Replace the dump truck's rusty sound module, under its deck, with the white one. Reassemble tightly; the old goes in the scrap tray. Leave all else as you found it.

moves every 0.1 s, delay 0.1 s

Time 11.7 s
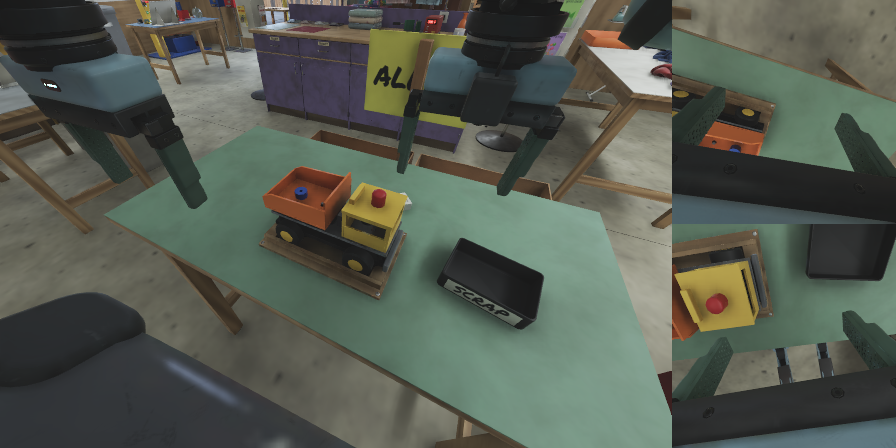C546 R537550310500600500592500460110e587509254 L448548304500600501408499538110e377502275

hold
R500497500e501502502 L500497500e500495497
R500490500e501504504 L500491500e501485493
R500482499501500500500e500500505 L500483499501500500500e502475490
R500476499e499494504 L500476499e502470489
R499473499e496489503 L500473499e503469490
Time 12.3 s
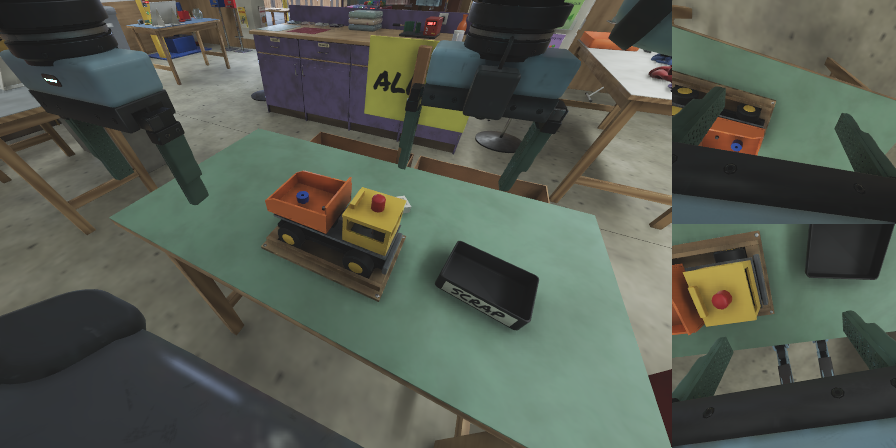C546 R538548312500600501592501461110e588515257 L449547305500600502408499538110e378499273

R499475500e495487502 L500476500e503471491
R500478500e496486500 L500479500e502474493
R500482500e497486499 L500481500e501476494
R500483500e497486499 L500483500e501476495
R500483500e497486499 L500483500e501475495
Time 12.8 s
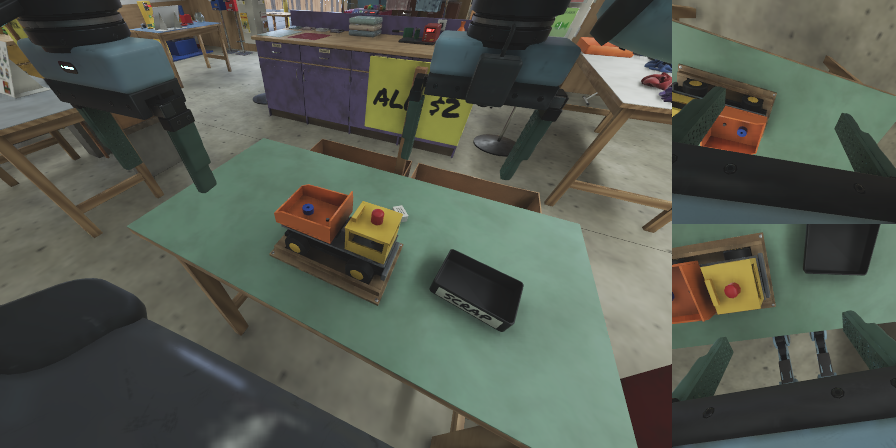C546 R539548315500600501592501460110e588519261 L450547309500600502408499538110e382496273

R500483500e496487498 L500482500e502473495
R500488501e496488498 L501487501e503473496
R501497502499500500500e497496500 L501496502499500500500e503481499
R501503502
R500503501
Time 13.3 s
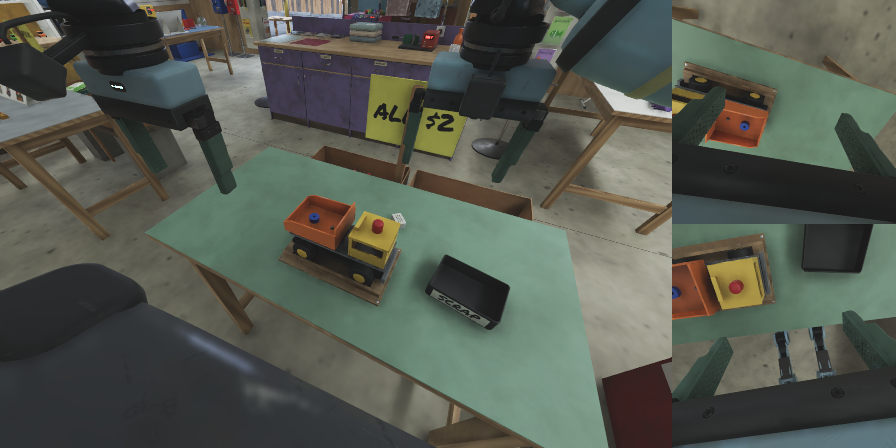C546 R542554321500600500592500460110e588525265 L453552314499600501408499538110e385495277

hold
L500498499
hold
L500500500 B500500496
B500500486
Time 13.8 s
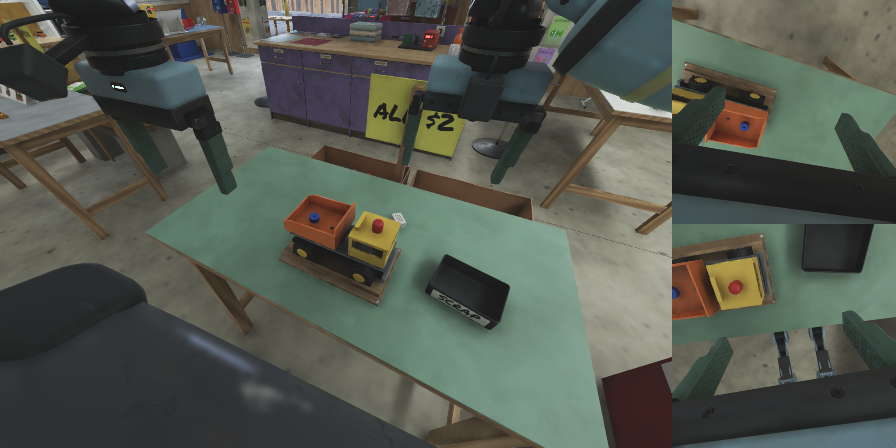C546 R541553320500600500592500460110e588525265 L453552314500600501408499538110e385495276

B500500474
B500500462
B500500452
B500500442
B500500435
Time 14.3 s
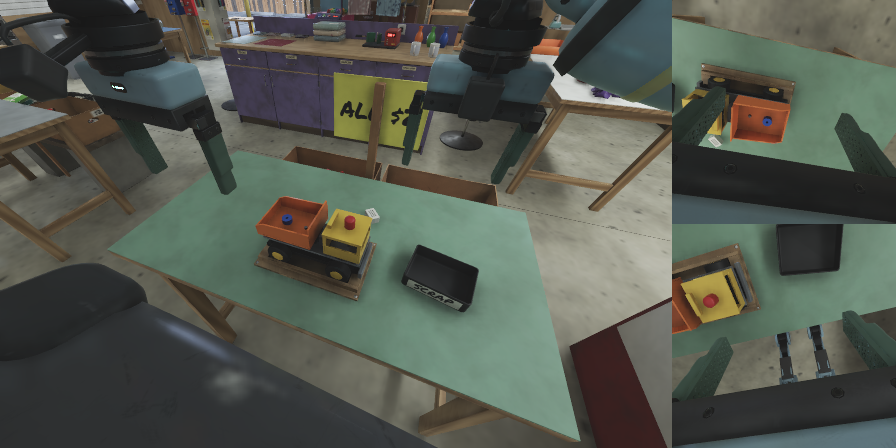C546 R541553320500600500592500460110e588525265 L453552314500600501408499538110e385495276

B500500428
B500500425
B500500424
B500500424
B500500427
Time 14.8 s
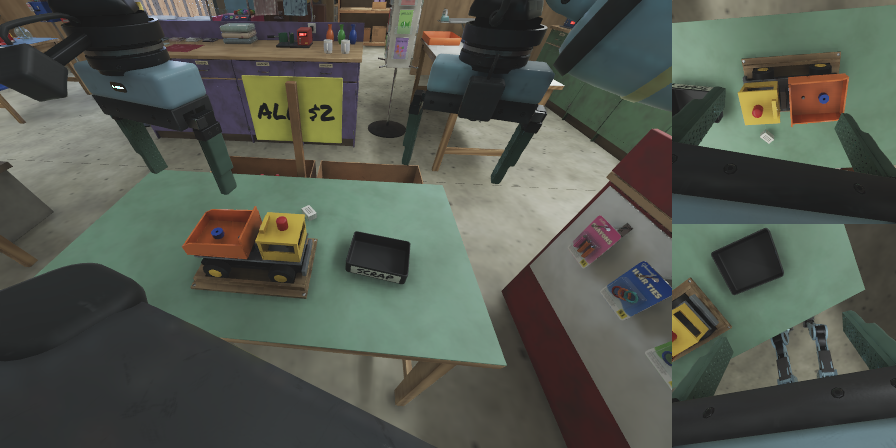C546 R541553320500600500592500460110e588525265 L452552314499600501408499538110e385495276

B500500432
B500500440
B500500447
B500500457
B500500468
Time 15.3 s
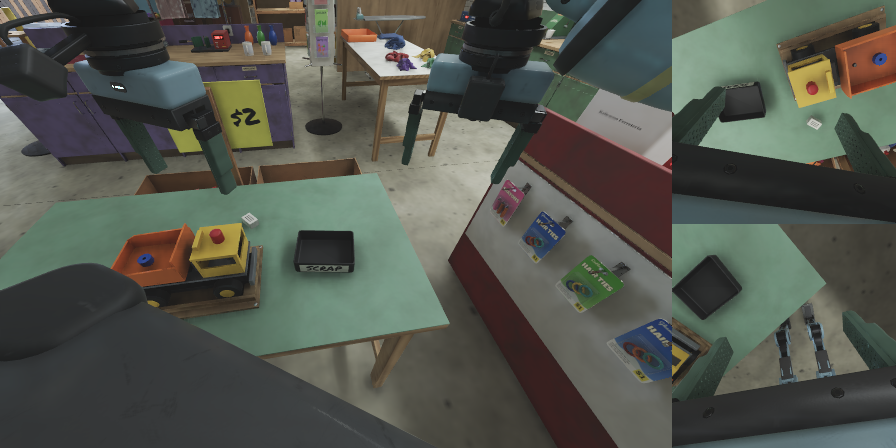C546 R541553320500600500592500461110e588525265 L452552314499600501408499538110e385495276

B500500480
hold
hold
hold
hold
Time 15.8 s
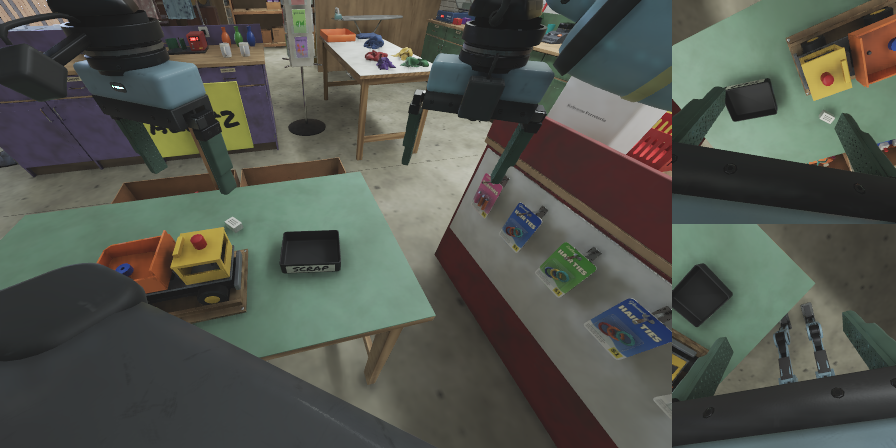C546 R541553320500600500592500461110e588525265 L452552314500600501408499538110e385495276

hold
R505500497 L496502500500506500460
R510500492e512495493 L490505500500514500460
R518500487e522488484 L483509501500525500460
R524499483e527485479 L477512501500536500460
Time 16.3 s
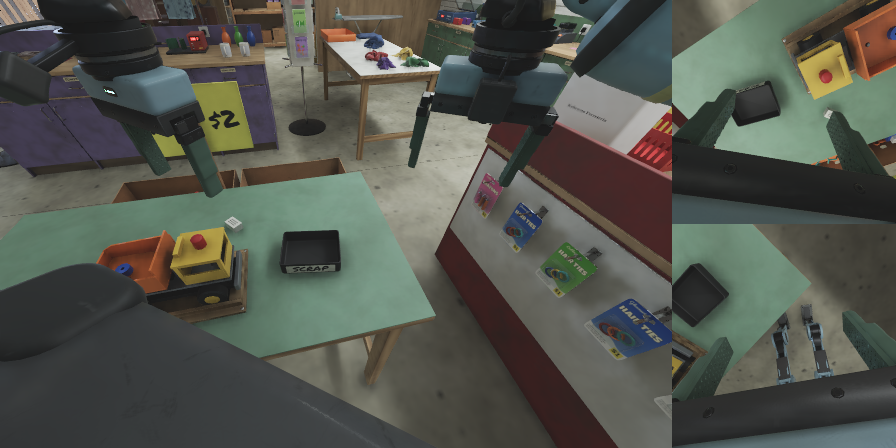C546 R546553317500600500592500461110e593522262 L448554314500600501418499557077e380501277

R527499481 L472514501500543500467
R526501481 L469516501500547501500
R520501485 L468517502501549501500
R513499490 L468517502501549500500
L467517502500549501500
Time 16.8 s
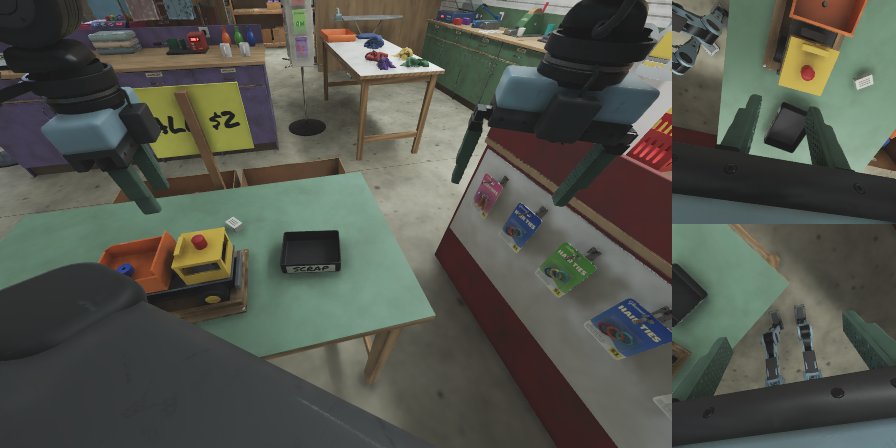C546 R558554309500600501592501461110e605522253 L432563315500600501492499600044e366529279

R501500499 L469516501500546501500
L479511501500532501500
Re499486494 L490505501500515501500e500514502
L495501500500507501500
L496501499501505501500
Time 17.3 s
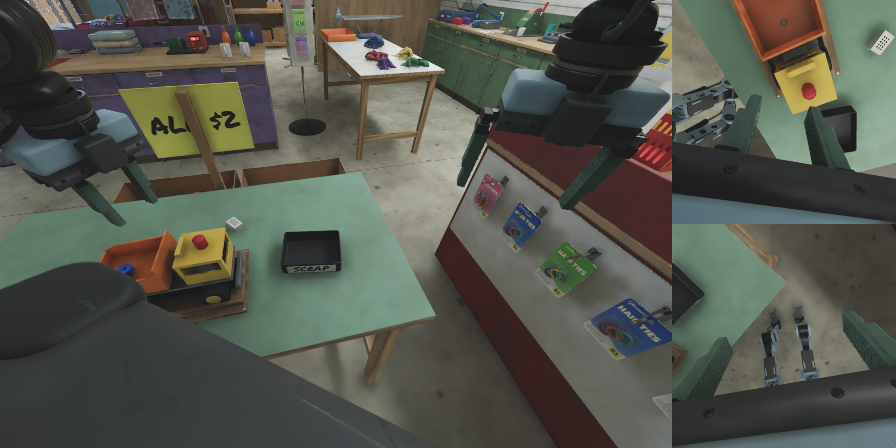C546 R558554309500600500592500460110e606519252 L422568316500600501541499591044e364550280

L495503500500505501500e499504498
L495502501500505500500
L495501500500506500500e497500496
L495500499500506500500
L496502499500506500500
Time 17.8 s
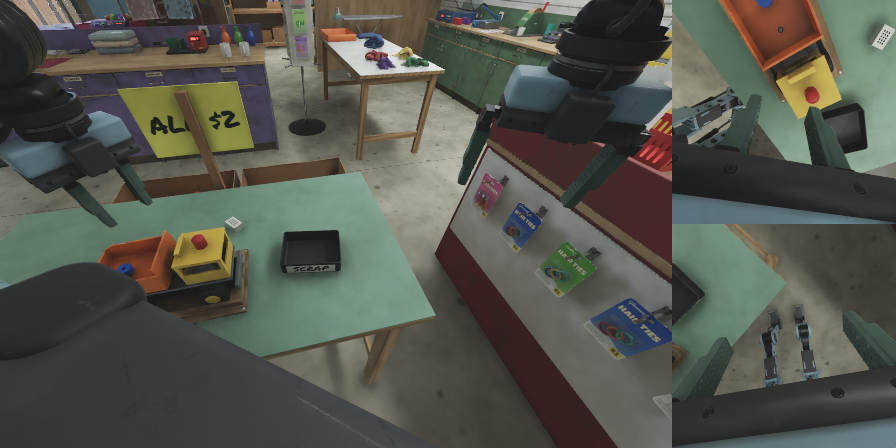C546 R558554309500600500592500461110e606519252 L420569316500600501551499586044e363551278

L496503500500506500500
L496502501500505500500
L496502501500505500500
L496502500500506500500
L496502500500506501500
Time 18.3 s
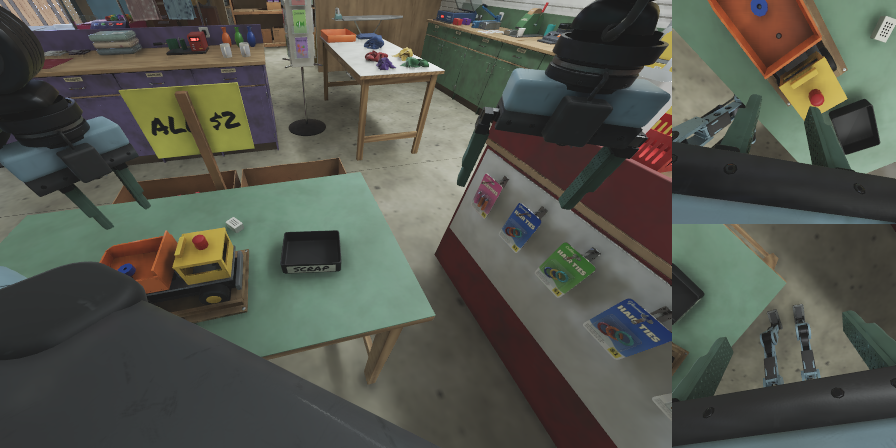C546 R558554309500600500592500461110e606519252 L418570316500600501560499580044e362552276

L496502500500506501500
L497502500500506500500
L490505500500516500500
L479510501500532500500
L472514501500541500500
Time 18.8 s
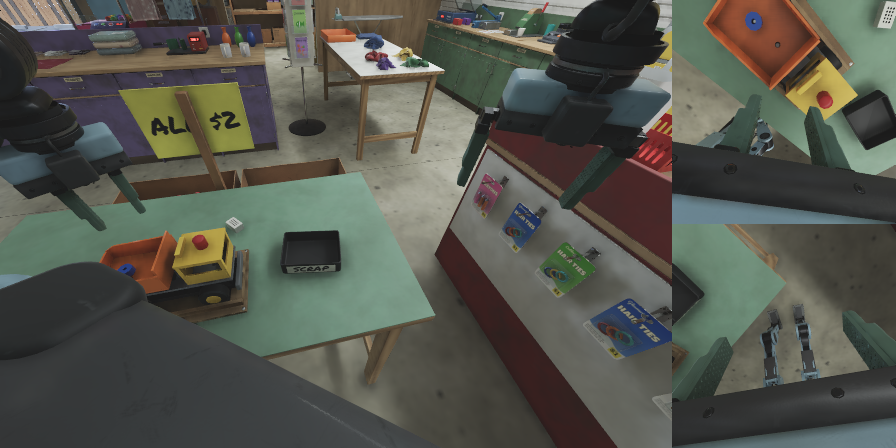C546 R558554309500600500592500460110e606519252 L412573316499600500581500559044e360554271

L470515501501543500500e492510475
L471515501501543500500e495509477
L472515501500544501500e495511478
L474516502501542500500e497510480
L481524501500531500500e497504481
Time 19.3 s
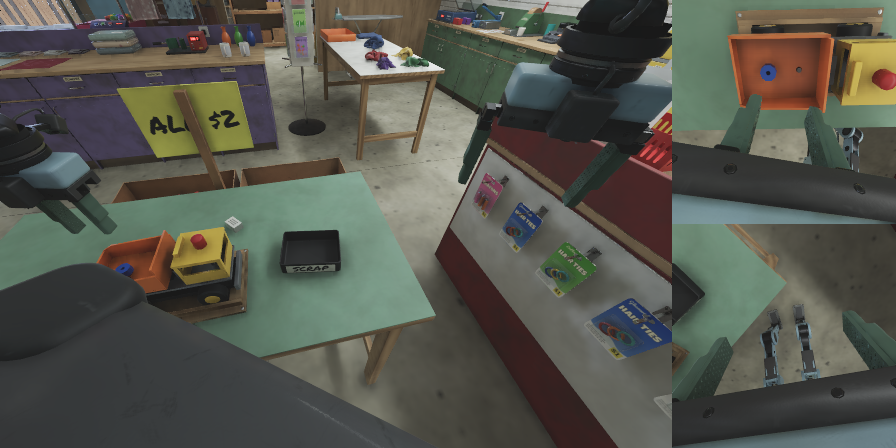C546 R558553308500600500592500461110e606518251 L396581317500600501598500482044e357559258

L488528500500518501500e497501482
L495523500500508501500
L499516500
L500508500
hold
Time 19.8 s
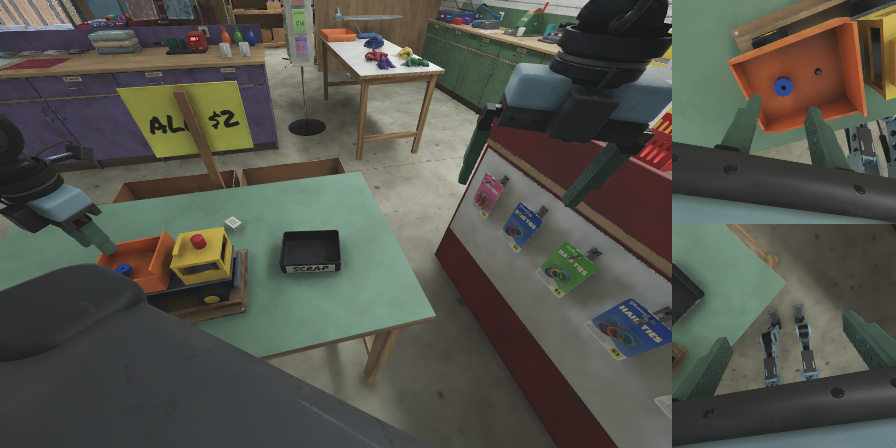C546 R558553308500600500592500460110e605518251 L393591316499600501594501465044e356559252

hold
L499507500500499499500
L499515499
L499523499500499500500
L500528500500499500500
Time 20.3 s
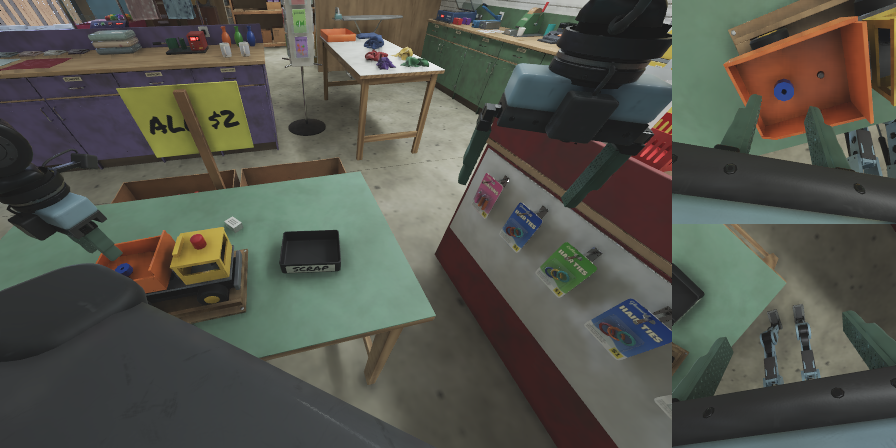C546 R558553308500600500592500461110e605518251 L393597316500600500594500466044e356560250

L500529500
L500526500
L500520500
L500513500
L500506500
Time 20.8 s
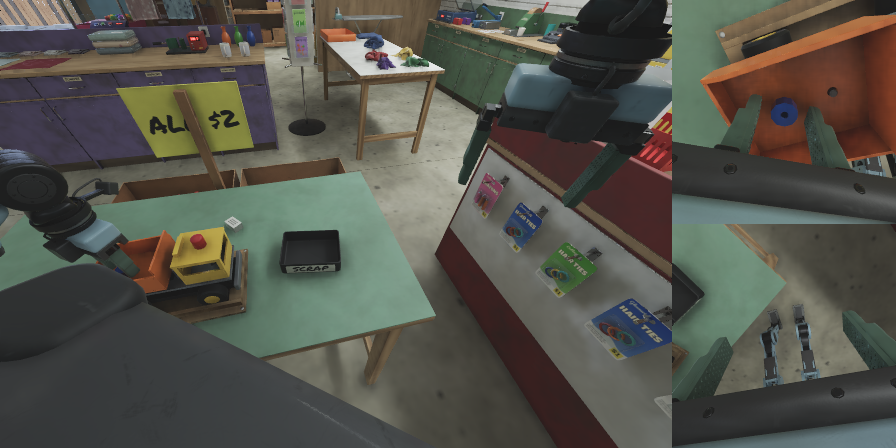C546 R558553308500600500592500461110e605518251 L393610316500600500594500467044e356561248

hold
hold
L500500500500500500470
hold
hold
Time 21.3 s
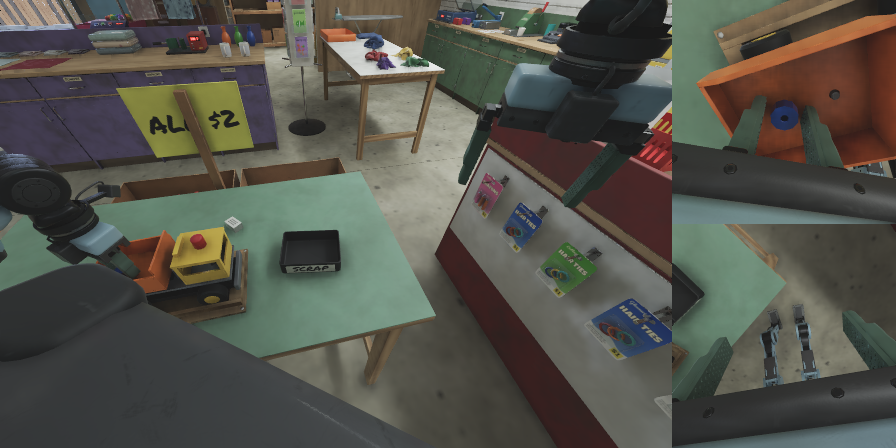C546 R558553308500600500592500460110e605518251 L393610316500600500594500467025e356562248

hold
hold
hold
L500499500500475500500e500497501
L500499500500451500500
L500499500500443500500
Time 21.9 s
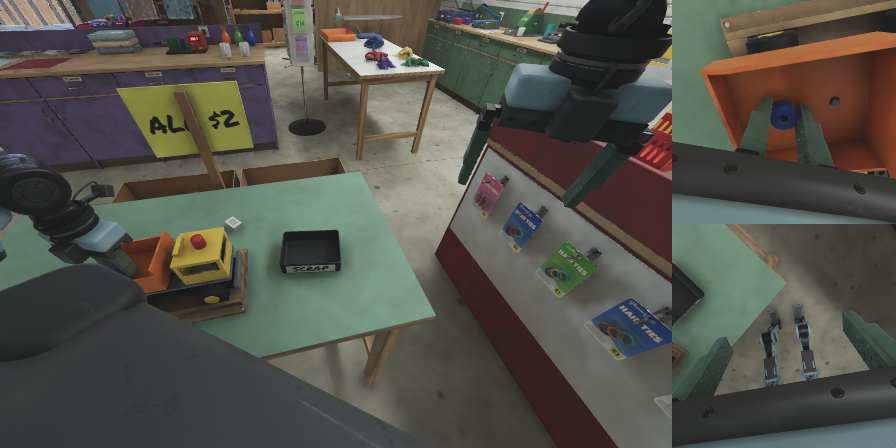C546 R558553308500600500592500460110e606518251 L393610316500600501600500503024e356561248

L500499500499442500500
L501499500499441499500e500499501
L501499500500441500500
L501499500500441500500
L501499501500441499500
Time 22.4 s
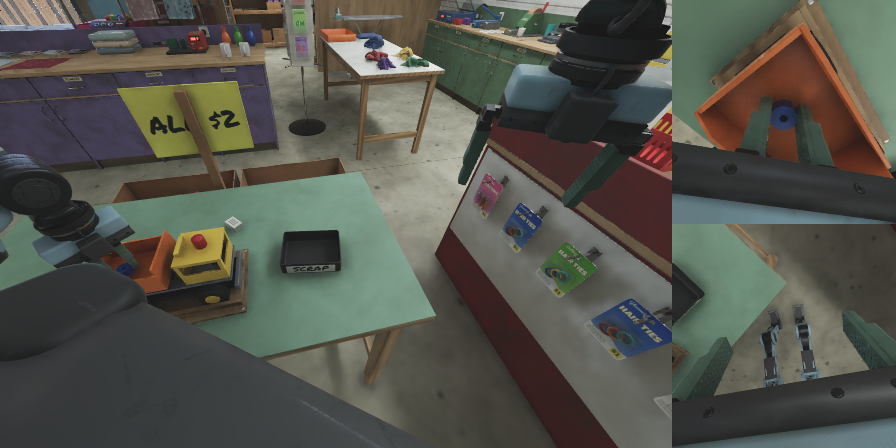C546 R558553308500600500592500461110e606518251 L393610316500600501542500591024e356563248

L501499501499442499500
L500499500499442499500e501501502
L500499500500442500500
L500499500499442500500
L500499500499441500500
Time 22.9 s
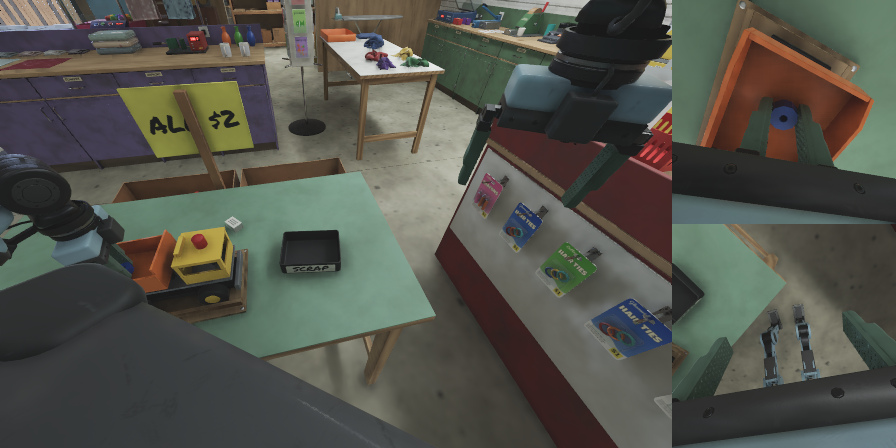C546 R558553308500600500592500461110e606519251 L393610316500600501447500584024e356564248

L500500501499441500500e500501501
L500500501499442500500
L500500501499442500500
L499500501500441499500e501502500
L499500501500441499500
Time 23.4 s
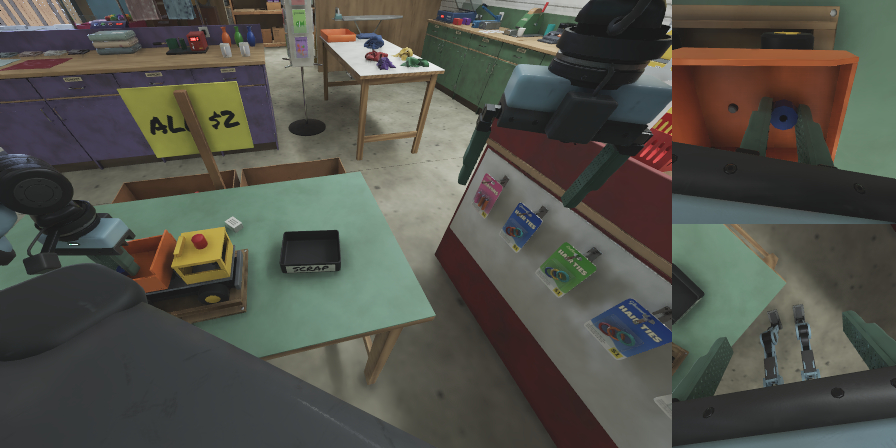C546 R558553308500600500592500460110e605519251 L393610316500600500402500478024e357566248

L499500501500442500500
L499500501500441500500
L498500501500441500500e500501499
L498500501499441500500
R500500500 L498500500499442500500
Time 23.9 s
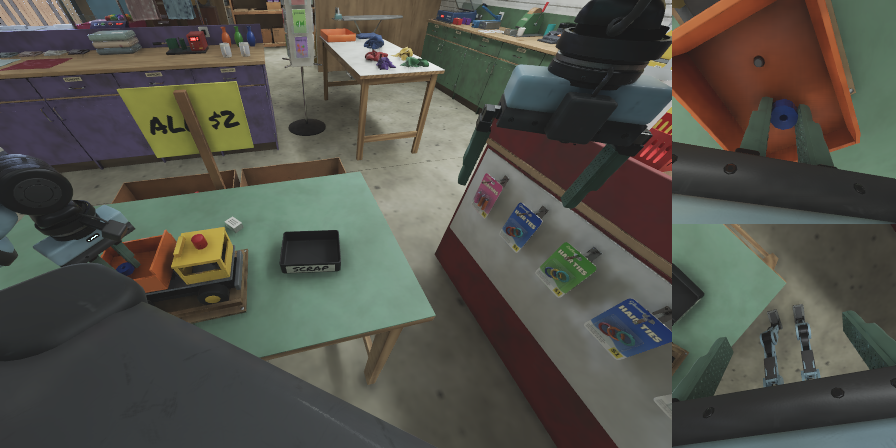C546 R558553308500600500592500461110e605519251 L393610316500600500476500403023e357568249

L499500500500442500500
L499500500500442500500e501503500
L499500500499449500513
L499500500500489500500
L500500500500533500500
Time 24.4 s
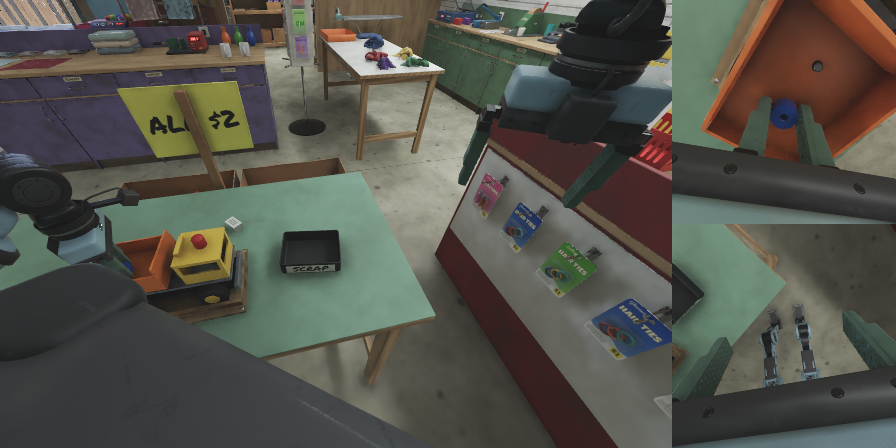C546 R558553308500600500592500461110e606519251 L393610316500600500558500419033e357569248

L500500500500553500500e498494499
L500500500500556500500
L500500500500556500500
L500500500501557500500
L500500500501557500500e499495499
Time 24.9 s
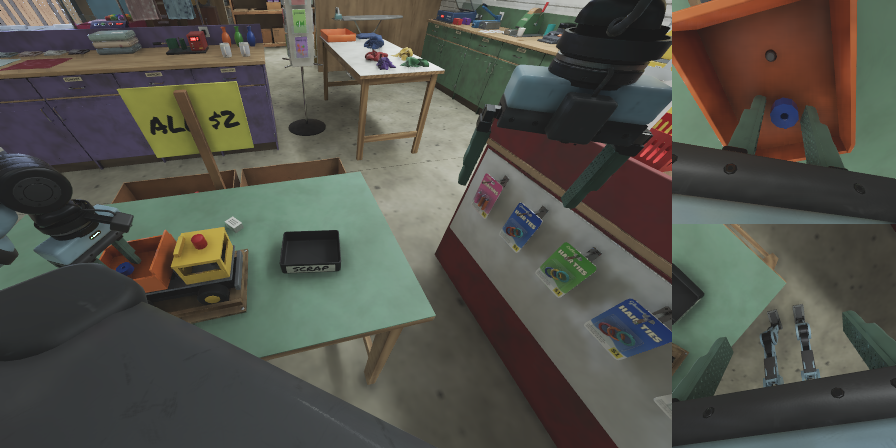C546 R558553308500600500592500460110e606519251 L393610317500600501454501411036e357568248

L500500499500556500500
L500500500500556500500
L500500500501556500500
L500500500501556500500e499494500
L500500500501557501500
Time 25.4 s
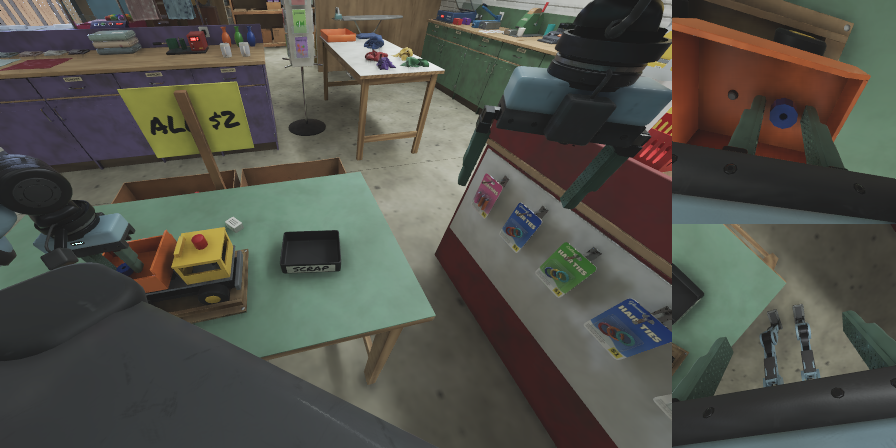C546 R558553308500600500592500461110e606519251 L393610316501600501400501497036e357566248

L500500500500556501500
L500499500500556500500
L500500500500556500500
L500500500501556500500e499497498
L500500500501557500500
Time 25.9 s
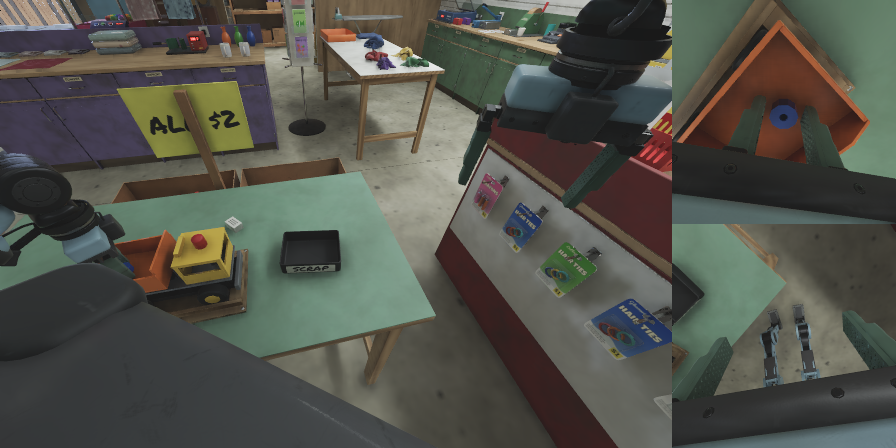C546 R558553308500600500592500460110e606519251 L393610316500600500440500580036e356565248

L500500500500557500500
L500500500500556500500e499496500
L500500500501556500500
L500500500501556500500
L500500500501557500500
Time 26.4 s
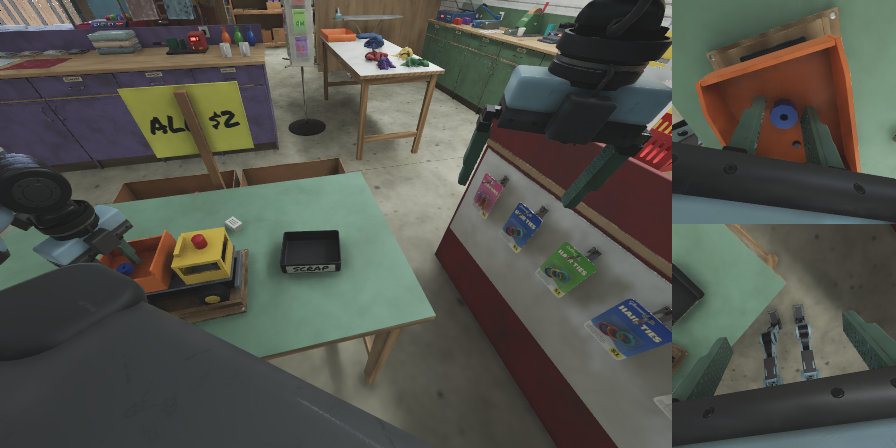C546 R558553308500600500592500461110e606519251 L393610316500600500541499591036e356563248

L500500500500557500500e499494501
L500500500500555501500
L500500500501556500500
L500500500501556500500
L500500500501554500483
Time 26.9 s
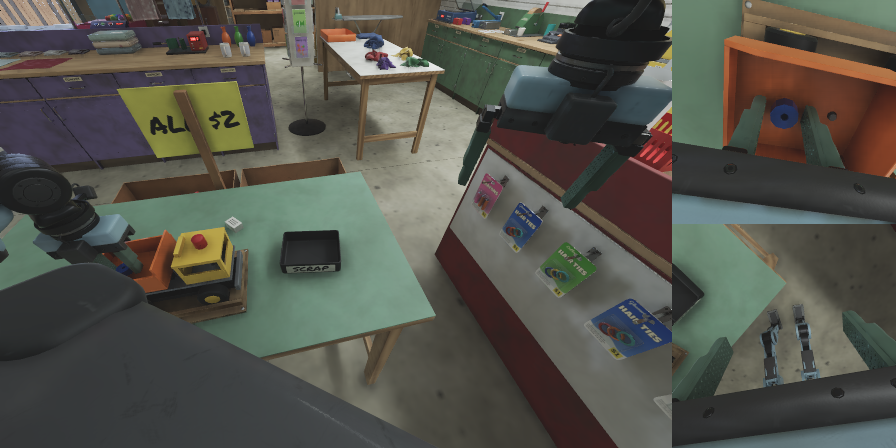C546 R558553308500600500592500461110e606519251 L393610316500600500600500497036e356562248

L500500500500523500500
L500500500500477500500e500497501
L500500500500451500500
L500500500499444500500
L500500500499443500500
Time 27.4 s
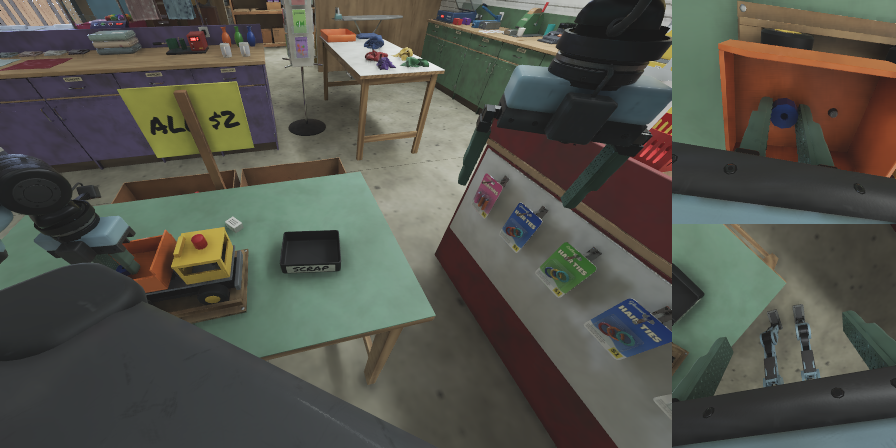C546 R558553308500600500592500461110e606519251 L393610316500600500595500532024e356562248

L500500500500443500500e500502499
L500500500500444500500
L500500500500444500500
L500500500499444499500e500501500
L500500500499444499500
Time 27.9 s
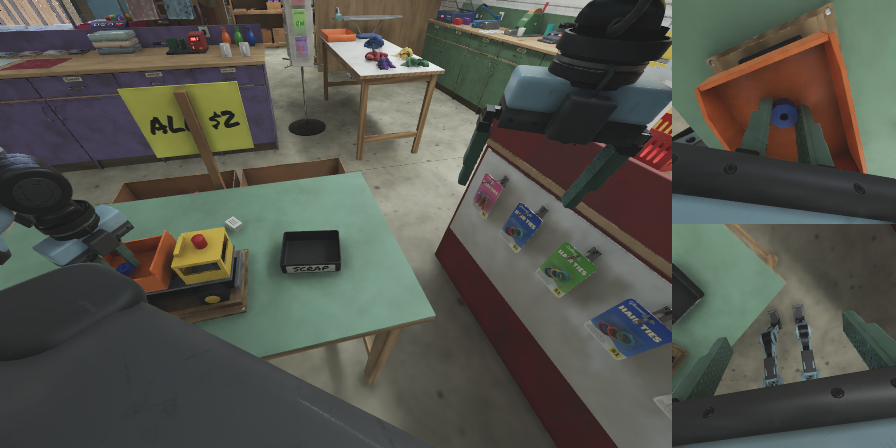C546 R558553308500600500592500461110e606519251 L393610316500600501528499596024e356563248

L499500500500443500500
L499500500500443500500
L500500500499444500500e500500501
L500500500499444500500
L500500500499444500500
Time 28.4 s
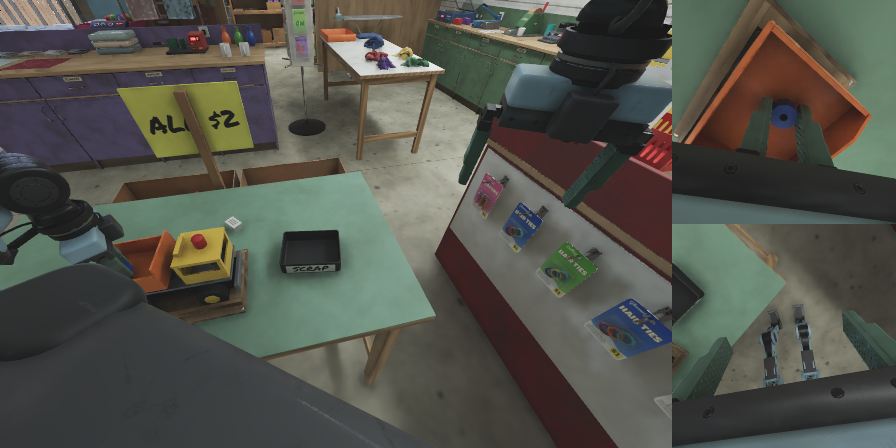C546 R558553308500600500592500460110e606518251 L393610316500600501423500563024e356564248

L500500500499443500500
L500500500499443500500e500500501
L500500500499444499500
L500500500499444499500
L500500501500443500500
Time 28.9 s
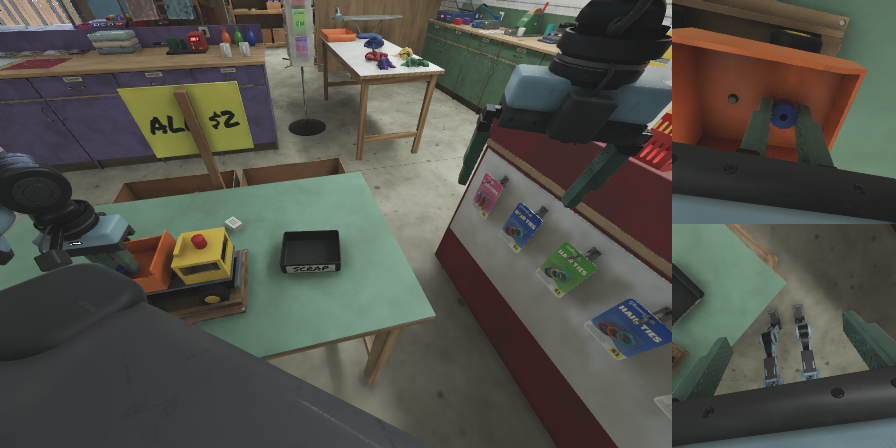C546 R558553308500600500592500461110e606519251 L393610316500600500404500473023e357566248

L500500501500443500500e500501500
L500500500500444500500
L500500500500444500500
L500500500499444500500
L499500500499444499500e501502501
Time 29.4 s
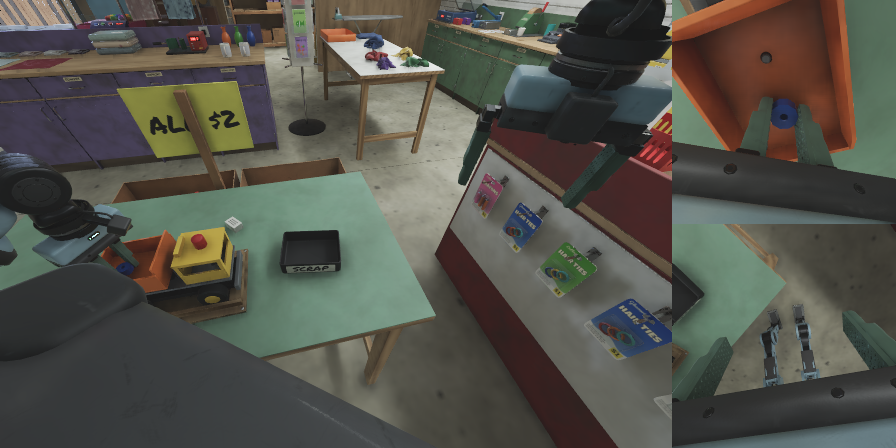C546 R558553308500600500592500461110e606519251 L393610316500600501478500403023e357568248

L499500500500443500500
L500500500500443500500
L500500500500455500500
L500500500500477500500
hold
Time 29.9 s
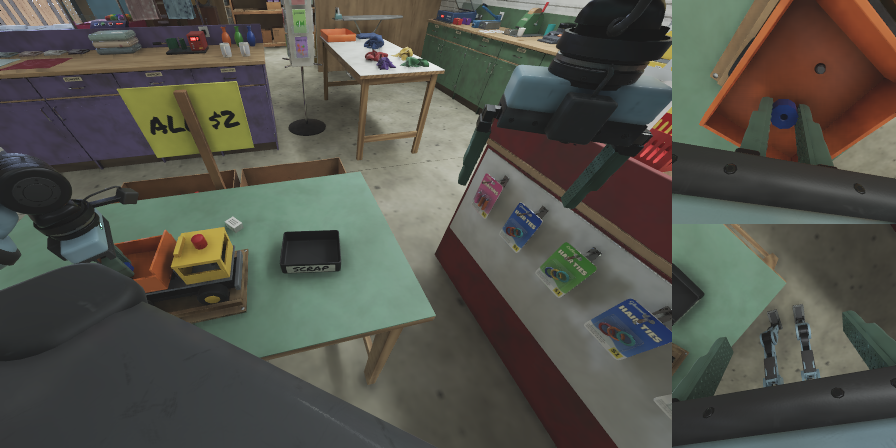C546 R558553308500600500592500460110e606519251 L393610316500600501566501425023e358570248

hold
L500500500500525500512e499494501
L500500500500550500500
L500500500500558500500
L500500500501559500500
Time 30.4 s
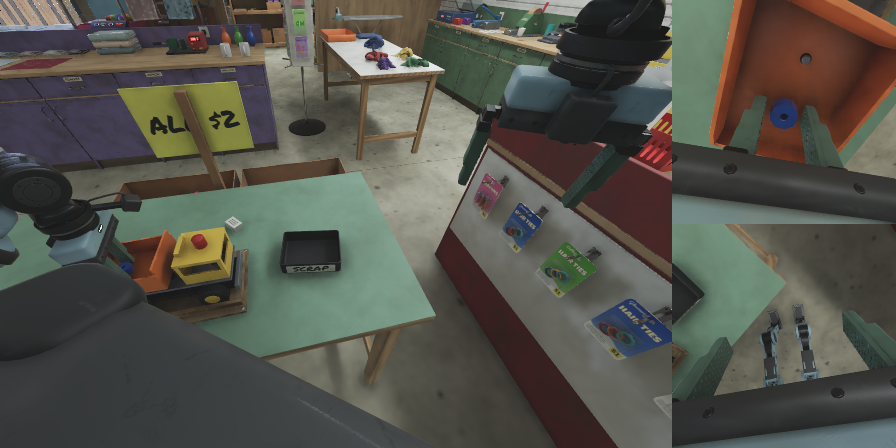C546 R558553308500600500592500461110e606519251 L393610316500600500525500403035e357569249

L500500500501560500500e499495499
L500500500500559500500
L500500500500558500500
L500500500501558500500
L500500500501558500500e499494500
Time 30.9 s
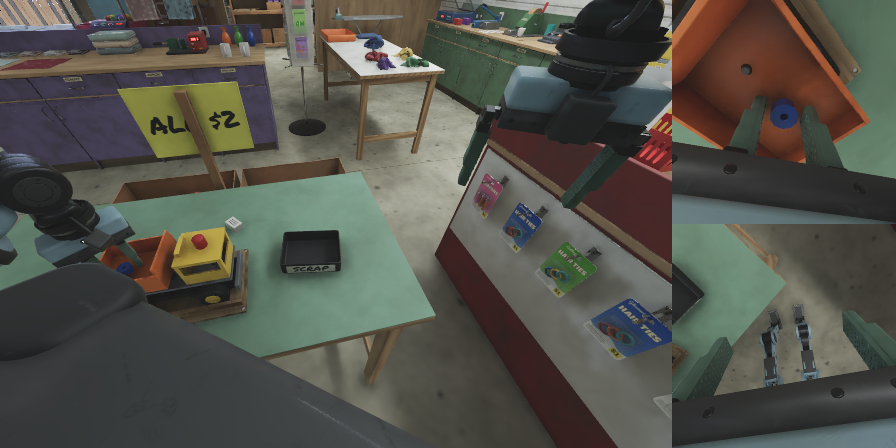C546 R558553308500600500592500461110e606519251 L393610316500600501417501444035e357567248

L500500500500557500500
L500500500500557501500
L500499500501556500500
L500500500501556500500
L499500500500555500500e499496500
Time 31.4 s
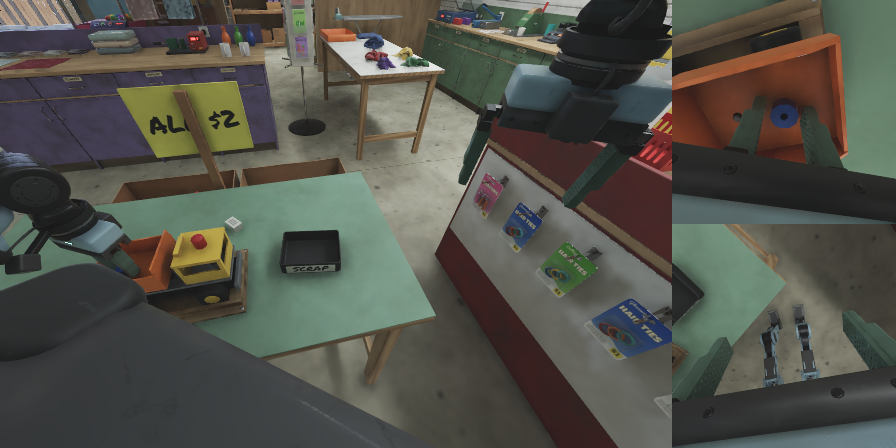C546 R558553308500600500592500460110e606519251 L393610316501600501411500546035e357565248

L500500500500556501500
L500500500501557500500
L500500500501557500500e499496498
L500500500500555500500
L500500500500556500500
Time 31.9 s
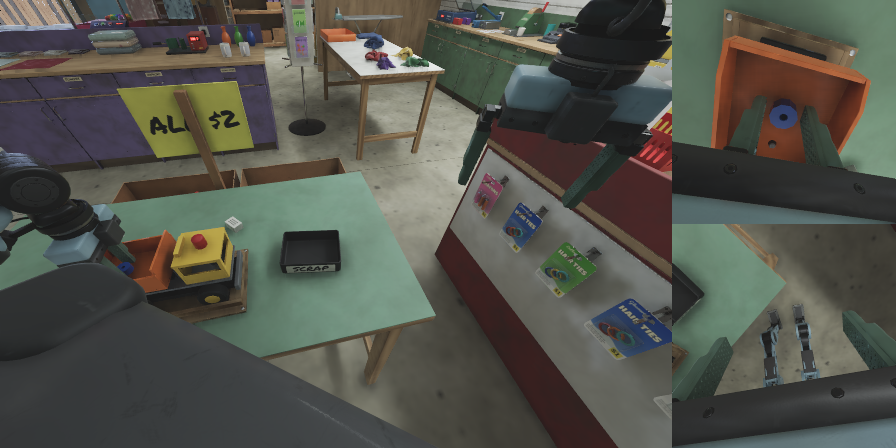C546 R558553308500600500592500461110e606519251 L393610317500600501487500599035e356564248

L500501500501556500500
L500500500501556500500e499496499
L500500499501556501500
L500500500501557500500
L500499501500556500500
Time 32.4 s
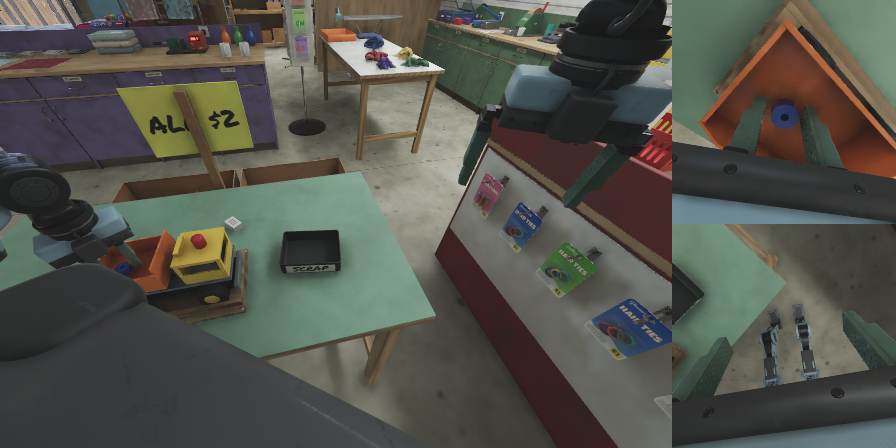C546 R558553308500600500592500460110e606518251 L393610316500600501586499551035e356562248

L500500500500556500500e500496502
L500500500501557500500
L500500500501545500484
L500500500500504500500
L500500500500464500500e500499500
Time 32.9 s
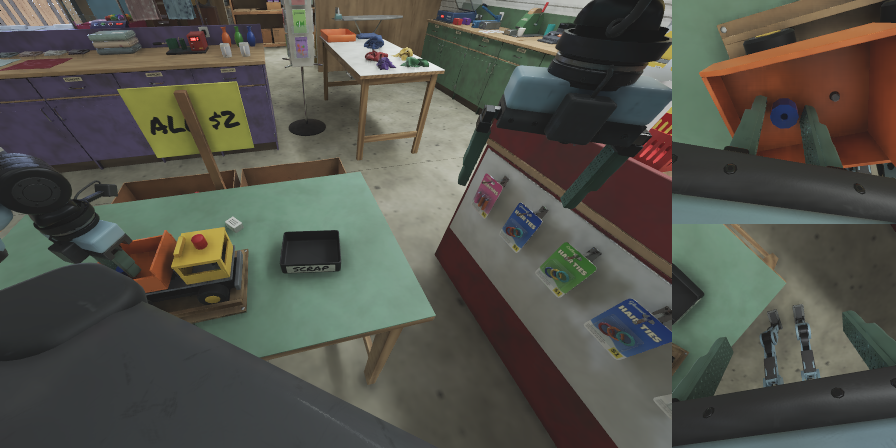C546 R558553308500600500592500461110e606519251 L393610316500600500598500480025e356562248

L500500500500446500500
L500500500499443500500
L500500500499443500495
L500500500500443500500e500500500
L500500500500444500500
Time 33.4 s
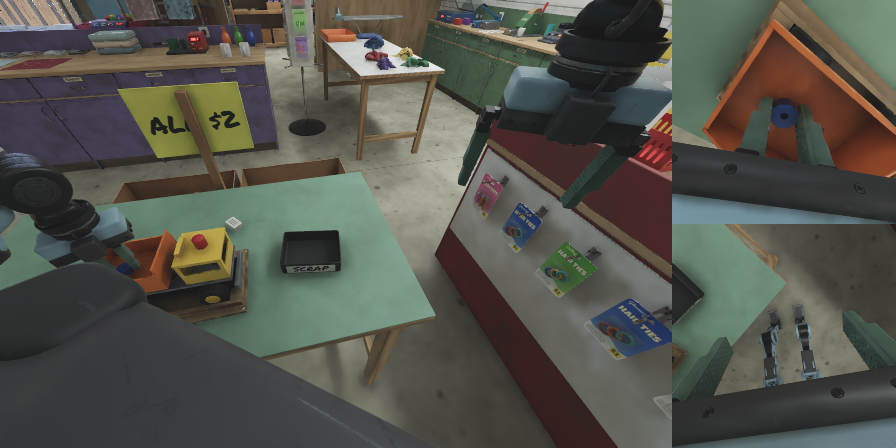C546 R558553308500600500592500461110e606519251 L393610316500600501566500575024e356562248

L500500500499444500500
L500500500499444500500
L500500500500444500500e500502499
L500500500500444500500
L500500500499443500500
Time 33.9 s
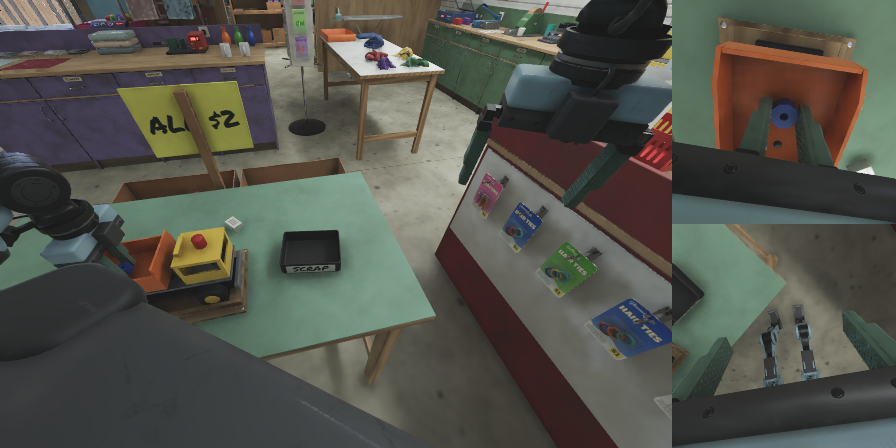C546 R558553308500600500592500460110e606519251 L393610316500600501466499594024e356564248

L500500500499443499500e500501500
L500500500500443499500
L500500500499444500500
L500500500499444500500
L500500500499443500500e500502500
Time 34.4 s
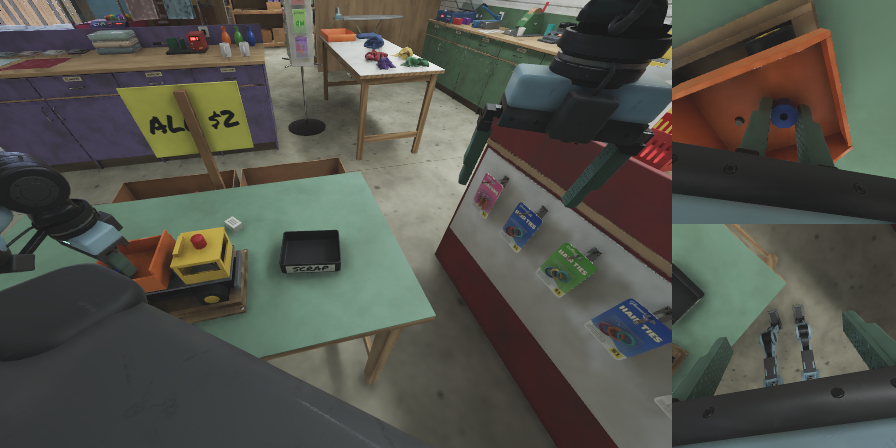C546 R558553308500600500592500461110e606518251 L393610316500600500401500516024e357565248

L500500500500443499500
L500500500500444499500
L500500500499444499500e500501500
L500500500499444499500
L500500500500444500500
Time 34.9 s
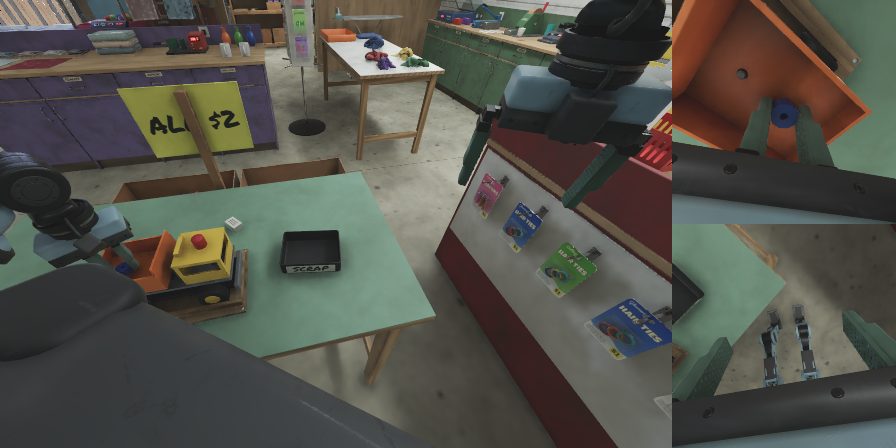C546 R558553308500600500592500461110e606519251 L393610316500600500430500428024e357566248

L500500500500443500500
L500500500500443500500e501503500
L500500500499444500500
L500500500499444500500
L500500500500447500512e501502501
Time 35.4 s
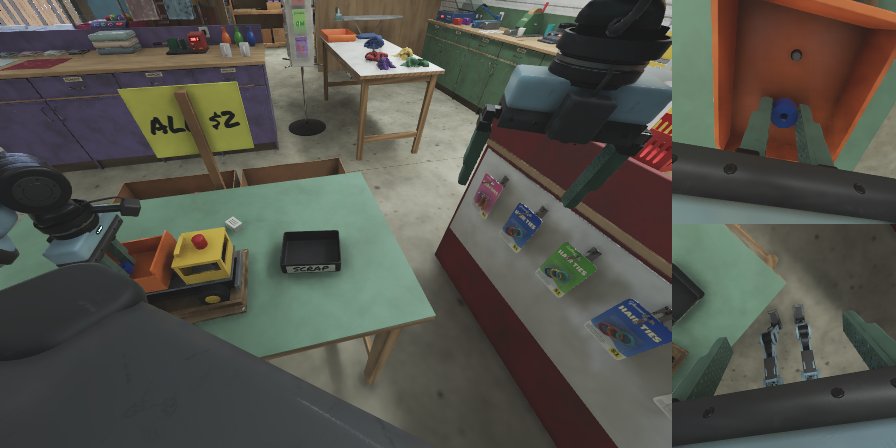C546 R558553308500600500592500460110e606519251 L393610316500600500530500405024e357569249

L500500500500482500500
L500500500500526500500
L500500500500551500500
L500500500500557500500e499495501
L500500500500556500500
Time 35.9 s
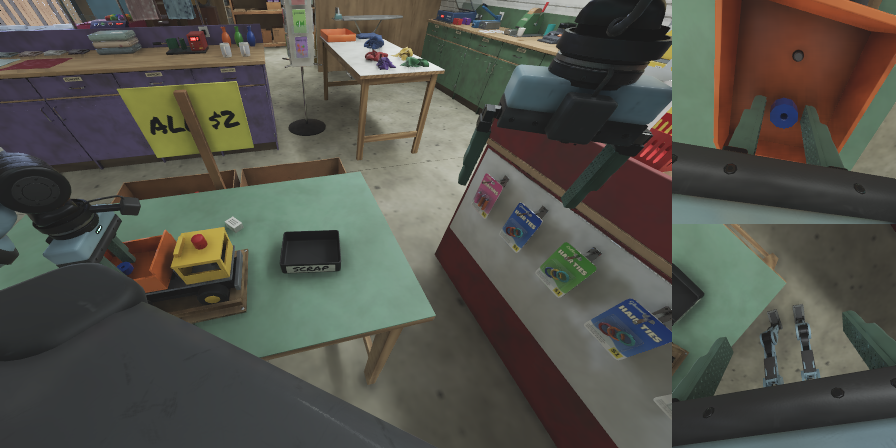C546 R558553308500600500592500461110e606519251 L393610316500600500501500400036e357568248

L500500500501556500500
L500500500501556500500e499495499
L500500500500557500500
L500500500500556500500
L500500500501557500500
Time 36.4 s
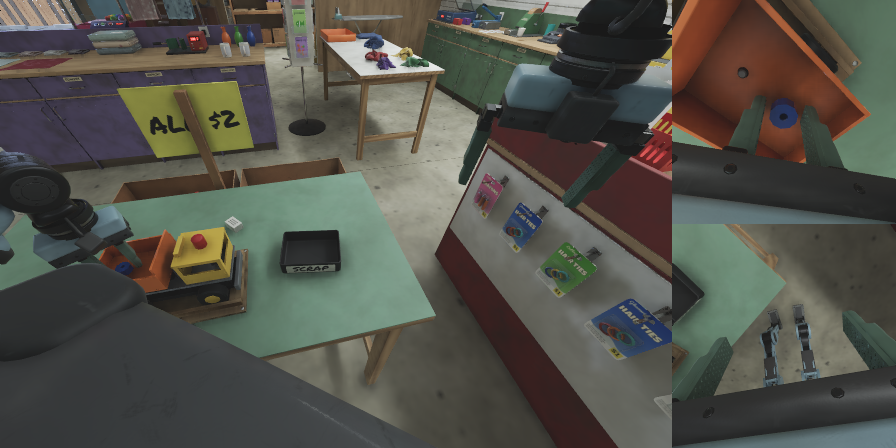C546 R558553308500600500592500460110e606519251 L393610316500600500418500442036e357566248

L500500500501556500500e499495499
L500500500500556500500
L500500500500557501500
L500500500501557500500
L500500500501556500500
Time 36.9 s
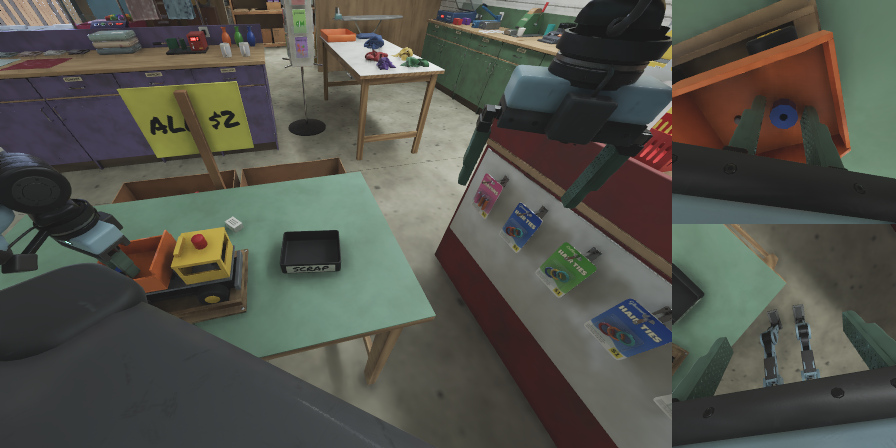C546 R558553308500600500592500461110e606519251 L393610316500600500415500553036e356565248

L500500500500556500500e499495501
L500500500500557501500
L500500500501556500500
L500499500501556500500e499496498
L500500500500556500500
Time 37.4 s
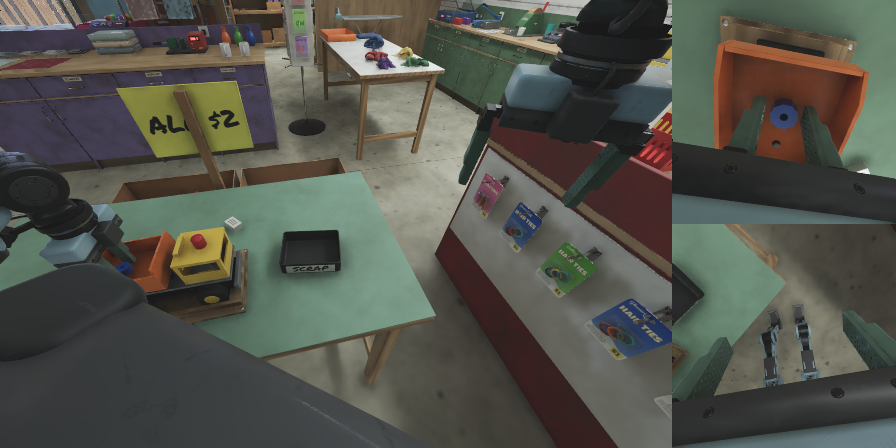C546 R558553308500600500592500461110e606519251 L393610316500600501494500600036e356564248

L500500500500557500500
L500500500501556500500
L500500500501556500500e499497498
L500500500500556500500
L500500500500556500500
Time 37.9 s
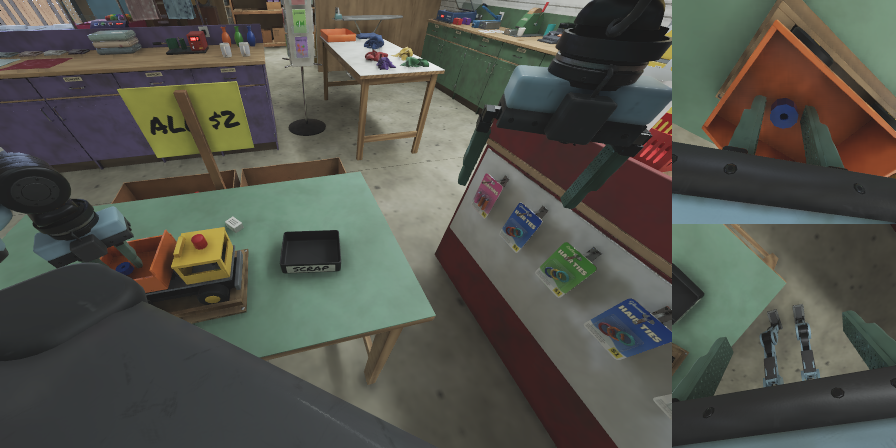C546 R558553308500600500592500461110e606519251 L393610316500600500585500553036e356563248

L500500500501557500500
L500500500501556500500e499498498
L500500500501543500500
L500500500500521500500
hold
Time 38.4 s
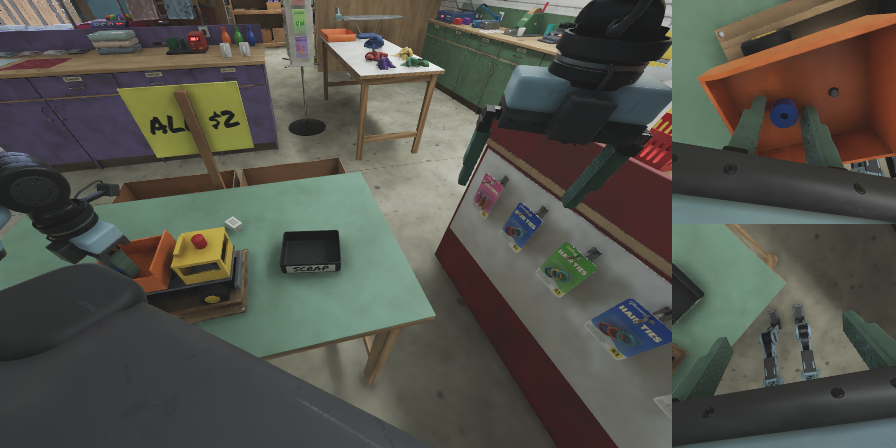C546 R558553308500600500592500460110e606519251 L393610316500600500593500463036e356561248

hold
L500500500500476500483
L500500500500452500500e500499500
L500500500500444500500
L500500500499444500500
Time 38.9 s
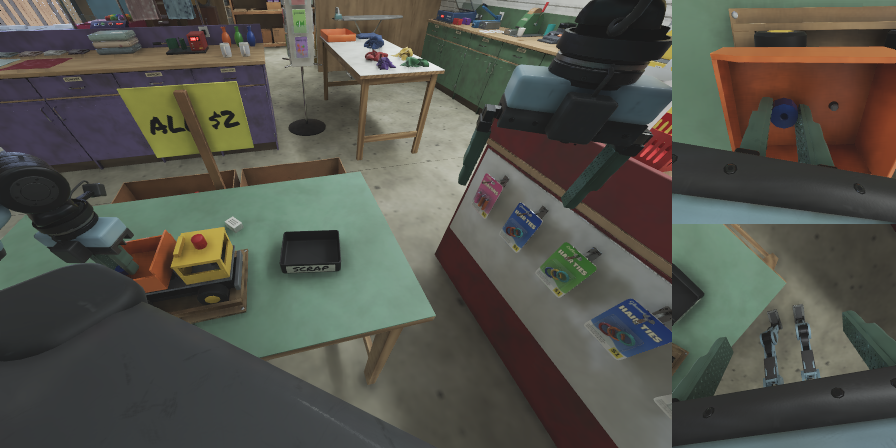C546 R558553308500600500592500460110e606519251 L393610316500600501598500518024e356561248

L500500500499444500500
L500500500500443500500
L500500500500443500500e500499500
L500500500499444500500
L500500500499444500500
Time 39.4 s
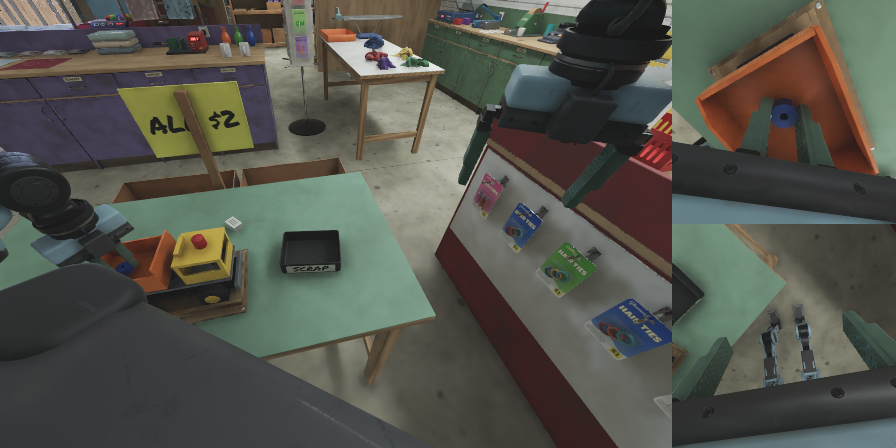C546 R558553308500600500592500461110e606519251 L393610316500600501532500595023e356562248

L500500500499443499500
L500500500499444499500
L500500500499444500500e500500501
L500500500499444500500
L500500500499444500500
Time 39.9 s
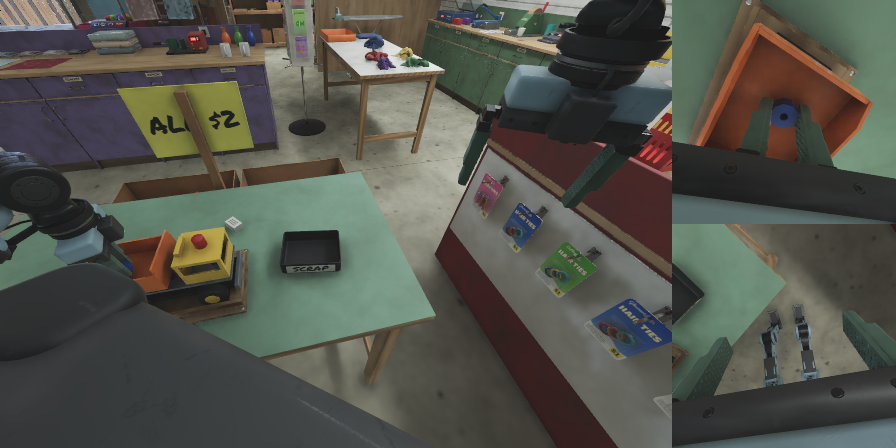C546 R558553308500600500592500461110e606519251 L393610316500600501440499580023e356564248

L500500500499444500500
L500500500499443499500e500500500
L500500500499444499500
L500500500499444500500
L500500500500443500500
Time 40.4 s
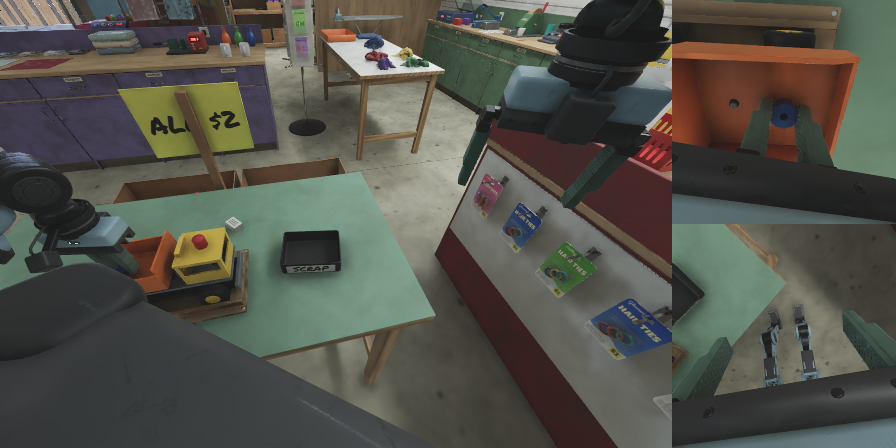C546 R558554308500600500592500461110e606519252 L393610317500600500403500476023e357566249

L500500500500443499500
L500500500499444499500e500501500
L500500500500444500500
L500500500500443500500
L500500500499444499500
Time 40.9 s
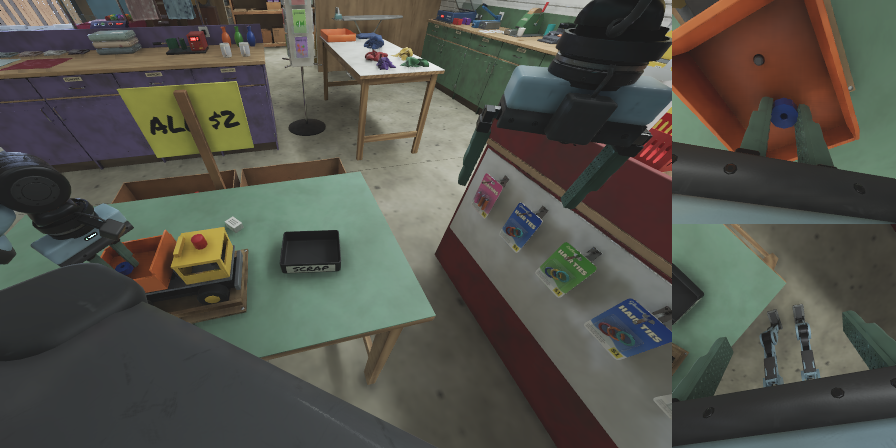C546 R558553308500600500592500460110e606519251 L393610316500600500475500403023e357568248

L500500500500444499500e501502500
L500500500500444500500
L500500500499446500512
L500500500500478500500
L500500500500523500500e499496500
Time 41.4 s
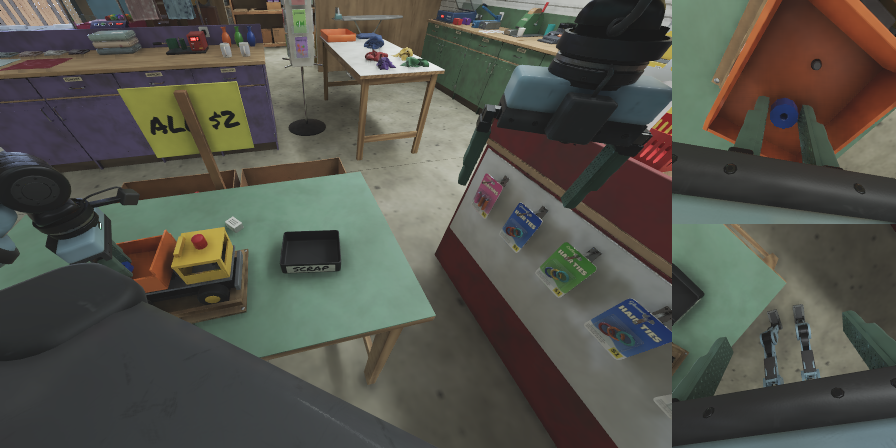C546 R558553308500600500592500460110e606519251 L393610316500600500559500419035e358569249

L500500500500549500500
L500500500500556500500
L500500500501557500500
L500500500501556500500e499495499
L500500500500556500500
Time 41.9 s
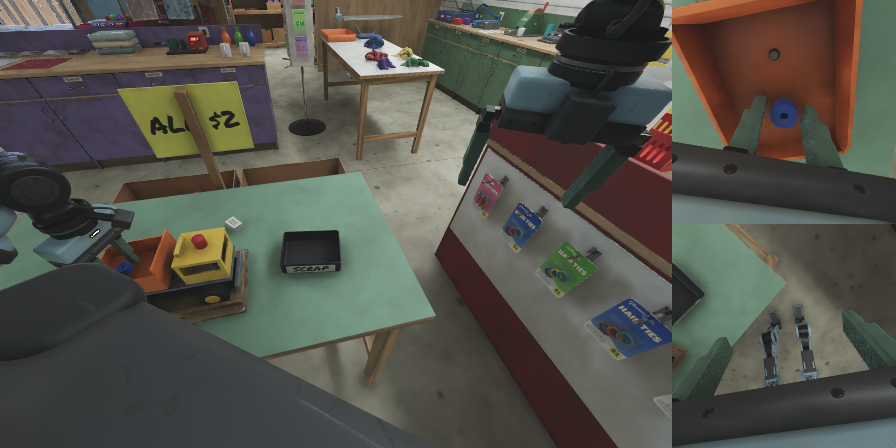C546 R558553308500600500592500461110e606519251 L393610316500600501471501404035e357568248

L500500500500557500500
L500500500501557500500
L500500500501556500500e499494500
L500500500500556500500
L500500500500557501500
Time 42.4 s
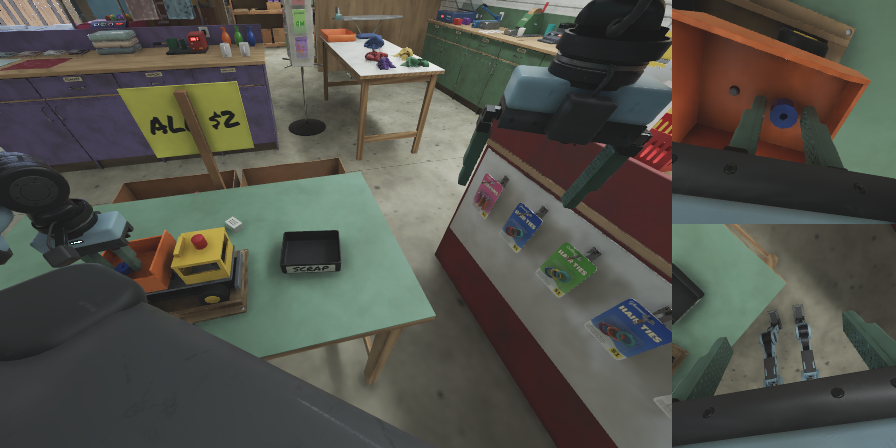C546 R558553308500600500592500460110e606519251 L393609316500600500400500491035e356565248

L500499500501556500500
L500500500500556500500
L500500500500556500500e499496500
L500500500501556500500
L500500500501557500500
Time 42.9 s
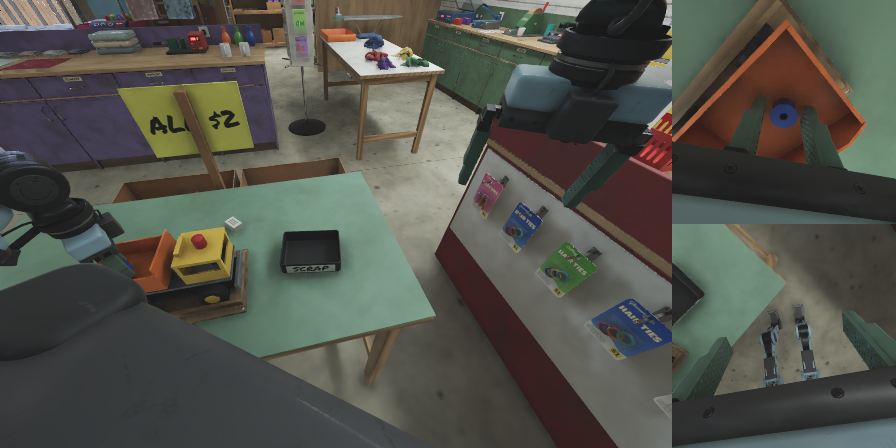C546 R558553308500600500592500460110e606519251 L393610316500600500444500583035e356564248

L500501500500556500500e499497500
L500500500500556500500
L500500500501556500500
L500500500501555500484e499495499
L500500500501522500500
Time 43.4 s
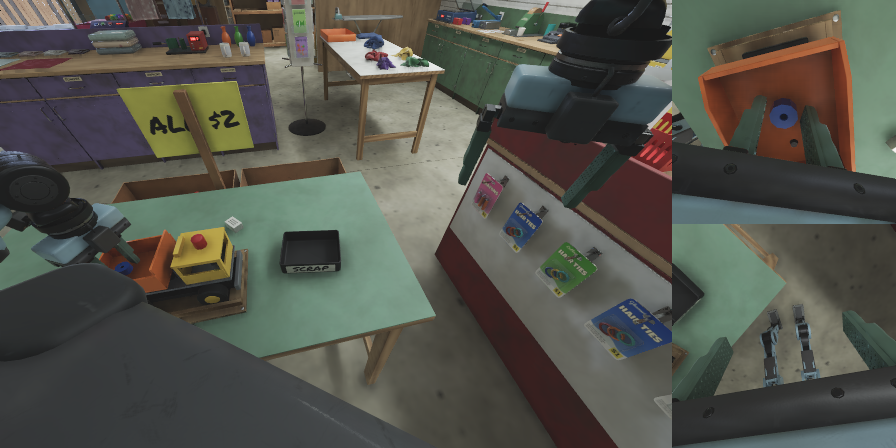C546 R558553308500600500592500461110e606519251 L393610316500600500545500589033e356563248

L500500500500477500500
L500500500500451500500
L500500500499444500500
L500500500499443500494e500500501
L500500500499443500500
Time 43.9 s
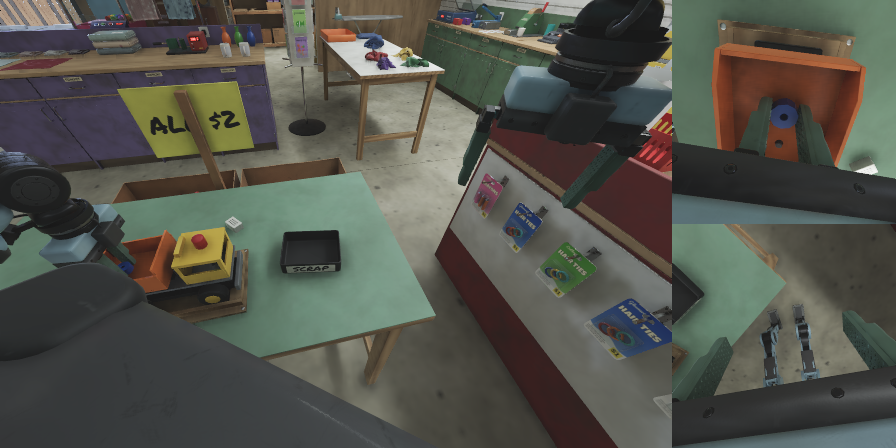C546 R558553308500600500592500461110e606519251 L393610316500600501470500595025e356564248

L500500500499443500500
L500500500499443500500
L500500500499444500500e500500501
L500500500499444500500
L500500500499444499500
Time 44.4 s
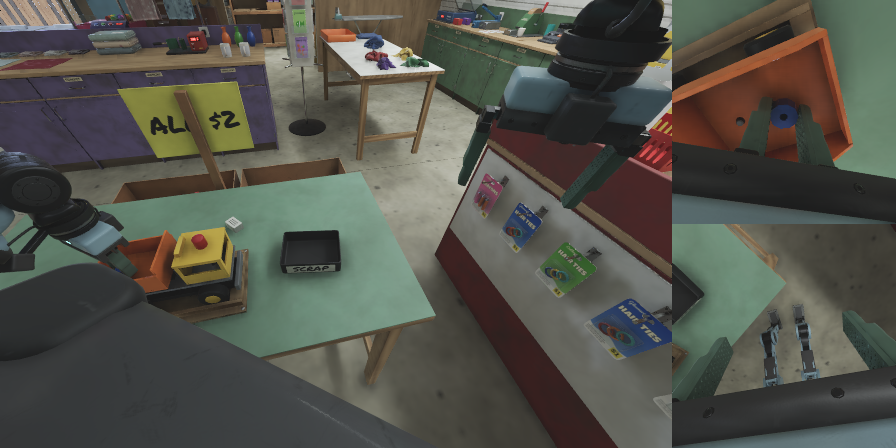C546 R558553308500600500592500460110e606519251 L393610316500600500402500519025e357565249

L500500500500443499500
L500500500500443500500e500502499
L500500500500444500500
L500500500500444499500
L500500500499444499500
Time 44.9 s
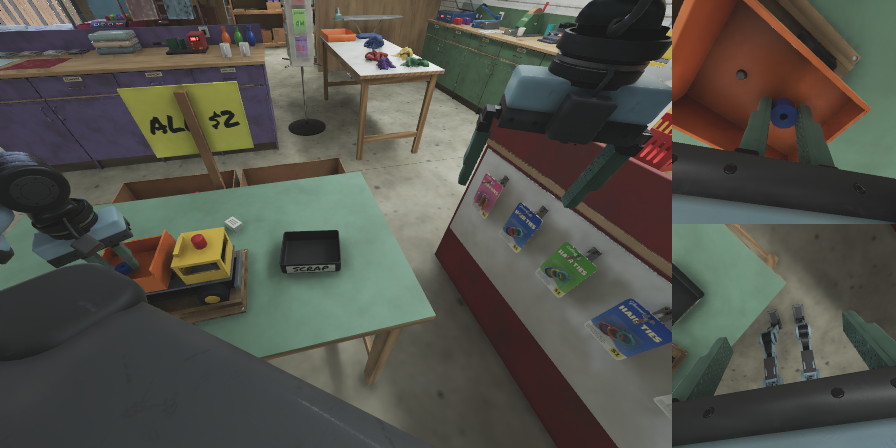C546 R558553308500600500592500460110e606519251 L393609316500600501436500423025e357567248

L500500500499443500500e500501501
L500499500500443500500
L500499500500443500500
L500499500500444500500e501503500
L500500500499445500500
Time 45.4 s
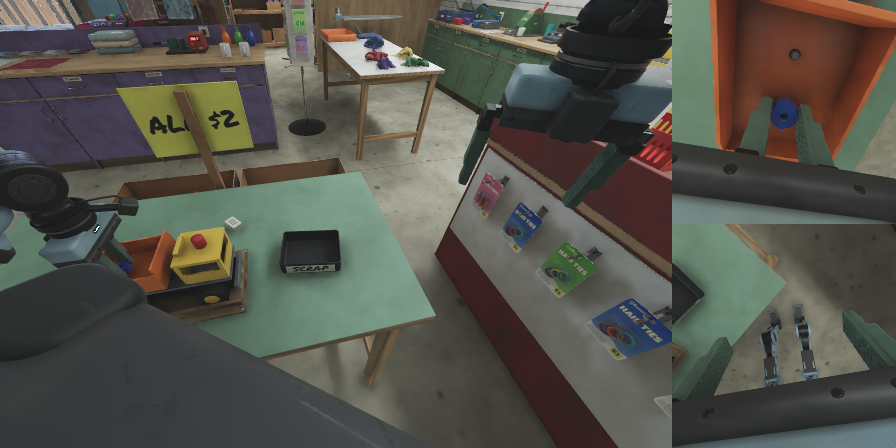C546 R558553308500600500592500460110e606519251 L393609316500600501537501407024e357569249

L500500500499461500500
L500500500500483500500
hold
L500500500
hold
L500496500
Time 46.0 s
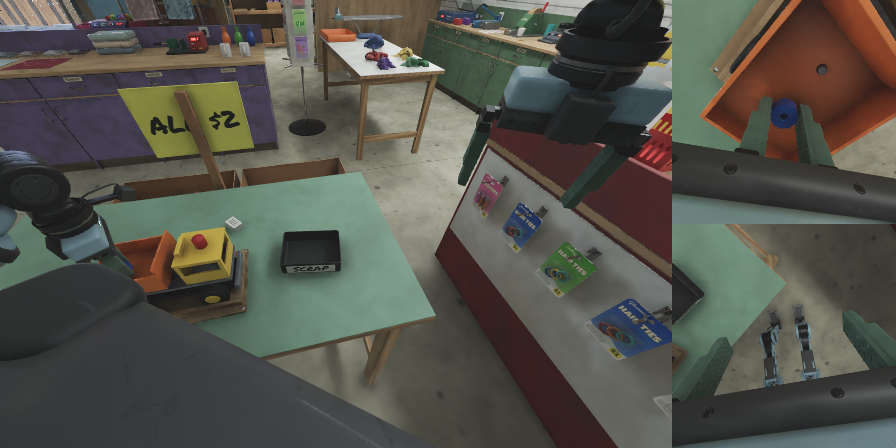C546 R558553308500600500592500461110e606519251 L393609316500600500567500426024e358570249

L500489500
L500479500e498493503
L499470500500502500500e497486505
L492471502500513500500e497483504
L481479504500529500500e497486498
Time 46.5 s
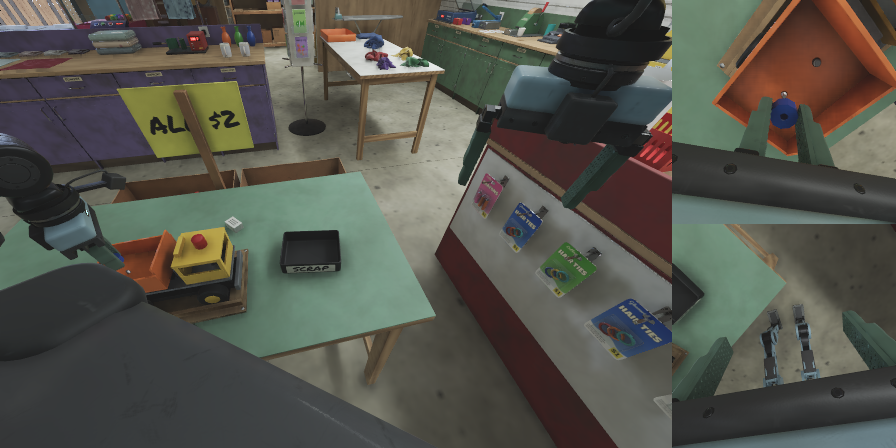C546 R558553308500600500592500460110e606519251 L392598317500600501564501424024e357565250

L475489505500540500500e498493495
L472497505500544500500e499497495
L472502506500545501500
L472503506501545501500
L472504506501546501500
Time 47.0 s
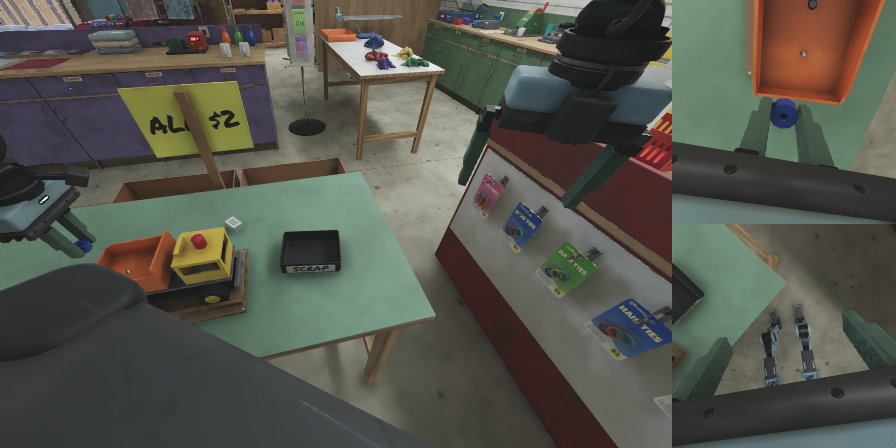C546 R558553308500600500592500461110e606518251 L378595319500600500493500400024e356563248

L473507505500546500500
L475510505500546500500e499496497
Re499496499 L477513506501548501500
L479515505501547501500
L480519504501547500500
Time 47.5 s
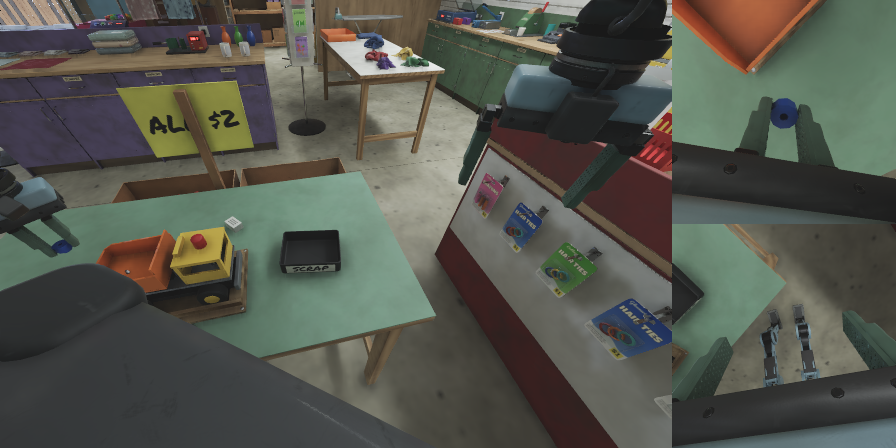C546 R558553308500600500592500461110e605517251 L364600322500600500419500442024e356562247

L481523504501548500500
L482524504501549501500
L482524504501549501500
L482525504501549500500
L483528504501547500500
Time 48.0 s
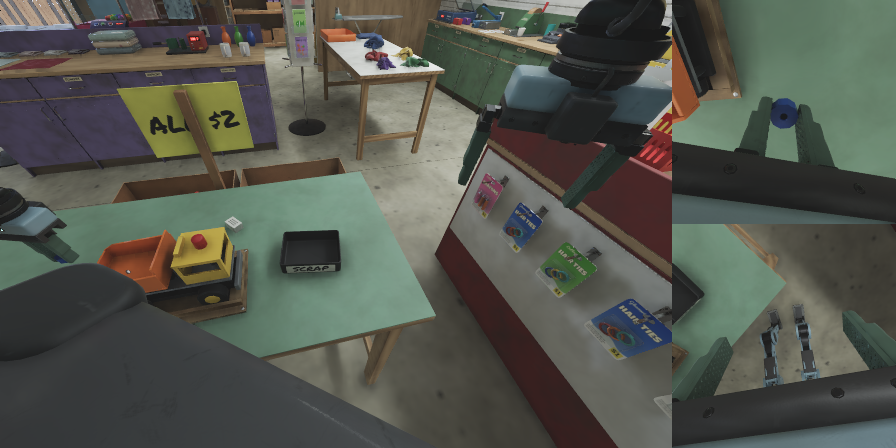C546 R558553308500600500592500461110e606518251 L355611324500600500402500520024e356563247

L486535504501540501500
L490538503500529501500
L495533501500516500500e500498506
L499524500
L500517500
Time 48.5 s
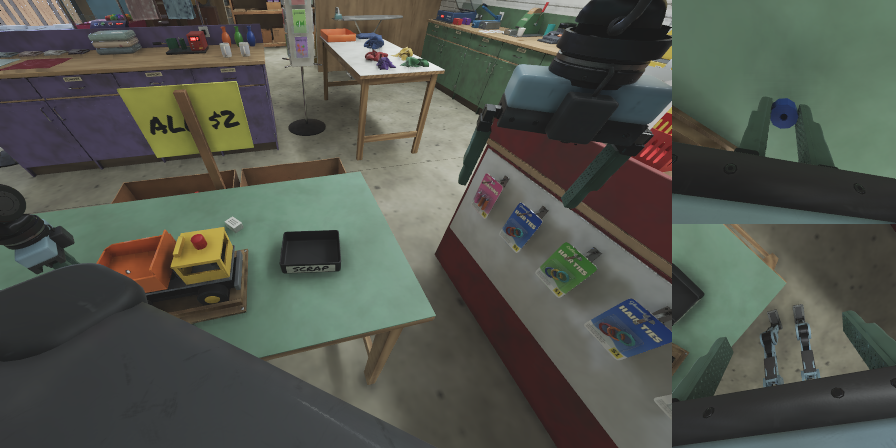C546 R558553308500600500592500461110e606518251 L348629326501600500433501574024e356562250

L500510500
hold
L500501500
hold
hold
L500501500500500500516
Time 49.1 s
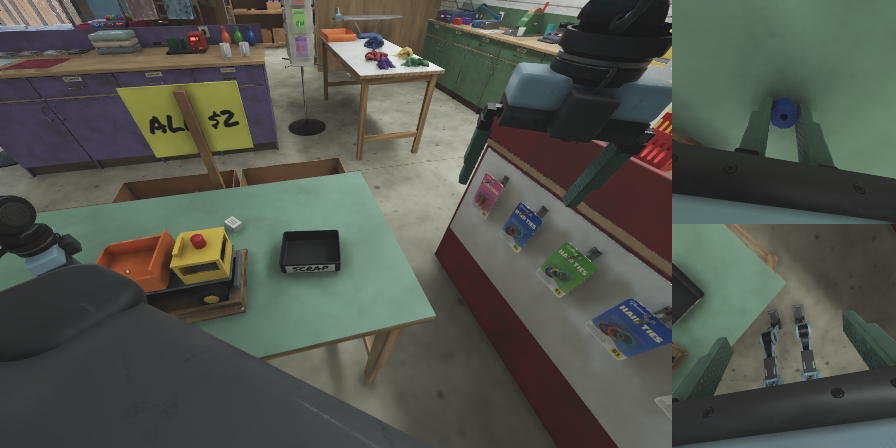C546 R558553308500600500592500460110e605517251 L348634326500600500433500574024e356563250

hold
hold
hold
L500498500
L500493500
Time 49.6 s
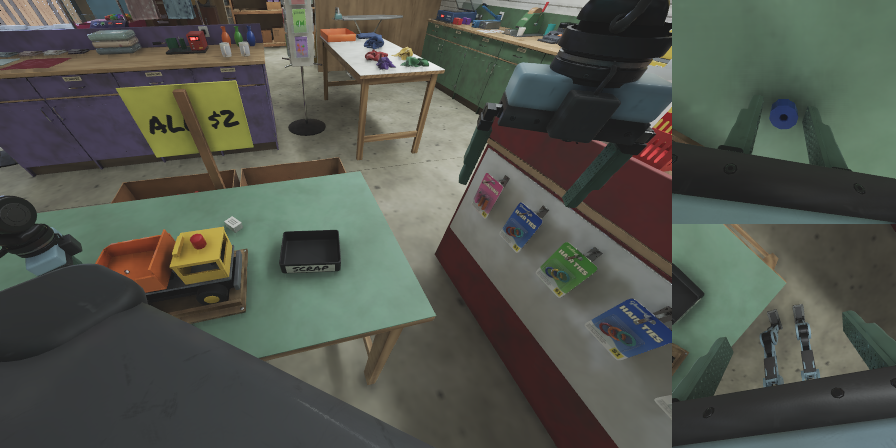C546 R558553308500600500592500461110e605517251 L348634326500600500433500574040e356563250

L500485500
L500476499
L503468499500504500503
L510461500500517500500
L518457500500530501500
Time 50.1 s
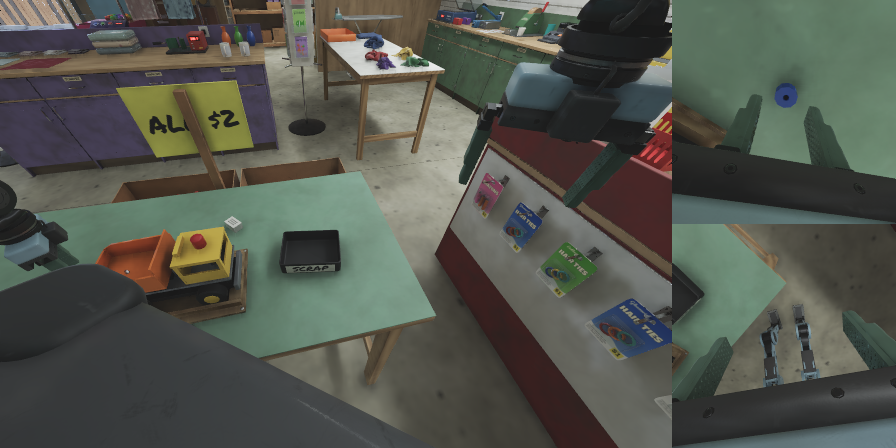C546 R558553308500600500592500461110e605517251 L350619326501600500442500581043e356562248

L525456500500540501500e499493501
L529458500500545500500e499492503
L532461500500548500500e499492506
L536467499500549500500
L542473499500548500500
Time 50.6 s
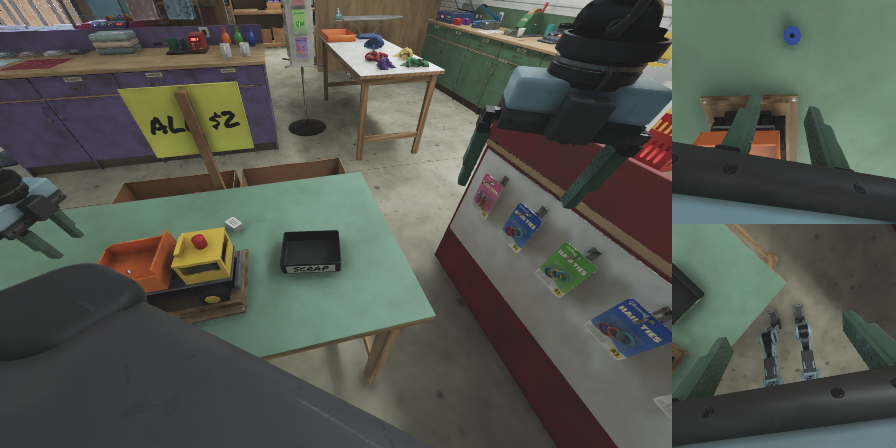C546 R558553308500600500592500461110e605518251 L367598325500600501522499597043e356559250

L546479500500548500500
L549484500500548500500
L549486500499547500500
L550486499499547500500e503489523
L551486499500548499500e505487525
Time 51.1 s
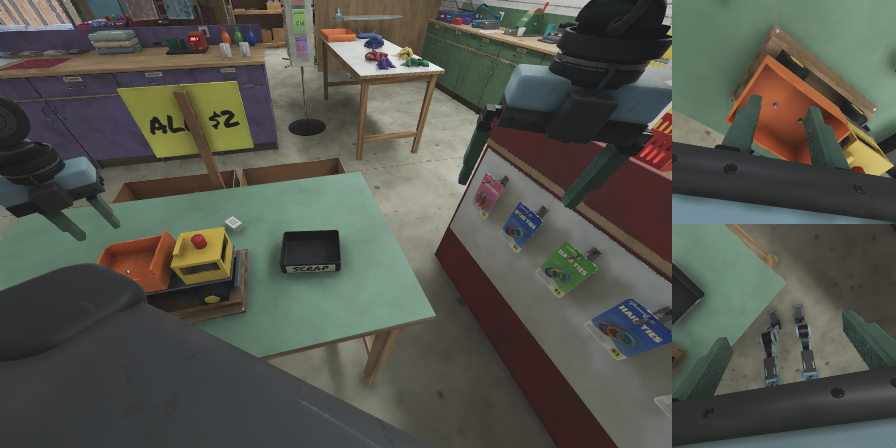C546 R558553308500600500592500460110e606518251 L393588325499600500591501542043e357556260

L550486499500548499500
L549486500500548499500
L550486500500548500500
L548487500500545500500
L543489500500540499500
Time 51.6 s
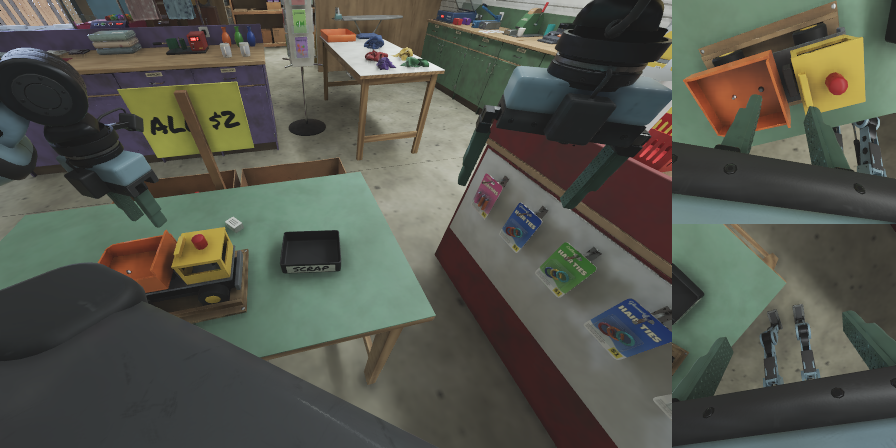C546 R558553308500600500592500461110e606518251 L418581325499600501592501462043e361550274

L535494500500533499500
L522508499500522500500
L511519500500511500500
L504520500500504499500
L501514500
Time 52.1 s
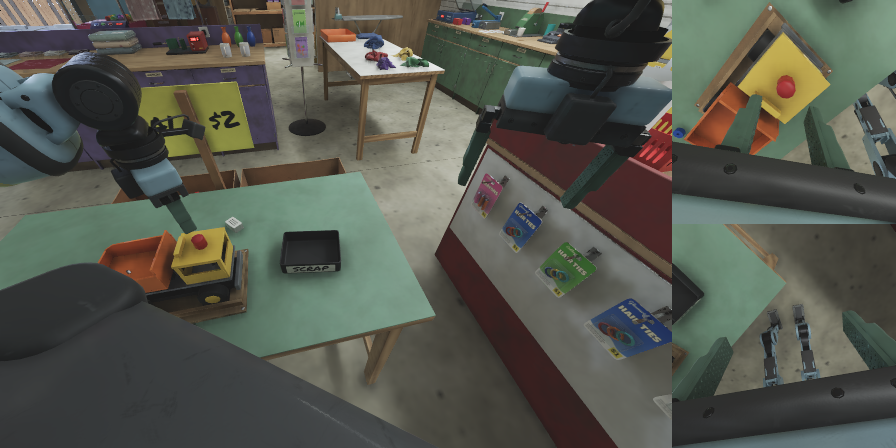C546 R558553308500600500592500461110e606518251 L432585325500600500566500425043e367545285

L500507500
L500502500
hold
hold
L500502500500498500500
L500506501500496500500
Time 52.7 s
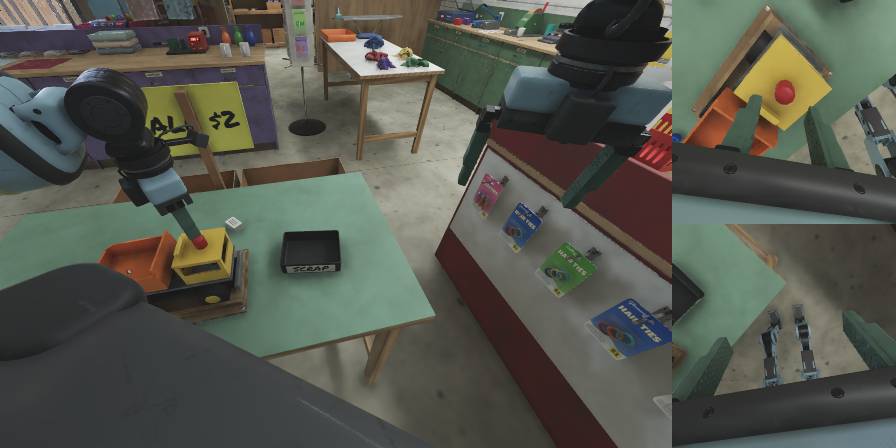C546 R558553308500600500592500461110e606518251 L432587325500600501567500426043e367545284

L501513501500495500500
L501518501500495500500
L501519500500497500500
L500517500
L500512500
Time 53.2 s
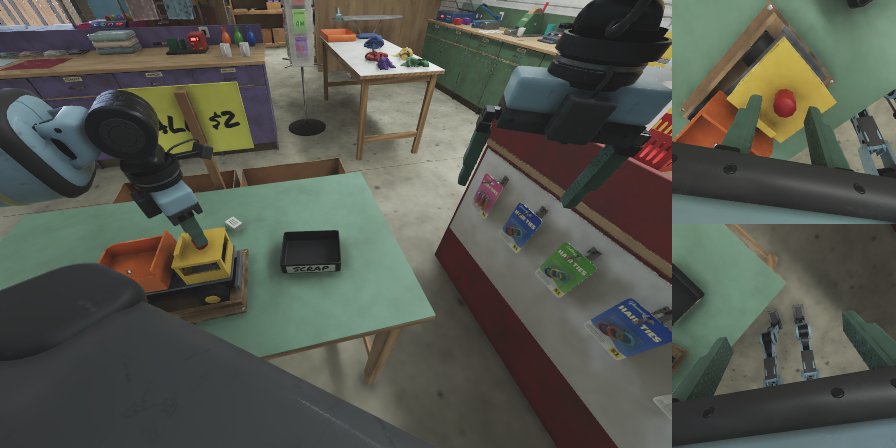C546 R558553308500600500592500460110e606518251 L432595325500600500572500431043e366547284

L500508500
hold
hold
L500500500500500500469
hold
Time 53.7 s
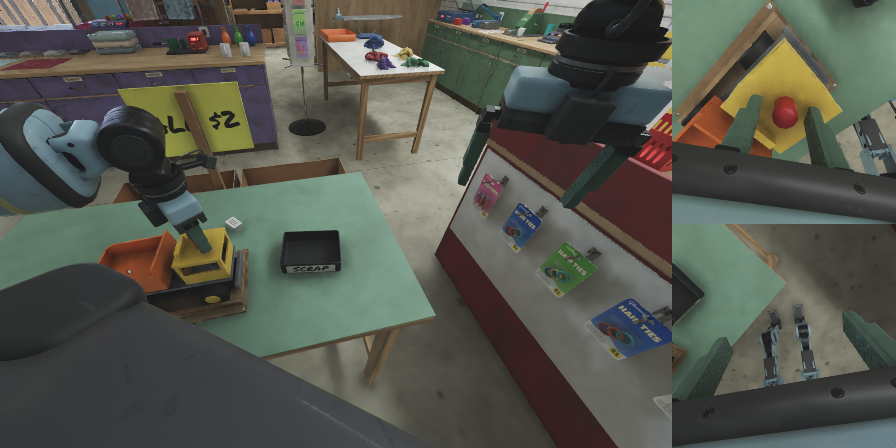C546 R558553308500600500592500460110e606518251 L432598325500600501572500431042e366547284

hold
hold
hold
hold
L500500500500475500500
L500500500500451500500
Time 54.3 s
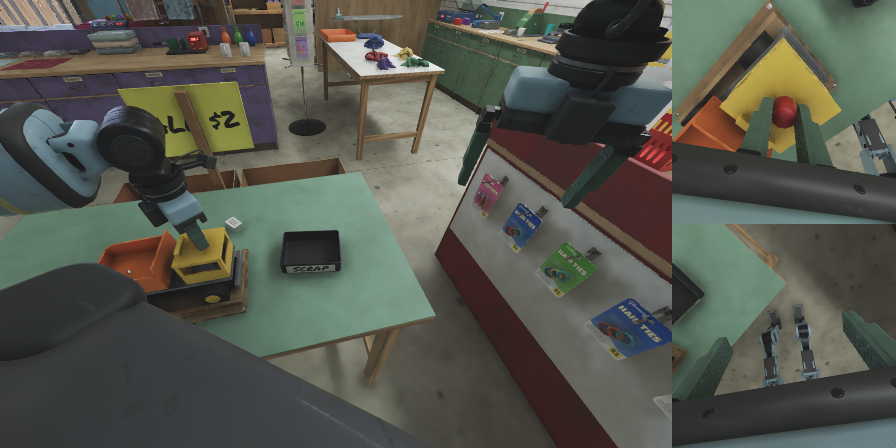C546 R558553308500600500592500461110e606518251 L432598325500600501575500434022e366547284

L500500500499442500500
L500500500499442500500
L500500500500442500500
L500500500500443500500
L500500500500443500500
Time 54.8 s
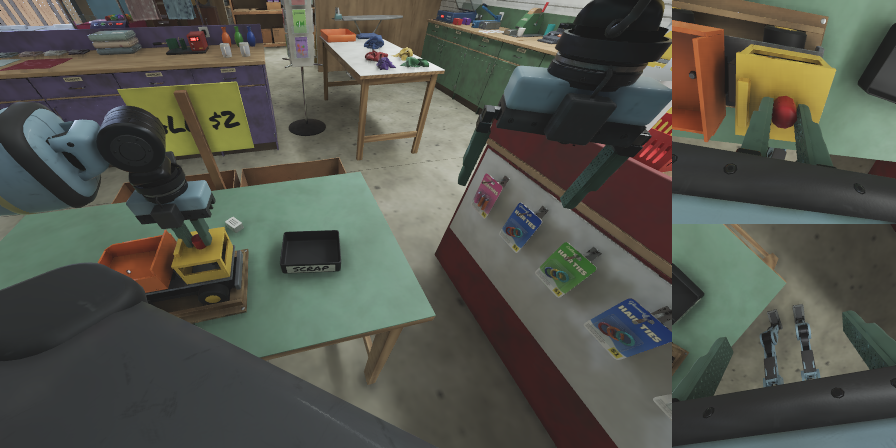C546 R558553308500600500592500461110e606518251 L432598325500600501594500535022e366547284

L500500500499442500500
L500500500499442500500
L500500500499443500500
L500500500499442500500
L500500500499442500500
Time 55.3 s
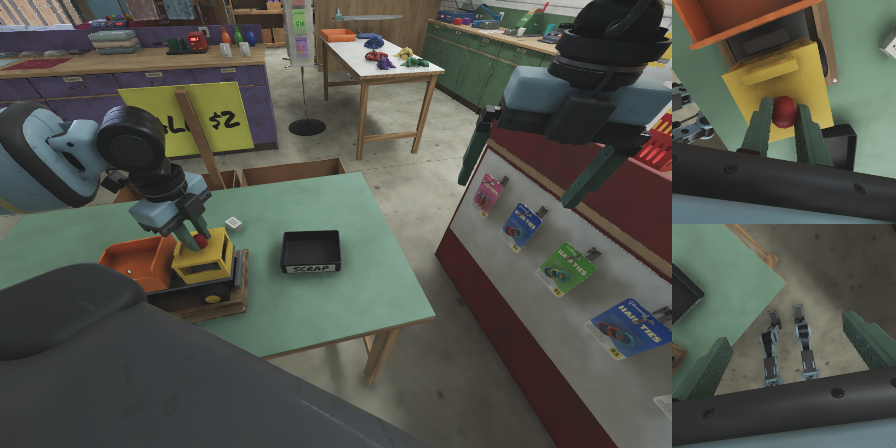C546 R558553308500600500592500461110e606518251 L432598325500600501523499597022e366546284

L500500500499442500500
L500500500499443500500e500502500
L500500500499443500500
L500500500499442499500
L500500500499442499500
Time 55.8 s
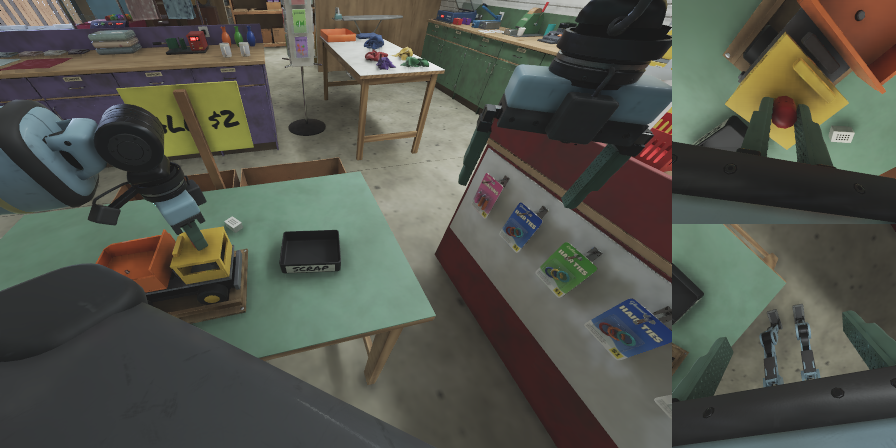C546 R558553308500600500592500460110e605517251 L432597325499600501417499556022e366546283

L500500500499442499500
L500500500500442499500
L500500500500442500500
L500500500500443500500
L500500500500442500500
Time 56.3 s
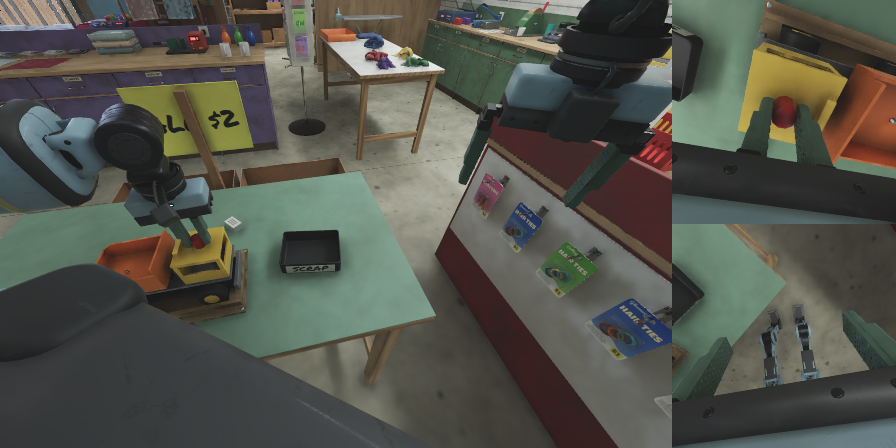C546 R558553308500600500592500460110e605517251 L432597325500600501412500452022e366546284

L500500500500442500500
L500500500500442500500
L500500500499442499500e499502499
L500500500500451499513
L500500500500490500500
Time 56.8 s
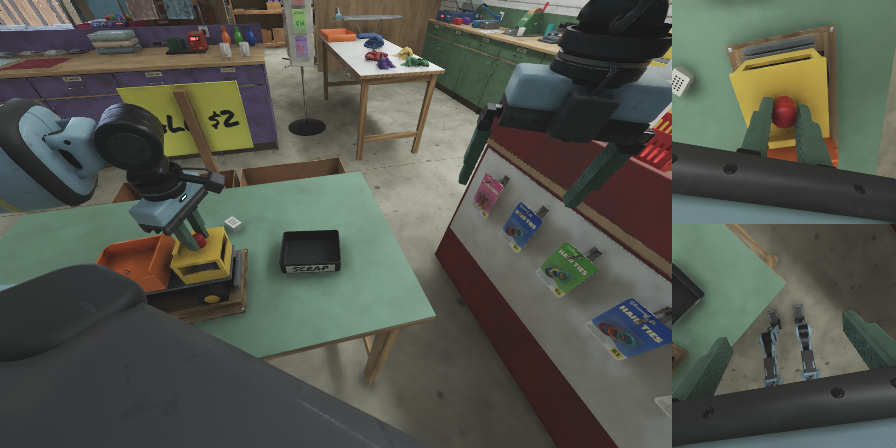C546 R558553308500600500592500461110e605517251 L432597325500600501501501400022e366546283

L500500500500533500500
L500500500500553500500
L500500500500556500500
L500500500500556500500
L500500500500557500500
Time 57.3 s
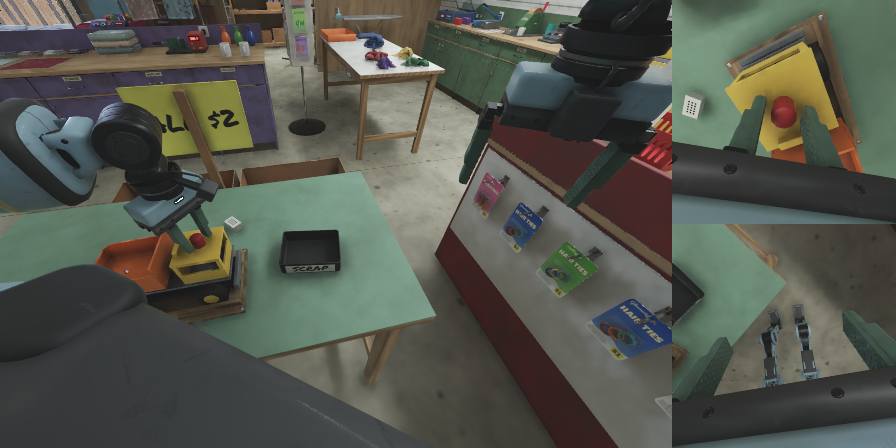C546 R558552308500600500592500460110e605517251 L432597324500600500447500415035e366545283

L500500500501557500500e500500500
L500500500501556500500
L500500500500556500500e500500500
L500500500500556500500
L500500501500556500500
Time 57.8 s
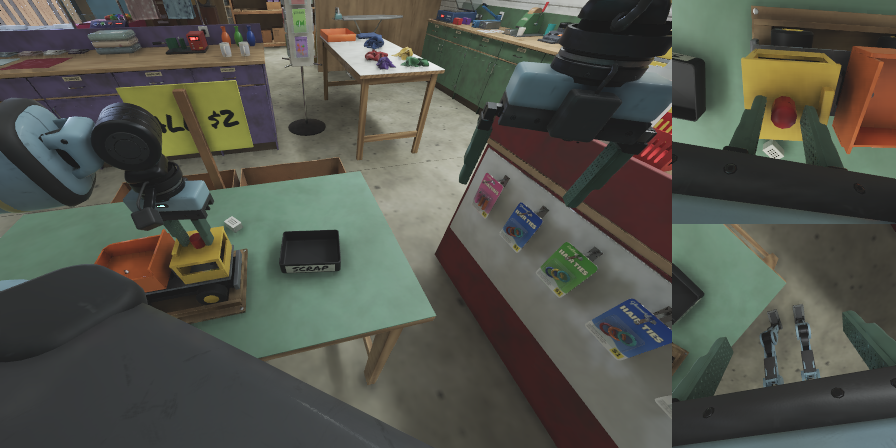C546 R558552308500600500592500461110e605517251 L432597324500600500401500517035e366545283

L500500500500556500500
L500500500501556500500e500500500
L500500500501556500500
L500500500500557500500
L500500500500556500500
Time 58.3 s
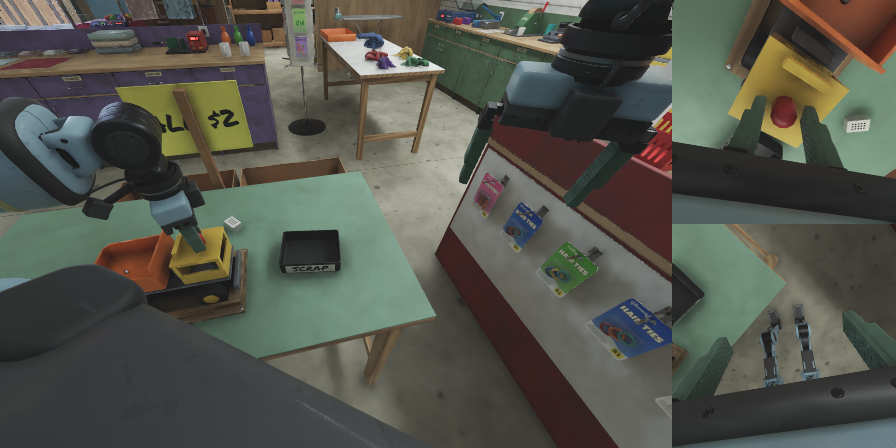C546 R558552308500600500592500461110e605517251 L432597325500600501467500594035e366545283

L500500500501556500500e499500499
L500500500501556500500
L500500500500557500500
L500500500500556500500
L500500500501557500500e499501499
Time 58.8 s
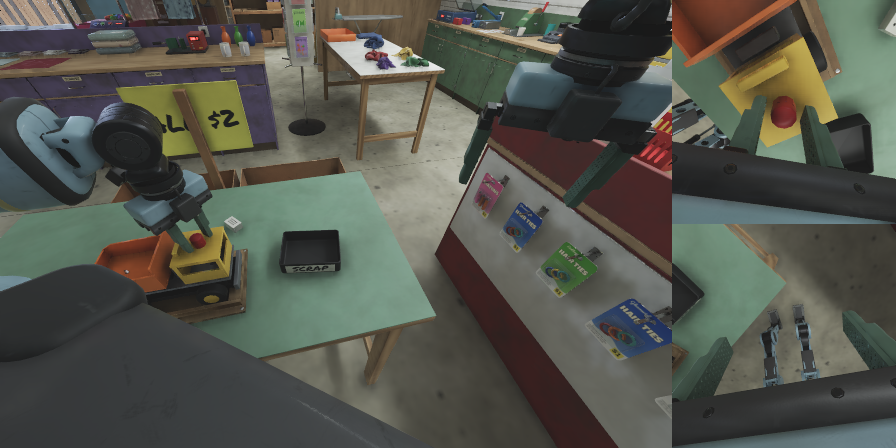C546 R558552308500600500592500461110e605517251 L432597325500600500567500575035e366544283

L500501500501556500500
L500500500500556500500
L500500500500556500500
L500500500501556500500e499501499
L500500500501556500500
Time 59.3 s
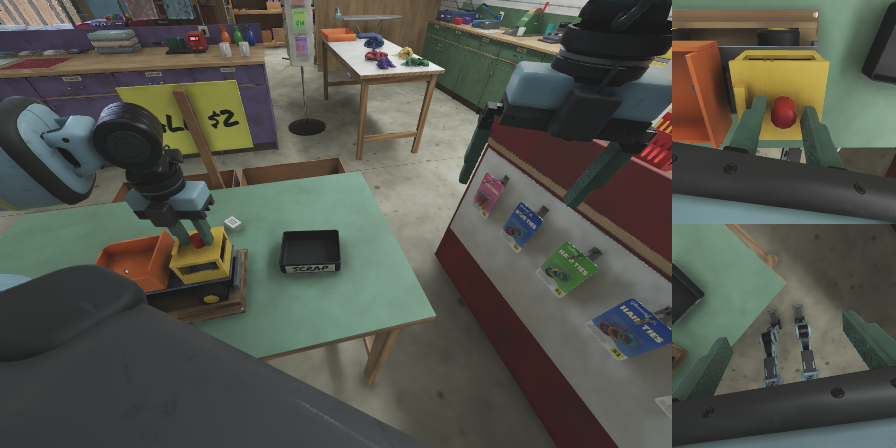C546 R558552308500600500592500460110e605517251 L432597325500600500597500478035e366544283

L500500500500555500482
L500500500500522500500
L500500500500477500500
L500500500500451500500
L500500500500444500500
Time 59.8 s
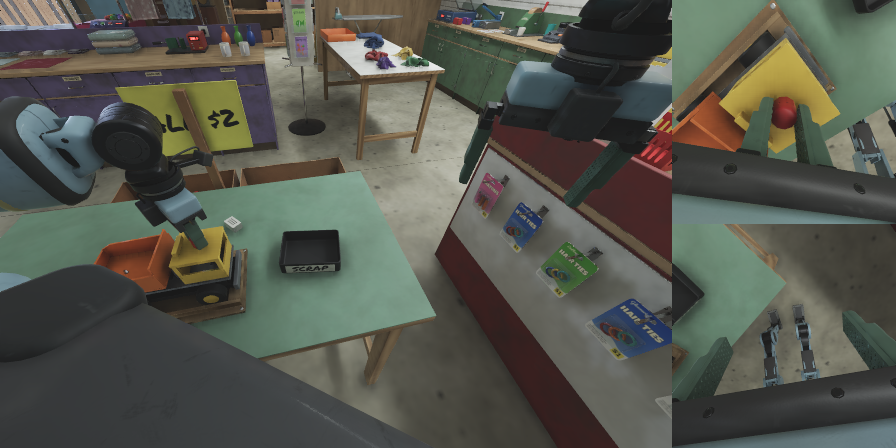C546 R558552308500600500592500460110e605517251 L432597325500600501587500451023e366544283

L500500500499444500500
L500500500499444500500
L500500500500443500500
L500500500500443500500
L500500500500444500500
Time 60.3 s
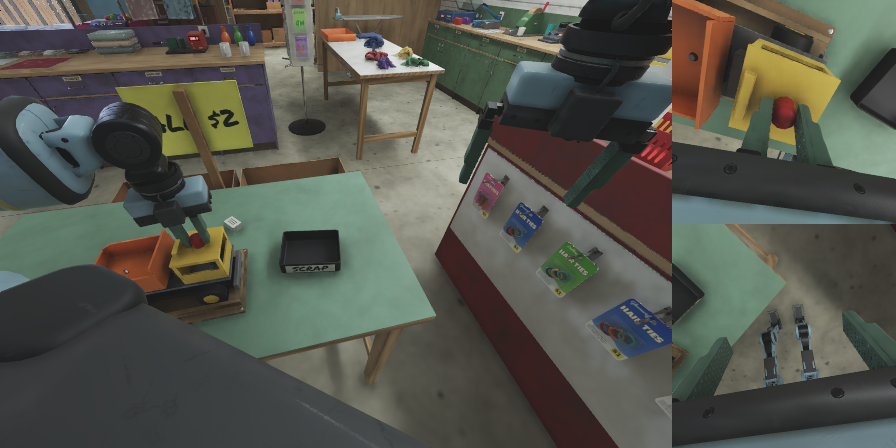C546 R558552308500600500592500461110e605517251 L432597325500600501585500553023e366544283

L500500500499443500500
L500500500499444500500
L500500500499443500500
L500500500499444500500
L500500500499444500500
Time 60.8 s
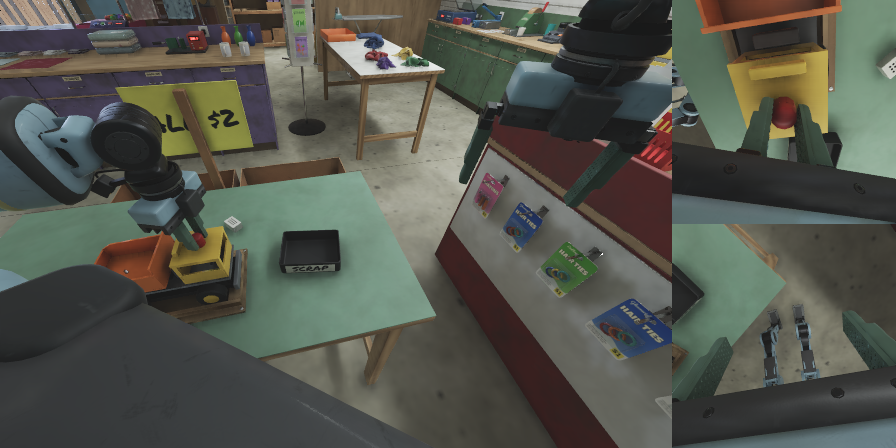C546 R558552308500600500592500461110e605517251 L432597325500600501494499600023e366544283

L500500500499444500500
L500500500499444500500
L500500501500443500500
L500500501500443500500
L500500500500444500500
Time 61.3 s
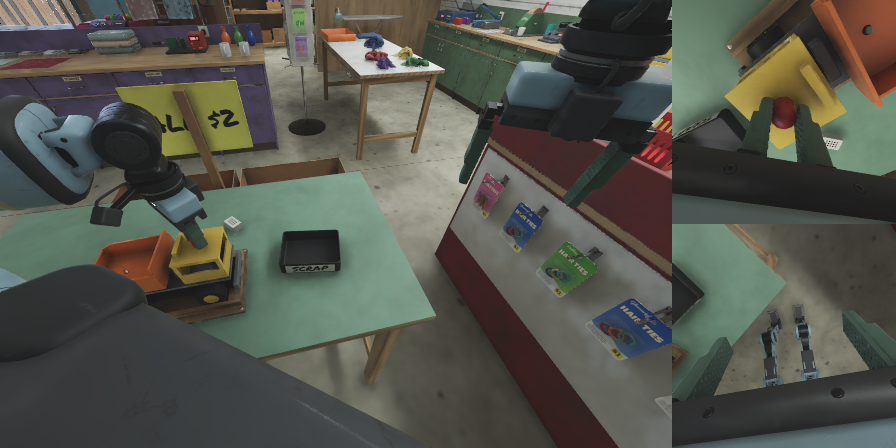C546 R558552308500600500592500461110e605517251 L432597325500600501410500543023e366543283

L500500500499444500500
L500500500499444500500
L500500500500444500500
L500500500500444500500e499502501
L500500500500444500500
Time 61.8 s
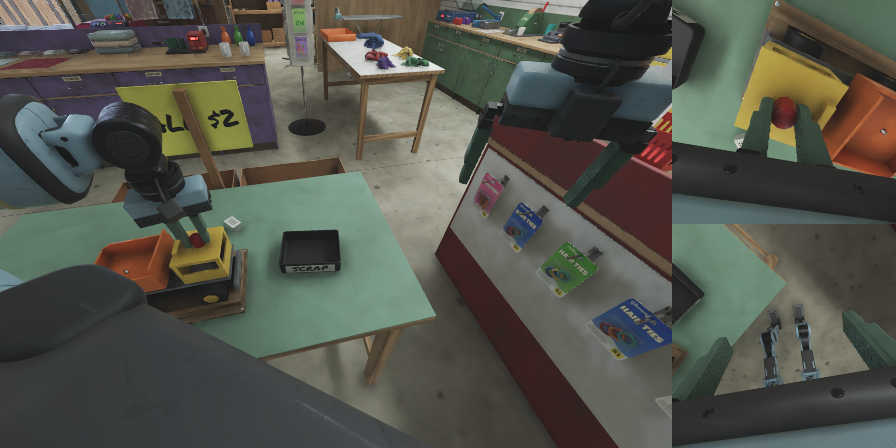C546 R558552308500600500592500461110e605517251 L432597325500600501419500442023e366543283

L500500500500443500500
L500500500499444500500
L500500500499444500500
L500500500499454500500
L500500500500477500500
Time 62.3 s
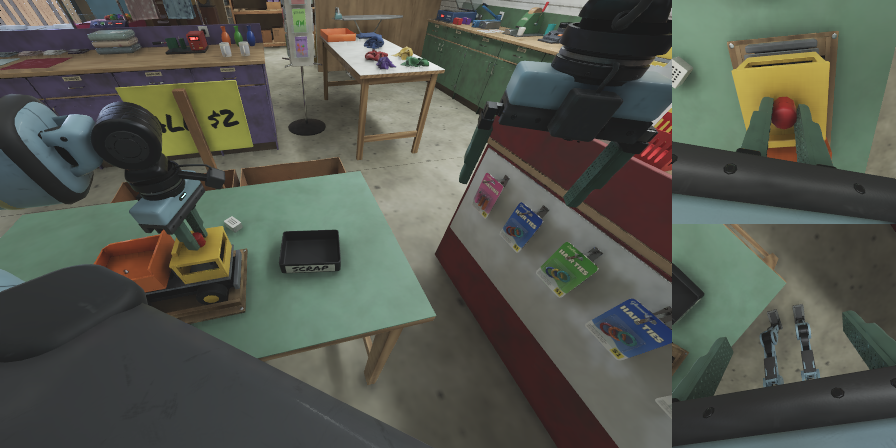C546 R558552308500600500592500460110e605517251 L432597325500600501501501400023e366543283

L500500500500494500500
hold
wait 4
L501500499
Le501502502
Le501503502
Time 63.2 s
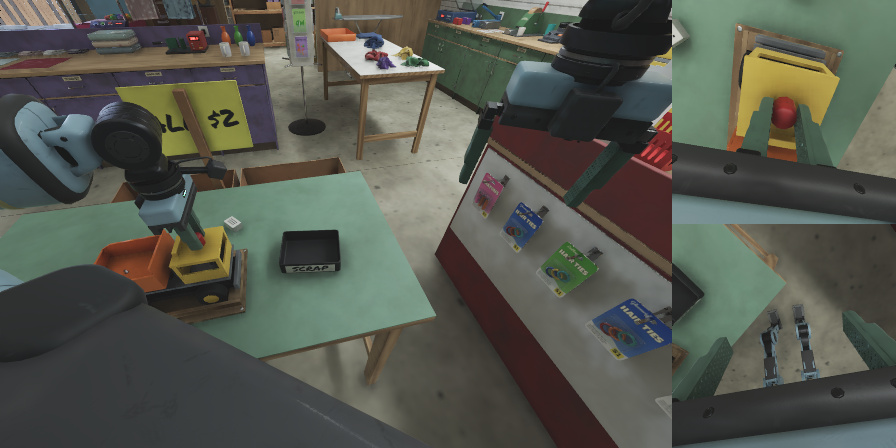C546 R558552308500600500592500461110e605517251 L432597325500600501522501402023e366543283

hold
L500500500500503500513
L500500500500521500500
L500500500500543500500
L500500500500554500500
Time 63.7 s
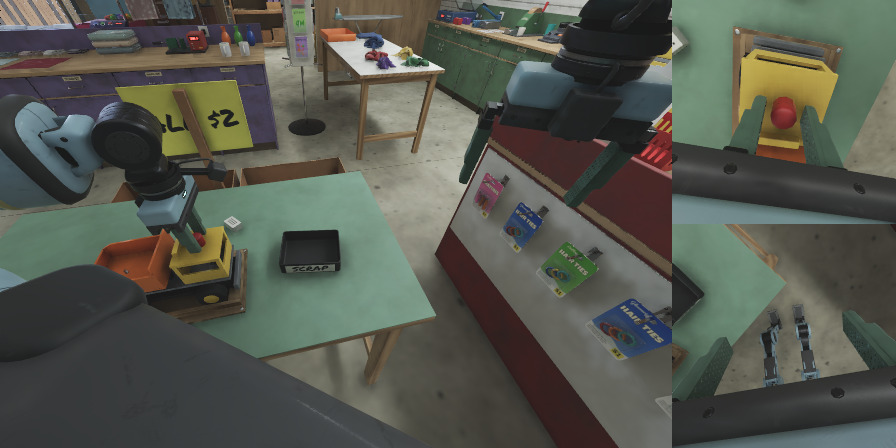C546 R558552308500600500592500461110e605517251 L432597324500600501499501400036e366543283

L500500500500556500500
L500500500500557500500
L500500500500556500500
L500500500501556500500
L500500500501556500500
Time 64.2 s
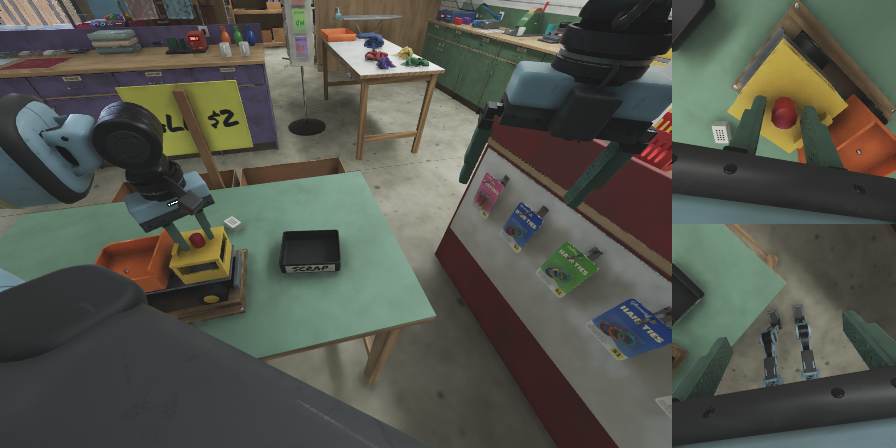C546 R558552308500600500592500461110e605517251 L432597324500600500418500443036e366542283

L500500500500556500500
L500500500500557500500
L500500500500556500500
L500500500500556500500
L500500500500557500500e499502501
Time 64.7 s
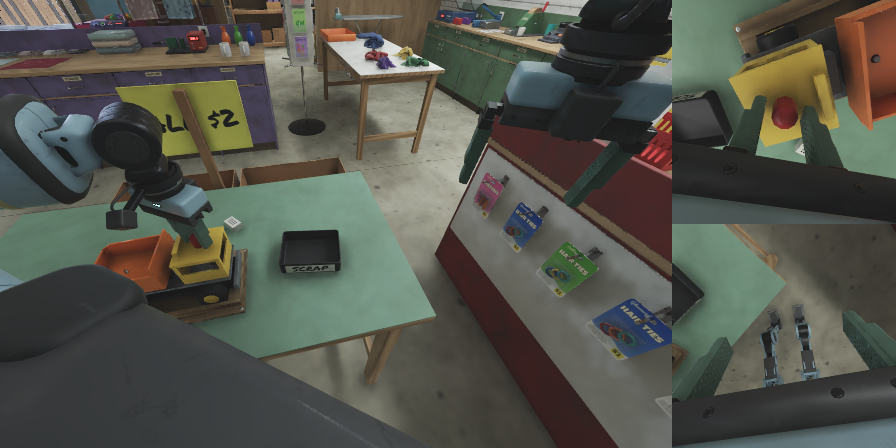C546 R558552308500600500592500461110e605517251 L432597324500600500416500554036e366542283

L500500500501556500500
L500500500501556500500
L500500500500556500500
L500501500500556500500
L500500500501557500500
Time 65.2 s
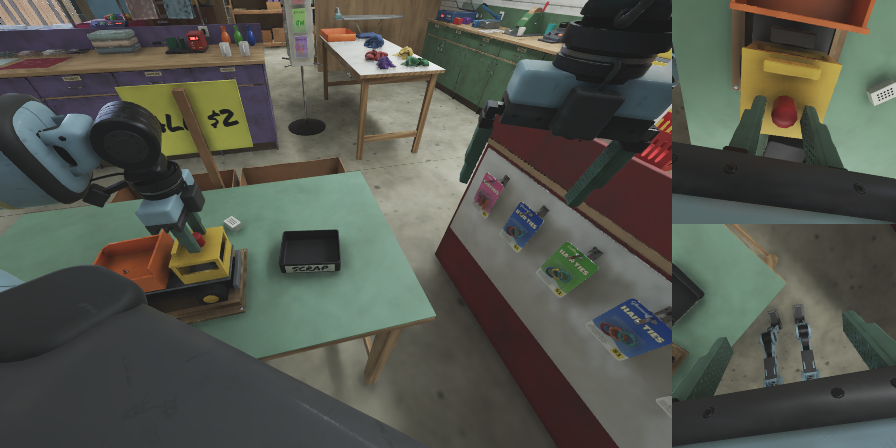C546 R558552308500600500592500460110e605517251 L432596324500600500506500600036e366542283

L500500500501557500500
L500500500500556500500
L500500500500556500500
L500500500501556500500
L500500500501556500500
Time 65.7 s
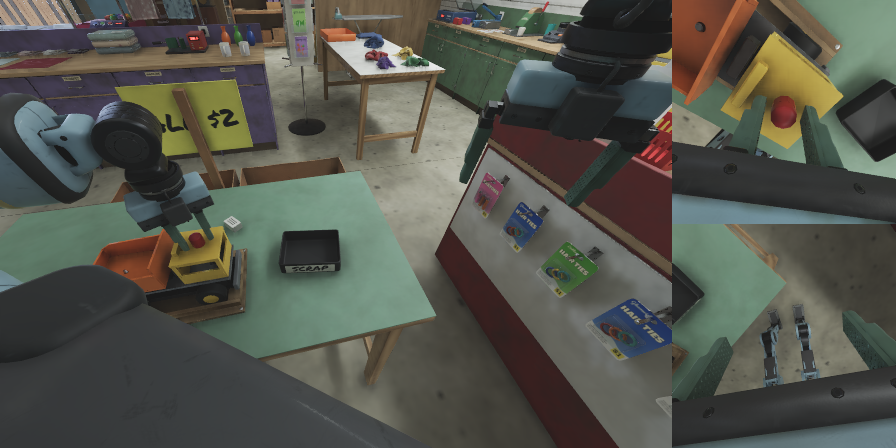C546 R558552308500600500592500461110e605517251 L432596324500600500591500542036e366542283

L500500500500557500500
L500500500500556500500e499502501
L500500500500556500500
L500500500500556500482
L500499501501526500500
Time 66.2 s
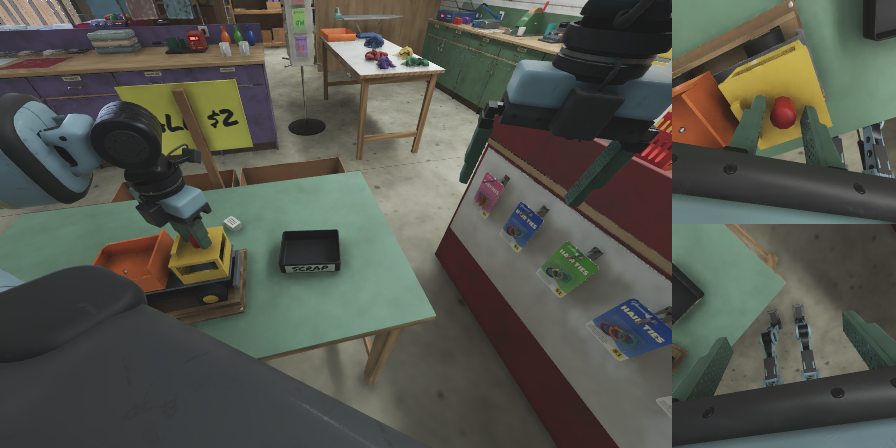C546 R558552307500600500592500461110e605517250 L432596324500600500581500441036e366542283

L500500500500481500500
L500500500500453500500
L500500500500445500500
L500500500500443500495
L500500500499443500500
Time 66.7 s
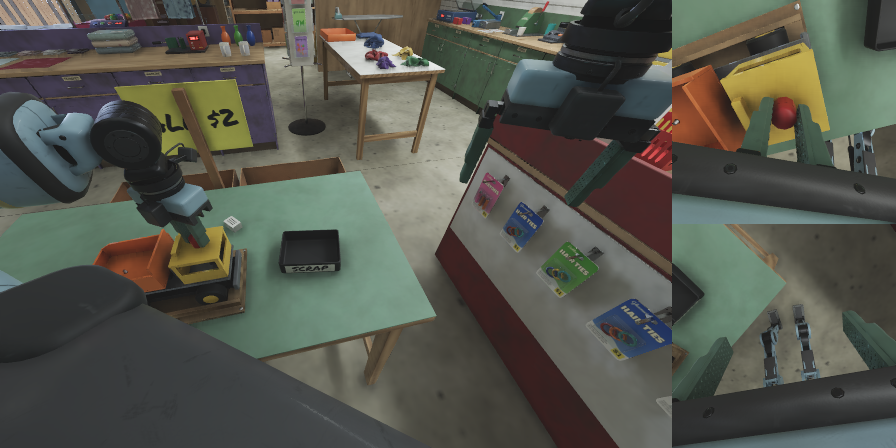C546 R558552307500600500592500461110e605517250 L432596324500600501599501489023e366542283

L501500499499444500500
L501500500500443500500e499504501
L501500500500444500500
L500500500500444500500
L500500500500444500500
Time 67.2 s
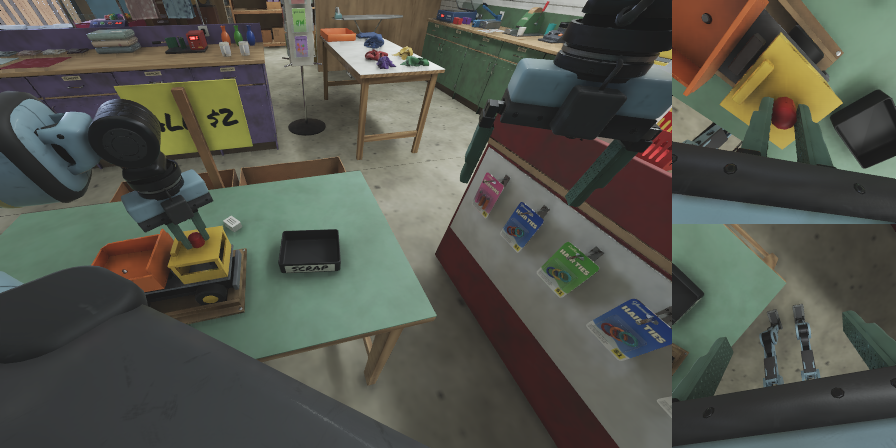C546 R558552307500600500592500460110e605517250 L432596324500600500565500576023e366542283

L501500500500443500500
L501500500500444500500
L501500500500444500500
L500500501499444500500
L500500501499444499500
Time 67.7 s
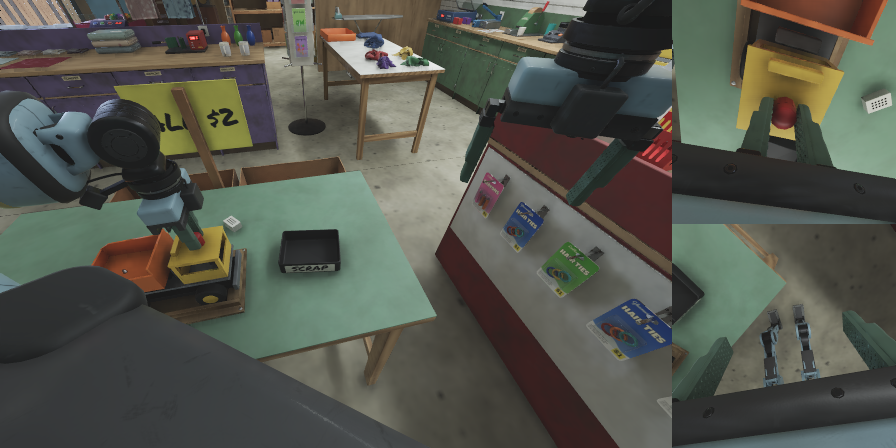C546 R558551307500600500592500460110e605517250 L432596324499600501456499590023e366541283

L500500501500444500500
L500500500500443500500
L500500500500443500500
L500500500500444500500
L500500500500444500500
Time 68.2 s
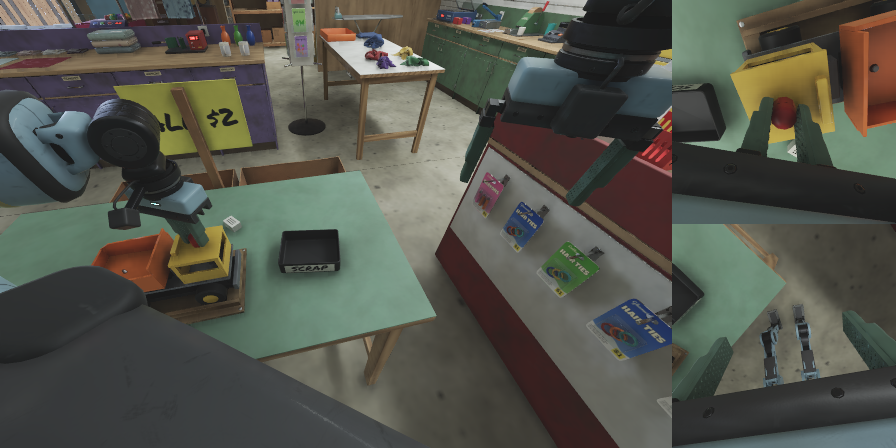C546 R558551307500600500592500461110e605517250 L432596324500600501400500505023e366541283

Re501500500 L500500500499443500500e500503500
L500500500499443500500
L499500500500444500500
L499500500500444500500
L499500500500444500500
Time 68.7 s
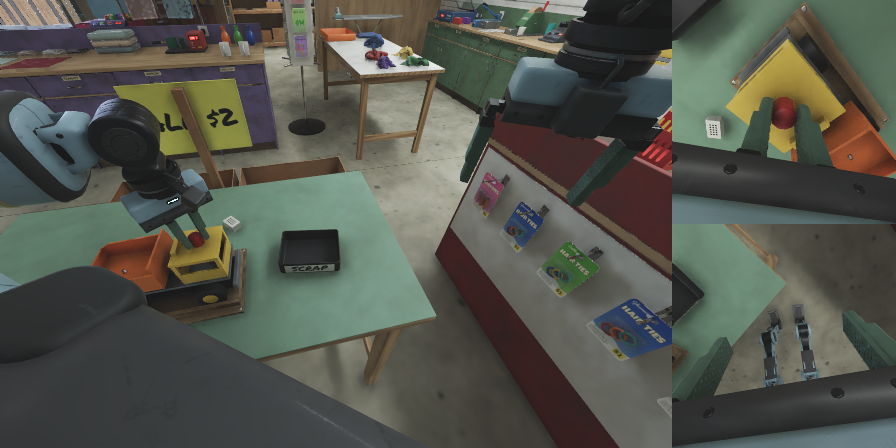C546 R558551307500600500592500461110e605517250 L432595324500600501447501415023e366542283

L500500500500443500500
L500500500499461500513
L499500500500505500500
L499500500500541500500
L500500500500555500500
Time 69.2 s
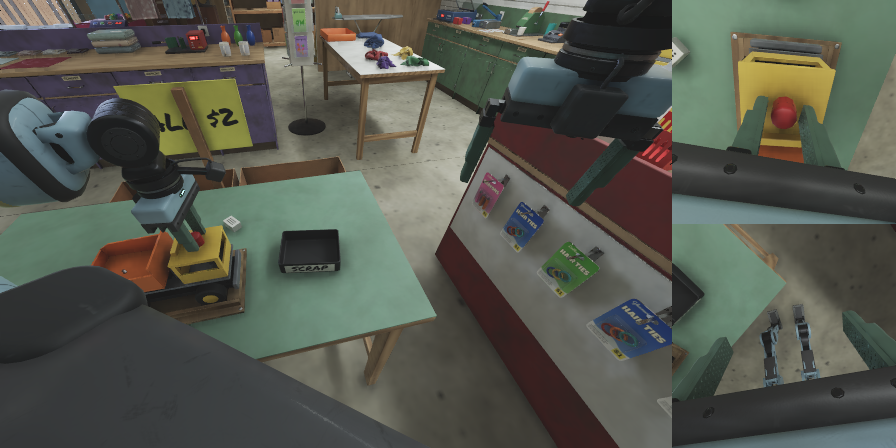C546 R558551307500600500592500460110e605517250 L432595324500600501491501400036e366542283

L501500500501556500500
L500500500501556500500
L500500500500556500500
L500500500500556500500
Re501500500 L500500500500557500500e500503501
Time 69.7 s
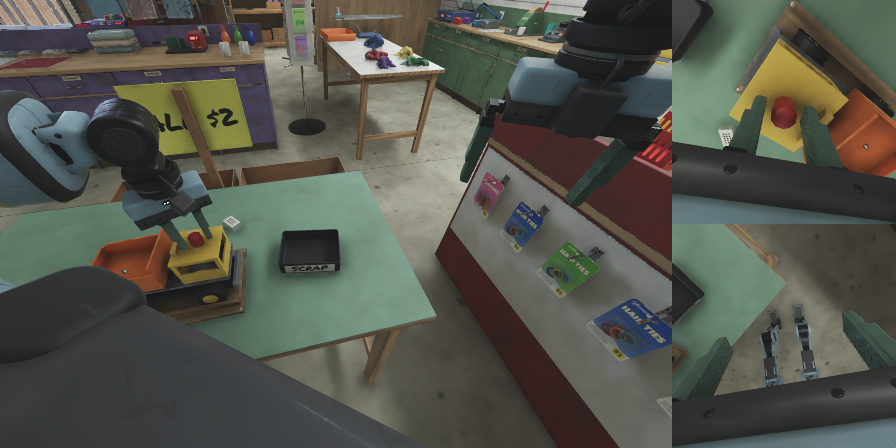C546 R558551307500600500592500461110e605517250 L432595324500600500409500460036e366541283

L500500500501557500500
L500501500501556500500
L500500500500557500500
L500500500500557500500
L500500500501556500500
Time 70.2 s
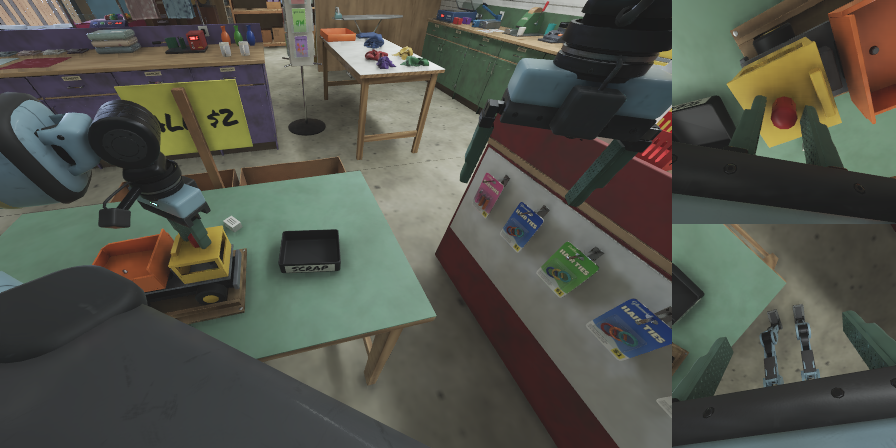C546 R558552307500600500592500460110e605517251 L432596324500600500421500561036e366542283

L500500500501556500500
L500500500500556500500
L500500500500556500500
L500500500501557500500
L500500500501556500500
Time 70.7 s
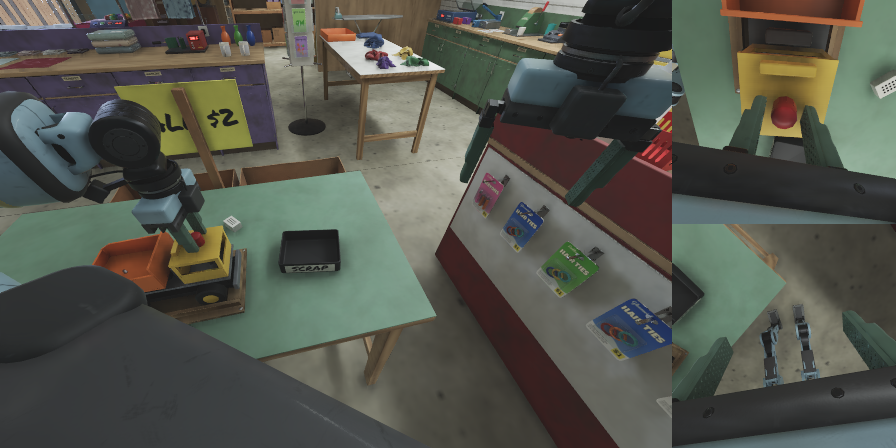C546 R558552307500600500592500460110e605517250 L432596324500600500515500599036e366542283

L500500500500557500500
L500500500500556500500
L500500500501556500500
L500500500501556500500
L500500500500556500500
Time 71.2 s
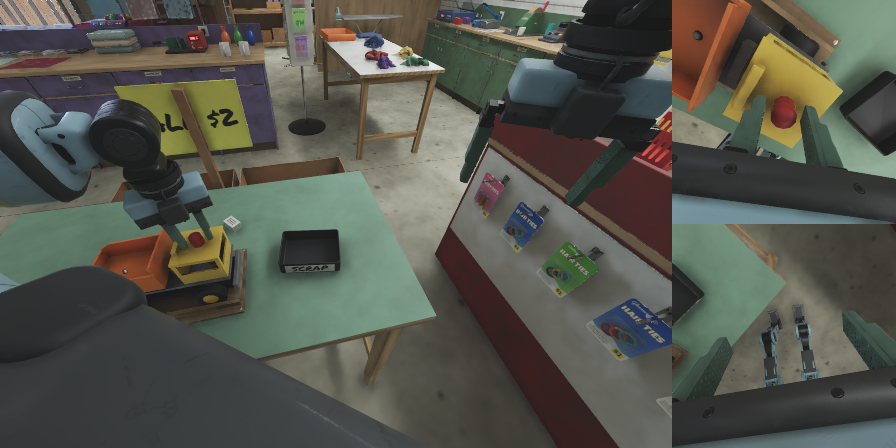C546 R558552307500600500592500461110e605517250 L432596324500600501590500544036e366542283

L500500500500556500500e499503501
L500500500501556500500
L500500500501556500500
L500499500500552500500
L500500500500532500500
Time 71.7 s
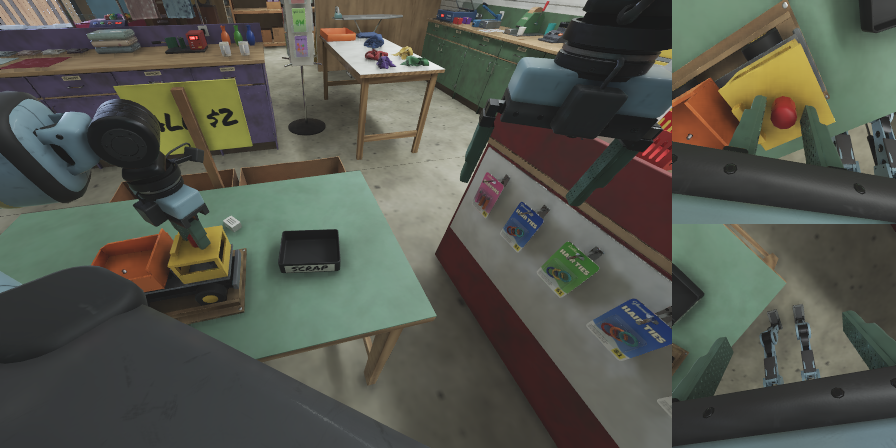C546 R558551307500600500592500460110e605517250 L432596324500600501582501442036e366542283

L500500500500511500500
hold
hold
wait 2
L499500500
hold
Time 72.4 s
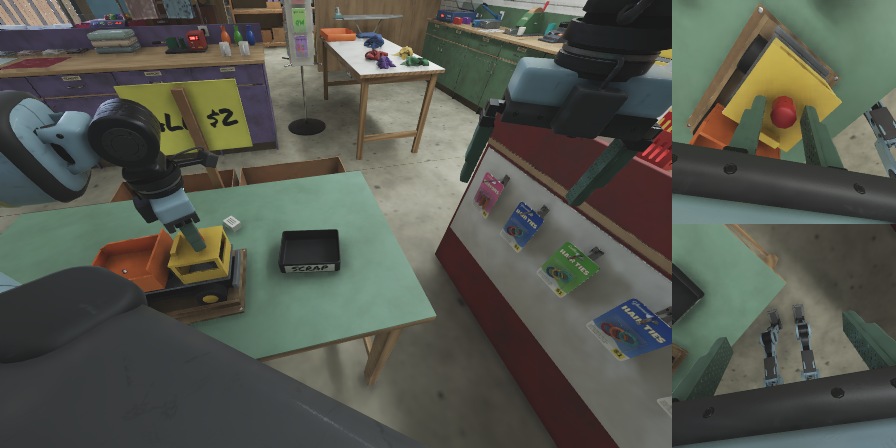C546 R558551307500600500592500461110e605517250 L432595324499600501562501422036e366542283

hold
hold
L500500500500477500482
L500500500500453500500
L500500500500444500500
L500500500500444500500
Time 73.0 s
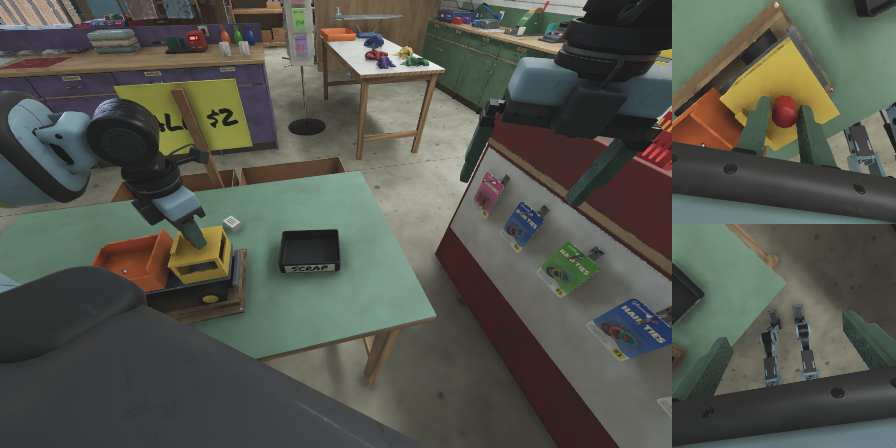C546 R558551307500600500592500461110e605517250 L431595324500600501590501457023e366542283

L499500500500444500500
L499500501499444500500
L499500500499444500500
L499500500500443500500
L499500500500443500500
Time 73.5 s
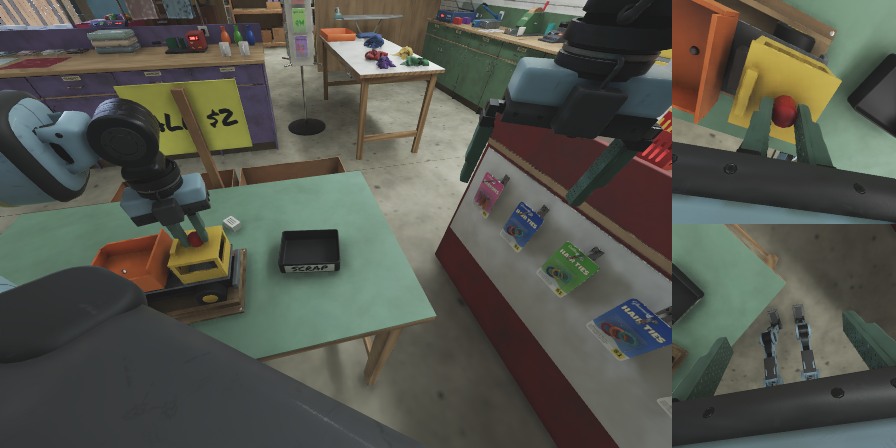C546 R558551307500600500592500461110e605517250 L431595324500600500582500558022e366542282

L499500500500443500500
L499500500499444500500
L500500500499444500500e500501502
L499500500499444500500
L499500499499444500500
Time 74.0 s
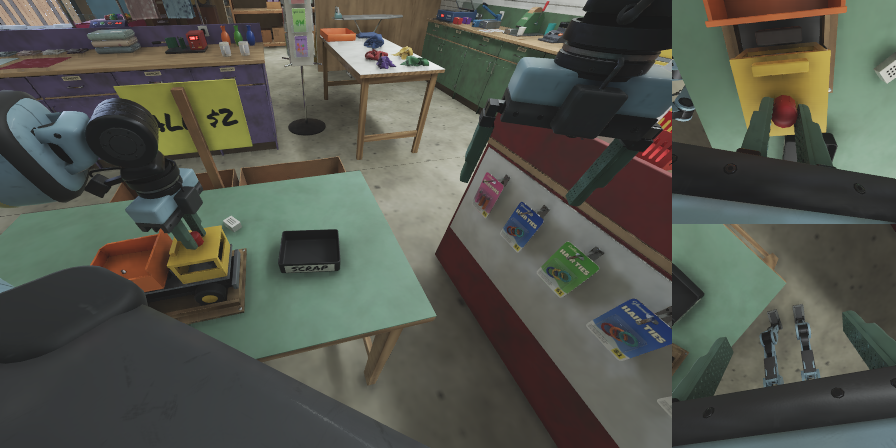C546 R558551307500600500592500460110e605517250 L432595324500600501489499599022e366543282

L500500499499444500500
L500500499499443500500
L500500499499443500500
L500500499499444500500
L500500499499444500500
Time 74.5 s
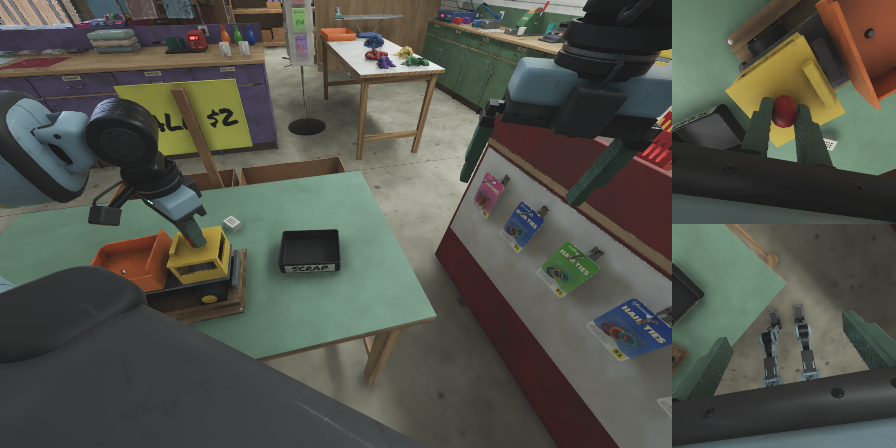C546 R558551307500600500592500460110e605517250 L431595324500600501408499538022e366542282

L500500500499443499500
L501500500499444499500
L501500500500444500500
L501500500500443500500e499504501
L501500500500444500500
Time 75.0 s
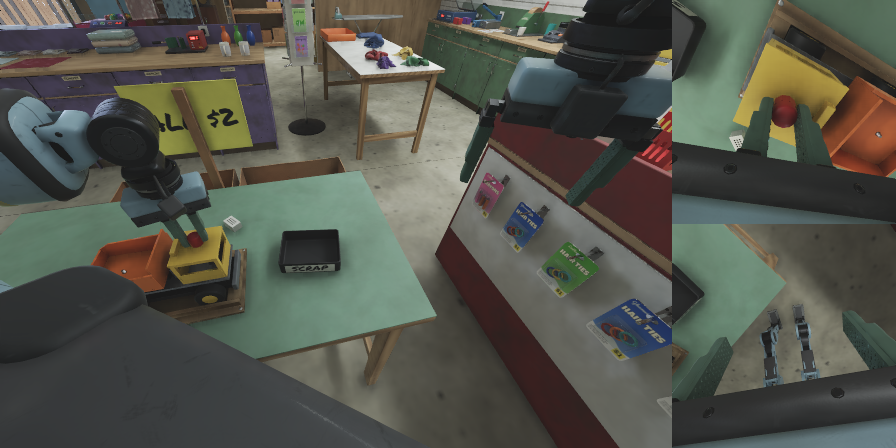C546 R558551307500600500592500460110e605517250 L431595324499600501416500446022e366541283

L501500500500444500500
L501500500500444500500
L500500500500445500513
L501500501500478499500
L500500501500523500500
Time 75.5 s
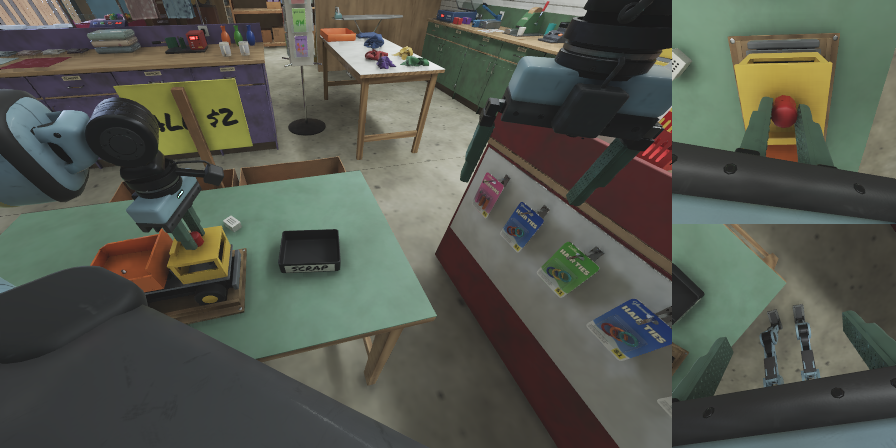C546 R558551307500600500592500460110e605517250 L431595324500600501510501401035e366542282

L500500500500549500500
L500500500500556500500
L500500500500557500500
L500500500500557500500
L500500500500556500500
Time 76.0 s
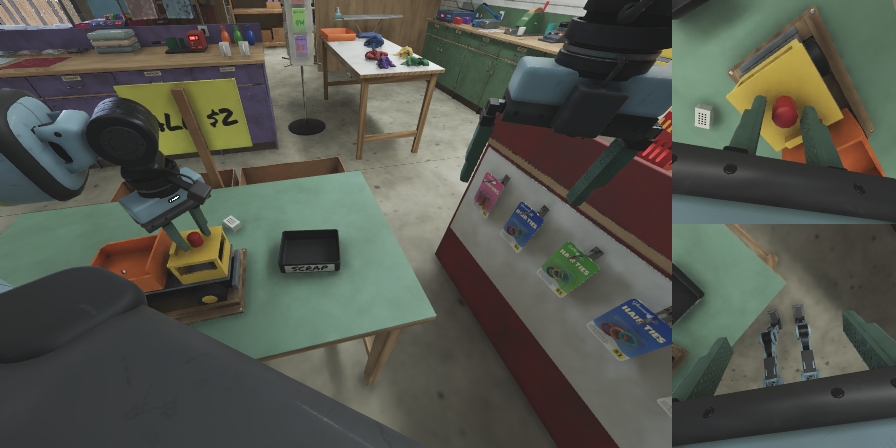C546 R558551307500600500592500461110e605517250 L431595324500600500427500432035e366541283

L500500500501557500500
L500500500501557500500
L500500500500556500500
L500500500500556500500
L500500500500556500500
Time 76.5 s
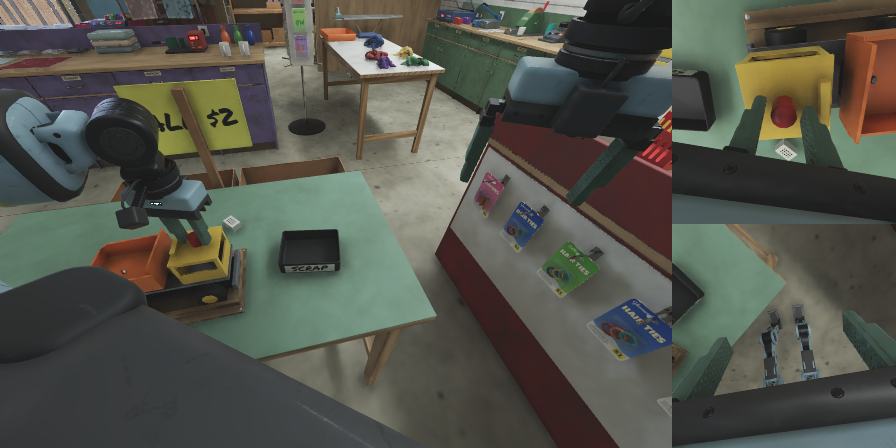C546 R558551307500600500592500461110e605517250 L431595324500600501405500532035e366541282

L500500500500556500500
L500500500500557500500e499504501
L500500500500556500500
L499500500501556500500
L500499500501557500500
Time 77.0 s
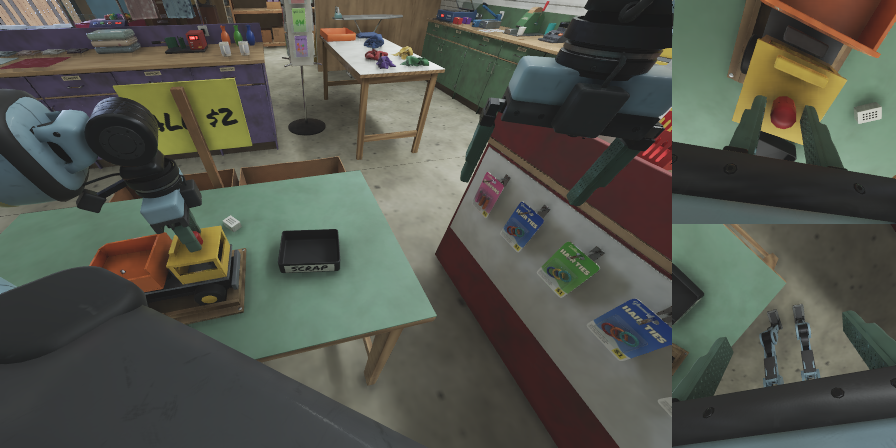C546 R557551307500600500592500460110e605517250 L431595324500600500471500596035e366542282

L500500500500557500500
L500500500500556500500
L500500500501556500500
L500500500501555500482
L500500500500522500500
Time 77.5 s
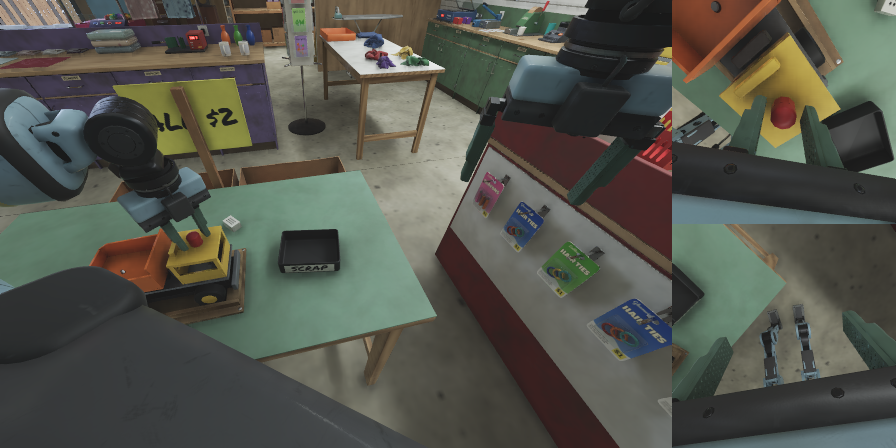C546 R557551307500600500592500460110e605517250 L431595324500600501571500571035e366542282

L500500500500477500500
L500500500500451500500
L500500500499444500500
L500500500499444500500
L500500500500443500500
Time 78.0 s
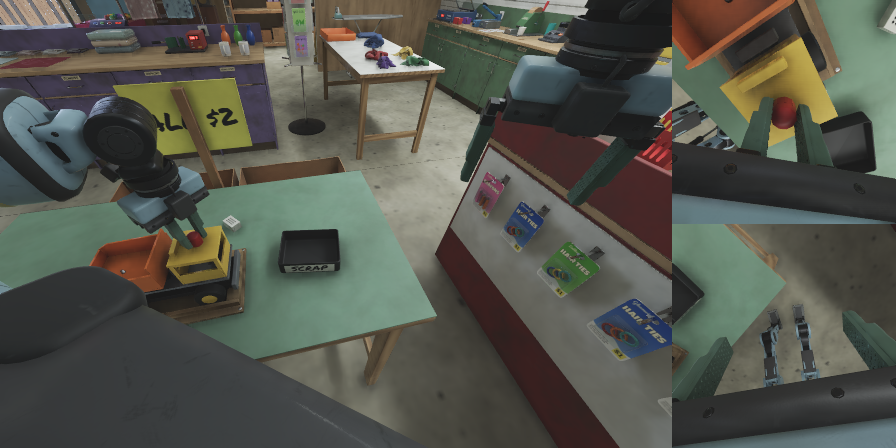C546 R557551307500600500592500461110e605517250 L431595324500600500532500595023e366541282

L500500500500443500500
L500500501499444500500e499501502
L500500501499444500500
L500500500499443500500
L500500500500443500500
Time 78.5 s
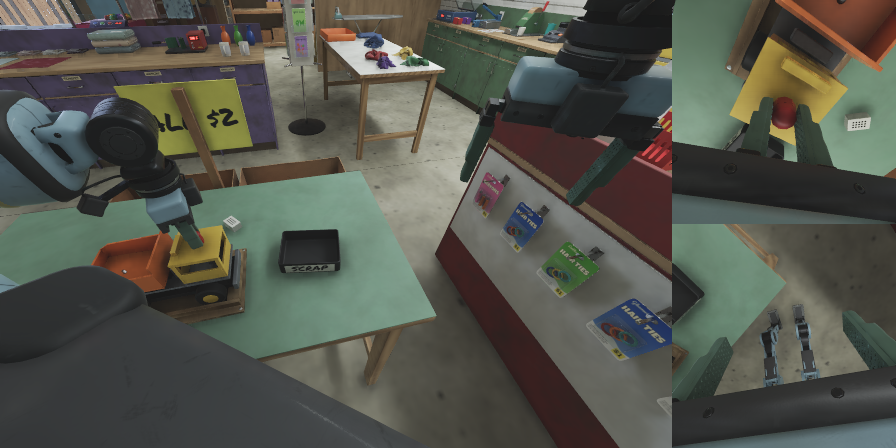C546 R558551307500600500592500461110e605517251 L431595324500600501432499573023e366542283

L500500500500443500500
L500500500499444500500
L500500500499444500500
L500500500500444500500
L499500500500444500500
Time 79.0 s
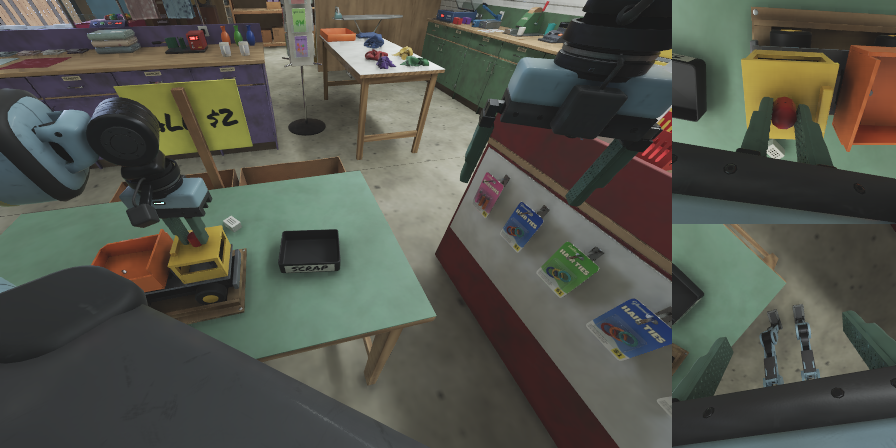C546 R558551307500600500592500461110e605517250 L431595324500600500403500475023e366541283

L499500500500444500500
L500499500500444500500
L500499500500444500500e500502501
L499499500499444500500
L499500500499444500500
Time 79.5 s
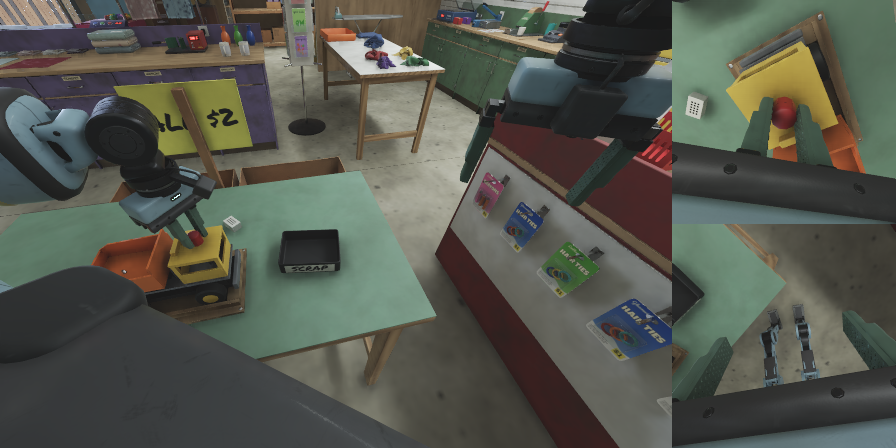C546 R558551307500600500592500460110e605517250 L432595324500600501464501407023e366541283

L500500500500460500500
L500500500500483500500
hold
hold
L500493499
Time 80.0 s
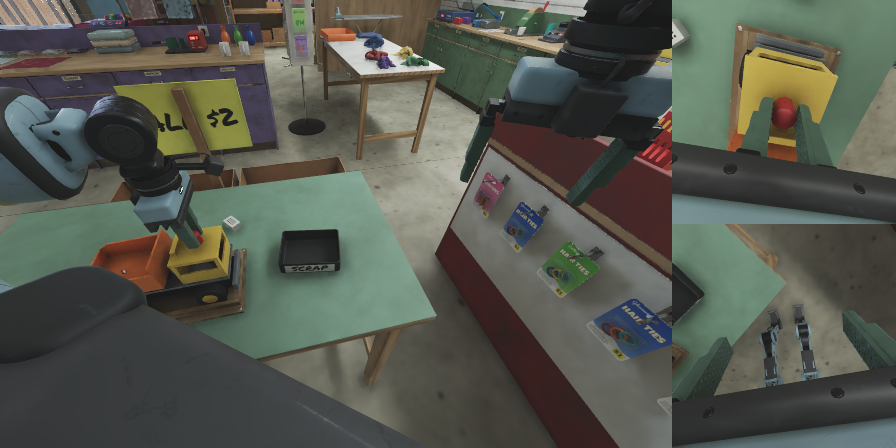C546 R558551307500600500592500460110e605517250 L431595324500600500521500402023e366541282

L500486499
L501478499500502500500
L505475499500504500500
L516484497500511500500
L527498494500520501500e515469514
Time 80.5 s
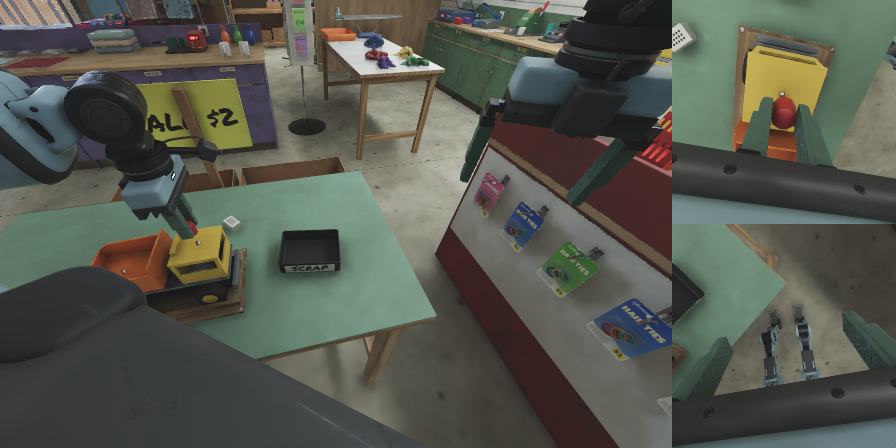C546 R558551307500600500592500461110e605517250 L433585324500600501517501401023e368534284

L539507491500529500500e524465521
L546513490500535499500e532465526
L546521490500538499500e537471529
L543529490500539499500e539481530
L537537492500539499500e539494531
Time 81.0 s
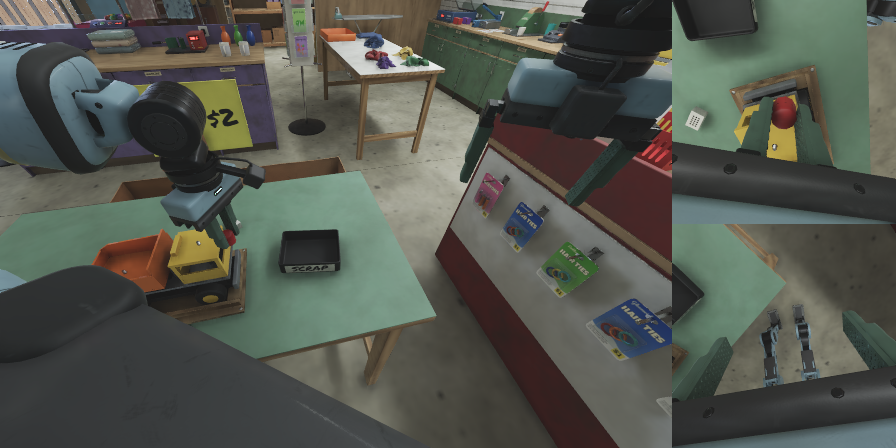C546 R558552307500600500592500460110e605517251 L455593319499600500457500410023e387517299

L532542493500538499500e539504531
L530544494500538499500
L529544494500537499500
L526545495500533499500
L521543496500527499500e530524521
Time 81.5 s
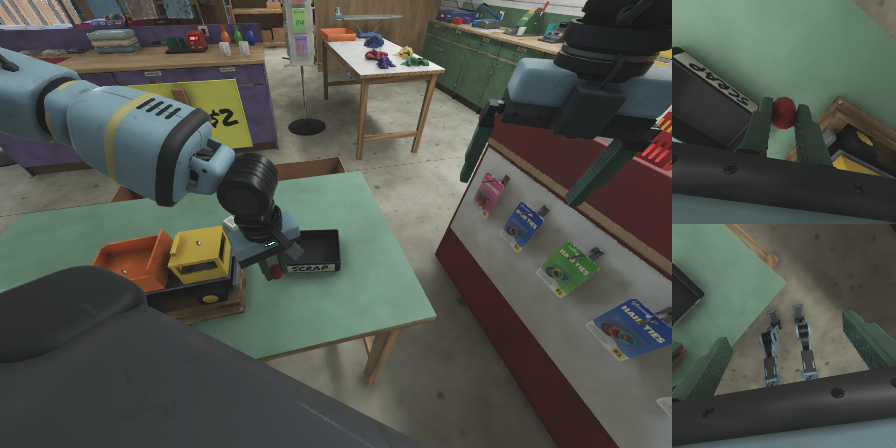C546 R558552307500600500592500460110e605517250 L473616315499600500408499460023e410522315

L511535498501515499500e514530515
Re500500500 L503527500501505499500e504525508
L500518501
L499512501
L499507501
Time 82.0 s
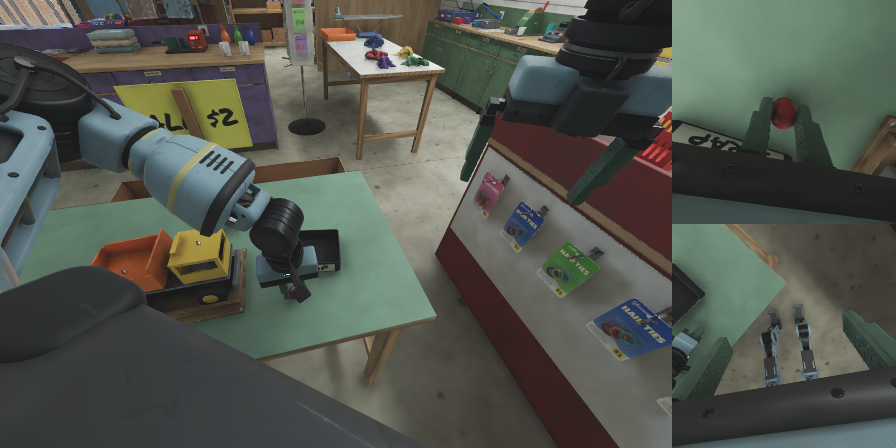C546 R558551307500600500592500461110e605517250 L478631314500600500402500479023e414531319

L500502500
hold
hold
L500500500500500500516
hold
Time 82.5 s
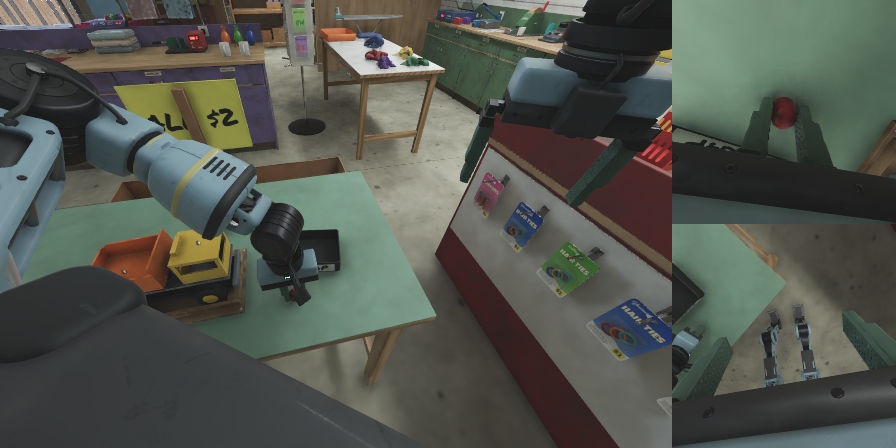C546 R558551307500600500592500461110e605517251 L477632314500600501402500479024e415532319

hold
hold
L500499500
L500494500
L500487500
L500478500
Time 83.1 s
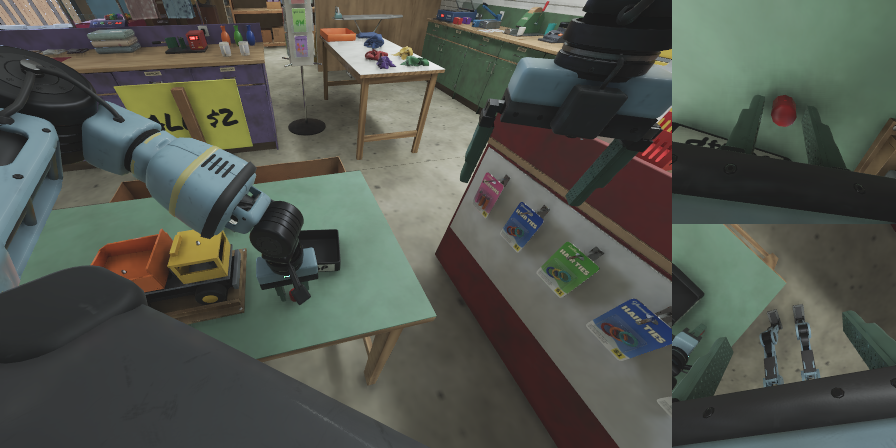C546 R558551307500600500592500460110e605517250 L477630314500600501402500479039e414531319

L498470500500502500524
L491463501500510500500
L482460502500518500500e468484481
L475458502500525500500e461491477
L471458503500530501500
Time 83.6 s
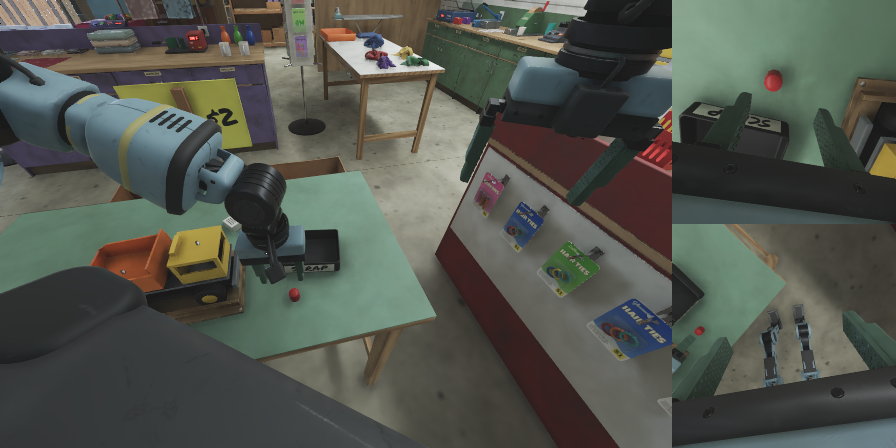C546 R557551307500600500592500460110e605517250 L470609314500600501400500503063e399522310

L469458504500531501500
L467461503499531501500
L463465504500532500500
L458471505500533500500
L453480506500532501500
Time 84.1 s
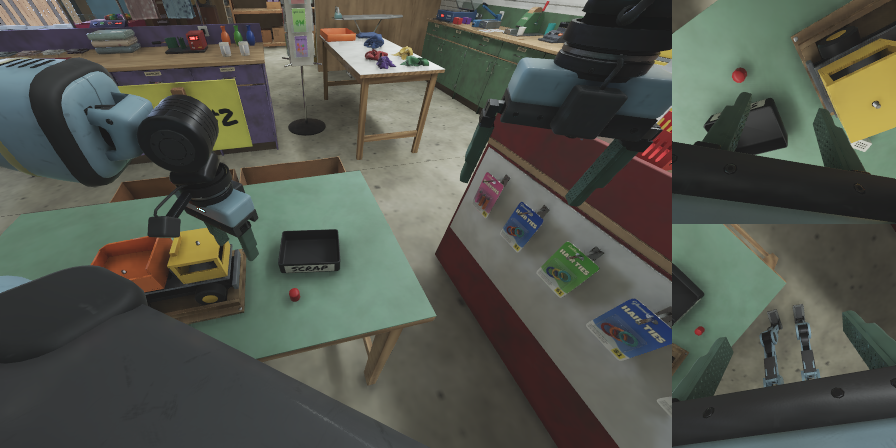C546 R558552307500600500592500461110e605517251 L451589317501600501419500559063e377527293

L450486507500531501500
L449489507500531501500
L450489507500531501500
L455491506500527501500
L461495505501522501500
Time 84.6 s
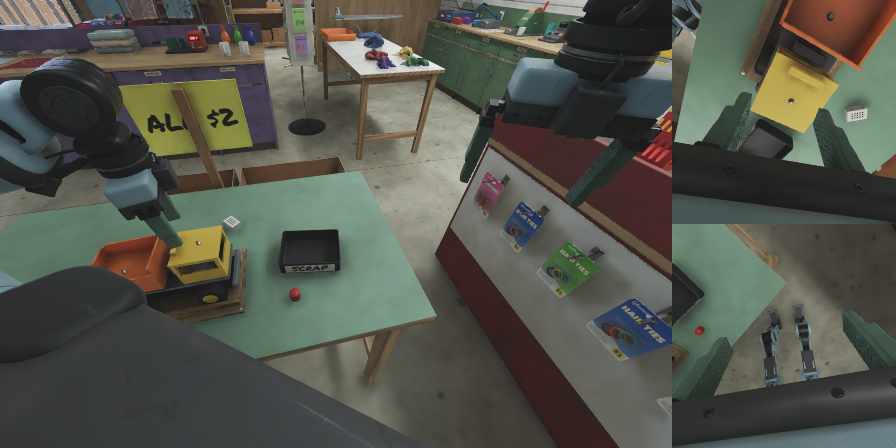C546 R558551307500600500592500461110e605517250 L425582320501600500464500593063e363550278

L473507503500515501500
L486519502500508502500e496514489
L494521502500503502500
L498516501500501501500
L500508500
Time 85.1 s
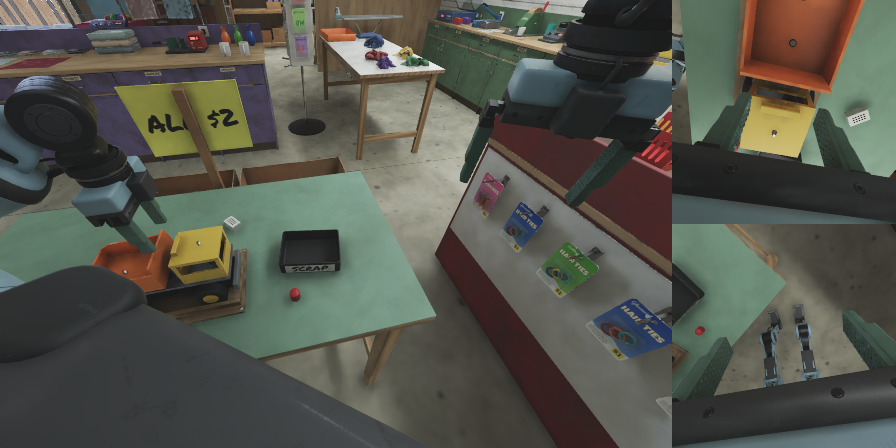C546 R558552307500600500592500460110e605517251 L417589321500600500479500598063e362558273

L500502500
hold
hold
L499506500
L499513500500499500500
L499520500
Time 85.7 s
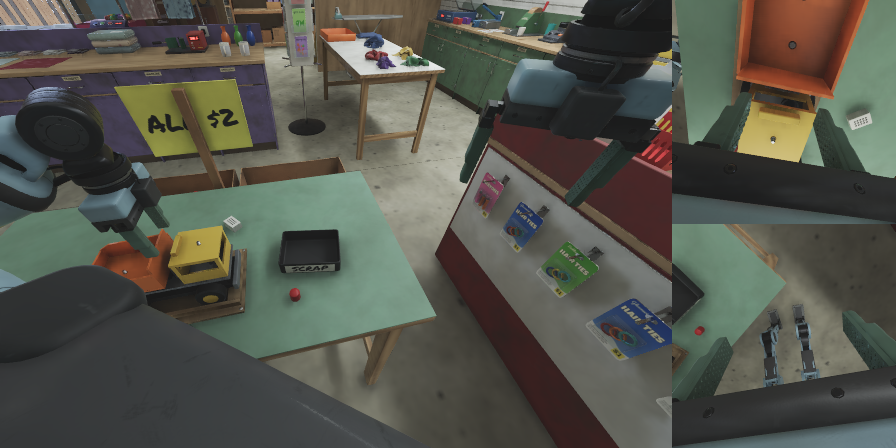C546 R558552307500600500592500461110e605517251 L417593321500600500478500598063e361560272

L500526499
L500529500
L500529500
L500526500
L500522500
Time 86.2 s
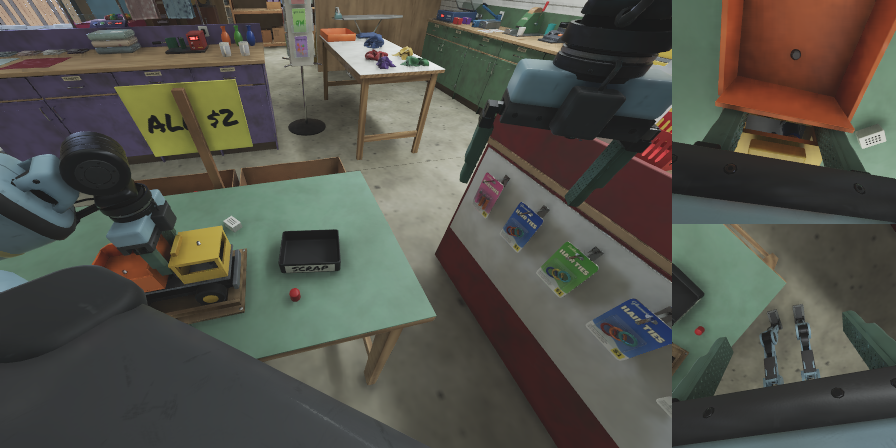C546 R558552307500600500592500461110e605517251 L417608321500600500478500598063e361565269

L500517500
L500511500
L500505500
hold
L500500500
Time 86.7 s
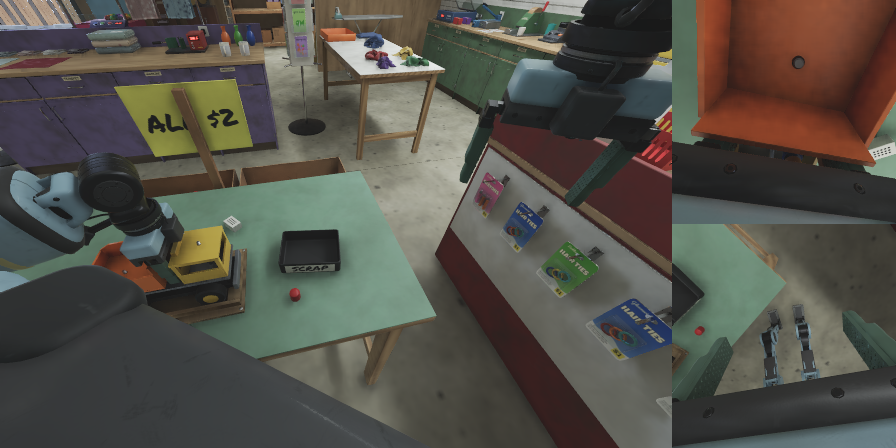C546 R558552307500600500592500461110e605517251 L416613321500600500478500598063e361566268

L500500500500500500473
hold
hold
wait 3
L500494500
L500489500
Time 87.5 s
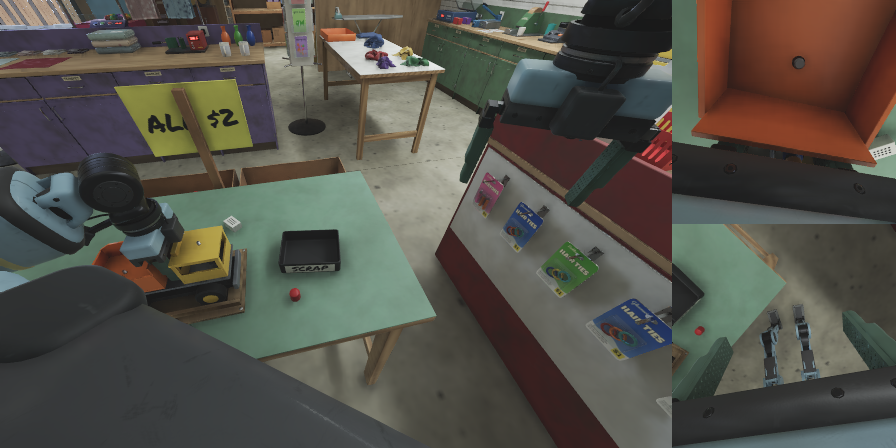C546 R558552307500600500592500461110e605517251 L416613321500600500478500598047e361566268

L500484501
L500480500
L500479500
L500480500
L500481500
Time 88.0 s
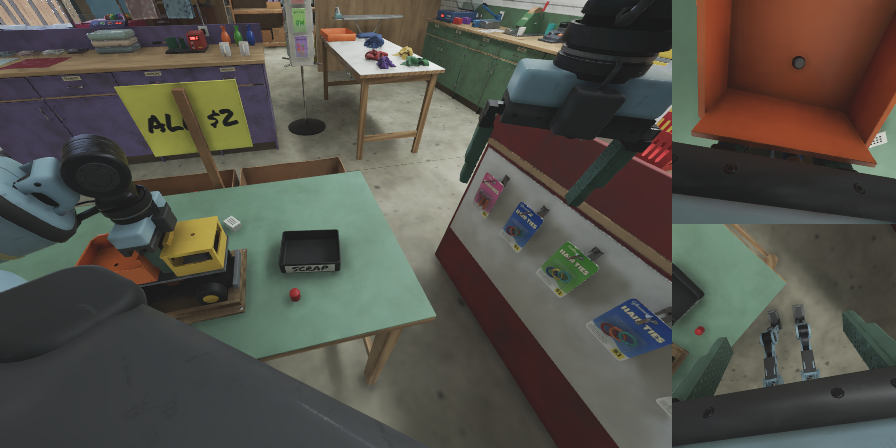C546 R558552307500600500592500461110e605517251 L416604321500600500478500598047e361564269

L500481500
L500481500
L500481500
L500481500
L500480500
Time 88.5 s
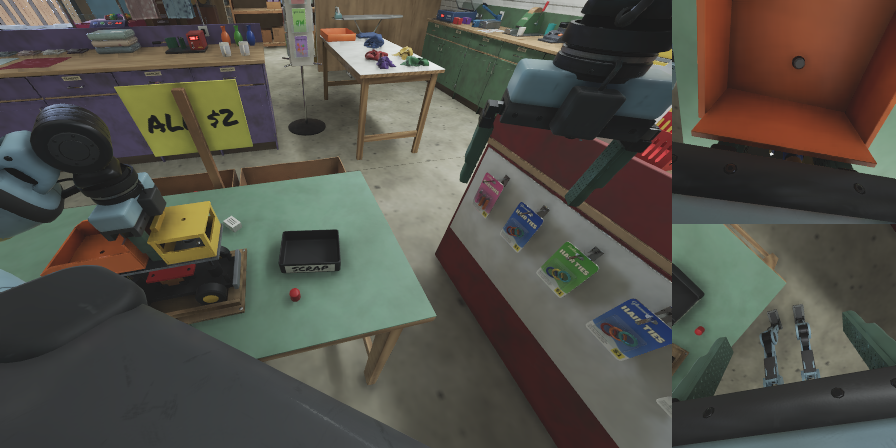C546 R558552307500600500592500461110e605517251 L416594321500600500478500598047e361561272

L498477502
L495476505
L486487513
L478501521
L470511528
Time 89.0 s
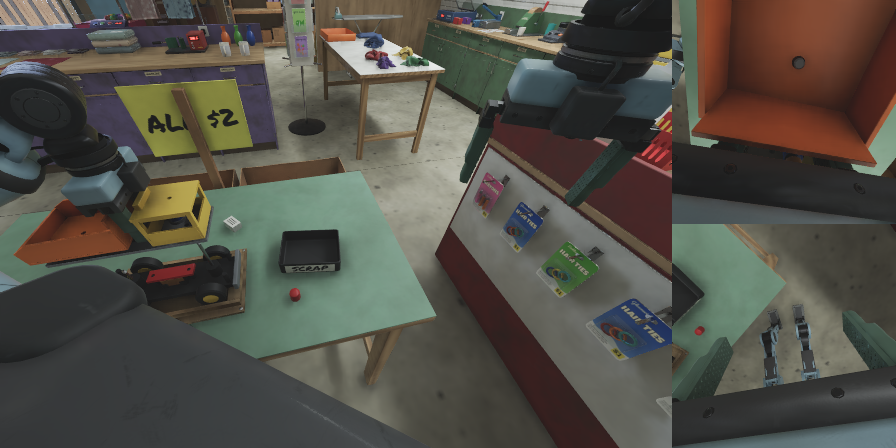C546 R558552307500600500592500461110e605517251 L414585324500600500478500598047e362558274

L466516532
L467524532e499498499
L469531530501500501500e499497499
L471535528e500495502
L473537526
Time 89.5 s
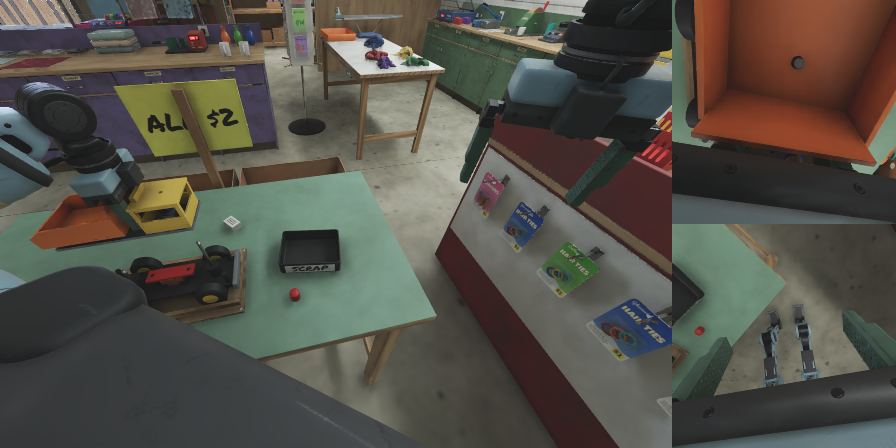C546 R558551307500600500592500461110e605517250 L395598341500600500478500598047e362558273

L474539525
L475538525501500500500
L477539522
L482536517
L490530510
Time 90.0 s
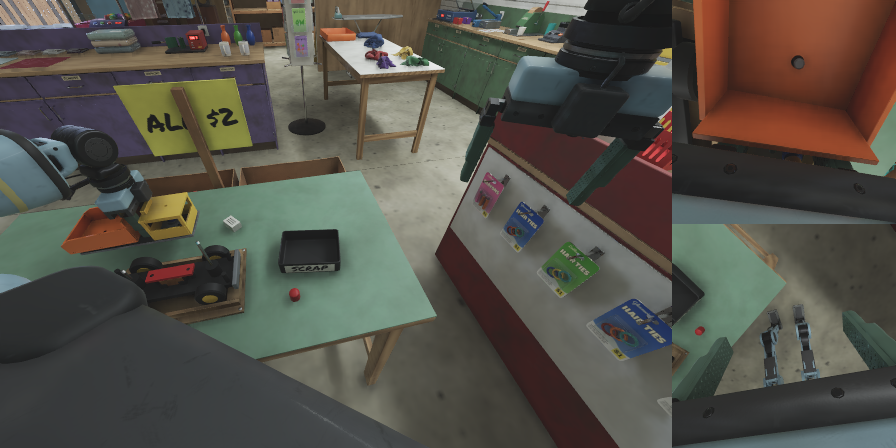C546 R558551307500600500592500460110e605517250 L382619354501600500479500598047e365549281

L496525503
L499519500
L500512500500500501500
hold
L501501500
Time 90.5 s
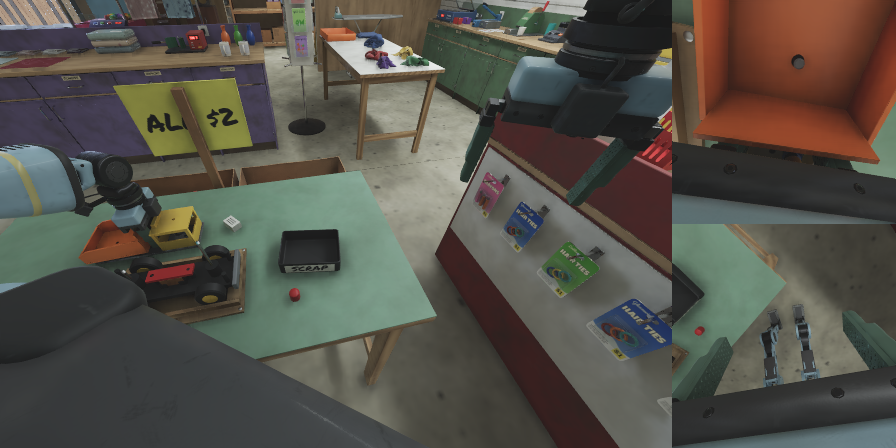C546 R558551307500600500592500460110e605517250 L380630356499600500479500598047e367546285

hold
hold
L500501500500500500515
hold
hold
hold
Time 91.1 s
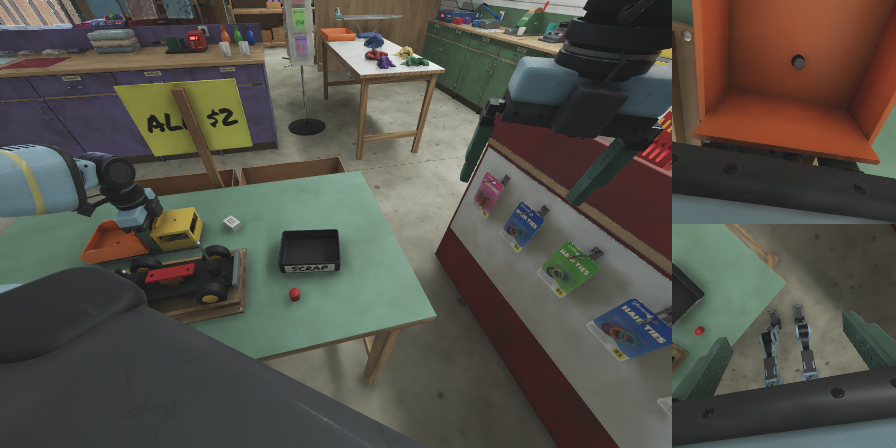C546 R557551307500600500592500461110e605517250 L380631356499600500479500598062e367546285

L500499500
L500493500500500499500
L500487500
L500481499
L500476500
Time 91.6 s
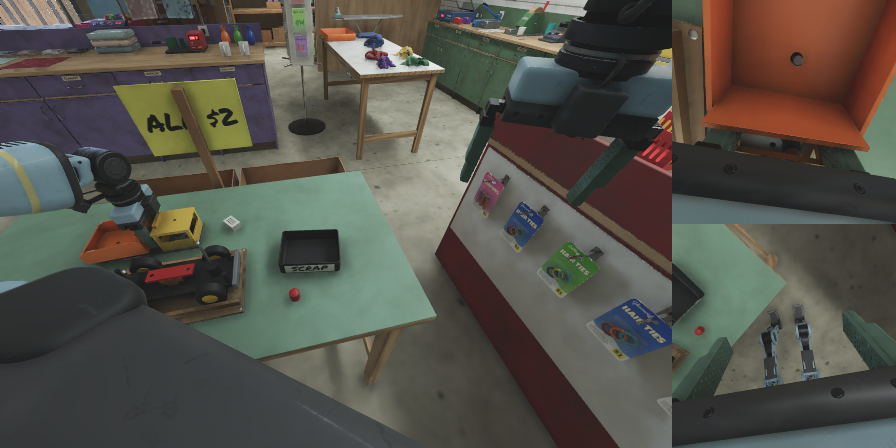C546 R558551307500600500592500461110e605517250 L380625356500600500479500598062e366548283

L500473500
L500473500
L500473500
L501472499
L505474495
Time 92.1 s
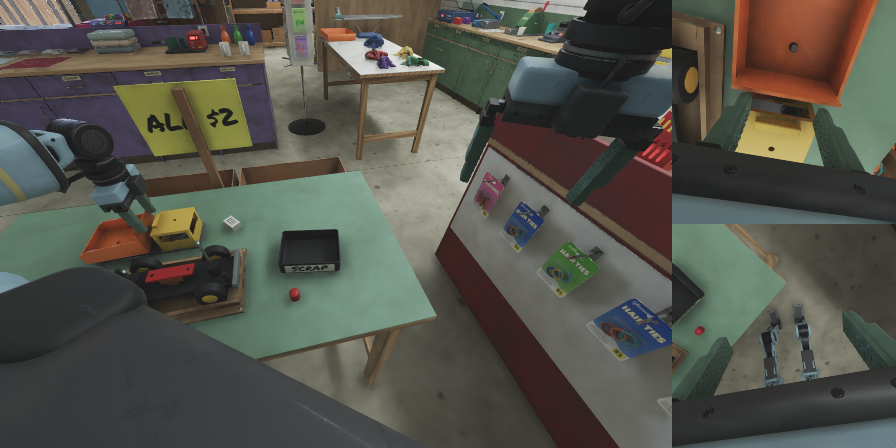C546 R558551307500600500592500460110e605517250 L380610356500600500479500598062e364550280

L509477489500500500484
L517484479
L525493470e494523483
L531496464
L534496460499500500500
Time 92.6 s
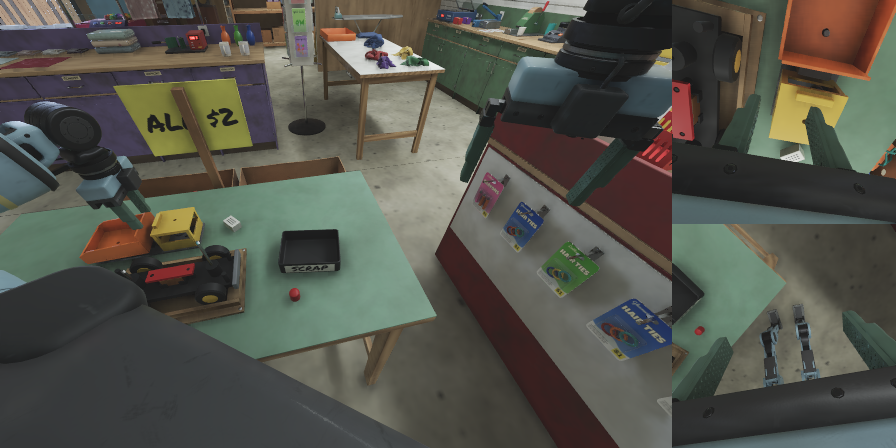C546 R558551307500600500592500460110e605517250 L391603343500600501478499598046e361561272

L534495459
L534495459
L532496462e498508489
L527499468e497500491
L519510478e498499493
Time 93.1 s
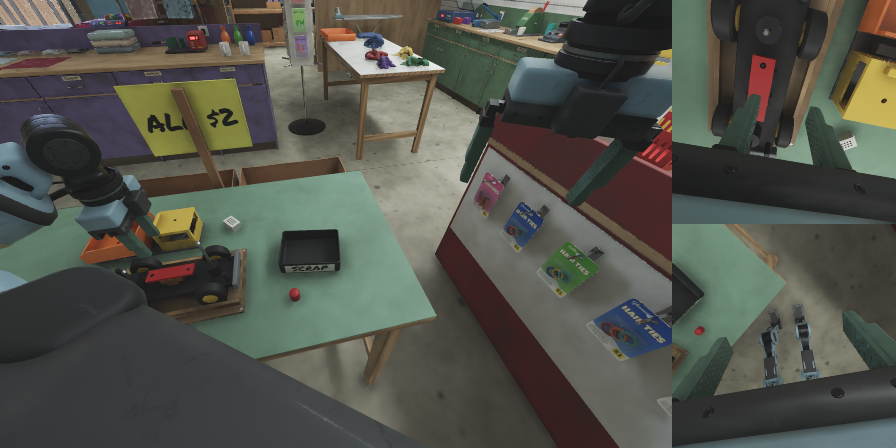C546 R558551307500600500592500460110e605517251 L408601323500600501478499598046e360568265

L511521488
L504522495
L501517499
L501509500
L500503499500499500500
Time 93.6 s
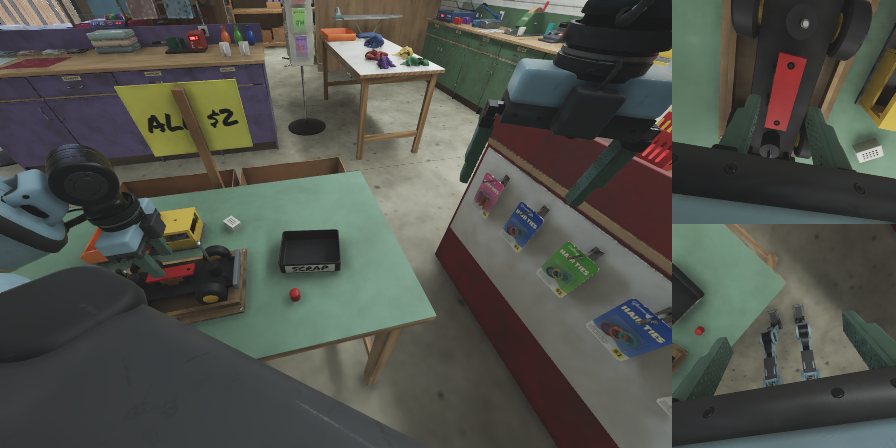C546 R558552307500600500592500461110e605517251 L411610320500600500478500598046e360569262

hold
L500500500
hold
L500504500
L500509500500501500500
L500513500
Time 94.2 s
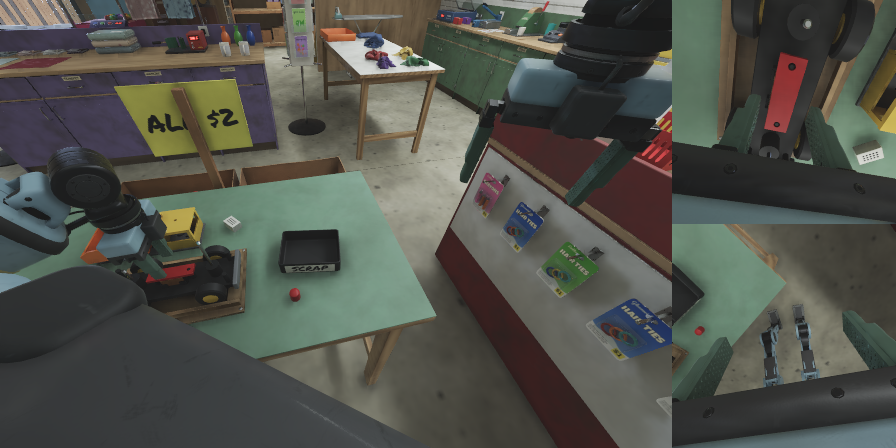C546 R558552307500600500592500461110e605517251 L410611319500600500478500597046e360570262

L500514500
L500512500
L500509500
hold
hold
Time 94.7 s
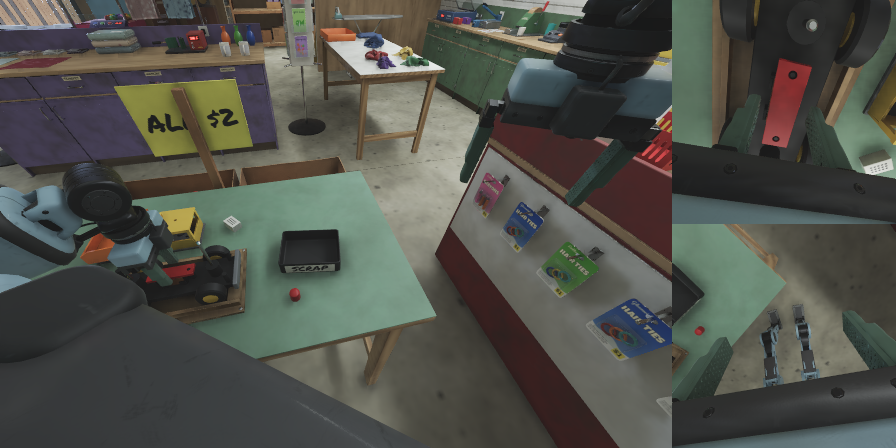C546 R558552307500600500592500460110e605517251 L410617319500600500478500598046e360571261

L500500500500500500476
hold
hold
hold
hold
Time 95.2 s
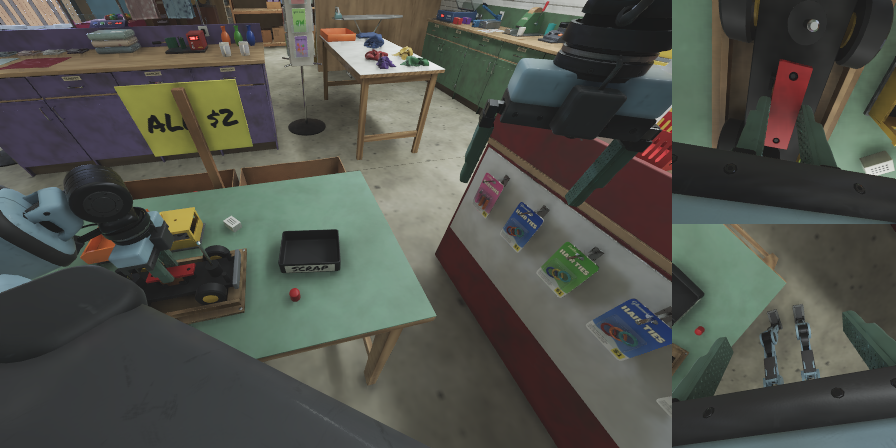C546 R558552307500600500592500460110e605517251 L410617320500600500478500598027e360571261

L500500500500500500494
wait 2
L500495500
L500489500
L500482500
L499476500
L493475498
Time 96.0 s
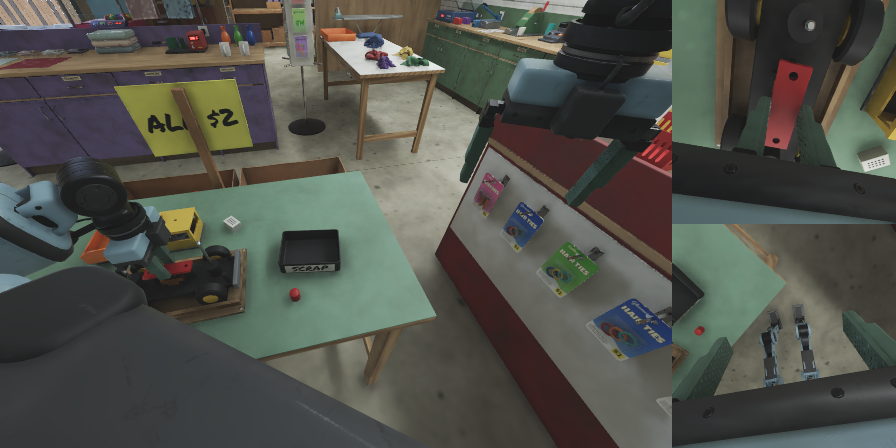C546 R558552307500600500592500461110e605517251 L410611319500600500478500598027e360570262

L485479497e497499492
L474488495e496498484
L465496493e495500475
L457500492e494498468
L452500491e494492466
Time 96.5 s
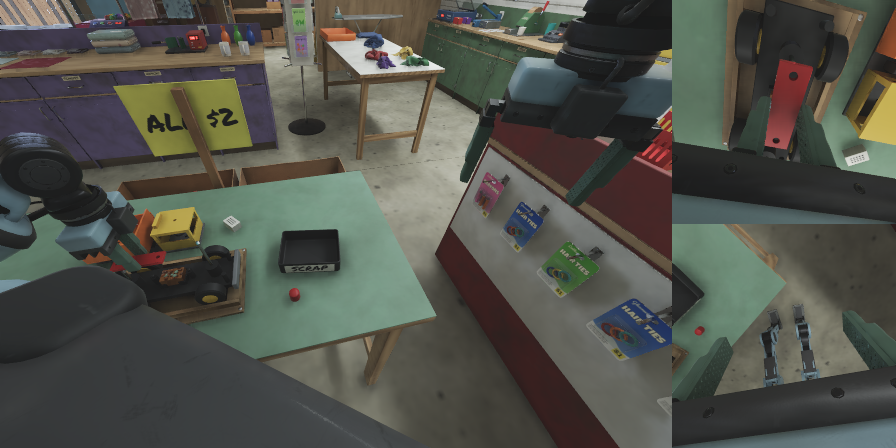C546 R558551307500600500592500461110e605517250 L400604317501600500479500598027e358570255

L450502490e495489467
L451505491e498494472
L453513491e501503476
L455520492e502505478
L460530492e502504480
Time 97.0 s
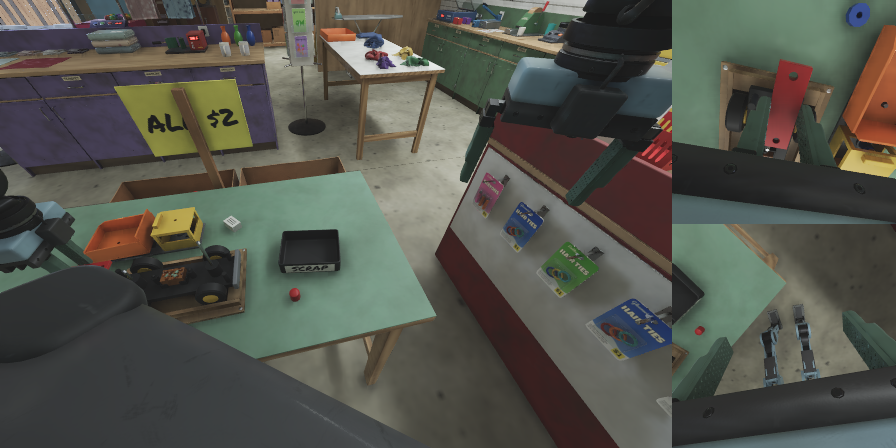C546 R558551307500600500592500460110e605517250 L373606313501600500479500598027e357568238

L465535493e503506485
L474538495e503508489
L483538498e503510494
L492532499e504513496
L498523500e503509499
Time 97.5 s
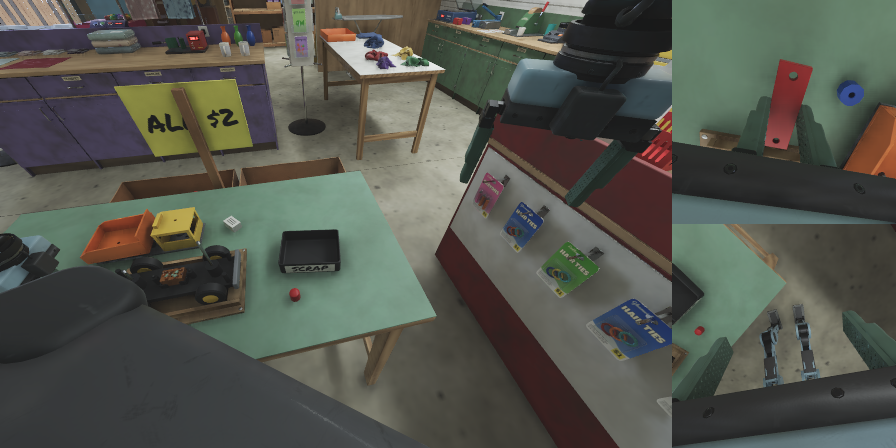C546 R558551307500600500592500460110e605517250 L356627309501600499479501598027e359573231

L500516500
L501511500
L501505500
L500502500
hold
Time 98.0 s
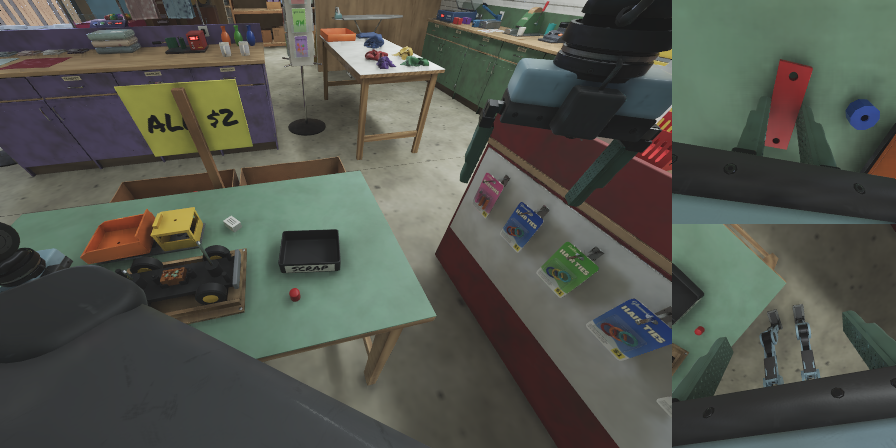C546 R558552307500600500592500461110e605517251 L356633309500600500479500598027e359574232

hold
L500500500
hold
hold
hold
L500500500500500500516
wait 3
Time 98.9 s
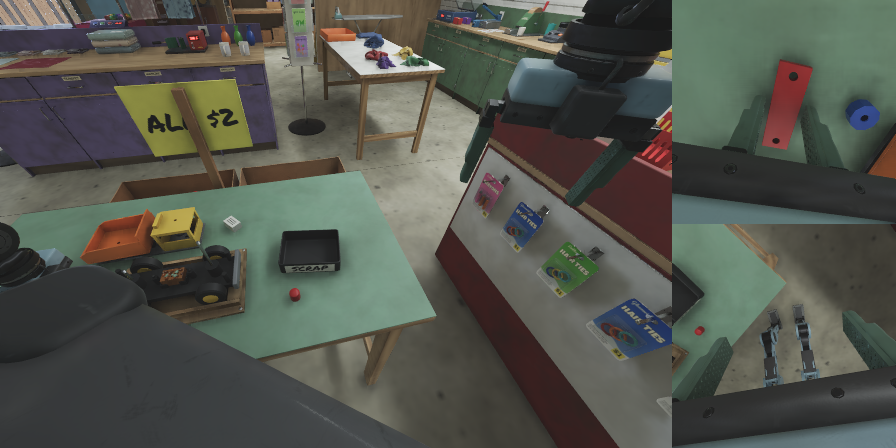C546 R558552307500600500592500461110e605517251 L356633309500600500479500598043e359574232

L500498500
L500493500
L500486500
L500477500
L504471500500501500503
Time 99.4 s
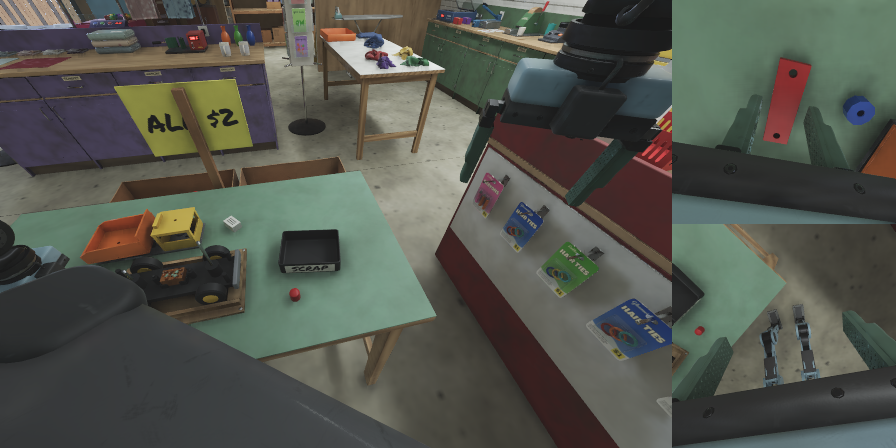C546 R558552307500600500592500461110e605517251 L356629309500600500479500598043e359573231

L513470502
L523470505500500500500
L533470507
L539471508
L542472508e495483520
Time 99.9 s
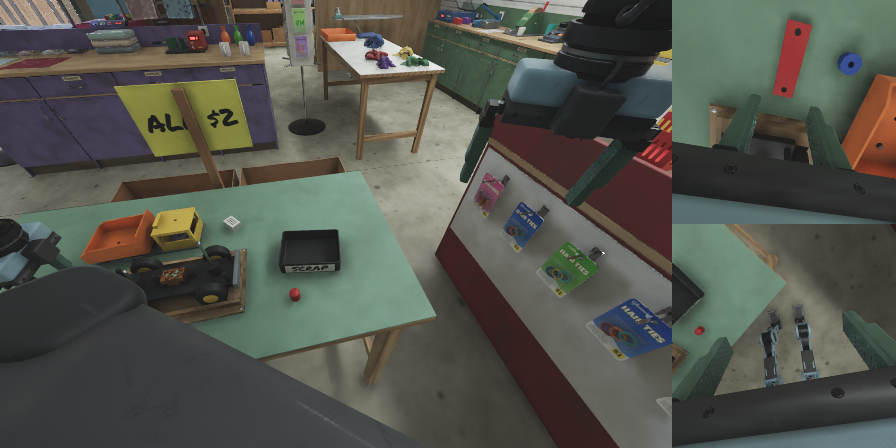C546 R558552307500600500592500461110e605517251 L367612311500600501479499598046e358571236

L545477508e494478521
L548486509
L550493510
L550497510500499499500
L547500509
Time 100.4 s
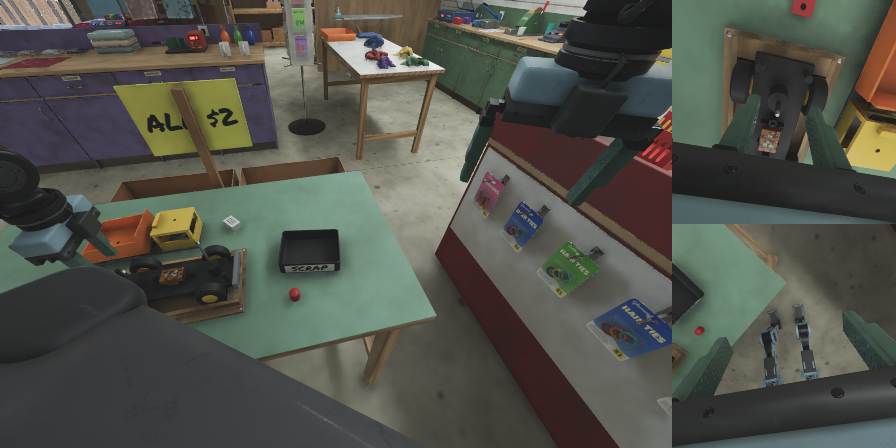C546 R557551307500600500592500461110e605517250 L393603316500600500479499598046e356562251

L541502508
L531508506
L518518503
L507523501
L502520501500500500500
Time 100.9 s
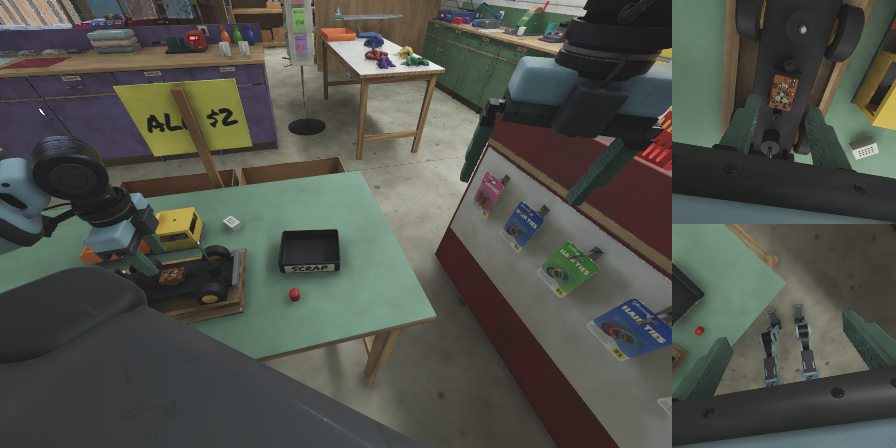C546 R557551307500600500592500460110e605517250 L410608319500600500478500598046e358558262

L500513501
L500506500
hold
hold
hold
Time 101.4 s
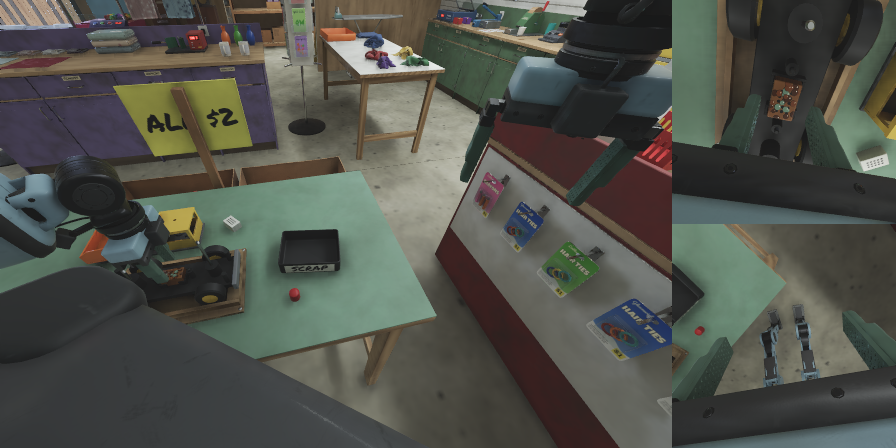C546 R557551307500600500592500461110e605517250 L410613319500600500478500598046e358558262

L500505500
L500509500
L501513500
L501514500
L500512500
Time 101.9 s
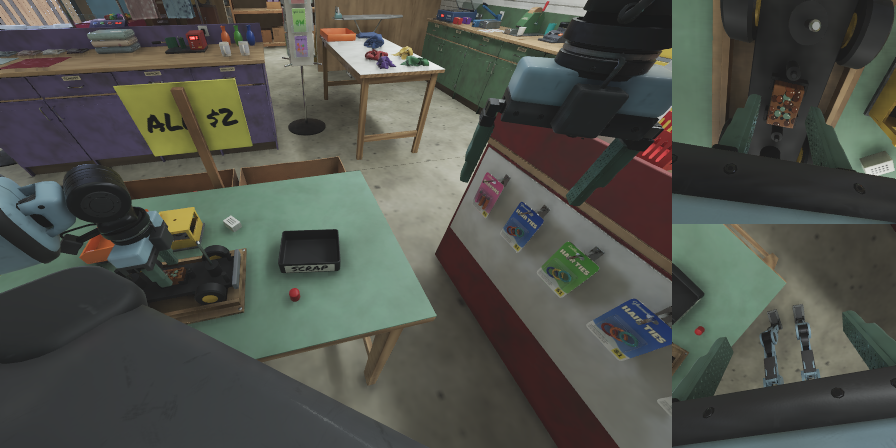C546 R558551307500600500592500460110e605517250 L411618319500600500478500598046e358558262

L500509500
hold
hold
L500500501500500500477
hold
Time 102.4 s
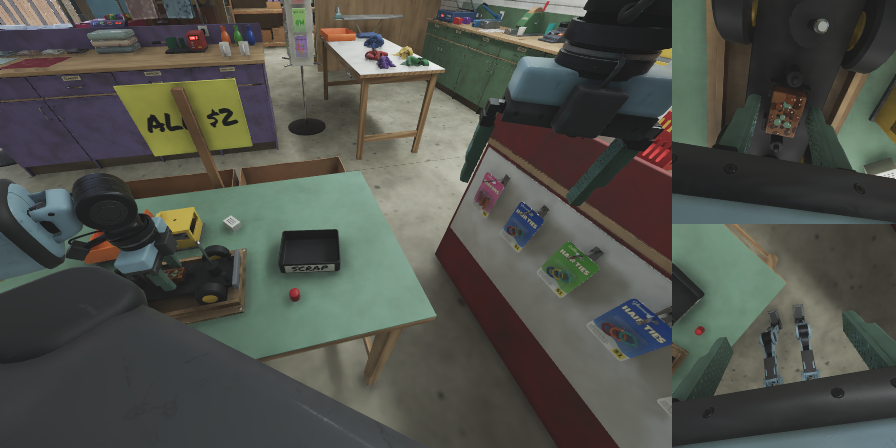C546 R558551307500600500592500460110e605517250 L411621319500600500478500598046e358558263

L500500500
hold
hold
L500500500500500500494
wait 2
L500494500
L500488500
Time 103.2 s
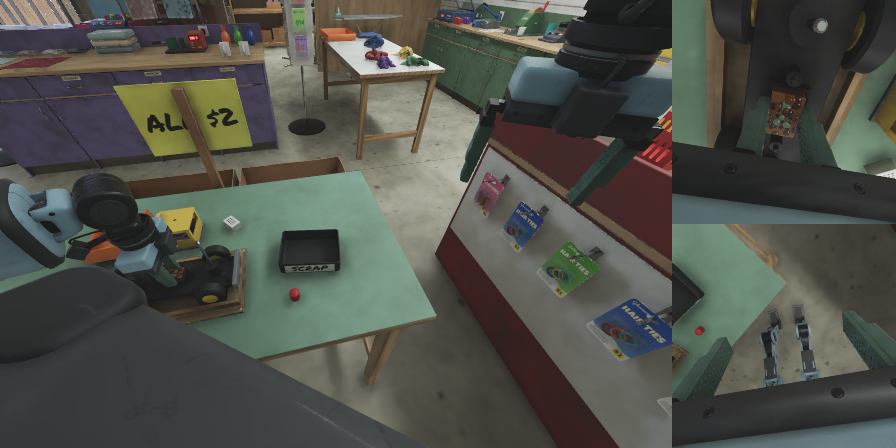C546 R558551307500600500592500461110e605517250 L411620319500600500478500598028e358558263

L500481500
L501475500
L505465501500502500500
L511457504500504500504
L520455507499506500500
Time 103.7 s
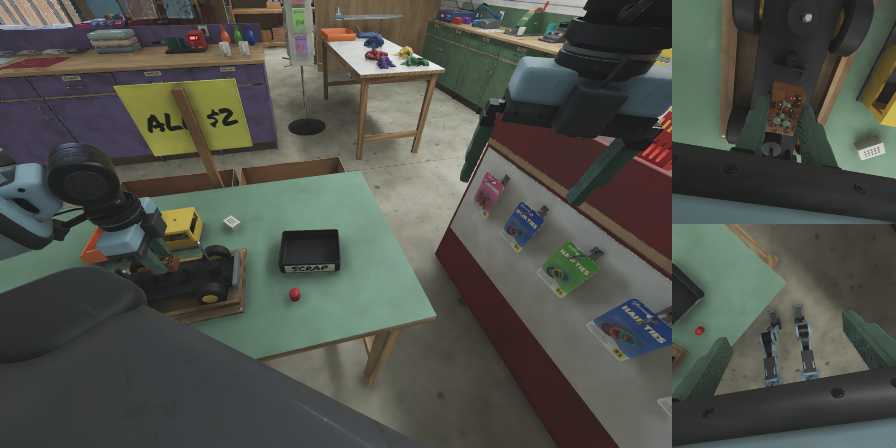C546 R558551307500600500592500461110e605517251 L413603320500600501481499598028e359557265

L528459509499507500500
L537471512500508500504
L545483515500508500500
L549494516500508500500
L550502517500508500500
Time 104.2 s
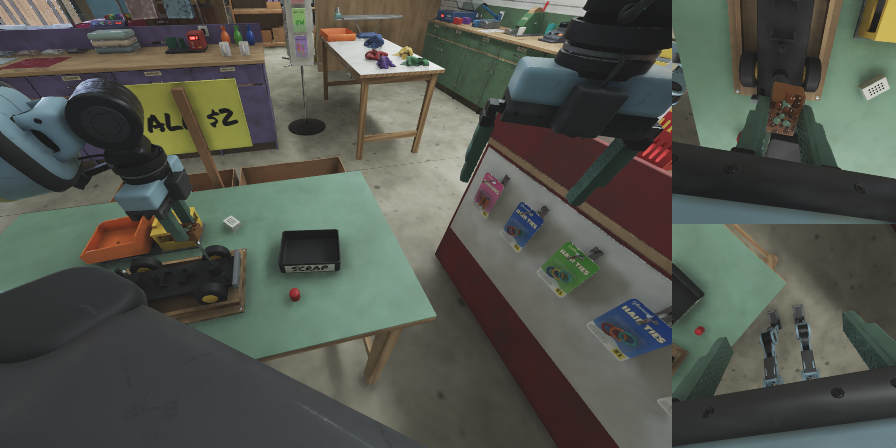C546 R558551307500600500592500460110e605517250 L434590327500600500496500600028e369542287

L549510516500507499500e533480540
L548516516500507499500
L547521516500507499500
L545522515501507499500
L546523515501508499500
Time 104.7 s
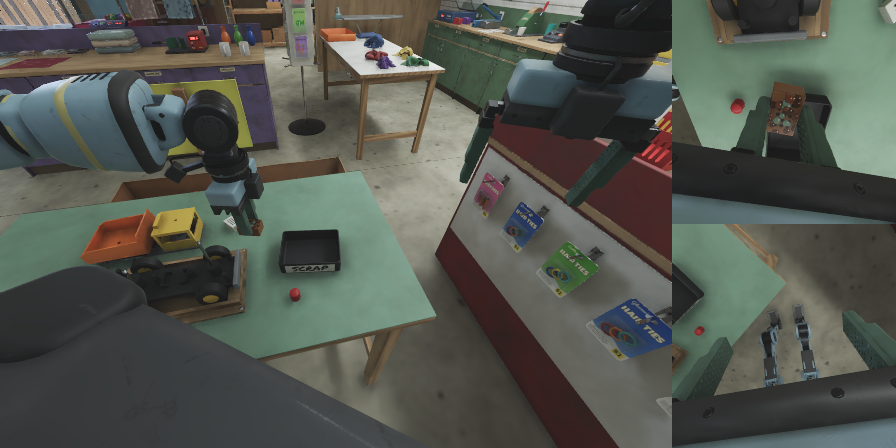C546 R558552307500600500592500461110e605517251 L461599335500600500509500600028e389534307

L545522516501508499500e543502527
L543521515500507500500e542506524
L538519513500506499500
L528514510501504499500
L516508507501503500500
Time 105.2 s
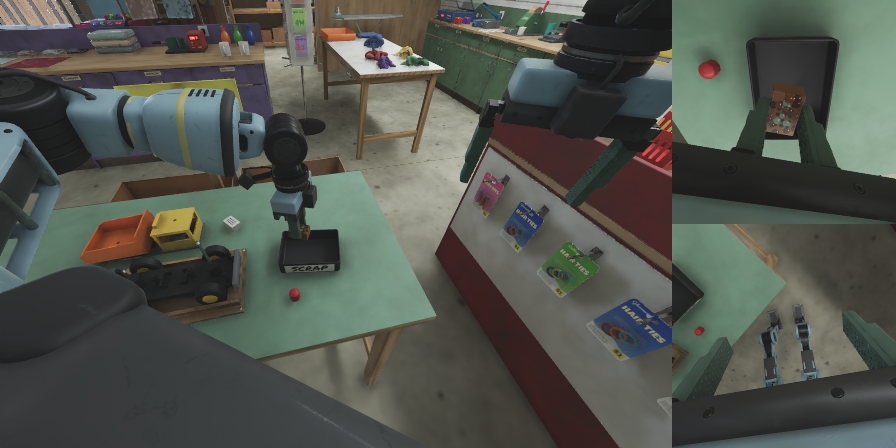C546 R558551307500600500592500461110e605517250 L482609342500600500522500598028e410535318

L507504503
hold
hold
hold
hold
L499505500
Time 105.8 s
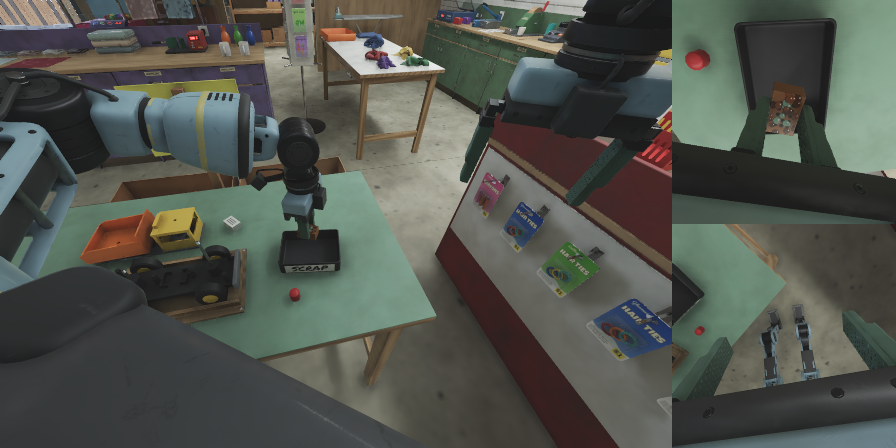C546 R558551307500600500592500461110e605517250 L484610343500600500523500597028e413536319

L498511501
L497518502
L497524502e502503501
L498528502e505504502
L500528501
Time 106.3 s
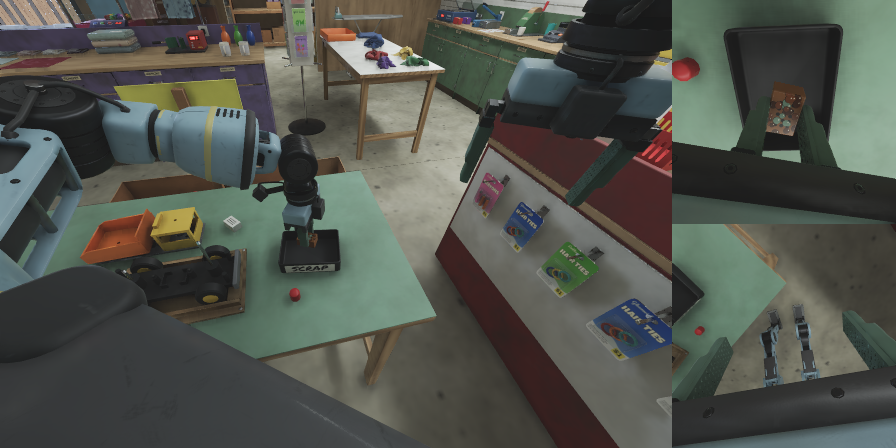C546 R558552307500600500592500460110e605517251 L483620344500600500523500597028e414539320

L500525499
L500518500
L500512501
L500508500
L500505499
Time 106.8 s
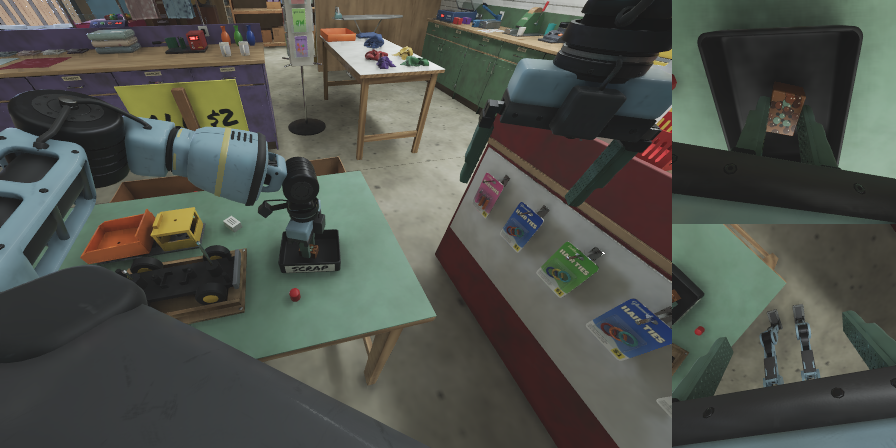C546 R558552307500600500592500461110e605517251 L483630344500600500523500597028e416542321

hold
L500501500
L500501500500500500500
L500501500500500500516
hold
hold
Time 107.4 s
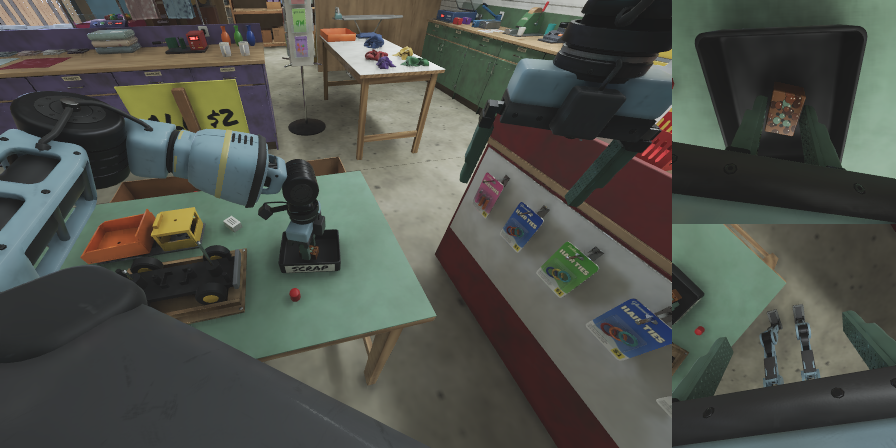C546 R558552307500600500592500461110e605517251 L483630344500600500523500597041e416543321

hold
L500498500
L500493500
L500486500
L500478500
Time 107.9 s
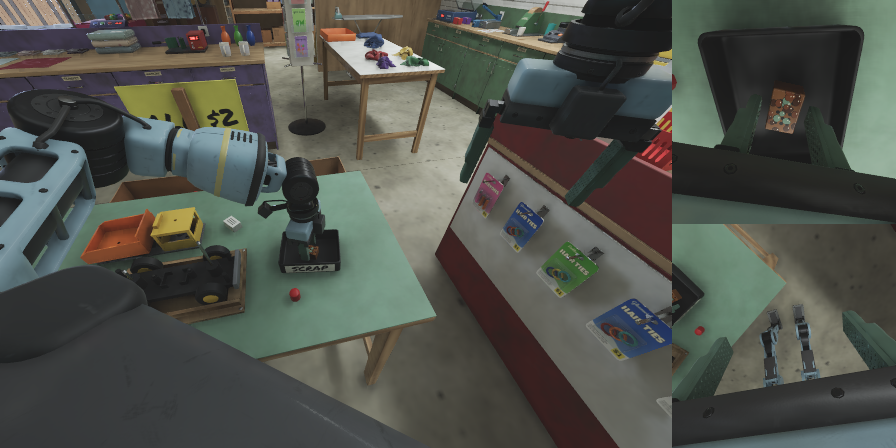C546 R558552307500600500592500460110e605517251 L483627344500600500523500597044e416541321

L498472501500500500508
L489474505500502500500
L479480509500505500500
L468488514500507500500
L459494519500509500500
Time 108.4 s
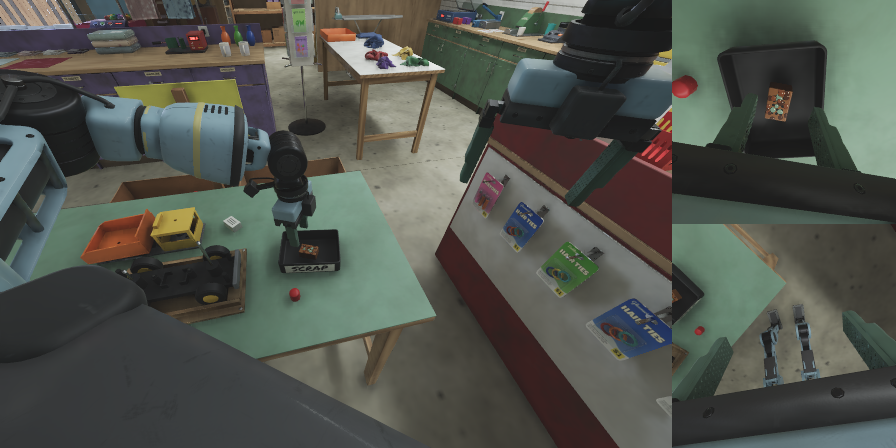C546 R558552307500600500592500461110e605517251 L474616348500600501529499596052e407536317

L454496521500510500500
L451495522500511500500
L451495522500511500500
L452496522500511500500
L451495522500511500500
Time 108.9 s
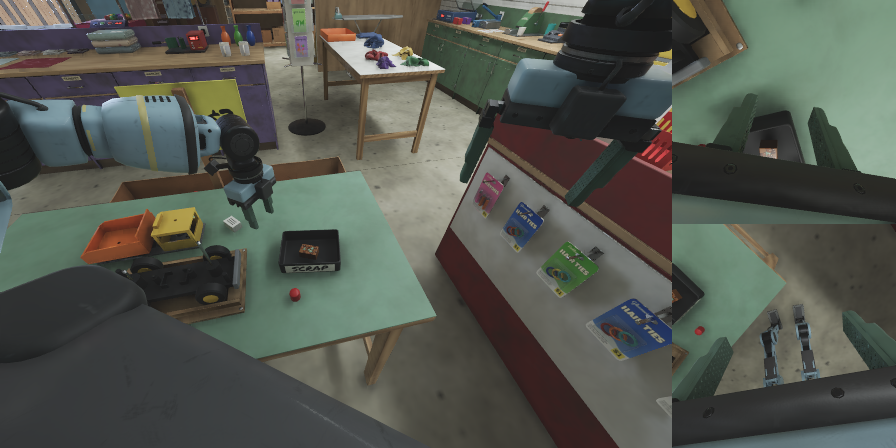C546 R558552307500600500592500461110e605517251 L448613360501600500548499588052e392537310

L452495522500511500500
L456496520501510500500
L463499517501508501500
L475509512500505501500
L486520506500503500500
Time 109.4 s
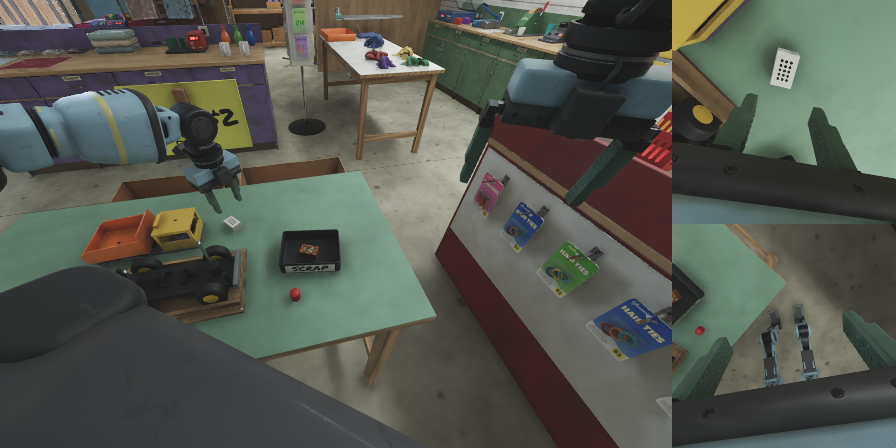C546 R558552307500600500592500461110e605517251 L427613370501600500561500579052e387539306

L494521503
L499516501
L501509500
hold
L500500500
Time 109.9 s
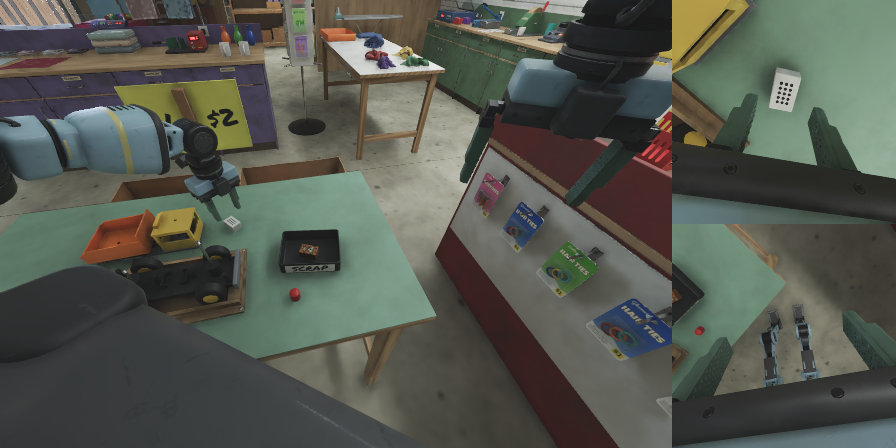C546 R558552307500600500592500460110e605517251 L425620370501600500563499578052e387541307

hold
L500501500
L499506501500499501500
L498513501500498501500
L499520500e506502505
L500524500e509500507
L500519501e508500506
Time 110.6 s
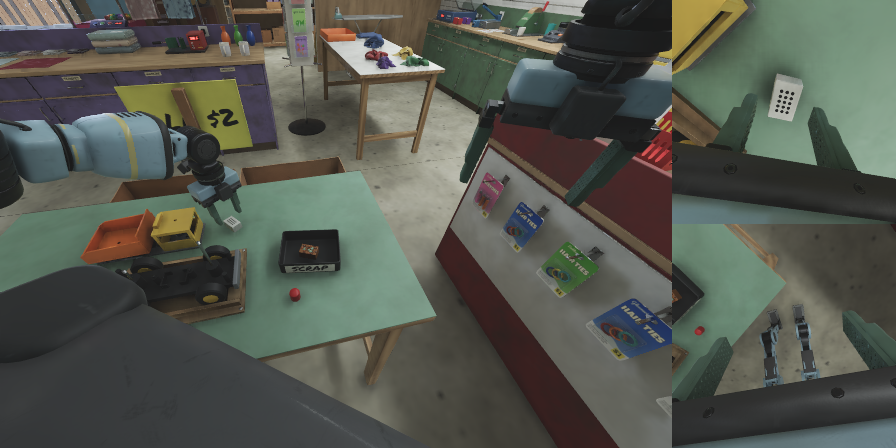C546 R558552307500600500592500461110e605517251 L425627370500600500561500579052e390542309

L500512500e504501503
L500505500e502499501
hold
hold
L500500500500500500471
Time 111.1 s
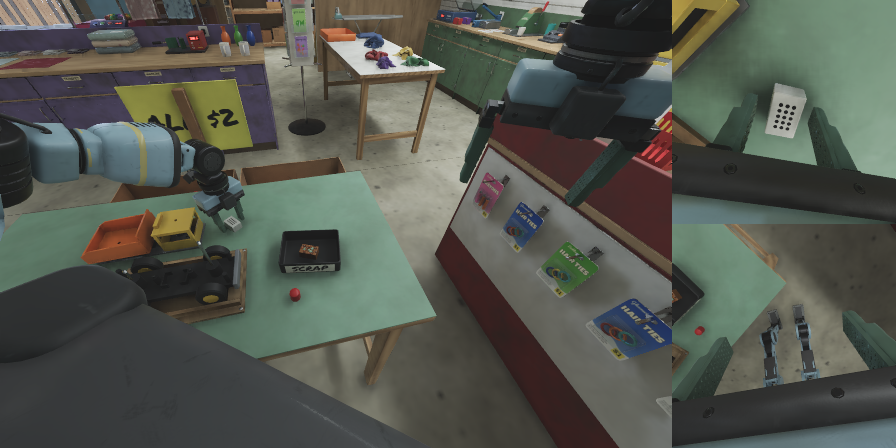C546 R558552307500600500592500461110e605517251 L425632371500600500561500579052e391542310

hold
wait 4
L500500500500500500494
hold
hold
L500494500
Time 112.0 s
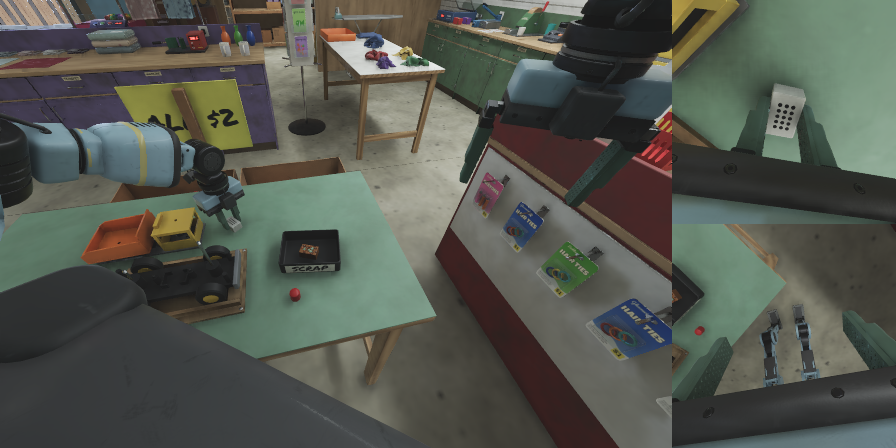C546 R558552307500600500592500461110e605517251 L425632371500600500561500579028e391542310

L500487499
L500477497500498500500
L498470493499496500500
L496469485499492500500
L494474476500487500500
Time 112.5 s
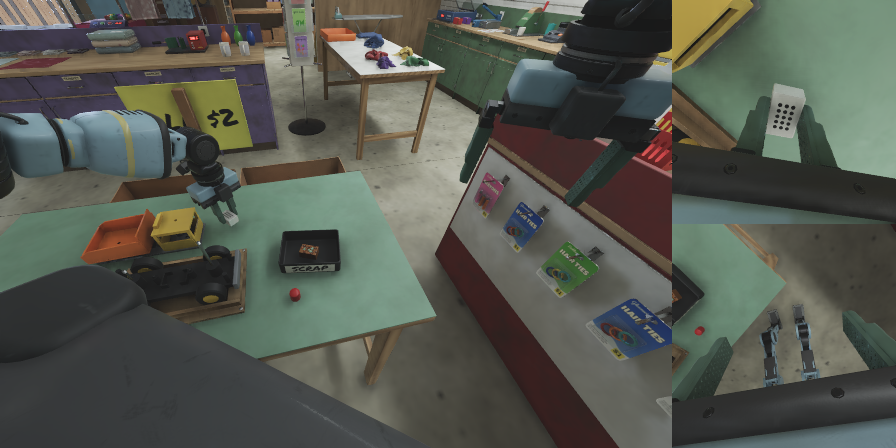C546 R558552307500600500592500460110e605517251 L424621368500600500558500582028e386537305

L492476470500484500500
L491477468499482500500
L491479466499482500500
L491483465499482500500
L490488463499482500500
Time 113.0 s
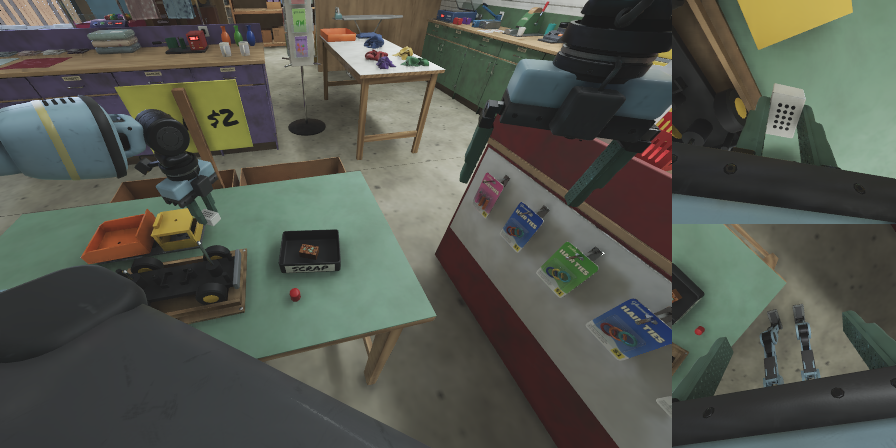C546 R558552307500600500592500460110e605517251 L420608351500600501529499596028e371540290

L489492461499482500500
L489495460499482501500
L489495460499482501500
L489495462499483500500
L490497466499485500500e492528471
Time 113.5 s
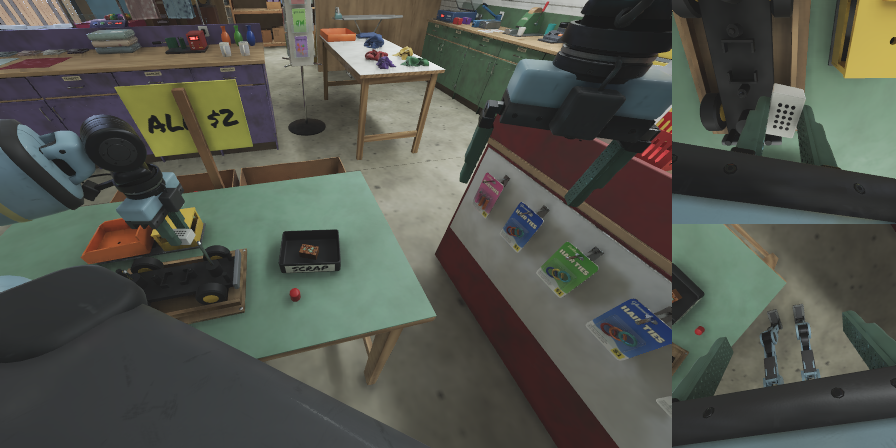C546 R558552307500600500592500461110e605517251 L414604330500600501495499600028e361559271

L493505473499488500500
L495514481499492501500
L497519491499496500500
L499520497
L500516500500500500500
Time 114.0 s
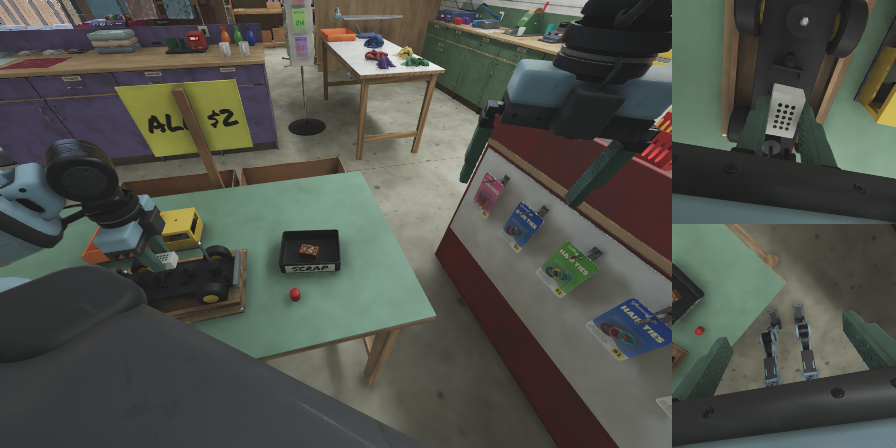C546 R558552307500600500592500461110e605517251 L411608320500600500479500598028e359566263

L500512500
L500506500
hold
L500500500
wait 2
L499502500
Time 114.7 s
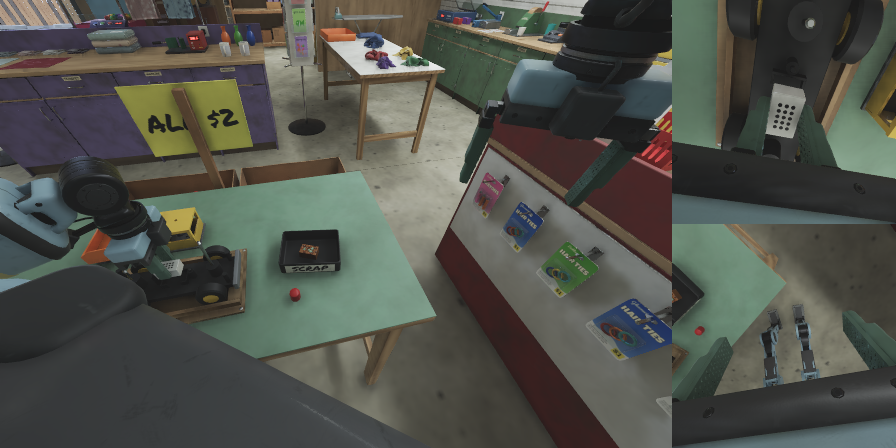C546 R558552307500600500592500461110e605517251 L411614320500600500479500598028e359567262

L499505500
L499506500
L500505500
L500505500
L500505500
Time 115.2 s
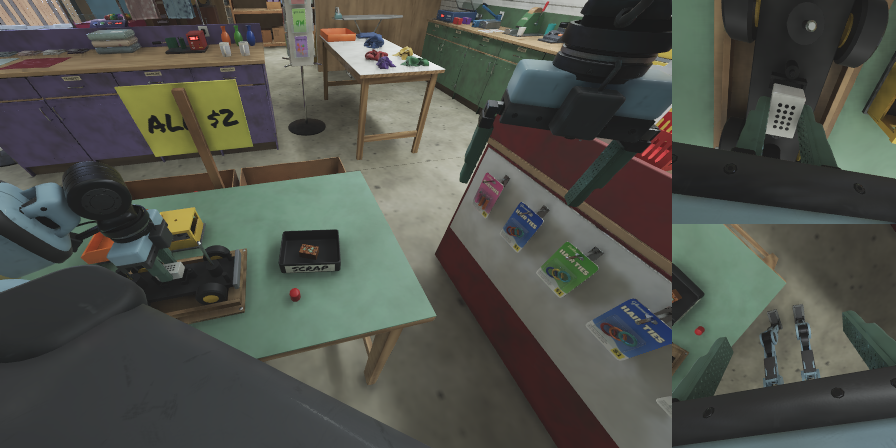C546 R558552307500600500592500461110e605517251 L410617320500600500479500598028e359567262

L500505500
L500505500
L500505500
L500505500
L500506500
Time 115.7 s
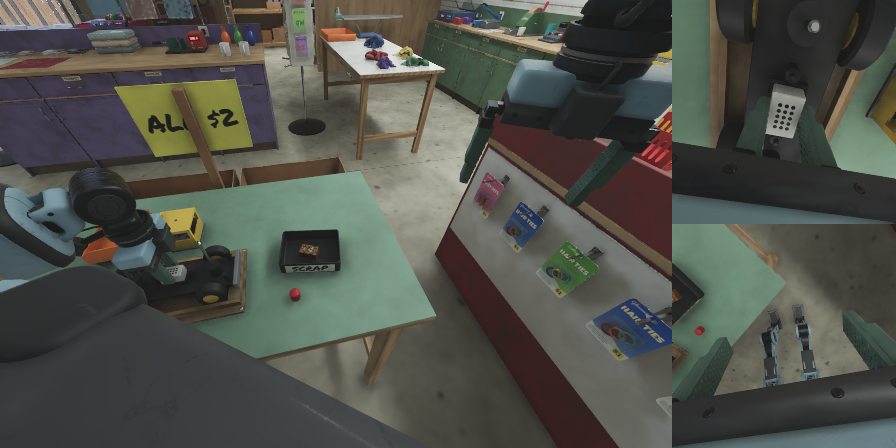C546 R558552307500600500592500461110e605517251 L410619320500600500479500598028e359567262

L500506500
L500505500
L500504500
L500503500
L500500500
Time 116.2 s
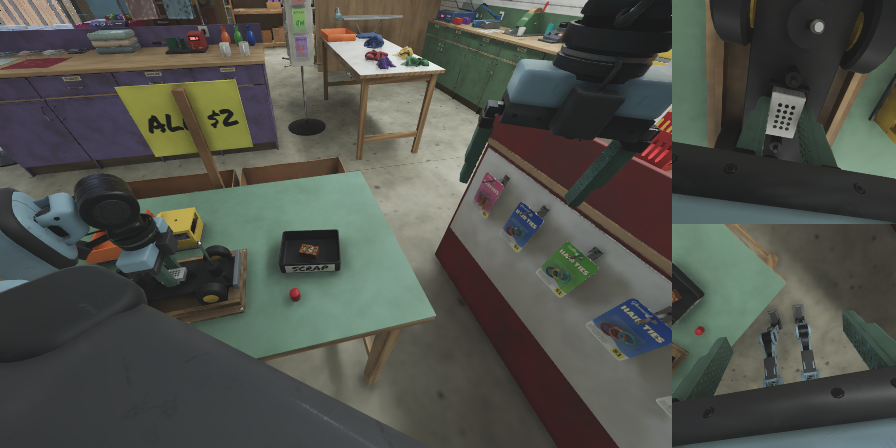C546 R558552307500600500592500461110e605517251 L410621320500600500479500598028e359567262

hold
hold
hold
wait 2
L500500500500500500516
hold
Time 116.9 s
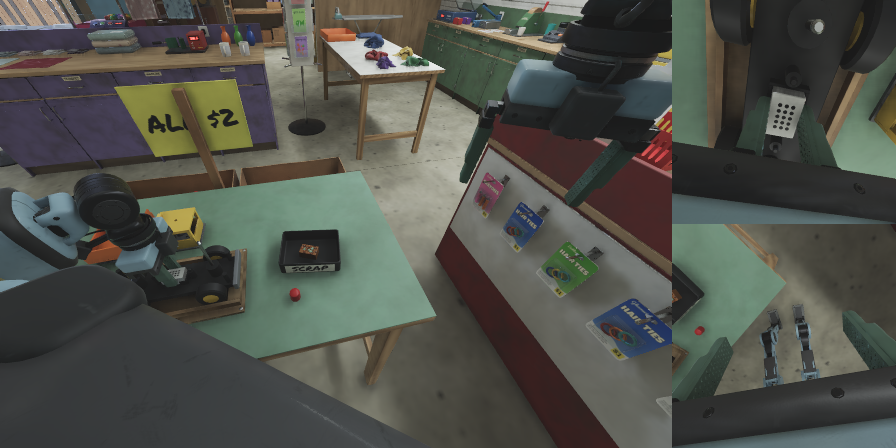C546 R558552307500600500592500460110e605517251 L410621320500600500479500598030e359567262

hold
hold
L500497500
L500492500
L500484500
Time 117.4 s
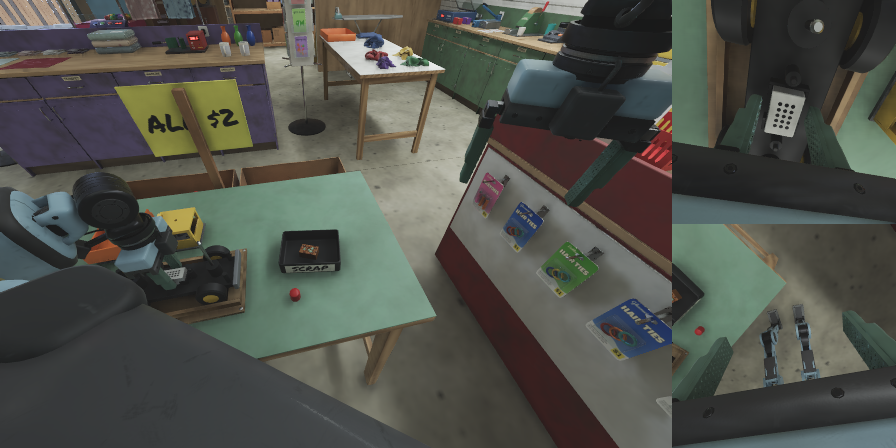C546 R558552307500600500592500461110e605517251 L410620320500600500479500598044e359567261

L500475500
L495471499500500500507
L487470497
L477475495e498506486
L467485494e496503478
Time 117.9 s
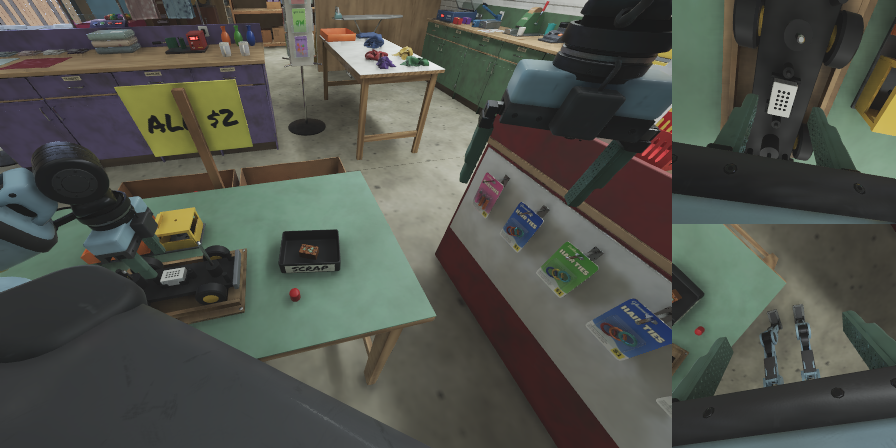C546 R558552307500600500592500461110e605517251 L405605318500600500479500598051e359569259

L459494492e495499472
L454499491e494495467
L451502491e495490468
L450504491e497493470
L451507491
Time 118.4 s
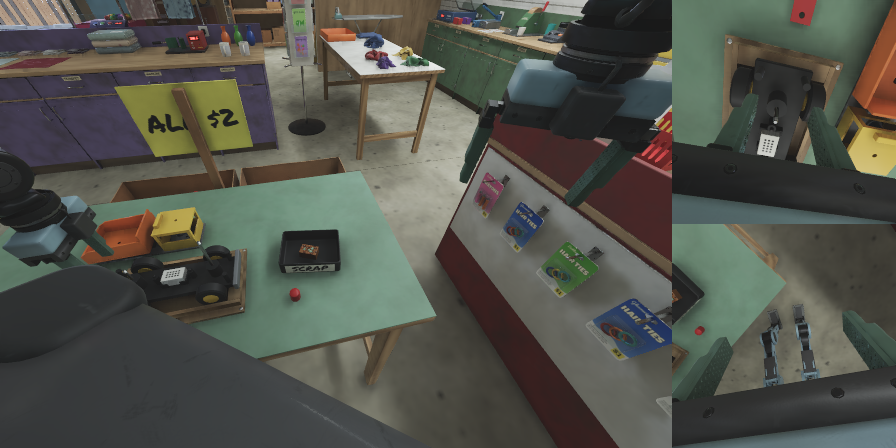C546 R558552307500600500592500461110e605517251 L380604314501600500479500598051e357567242

L452511491
L455513491
L461513492
L471517495
L483524497
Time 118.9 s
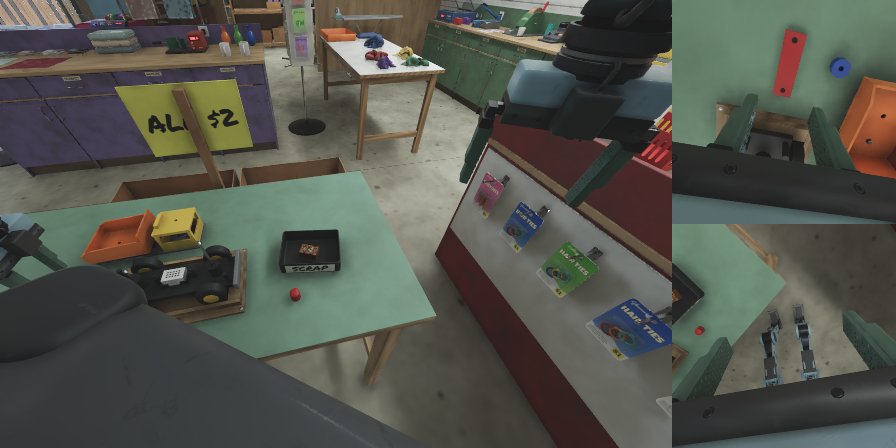C546 R558552307500600500592500461110e605517251 L358612310501600500479501598051e358570233

L493524499
L498518500
L500512500
hold
hold
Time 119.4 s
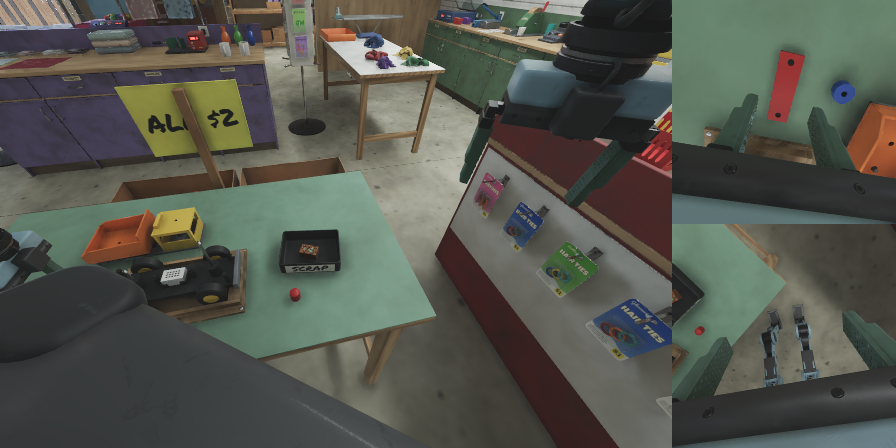C546 R558552307500600500592500460110e605517251 L356620309500600500479500598051e358572232

hold
L501504500
L501510500
L501517500
L500522500e500500500
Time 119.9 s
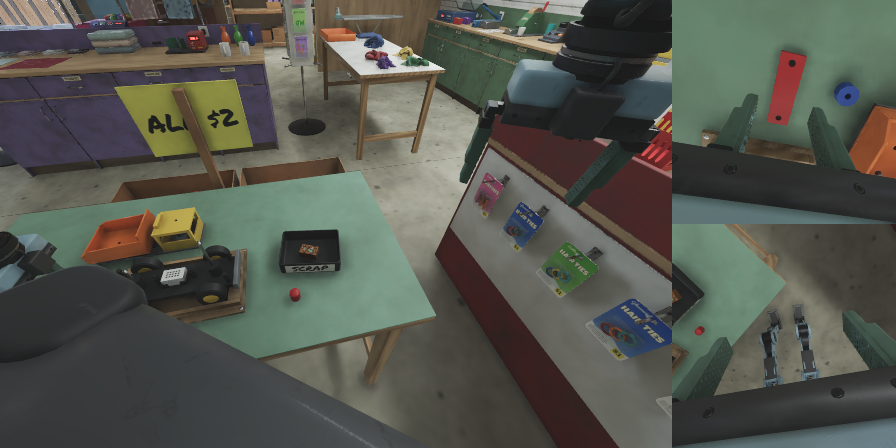C546 R558552307500600500592500460110e605517251 L356624309500600500479500598051e358572232

L500522500
L500518500
L500512501501500500500
L500509500
hold
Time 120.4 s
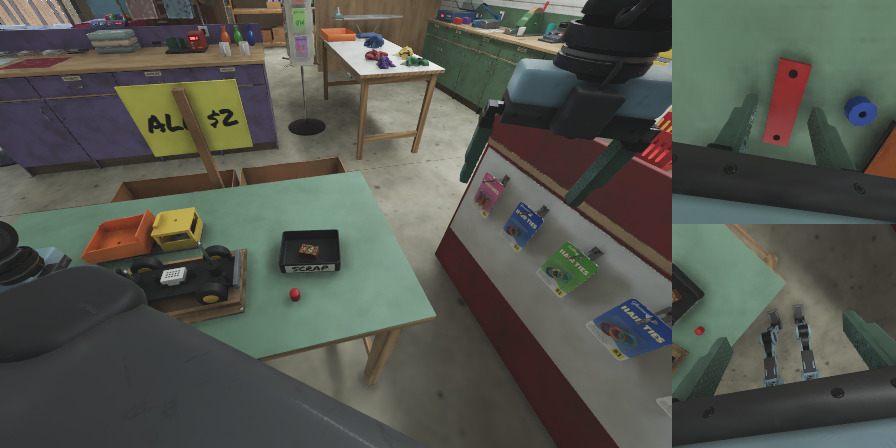C546 R558552307500600500592500461110e605517251 L356633309500600500479500598051e359573232

L500501500
hold
L500500500500500500471
hold
hold
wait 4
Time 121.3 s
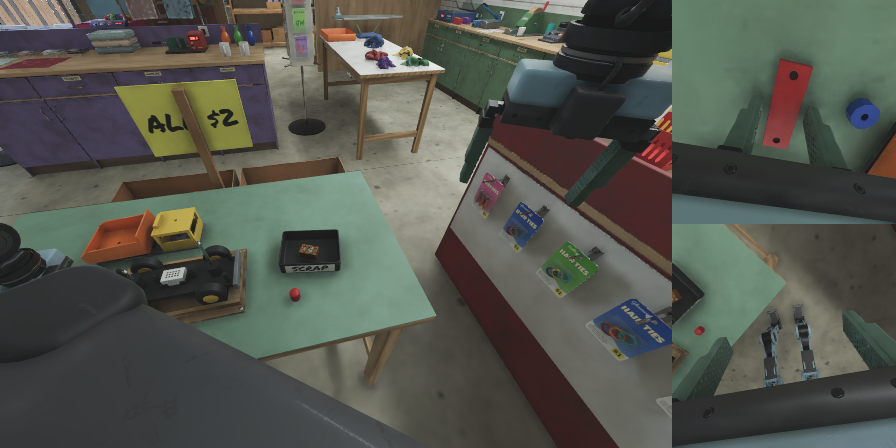C546 R558552307500600500592500461110e605517251 L356633309500600500479500598027e359573232

hold
hold
L500500500500500500494
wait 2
L500494500
L500486500
L503473500
L507463501
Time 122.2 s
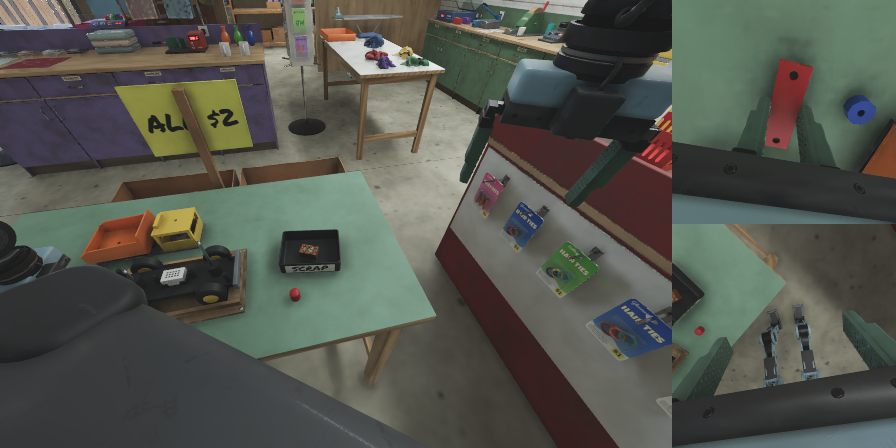C546 R558552307500600500592500461110e605517251 L356629309500600500479500598027e358572231

L517460503
L528462506
L536465507
L541470508
L546478509
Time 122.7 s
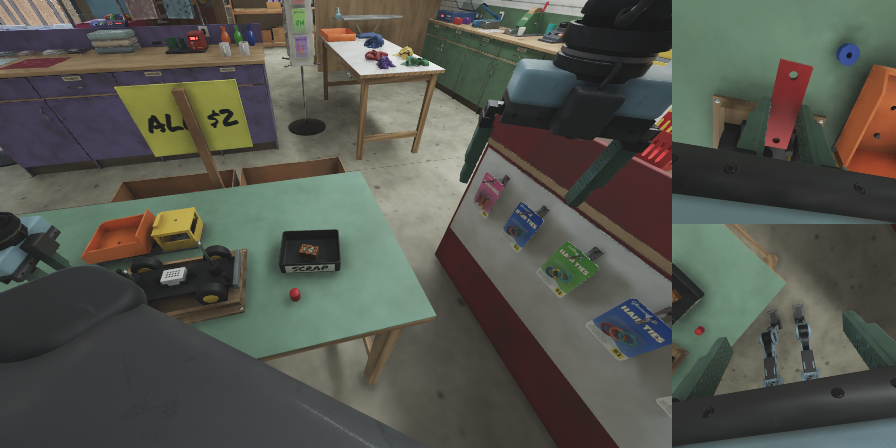C546 R558552307500600500592500460110e605517251 L367610311500600501479499598027e357570235

L549486510
L551492510e499487531
L551496510e499484531
L549497509
L546499508
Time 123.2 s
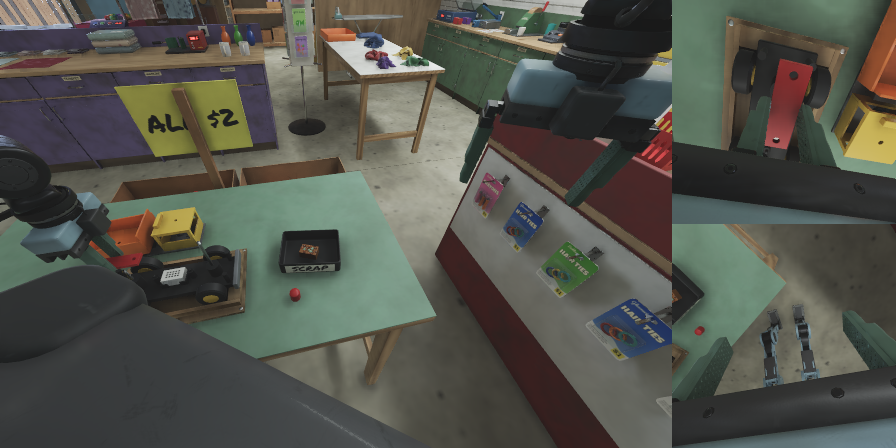C546 R558552307500600500592500460110e605517251 L397603317499600500479499598027e357563254

L535506507
L523513505499500499500
L511518502
L503520501
L500518500
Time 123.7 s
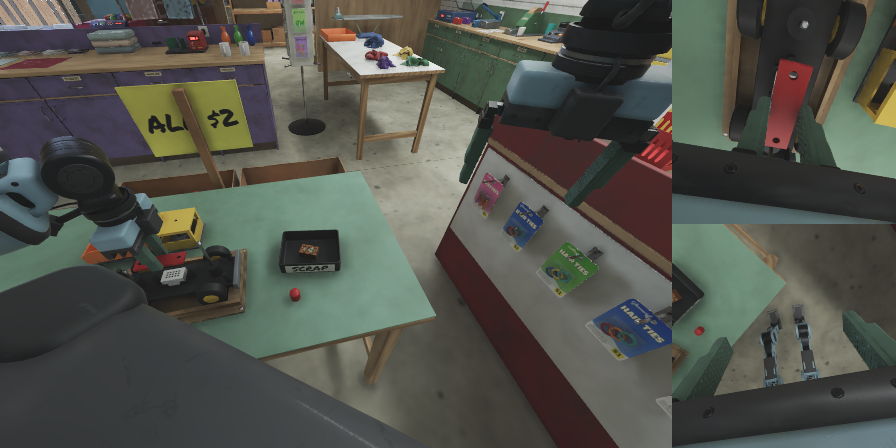C546 R558552307500600500592500461110e605517251 L411608320500600499479501598027e358559263

L500513500
L500506500
hold
hold
L500501500
L500503500
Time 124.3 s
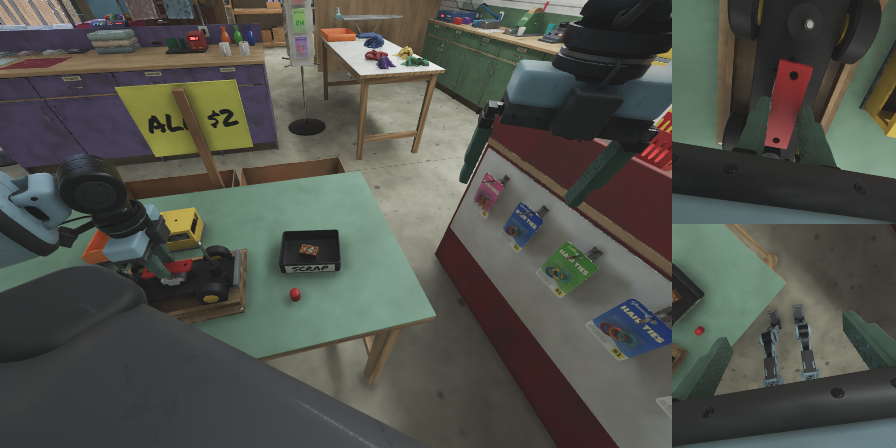C546 R558552308500600500592500461110e605517251 L411613320500600500479500598027e358559263

L500504500
L500505500
L500505500
L500504500
L500504500
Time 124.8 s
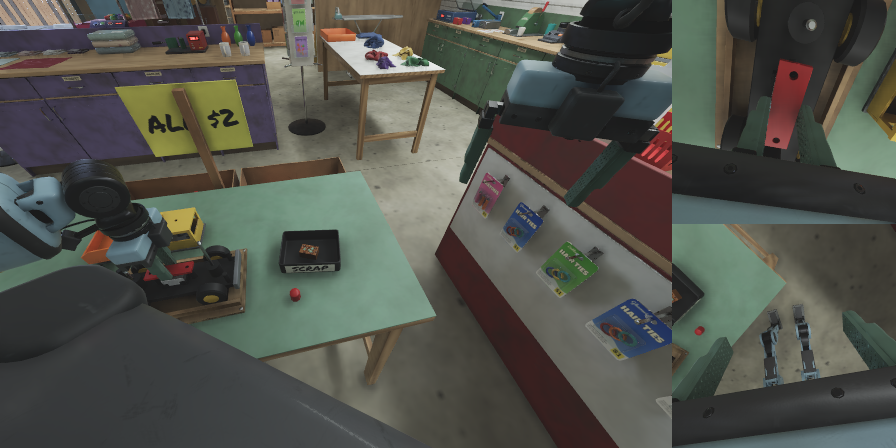C546 R558552308500600500592500460110e605517251 L411616320500600500479500598027e358559263

L500505500
L500505500
L500504500
L500504500
L500500500
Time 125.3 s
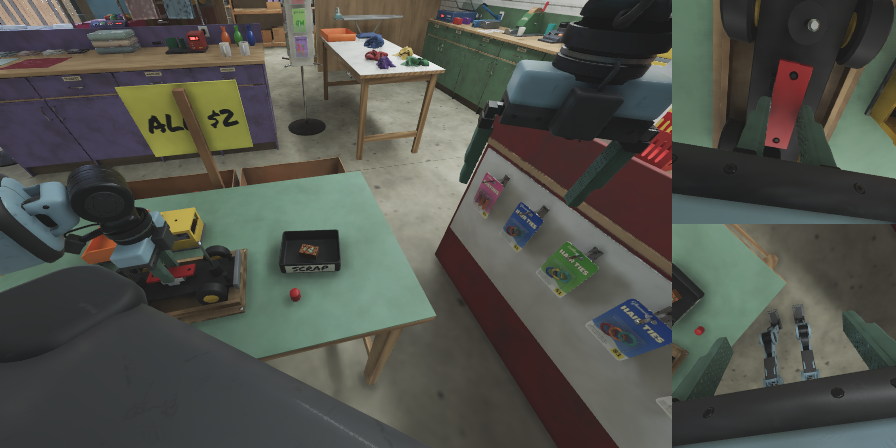C546 R558552308500600500592500460110e605517251 L411618320500600500479500598027e358559263

hold
hold
hold
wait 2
L500500500500500500516
hold
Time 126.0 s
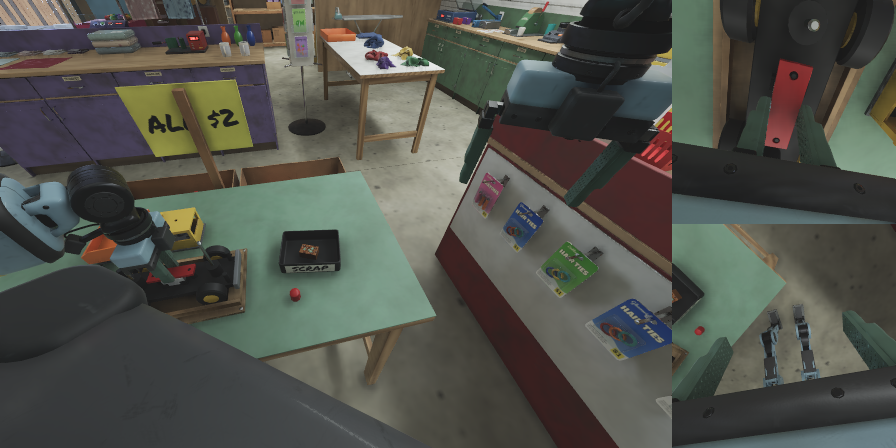C546 R558552308500600500592500460110e605517251 L411618320500600500479500598027e358559263

hold
hold
L500499500
L500495500
L500488500
L500480500
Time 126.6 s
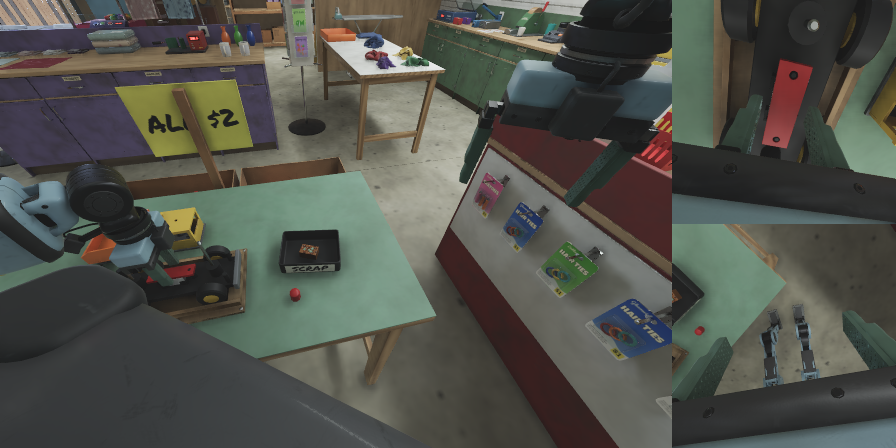C546 R558552308500600500592500461110e605517251 L411616320500600500479500598043e358559263

L500475501500499500520
L495477507
L488482515
L479488524500501500500
L473492532
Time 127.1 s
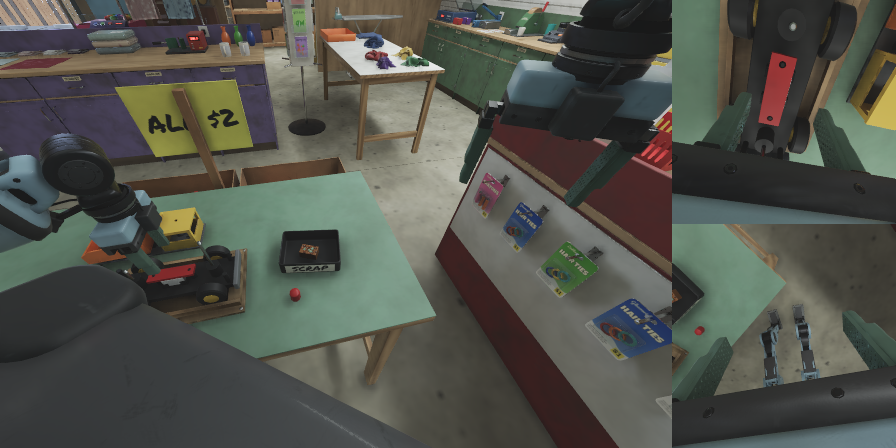C546 R558552308500600500592500461110e605518251 L407605324500600500478500598063e359559265

L469494537
L467495539
L467495539
L468494539
L471495535
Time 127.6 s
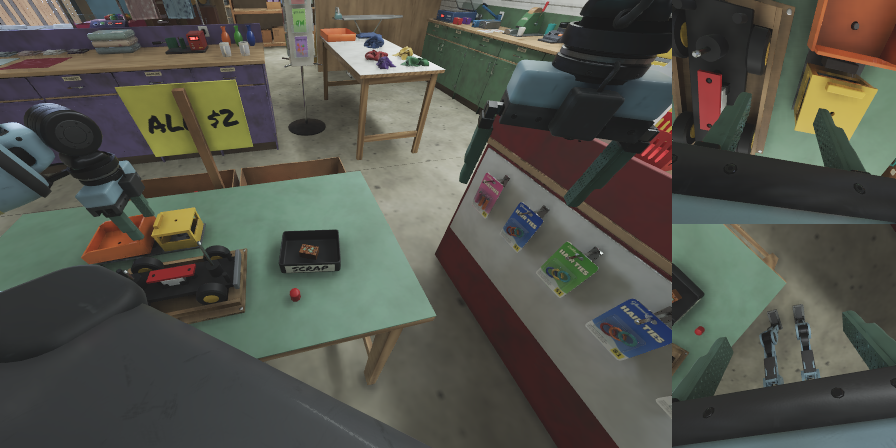C546 R558552307500600500592500461110e605517251 L392601342501600499479501598063e361554272

L475498530
L483509520
L491520511
L496522505
L499516501
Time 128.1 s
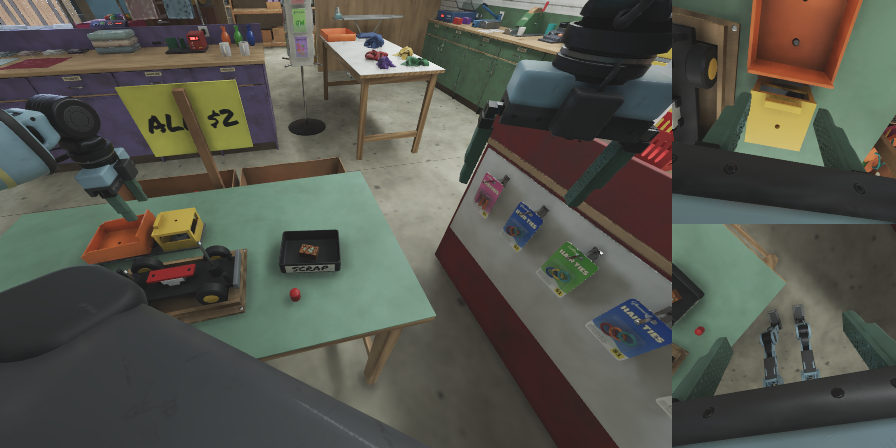C546 R558552308500600500592500461110e605517251 L381604356500600499479501598063e364549280

L500509499
hold
hold
hold
L499506501500499500500
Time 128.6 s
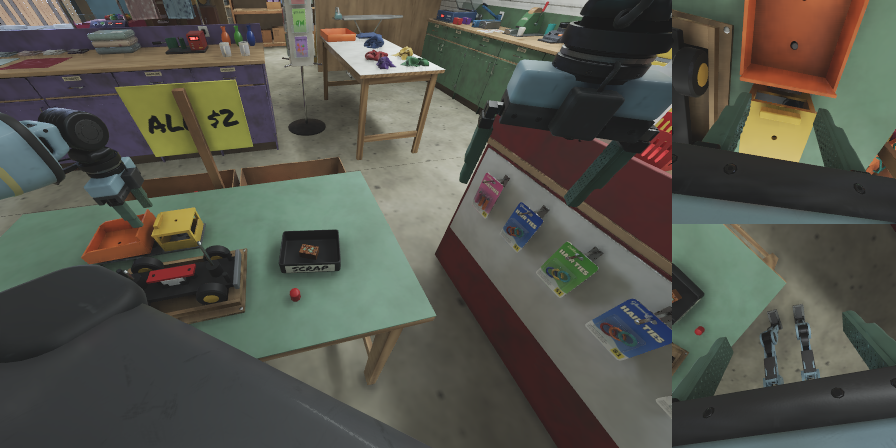C546 R558552308500600500592500460110e605517251 L380609356500600500479500598063e364549280

L499512502500497500500
L500520501
L500526500
L500528500500499500500
L500528500
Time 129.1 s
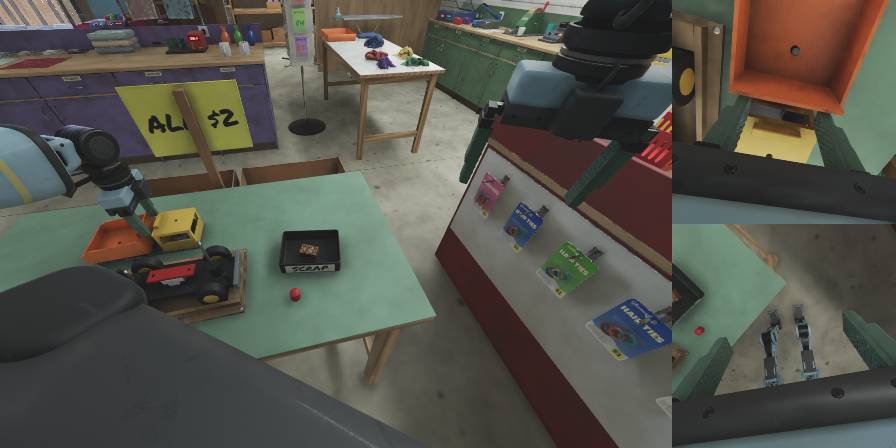C546 R558552308500600500592500461110e605517251 L380620356500600500476500597063e365549282

L500526500
L500522500
L500516500
L500511500
L500505500501500500500
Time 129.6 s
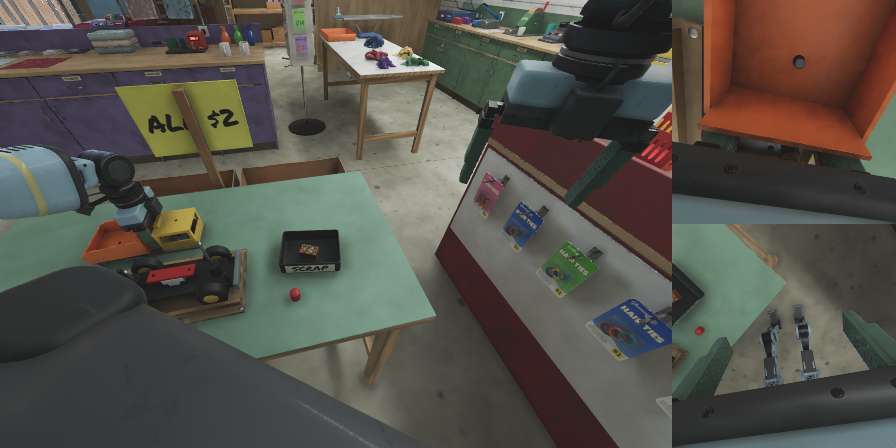C546 R558552308500600500592500461110e605517251 L380631356500600500476500597063e367549285

hold
hold
hold
L500500500500500500473
hold
hold
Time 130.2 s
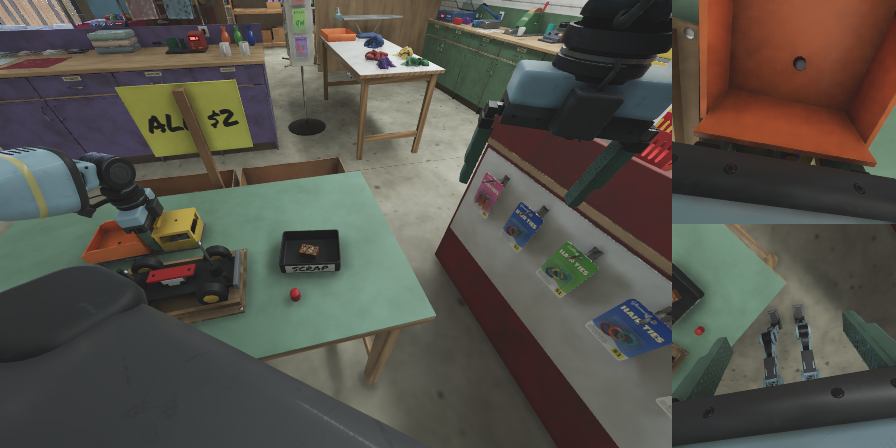C546 R558552308500600500592500461110e605517251 L380631356500600500476500597049e367549285

hold
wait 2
L500494500
L501486500
L503473499
L506463495
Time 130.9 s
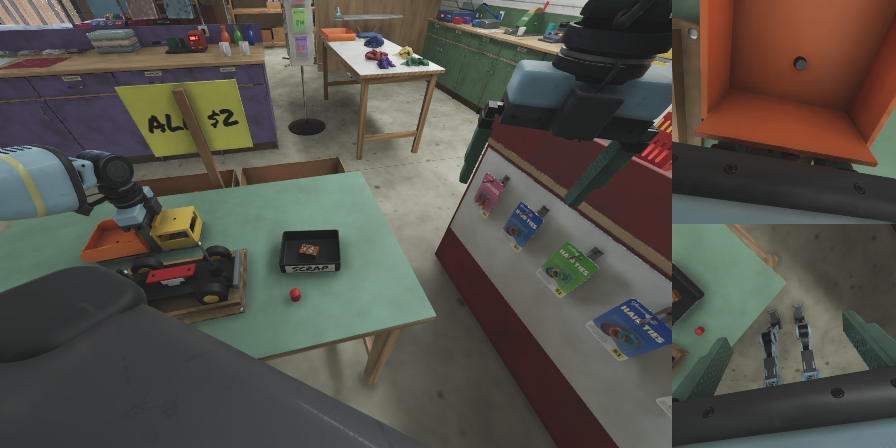C546 R558552307500600500592500460110e605517250 L380627356500600500476500597047e366549282

L514459487500501500500
L521460480
L525461477
L526461475499501500500
L527462474
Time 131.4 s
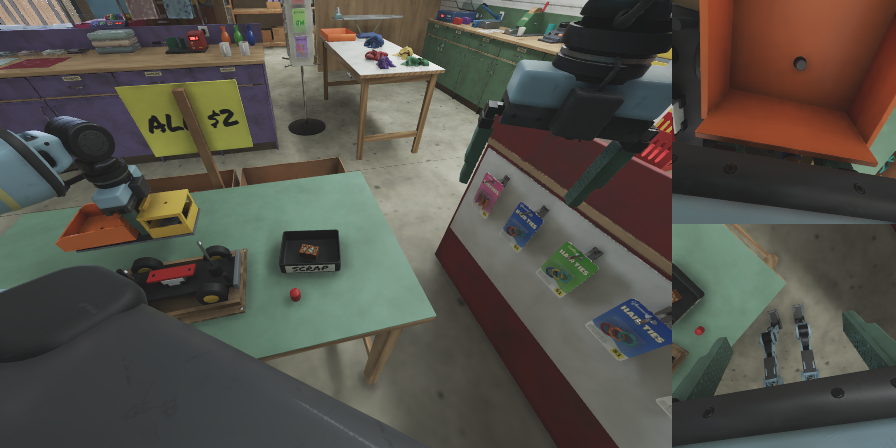C546 R558552307500600500592500460110e605517251 L390606347500600501476499597047e362554274

L528463473499501500500
L530465471e498498497
L532467470500501500500
L533472468
L533478469499501500500
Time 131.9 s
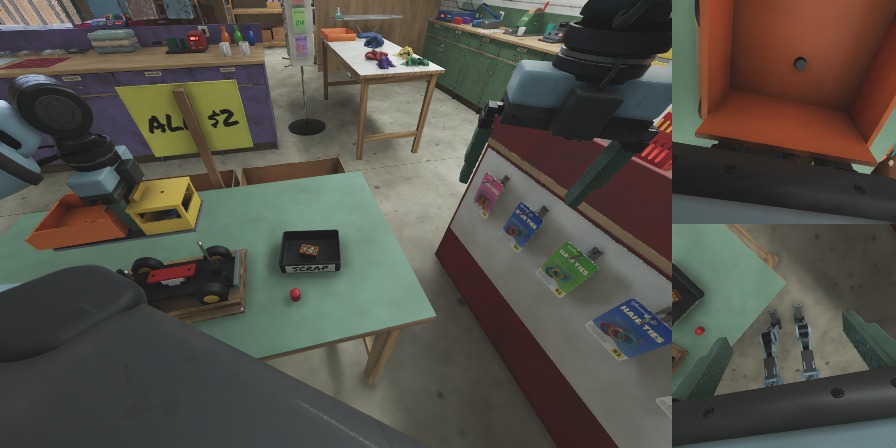C546 R558552308500600500592500460110e605518251 L404589333500600501477499597047e361555272

L528487474
L521496480499501500500
L512508488
L505518495
L501517499
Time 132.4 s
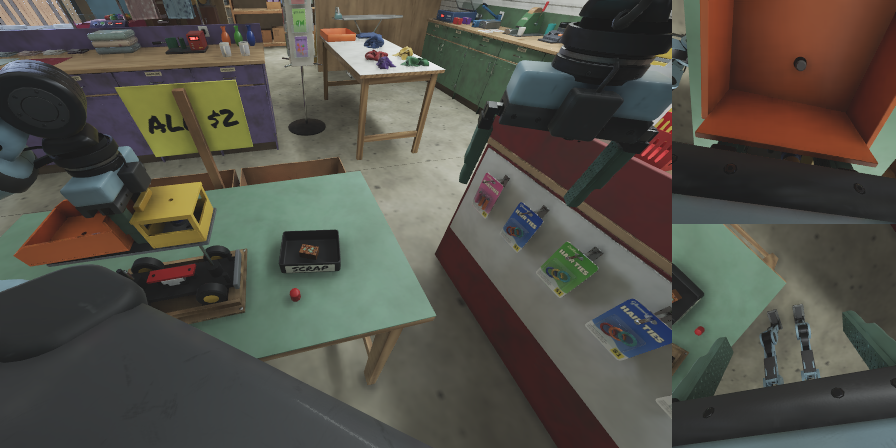C546 R558552308500600500592500461110e605518251 L417585321500600500478500598047e361554272

L500511500
L500505500
L500501500500500501500
hold
hold
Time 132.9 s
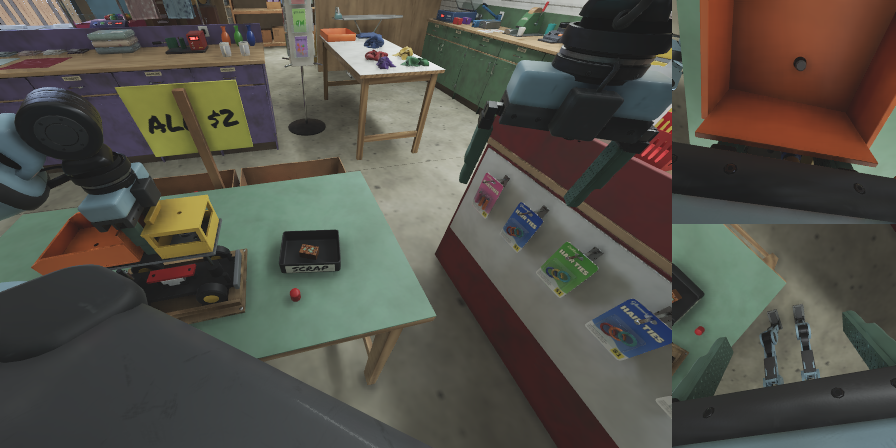C546 R558552308500600500592500461110e605518251 L417591321500600500478500598047e361555271

hold
L500500499
L500501498500499500500
L500503499
L500504499
L500504500
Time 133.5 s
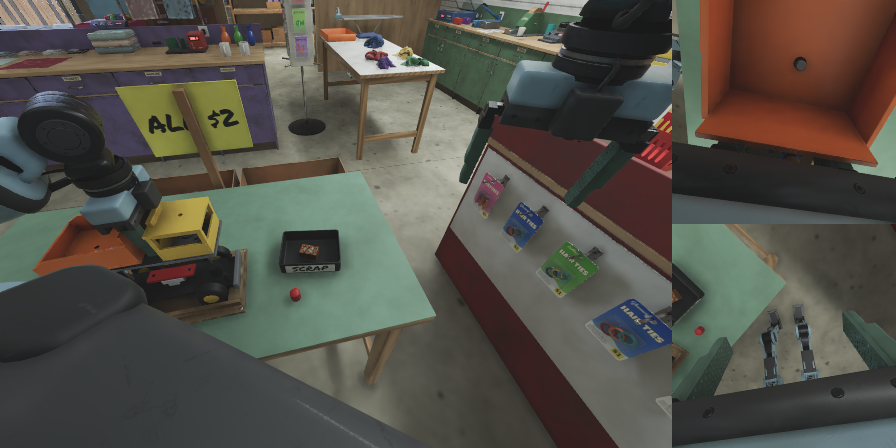C546 R558552308500600500592500460110e605518251 L417593321500600500478500597047e360556271

L500504500
L500503500
L500498500
hold
hold
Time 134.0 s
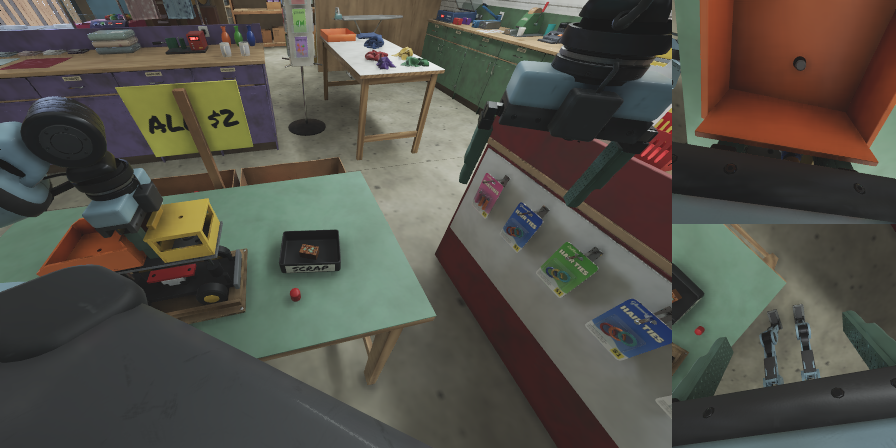C546 R558552308500600500592500460110e605518251 L417593321500600500478500597047e360556270

hold
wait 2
L501499500
L501499501
L501499501
L499499501
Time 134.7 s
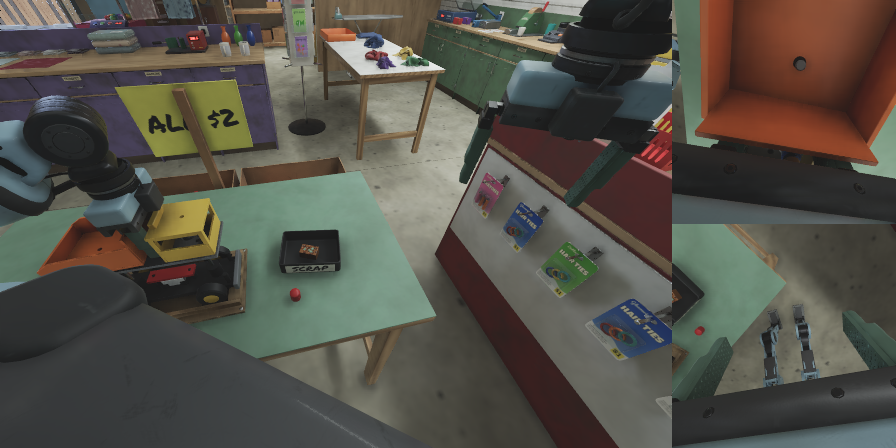C546 R558552308500600500592500460110e605518251 L417594321500600500478500597047e360556271

L498500500
L498500499
L499499498
L500498498
L501498497
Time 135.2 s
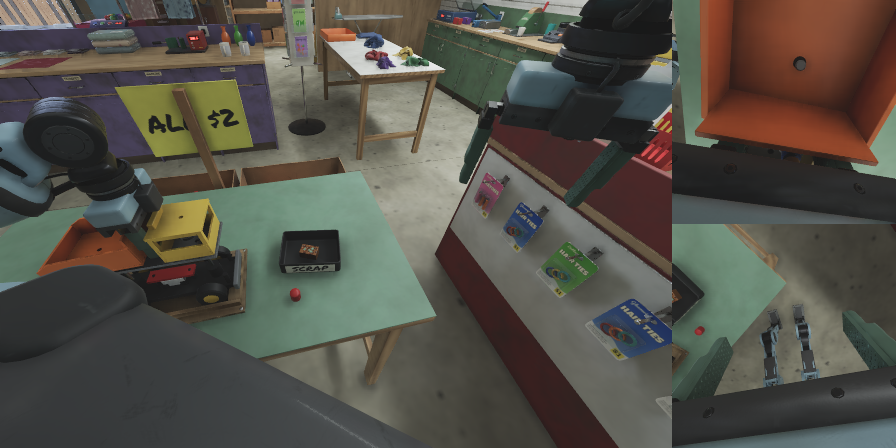C546 R558552308500600500592500461110e605518251 L416594321500600500477500597047e360557270

L502499498
L502500499
L502500500
L502499501
L501498502
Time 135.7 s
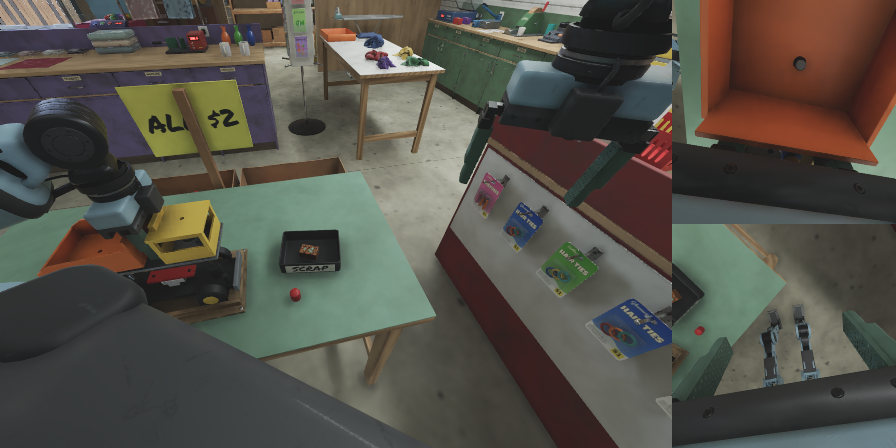C546 R558552308500600500592500461110e605518251 L417594320500600500478500597047e360556271

L500499502
L499499500
L499499499
hold
hold
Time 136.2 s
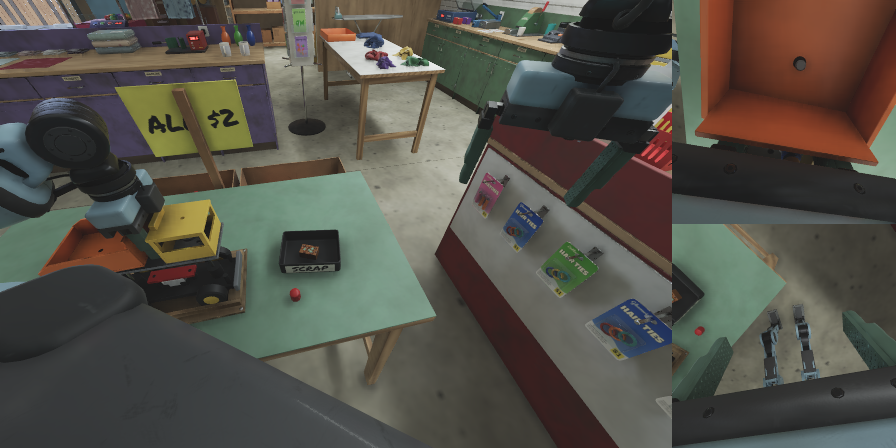C546 R558552308500600500592500461110e605518251 L417594321500600500478500597047e360556270

hold
L499499500
hold
L500500500
hold
L500501500
L500501500
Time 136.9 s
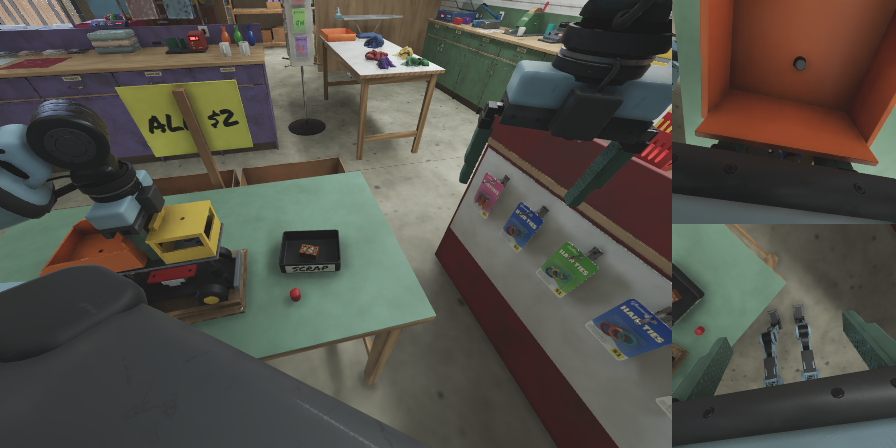C546 R558552308500600500592500460110e605518251 L417595321500600500478500597047e360557270

L500501499
L500501499
L500498500
hold
L500498500
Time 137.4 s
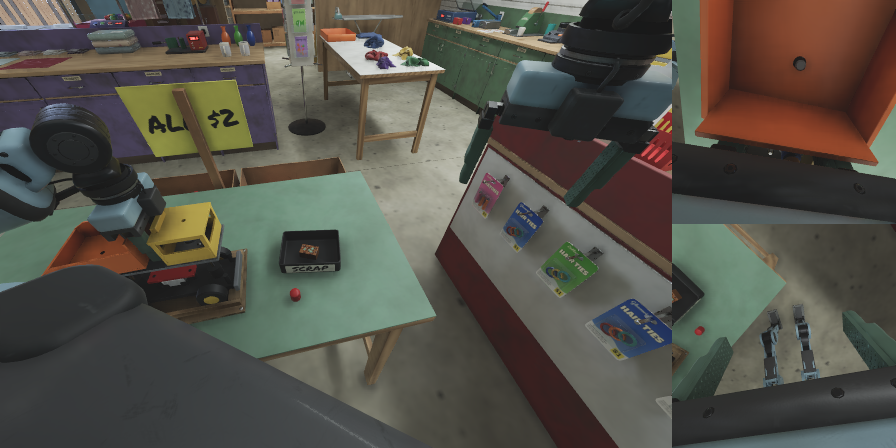C546 R558552308500600500592500461110e605518251 L417596321500600500478500597047e360557270

hold
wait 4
L501499501
hold
L499499501
L498499500
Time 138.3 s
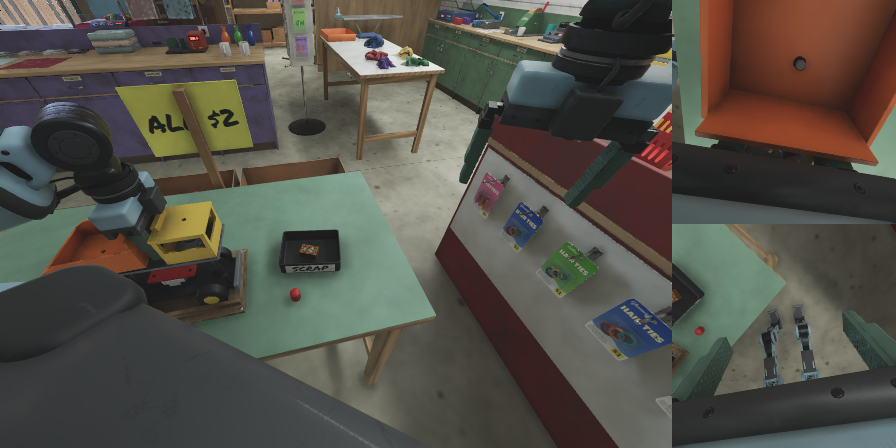C546 R558552308500600500592500460110e605518251 L417596321500600500478500598047e360557270

L498500499
hold
L500499498
L501499498
hold
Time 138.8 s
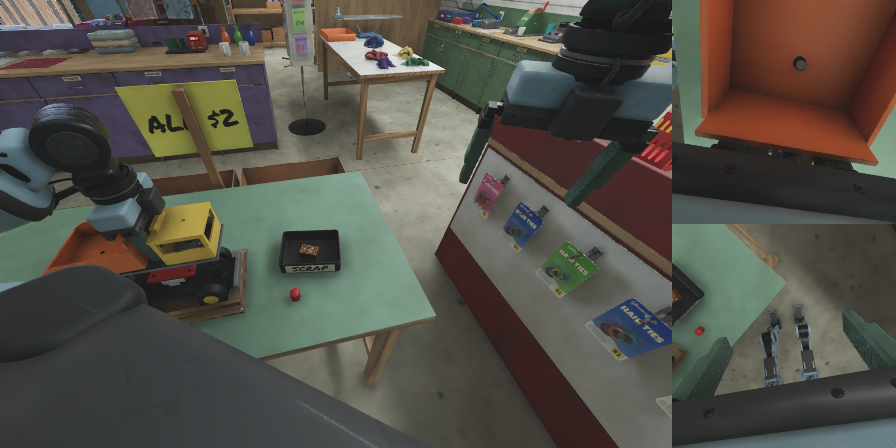C546 R558552308500600500592500461110e605518251 L417596320500600500477500597047e360557270

L501500499
L502500500
L501499501
L500499502
L500499501
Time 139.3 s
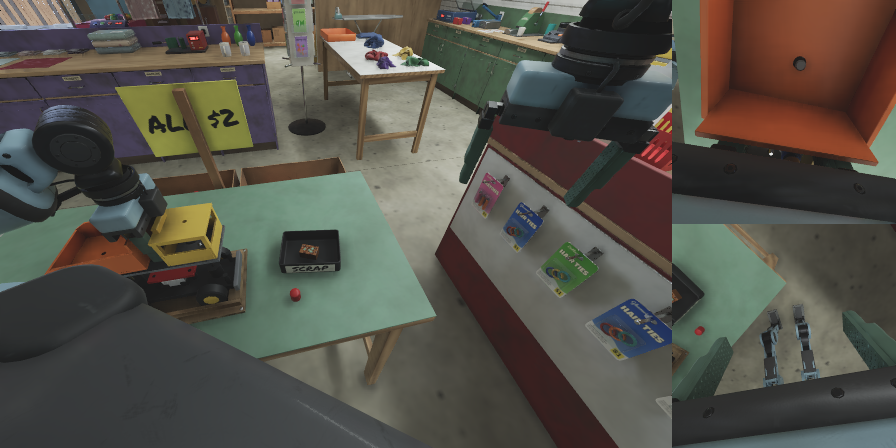C546 R558552308500600500592500460110e605518251 L417596321500600500478500597047e360557270

L499499499
hold
hold
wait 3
L500500500
L500502500
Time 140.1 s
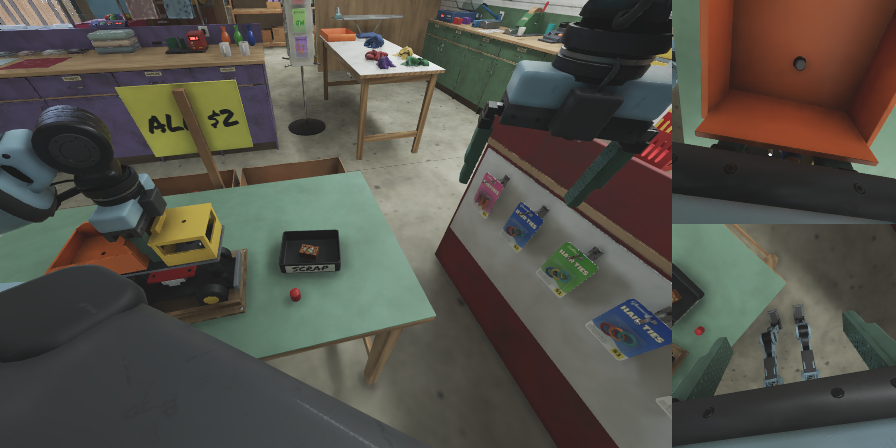C546 R558552308500600500592500461110e605518251 L417596321500600500478500597047e360557270

L500504500
L500504500
L500504500
L500504499
L500505499
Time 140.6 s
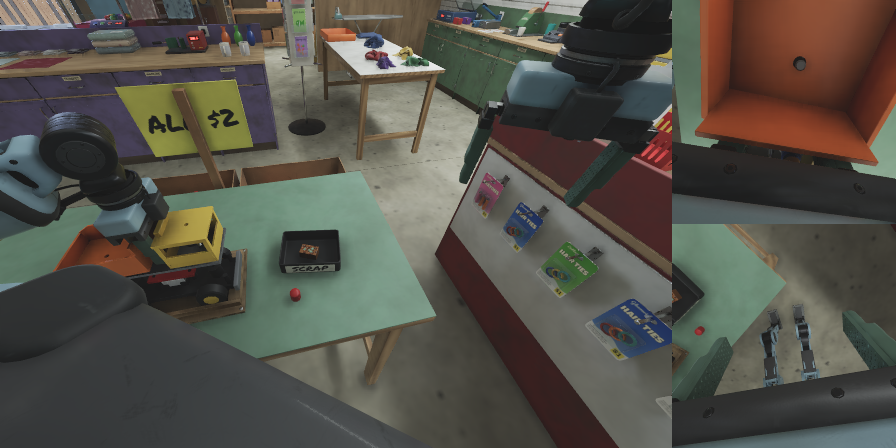C546 R558552308500600500592500461110e605518251 L417599321500600500478500597047e360558269

L500505500
L500504500
L500504500
L500504500
L500504500
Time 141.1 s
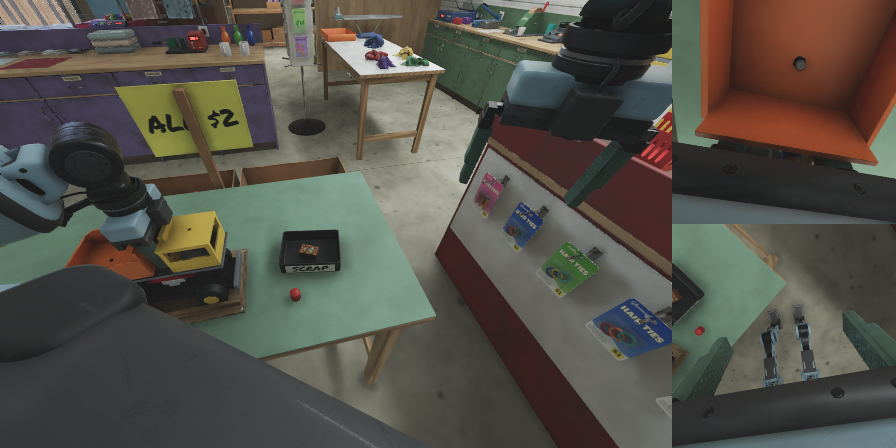C546 R558552308500600500592500461110e605518251 L417602321500600500478500597047e360558269

L500504500
L500504500
L500504500
L500504499
L500504499
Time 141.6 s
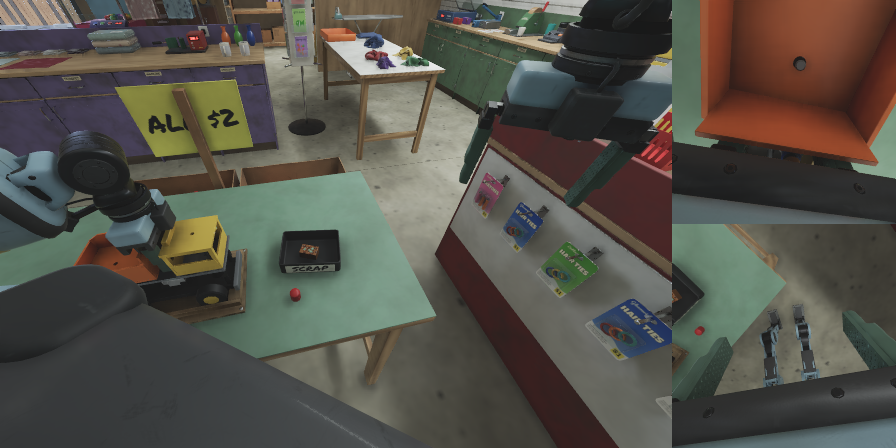C546 R558552308500600500592500461110e605518251 L417605321500600500478500597047e360558269

L500497500
hold
hold
hold
L500499500
hold
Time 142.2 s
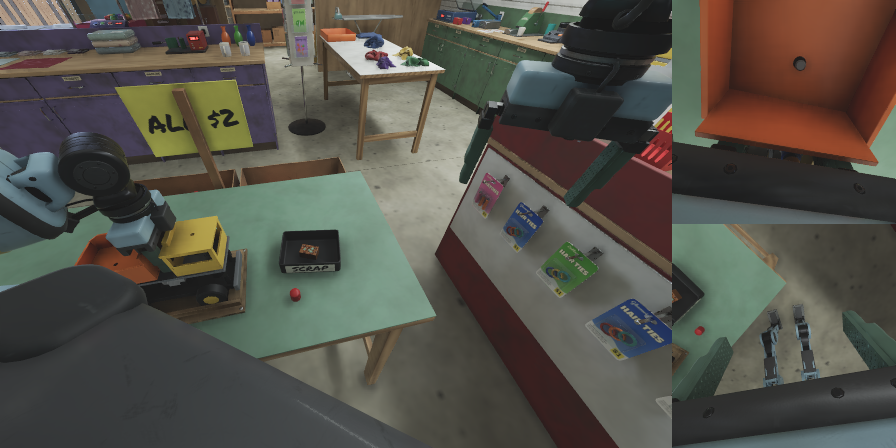C546 R558552308500600500592500461110e605518251 L417605321500600500478500597047e360559268

hold
L501499500
hold
L500500500500501501500
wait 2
L499499500500499500500
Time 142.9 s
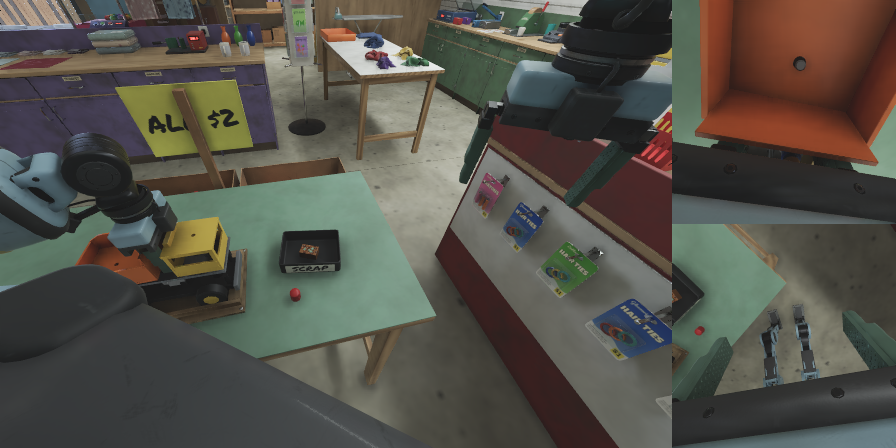C546 R558552308500600500592500461110e605518251 L417606321499600500478500598047e360558269

hold
L500499499500499500500
L501499499500498500500
hold
L501499500500500500500
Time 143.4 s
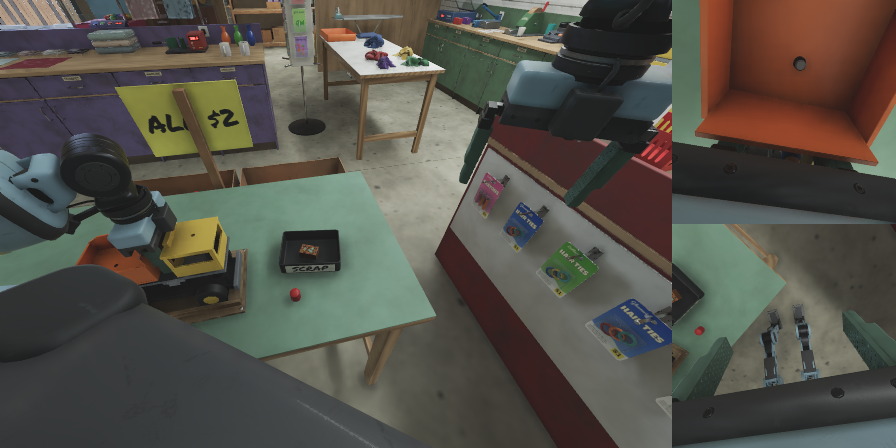C546 R558552308500600500592500461110e605518251 L417606321500600500476500597047e360558269

L501500500500501500500
L500500501500502500500
hold
hold
hold
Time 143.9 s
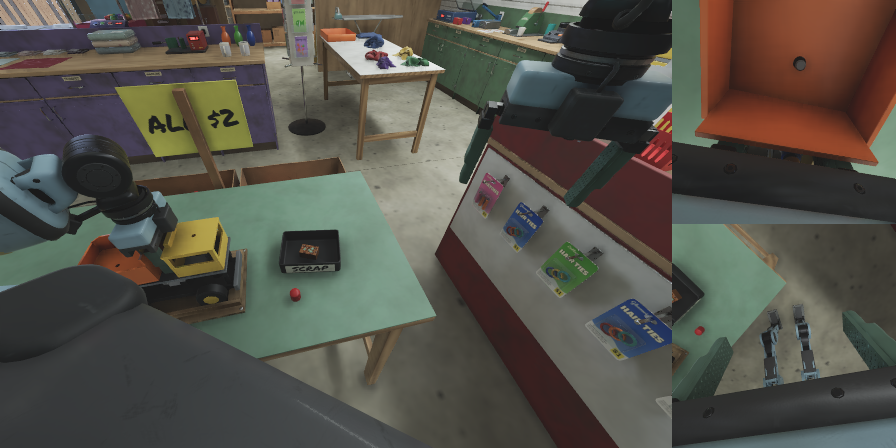C546 R558552308500600500592500461110e605518251 L417606321500600500477500597047e360558269

L500499499
hold
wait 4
L500500500
L500503500
L499504500
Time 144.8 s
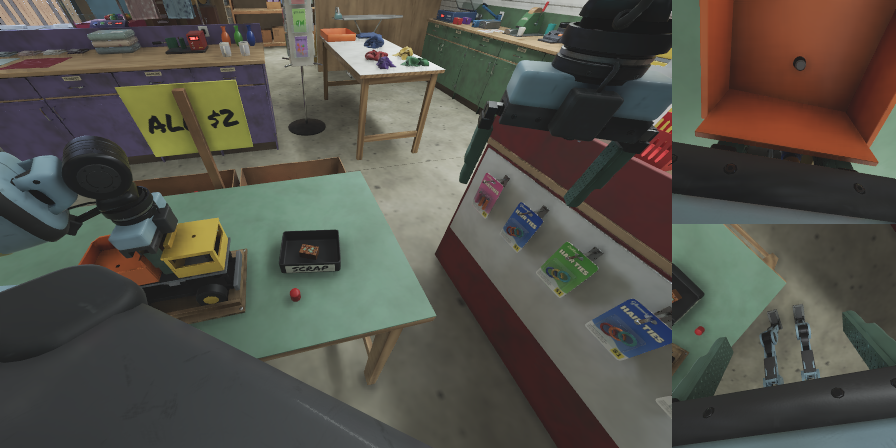C546 R558552308500600500592500461110e605518251 L417607321500600500478500597047e360559268

L499504500
L500504500
L500505500
L500505500
L500504500
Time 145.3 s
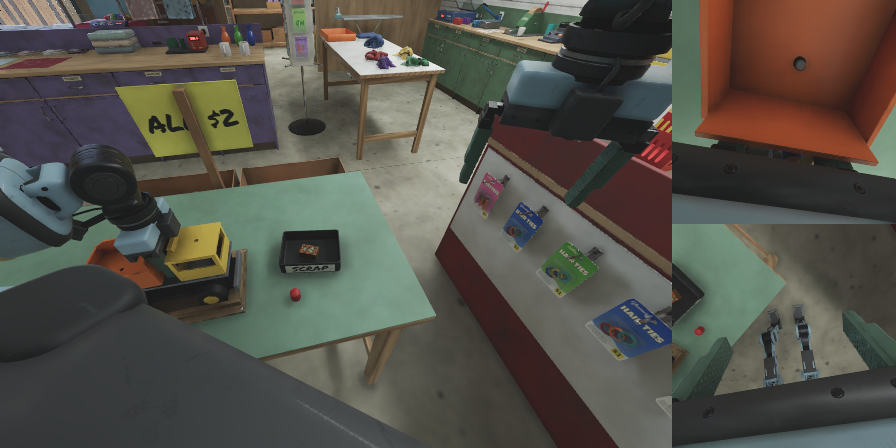C546 R558552308500600500592500461110e605518251 L417610321500600500477500597047e360559268

L500502500
L500501500
hold
hold
L501500501499500502500
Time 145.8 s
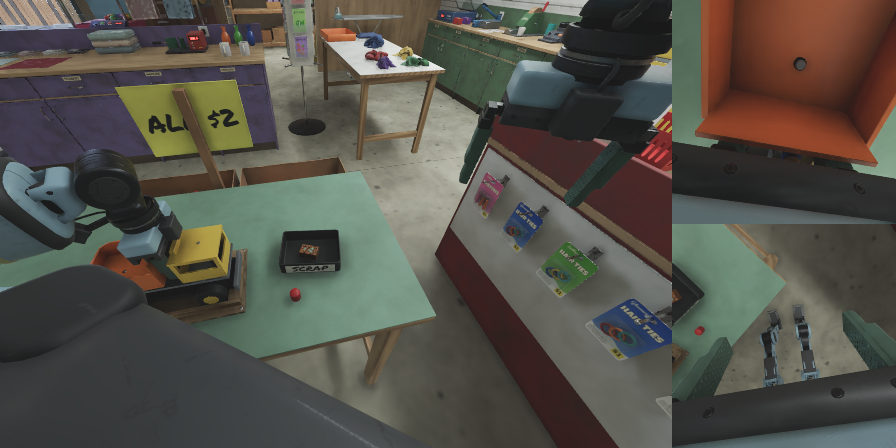C546 R558552308500600500592500461110e605518251 L417612321500600500477500597047e360559268

hold
L500500501499500501500
hold
L499499500501500499500
L499499499
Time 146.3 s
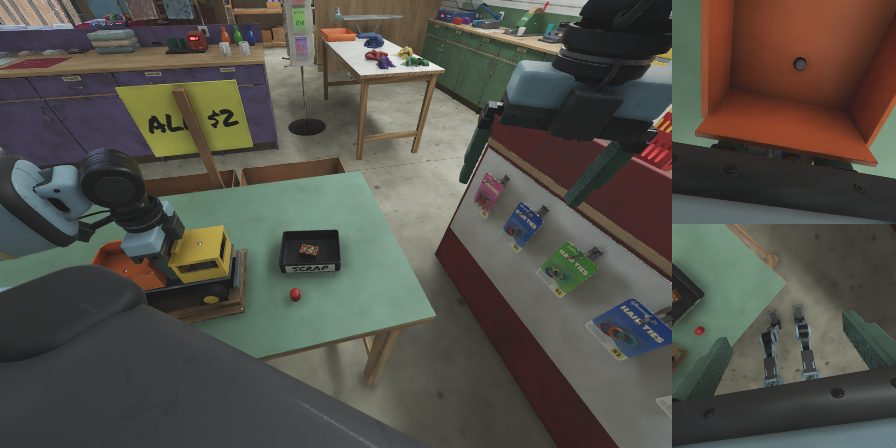C546 R558552308500600500592500461110e605518251 L417612321499600499477501597047e360558269

L499499499501500499500
L500500498501500500500
L500500498502500501500
L501499498501500502500
L502499499
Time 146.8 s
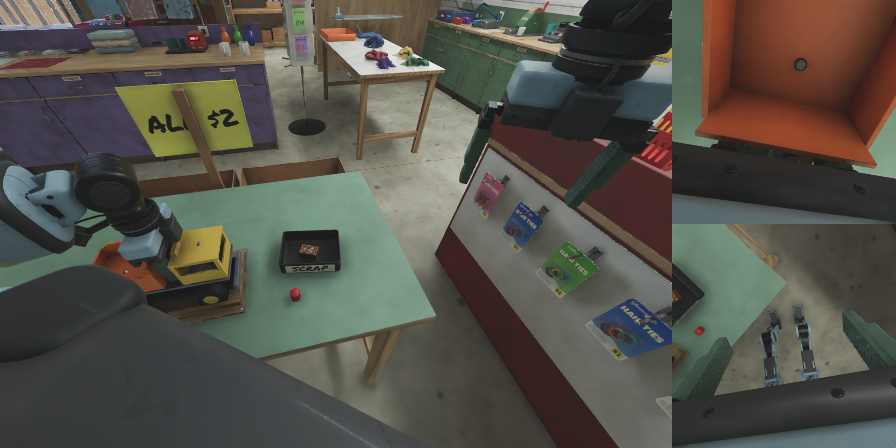C546 R558552308500600500592500461110e605518251 L417613320499600501477498597047e360560267

L502499500499500502500
L501499501
L501499501498500501500
L501499502
L500499502499500499500
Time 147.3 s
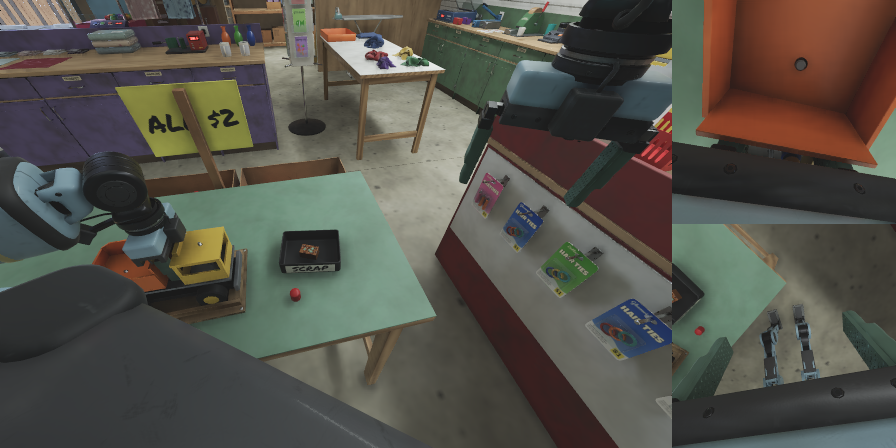C546 R558552308500600500592500460110e605518251 L417613321497600499477500597047e360557270

L499501500500500498500
L499501499501500498500
L499501499
hold
L500500500500500500500
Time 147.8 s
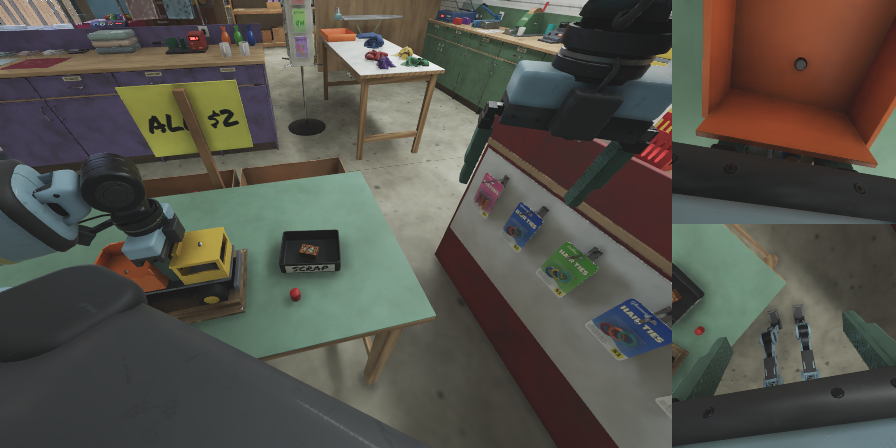C546 R558552308500600500592500461110e605518251 L417613321499600500477500597047e360559269

hold
hold
L500501500500500499515
hold
hold
hold
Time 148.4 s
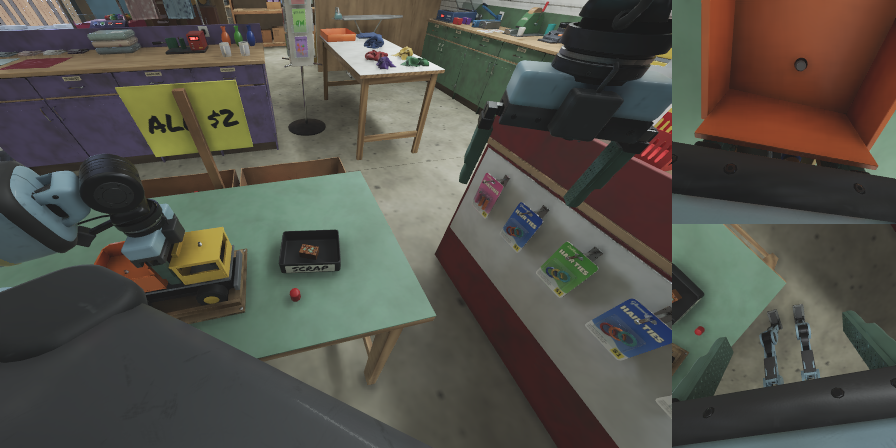C546 R558552308500600500592500460110e605518251 L417614321500600500477500597062e360559268

L500497499
L500491499
L500483500
L500477500
L500474500
L500474500
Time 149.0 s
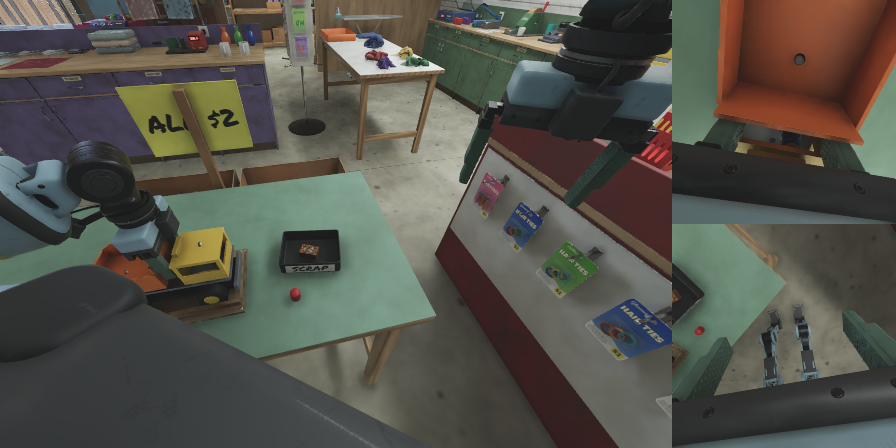C546 R558552308500600500592500460110e605518251 L417605321500600500477500597062e360559269

L500473501
L500472500
L496474500500497500500
L489478501500493500500
L478486502499485500486
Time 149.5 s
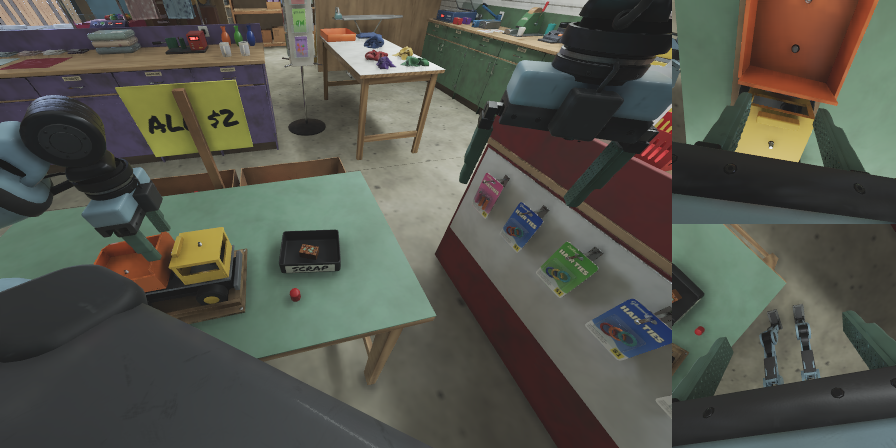C546 R558552308500600500592500460110e605518251 L415591321500600501474499597062e360558270

L466498502499477500500
L457506503500470501500e494516475
L450508503500466501500e493508471
L448508503500464501500e493497472
L447508503500463501500e494494475
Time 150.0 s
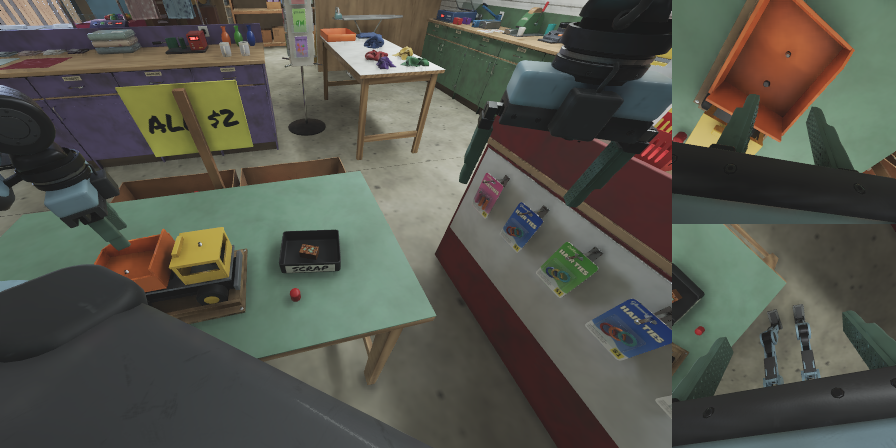C546 R558552308500600500592500461110e605518251 L397591322500600500435500576048e358563261

L446508504500463501500e495493478
L446509504500463500500e497497483
L449514504500463500500
L452522503500463501500
L456529503500463501500
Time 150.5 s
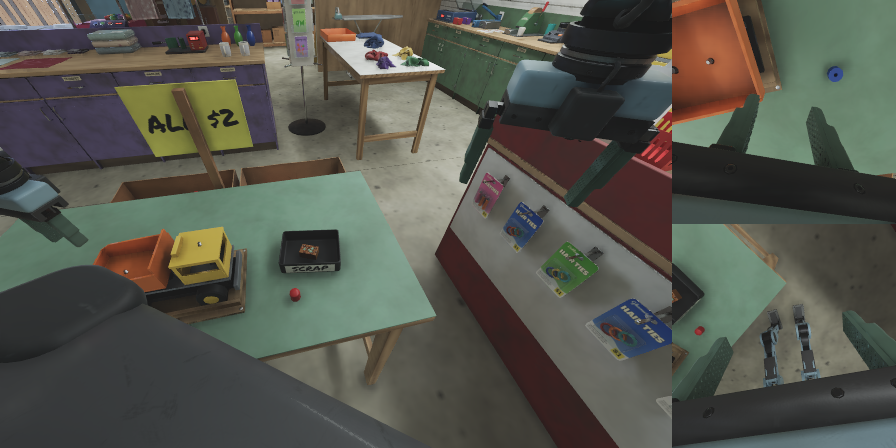C546 R558552307500600500592500461110e605518251 L368596324501600500401501516048e356561250

L460533503500464501500
L469534503500471501500
L481536502501481500500
L491532501501491500500
L497524500
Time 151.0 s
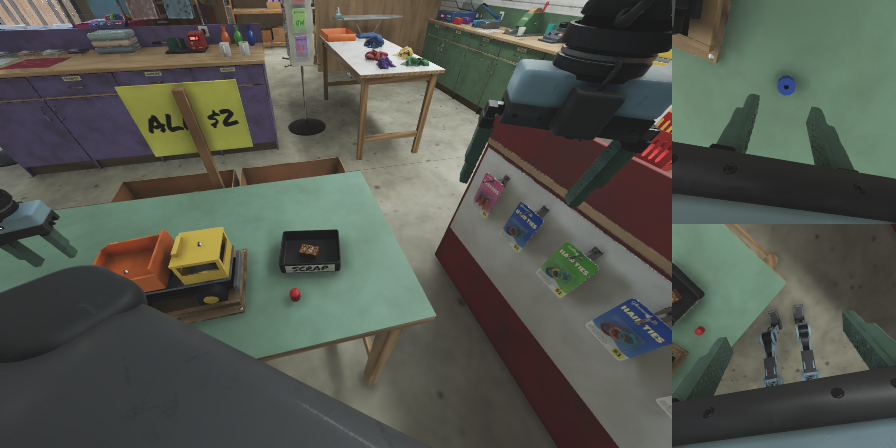C546 R558552307500600500592500460110e605517251 L348615325501600500409500458048e356565248

L500513501
L501505501
hold
hold
L500500500
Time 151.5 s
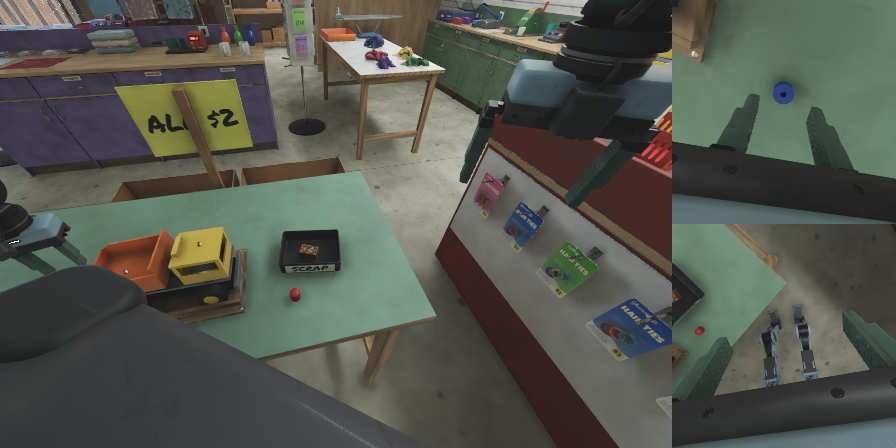C546 R558552307500600500592500460110e605517251 L348620325500600500410500457048e357566248

L500503500
L500507501
L500512501
L500519501
L500522500
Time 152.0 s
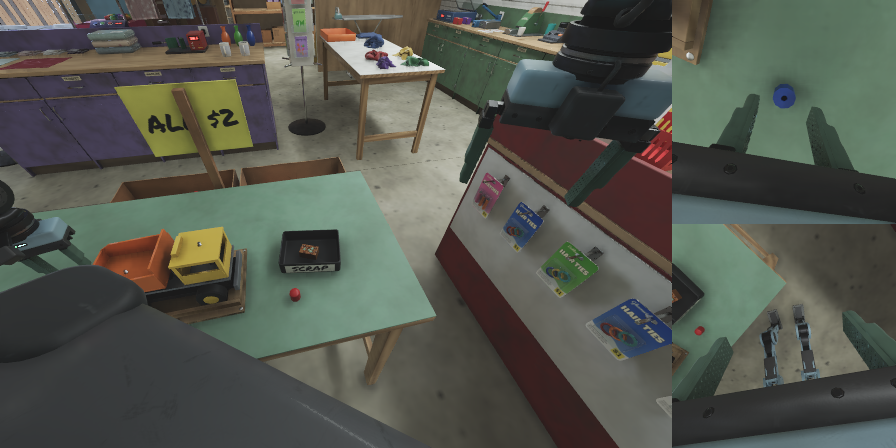C546 R558552307500600500592500461110e605517251 L348626325500600500410500457048e357566248

L500519500
L500515500
L500511500
L500506500
L500502500
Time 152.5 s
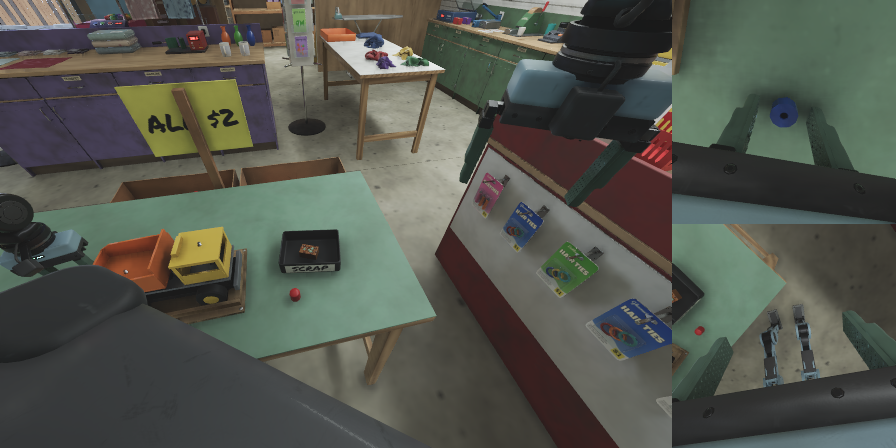C546 R558552307500600500592500461110e605517251 L348633325500600500410500457048e357567249

hold
L500500500500499500471
hold
hold
hold
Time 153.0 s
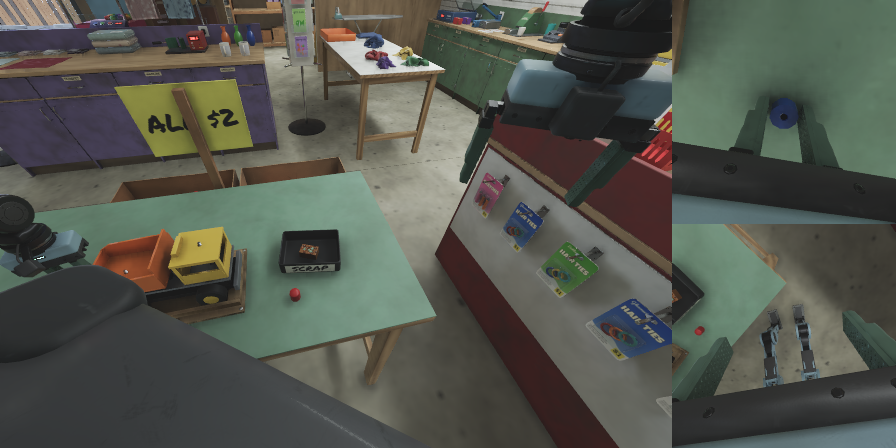C546 R558552307500600500592500461110e605517251 L348633325500600500410500457026e357568249

hold
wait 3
L500494500
L500486500
L501475499500499500500
L503464499500496500500
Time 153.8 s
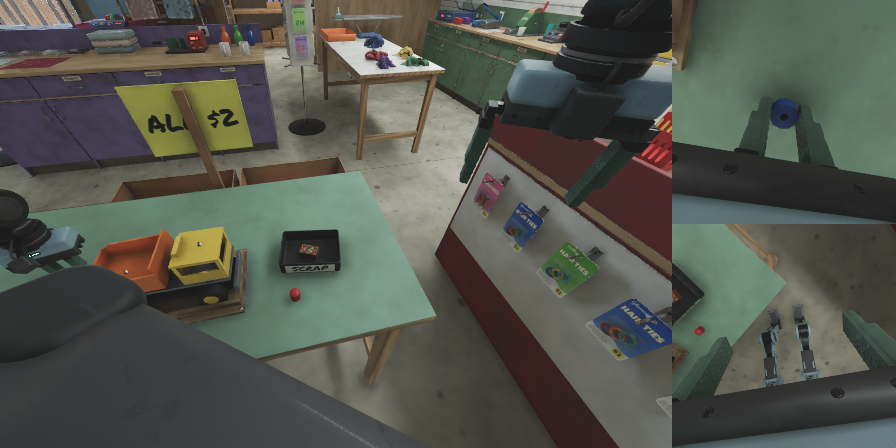C546 R558552307500600500592500460110e605517251 L348629325500600500410500456025e357567248

L511458498499483500500
L520457496499470500500e499496498
L526458494499462500500e499496497
L530459493499457500500
L532465493499456500500
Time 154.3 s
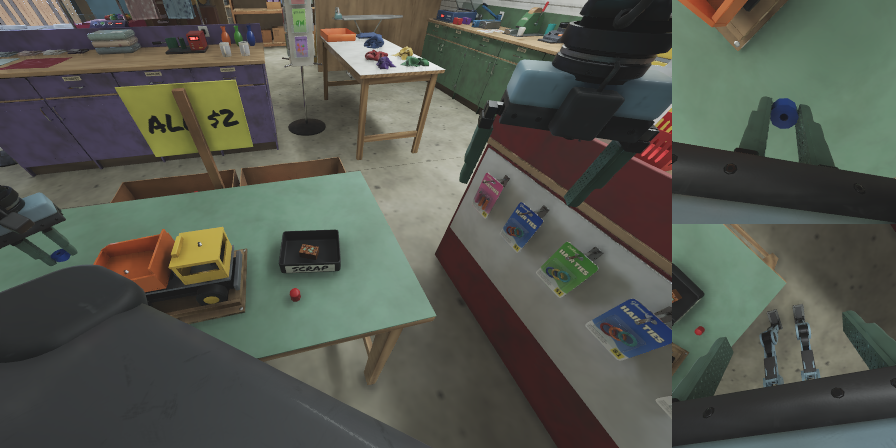C546 R558552308500600500592500461110e605518251 L359604323499600500448500415025e357566247

L533469493500457499500
L536475492500458499500
L539482492499460499500e498490503
L541486492499460500500e496478503
L542489491499461500500e497483504
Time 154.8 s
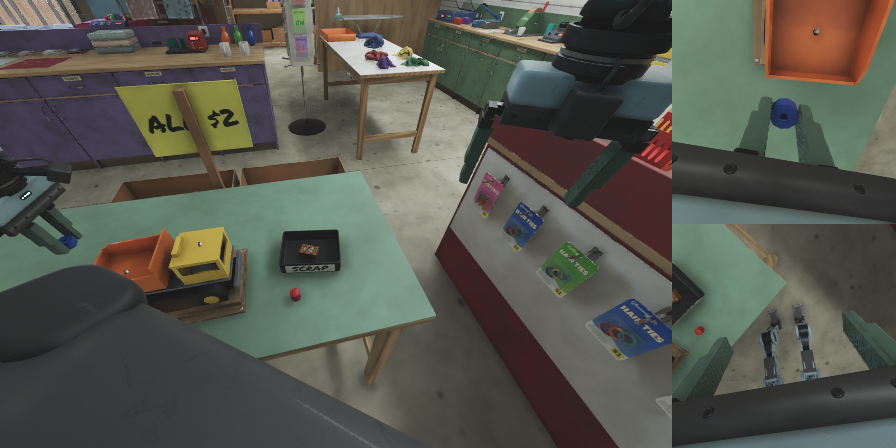C546 R558552308500600500592500460110e605518251 L379591319499600500523501403025e356563249

L538495491500466499500
L528503494500474499500
L518512497499483499500
L509518499500492499500
L502520500
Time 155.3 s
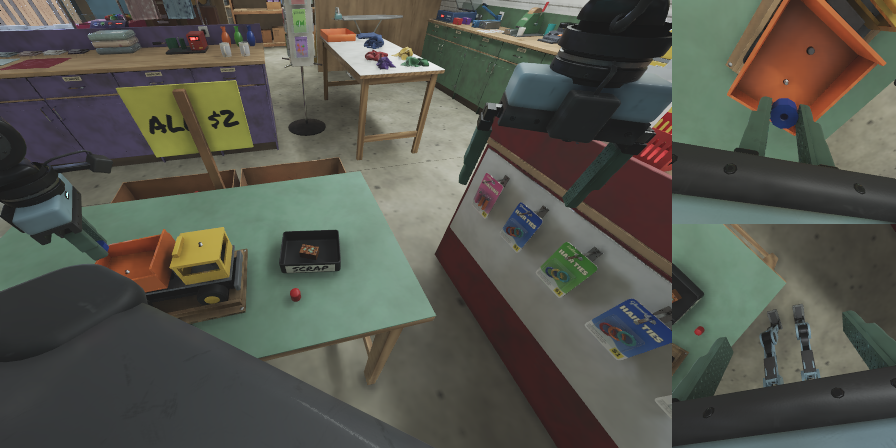C546 R558553308500600500592500461110e605518251 L393595316500600500561500421025e356562251

L500517500
L500511500
hold
hold
hold
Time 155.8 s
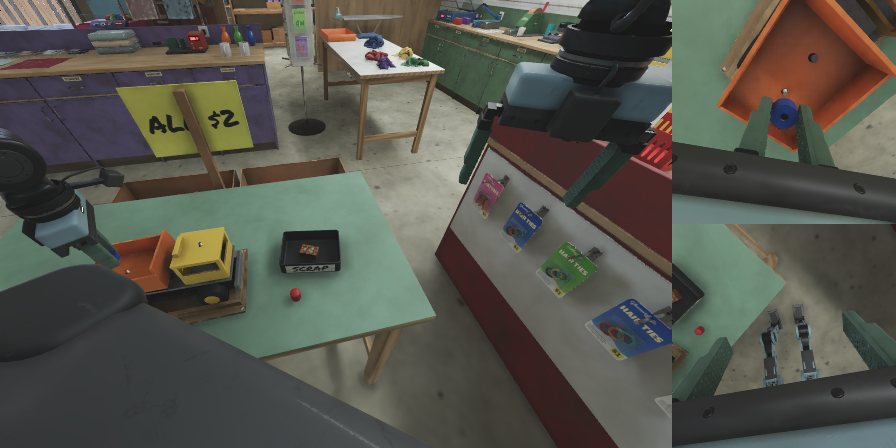C546 R558553308500600500592500461110e605518251 L393600316500600500561500421025e356563250

L500501500
L500503500
L500505500
L501506500
L501506500
L500505500
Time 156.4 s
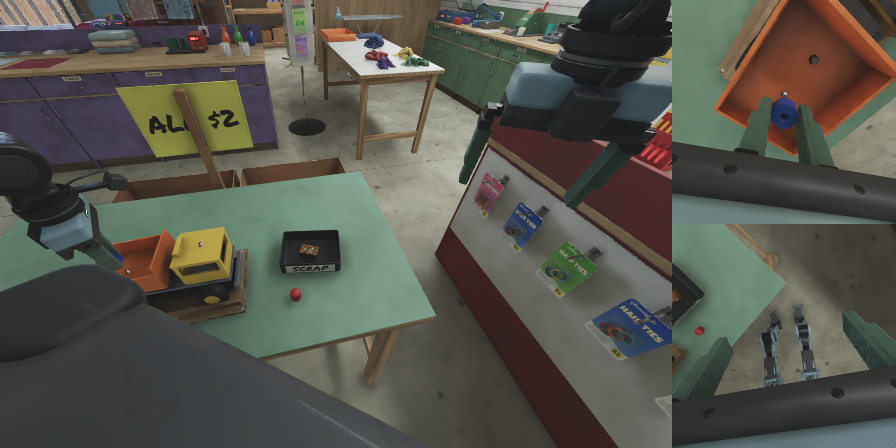C546 R558553308500600500592500460110e605518251 L393602316500600500561500421025e356563249

L499505500
L499506500
L500506500
L500506500
L500505500
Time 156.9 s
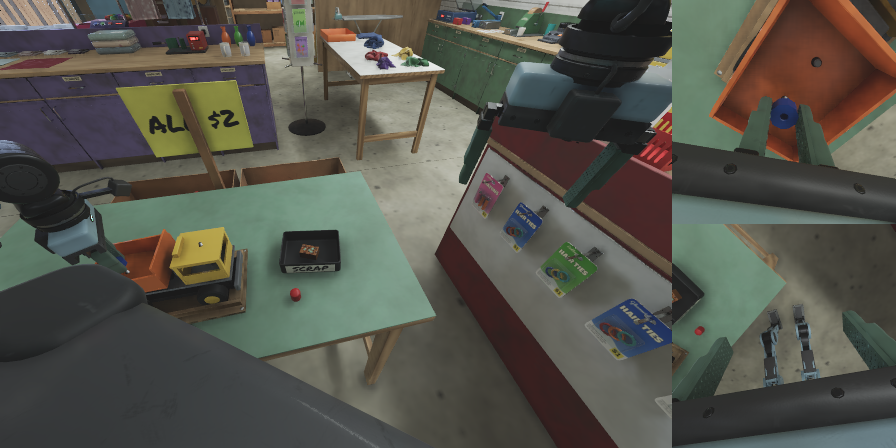C546 R558553308500600500592500460110e605518251 L393605316500600500561500421025e356563249

L500505500
L500506500
L500506500e499497498
L500505500
L500505500
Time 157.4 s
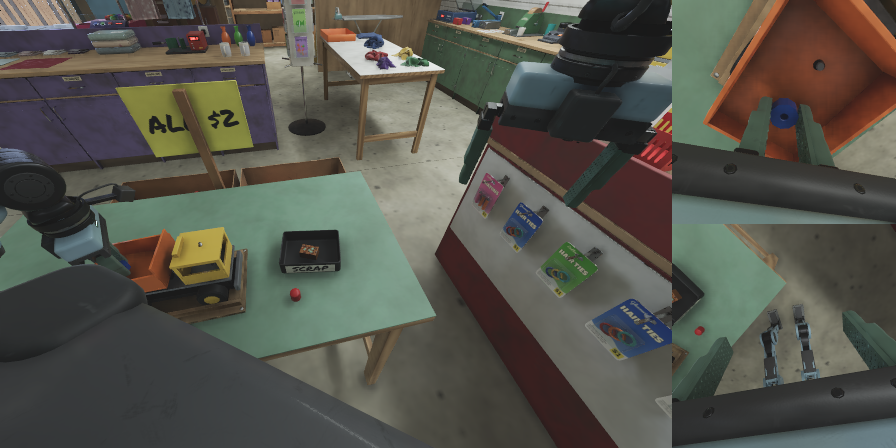C546 R558552308500600500592500460110e605518251 L393608316500600500561500421025e356562248

L500500500
hold
hold
hold
hold
hold
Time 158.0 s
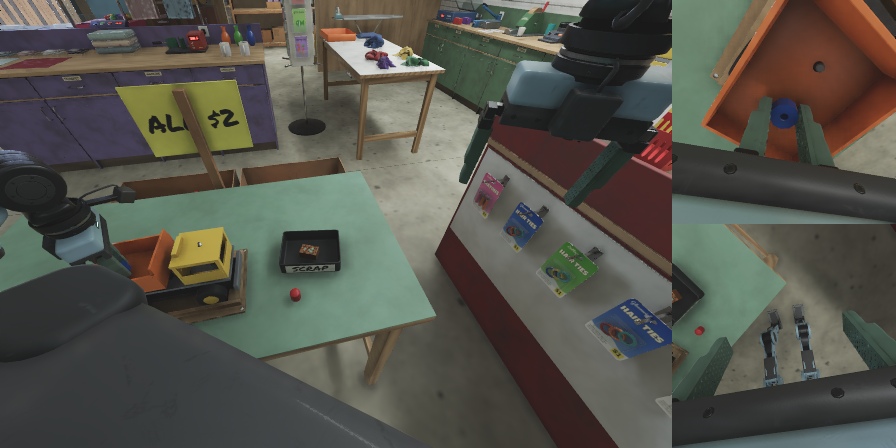C546 R558552308500600500592500461110e605518251 L393609316500600500561500421025e356562248

L500500500500525500500
L500503500500549500500
L500503500500557500500e500497501
L500501500500558500500
L500501500500558500500
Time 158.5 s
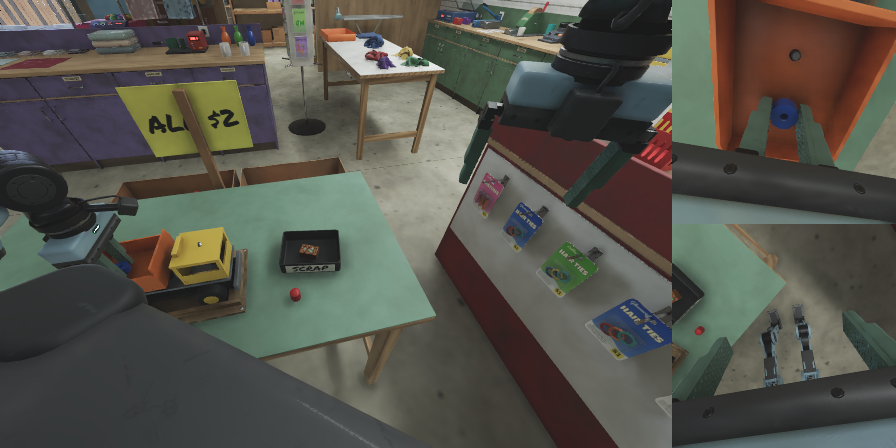C546 R558552308500600500592500460110e605518251 L393609316500600500507500400025e356562248

L500501500500558500500e499498499
L500501500500558500500
L500501499500558500500
L500501499500559500500e499498498
L500501499500559500500
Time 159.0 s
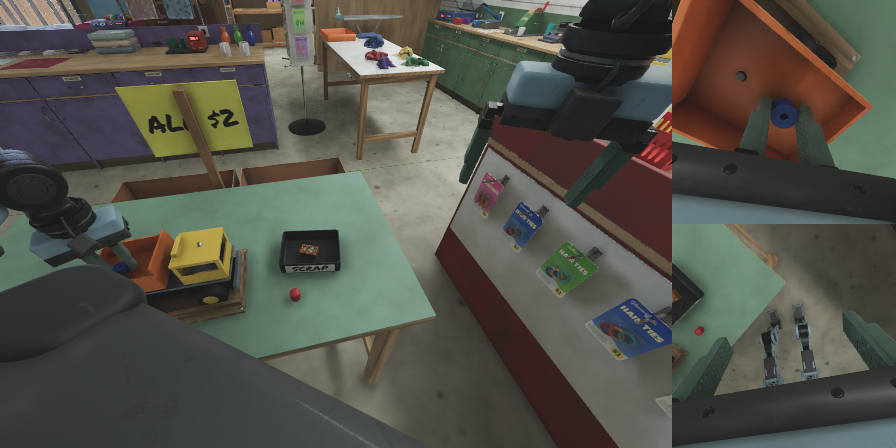C546 R558552308500600500592500461110e605518251 L393609316500600500414500448025e356561248

L500501499500558499500e499497498
L500501500500558499500
L500501499500559500500
L500501499500559500500e499497499
L500501500500558499500
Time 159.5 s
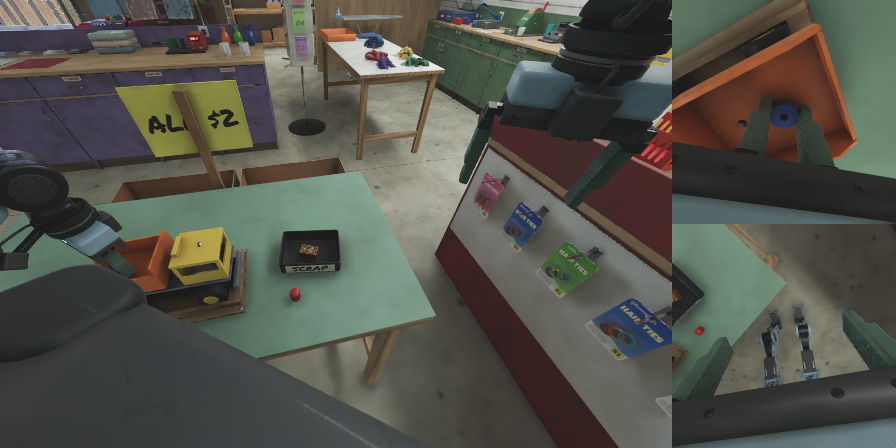C546 R558552308500600500592500460110e605518251 L393609316499600500416500554025e356560248

R500500500 L500501500500558500500
L500501500500559500500e499498499
L499501500500559500500
L499501500500559500500
L499501500500558499500
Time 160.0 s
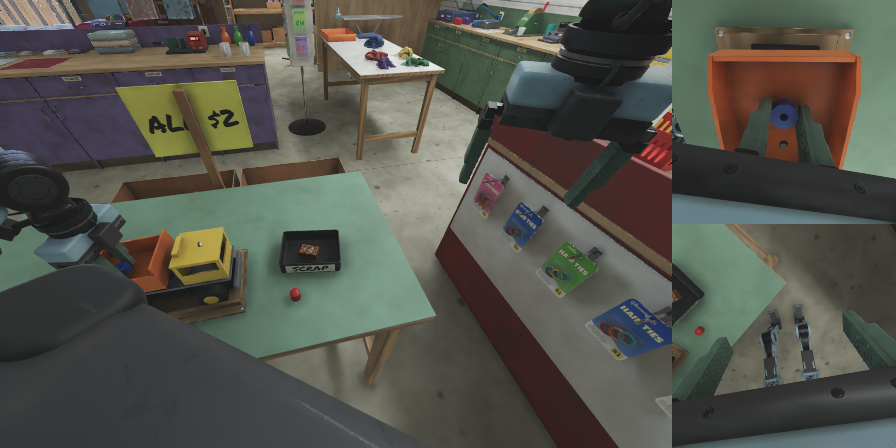C546 R558552308500600500592500461110e605518251 L393609316500600500511500599025e355559248

L500501500501557499500
L500501500501556500500
L500501500501557500500
L500501500500558500500
L500501500500558500500
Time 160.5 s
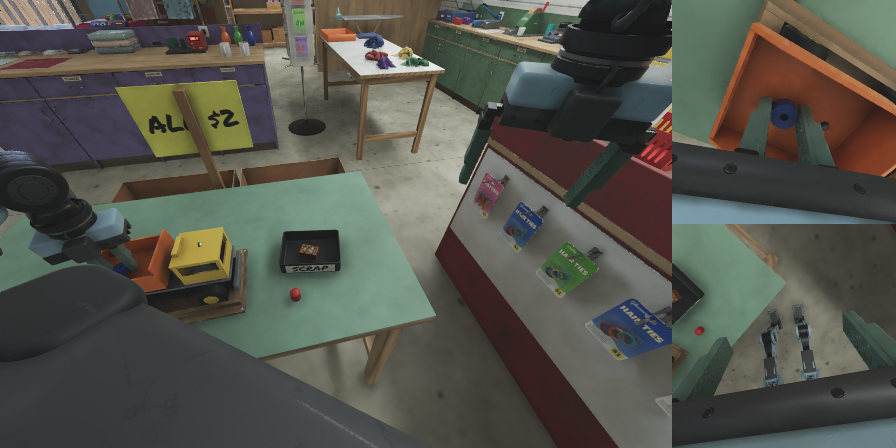C546 R558552308500600500592500461110e605518251 L393609316500600500596500527025e356560248

L500501500500553499511
L500501500500515500500
L500501500500471500500e499499498
L500500500500448500500
L500499500500444500500
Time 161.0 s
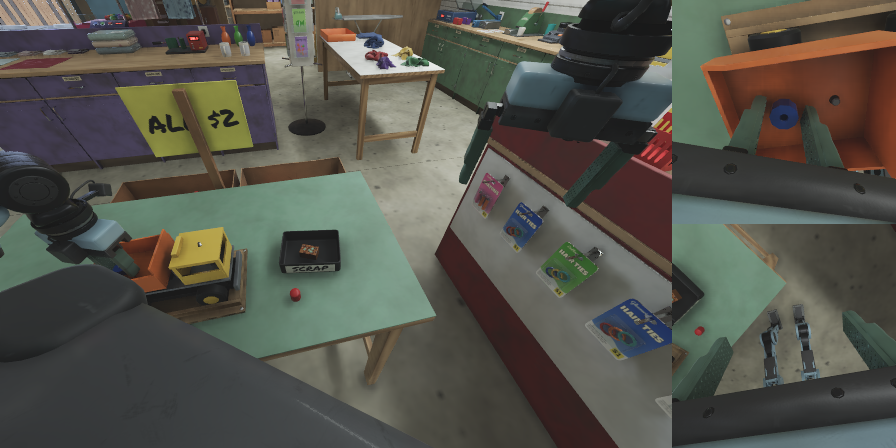C546 R558552308500600500592500460110e605518251 L393609316500600500600500504036e356560248

L500499501500444500500
L500500501500444500500e500501500
L500501500500443500500
L500500500500444500500
L500500500499444500500e500500501
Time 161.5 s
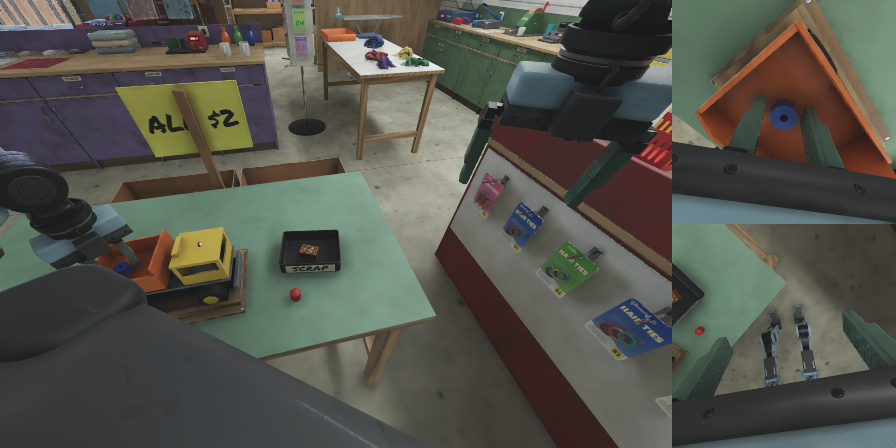C546 R558552308500600500592500460110e605518251 L393609316500600500544500590036e356562248

L500500500499444500500
L500500500500444500500
L500500499500443500500e500500499
L500500499499444500500
L500500500499444500500
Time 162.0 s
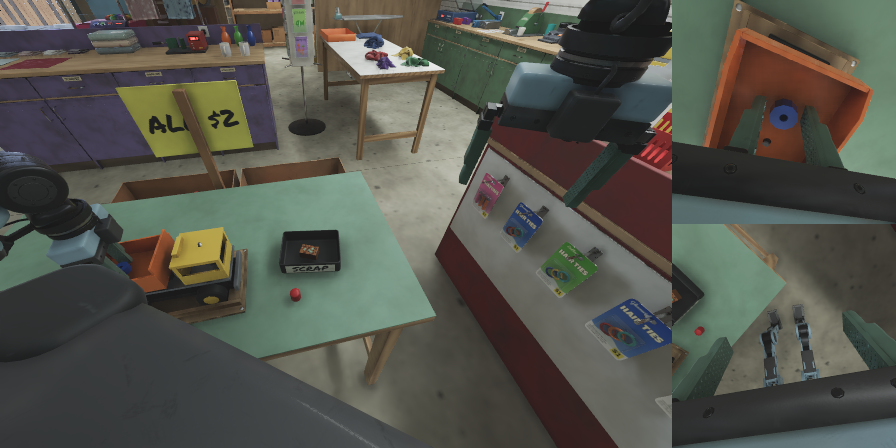C546 R558552308500600500592500461110e605518251 L393609316500600500443500582036e356562248

L500500501500443500500
L500500500500443500500
L500500500499444500500e500500501
L500500500499444500500
L500500500500444500500
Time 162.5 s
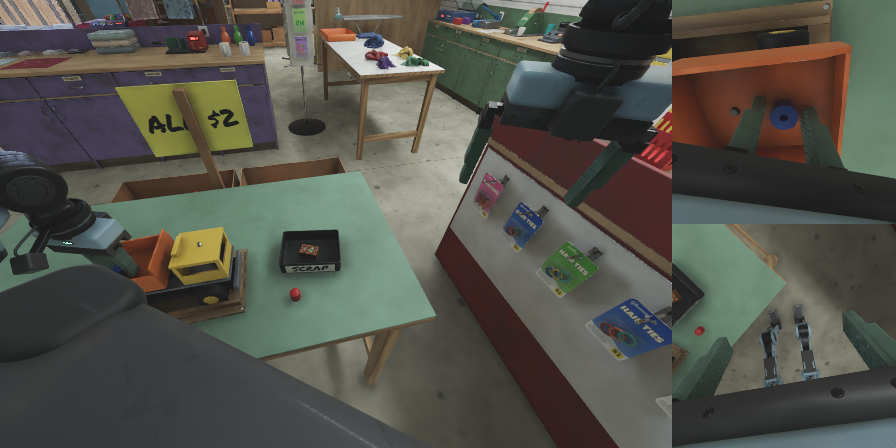C546 R558552308500600500592500460110e605518251 L393609316500600500400500500036e356563248

L500500500500444500500
L500500500500443500500e500502499
L500500500500443500500
L500500500500444500500
L500500500500444500500e501502501
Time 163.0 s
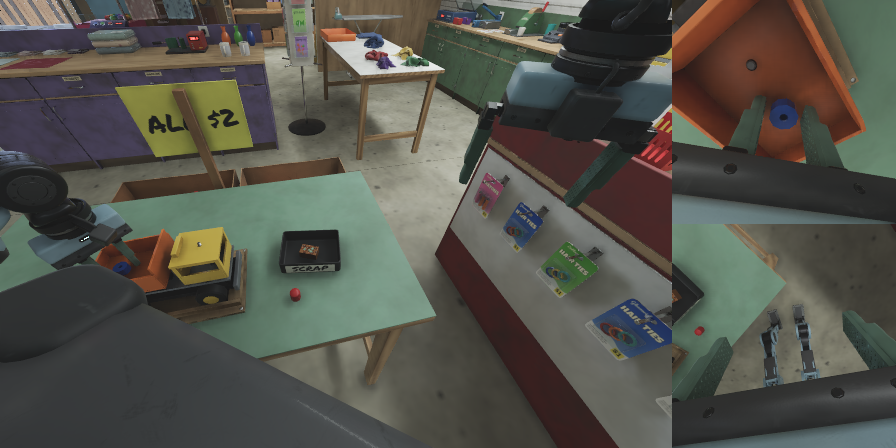C546 R558552308500600500592500461110e605518251 L393609316500600500461500408036e357565248

L500501500499444500500
L501500500500444500500
L500500500500444500484e501501501
L500500500500473500500
L500500500500520500500
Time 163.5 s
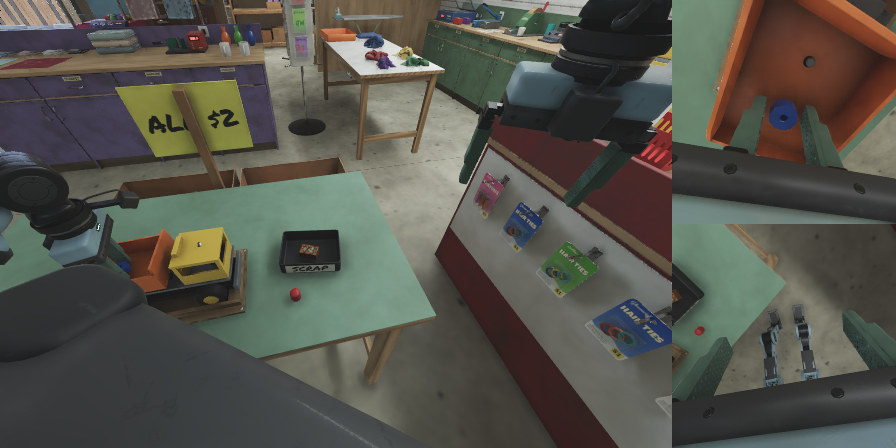C546 R558552308500600500592500461110e605518251 L393609316500600500558500418025e357566248

L500500500500548500500
L500500500500555500500e499496500
L500500500501557500494
L500500500501557500500
L500500500500556500500e499495500
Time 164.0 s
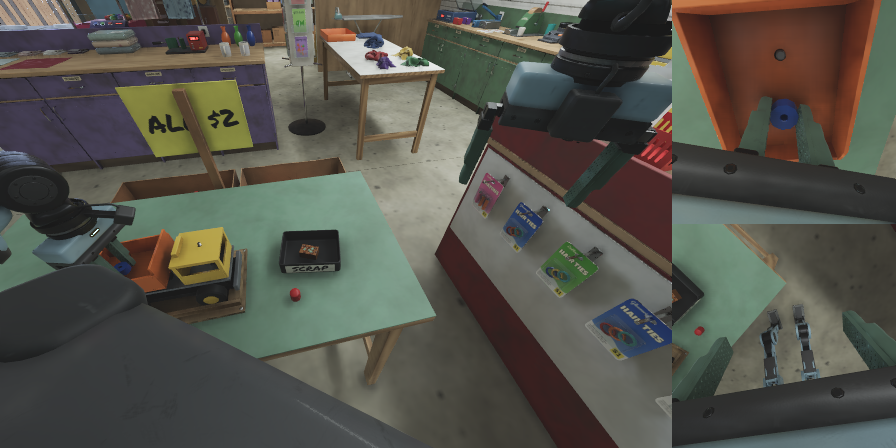C546 R558552308500600500592500461110e605518251 L393609316500600500482500402025e356565248

L500500500500556500500
L500500500500556500500
L500500500500557500500
L500500500500557499500e499496499
L500500500500556499500
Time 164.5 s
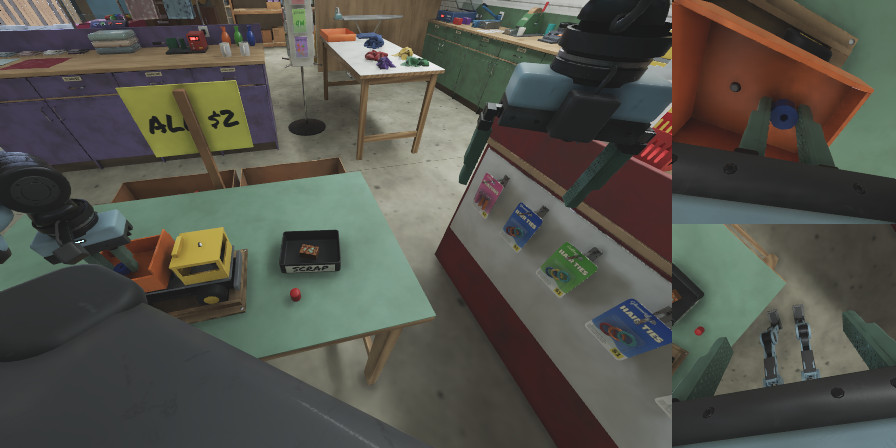C546 R558553308500600500592500461110e605518251 L393609316499600500402499478025e356563248

L500500500501556499500
L500500500501556499500
L500500500500557500500e499498499
L500500500500556500500
L500500500500556500500
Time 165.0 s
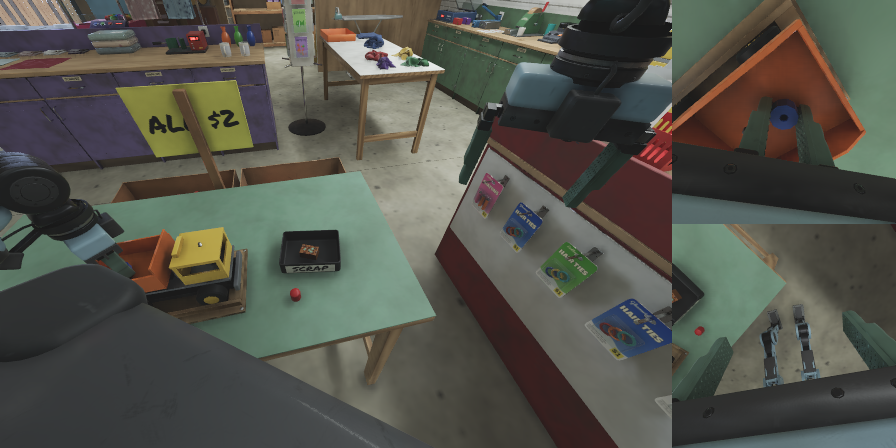C546 R558553308500600500592500461110e605518251 L393610316500600500434500575025e356563248

L500500500500557500500e499495500
L500500500500556500500
L500500500500556500500
L500500500500557500500
L500500500500557499500e499497499
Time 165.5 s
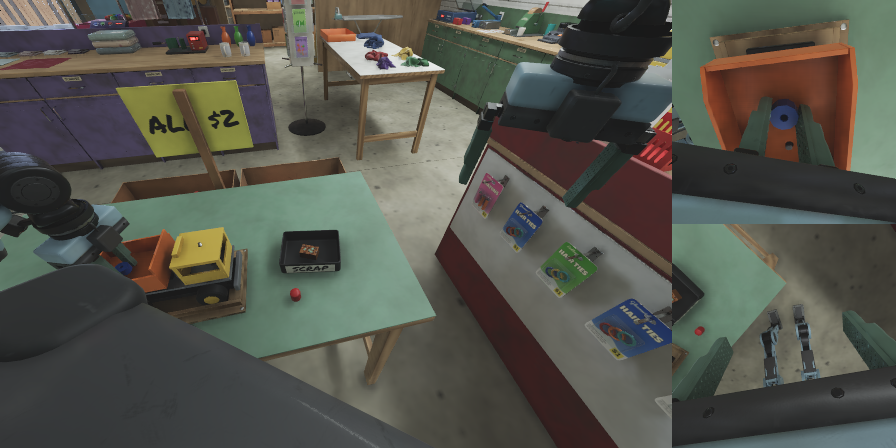C546 R558553308500600500592500460110e605518251 L393610316499600500534500594025e356562248

L500500500500556499500
L500500500501556500500
L500500500501557500500e500497500
L500500500500557500500
L500500500500556499500
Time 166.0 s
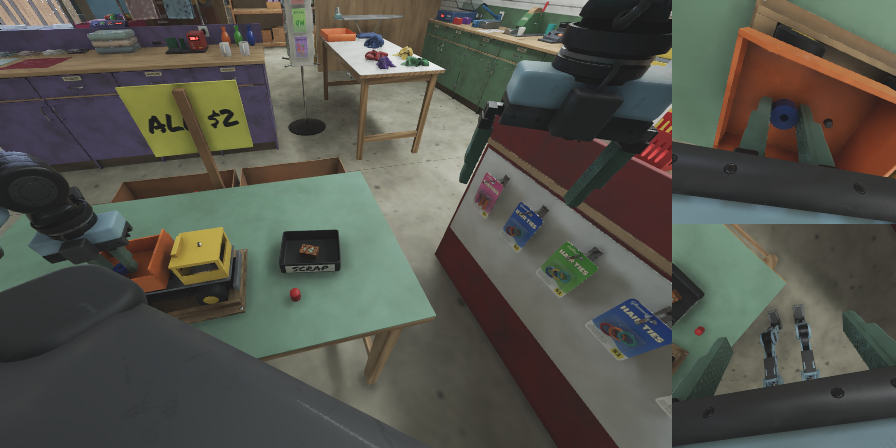C546 R558552308500600500592500460110e605518251 L393609316499600500597501526025e356560248

L500500500500547499500
L500500500500525499500
L500500500500508499500
hold
hold
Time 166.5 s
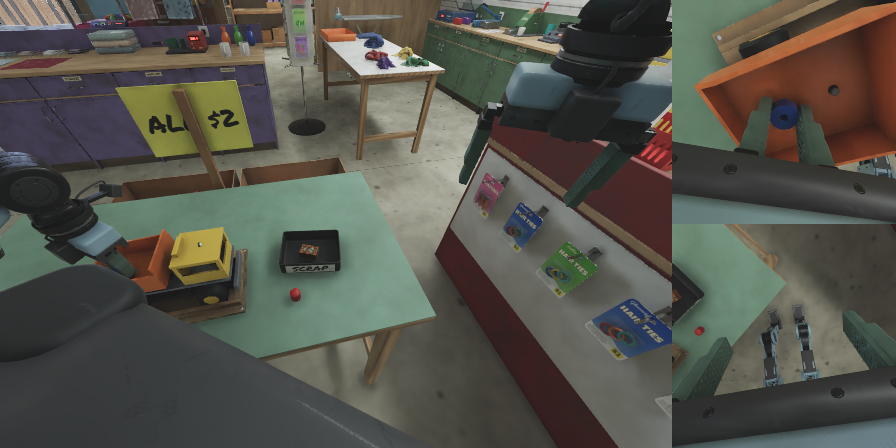C546 R558553308500600500592500461110e605518251 L393610316499600500592500462025e356560248

L500500500500476500511e499497499
L500500500500452500500
L500500500500444500500
L500500500500443500500
L500500500500444500500e500500500
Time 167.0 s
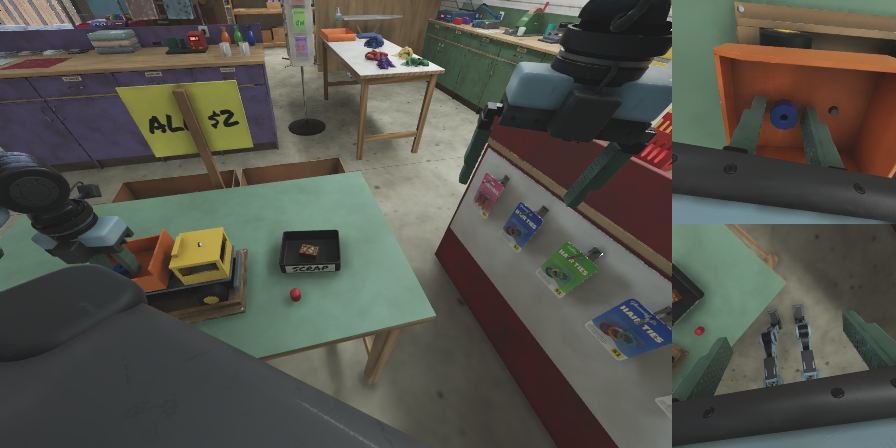C546 R558552308500600500592500461110e605518251 L393610316499600500596500528036e356561248

L500500500500444500500
L500500500500444500500
L500500500500444500500
L500500500500444500500e500501500
L500500500499444500500
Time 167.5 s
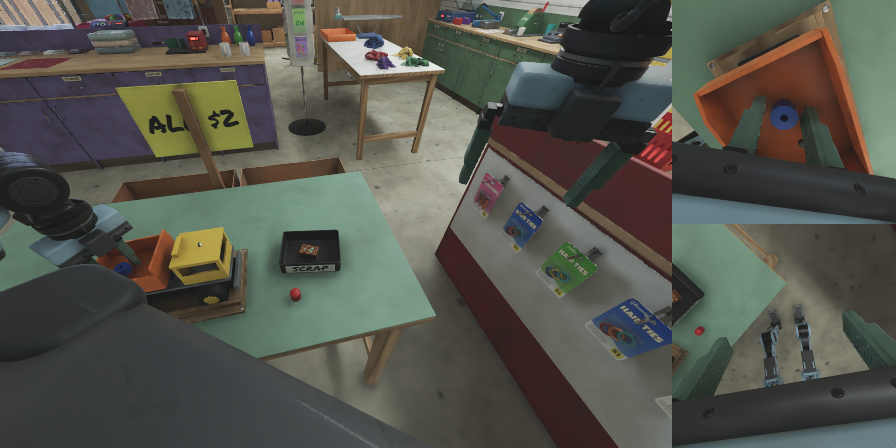C546 R558552308500600500592500461110e605518251 L393609316500600500522500597036e356562248

L500500500499444500500
L500500500500443500500
L500500500500443500500e500501499
L500500500500443500500
L500500500500444500500
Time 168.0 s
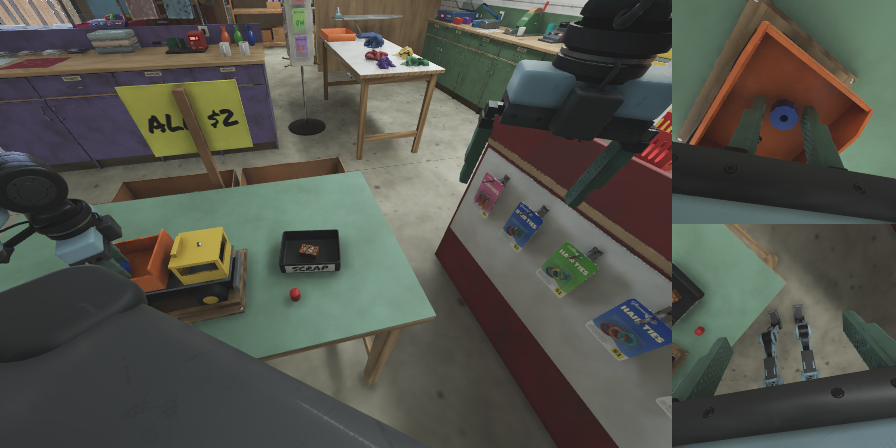C546 R558552308500600500592500460110e605518251 L393609316500600500433500574036e356563248

L500501500499444500500e500500501
L500500500500444500500
L500500500500444500500
L501500500500444500500
L500500500500444500500e500500500
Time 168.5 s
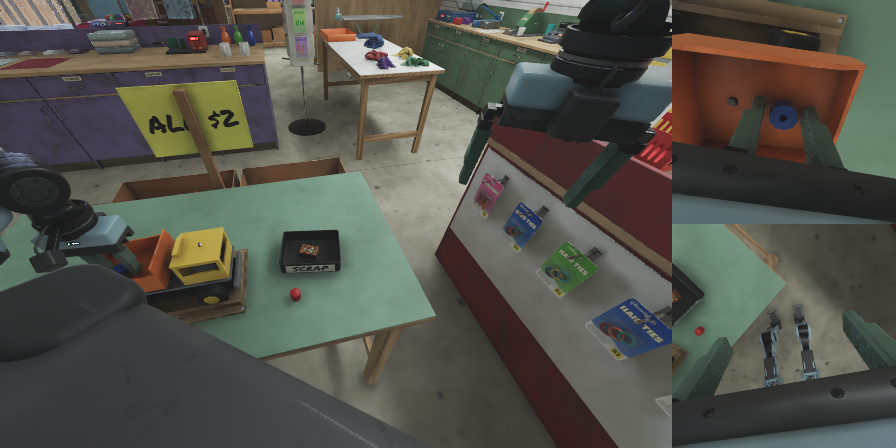C546 R558553308500600500592500461110e605518251 L393610316500600500406500467036e356565248

L500500500500444500500
L500500500500444500500
L500500500500444500500
L500500500500443500500e500502499
L500500500500444500500
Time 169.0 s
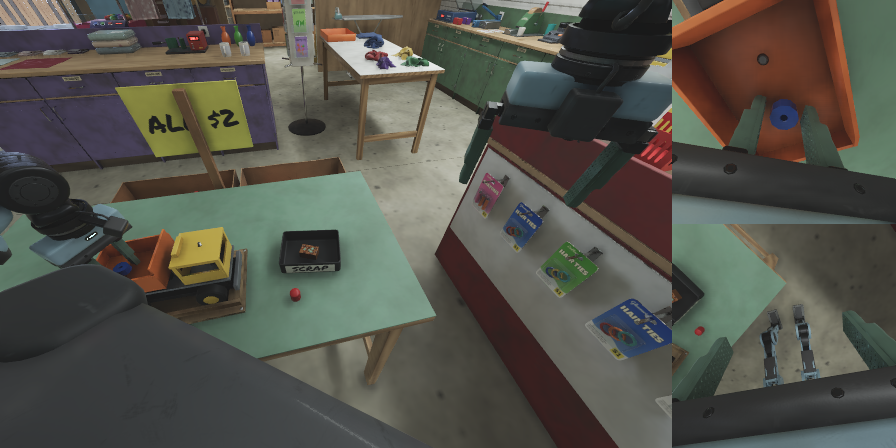C546 R558552308500600500592500460110e605518251 L393609316499600500473500404036e357565248

L500500500500444500500
L500500500500445500483e500502499
L500500500500478500500
L500500500500524500500
L500500500500549500500
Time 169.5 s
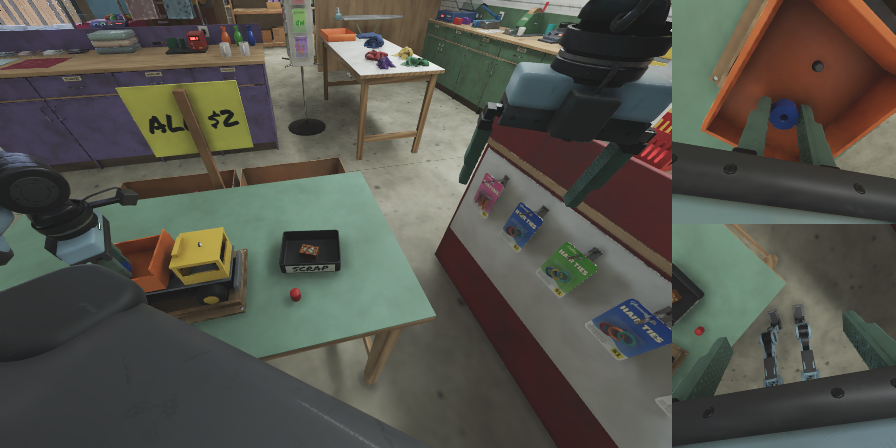C546 R558553308500600500592500461110e605518251 L393610316500600500550500413025e357566248

L500500500500555500500
L500500500500557500500e499496500
L500500500500557500500
L500500500500556500500
L500500500500556500500e499495500
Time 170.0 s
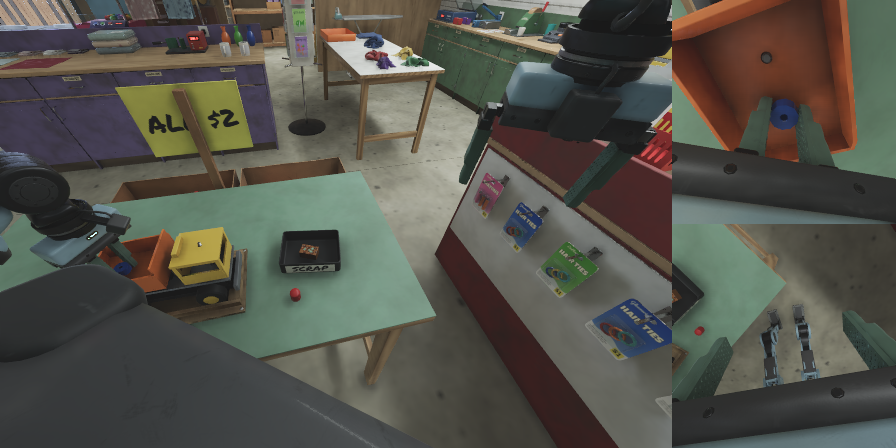C546 R558552308500600500592500461110e605518251 L393609316499600500450500413025e356565248

L500500500500556499500
L500500500500557499500
L500500500500556500500
L500500500500556500500e499495500
L500500500500557499500
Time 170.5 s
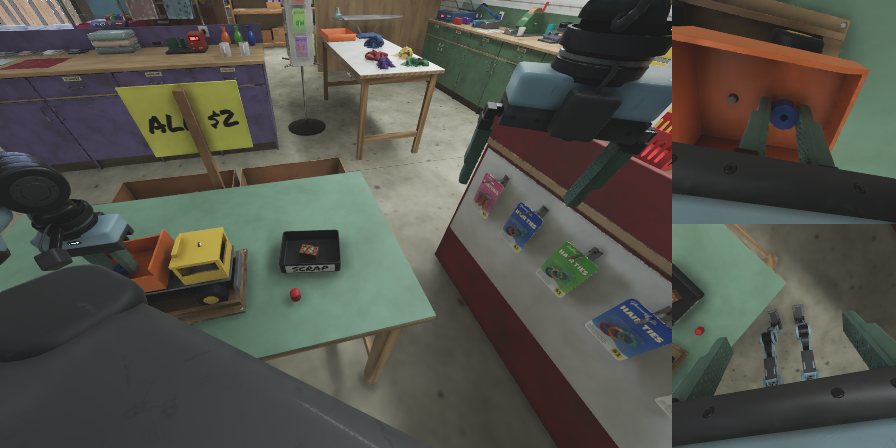C546 R558552308500600500592500461110e605518251 L393610316499600500400499501025e356563248

L500500500501557499500
L500500500501556499500
L500500500500556500500e499496500
L500500500500556500500
L500500500500556500500
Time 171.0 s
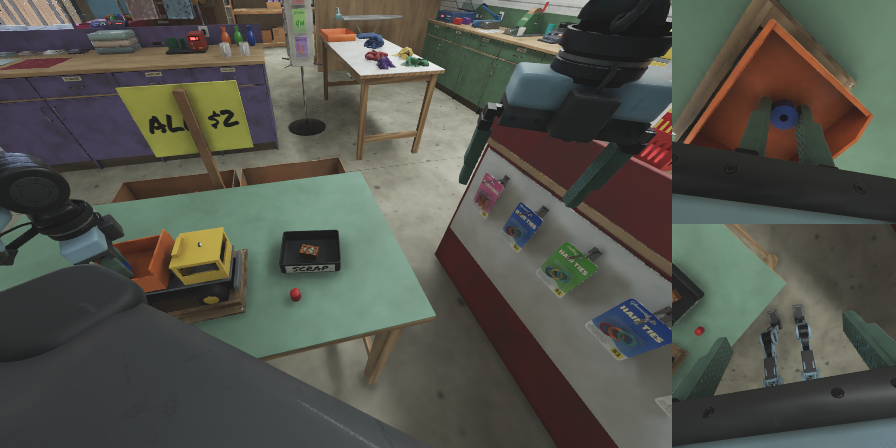C546 R558552308500600500592500461110e605518251 L393609316500600500453500588025e356562248

L500500500500557500500
L500500500500556500500e499495500
L500500500501556500500
L500500500501556500500
L500500500500557500500
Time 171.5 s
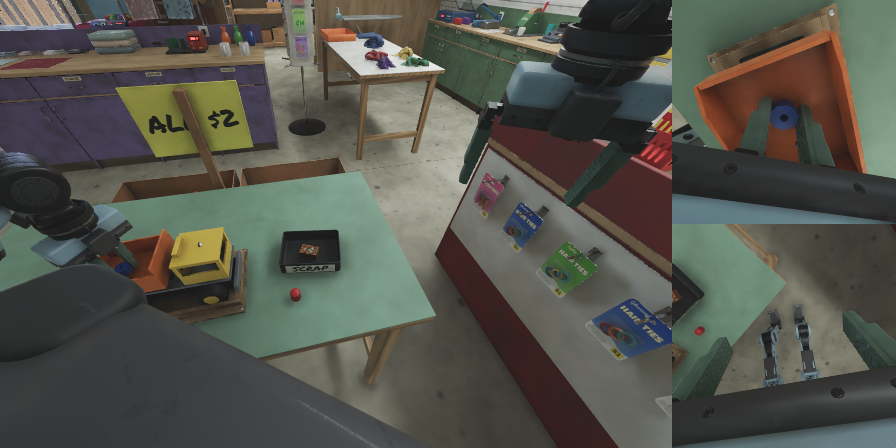C546 R558552308500600500592500460110e605518251 L393610316500600500545500589025e356561248

L500500500500547499500
L500500500500531499500e499496499
L500500500500522500500
L500500500501519500500
L500500500501519500500
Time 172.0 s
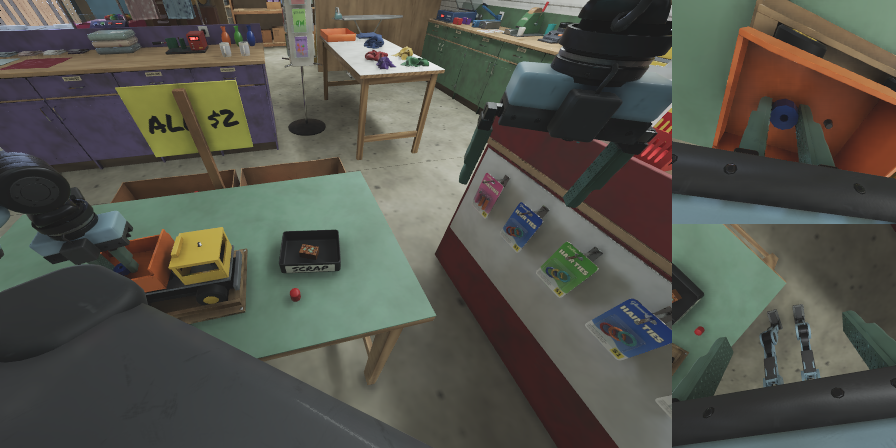C546 R558552308500600500592500461110e605518251 L393610316500600500595500530025e356560248

L500500500500519500500
L500500500500526500500
L500500500500540500500
L500500500500534500511
L500500500500494500500e500498501
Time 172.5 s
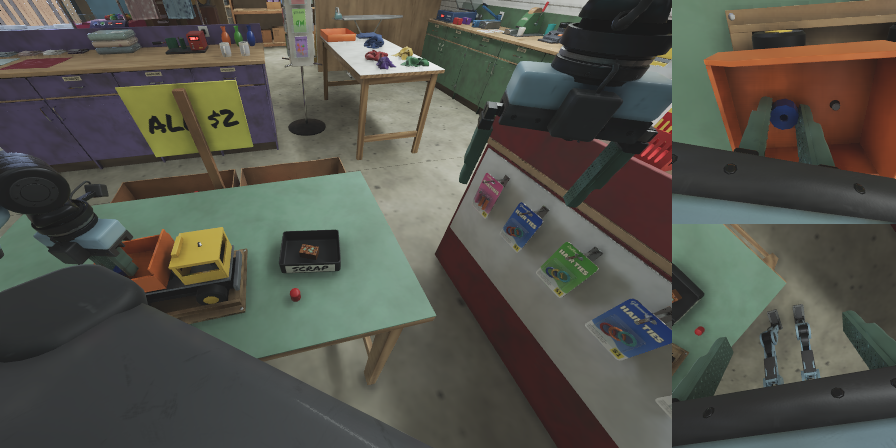C546 R558552308500600500592500460110e605518251 L393610316499600500597501477026e356560248

L500500500500459500500
L500500500500446500500
L500500500500444500500e500500500
L500500500500443500500
L500500500500444500500
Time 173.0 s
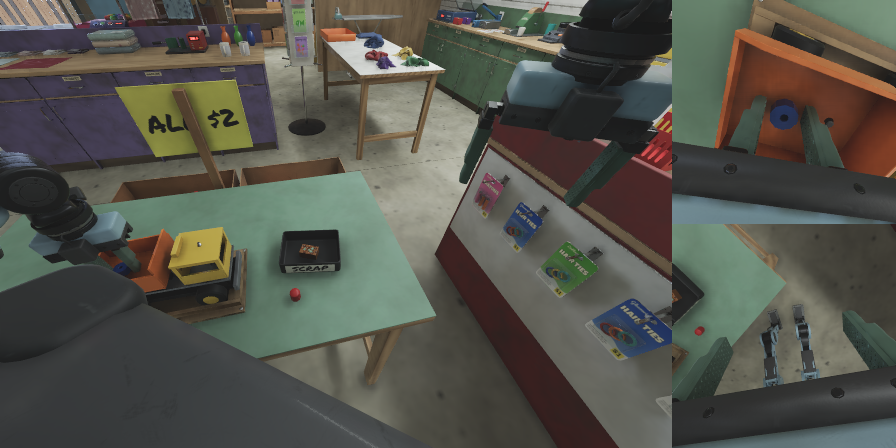C546 R558552308500600500592500460110e605518251 L393610316500600500590500543036e356560248

L500500500500443500500
L500500500499444500500e499500499
L500500500499444500500
L500500500500444500500
L500500500500443500500
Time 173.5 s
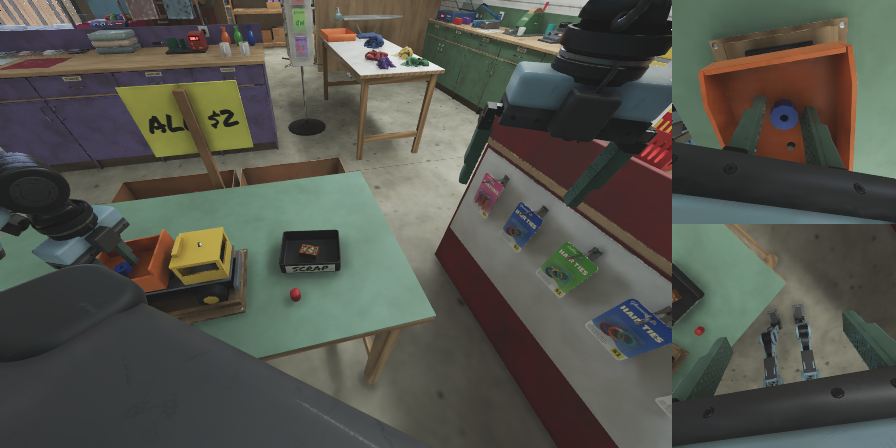C546 R558552308500600500592500461110e605518251 L393610316500600500495500600036e356562248

L500500500500443500500e500500500
L500500500500444500500
L500500500499444500500
L500500500499444500500
L500500500500444500500e500501499
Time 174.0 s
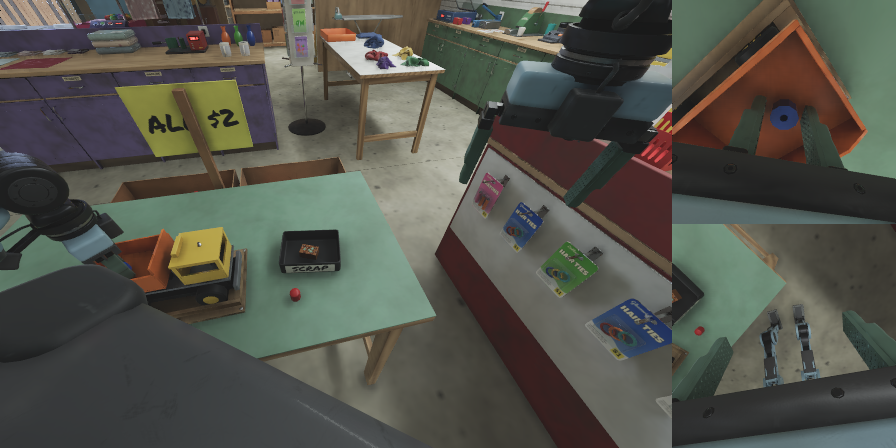C546 R558552308500600500592500460110e605518251 L393609316500600500415500553036e356563248

L500500500500444500500
L500500500500444500500
L500500500500444500500
L500500500500444500500e500500500
L500500500500444500500
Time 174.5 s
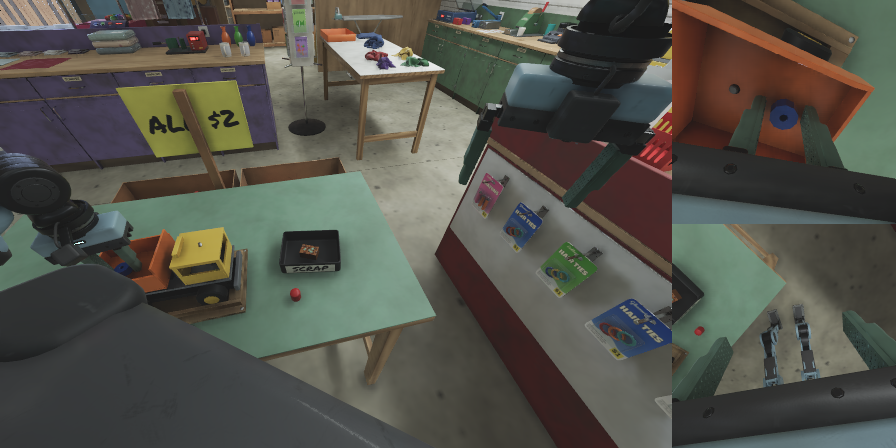C546 R558553308500600500592500461110e605518251 L393610316500600500418500442036e356564248

L500500500499444500500
L500500500500444500500
L500500500500443500500e500501499
L500500500500443500500
L500500501500444500500
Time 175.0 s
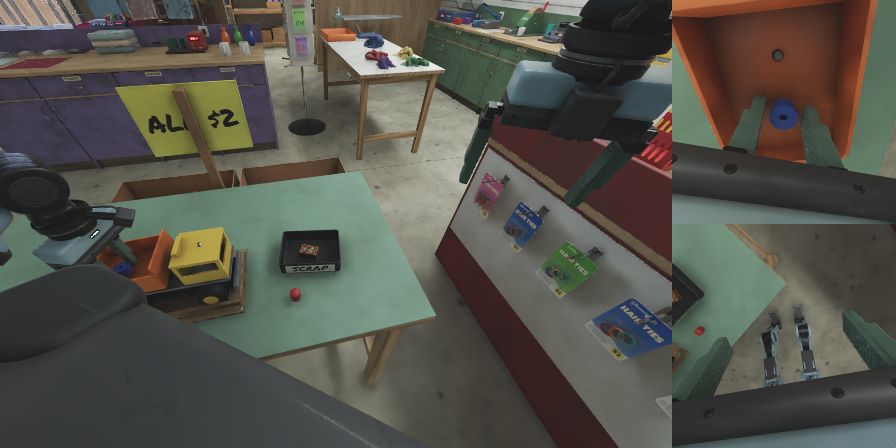C546 R558552308500600500592500460110e605518251 L393610316500600500511500401036e357566248

L500500500500448500500
L500500500500468500500
L500500500500489500500
hold
L500500500500500500500
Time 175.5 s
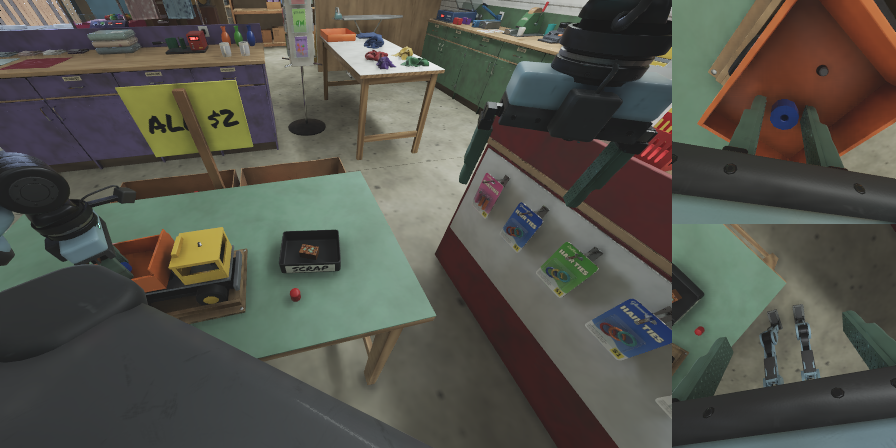C546 R558552308500600500592500461110e605518251 L393610316500600500566500425036e357567248

hold
L500500500500504500484
L500500500500524500500e499496500
L500500500500545500500
L500500500500554500500
L500500500500556500500e499495500
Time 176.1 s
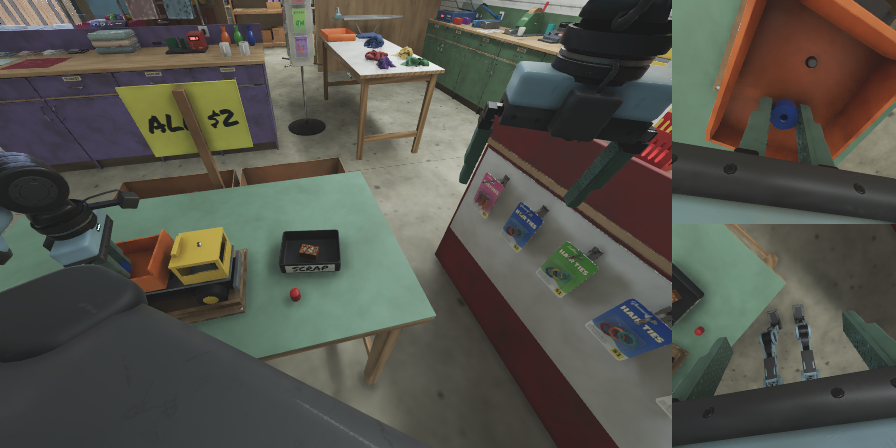C546 R558552308500600500592500461110e605518251 L393609316500600500526500404025e357566248

L500500500500556500494
L500500500500556500500
L500500500501557500500
L500500500501556499500e500496500
L500500500500556499500
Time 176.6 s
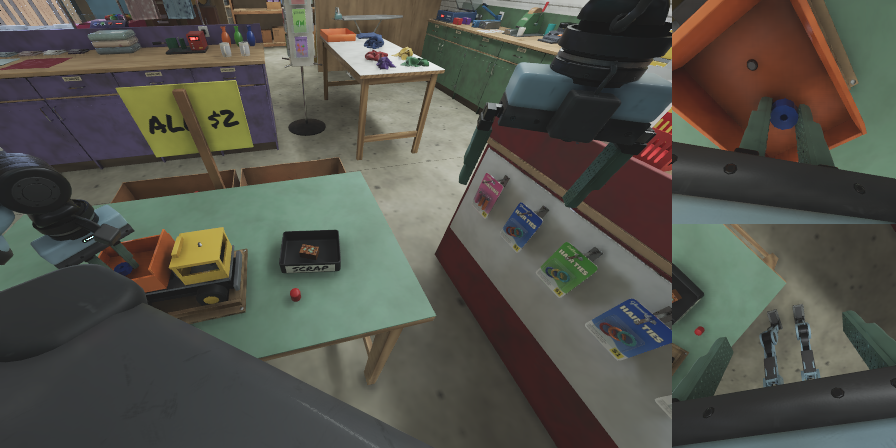C546 R558553308500600500592500461110e605518251 L393610316499600500429500430024e356564248

L500500500500556500500
L500500500500548500500
L500500500500533500500
L500500500500522500500
L500500500500519500500e499497499
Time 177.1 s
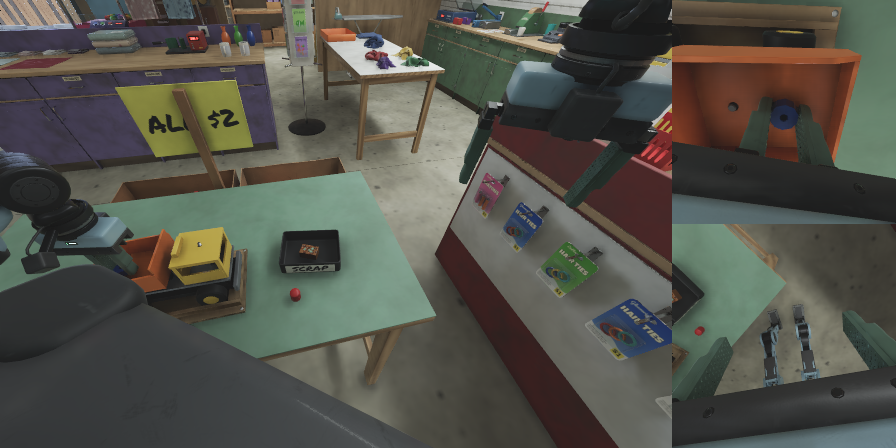C546 R558552308500600500592500460110e605518251 L393610316499600500400499506024e356564248

L500500500500519500500
L500500500500519500500
L500500500500524499500
L500500500500539499500
L500500500500551500500e499497499
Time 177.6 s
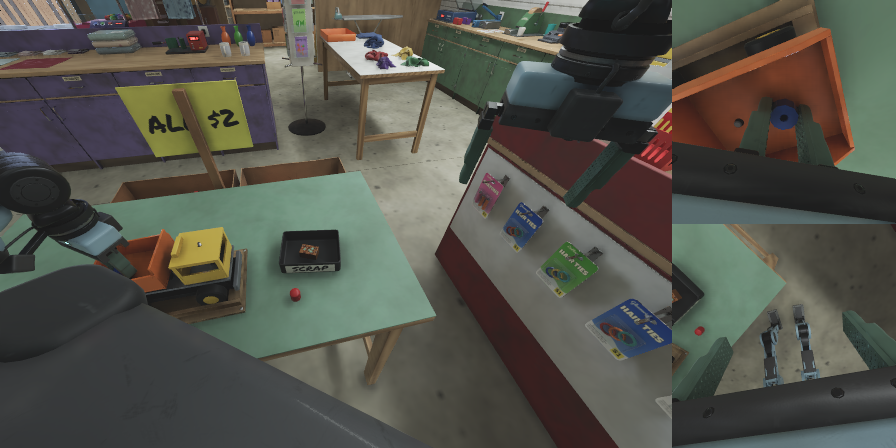C546 R558552308500600500592500460110e605518251 L393610316500600500412500548024e356563248

L500500500500555500500
L500500500500556500500
L500500500500556500500e499495500
L500500500500556499500
L500500500500556499500
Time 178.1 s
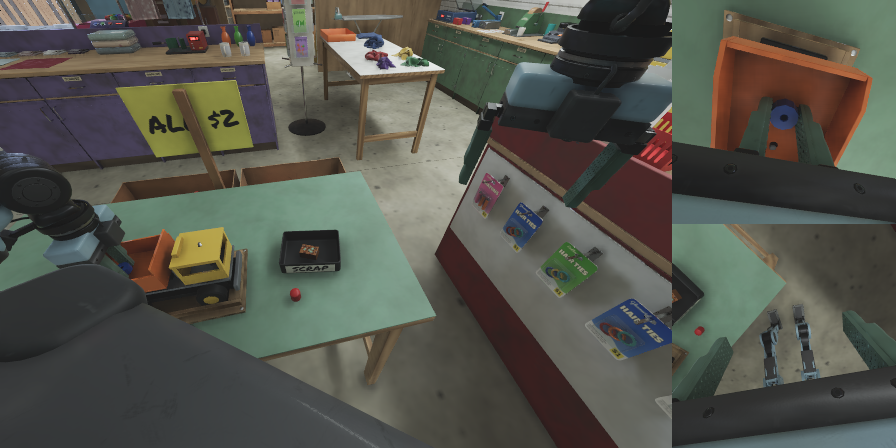C546 R558553308500600500592500461110e605518251 L393610316499600500497500600024e356561248

L500500500501557500500
L500500500501556500500e499497498
L500500500501556500500
L500500500500557499500
L500500500500557499500
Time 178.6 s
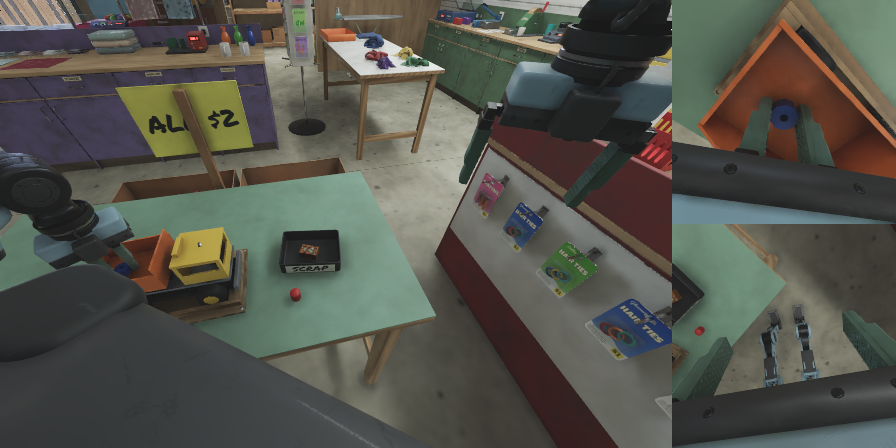C546 R558552308500600500592500461110e605518251 L393610316499600500580501560024e356561248

L500500500500556499500e499497499
L500500500501555499511
L500500500501527500500
L500500500500481500500
L500500500499452500500e500501501
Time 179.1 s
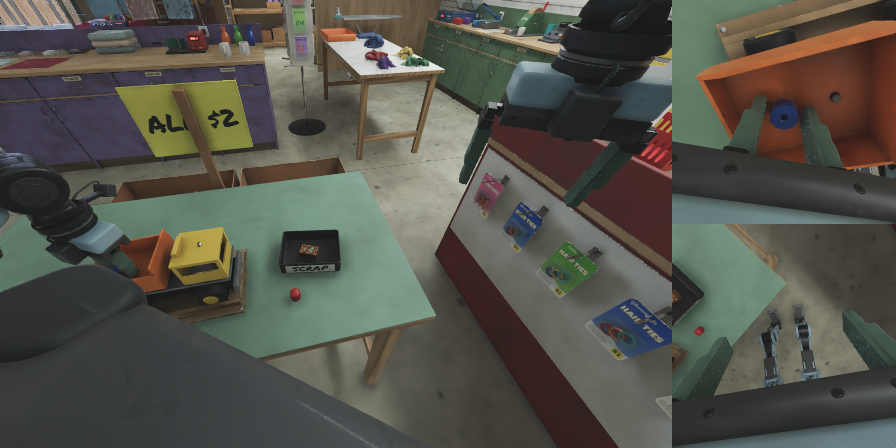C546 R558552308500600500592500460110e605518251 L393610316499600500597501475035e356560248

L500500500500444500500
L500500500500444500500e500500500
L500500500500444500500
L500500500500444500500
L500500500500444500500
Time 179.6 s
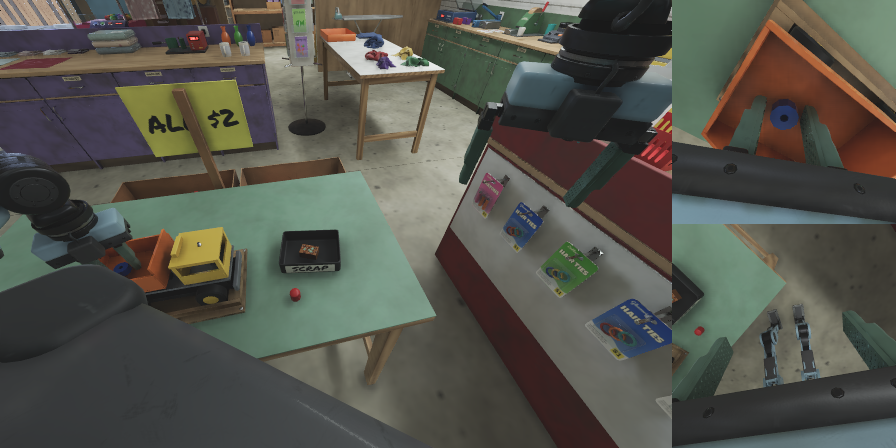C546 R558552308500600500592500461110e605518251 L393610316500600500574500567035e356560248

L500500500499444500500e499500499
L500500500500444500500
L500500500500443500500
L500500500500443500500e500500500
L500500500499444500500
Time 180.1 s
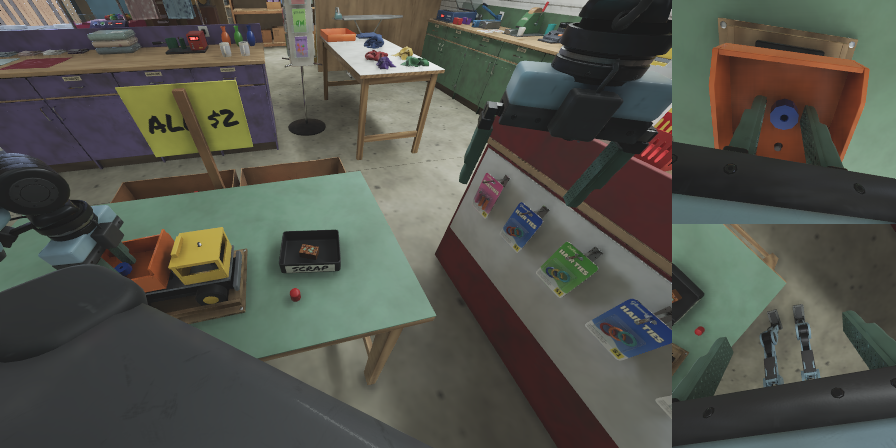C546 R558552308500600500592500461110e605518251 L393610316500600500466500594035e356562248

L500500500499444500500
L500500500500444500500
L500500500500444500500
L500500500500443500500e500502499
L500500500500444500500
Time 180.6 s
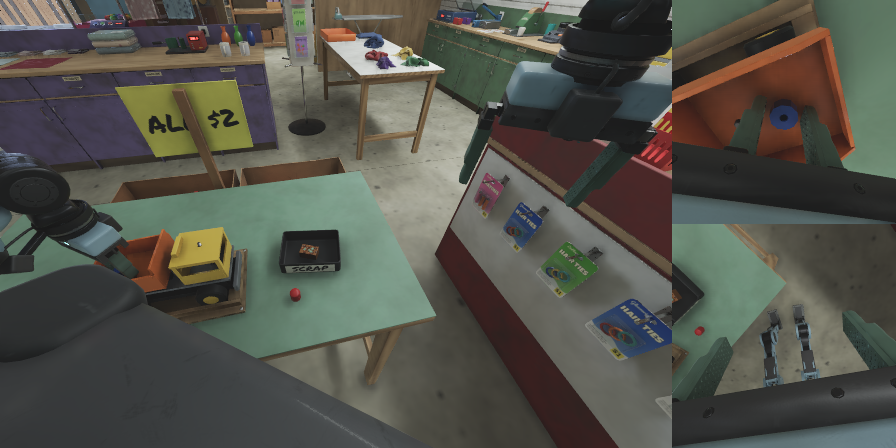C546 R558552308500600500592500461110e605518251 L393610316500600500401500516035e356564248

L500500500500444500500
L500500500500444500500e500501500
L500500500500443500500
L501500500499443500500
L500500500500444500500e500500500
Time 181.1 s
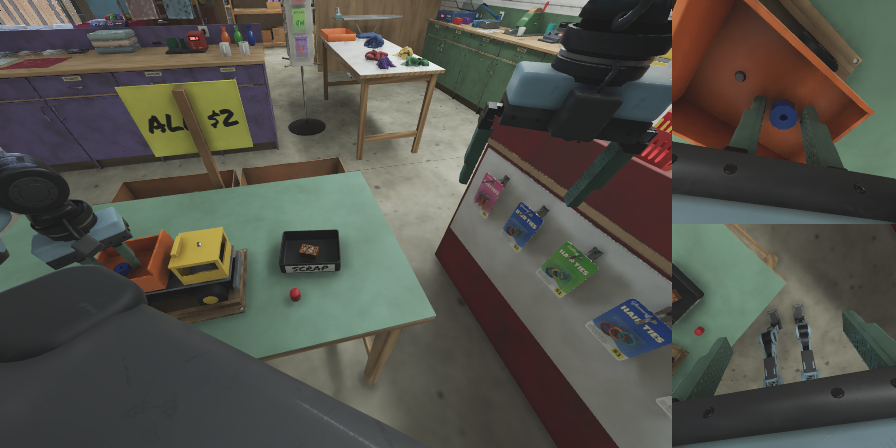C546 R558552308500600500592500460110e605517251 L393609316500600500438500421035e356565248

L500501500500444500500
L500500500500444500500
L500500500500444500500
L500500500500444500500
L500500500500461500480e500500500
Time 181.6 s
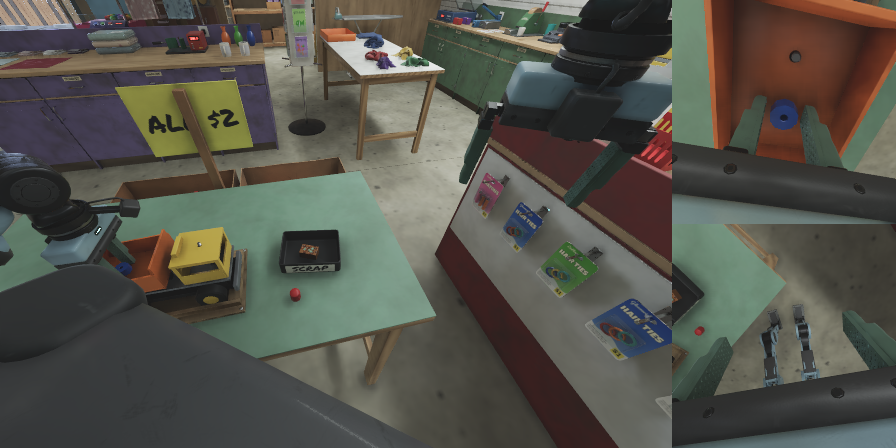C546 R558552308500600500592500461110e605518251 L393610316500600500539500408035e357567248

L500500500500505500500
L500500500500541500500
L500500500500555500500
L500500500500557500500e499495500
L500500500500557500500
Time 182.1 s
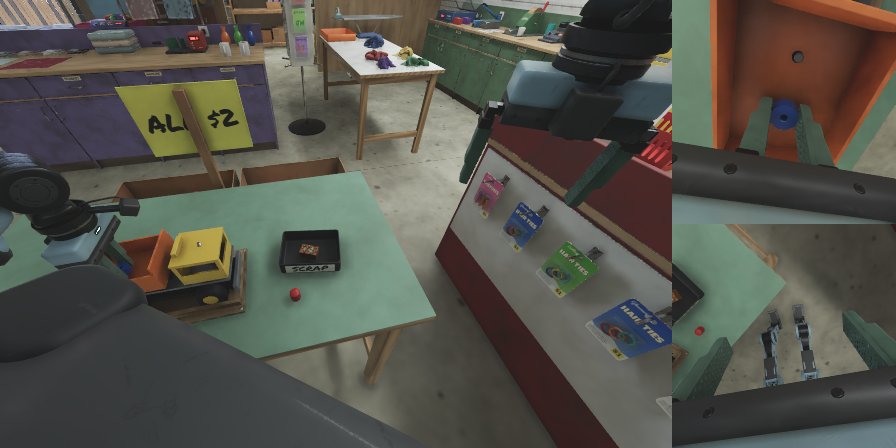C546 R558552308500600500592500460110e605517251 L393610316500600500501500400024e356565248

L500500500500556499500
L500500500500556499500
L500500500500556500500e499496500
L500500500501557500500
L500500500501557499500
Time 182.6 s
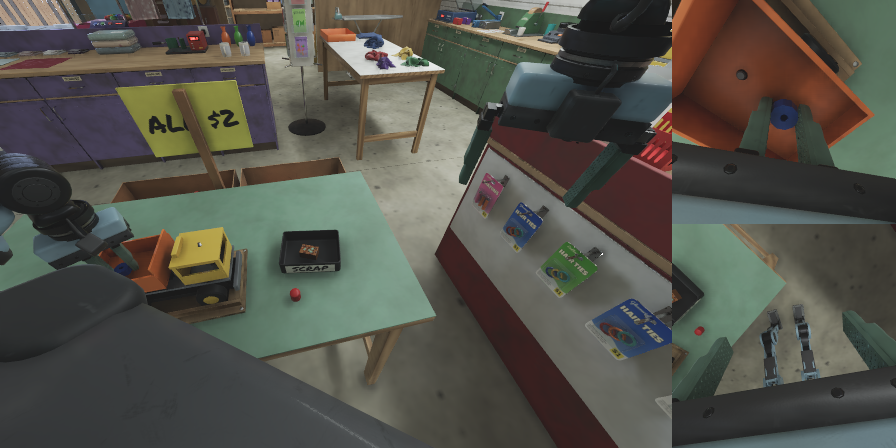C546 R558552308500600500592500461110e605518251 L393610316499600500413499451024e356564248

L500500500500556499500e499496499
L500500500500557500500
L500500500500556500500
L500500500500556499500
L500500500500557499500e499496499
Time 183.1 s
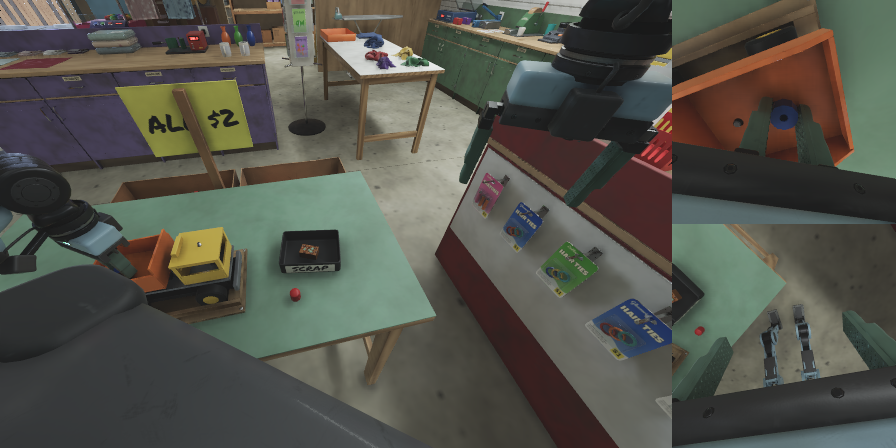C546 R558552308500600500592500460110e605518251 L393610316499600500410499543024e356563248

L500500500500556499500
L500500500500556500500
L500500500500498500500
hold
hold
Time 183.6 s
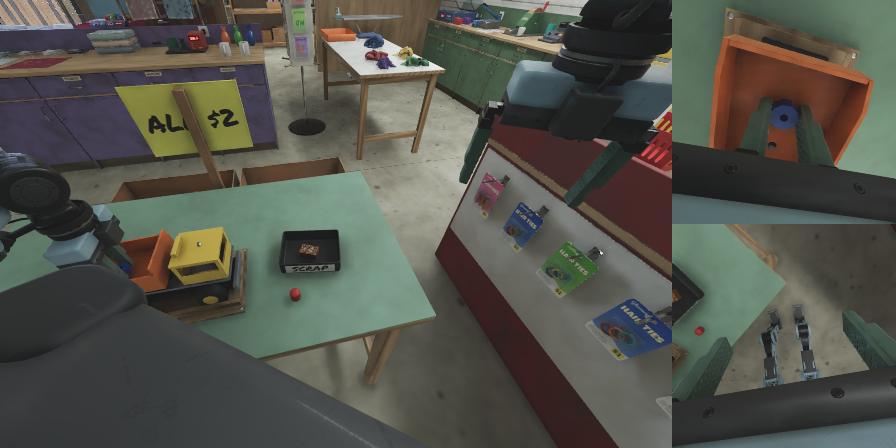C546 R558552308500600500592500460110e605518251 L393610316500600500455500589024e356563248

hold
L500500500500499500490
hold
L500500500500505500500
L500500500500512500500e499497499
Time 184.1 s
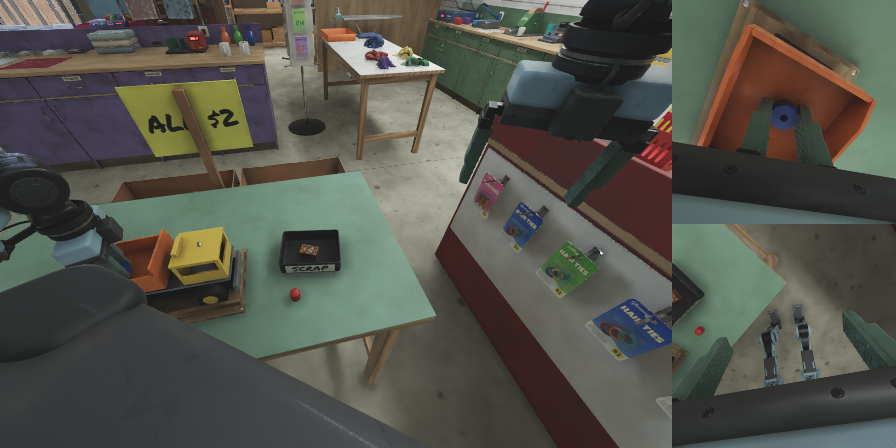C546 R558552308500600500592500461110e605518251 L393610316500600500453500588023e356563248

L500500500500516500500
L500500500500517500500
L500500500500518500500
L500500500500518500500
L500500500500513500500
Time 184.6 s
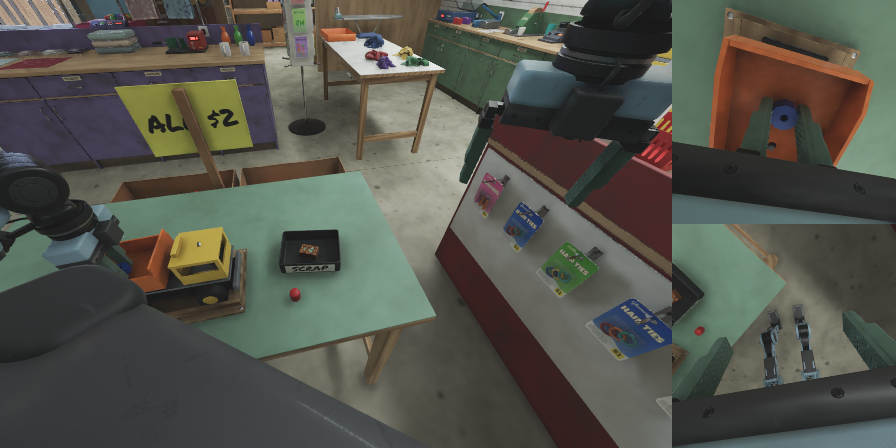C546 R558552307500600500592500460110e605518251 L393610316500600500480500598023e356562248

hold
hold
L500500500500501500518
hold
hold
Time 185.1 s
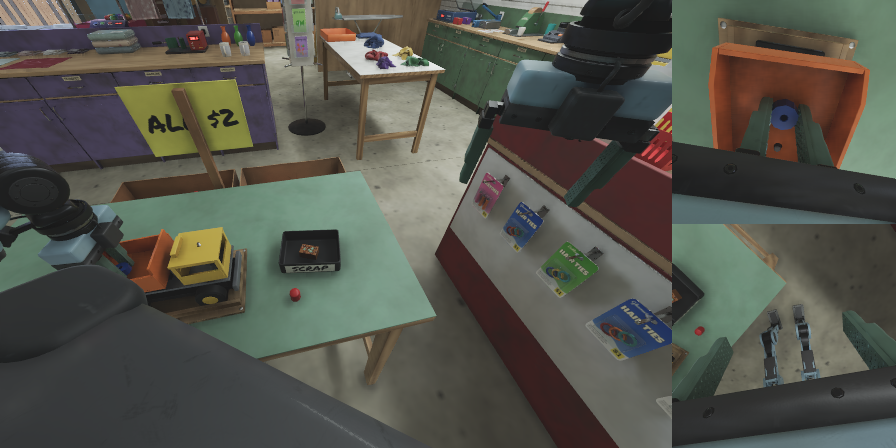C546 R558552308500600500592500461110e605518251 L393610316500600500488500599037e356562248

hold
hold
L500496500
L500490500
L500481500
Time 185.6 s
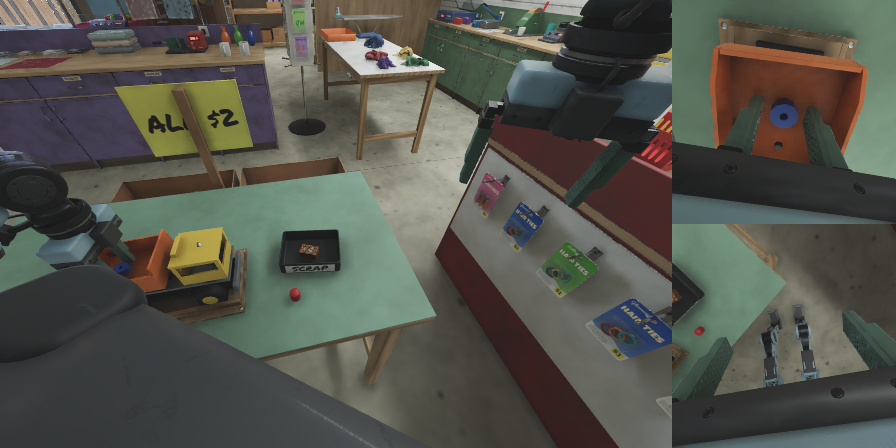C546 R558552307500600500592500461110e605518251 L393608316500600500488500599041e356562248

L500473500
L503469500500499500500e500494508
L508468500500497500506
L519475500499491500500
L531485500499484500500
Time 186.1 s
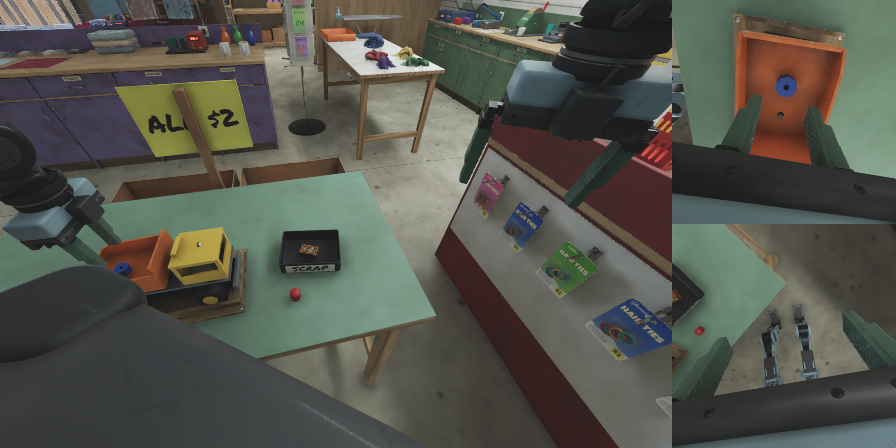C546 R558552308500600500592500460110e605518251 L397592316500600500481500598047e356559254

L542494500500479500500
L548498499500476500500
L551500499500475500500
L552500499500475500500
L552500499499474499500
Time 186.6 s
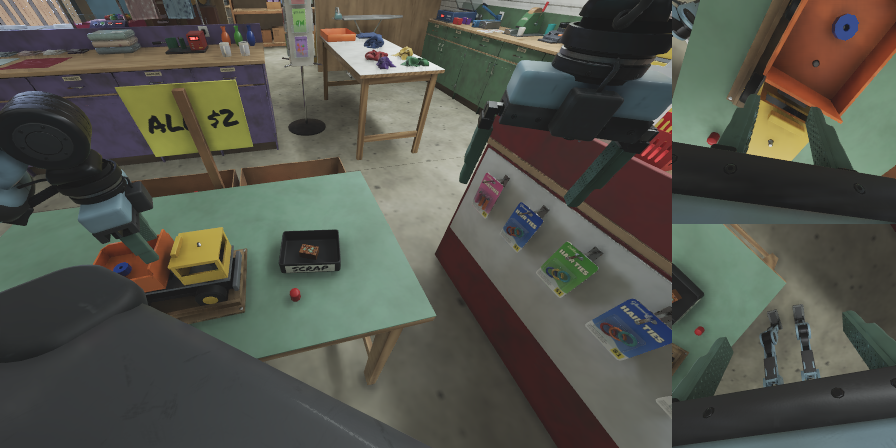C546 R558552308500600500592500461110e605518251 L420591315499600500445499584047e359554267

L551500499499474499500
L551500500500475500500
L552501500500475500500e531479546
L551506499500474499500e534483543
L550513499500473499500e537487539
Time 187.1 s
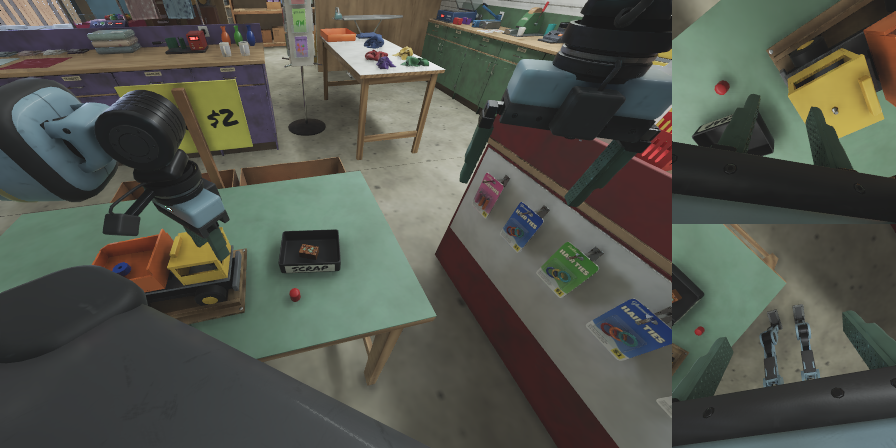C546 R558552307500600500592500460110e605517251 L451591314499600500410499544047e376539296

L547521500500473499500e540487535
L542530500500473499500e540492531
L538532500501474499500e538490526
R500502500 L534534500500476500500e539495524
L526534501500482499500e535497518
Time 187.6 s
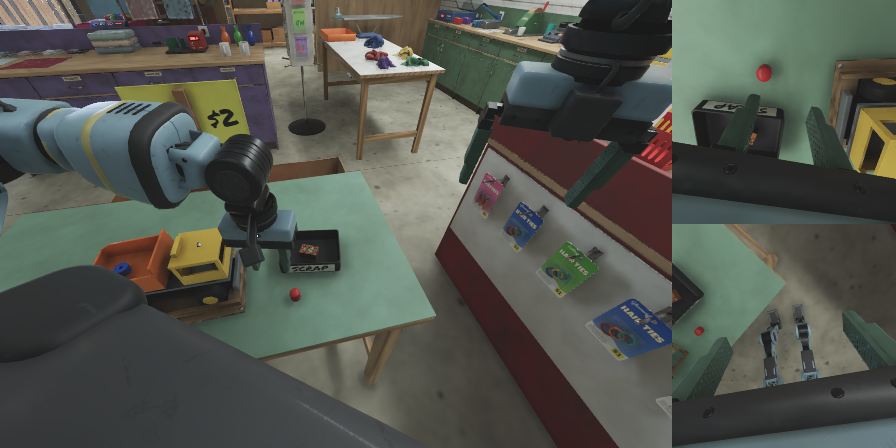C546 R558552308500600500592500461110e605518251 L473607314499600500400499497047e398535313

L516536500500489499500e523500512
L507528501
L501520501
L499513500
hold
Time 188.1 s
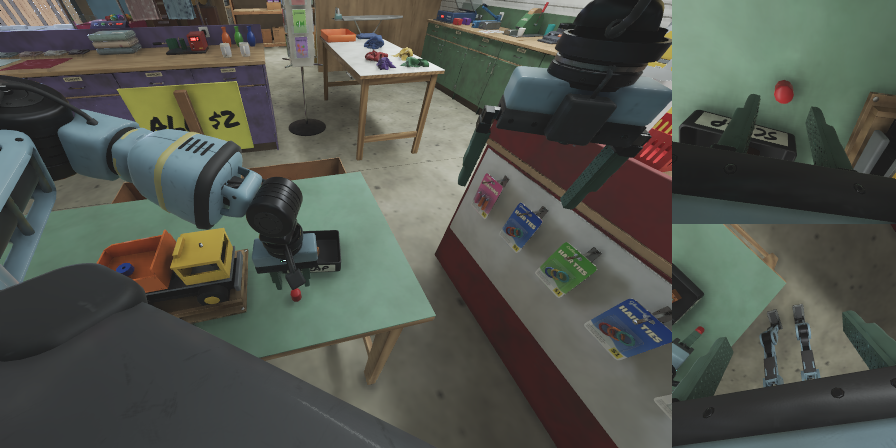C546 R558553308500600500592500461110e606518251 L478621314500600500401500487047e406537317

hold
L500504500
L500509501e504498502
L500516501500499500500e508498503
L500520501e508503504
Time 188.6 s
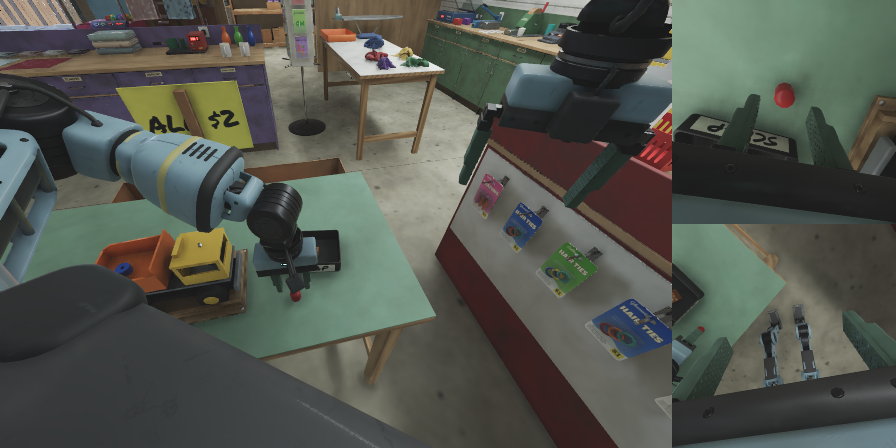C546 R558553308500600500592500460110e605518251 L478625314500600500401500487047e408537318

L500519501
L499518500
L500510501
L499509499
L500505500
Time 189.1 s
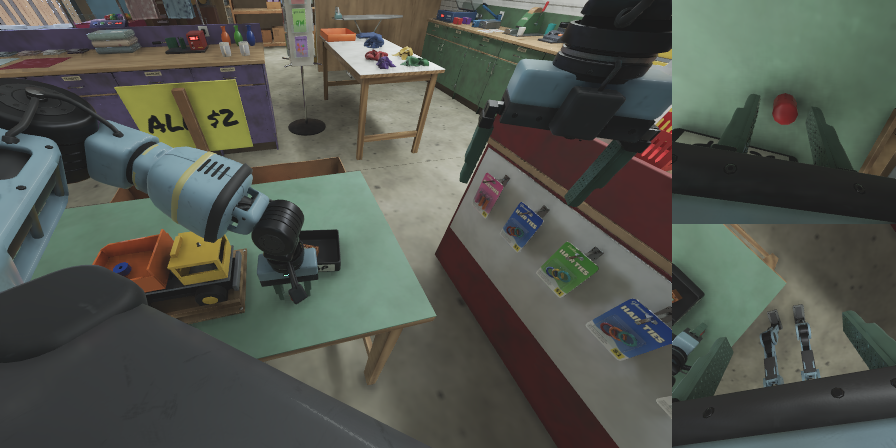C546 R558552307500600500592500460110e605517251 L477632314500600500401500487047e410539319

hold
hold
L500500500500500500470
hold
hold
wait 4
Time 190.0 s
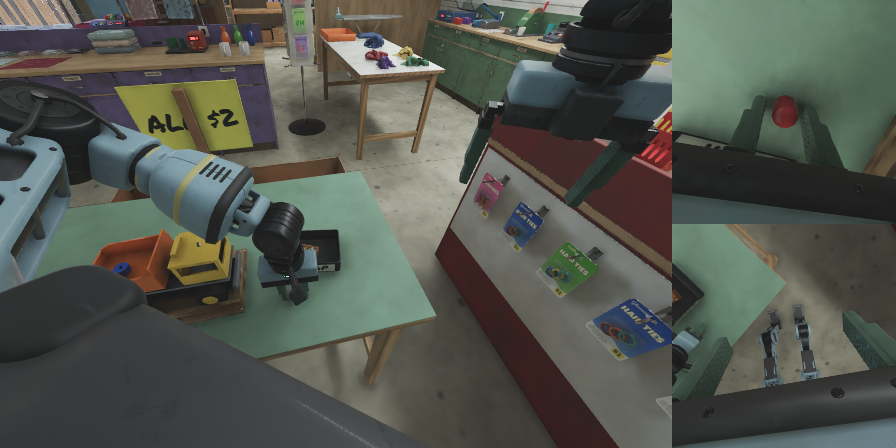C546 R558552307500600500592500461110e605518251 L477633314500600500401500487023e410539319

hold
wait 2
L500493500
L500485500
L497473500500497500500
L493464501500491500500
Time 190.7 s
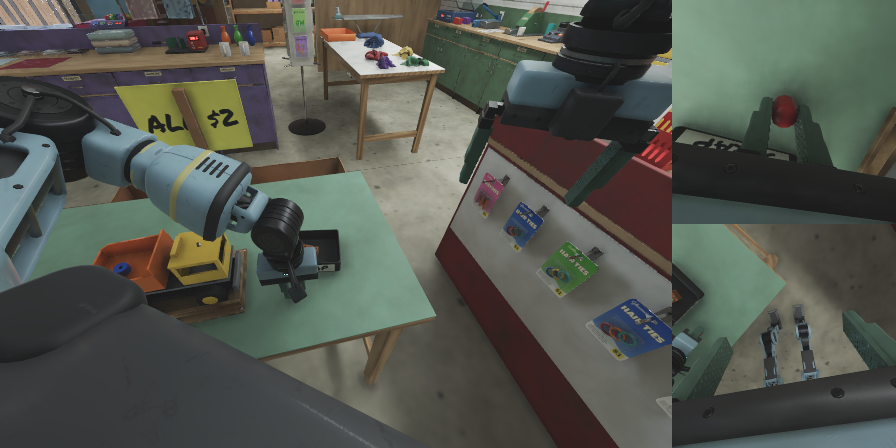C546 R558552307500600500592500461110e605518251 L477628314500600500401500486023e408536318

L484459503500480500500e473484485
L475458505499470501500e465490479
L471457506499466501500
L471456507500464501500
L469458507500463501500
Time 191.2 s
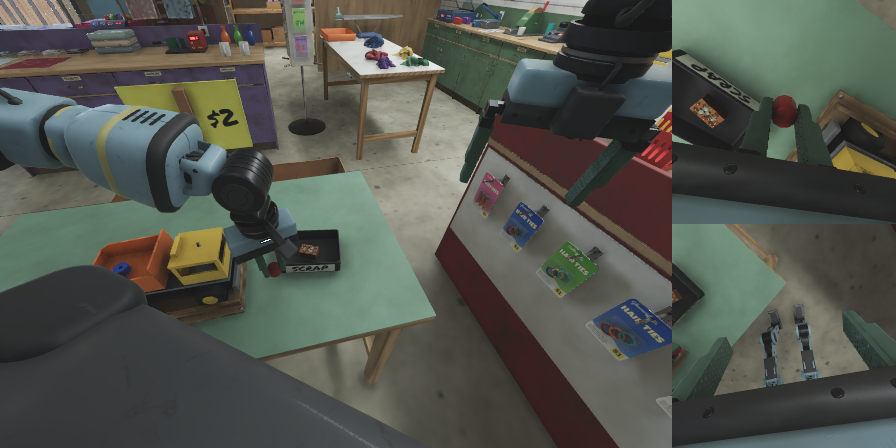C546 R558552308500600500592500461110e605518251 L466605317500600500419500442023e390529306

L467459508500464501500
L463463508500464501500
L460467509500463501500e470515473
L458471510499464500500
L458475510499466501500
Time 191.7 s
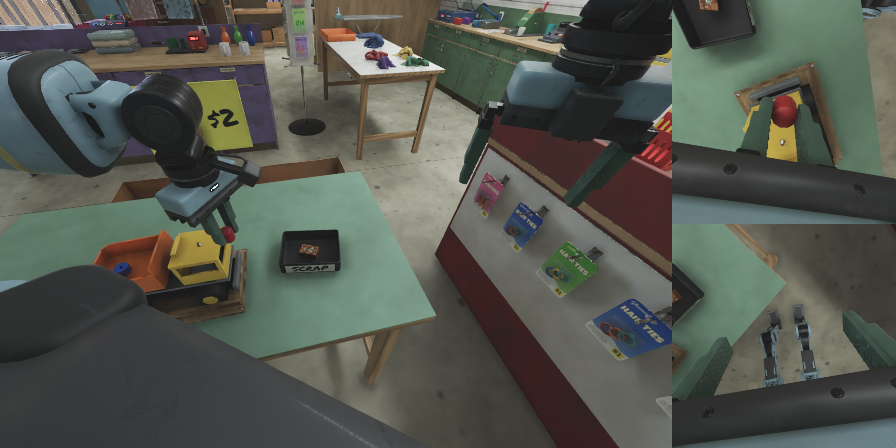C546 R558552308500600500592500461110e605518251 L446584321500600500475500403023e373534291

L464485508500472501500
L473496507500479501500
L486510504500488501500
L496520502
L499520501
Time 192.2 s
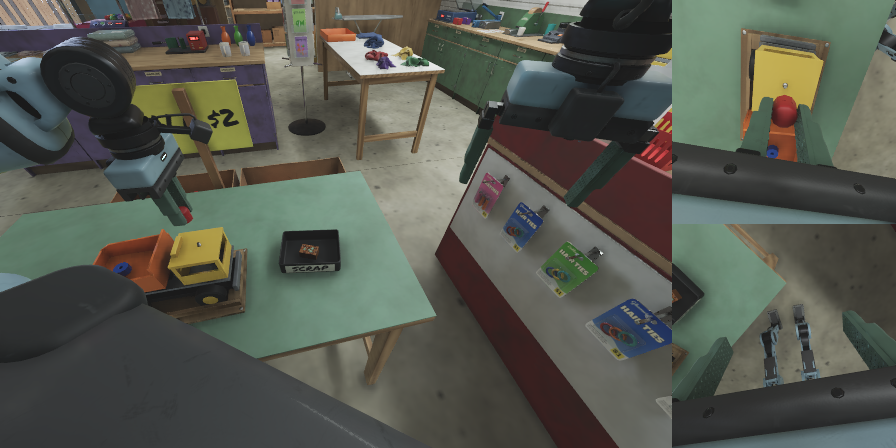C546 R558552308500600500592500460110e605518251 L432582324500600500514500401023e367541284

L500514500
L500508499
hold
hold
hold
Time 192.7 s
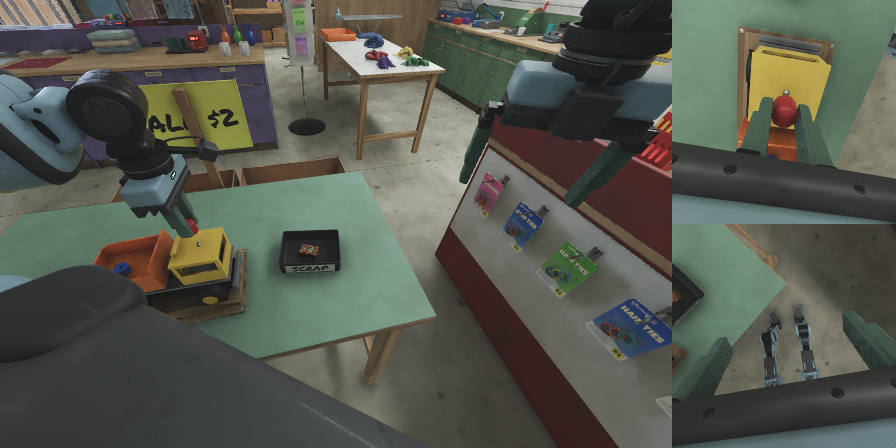C546 R558552308500600500592500460110e605518251 L432587324500600500514500401023e367543284

L500501500
L499503499
L499504499
L500505499
L500505499
L500505500
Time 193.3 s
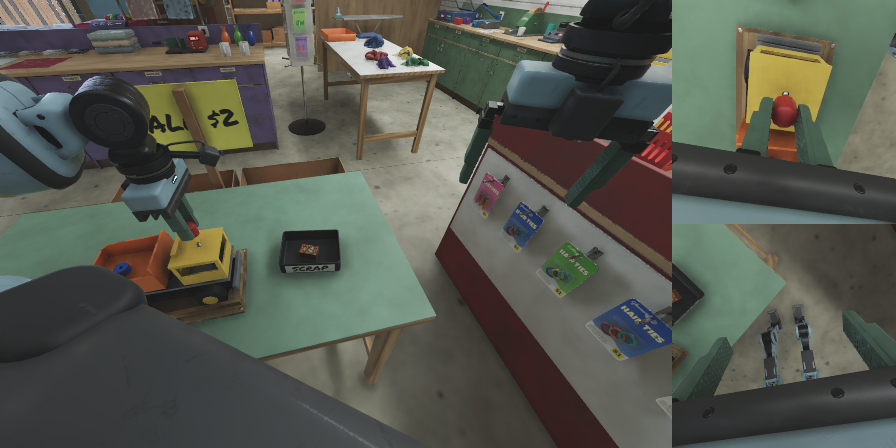C546 R558552308500600500592500461110e605518251 L432590324500600500514500401023e366544283

L500505500
L500506500
L500506500
L500505500
L500505500
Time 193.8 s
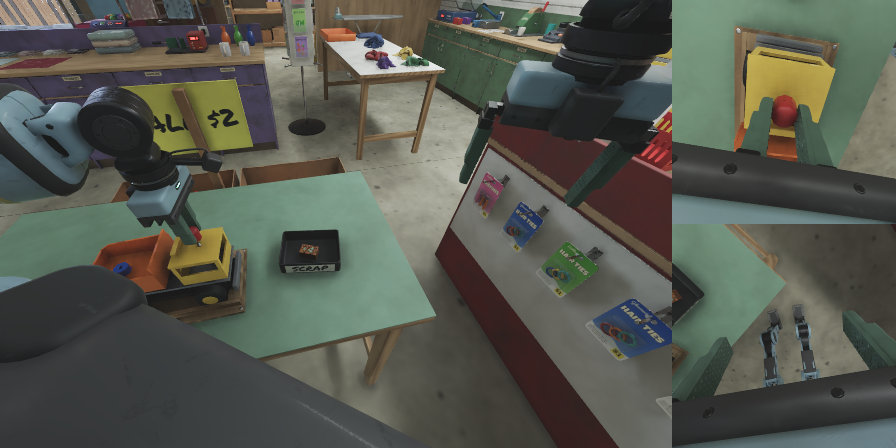C546 R558552308500600500592500461110e605518251 L432593324500600500514500401023e366544283

L500505500
L500505500
L500505500
L500505500
L500505500
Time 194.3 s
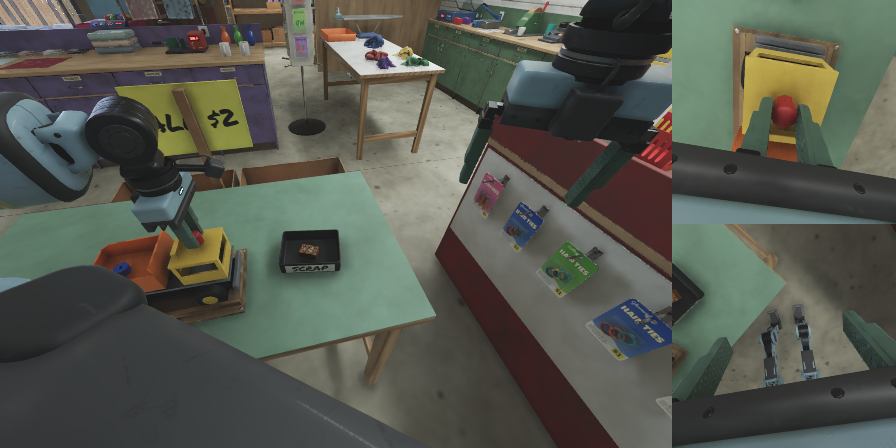C546 R558552308500600500592500461110e605518251 L432595324500600500514500401023e366545283

L500500500
hold
hold
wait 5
L499500500
hold
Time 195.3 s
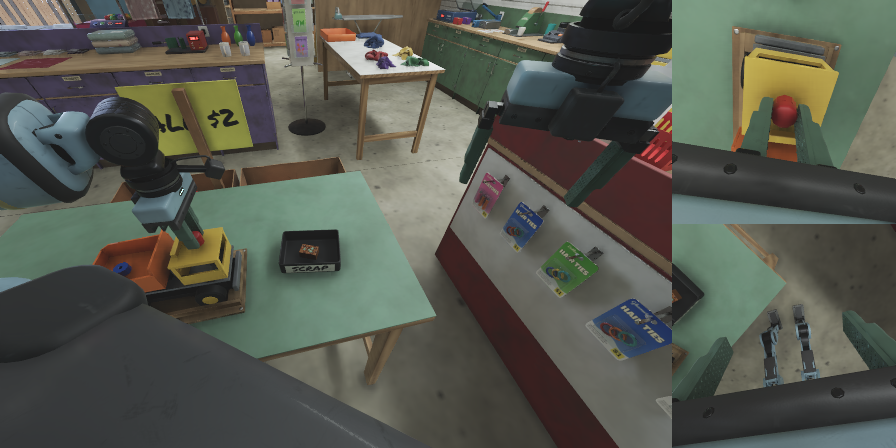C546 R558552308500600500592500460110e605518251 L432595324500600500514500401023e366545283

hold
L500501500
L500501499
L501500499
L502500500
hold
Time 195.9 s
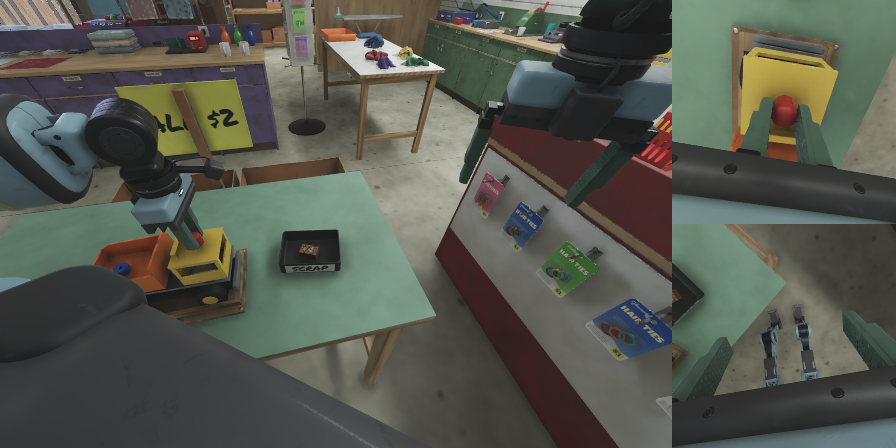C546 R558552308500600500592500461110e605518251 L432595324500600500514500401023e366545283

L501501501
hold
hold
L500500502
hold
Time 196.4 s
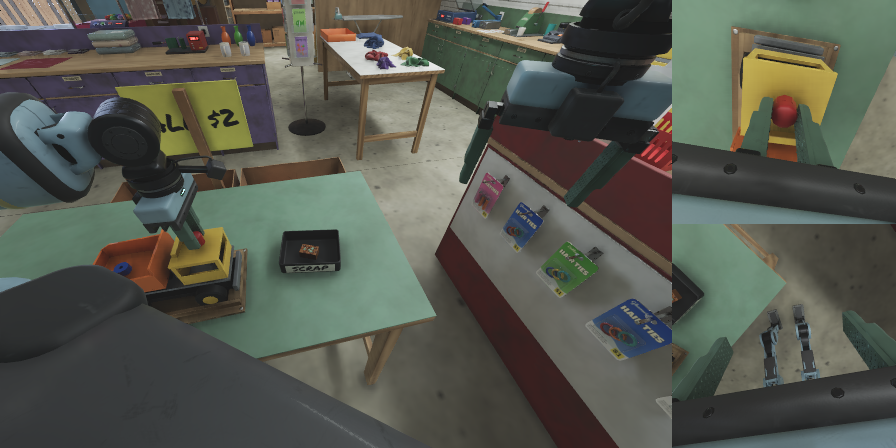C546 R558552308500600500592500461110e605518251 L432595324500600500514500401023e366544284

L499501502
L498501501
L499500500
hold
hold
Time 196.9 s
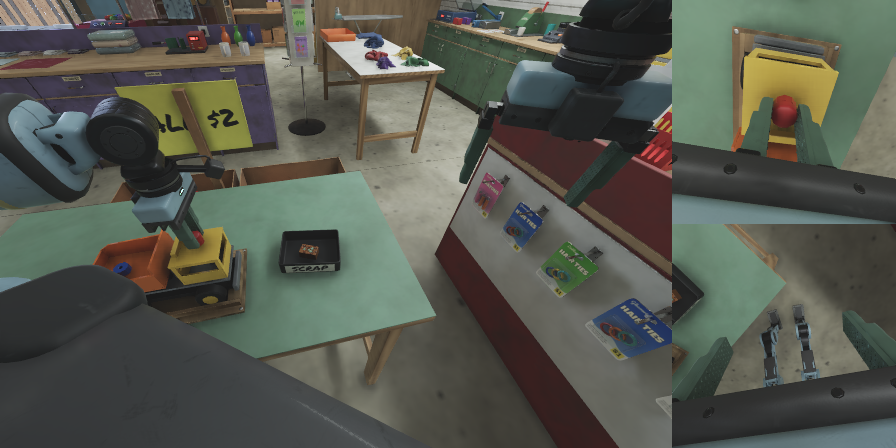C546 R558552308500600500592500461110e605518251 L432595324500600500514500401023e366545283

hold
hold
L499501499
L498501499
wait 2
L500501499
L501501498
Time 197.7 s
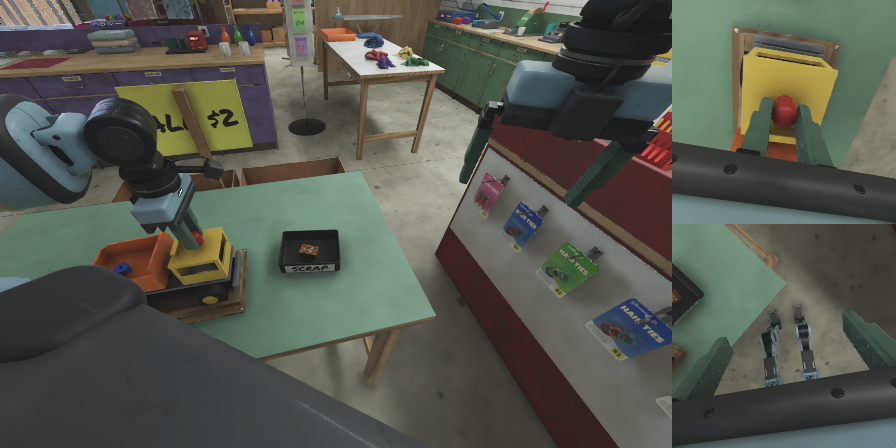C546 R558552308500600500592500461110e605518251 L431595324500600500514500401023e366545283

L502500499
L502500500
L502501501
L502501502
hold
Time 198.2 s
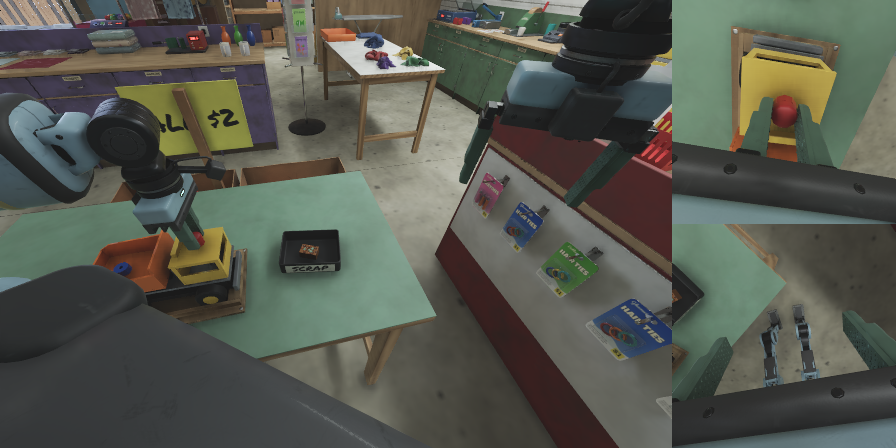C546 R558552308500600500592500460110e605518251 L432595324499600500514500401023e366544284

L501500501
L500500502
L499500502
L498500502
L498500501
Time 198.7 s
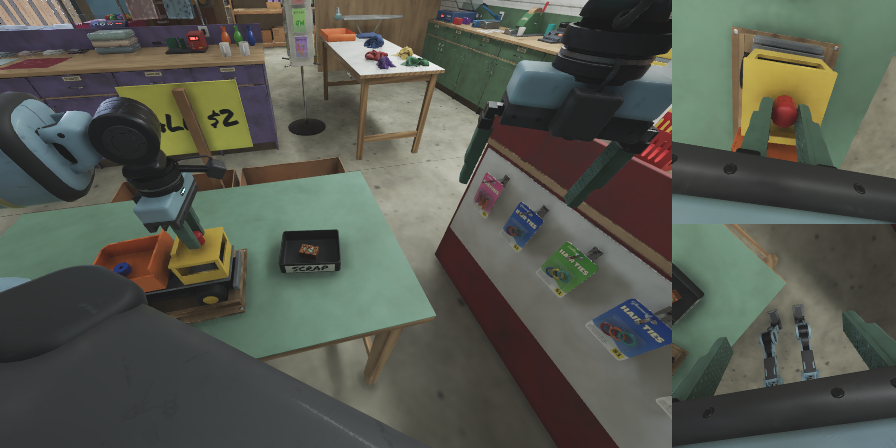C546 R558552308500600500592500461110e605518251 L432595324500600500514500401023e366545283

L500501499
hold
hold
hold
L500501500500524500500
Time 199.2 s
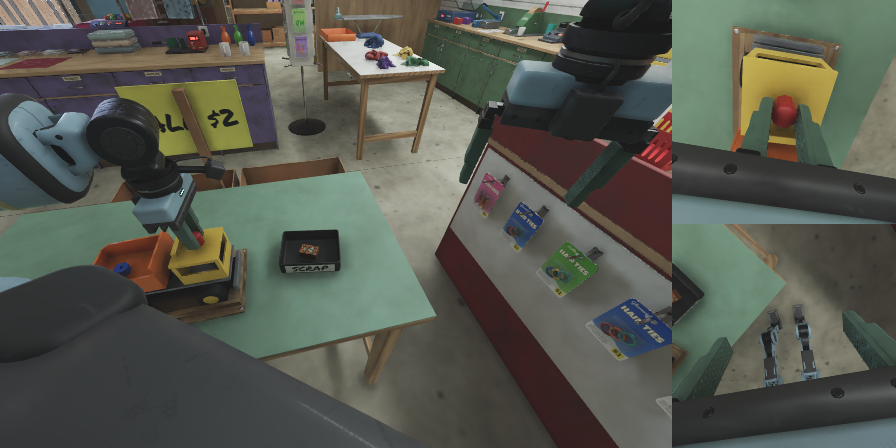C546 R558552308500600500592500461110e605518251 L432595324500600500514500401023e366545283

L500501500500549500500
L500501500500557500500
L500500500500558499500
L500500500500559499500
L500500499500558500500
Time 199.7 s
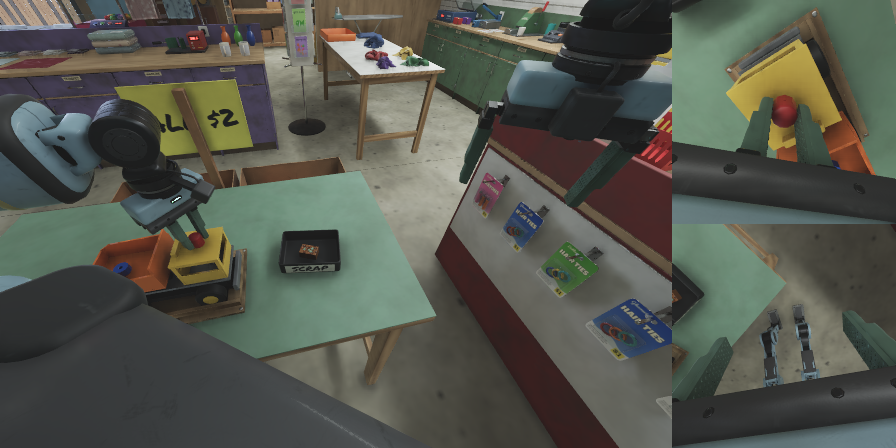C546 R558552308500600500592500461110e605518251 L432596324500600500430500428023e366544283

L500500499501559500500
L500500499501559499500
L499500500500559499500
L499500500500558500500
L499500500500558500500
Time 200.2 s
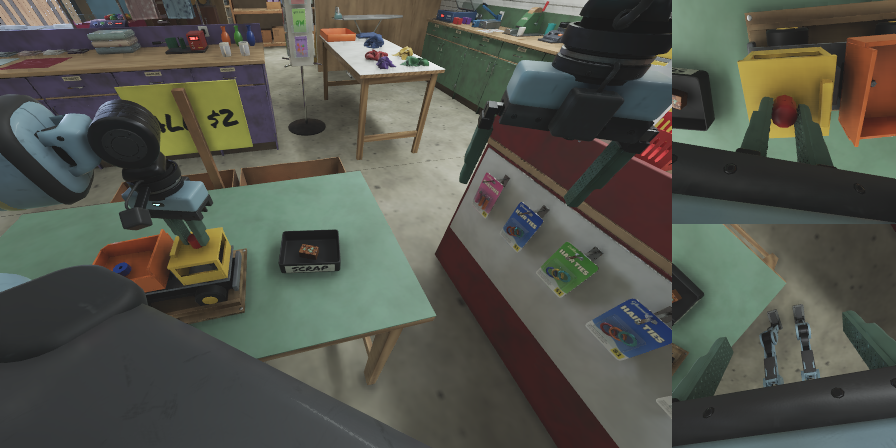C546 R558552308500600500592500461110e605518251 L432596324500600500405500530023e366544283

L499500500500559500500
L499500500500559499500
L499500500500558499500
L499500500500558500500
L500500500501558500500
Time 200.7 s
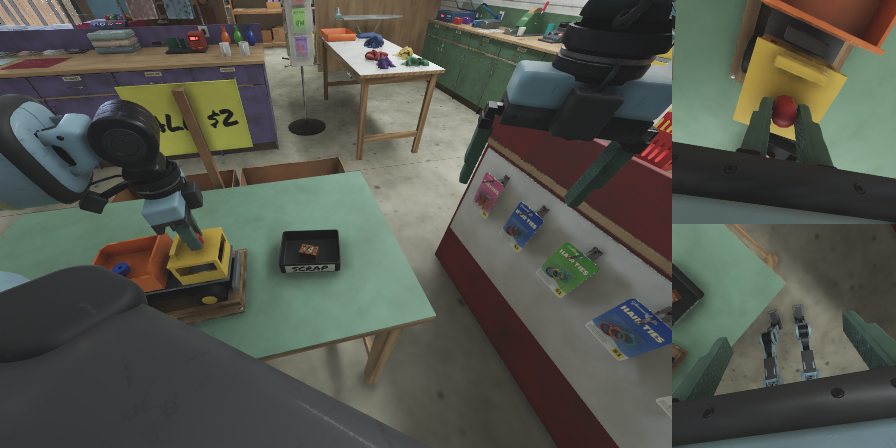C546 R558552308500600500592500461110e605518251 L432596324500600500485500599023e366544283

L500500500501558500500e499503500
L500500501501558500500
L500500501501559499500
L500500501501558499500
L500500501501558499500
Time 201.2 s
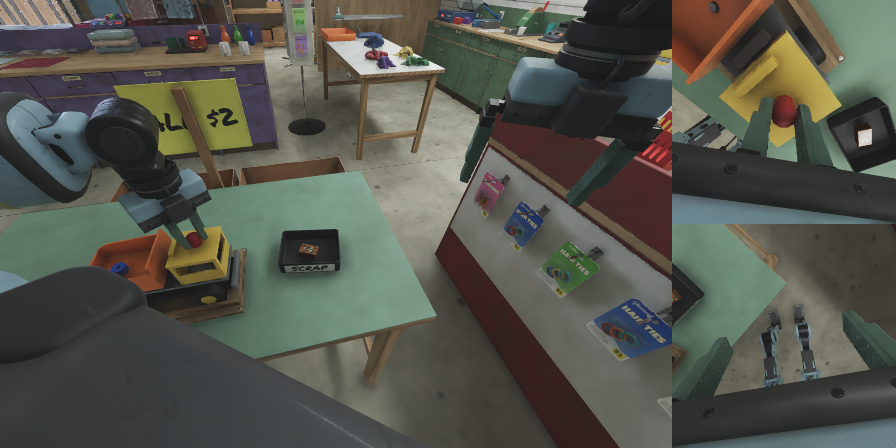C546 R558551307500600500592500460110e605517250 L431595323500600500582500558023e366544283

L500500501501555499500
L500500501500542499500
L501500501500528499500
L501500500500520499500
L501500500501519499500
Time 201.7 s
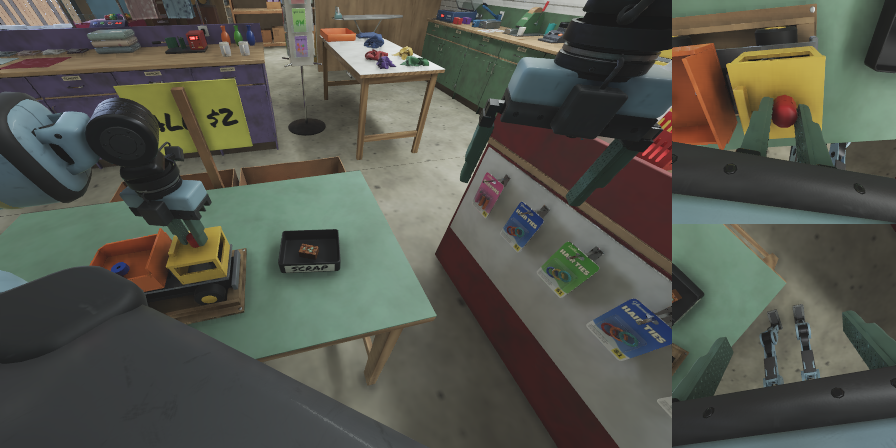C546 R558551307500600500592500461110e605517251 L431595324499600500599501487023e366543283

L501500500501519499500
L501500500500521500500
L501500500500534500500
L501500500500544499513
L501500500500513499500
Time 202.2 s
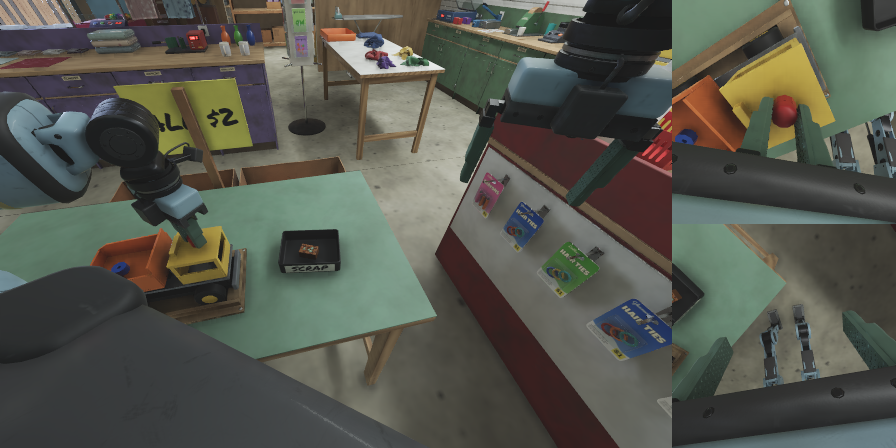C546 R558551307500600500592500461110e605517250 L431595324499600500577501437023e366544283

L500500500500470500500
L500500500499448500500
L500500500499444500500
Re501500500 L500500500500443501500e500503501
L500500500500444501500
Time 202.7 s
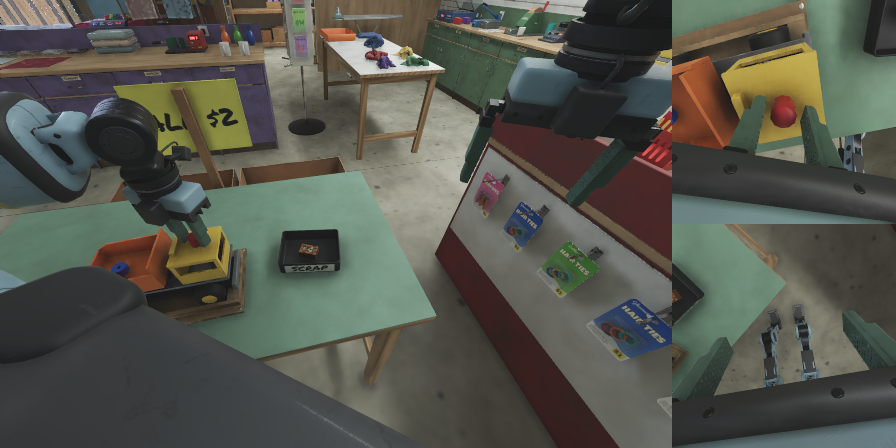C546 R558551307500600500592500461110e605517250 L432595324500600500600500496036e366544283

L500501499499444500500
L500500500500444500500
L500500500499443501500
L500500500499444501500
L500500500500444500500
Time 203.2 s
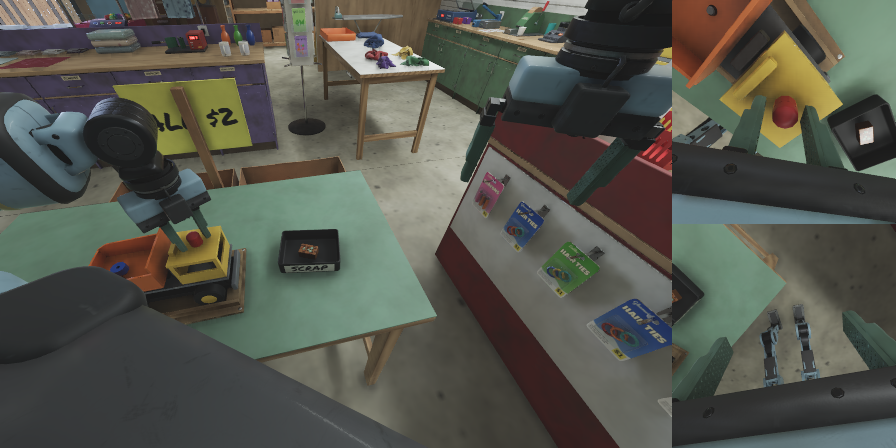C546 R557551307500600500592500460110e605517250 L431595323500600500552500586036e366543283

L500500500500444500500
L500500500500444500500
L500500500499444501500
L500500500499444501500
L500500500500444500500
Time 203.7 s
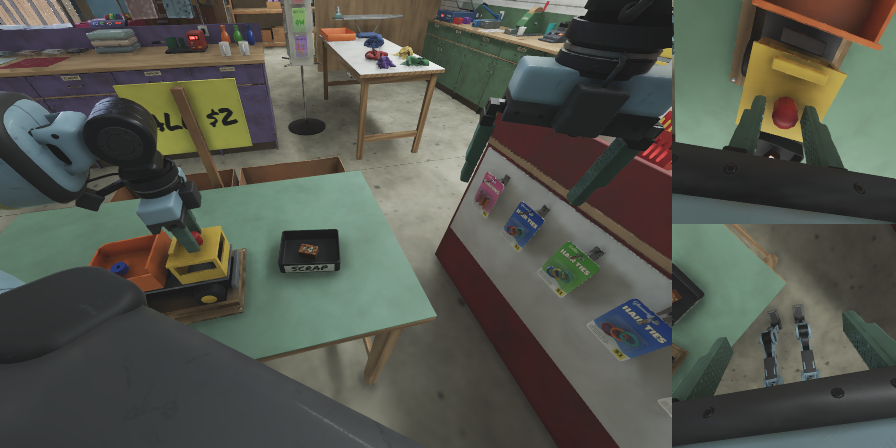C546 R557551307500600500592500460110e605517250 L431595323500600500450500587036e366543283

L500500500500443500500
L500500500500443500500
L500500500499444500500
L500500500499444500500
L500500500500444501500
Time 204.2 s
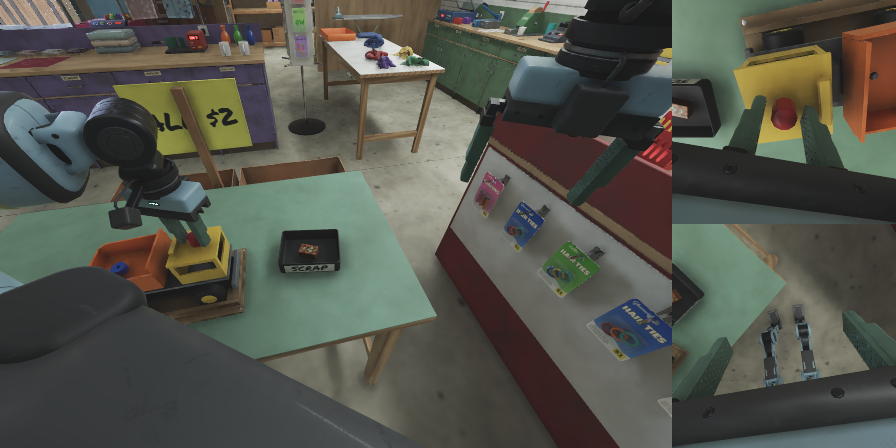C546 R557551307500600500592500461110e605517250 L431595323500600500400500498036e366543282

Re501500500 L500500500500443501500e500503501
L500500500500444500500
L499500500499444500500
L500500500500444500500
L500500500500444500500
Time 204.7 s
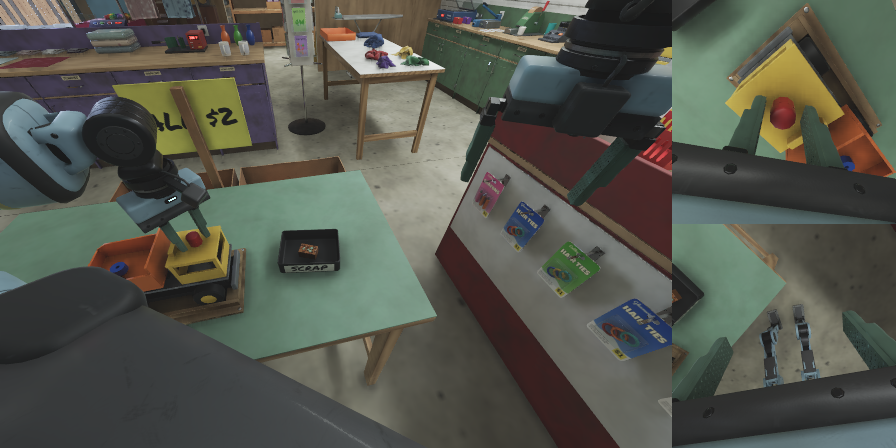C546 R557551307500600500592500460110e605517250 L431595323500600500454500411036e366544282

L500500500500444500482
L500500500499473500500
L500500500500519500500
L500500500500548500500
L500500500500556500500
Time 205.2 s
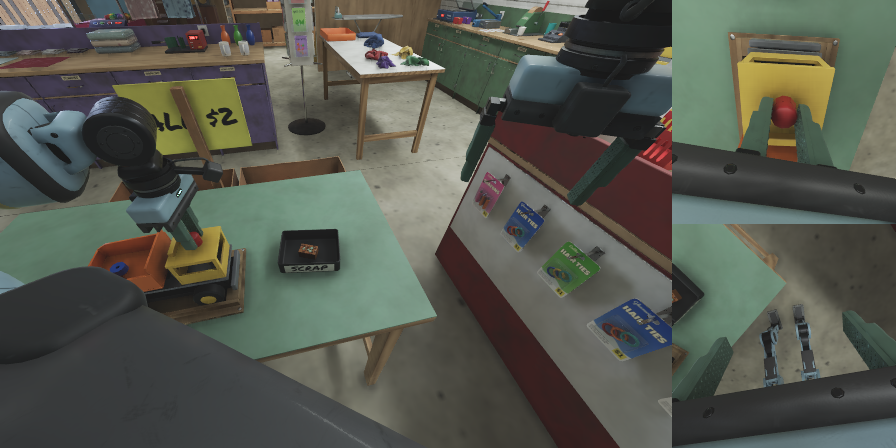C546 R557551307500600500592500460110e605517250 L431595323500600500485500401023e366543282

L500500500501556499494
L500500500500557499500
L500500500500557500500
L500500500501556500500
L500500500501556499500
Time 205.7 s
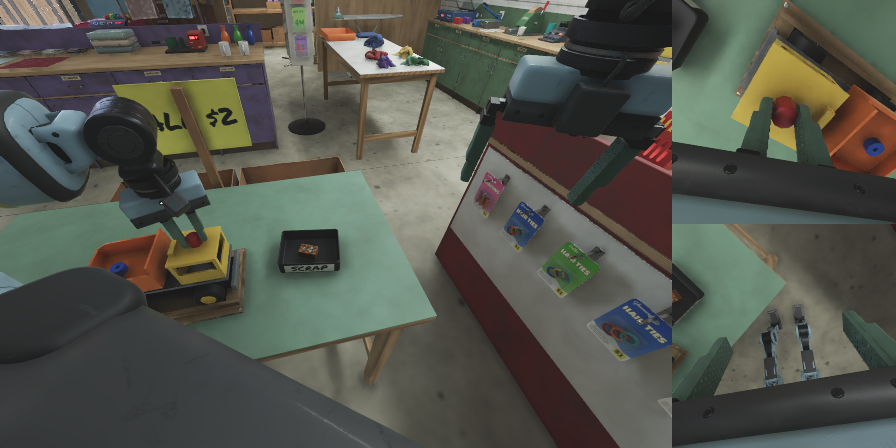C546 R557551307500600500592500461110e605517250 L431595323500600500406500466023e366543282

L500500500500556499500
L500500499500557500500
L500500499500557500500
L500500500500557499500
L500500500500556499500
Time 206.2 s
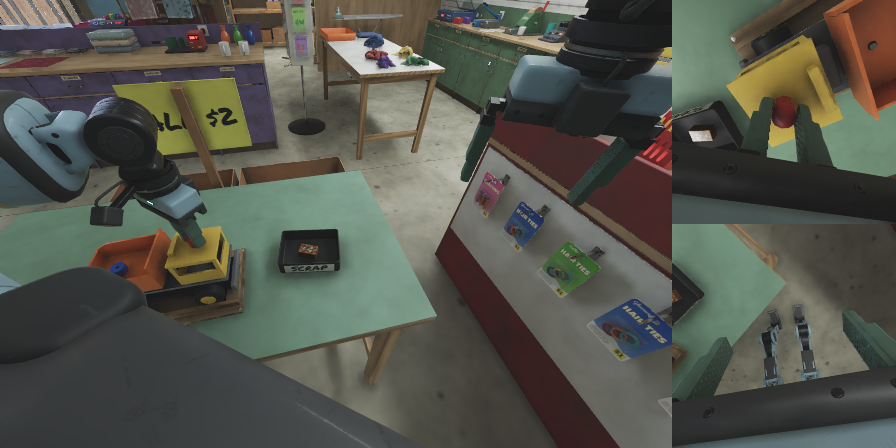C546 R557551307500600500592500461110e605517250 L431595323500600500425500566023e366543282

L499500500500554500500
L499500500500542500500e499501501
L499500500500528500500
L500500500500520500500
L500500500500519500500
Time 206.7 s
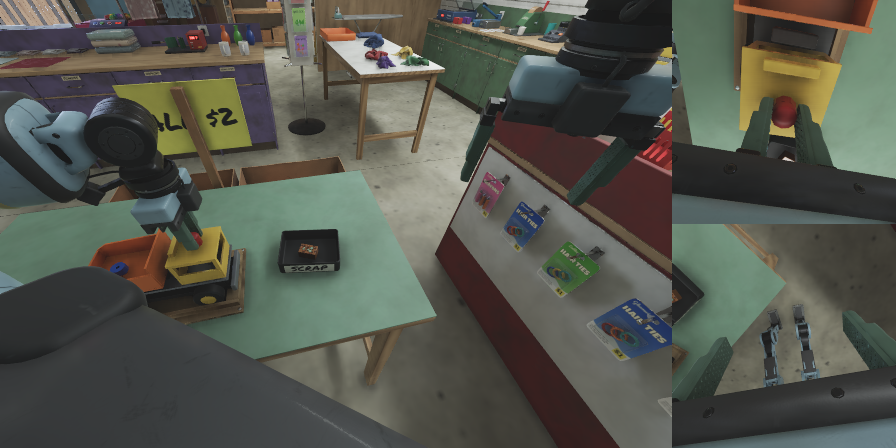C546 R557551307500600500592500461110e605517250 L431595323500600500493500600023e366543283

L500500500500519500500
L499500500500519500500
L499500500500530499500
L500500500501545499500
L500500500501553500500
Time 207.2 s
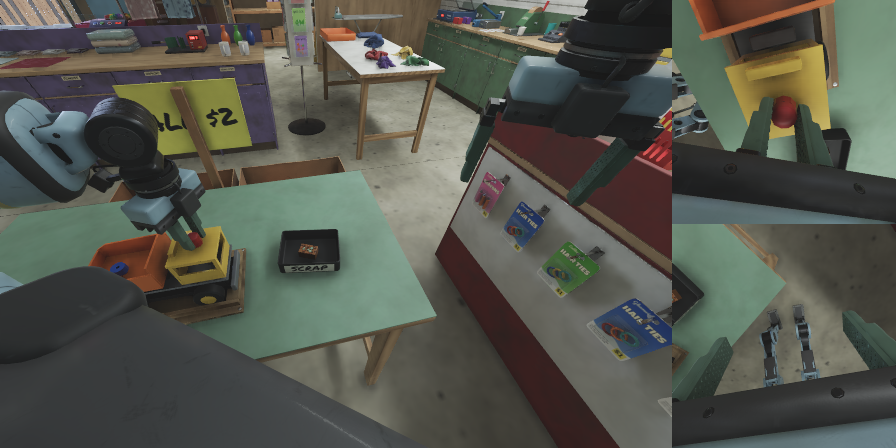C546 R557551307500600500592500461110e605517250 L431595323500600499541500591023e366543282

L500500500501556500500
Re501500500 L500500500500556499500e499505500
L500500501500556499500
L500500501501556499500
L500500501501557499500
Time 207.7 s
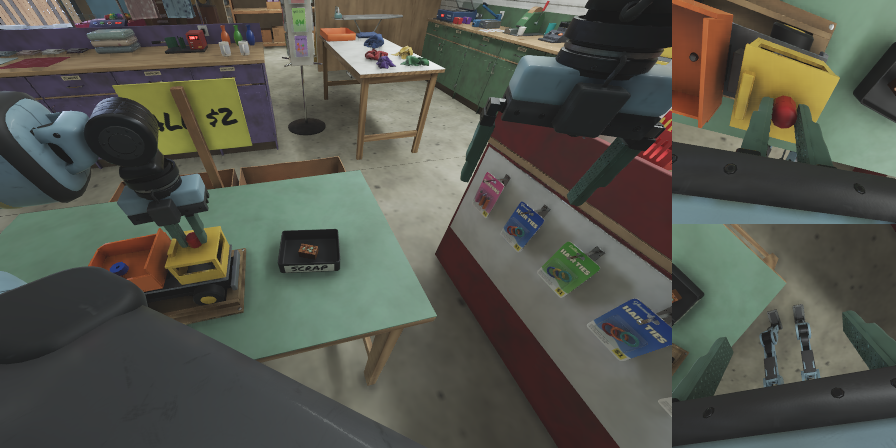C546 R557551307500600500592500460110e605517250 L431595323499600499600501510023e366543283

L500500500501556499500
L500500500500556499500
L500500500500549499500
L500500500500528499500
L500500500500509500500
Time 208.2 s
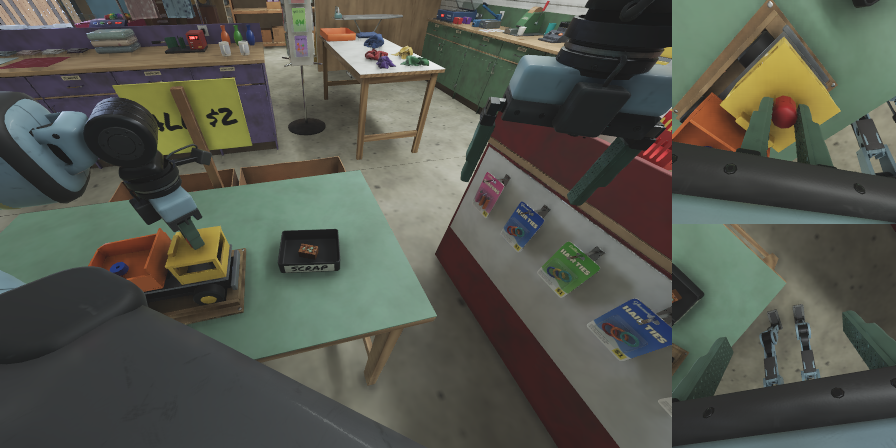C546 R557551307500600500592500460110e605517250 L431595323500600500564500423023e366544282

hold
hold
L500500500500476500513
L500500500500452500500
L500500500499444500500
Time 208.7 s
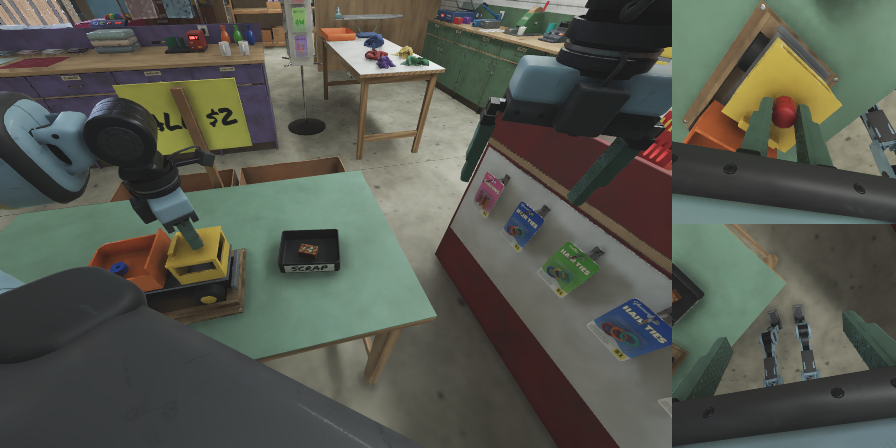C546 R557551307500600500592500461110e605517250 L431595323500600500579500439035e366544282

L500500500499444500500
L500500500500444501500
L500500500500443501500
L500500500500443500500
L500500500499443500500
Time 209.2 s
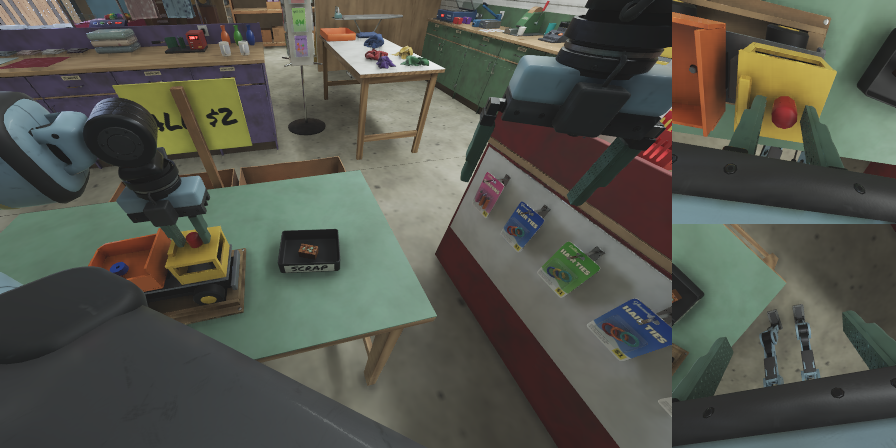C546 R557551307500600500592500461110e605517250 L431595323500600500596500530036e366543282

L500500500499444501500
L500500500500444501500
L500500500500443500500
L500500500499443500500
L500500500499444500500
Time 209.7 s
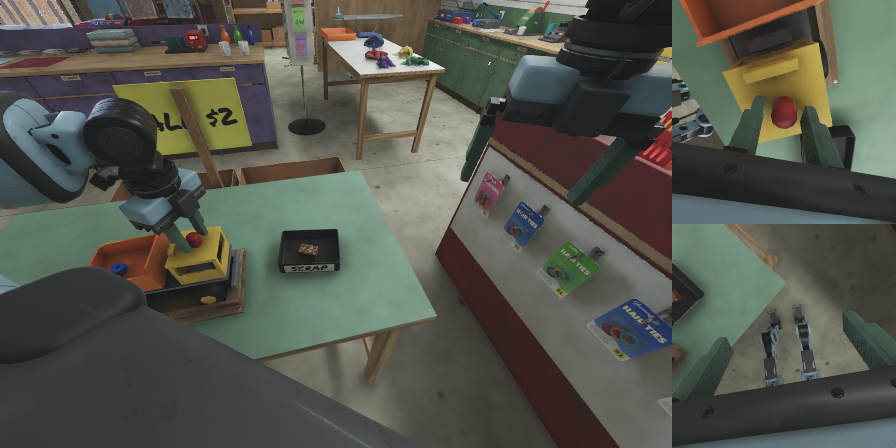C546 R557551307500600500592500461110e605517250 L431595323500600500519500598036e366543282

L500500500500445501500e499502501
L500500500500444501500
L500500500499444500500
L500499500500444500500
L500500500500443500500
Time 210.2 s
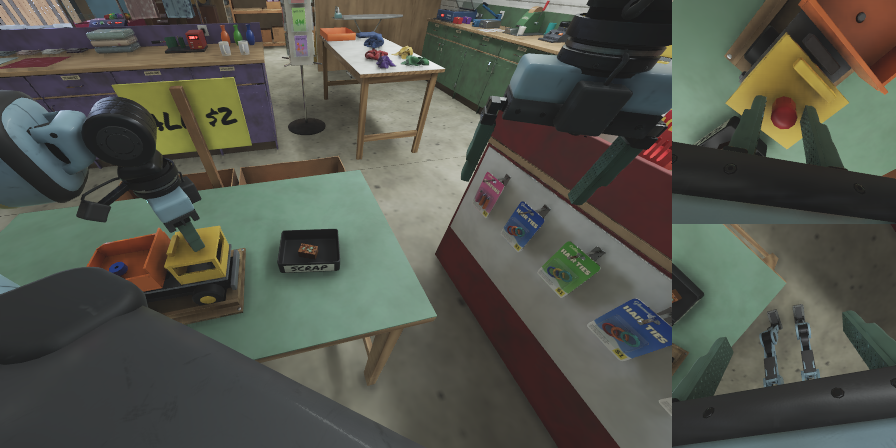C546 R557551307500600500592500460110e605517250 L431595323500600500417500556036e366543282

L500501500499444500500
L500500500499444500500
L500500500500444501500
L500500500500444501500
L500500500500444500500
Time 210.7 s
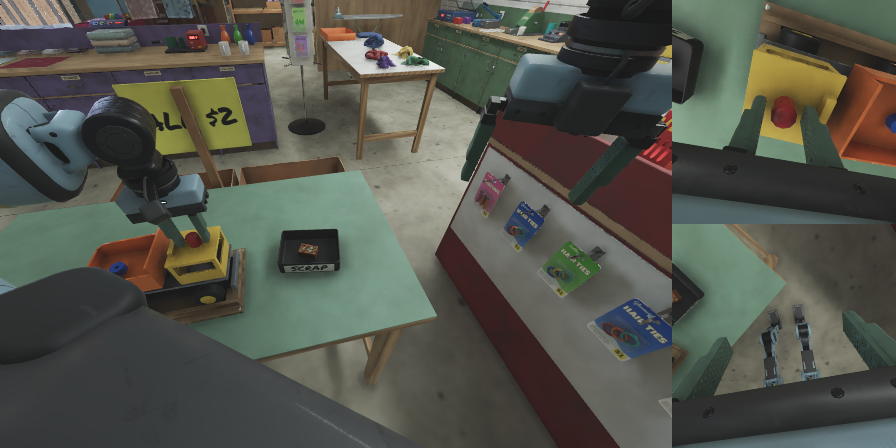C546 R557551307500600500592500460110e605517250 L431595323499600500411500454036e366542282

L500500500500444500500
L500500500499444500500e499503501
L500500500499444500500
L500500500500445500482
L500499500500478500500
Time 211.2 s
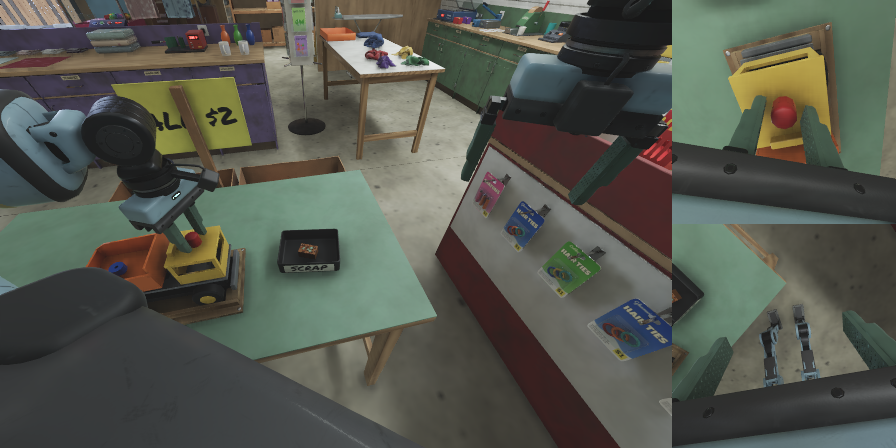C546 R557550307500600500592500461110e605516250 L431594323500600500497500400035e366543282

L500500500500524500500
L500500500500549500500
L500500500500556500500
L500500500501556500495
L500500500501557499500
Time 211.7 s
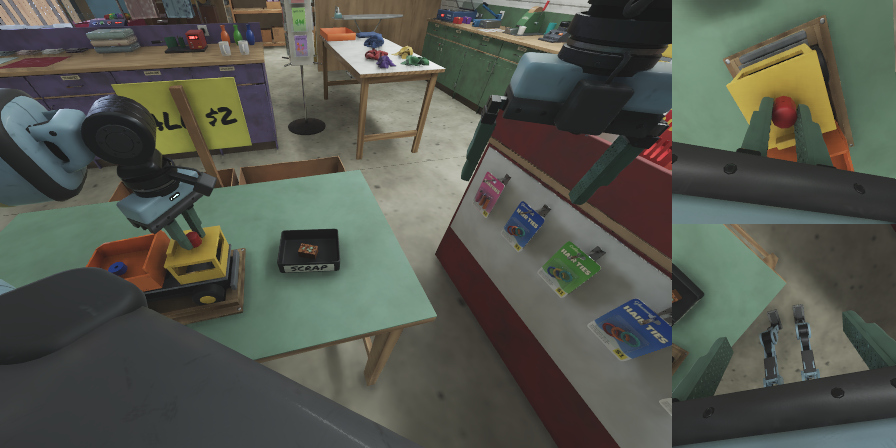C546 R557550307500600500592500460110e605516250 L431594323499600500444500417022e366542282

L500500500500556499500
L500500500500556499500
L500500500500556499500
L500500500501557500500
L500500500501556500500
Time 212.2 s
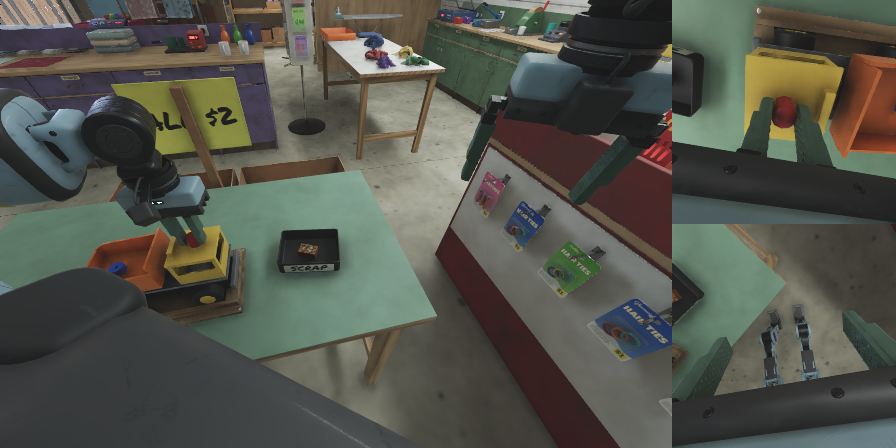C546 R557550307500600500592500461110e605517250 L431594323500600500400500510022e366542282

L500500499500556499500
L500500499500556500500
L500500500500557500500
Re501500500 L500500500500557500500e500504501
L500500500500556499500
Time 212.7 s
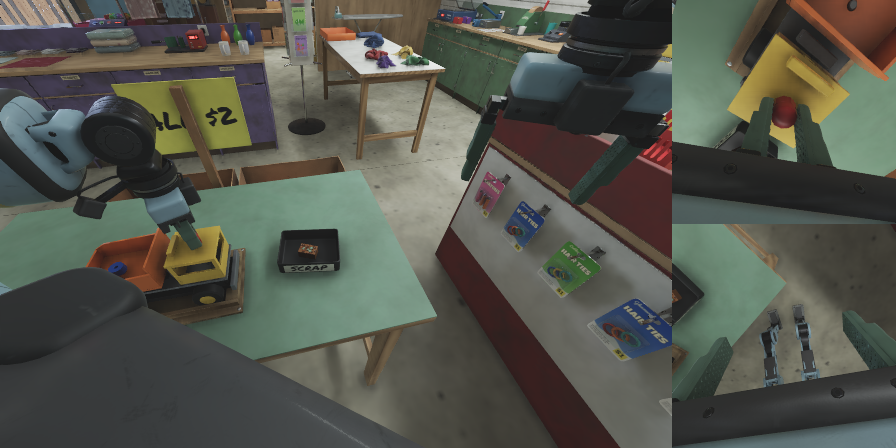C546 R557550307500600500592500461110e605517250 L431594323500600500460500592022e366542282

L500500500500556499500
L500500500501556500500
L500500500501557500500
L500500500500556499500
L500500500500556499500
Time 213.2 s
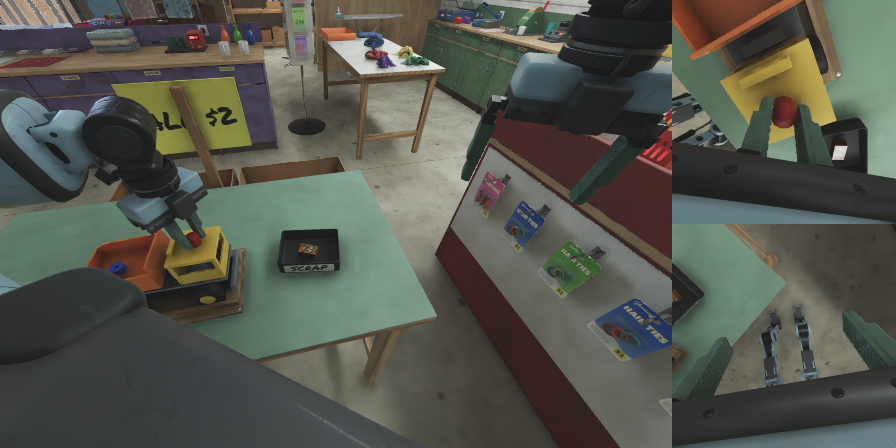C546 R557550307500600500592500460110e605517250 L431595323500600500561500579022e366543282

L500500500501556499500
L500500500501557499500
L500500500501557499500
L500500500501556499500
L500500500500556499500
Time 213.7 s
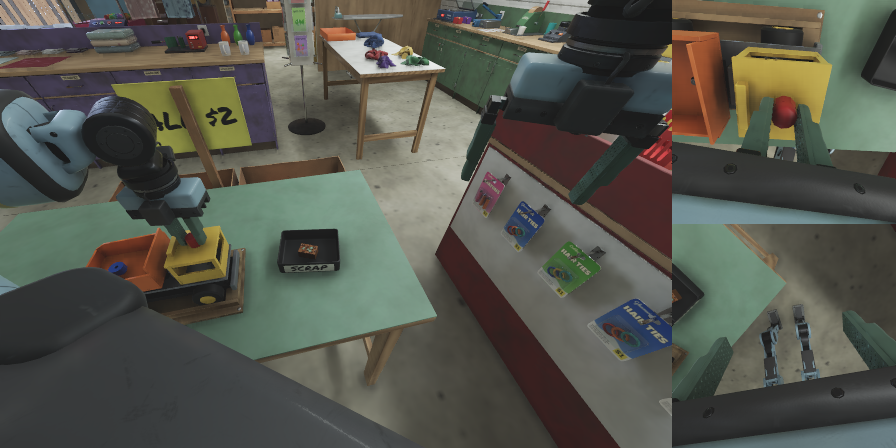C546 R557550307500600500592500460110e605517250 L431595323500600500600500495022e366542282

L500500500500556499500
L500500500500535500513
L500500500500491500500
L500500500500457500500
L500500500500445500500
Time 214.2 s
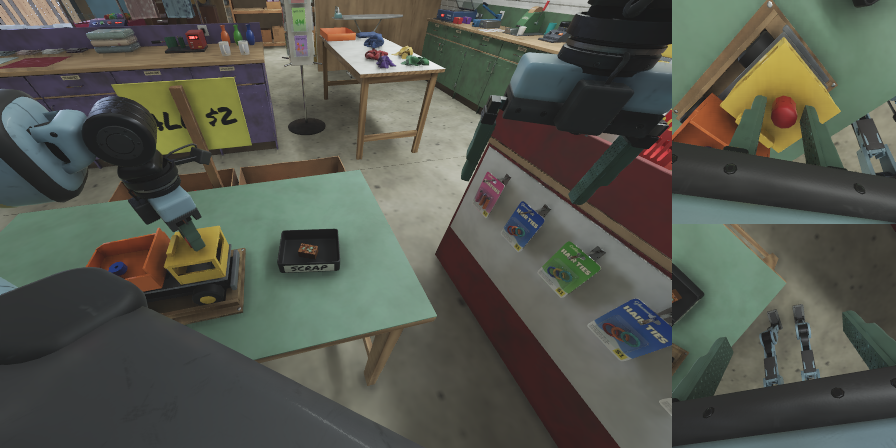C546 R557550307500600500592500461110e605517250 L431595323500600500584500446035e366542282

L500501500499443500500
L500500500499443500500
L500500500500444501500
L500500500500444501500
L500500500500444500500e499503500
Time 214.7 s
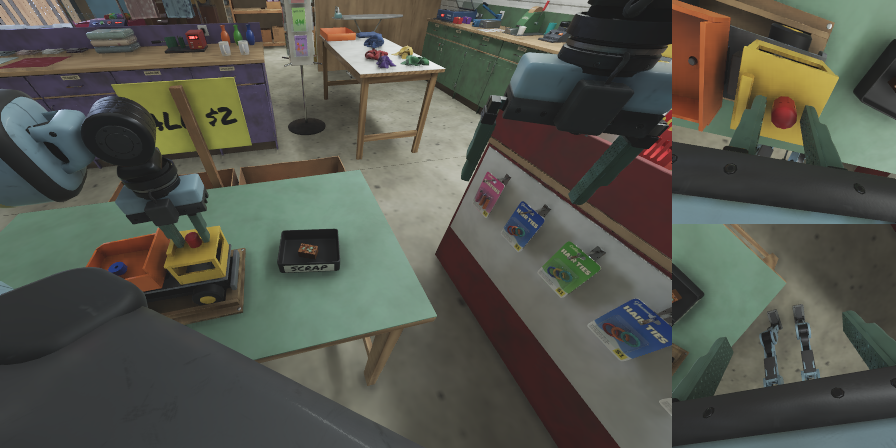C546 R557550307500600500592500461110e605517250 L431595323500600500588500548035e366542282

L500500500500444500500
L500500500499444500500
L500500500499443500500
L500500500499443501500
L500500500500444501500
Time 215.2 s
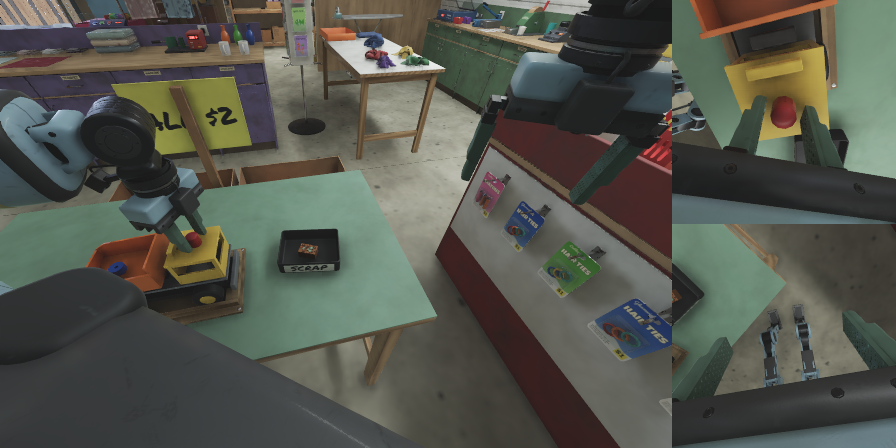C546 R557550307500600500592500460110e605517250 L431595323500600500501500600035e366542282

L500500500500444501500
L500500500500444500500e499504501
L500500500500444500500
L500501499499444500500
L500499500499444500500
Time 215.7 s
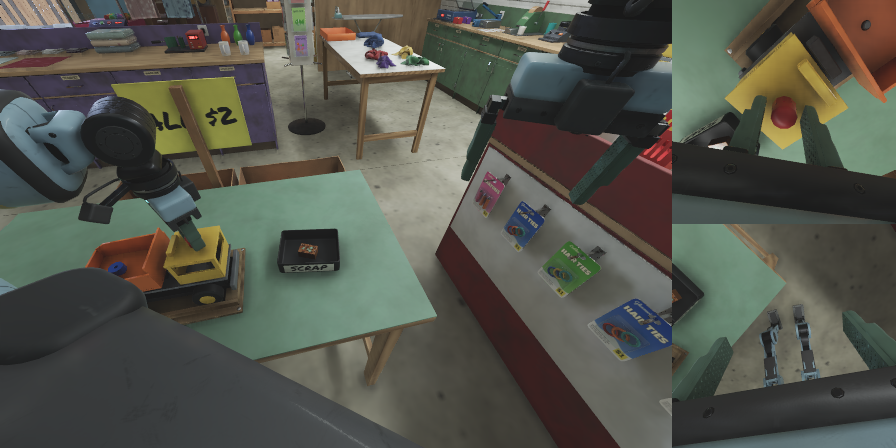C546 R557550307500600500592500460110e605517250 L431595323500600500418500558035e366542282

L500500500500444500500
L500500500500444500500
L500500500500443500500
L500500500499443501500
L500500500499444501500
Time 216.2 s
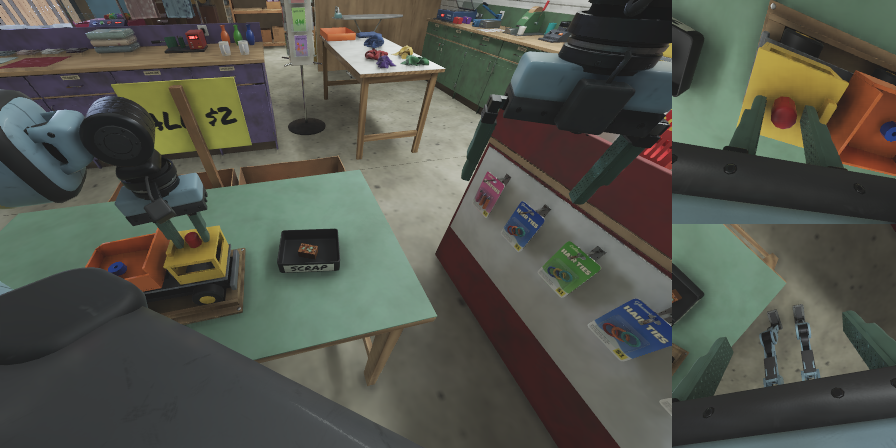C546 R557550307500600500592500461110e605516250 L431595323500600500415500447035e366542282

L500500500500444500500
L500500500500444500500
L500500500500444500500e499503501
L500500500500449500500
L500501500500470500500
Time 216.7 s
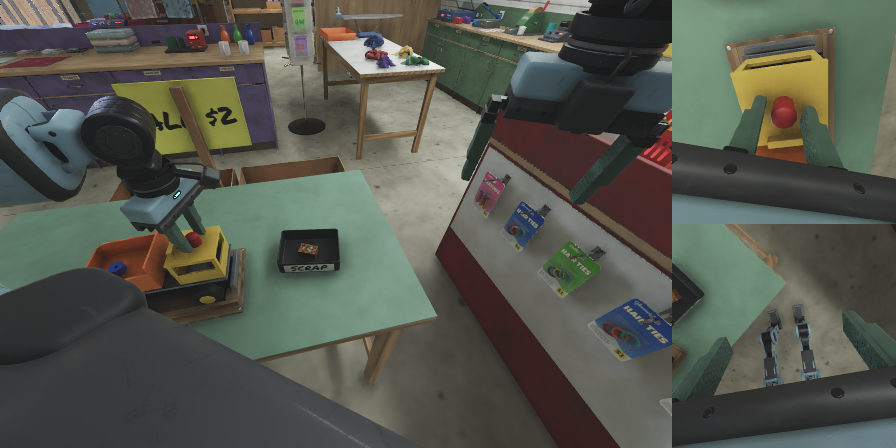C546 R557550307500600500592500461110e605516250 L431594323500600500495500400035e366542282

L500500500500490500500
hold
hold
L500500500500524500482
L500500500500548500500
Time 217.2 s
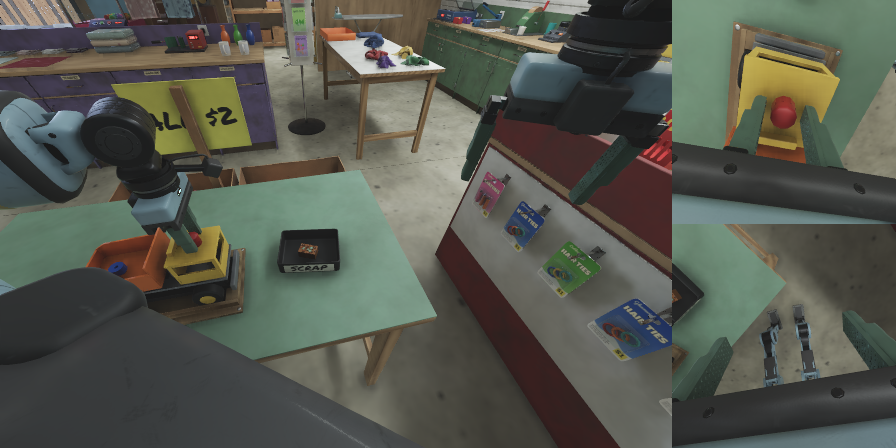C546 R557550307500600500592500461110e605517250 L431595323500600500517500402035e366543282

L500500501500556500500
L500500500500557500500
L500500500501557499500
L500500500500556499500
L500500500500556500500
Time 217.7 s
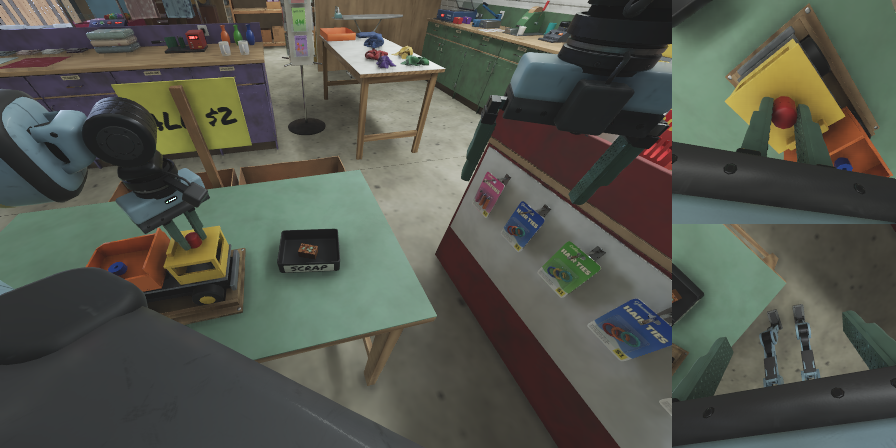C546 R557550307500600500592500461110e605517250 L431595323500600500423500436023e366542282

L500500500501557500500
L500500500501557499500
L500500500500557499500
L500500500500557500500
L500500500500556500500
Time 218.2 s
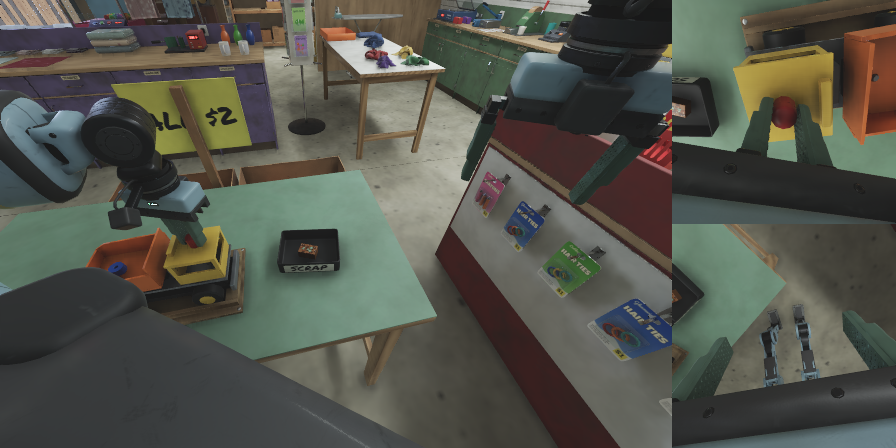C546 R557550307500600500592500460110e605517250 L431595323500600500407500537022e366542282

L500500500500556499500e499504501
L500500500500556499500
L500500500500556499500
L500500500501557500500
L500500500501556500500
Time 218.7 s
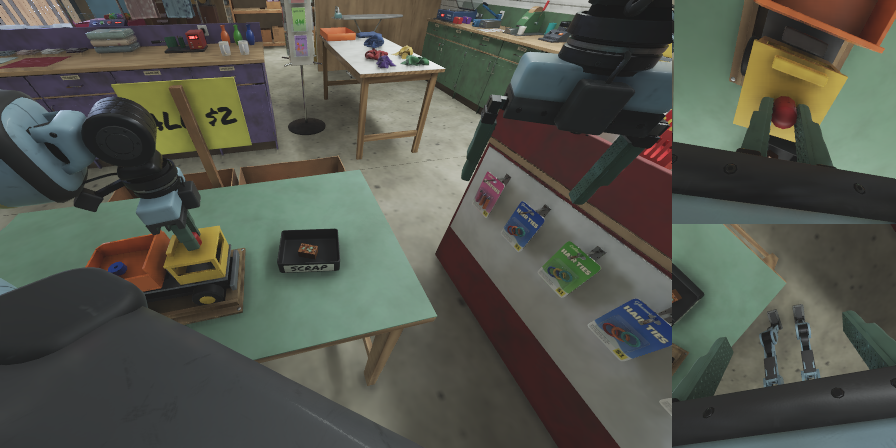C546 R557550307500600500592500460110e605516250 L431595323500600500488500599022e366542282

L499500500501556500500
L500500500500557499500
L500500500500556499500
L500500501501556499500
L500500501501556499500
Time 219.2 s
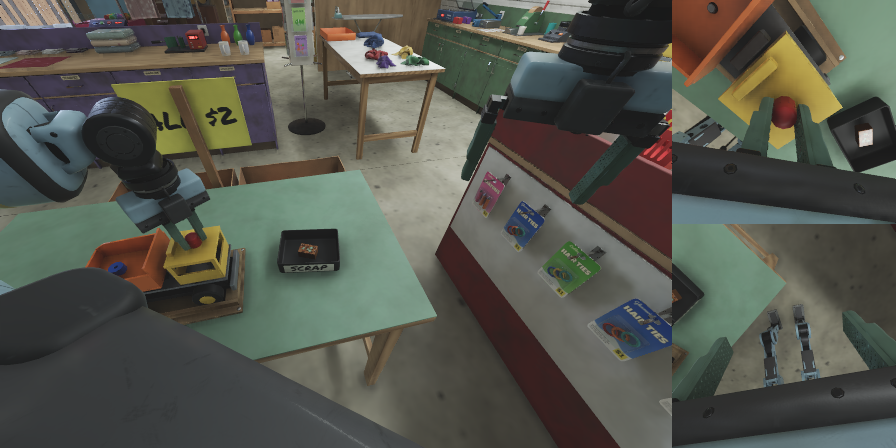C546 R557550307500600500592500461110e605516250 L431595323500600499581501559022e366542282

L500500500501557499500
L500500500501556499500
L500500500501556499500
L500500500500557499500
L500500500500555499513
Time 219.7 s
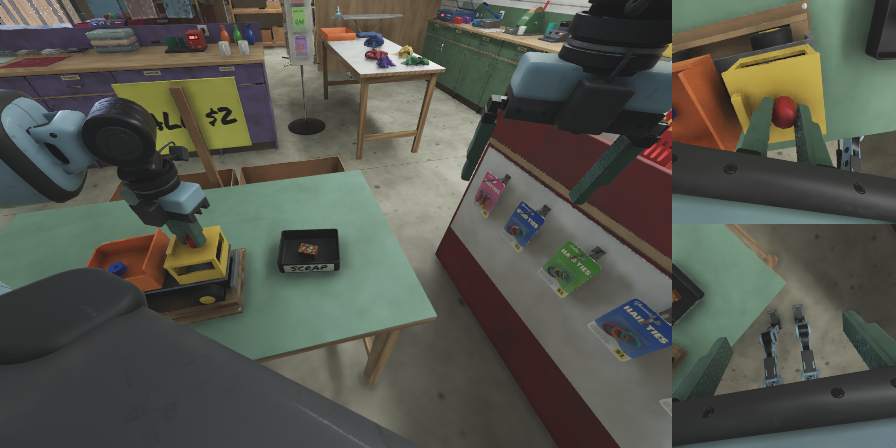C546 R557550307500600500592500461110e605516250 L431595323500600500590500457022e366542282

L500500500500522500500
L500500500500477500500e499503501
L500500500500451500500
L500500500499444500500
L500500500500444500500
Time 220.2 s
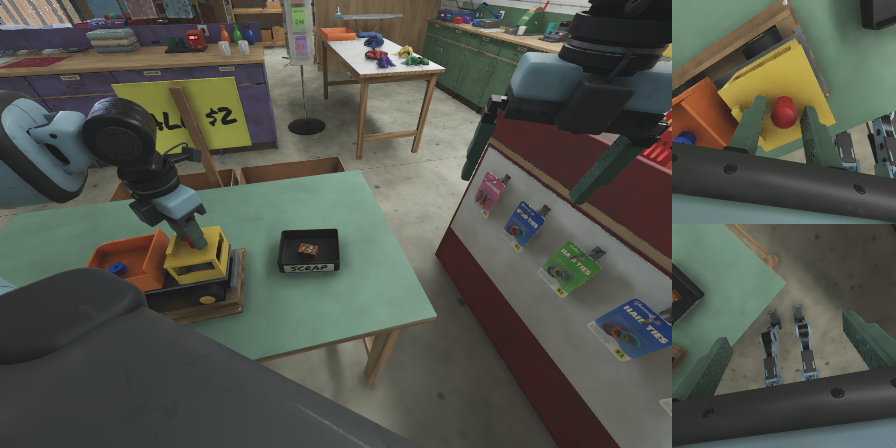C546 R557550307500600500592500461110e605517250 L431595323500600500595500470035e366542282

L500500500500444501500
L500500500499444501500
L500500500500444500500
L500500500500443500500
L500500500499443500500
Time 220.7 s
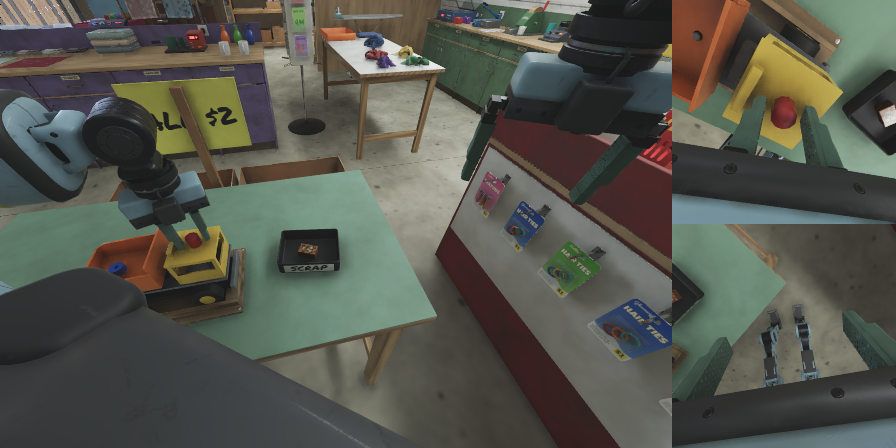C546 R557550307500600500592500460110e605517250 L431595323500600500579500561035e366542282

L500500500499444500500e500501501
L500500500500444501500
L500500500500443501500
L500499500500443500500
L500500500499443500500
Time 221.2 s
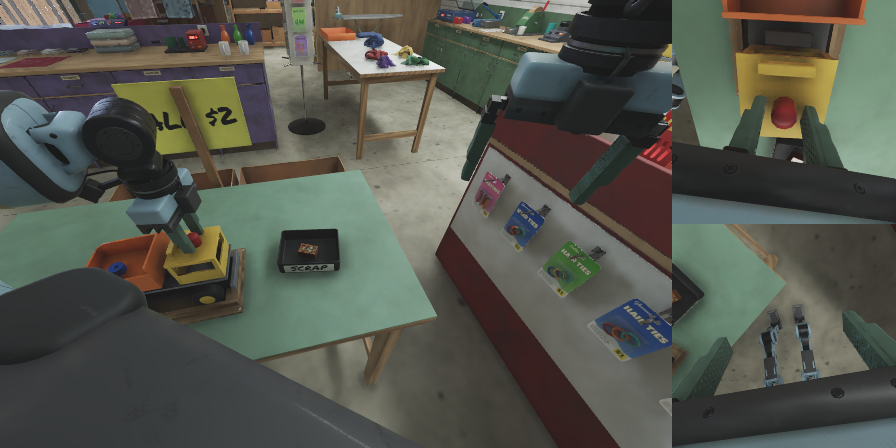C546 R557550307500600500592500460110e605517250 L431595323500600500474499597035e366542282

L500501500499444500500
Re501500500 L500500500500444501500e500502501
L500500500500444501500
L500500500499444500500
L500500500500444500500
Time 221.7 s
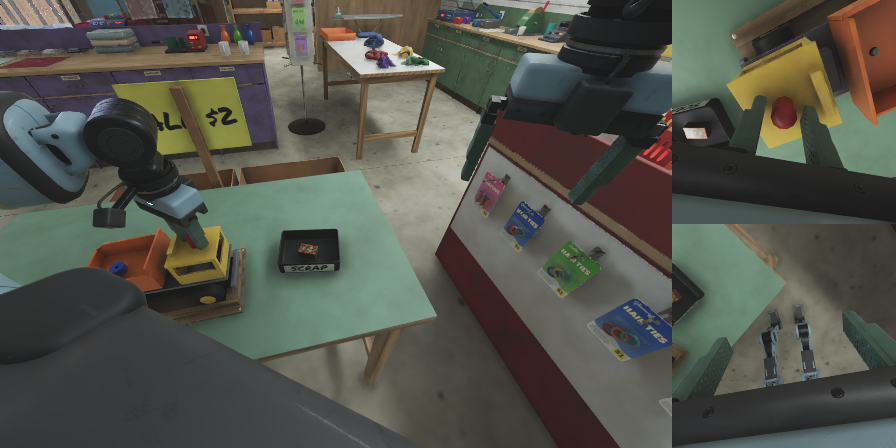C546 R557551307500600500592500461110e605517250 L431595323499600500403499524035e366543282

L500500500500444500500
L500500500500444500500
L500500500499444500500
L500500500499444500500
L500500500500444501500
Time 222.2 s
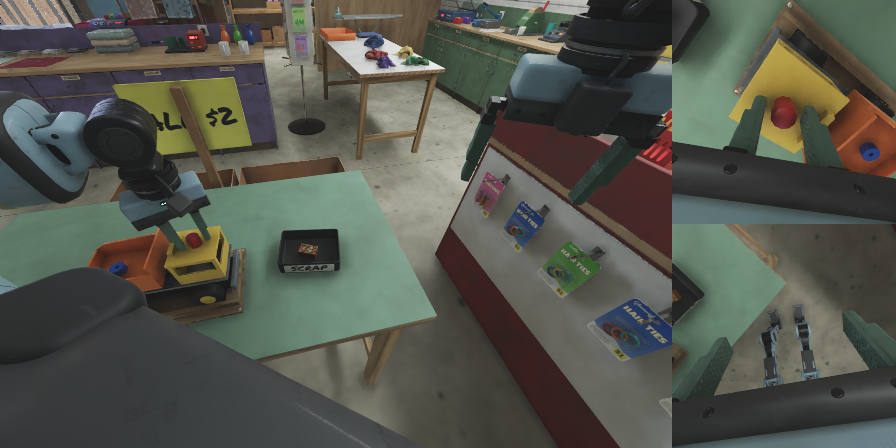C546 R557551307500600500592500460110e605517250 L431595323500600500432500427035e366542282

L500500500500443501500
L500500500500444500500
L500500500500465500478
L500500500500510500500
L500500500500544500500
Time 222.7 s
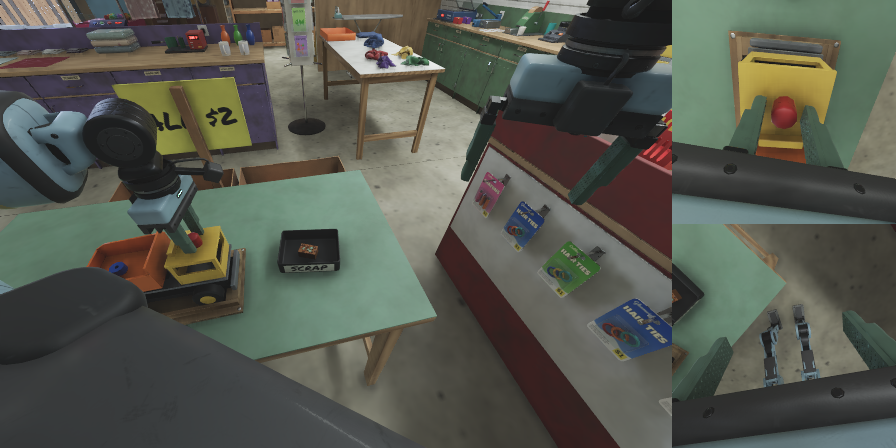C546 R557551307500600500592500461110e605517250 L431595323500600500507500400027e366542282

L500500500500556499500
L500500500500556499500e498504500
L500500500501556499500
L500500500501556500500
L500500500501557499500
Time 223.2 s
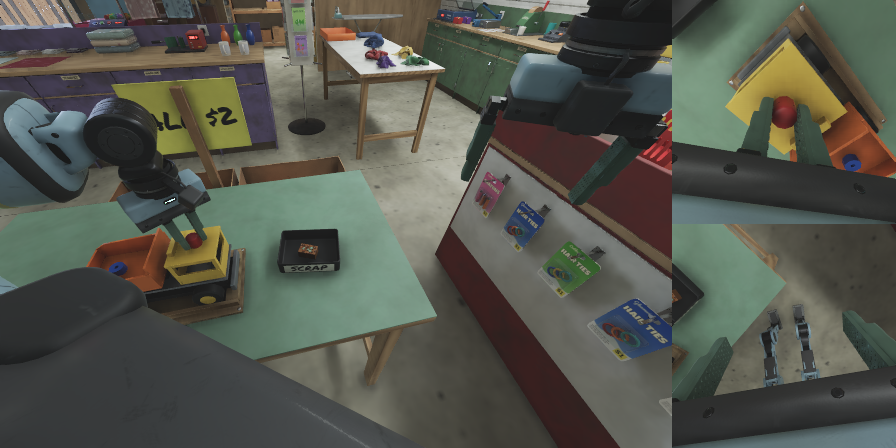C546 R557551307500600500592500461110e605517250 L431595323500600500418500443022e366542282

L500500500500557499500
L500500500500557499500
L500500500500556499500
L500500500500556499500
L500500500500556499500
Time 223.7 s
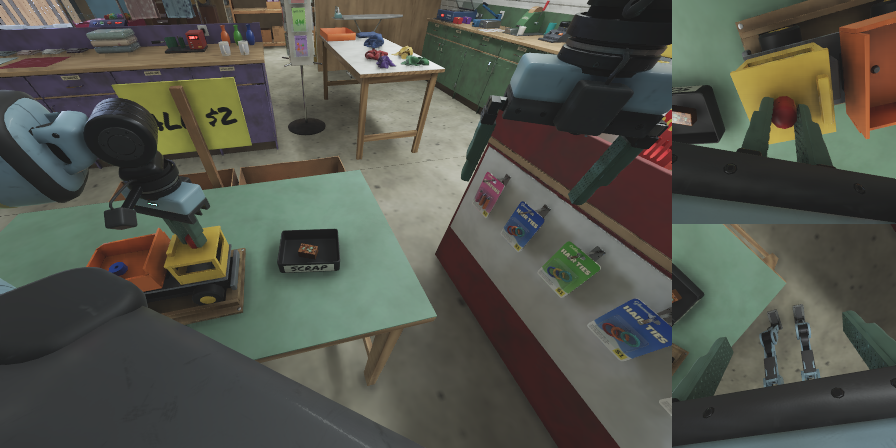C546 R557550307500600500592500460110e605517250 L431595323499600500407500536022e366542282

L500500500500556499500
L500500500500556499500
L500500500500556499500
L500500500500556499500
L500500500500547499500e498504500
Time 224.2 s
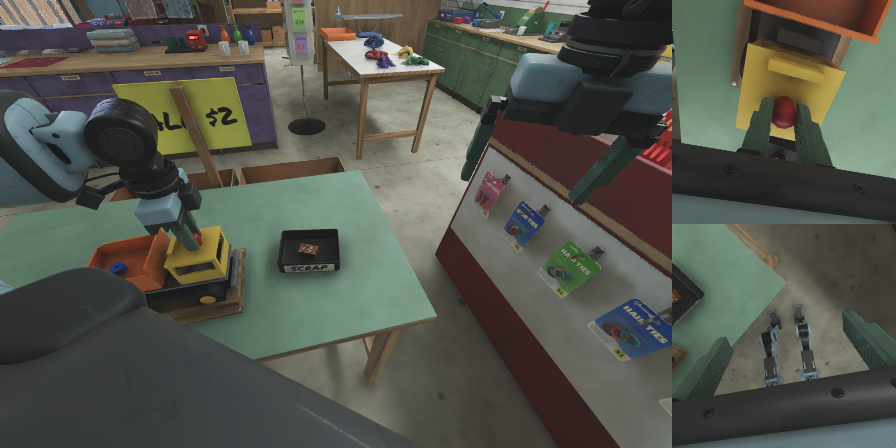C546 R557550307500600500592500461110e605517250 L431595323500600500496500600022e366542282

L500500500500486500500
hold
hold
hold
hold
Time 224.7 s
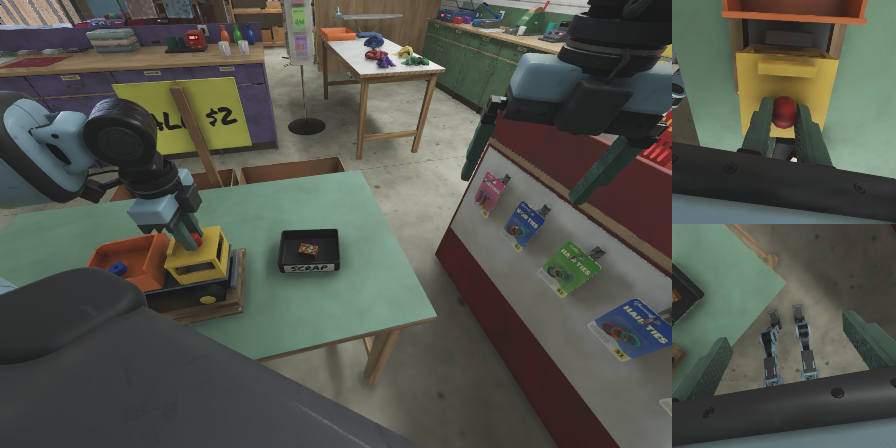C546 R557550307500600500592500461110e605517250 L431595323500600500494500600022e366542282

L500500500500503500500
L500500500500508500500
L500500500501510500500
L500500500501511500500
L500500500500511500500
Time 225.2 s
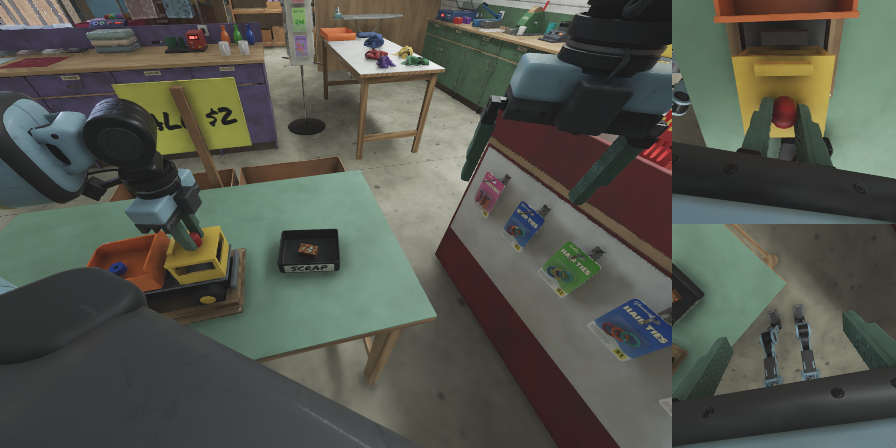C546 R557550307500600500592500461110e605517250 L431595323500600500504500600022e366543282

L500500500500510500500
L500500500500507500500
hold
hold
L500500500500501500520
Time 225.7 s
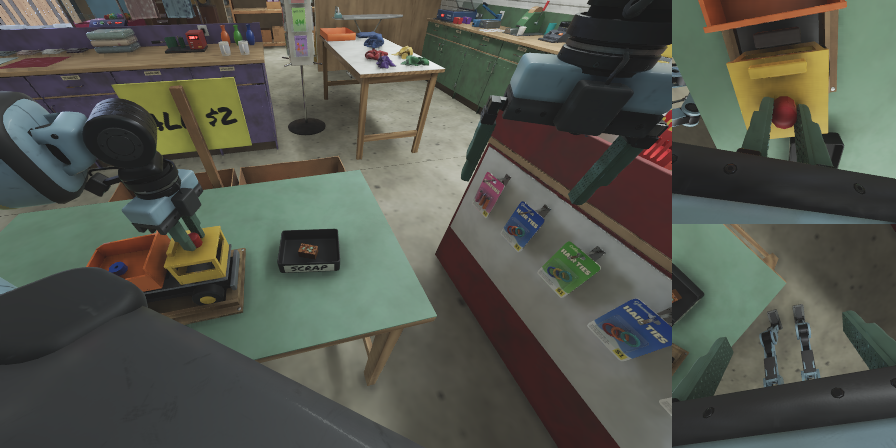C546 R557550307500600500592500461110e605517250 L431595323500600500516500599022e366543282

hold
hold
hold
L500499500
L500495500
L500490500
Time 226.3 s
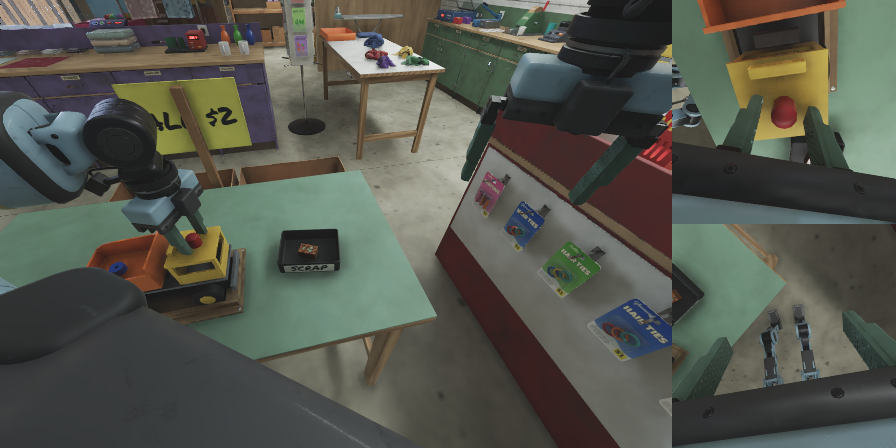C546 R557550307500600500592500461110e605517250 L431595323500600500516500599042e366542282

L500483497
L501478492500500500538
L502478481
L502479473
L503481470
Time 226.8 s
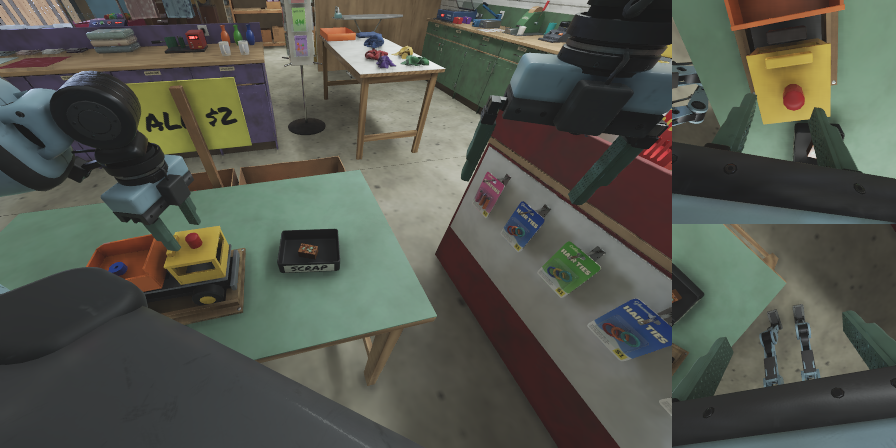C546 R557550307500600500592500461110e605517250 L432584317500600500516500599068e365544280

L503483471
L502488479
L501493487
hold
L500500498
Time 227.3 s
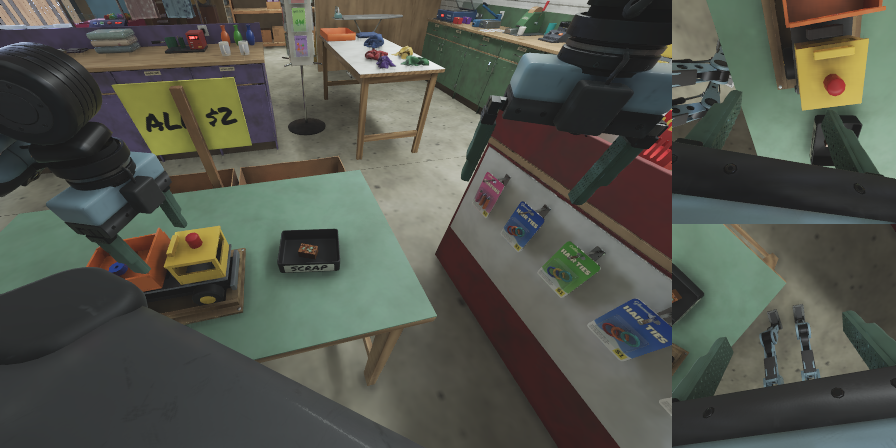C546 R557550307500600500592500460110e605517250 L433578306500600500516500599080e364546279

hold
L500500500
hold
hold
hold
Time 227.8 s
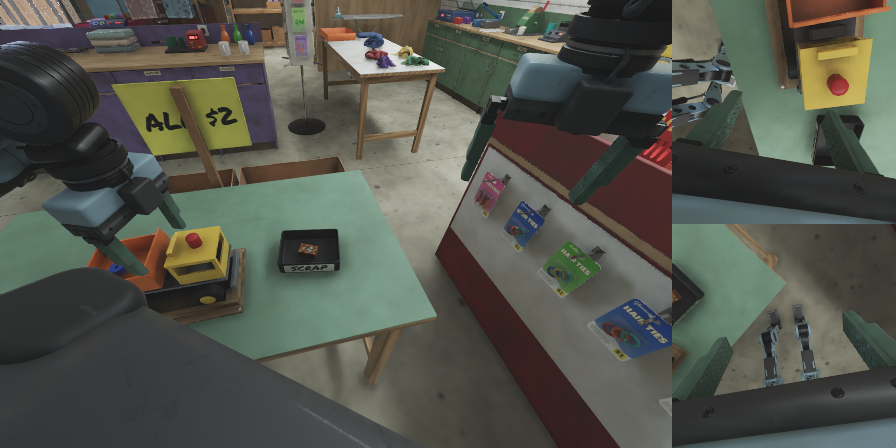C546 R557550307500600500592500460110e605517250 L433578306500600500516500599080e364546279

hold
hold
hold
hold
hold
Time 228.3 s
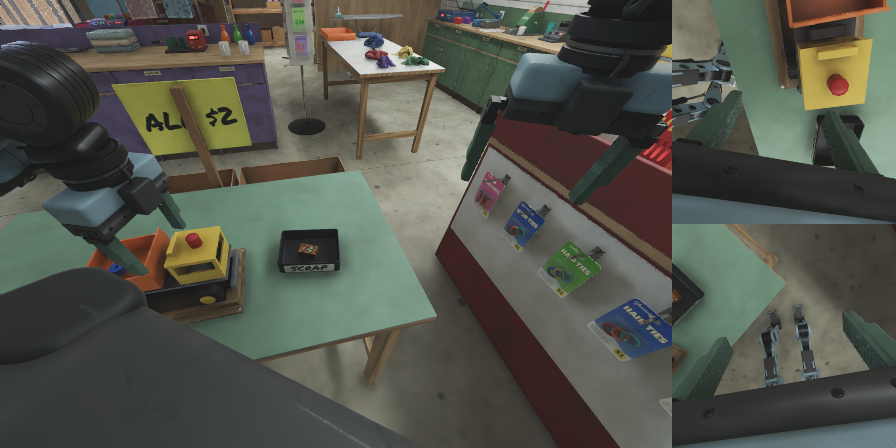C546 R557550307500600500592500461110e605517250 L433578306500600500516500599080e364546279

done
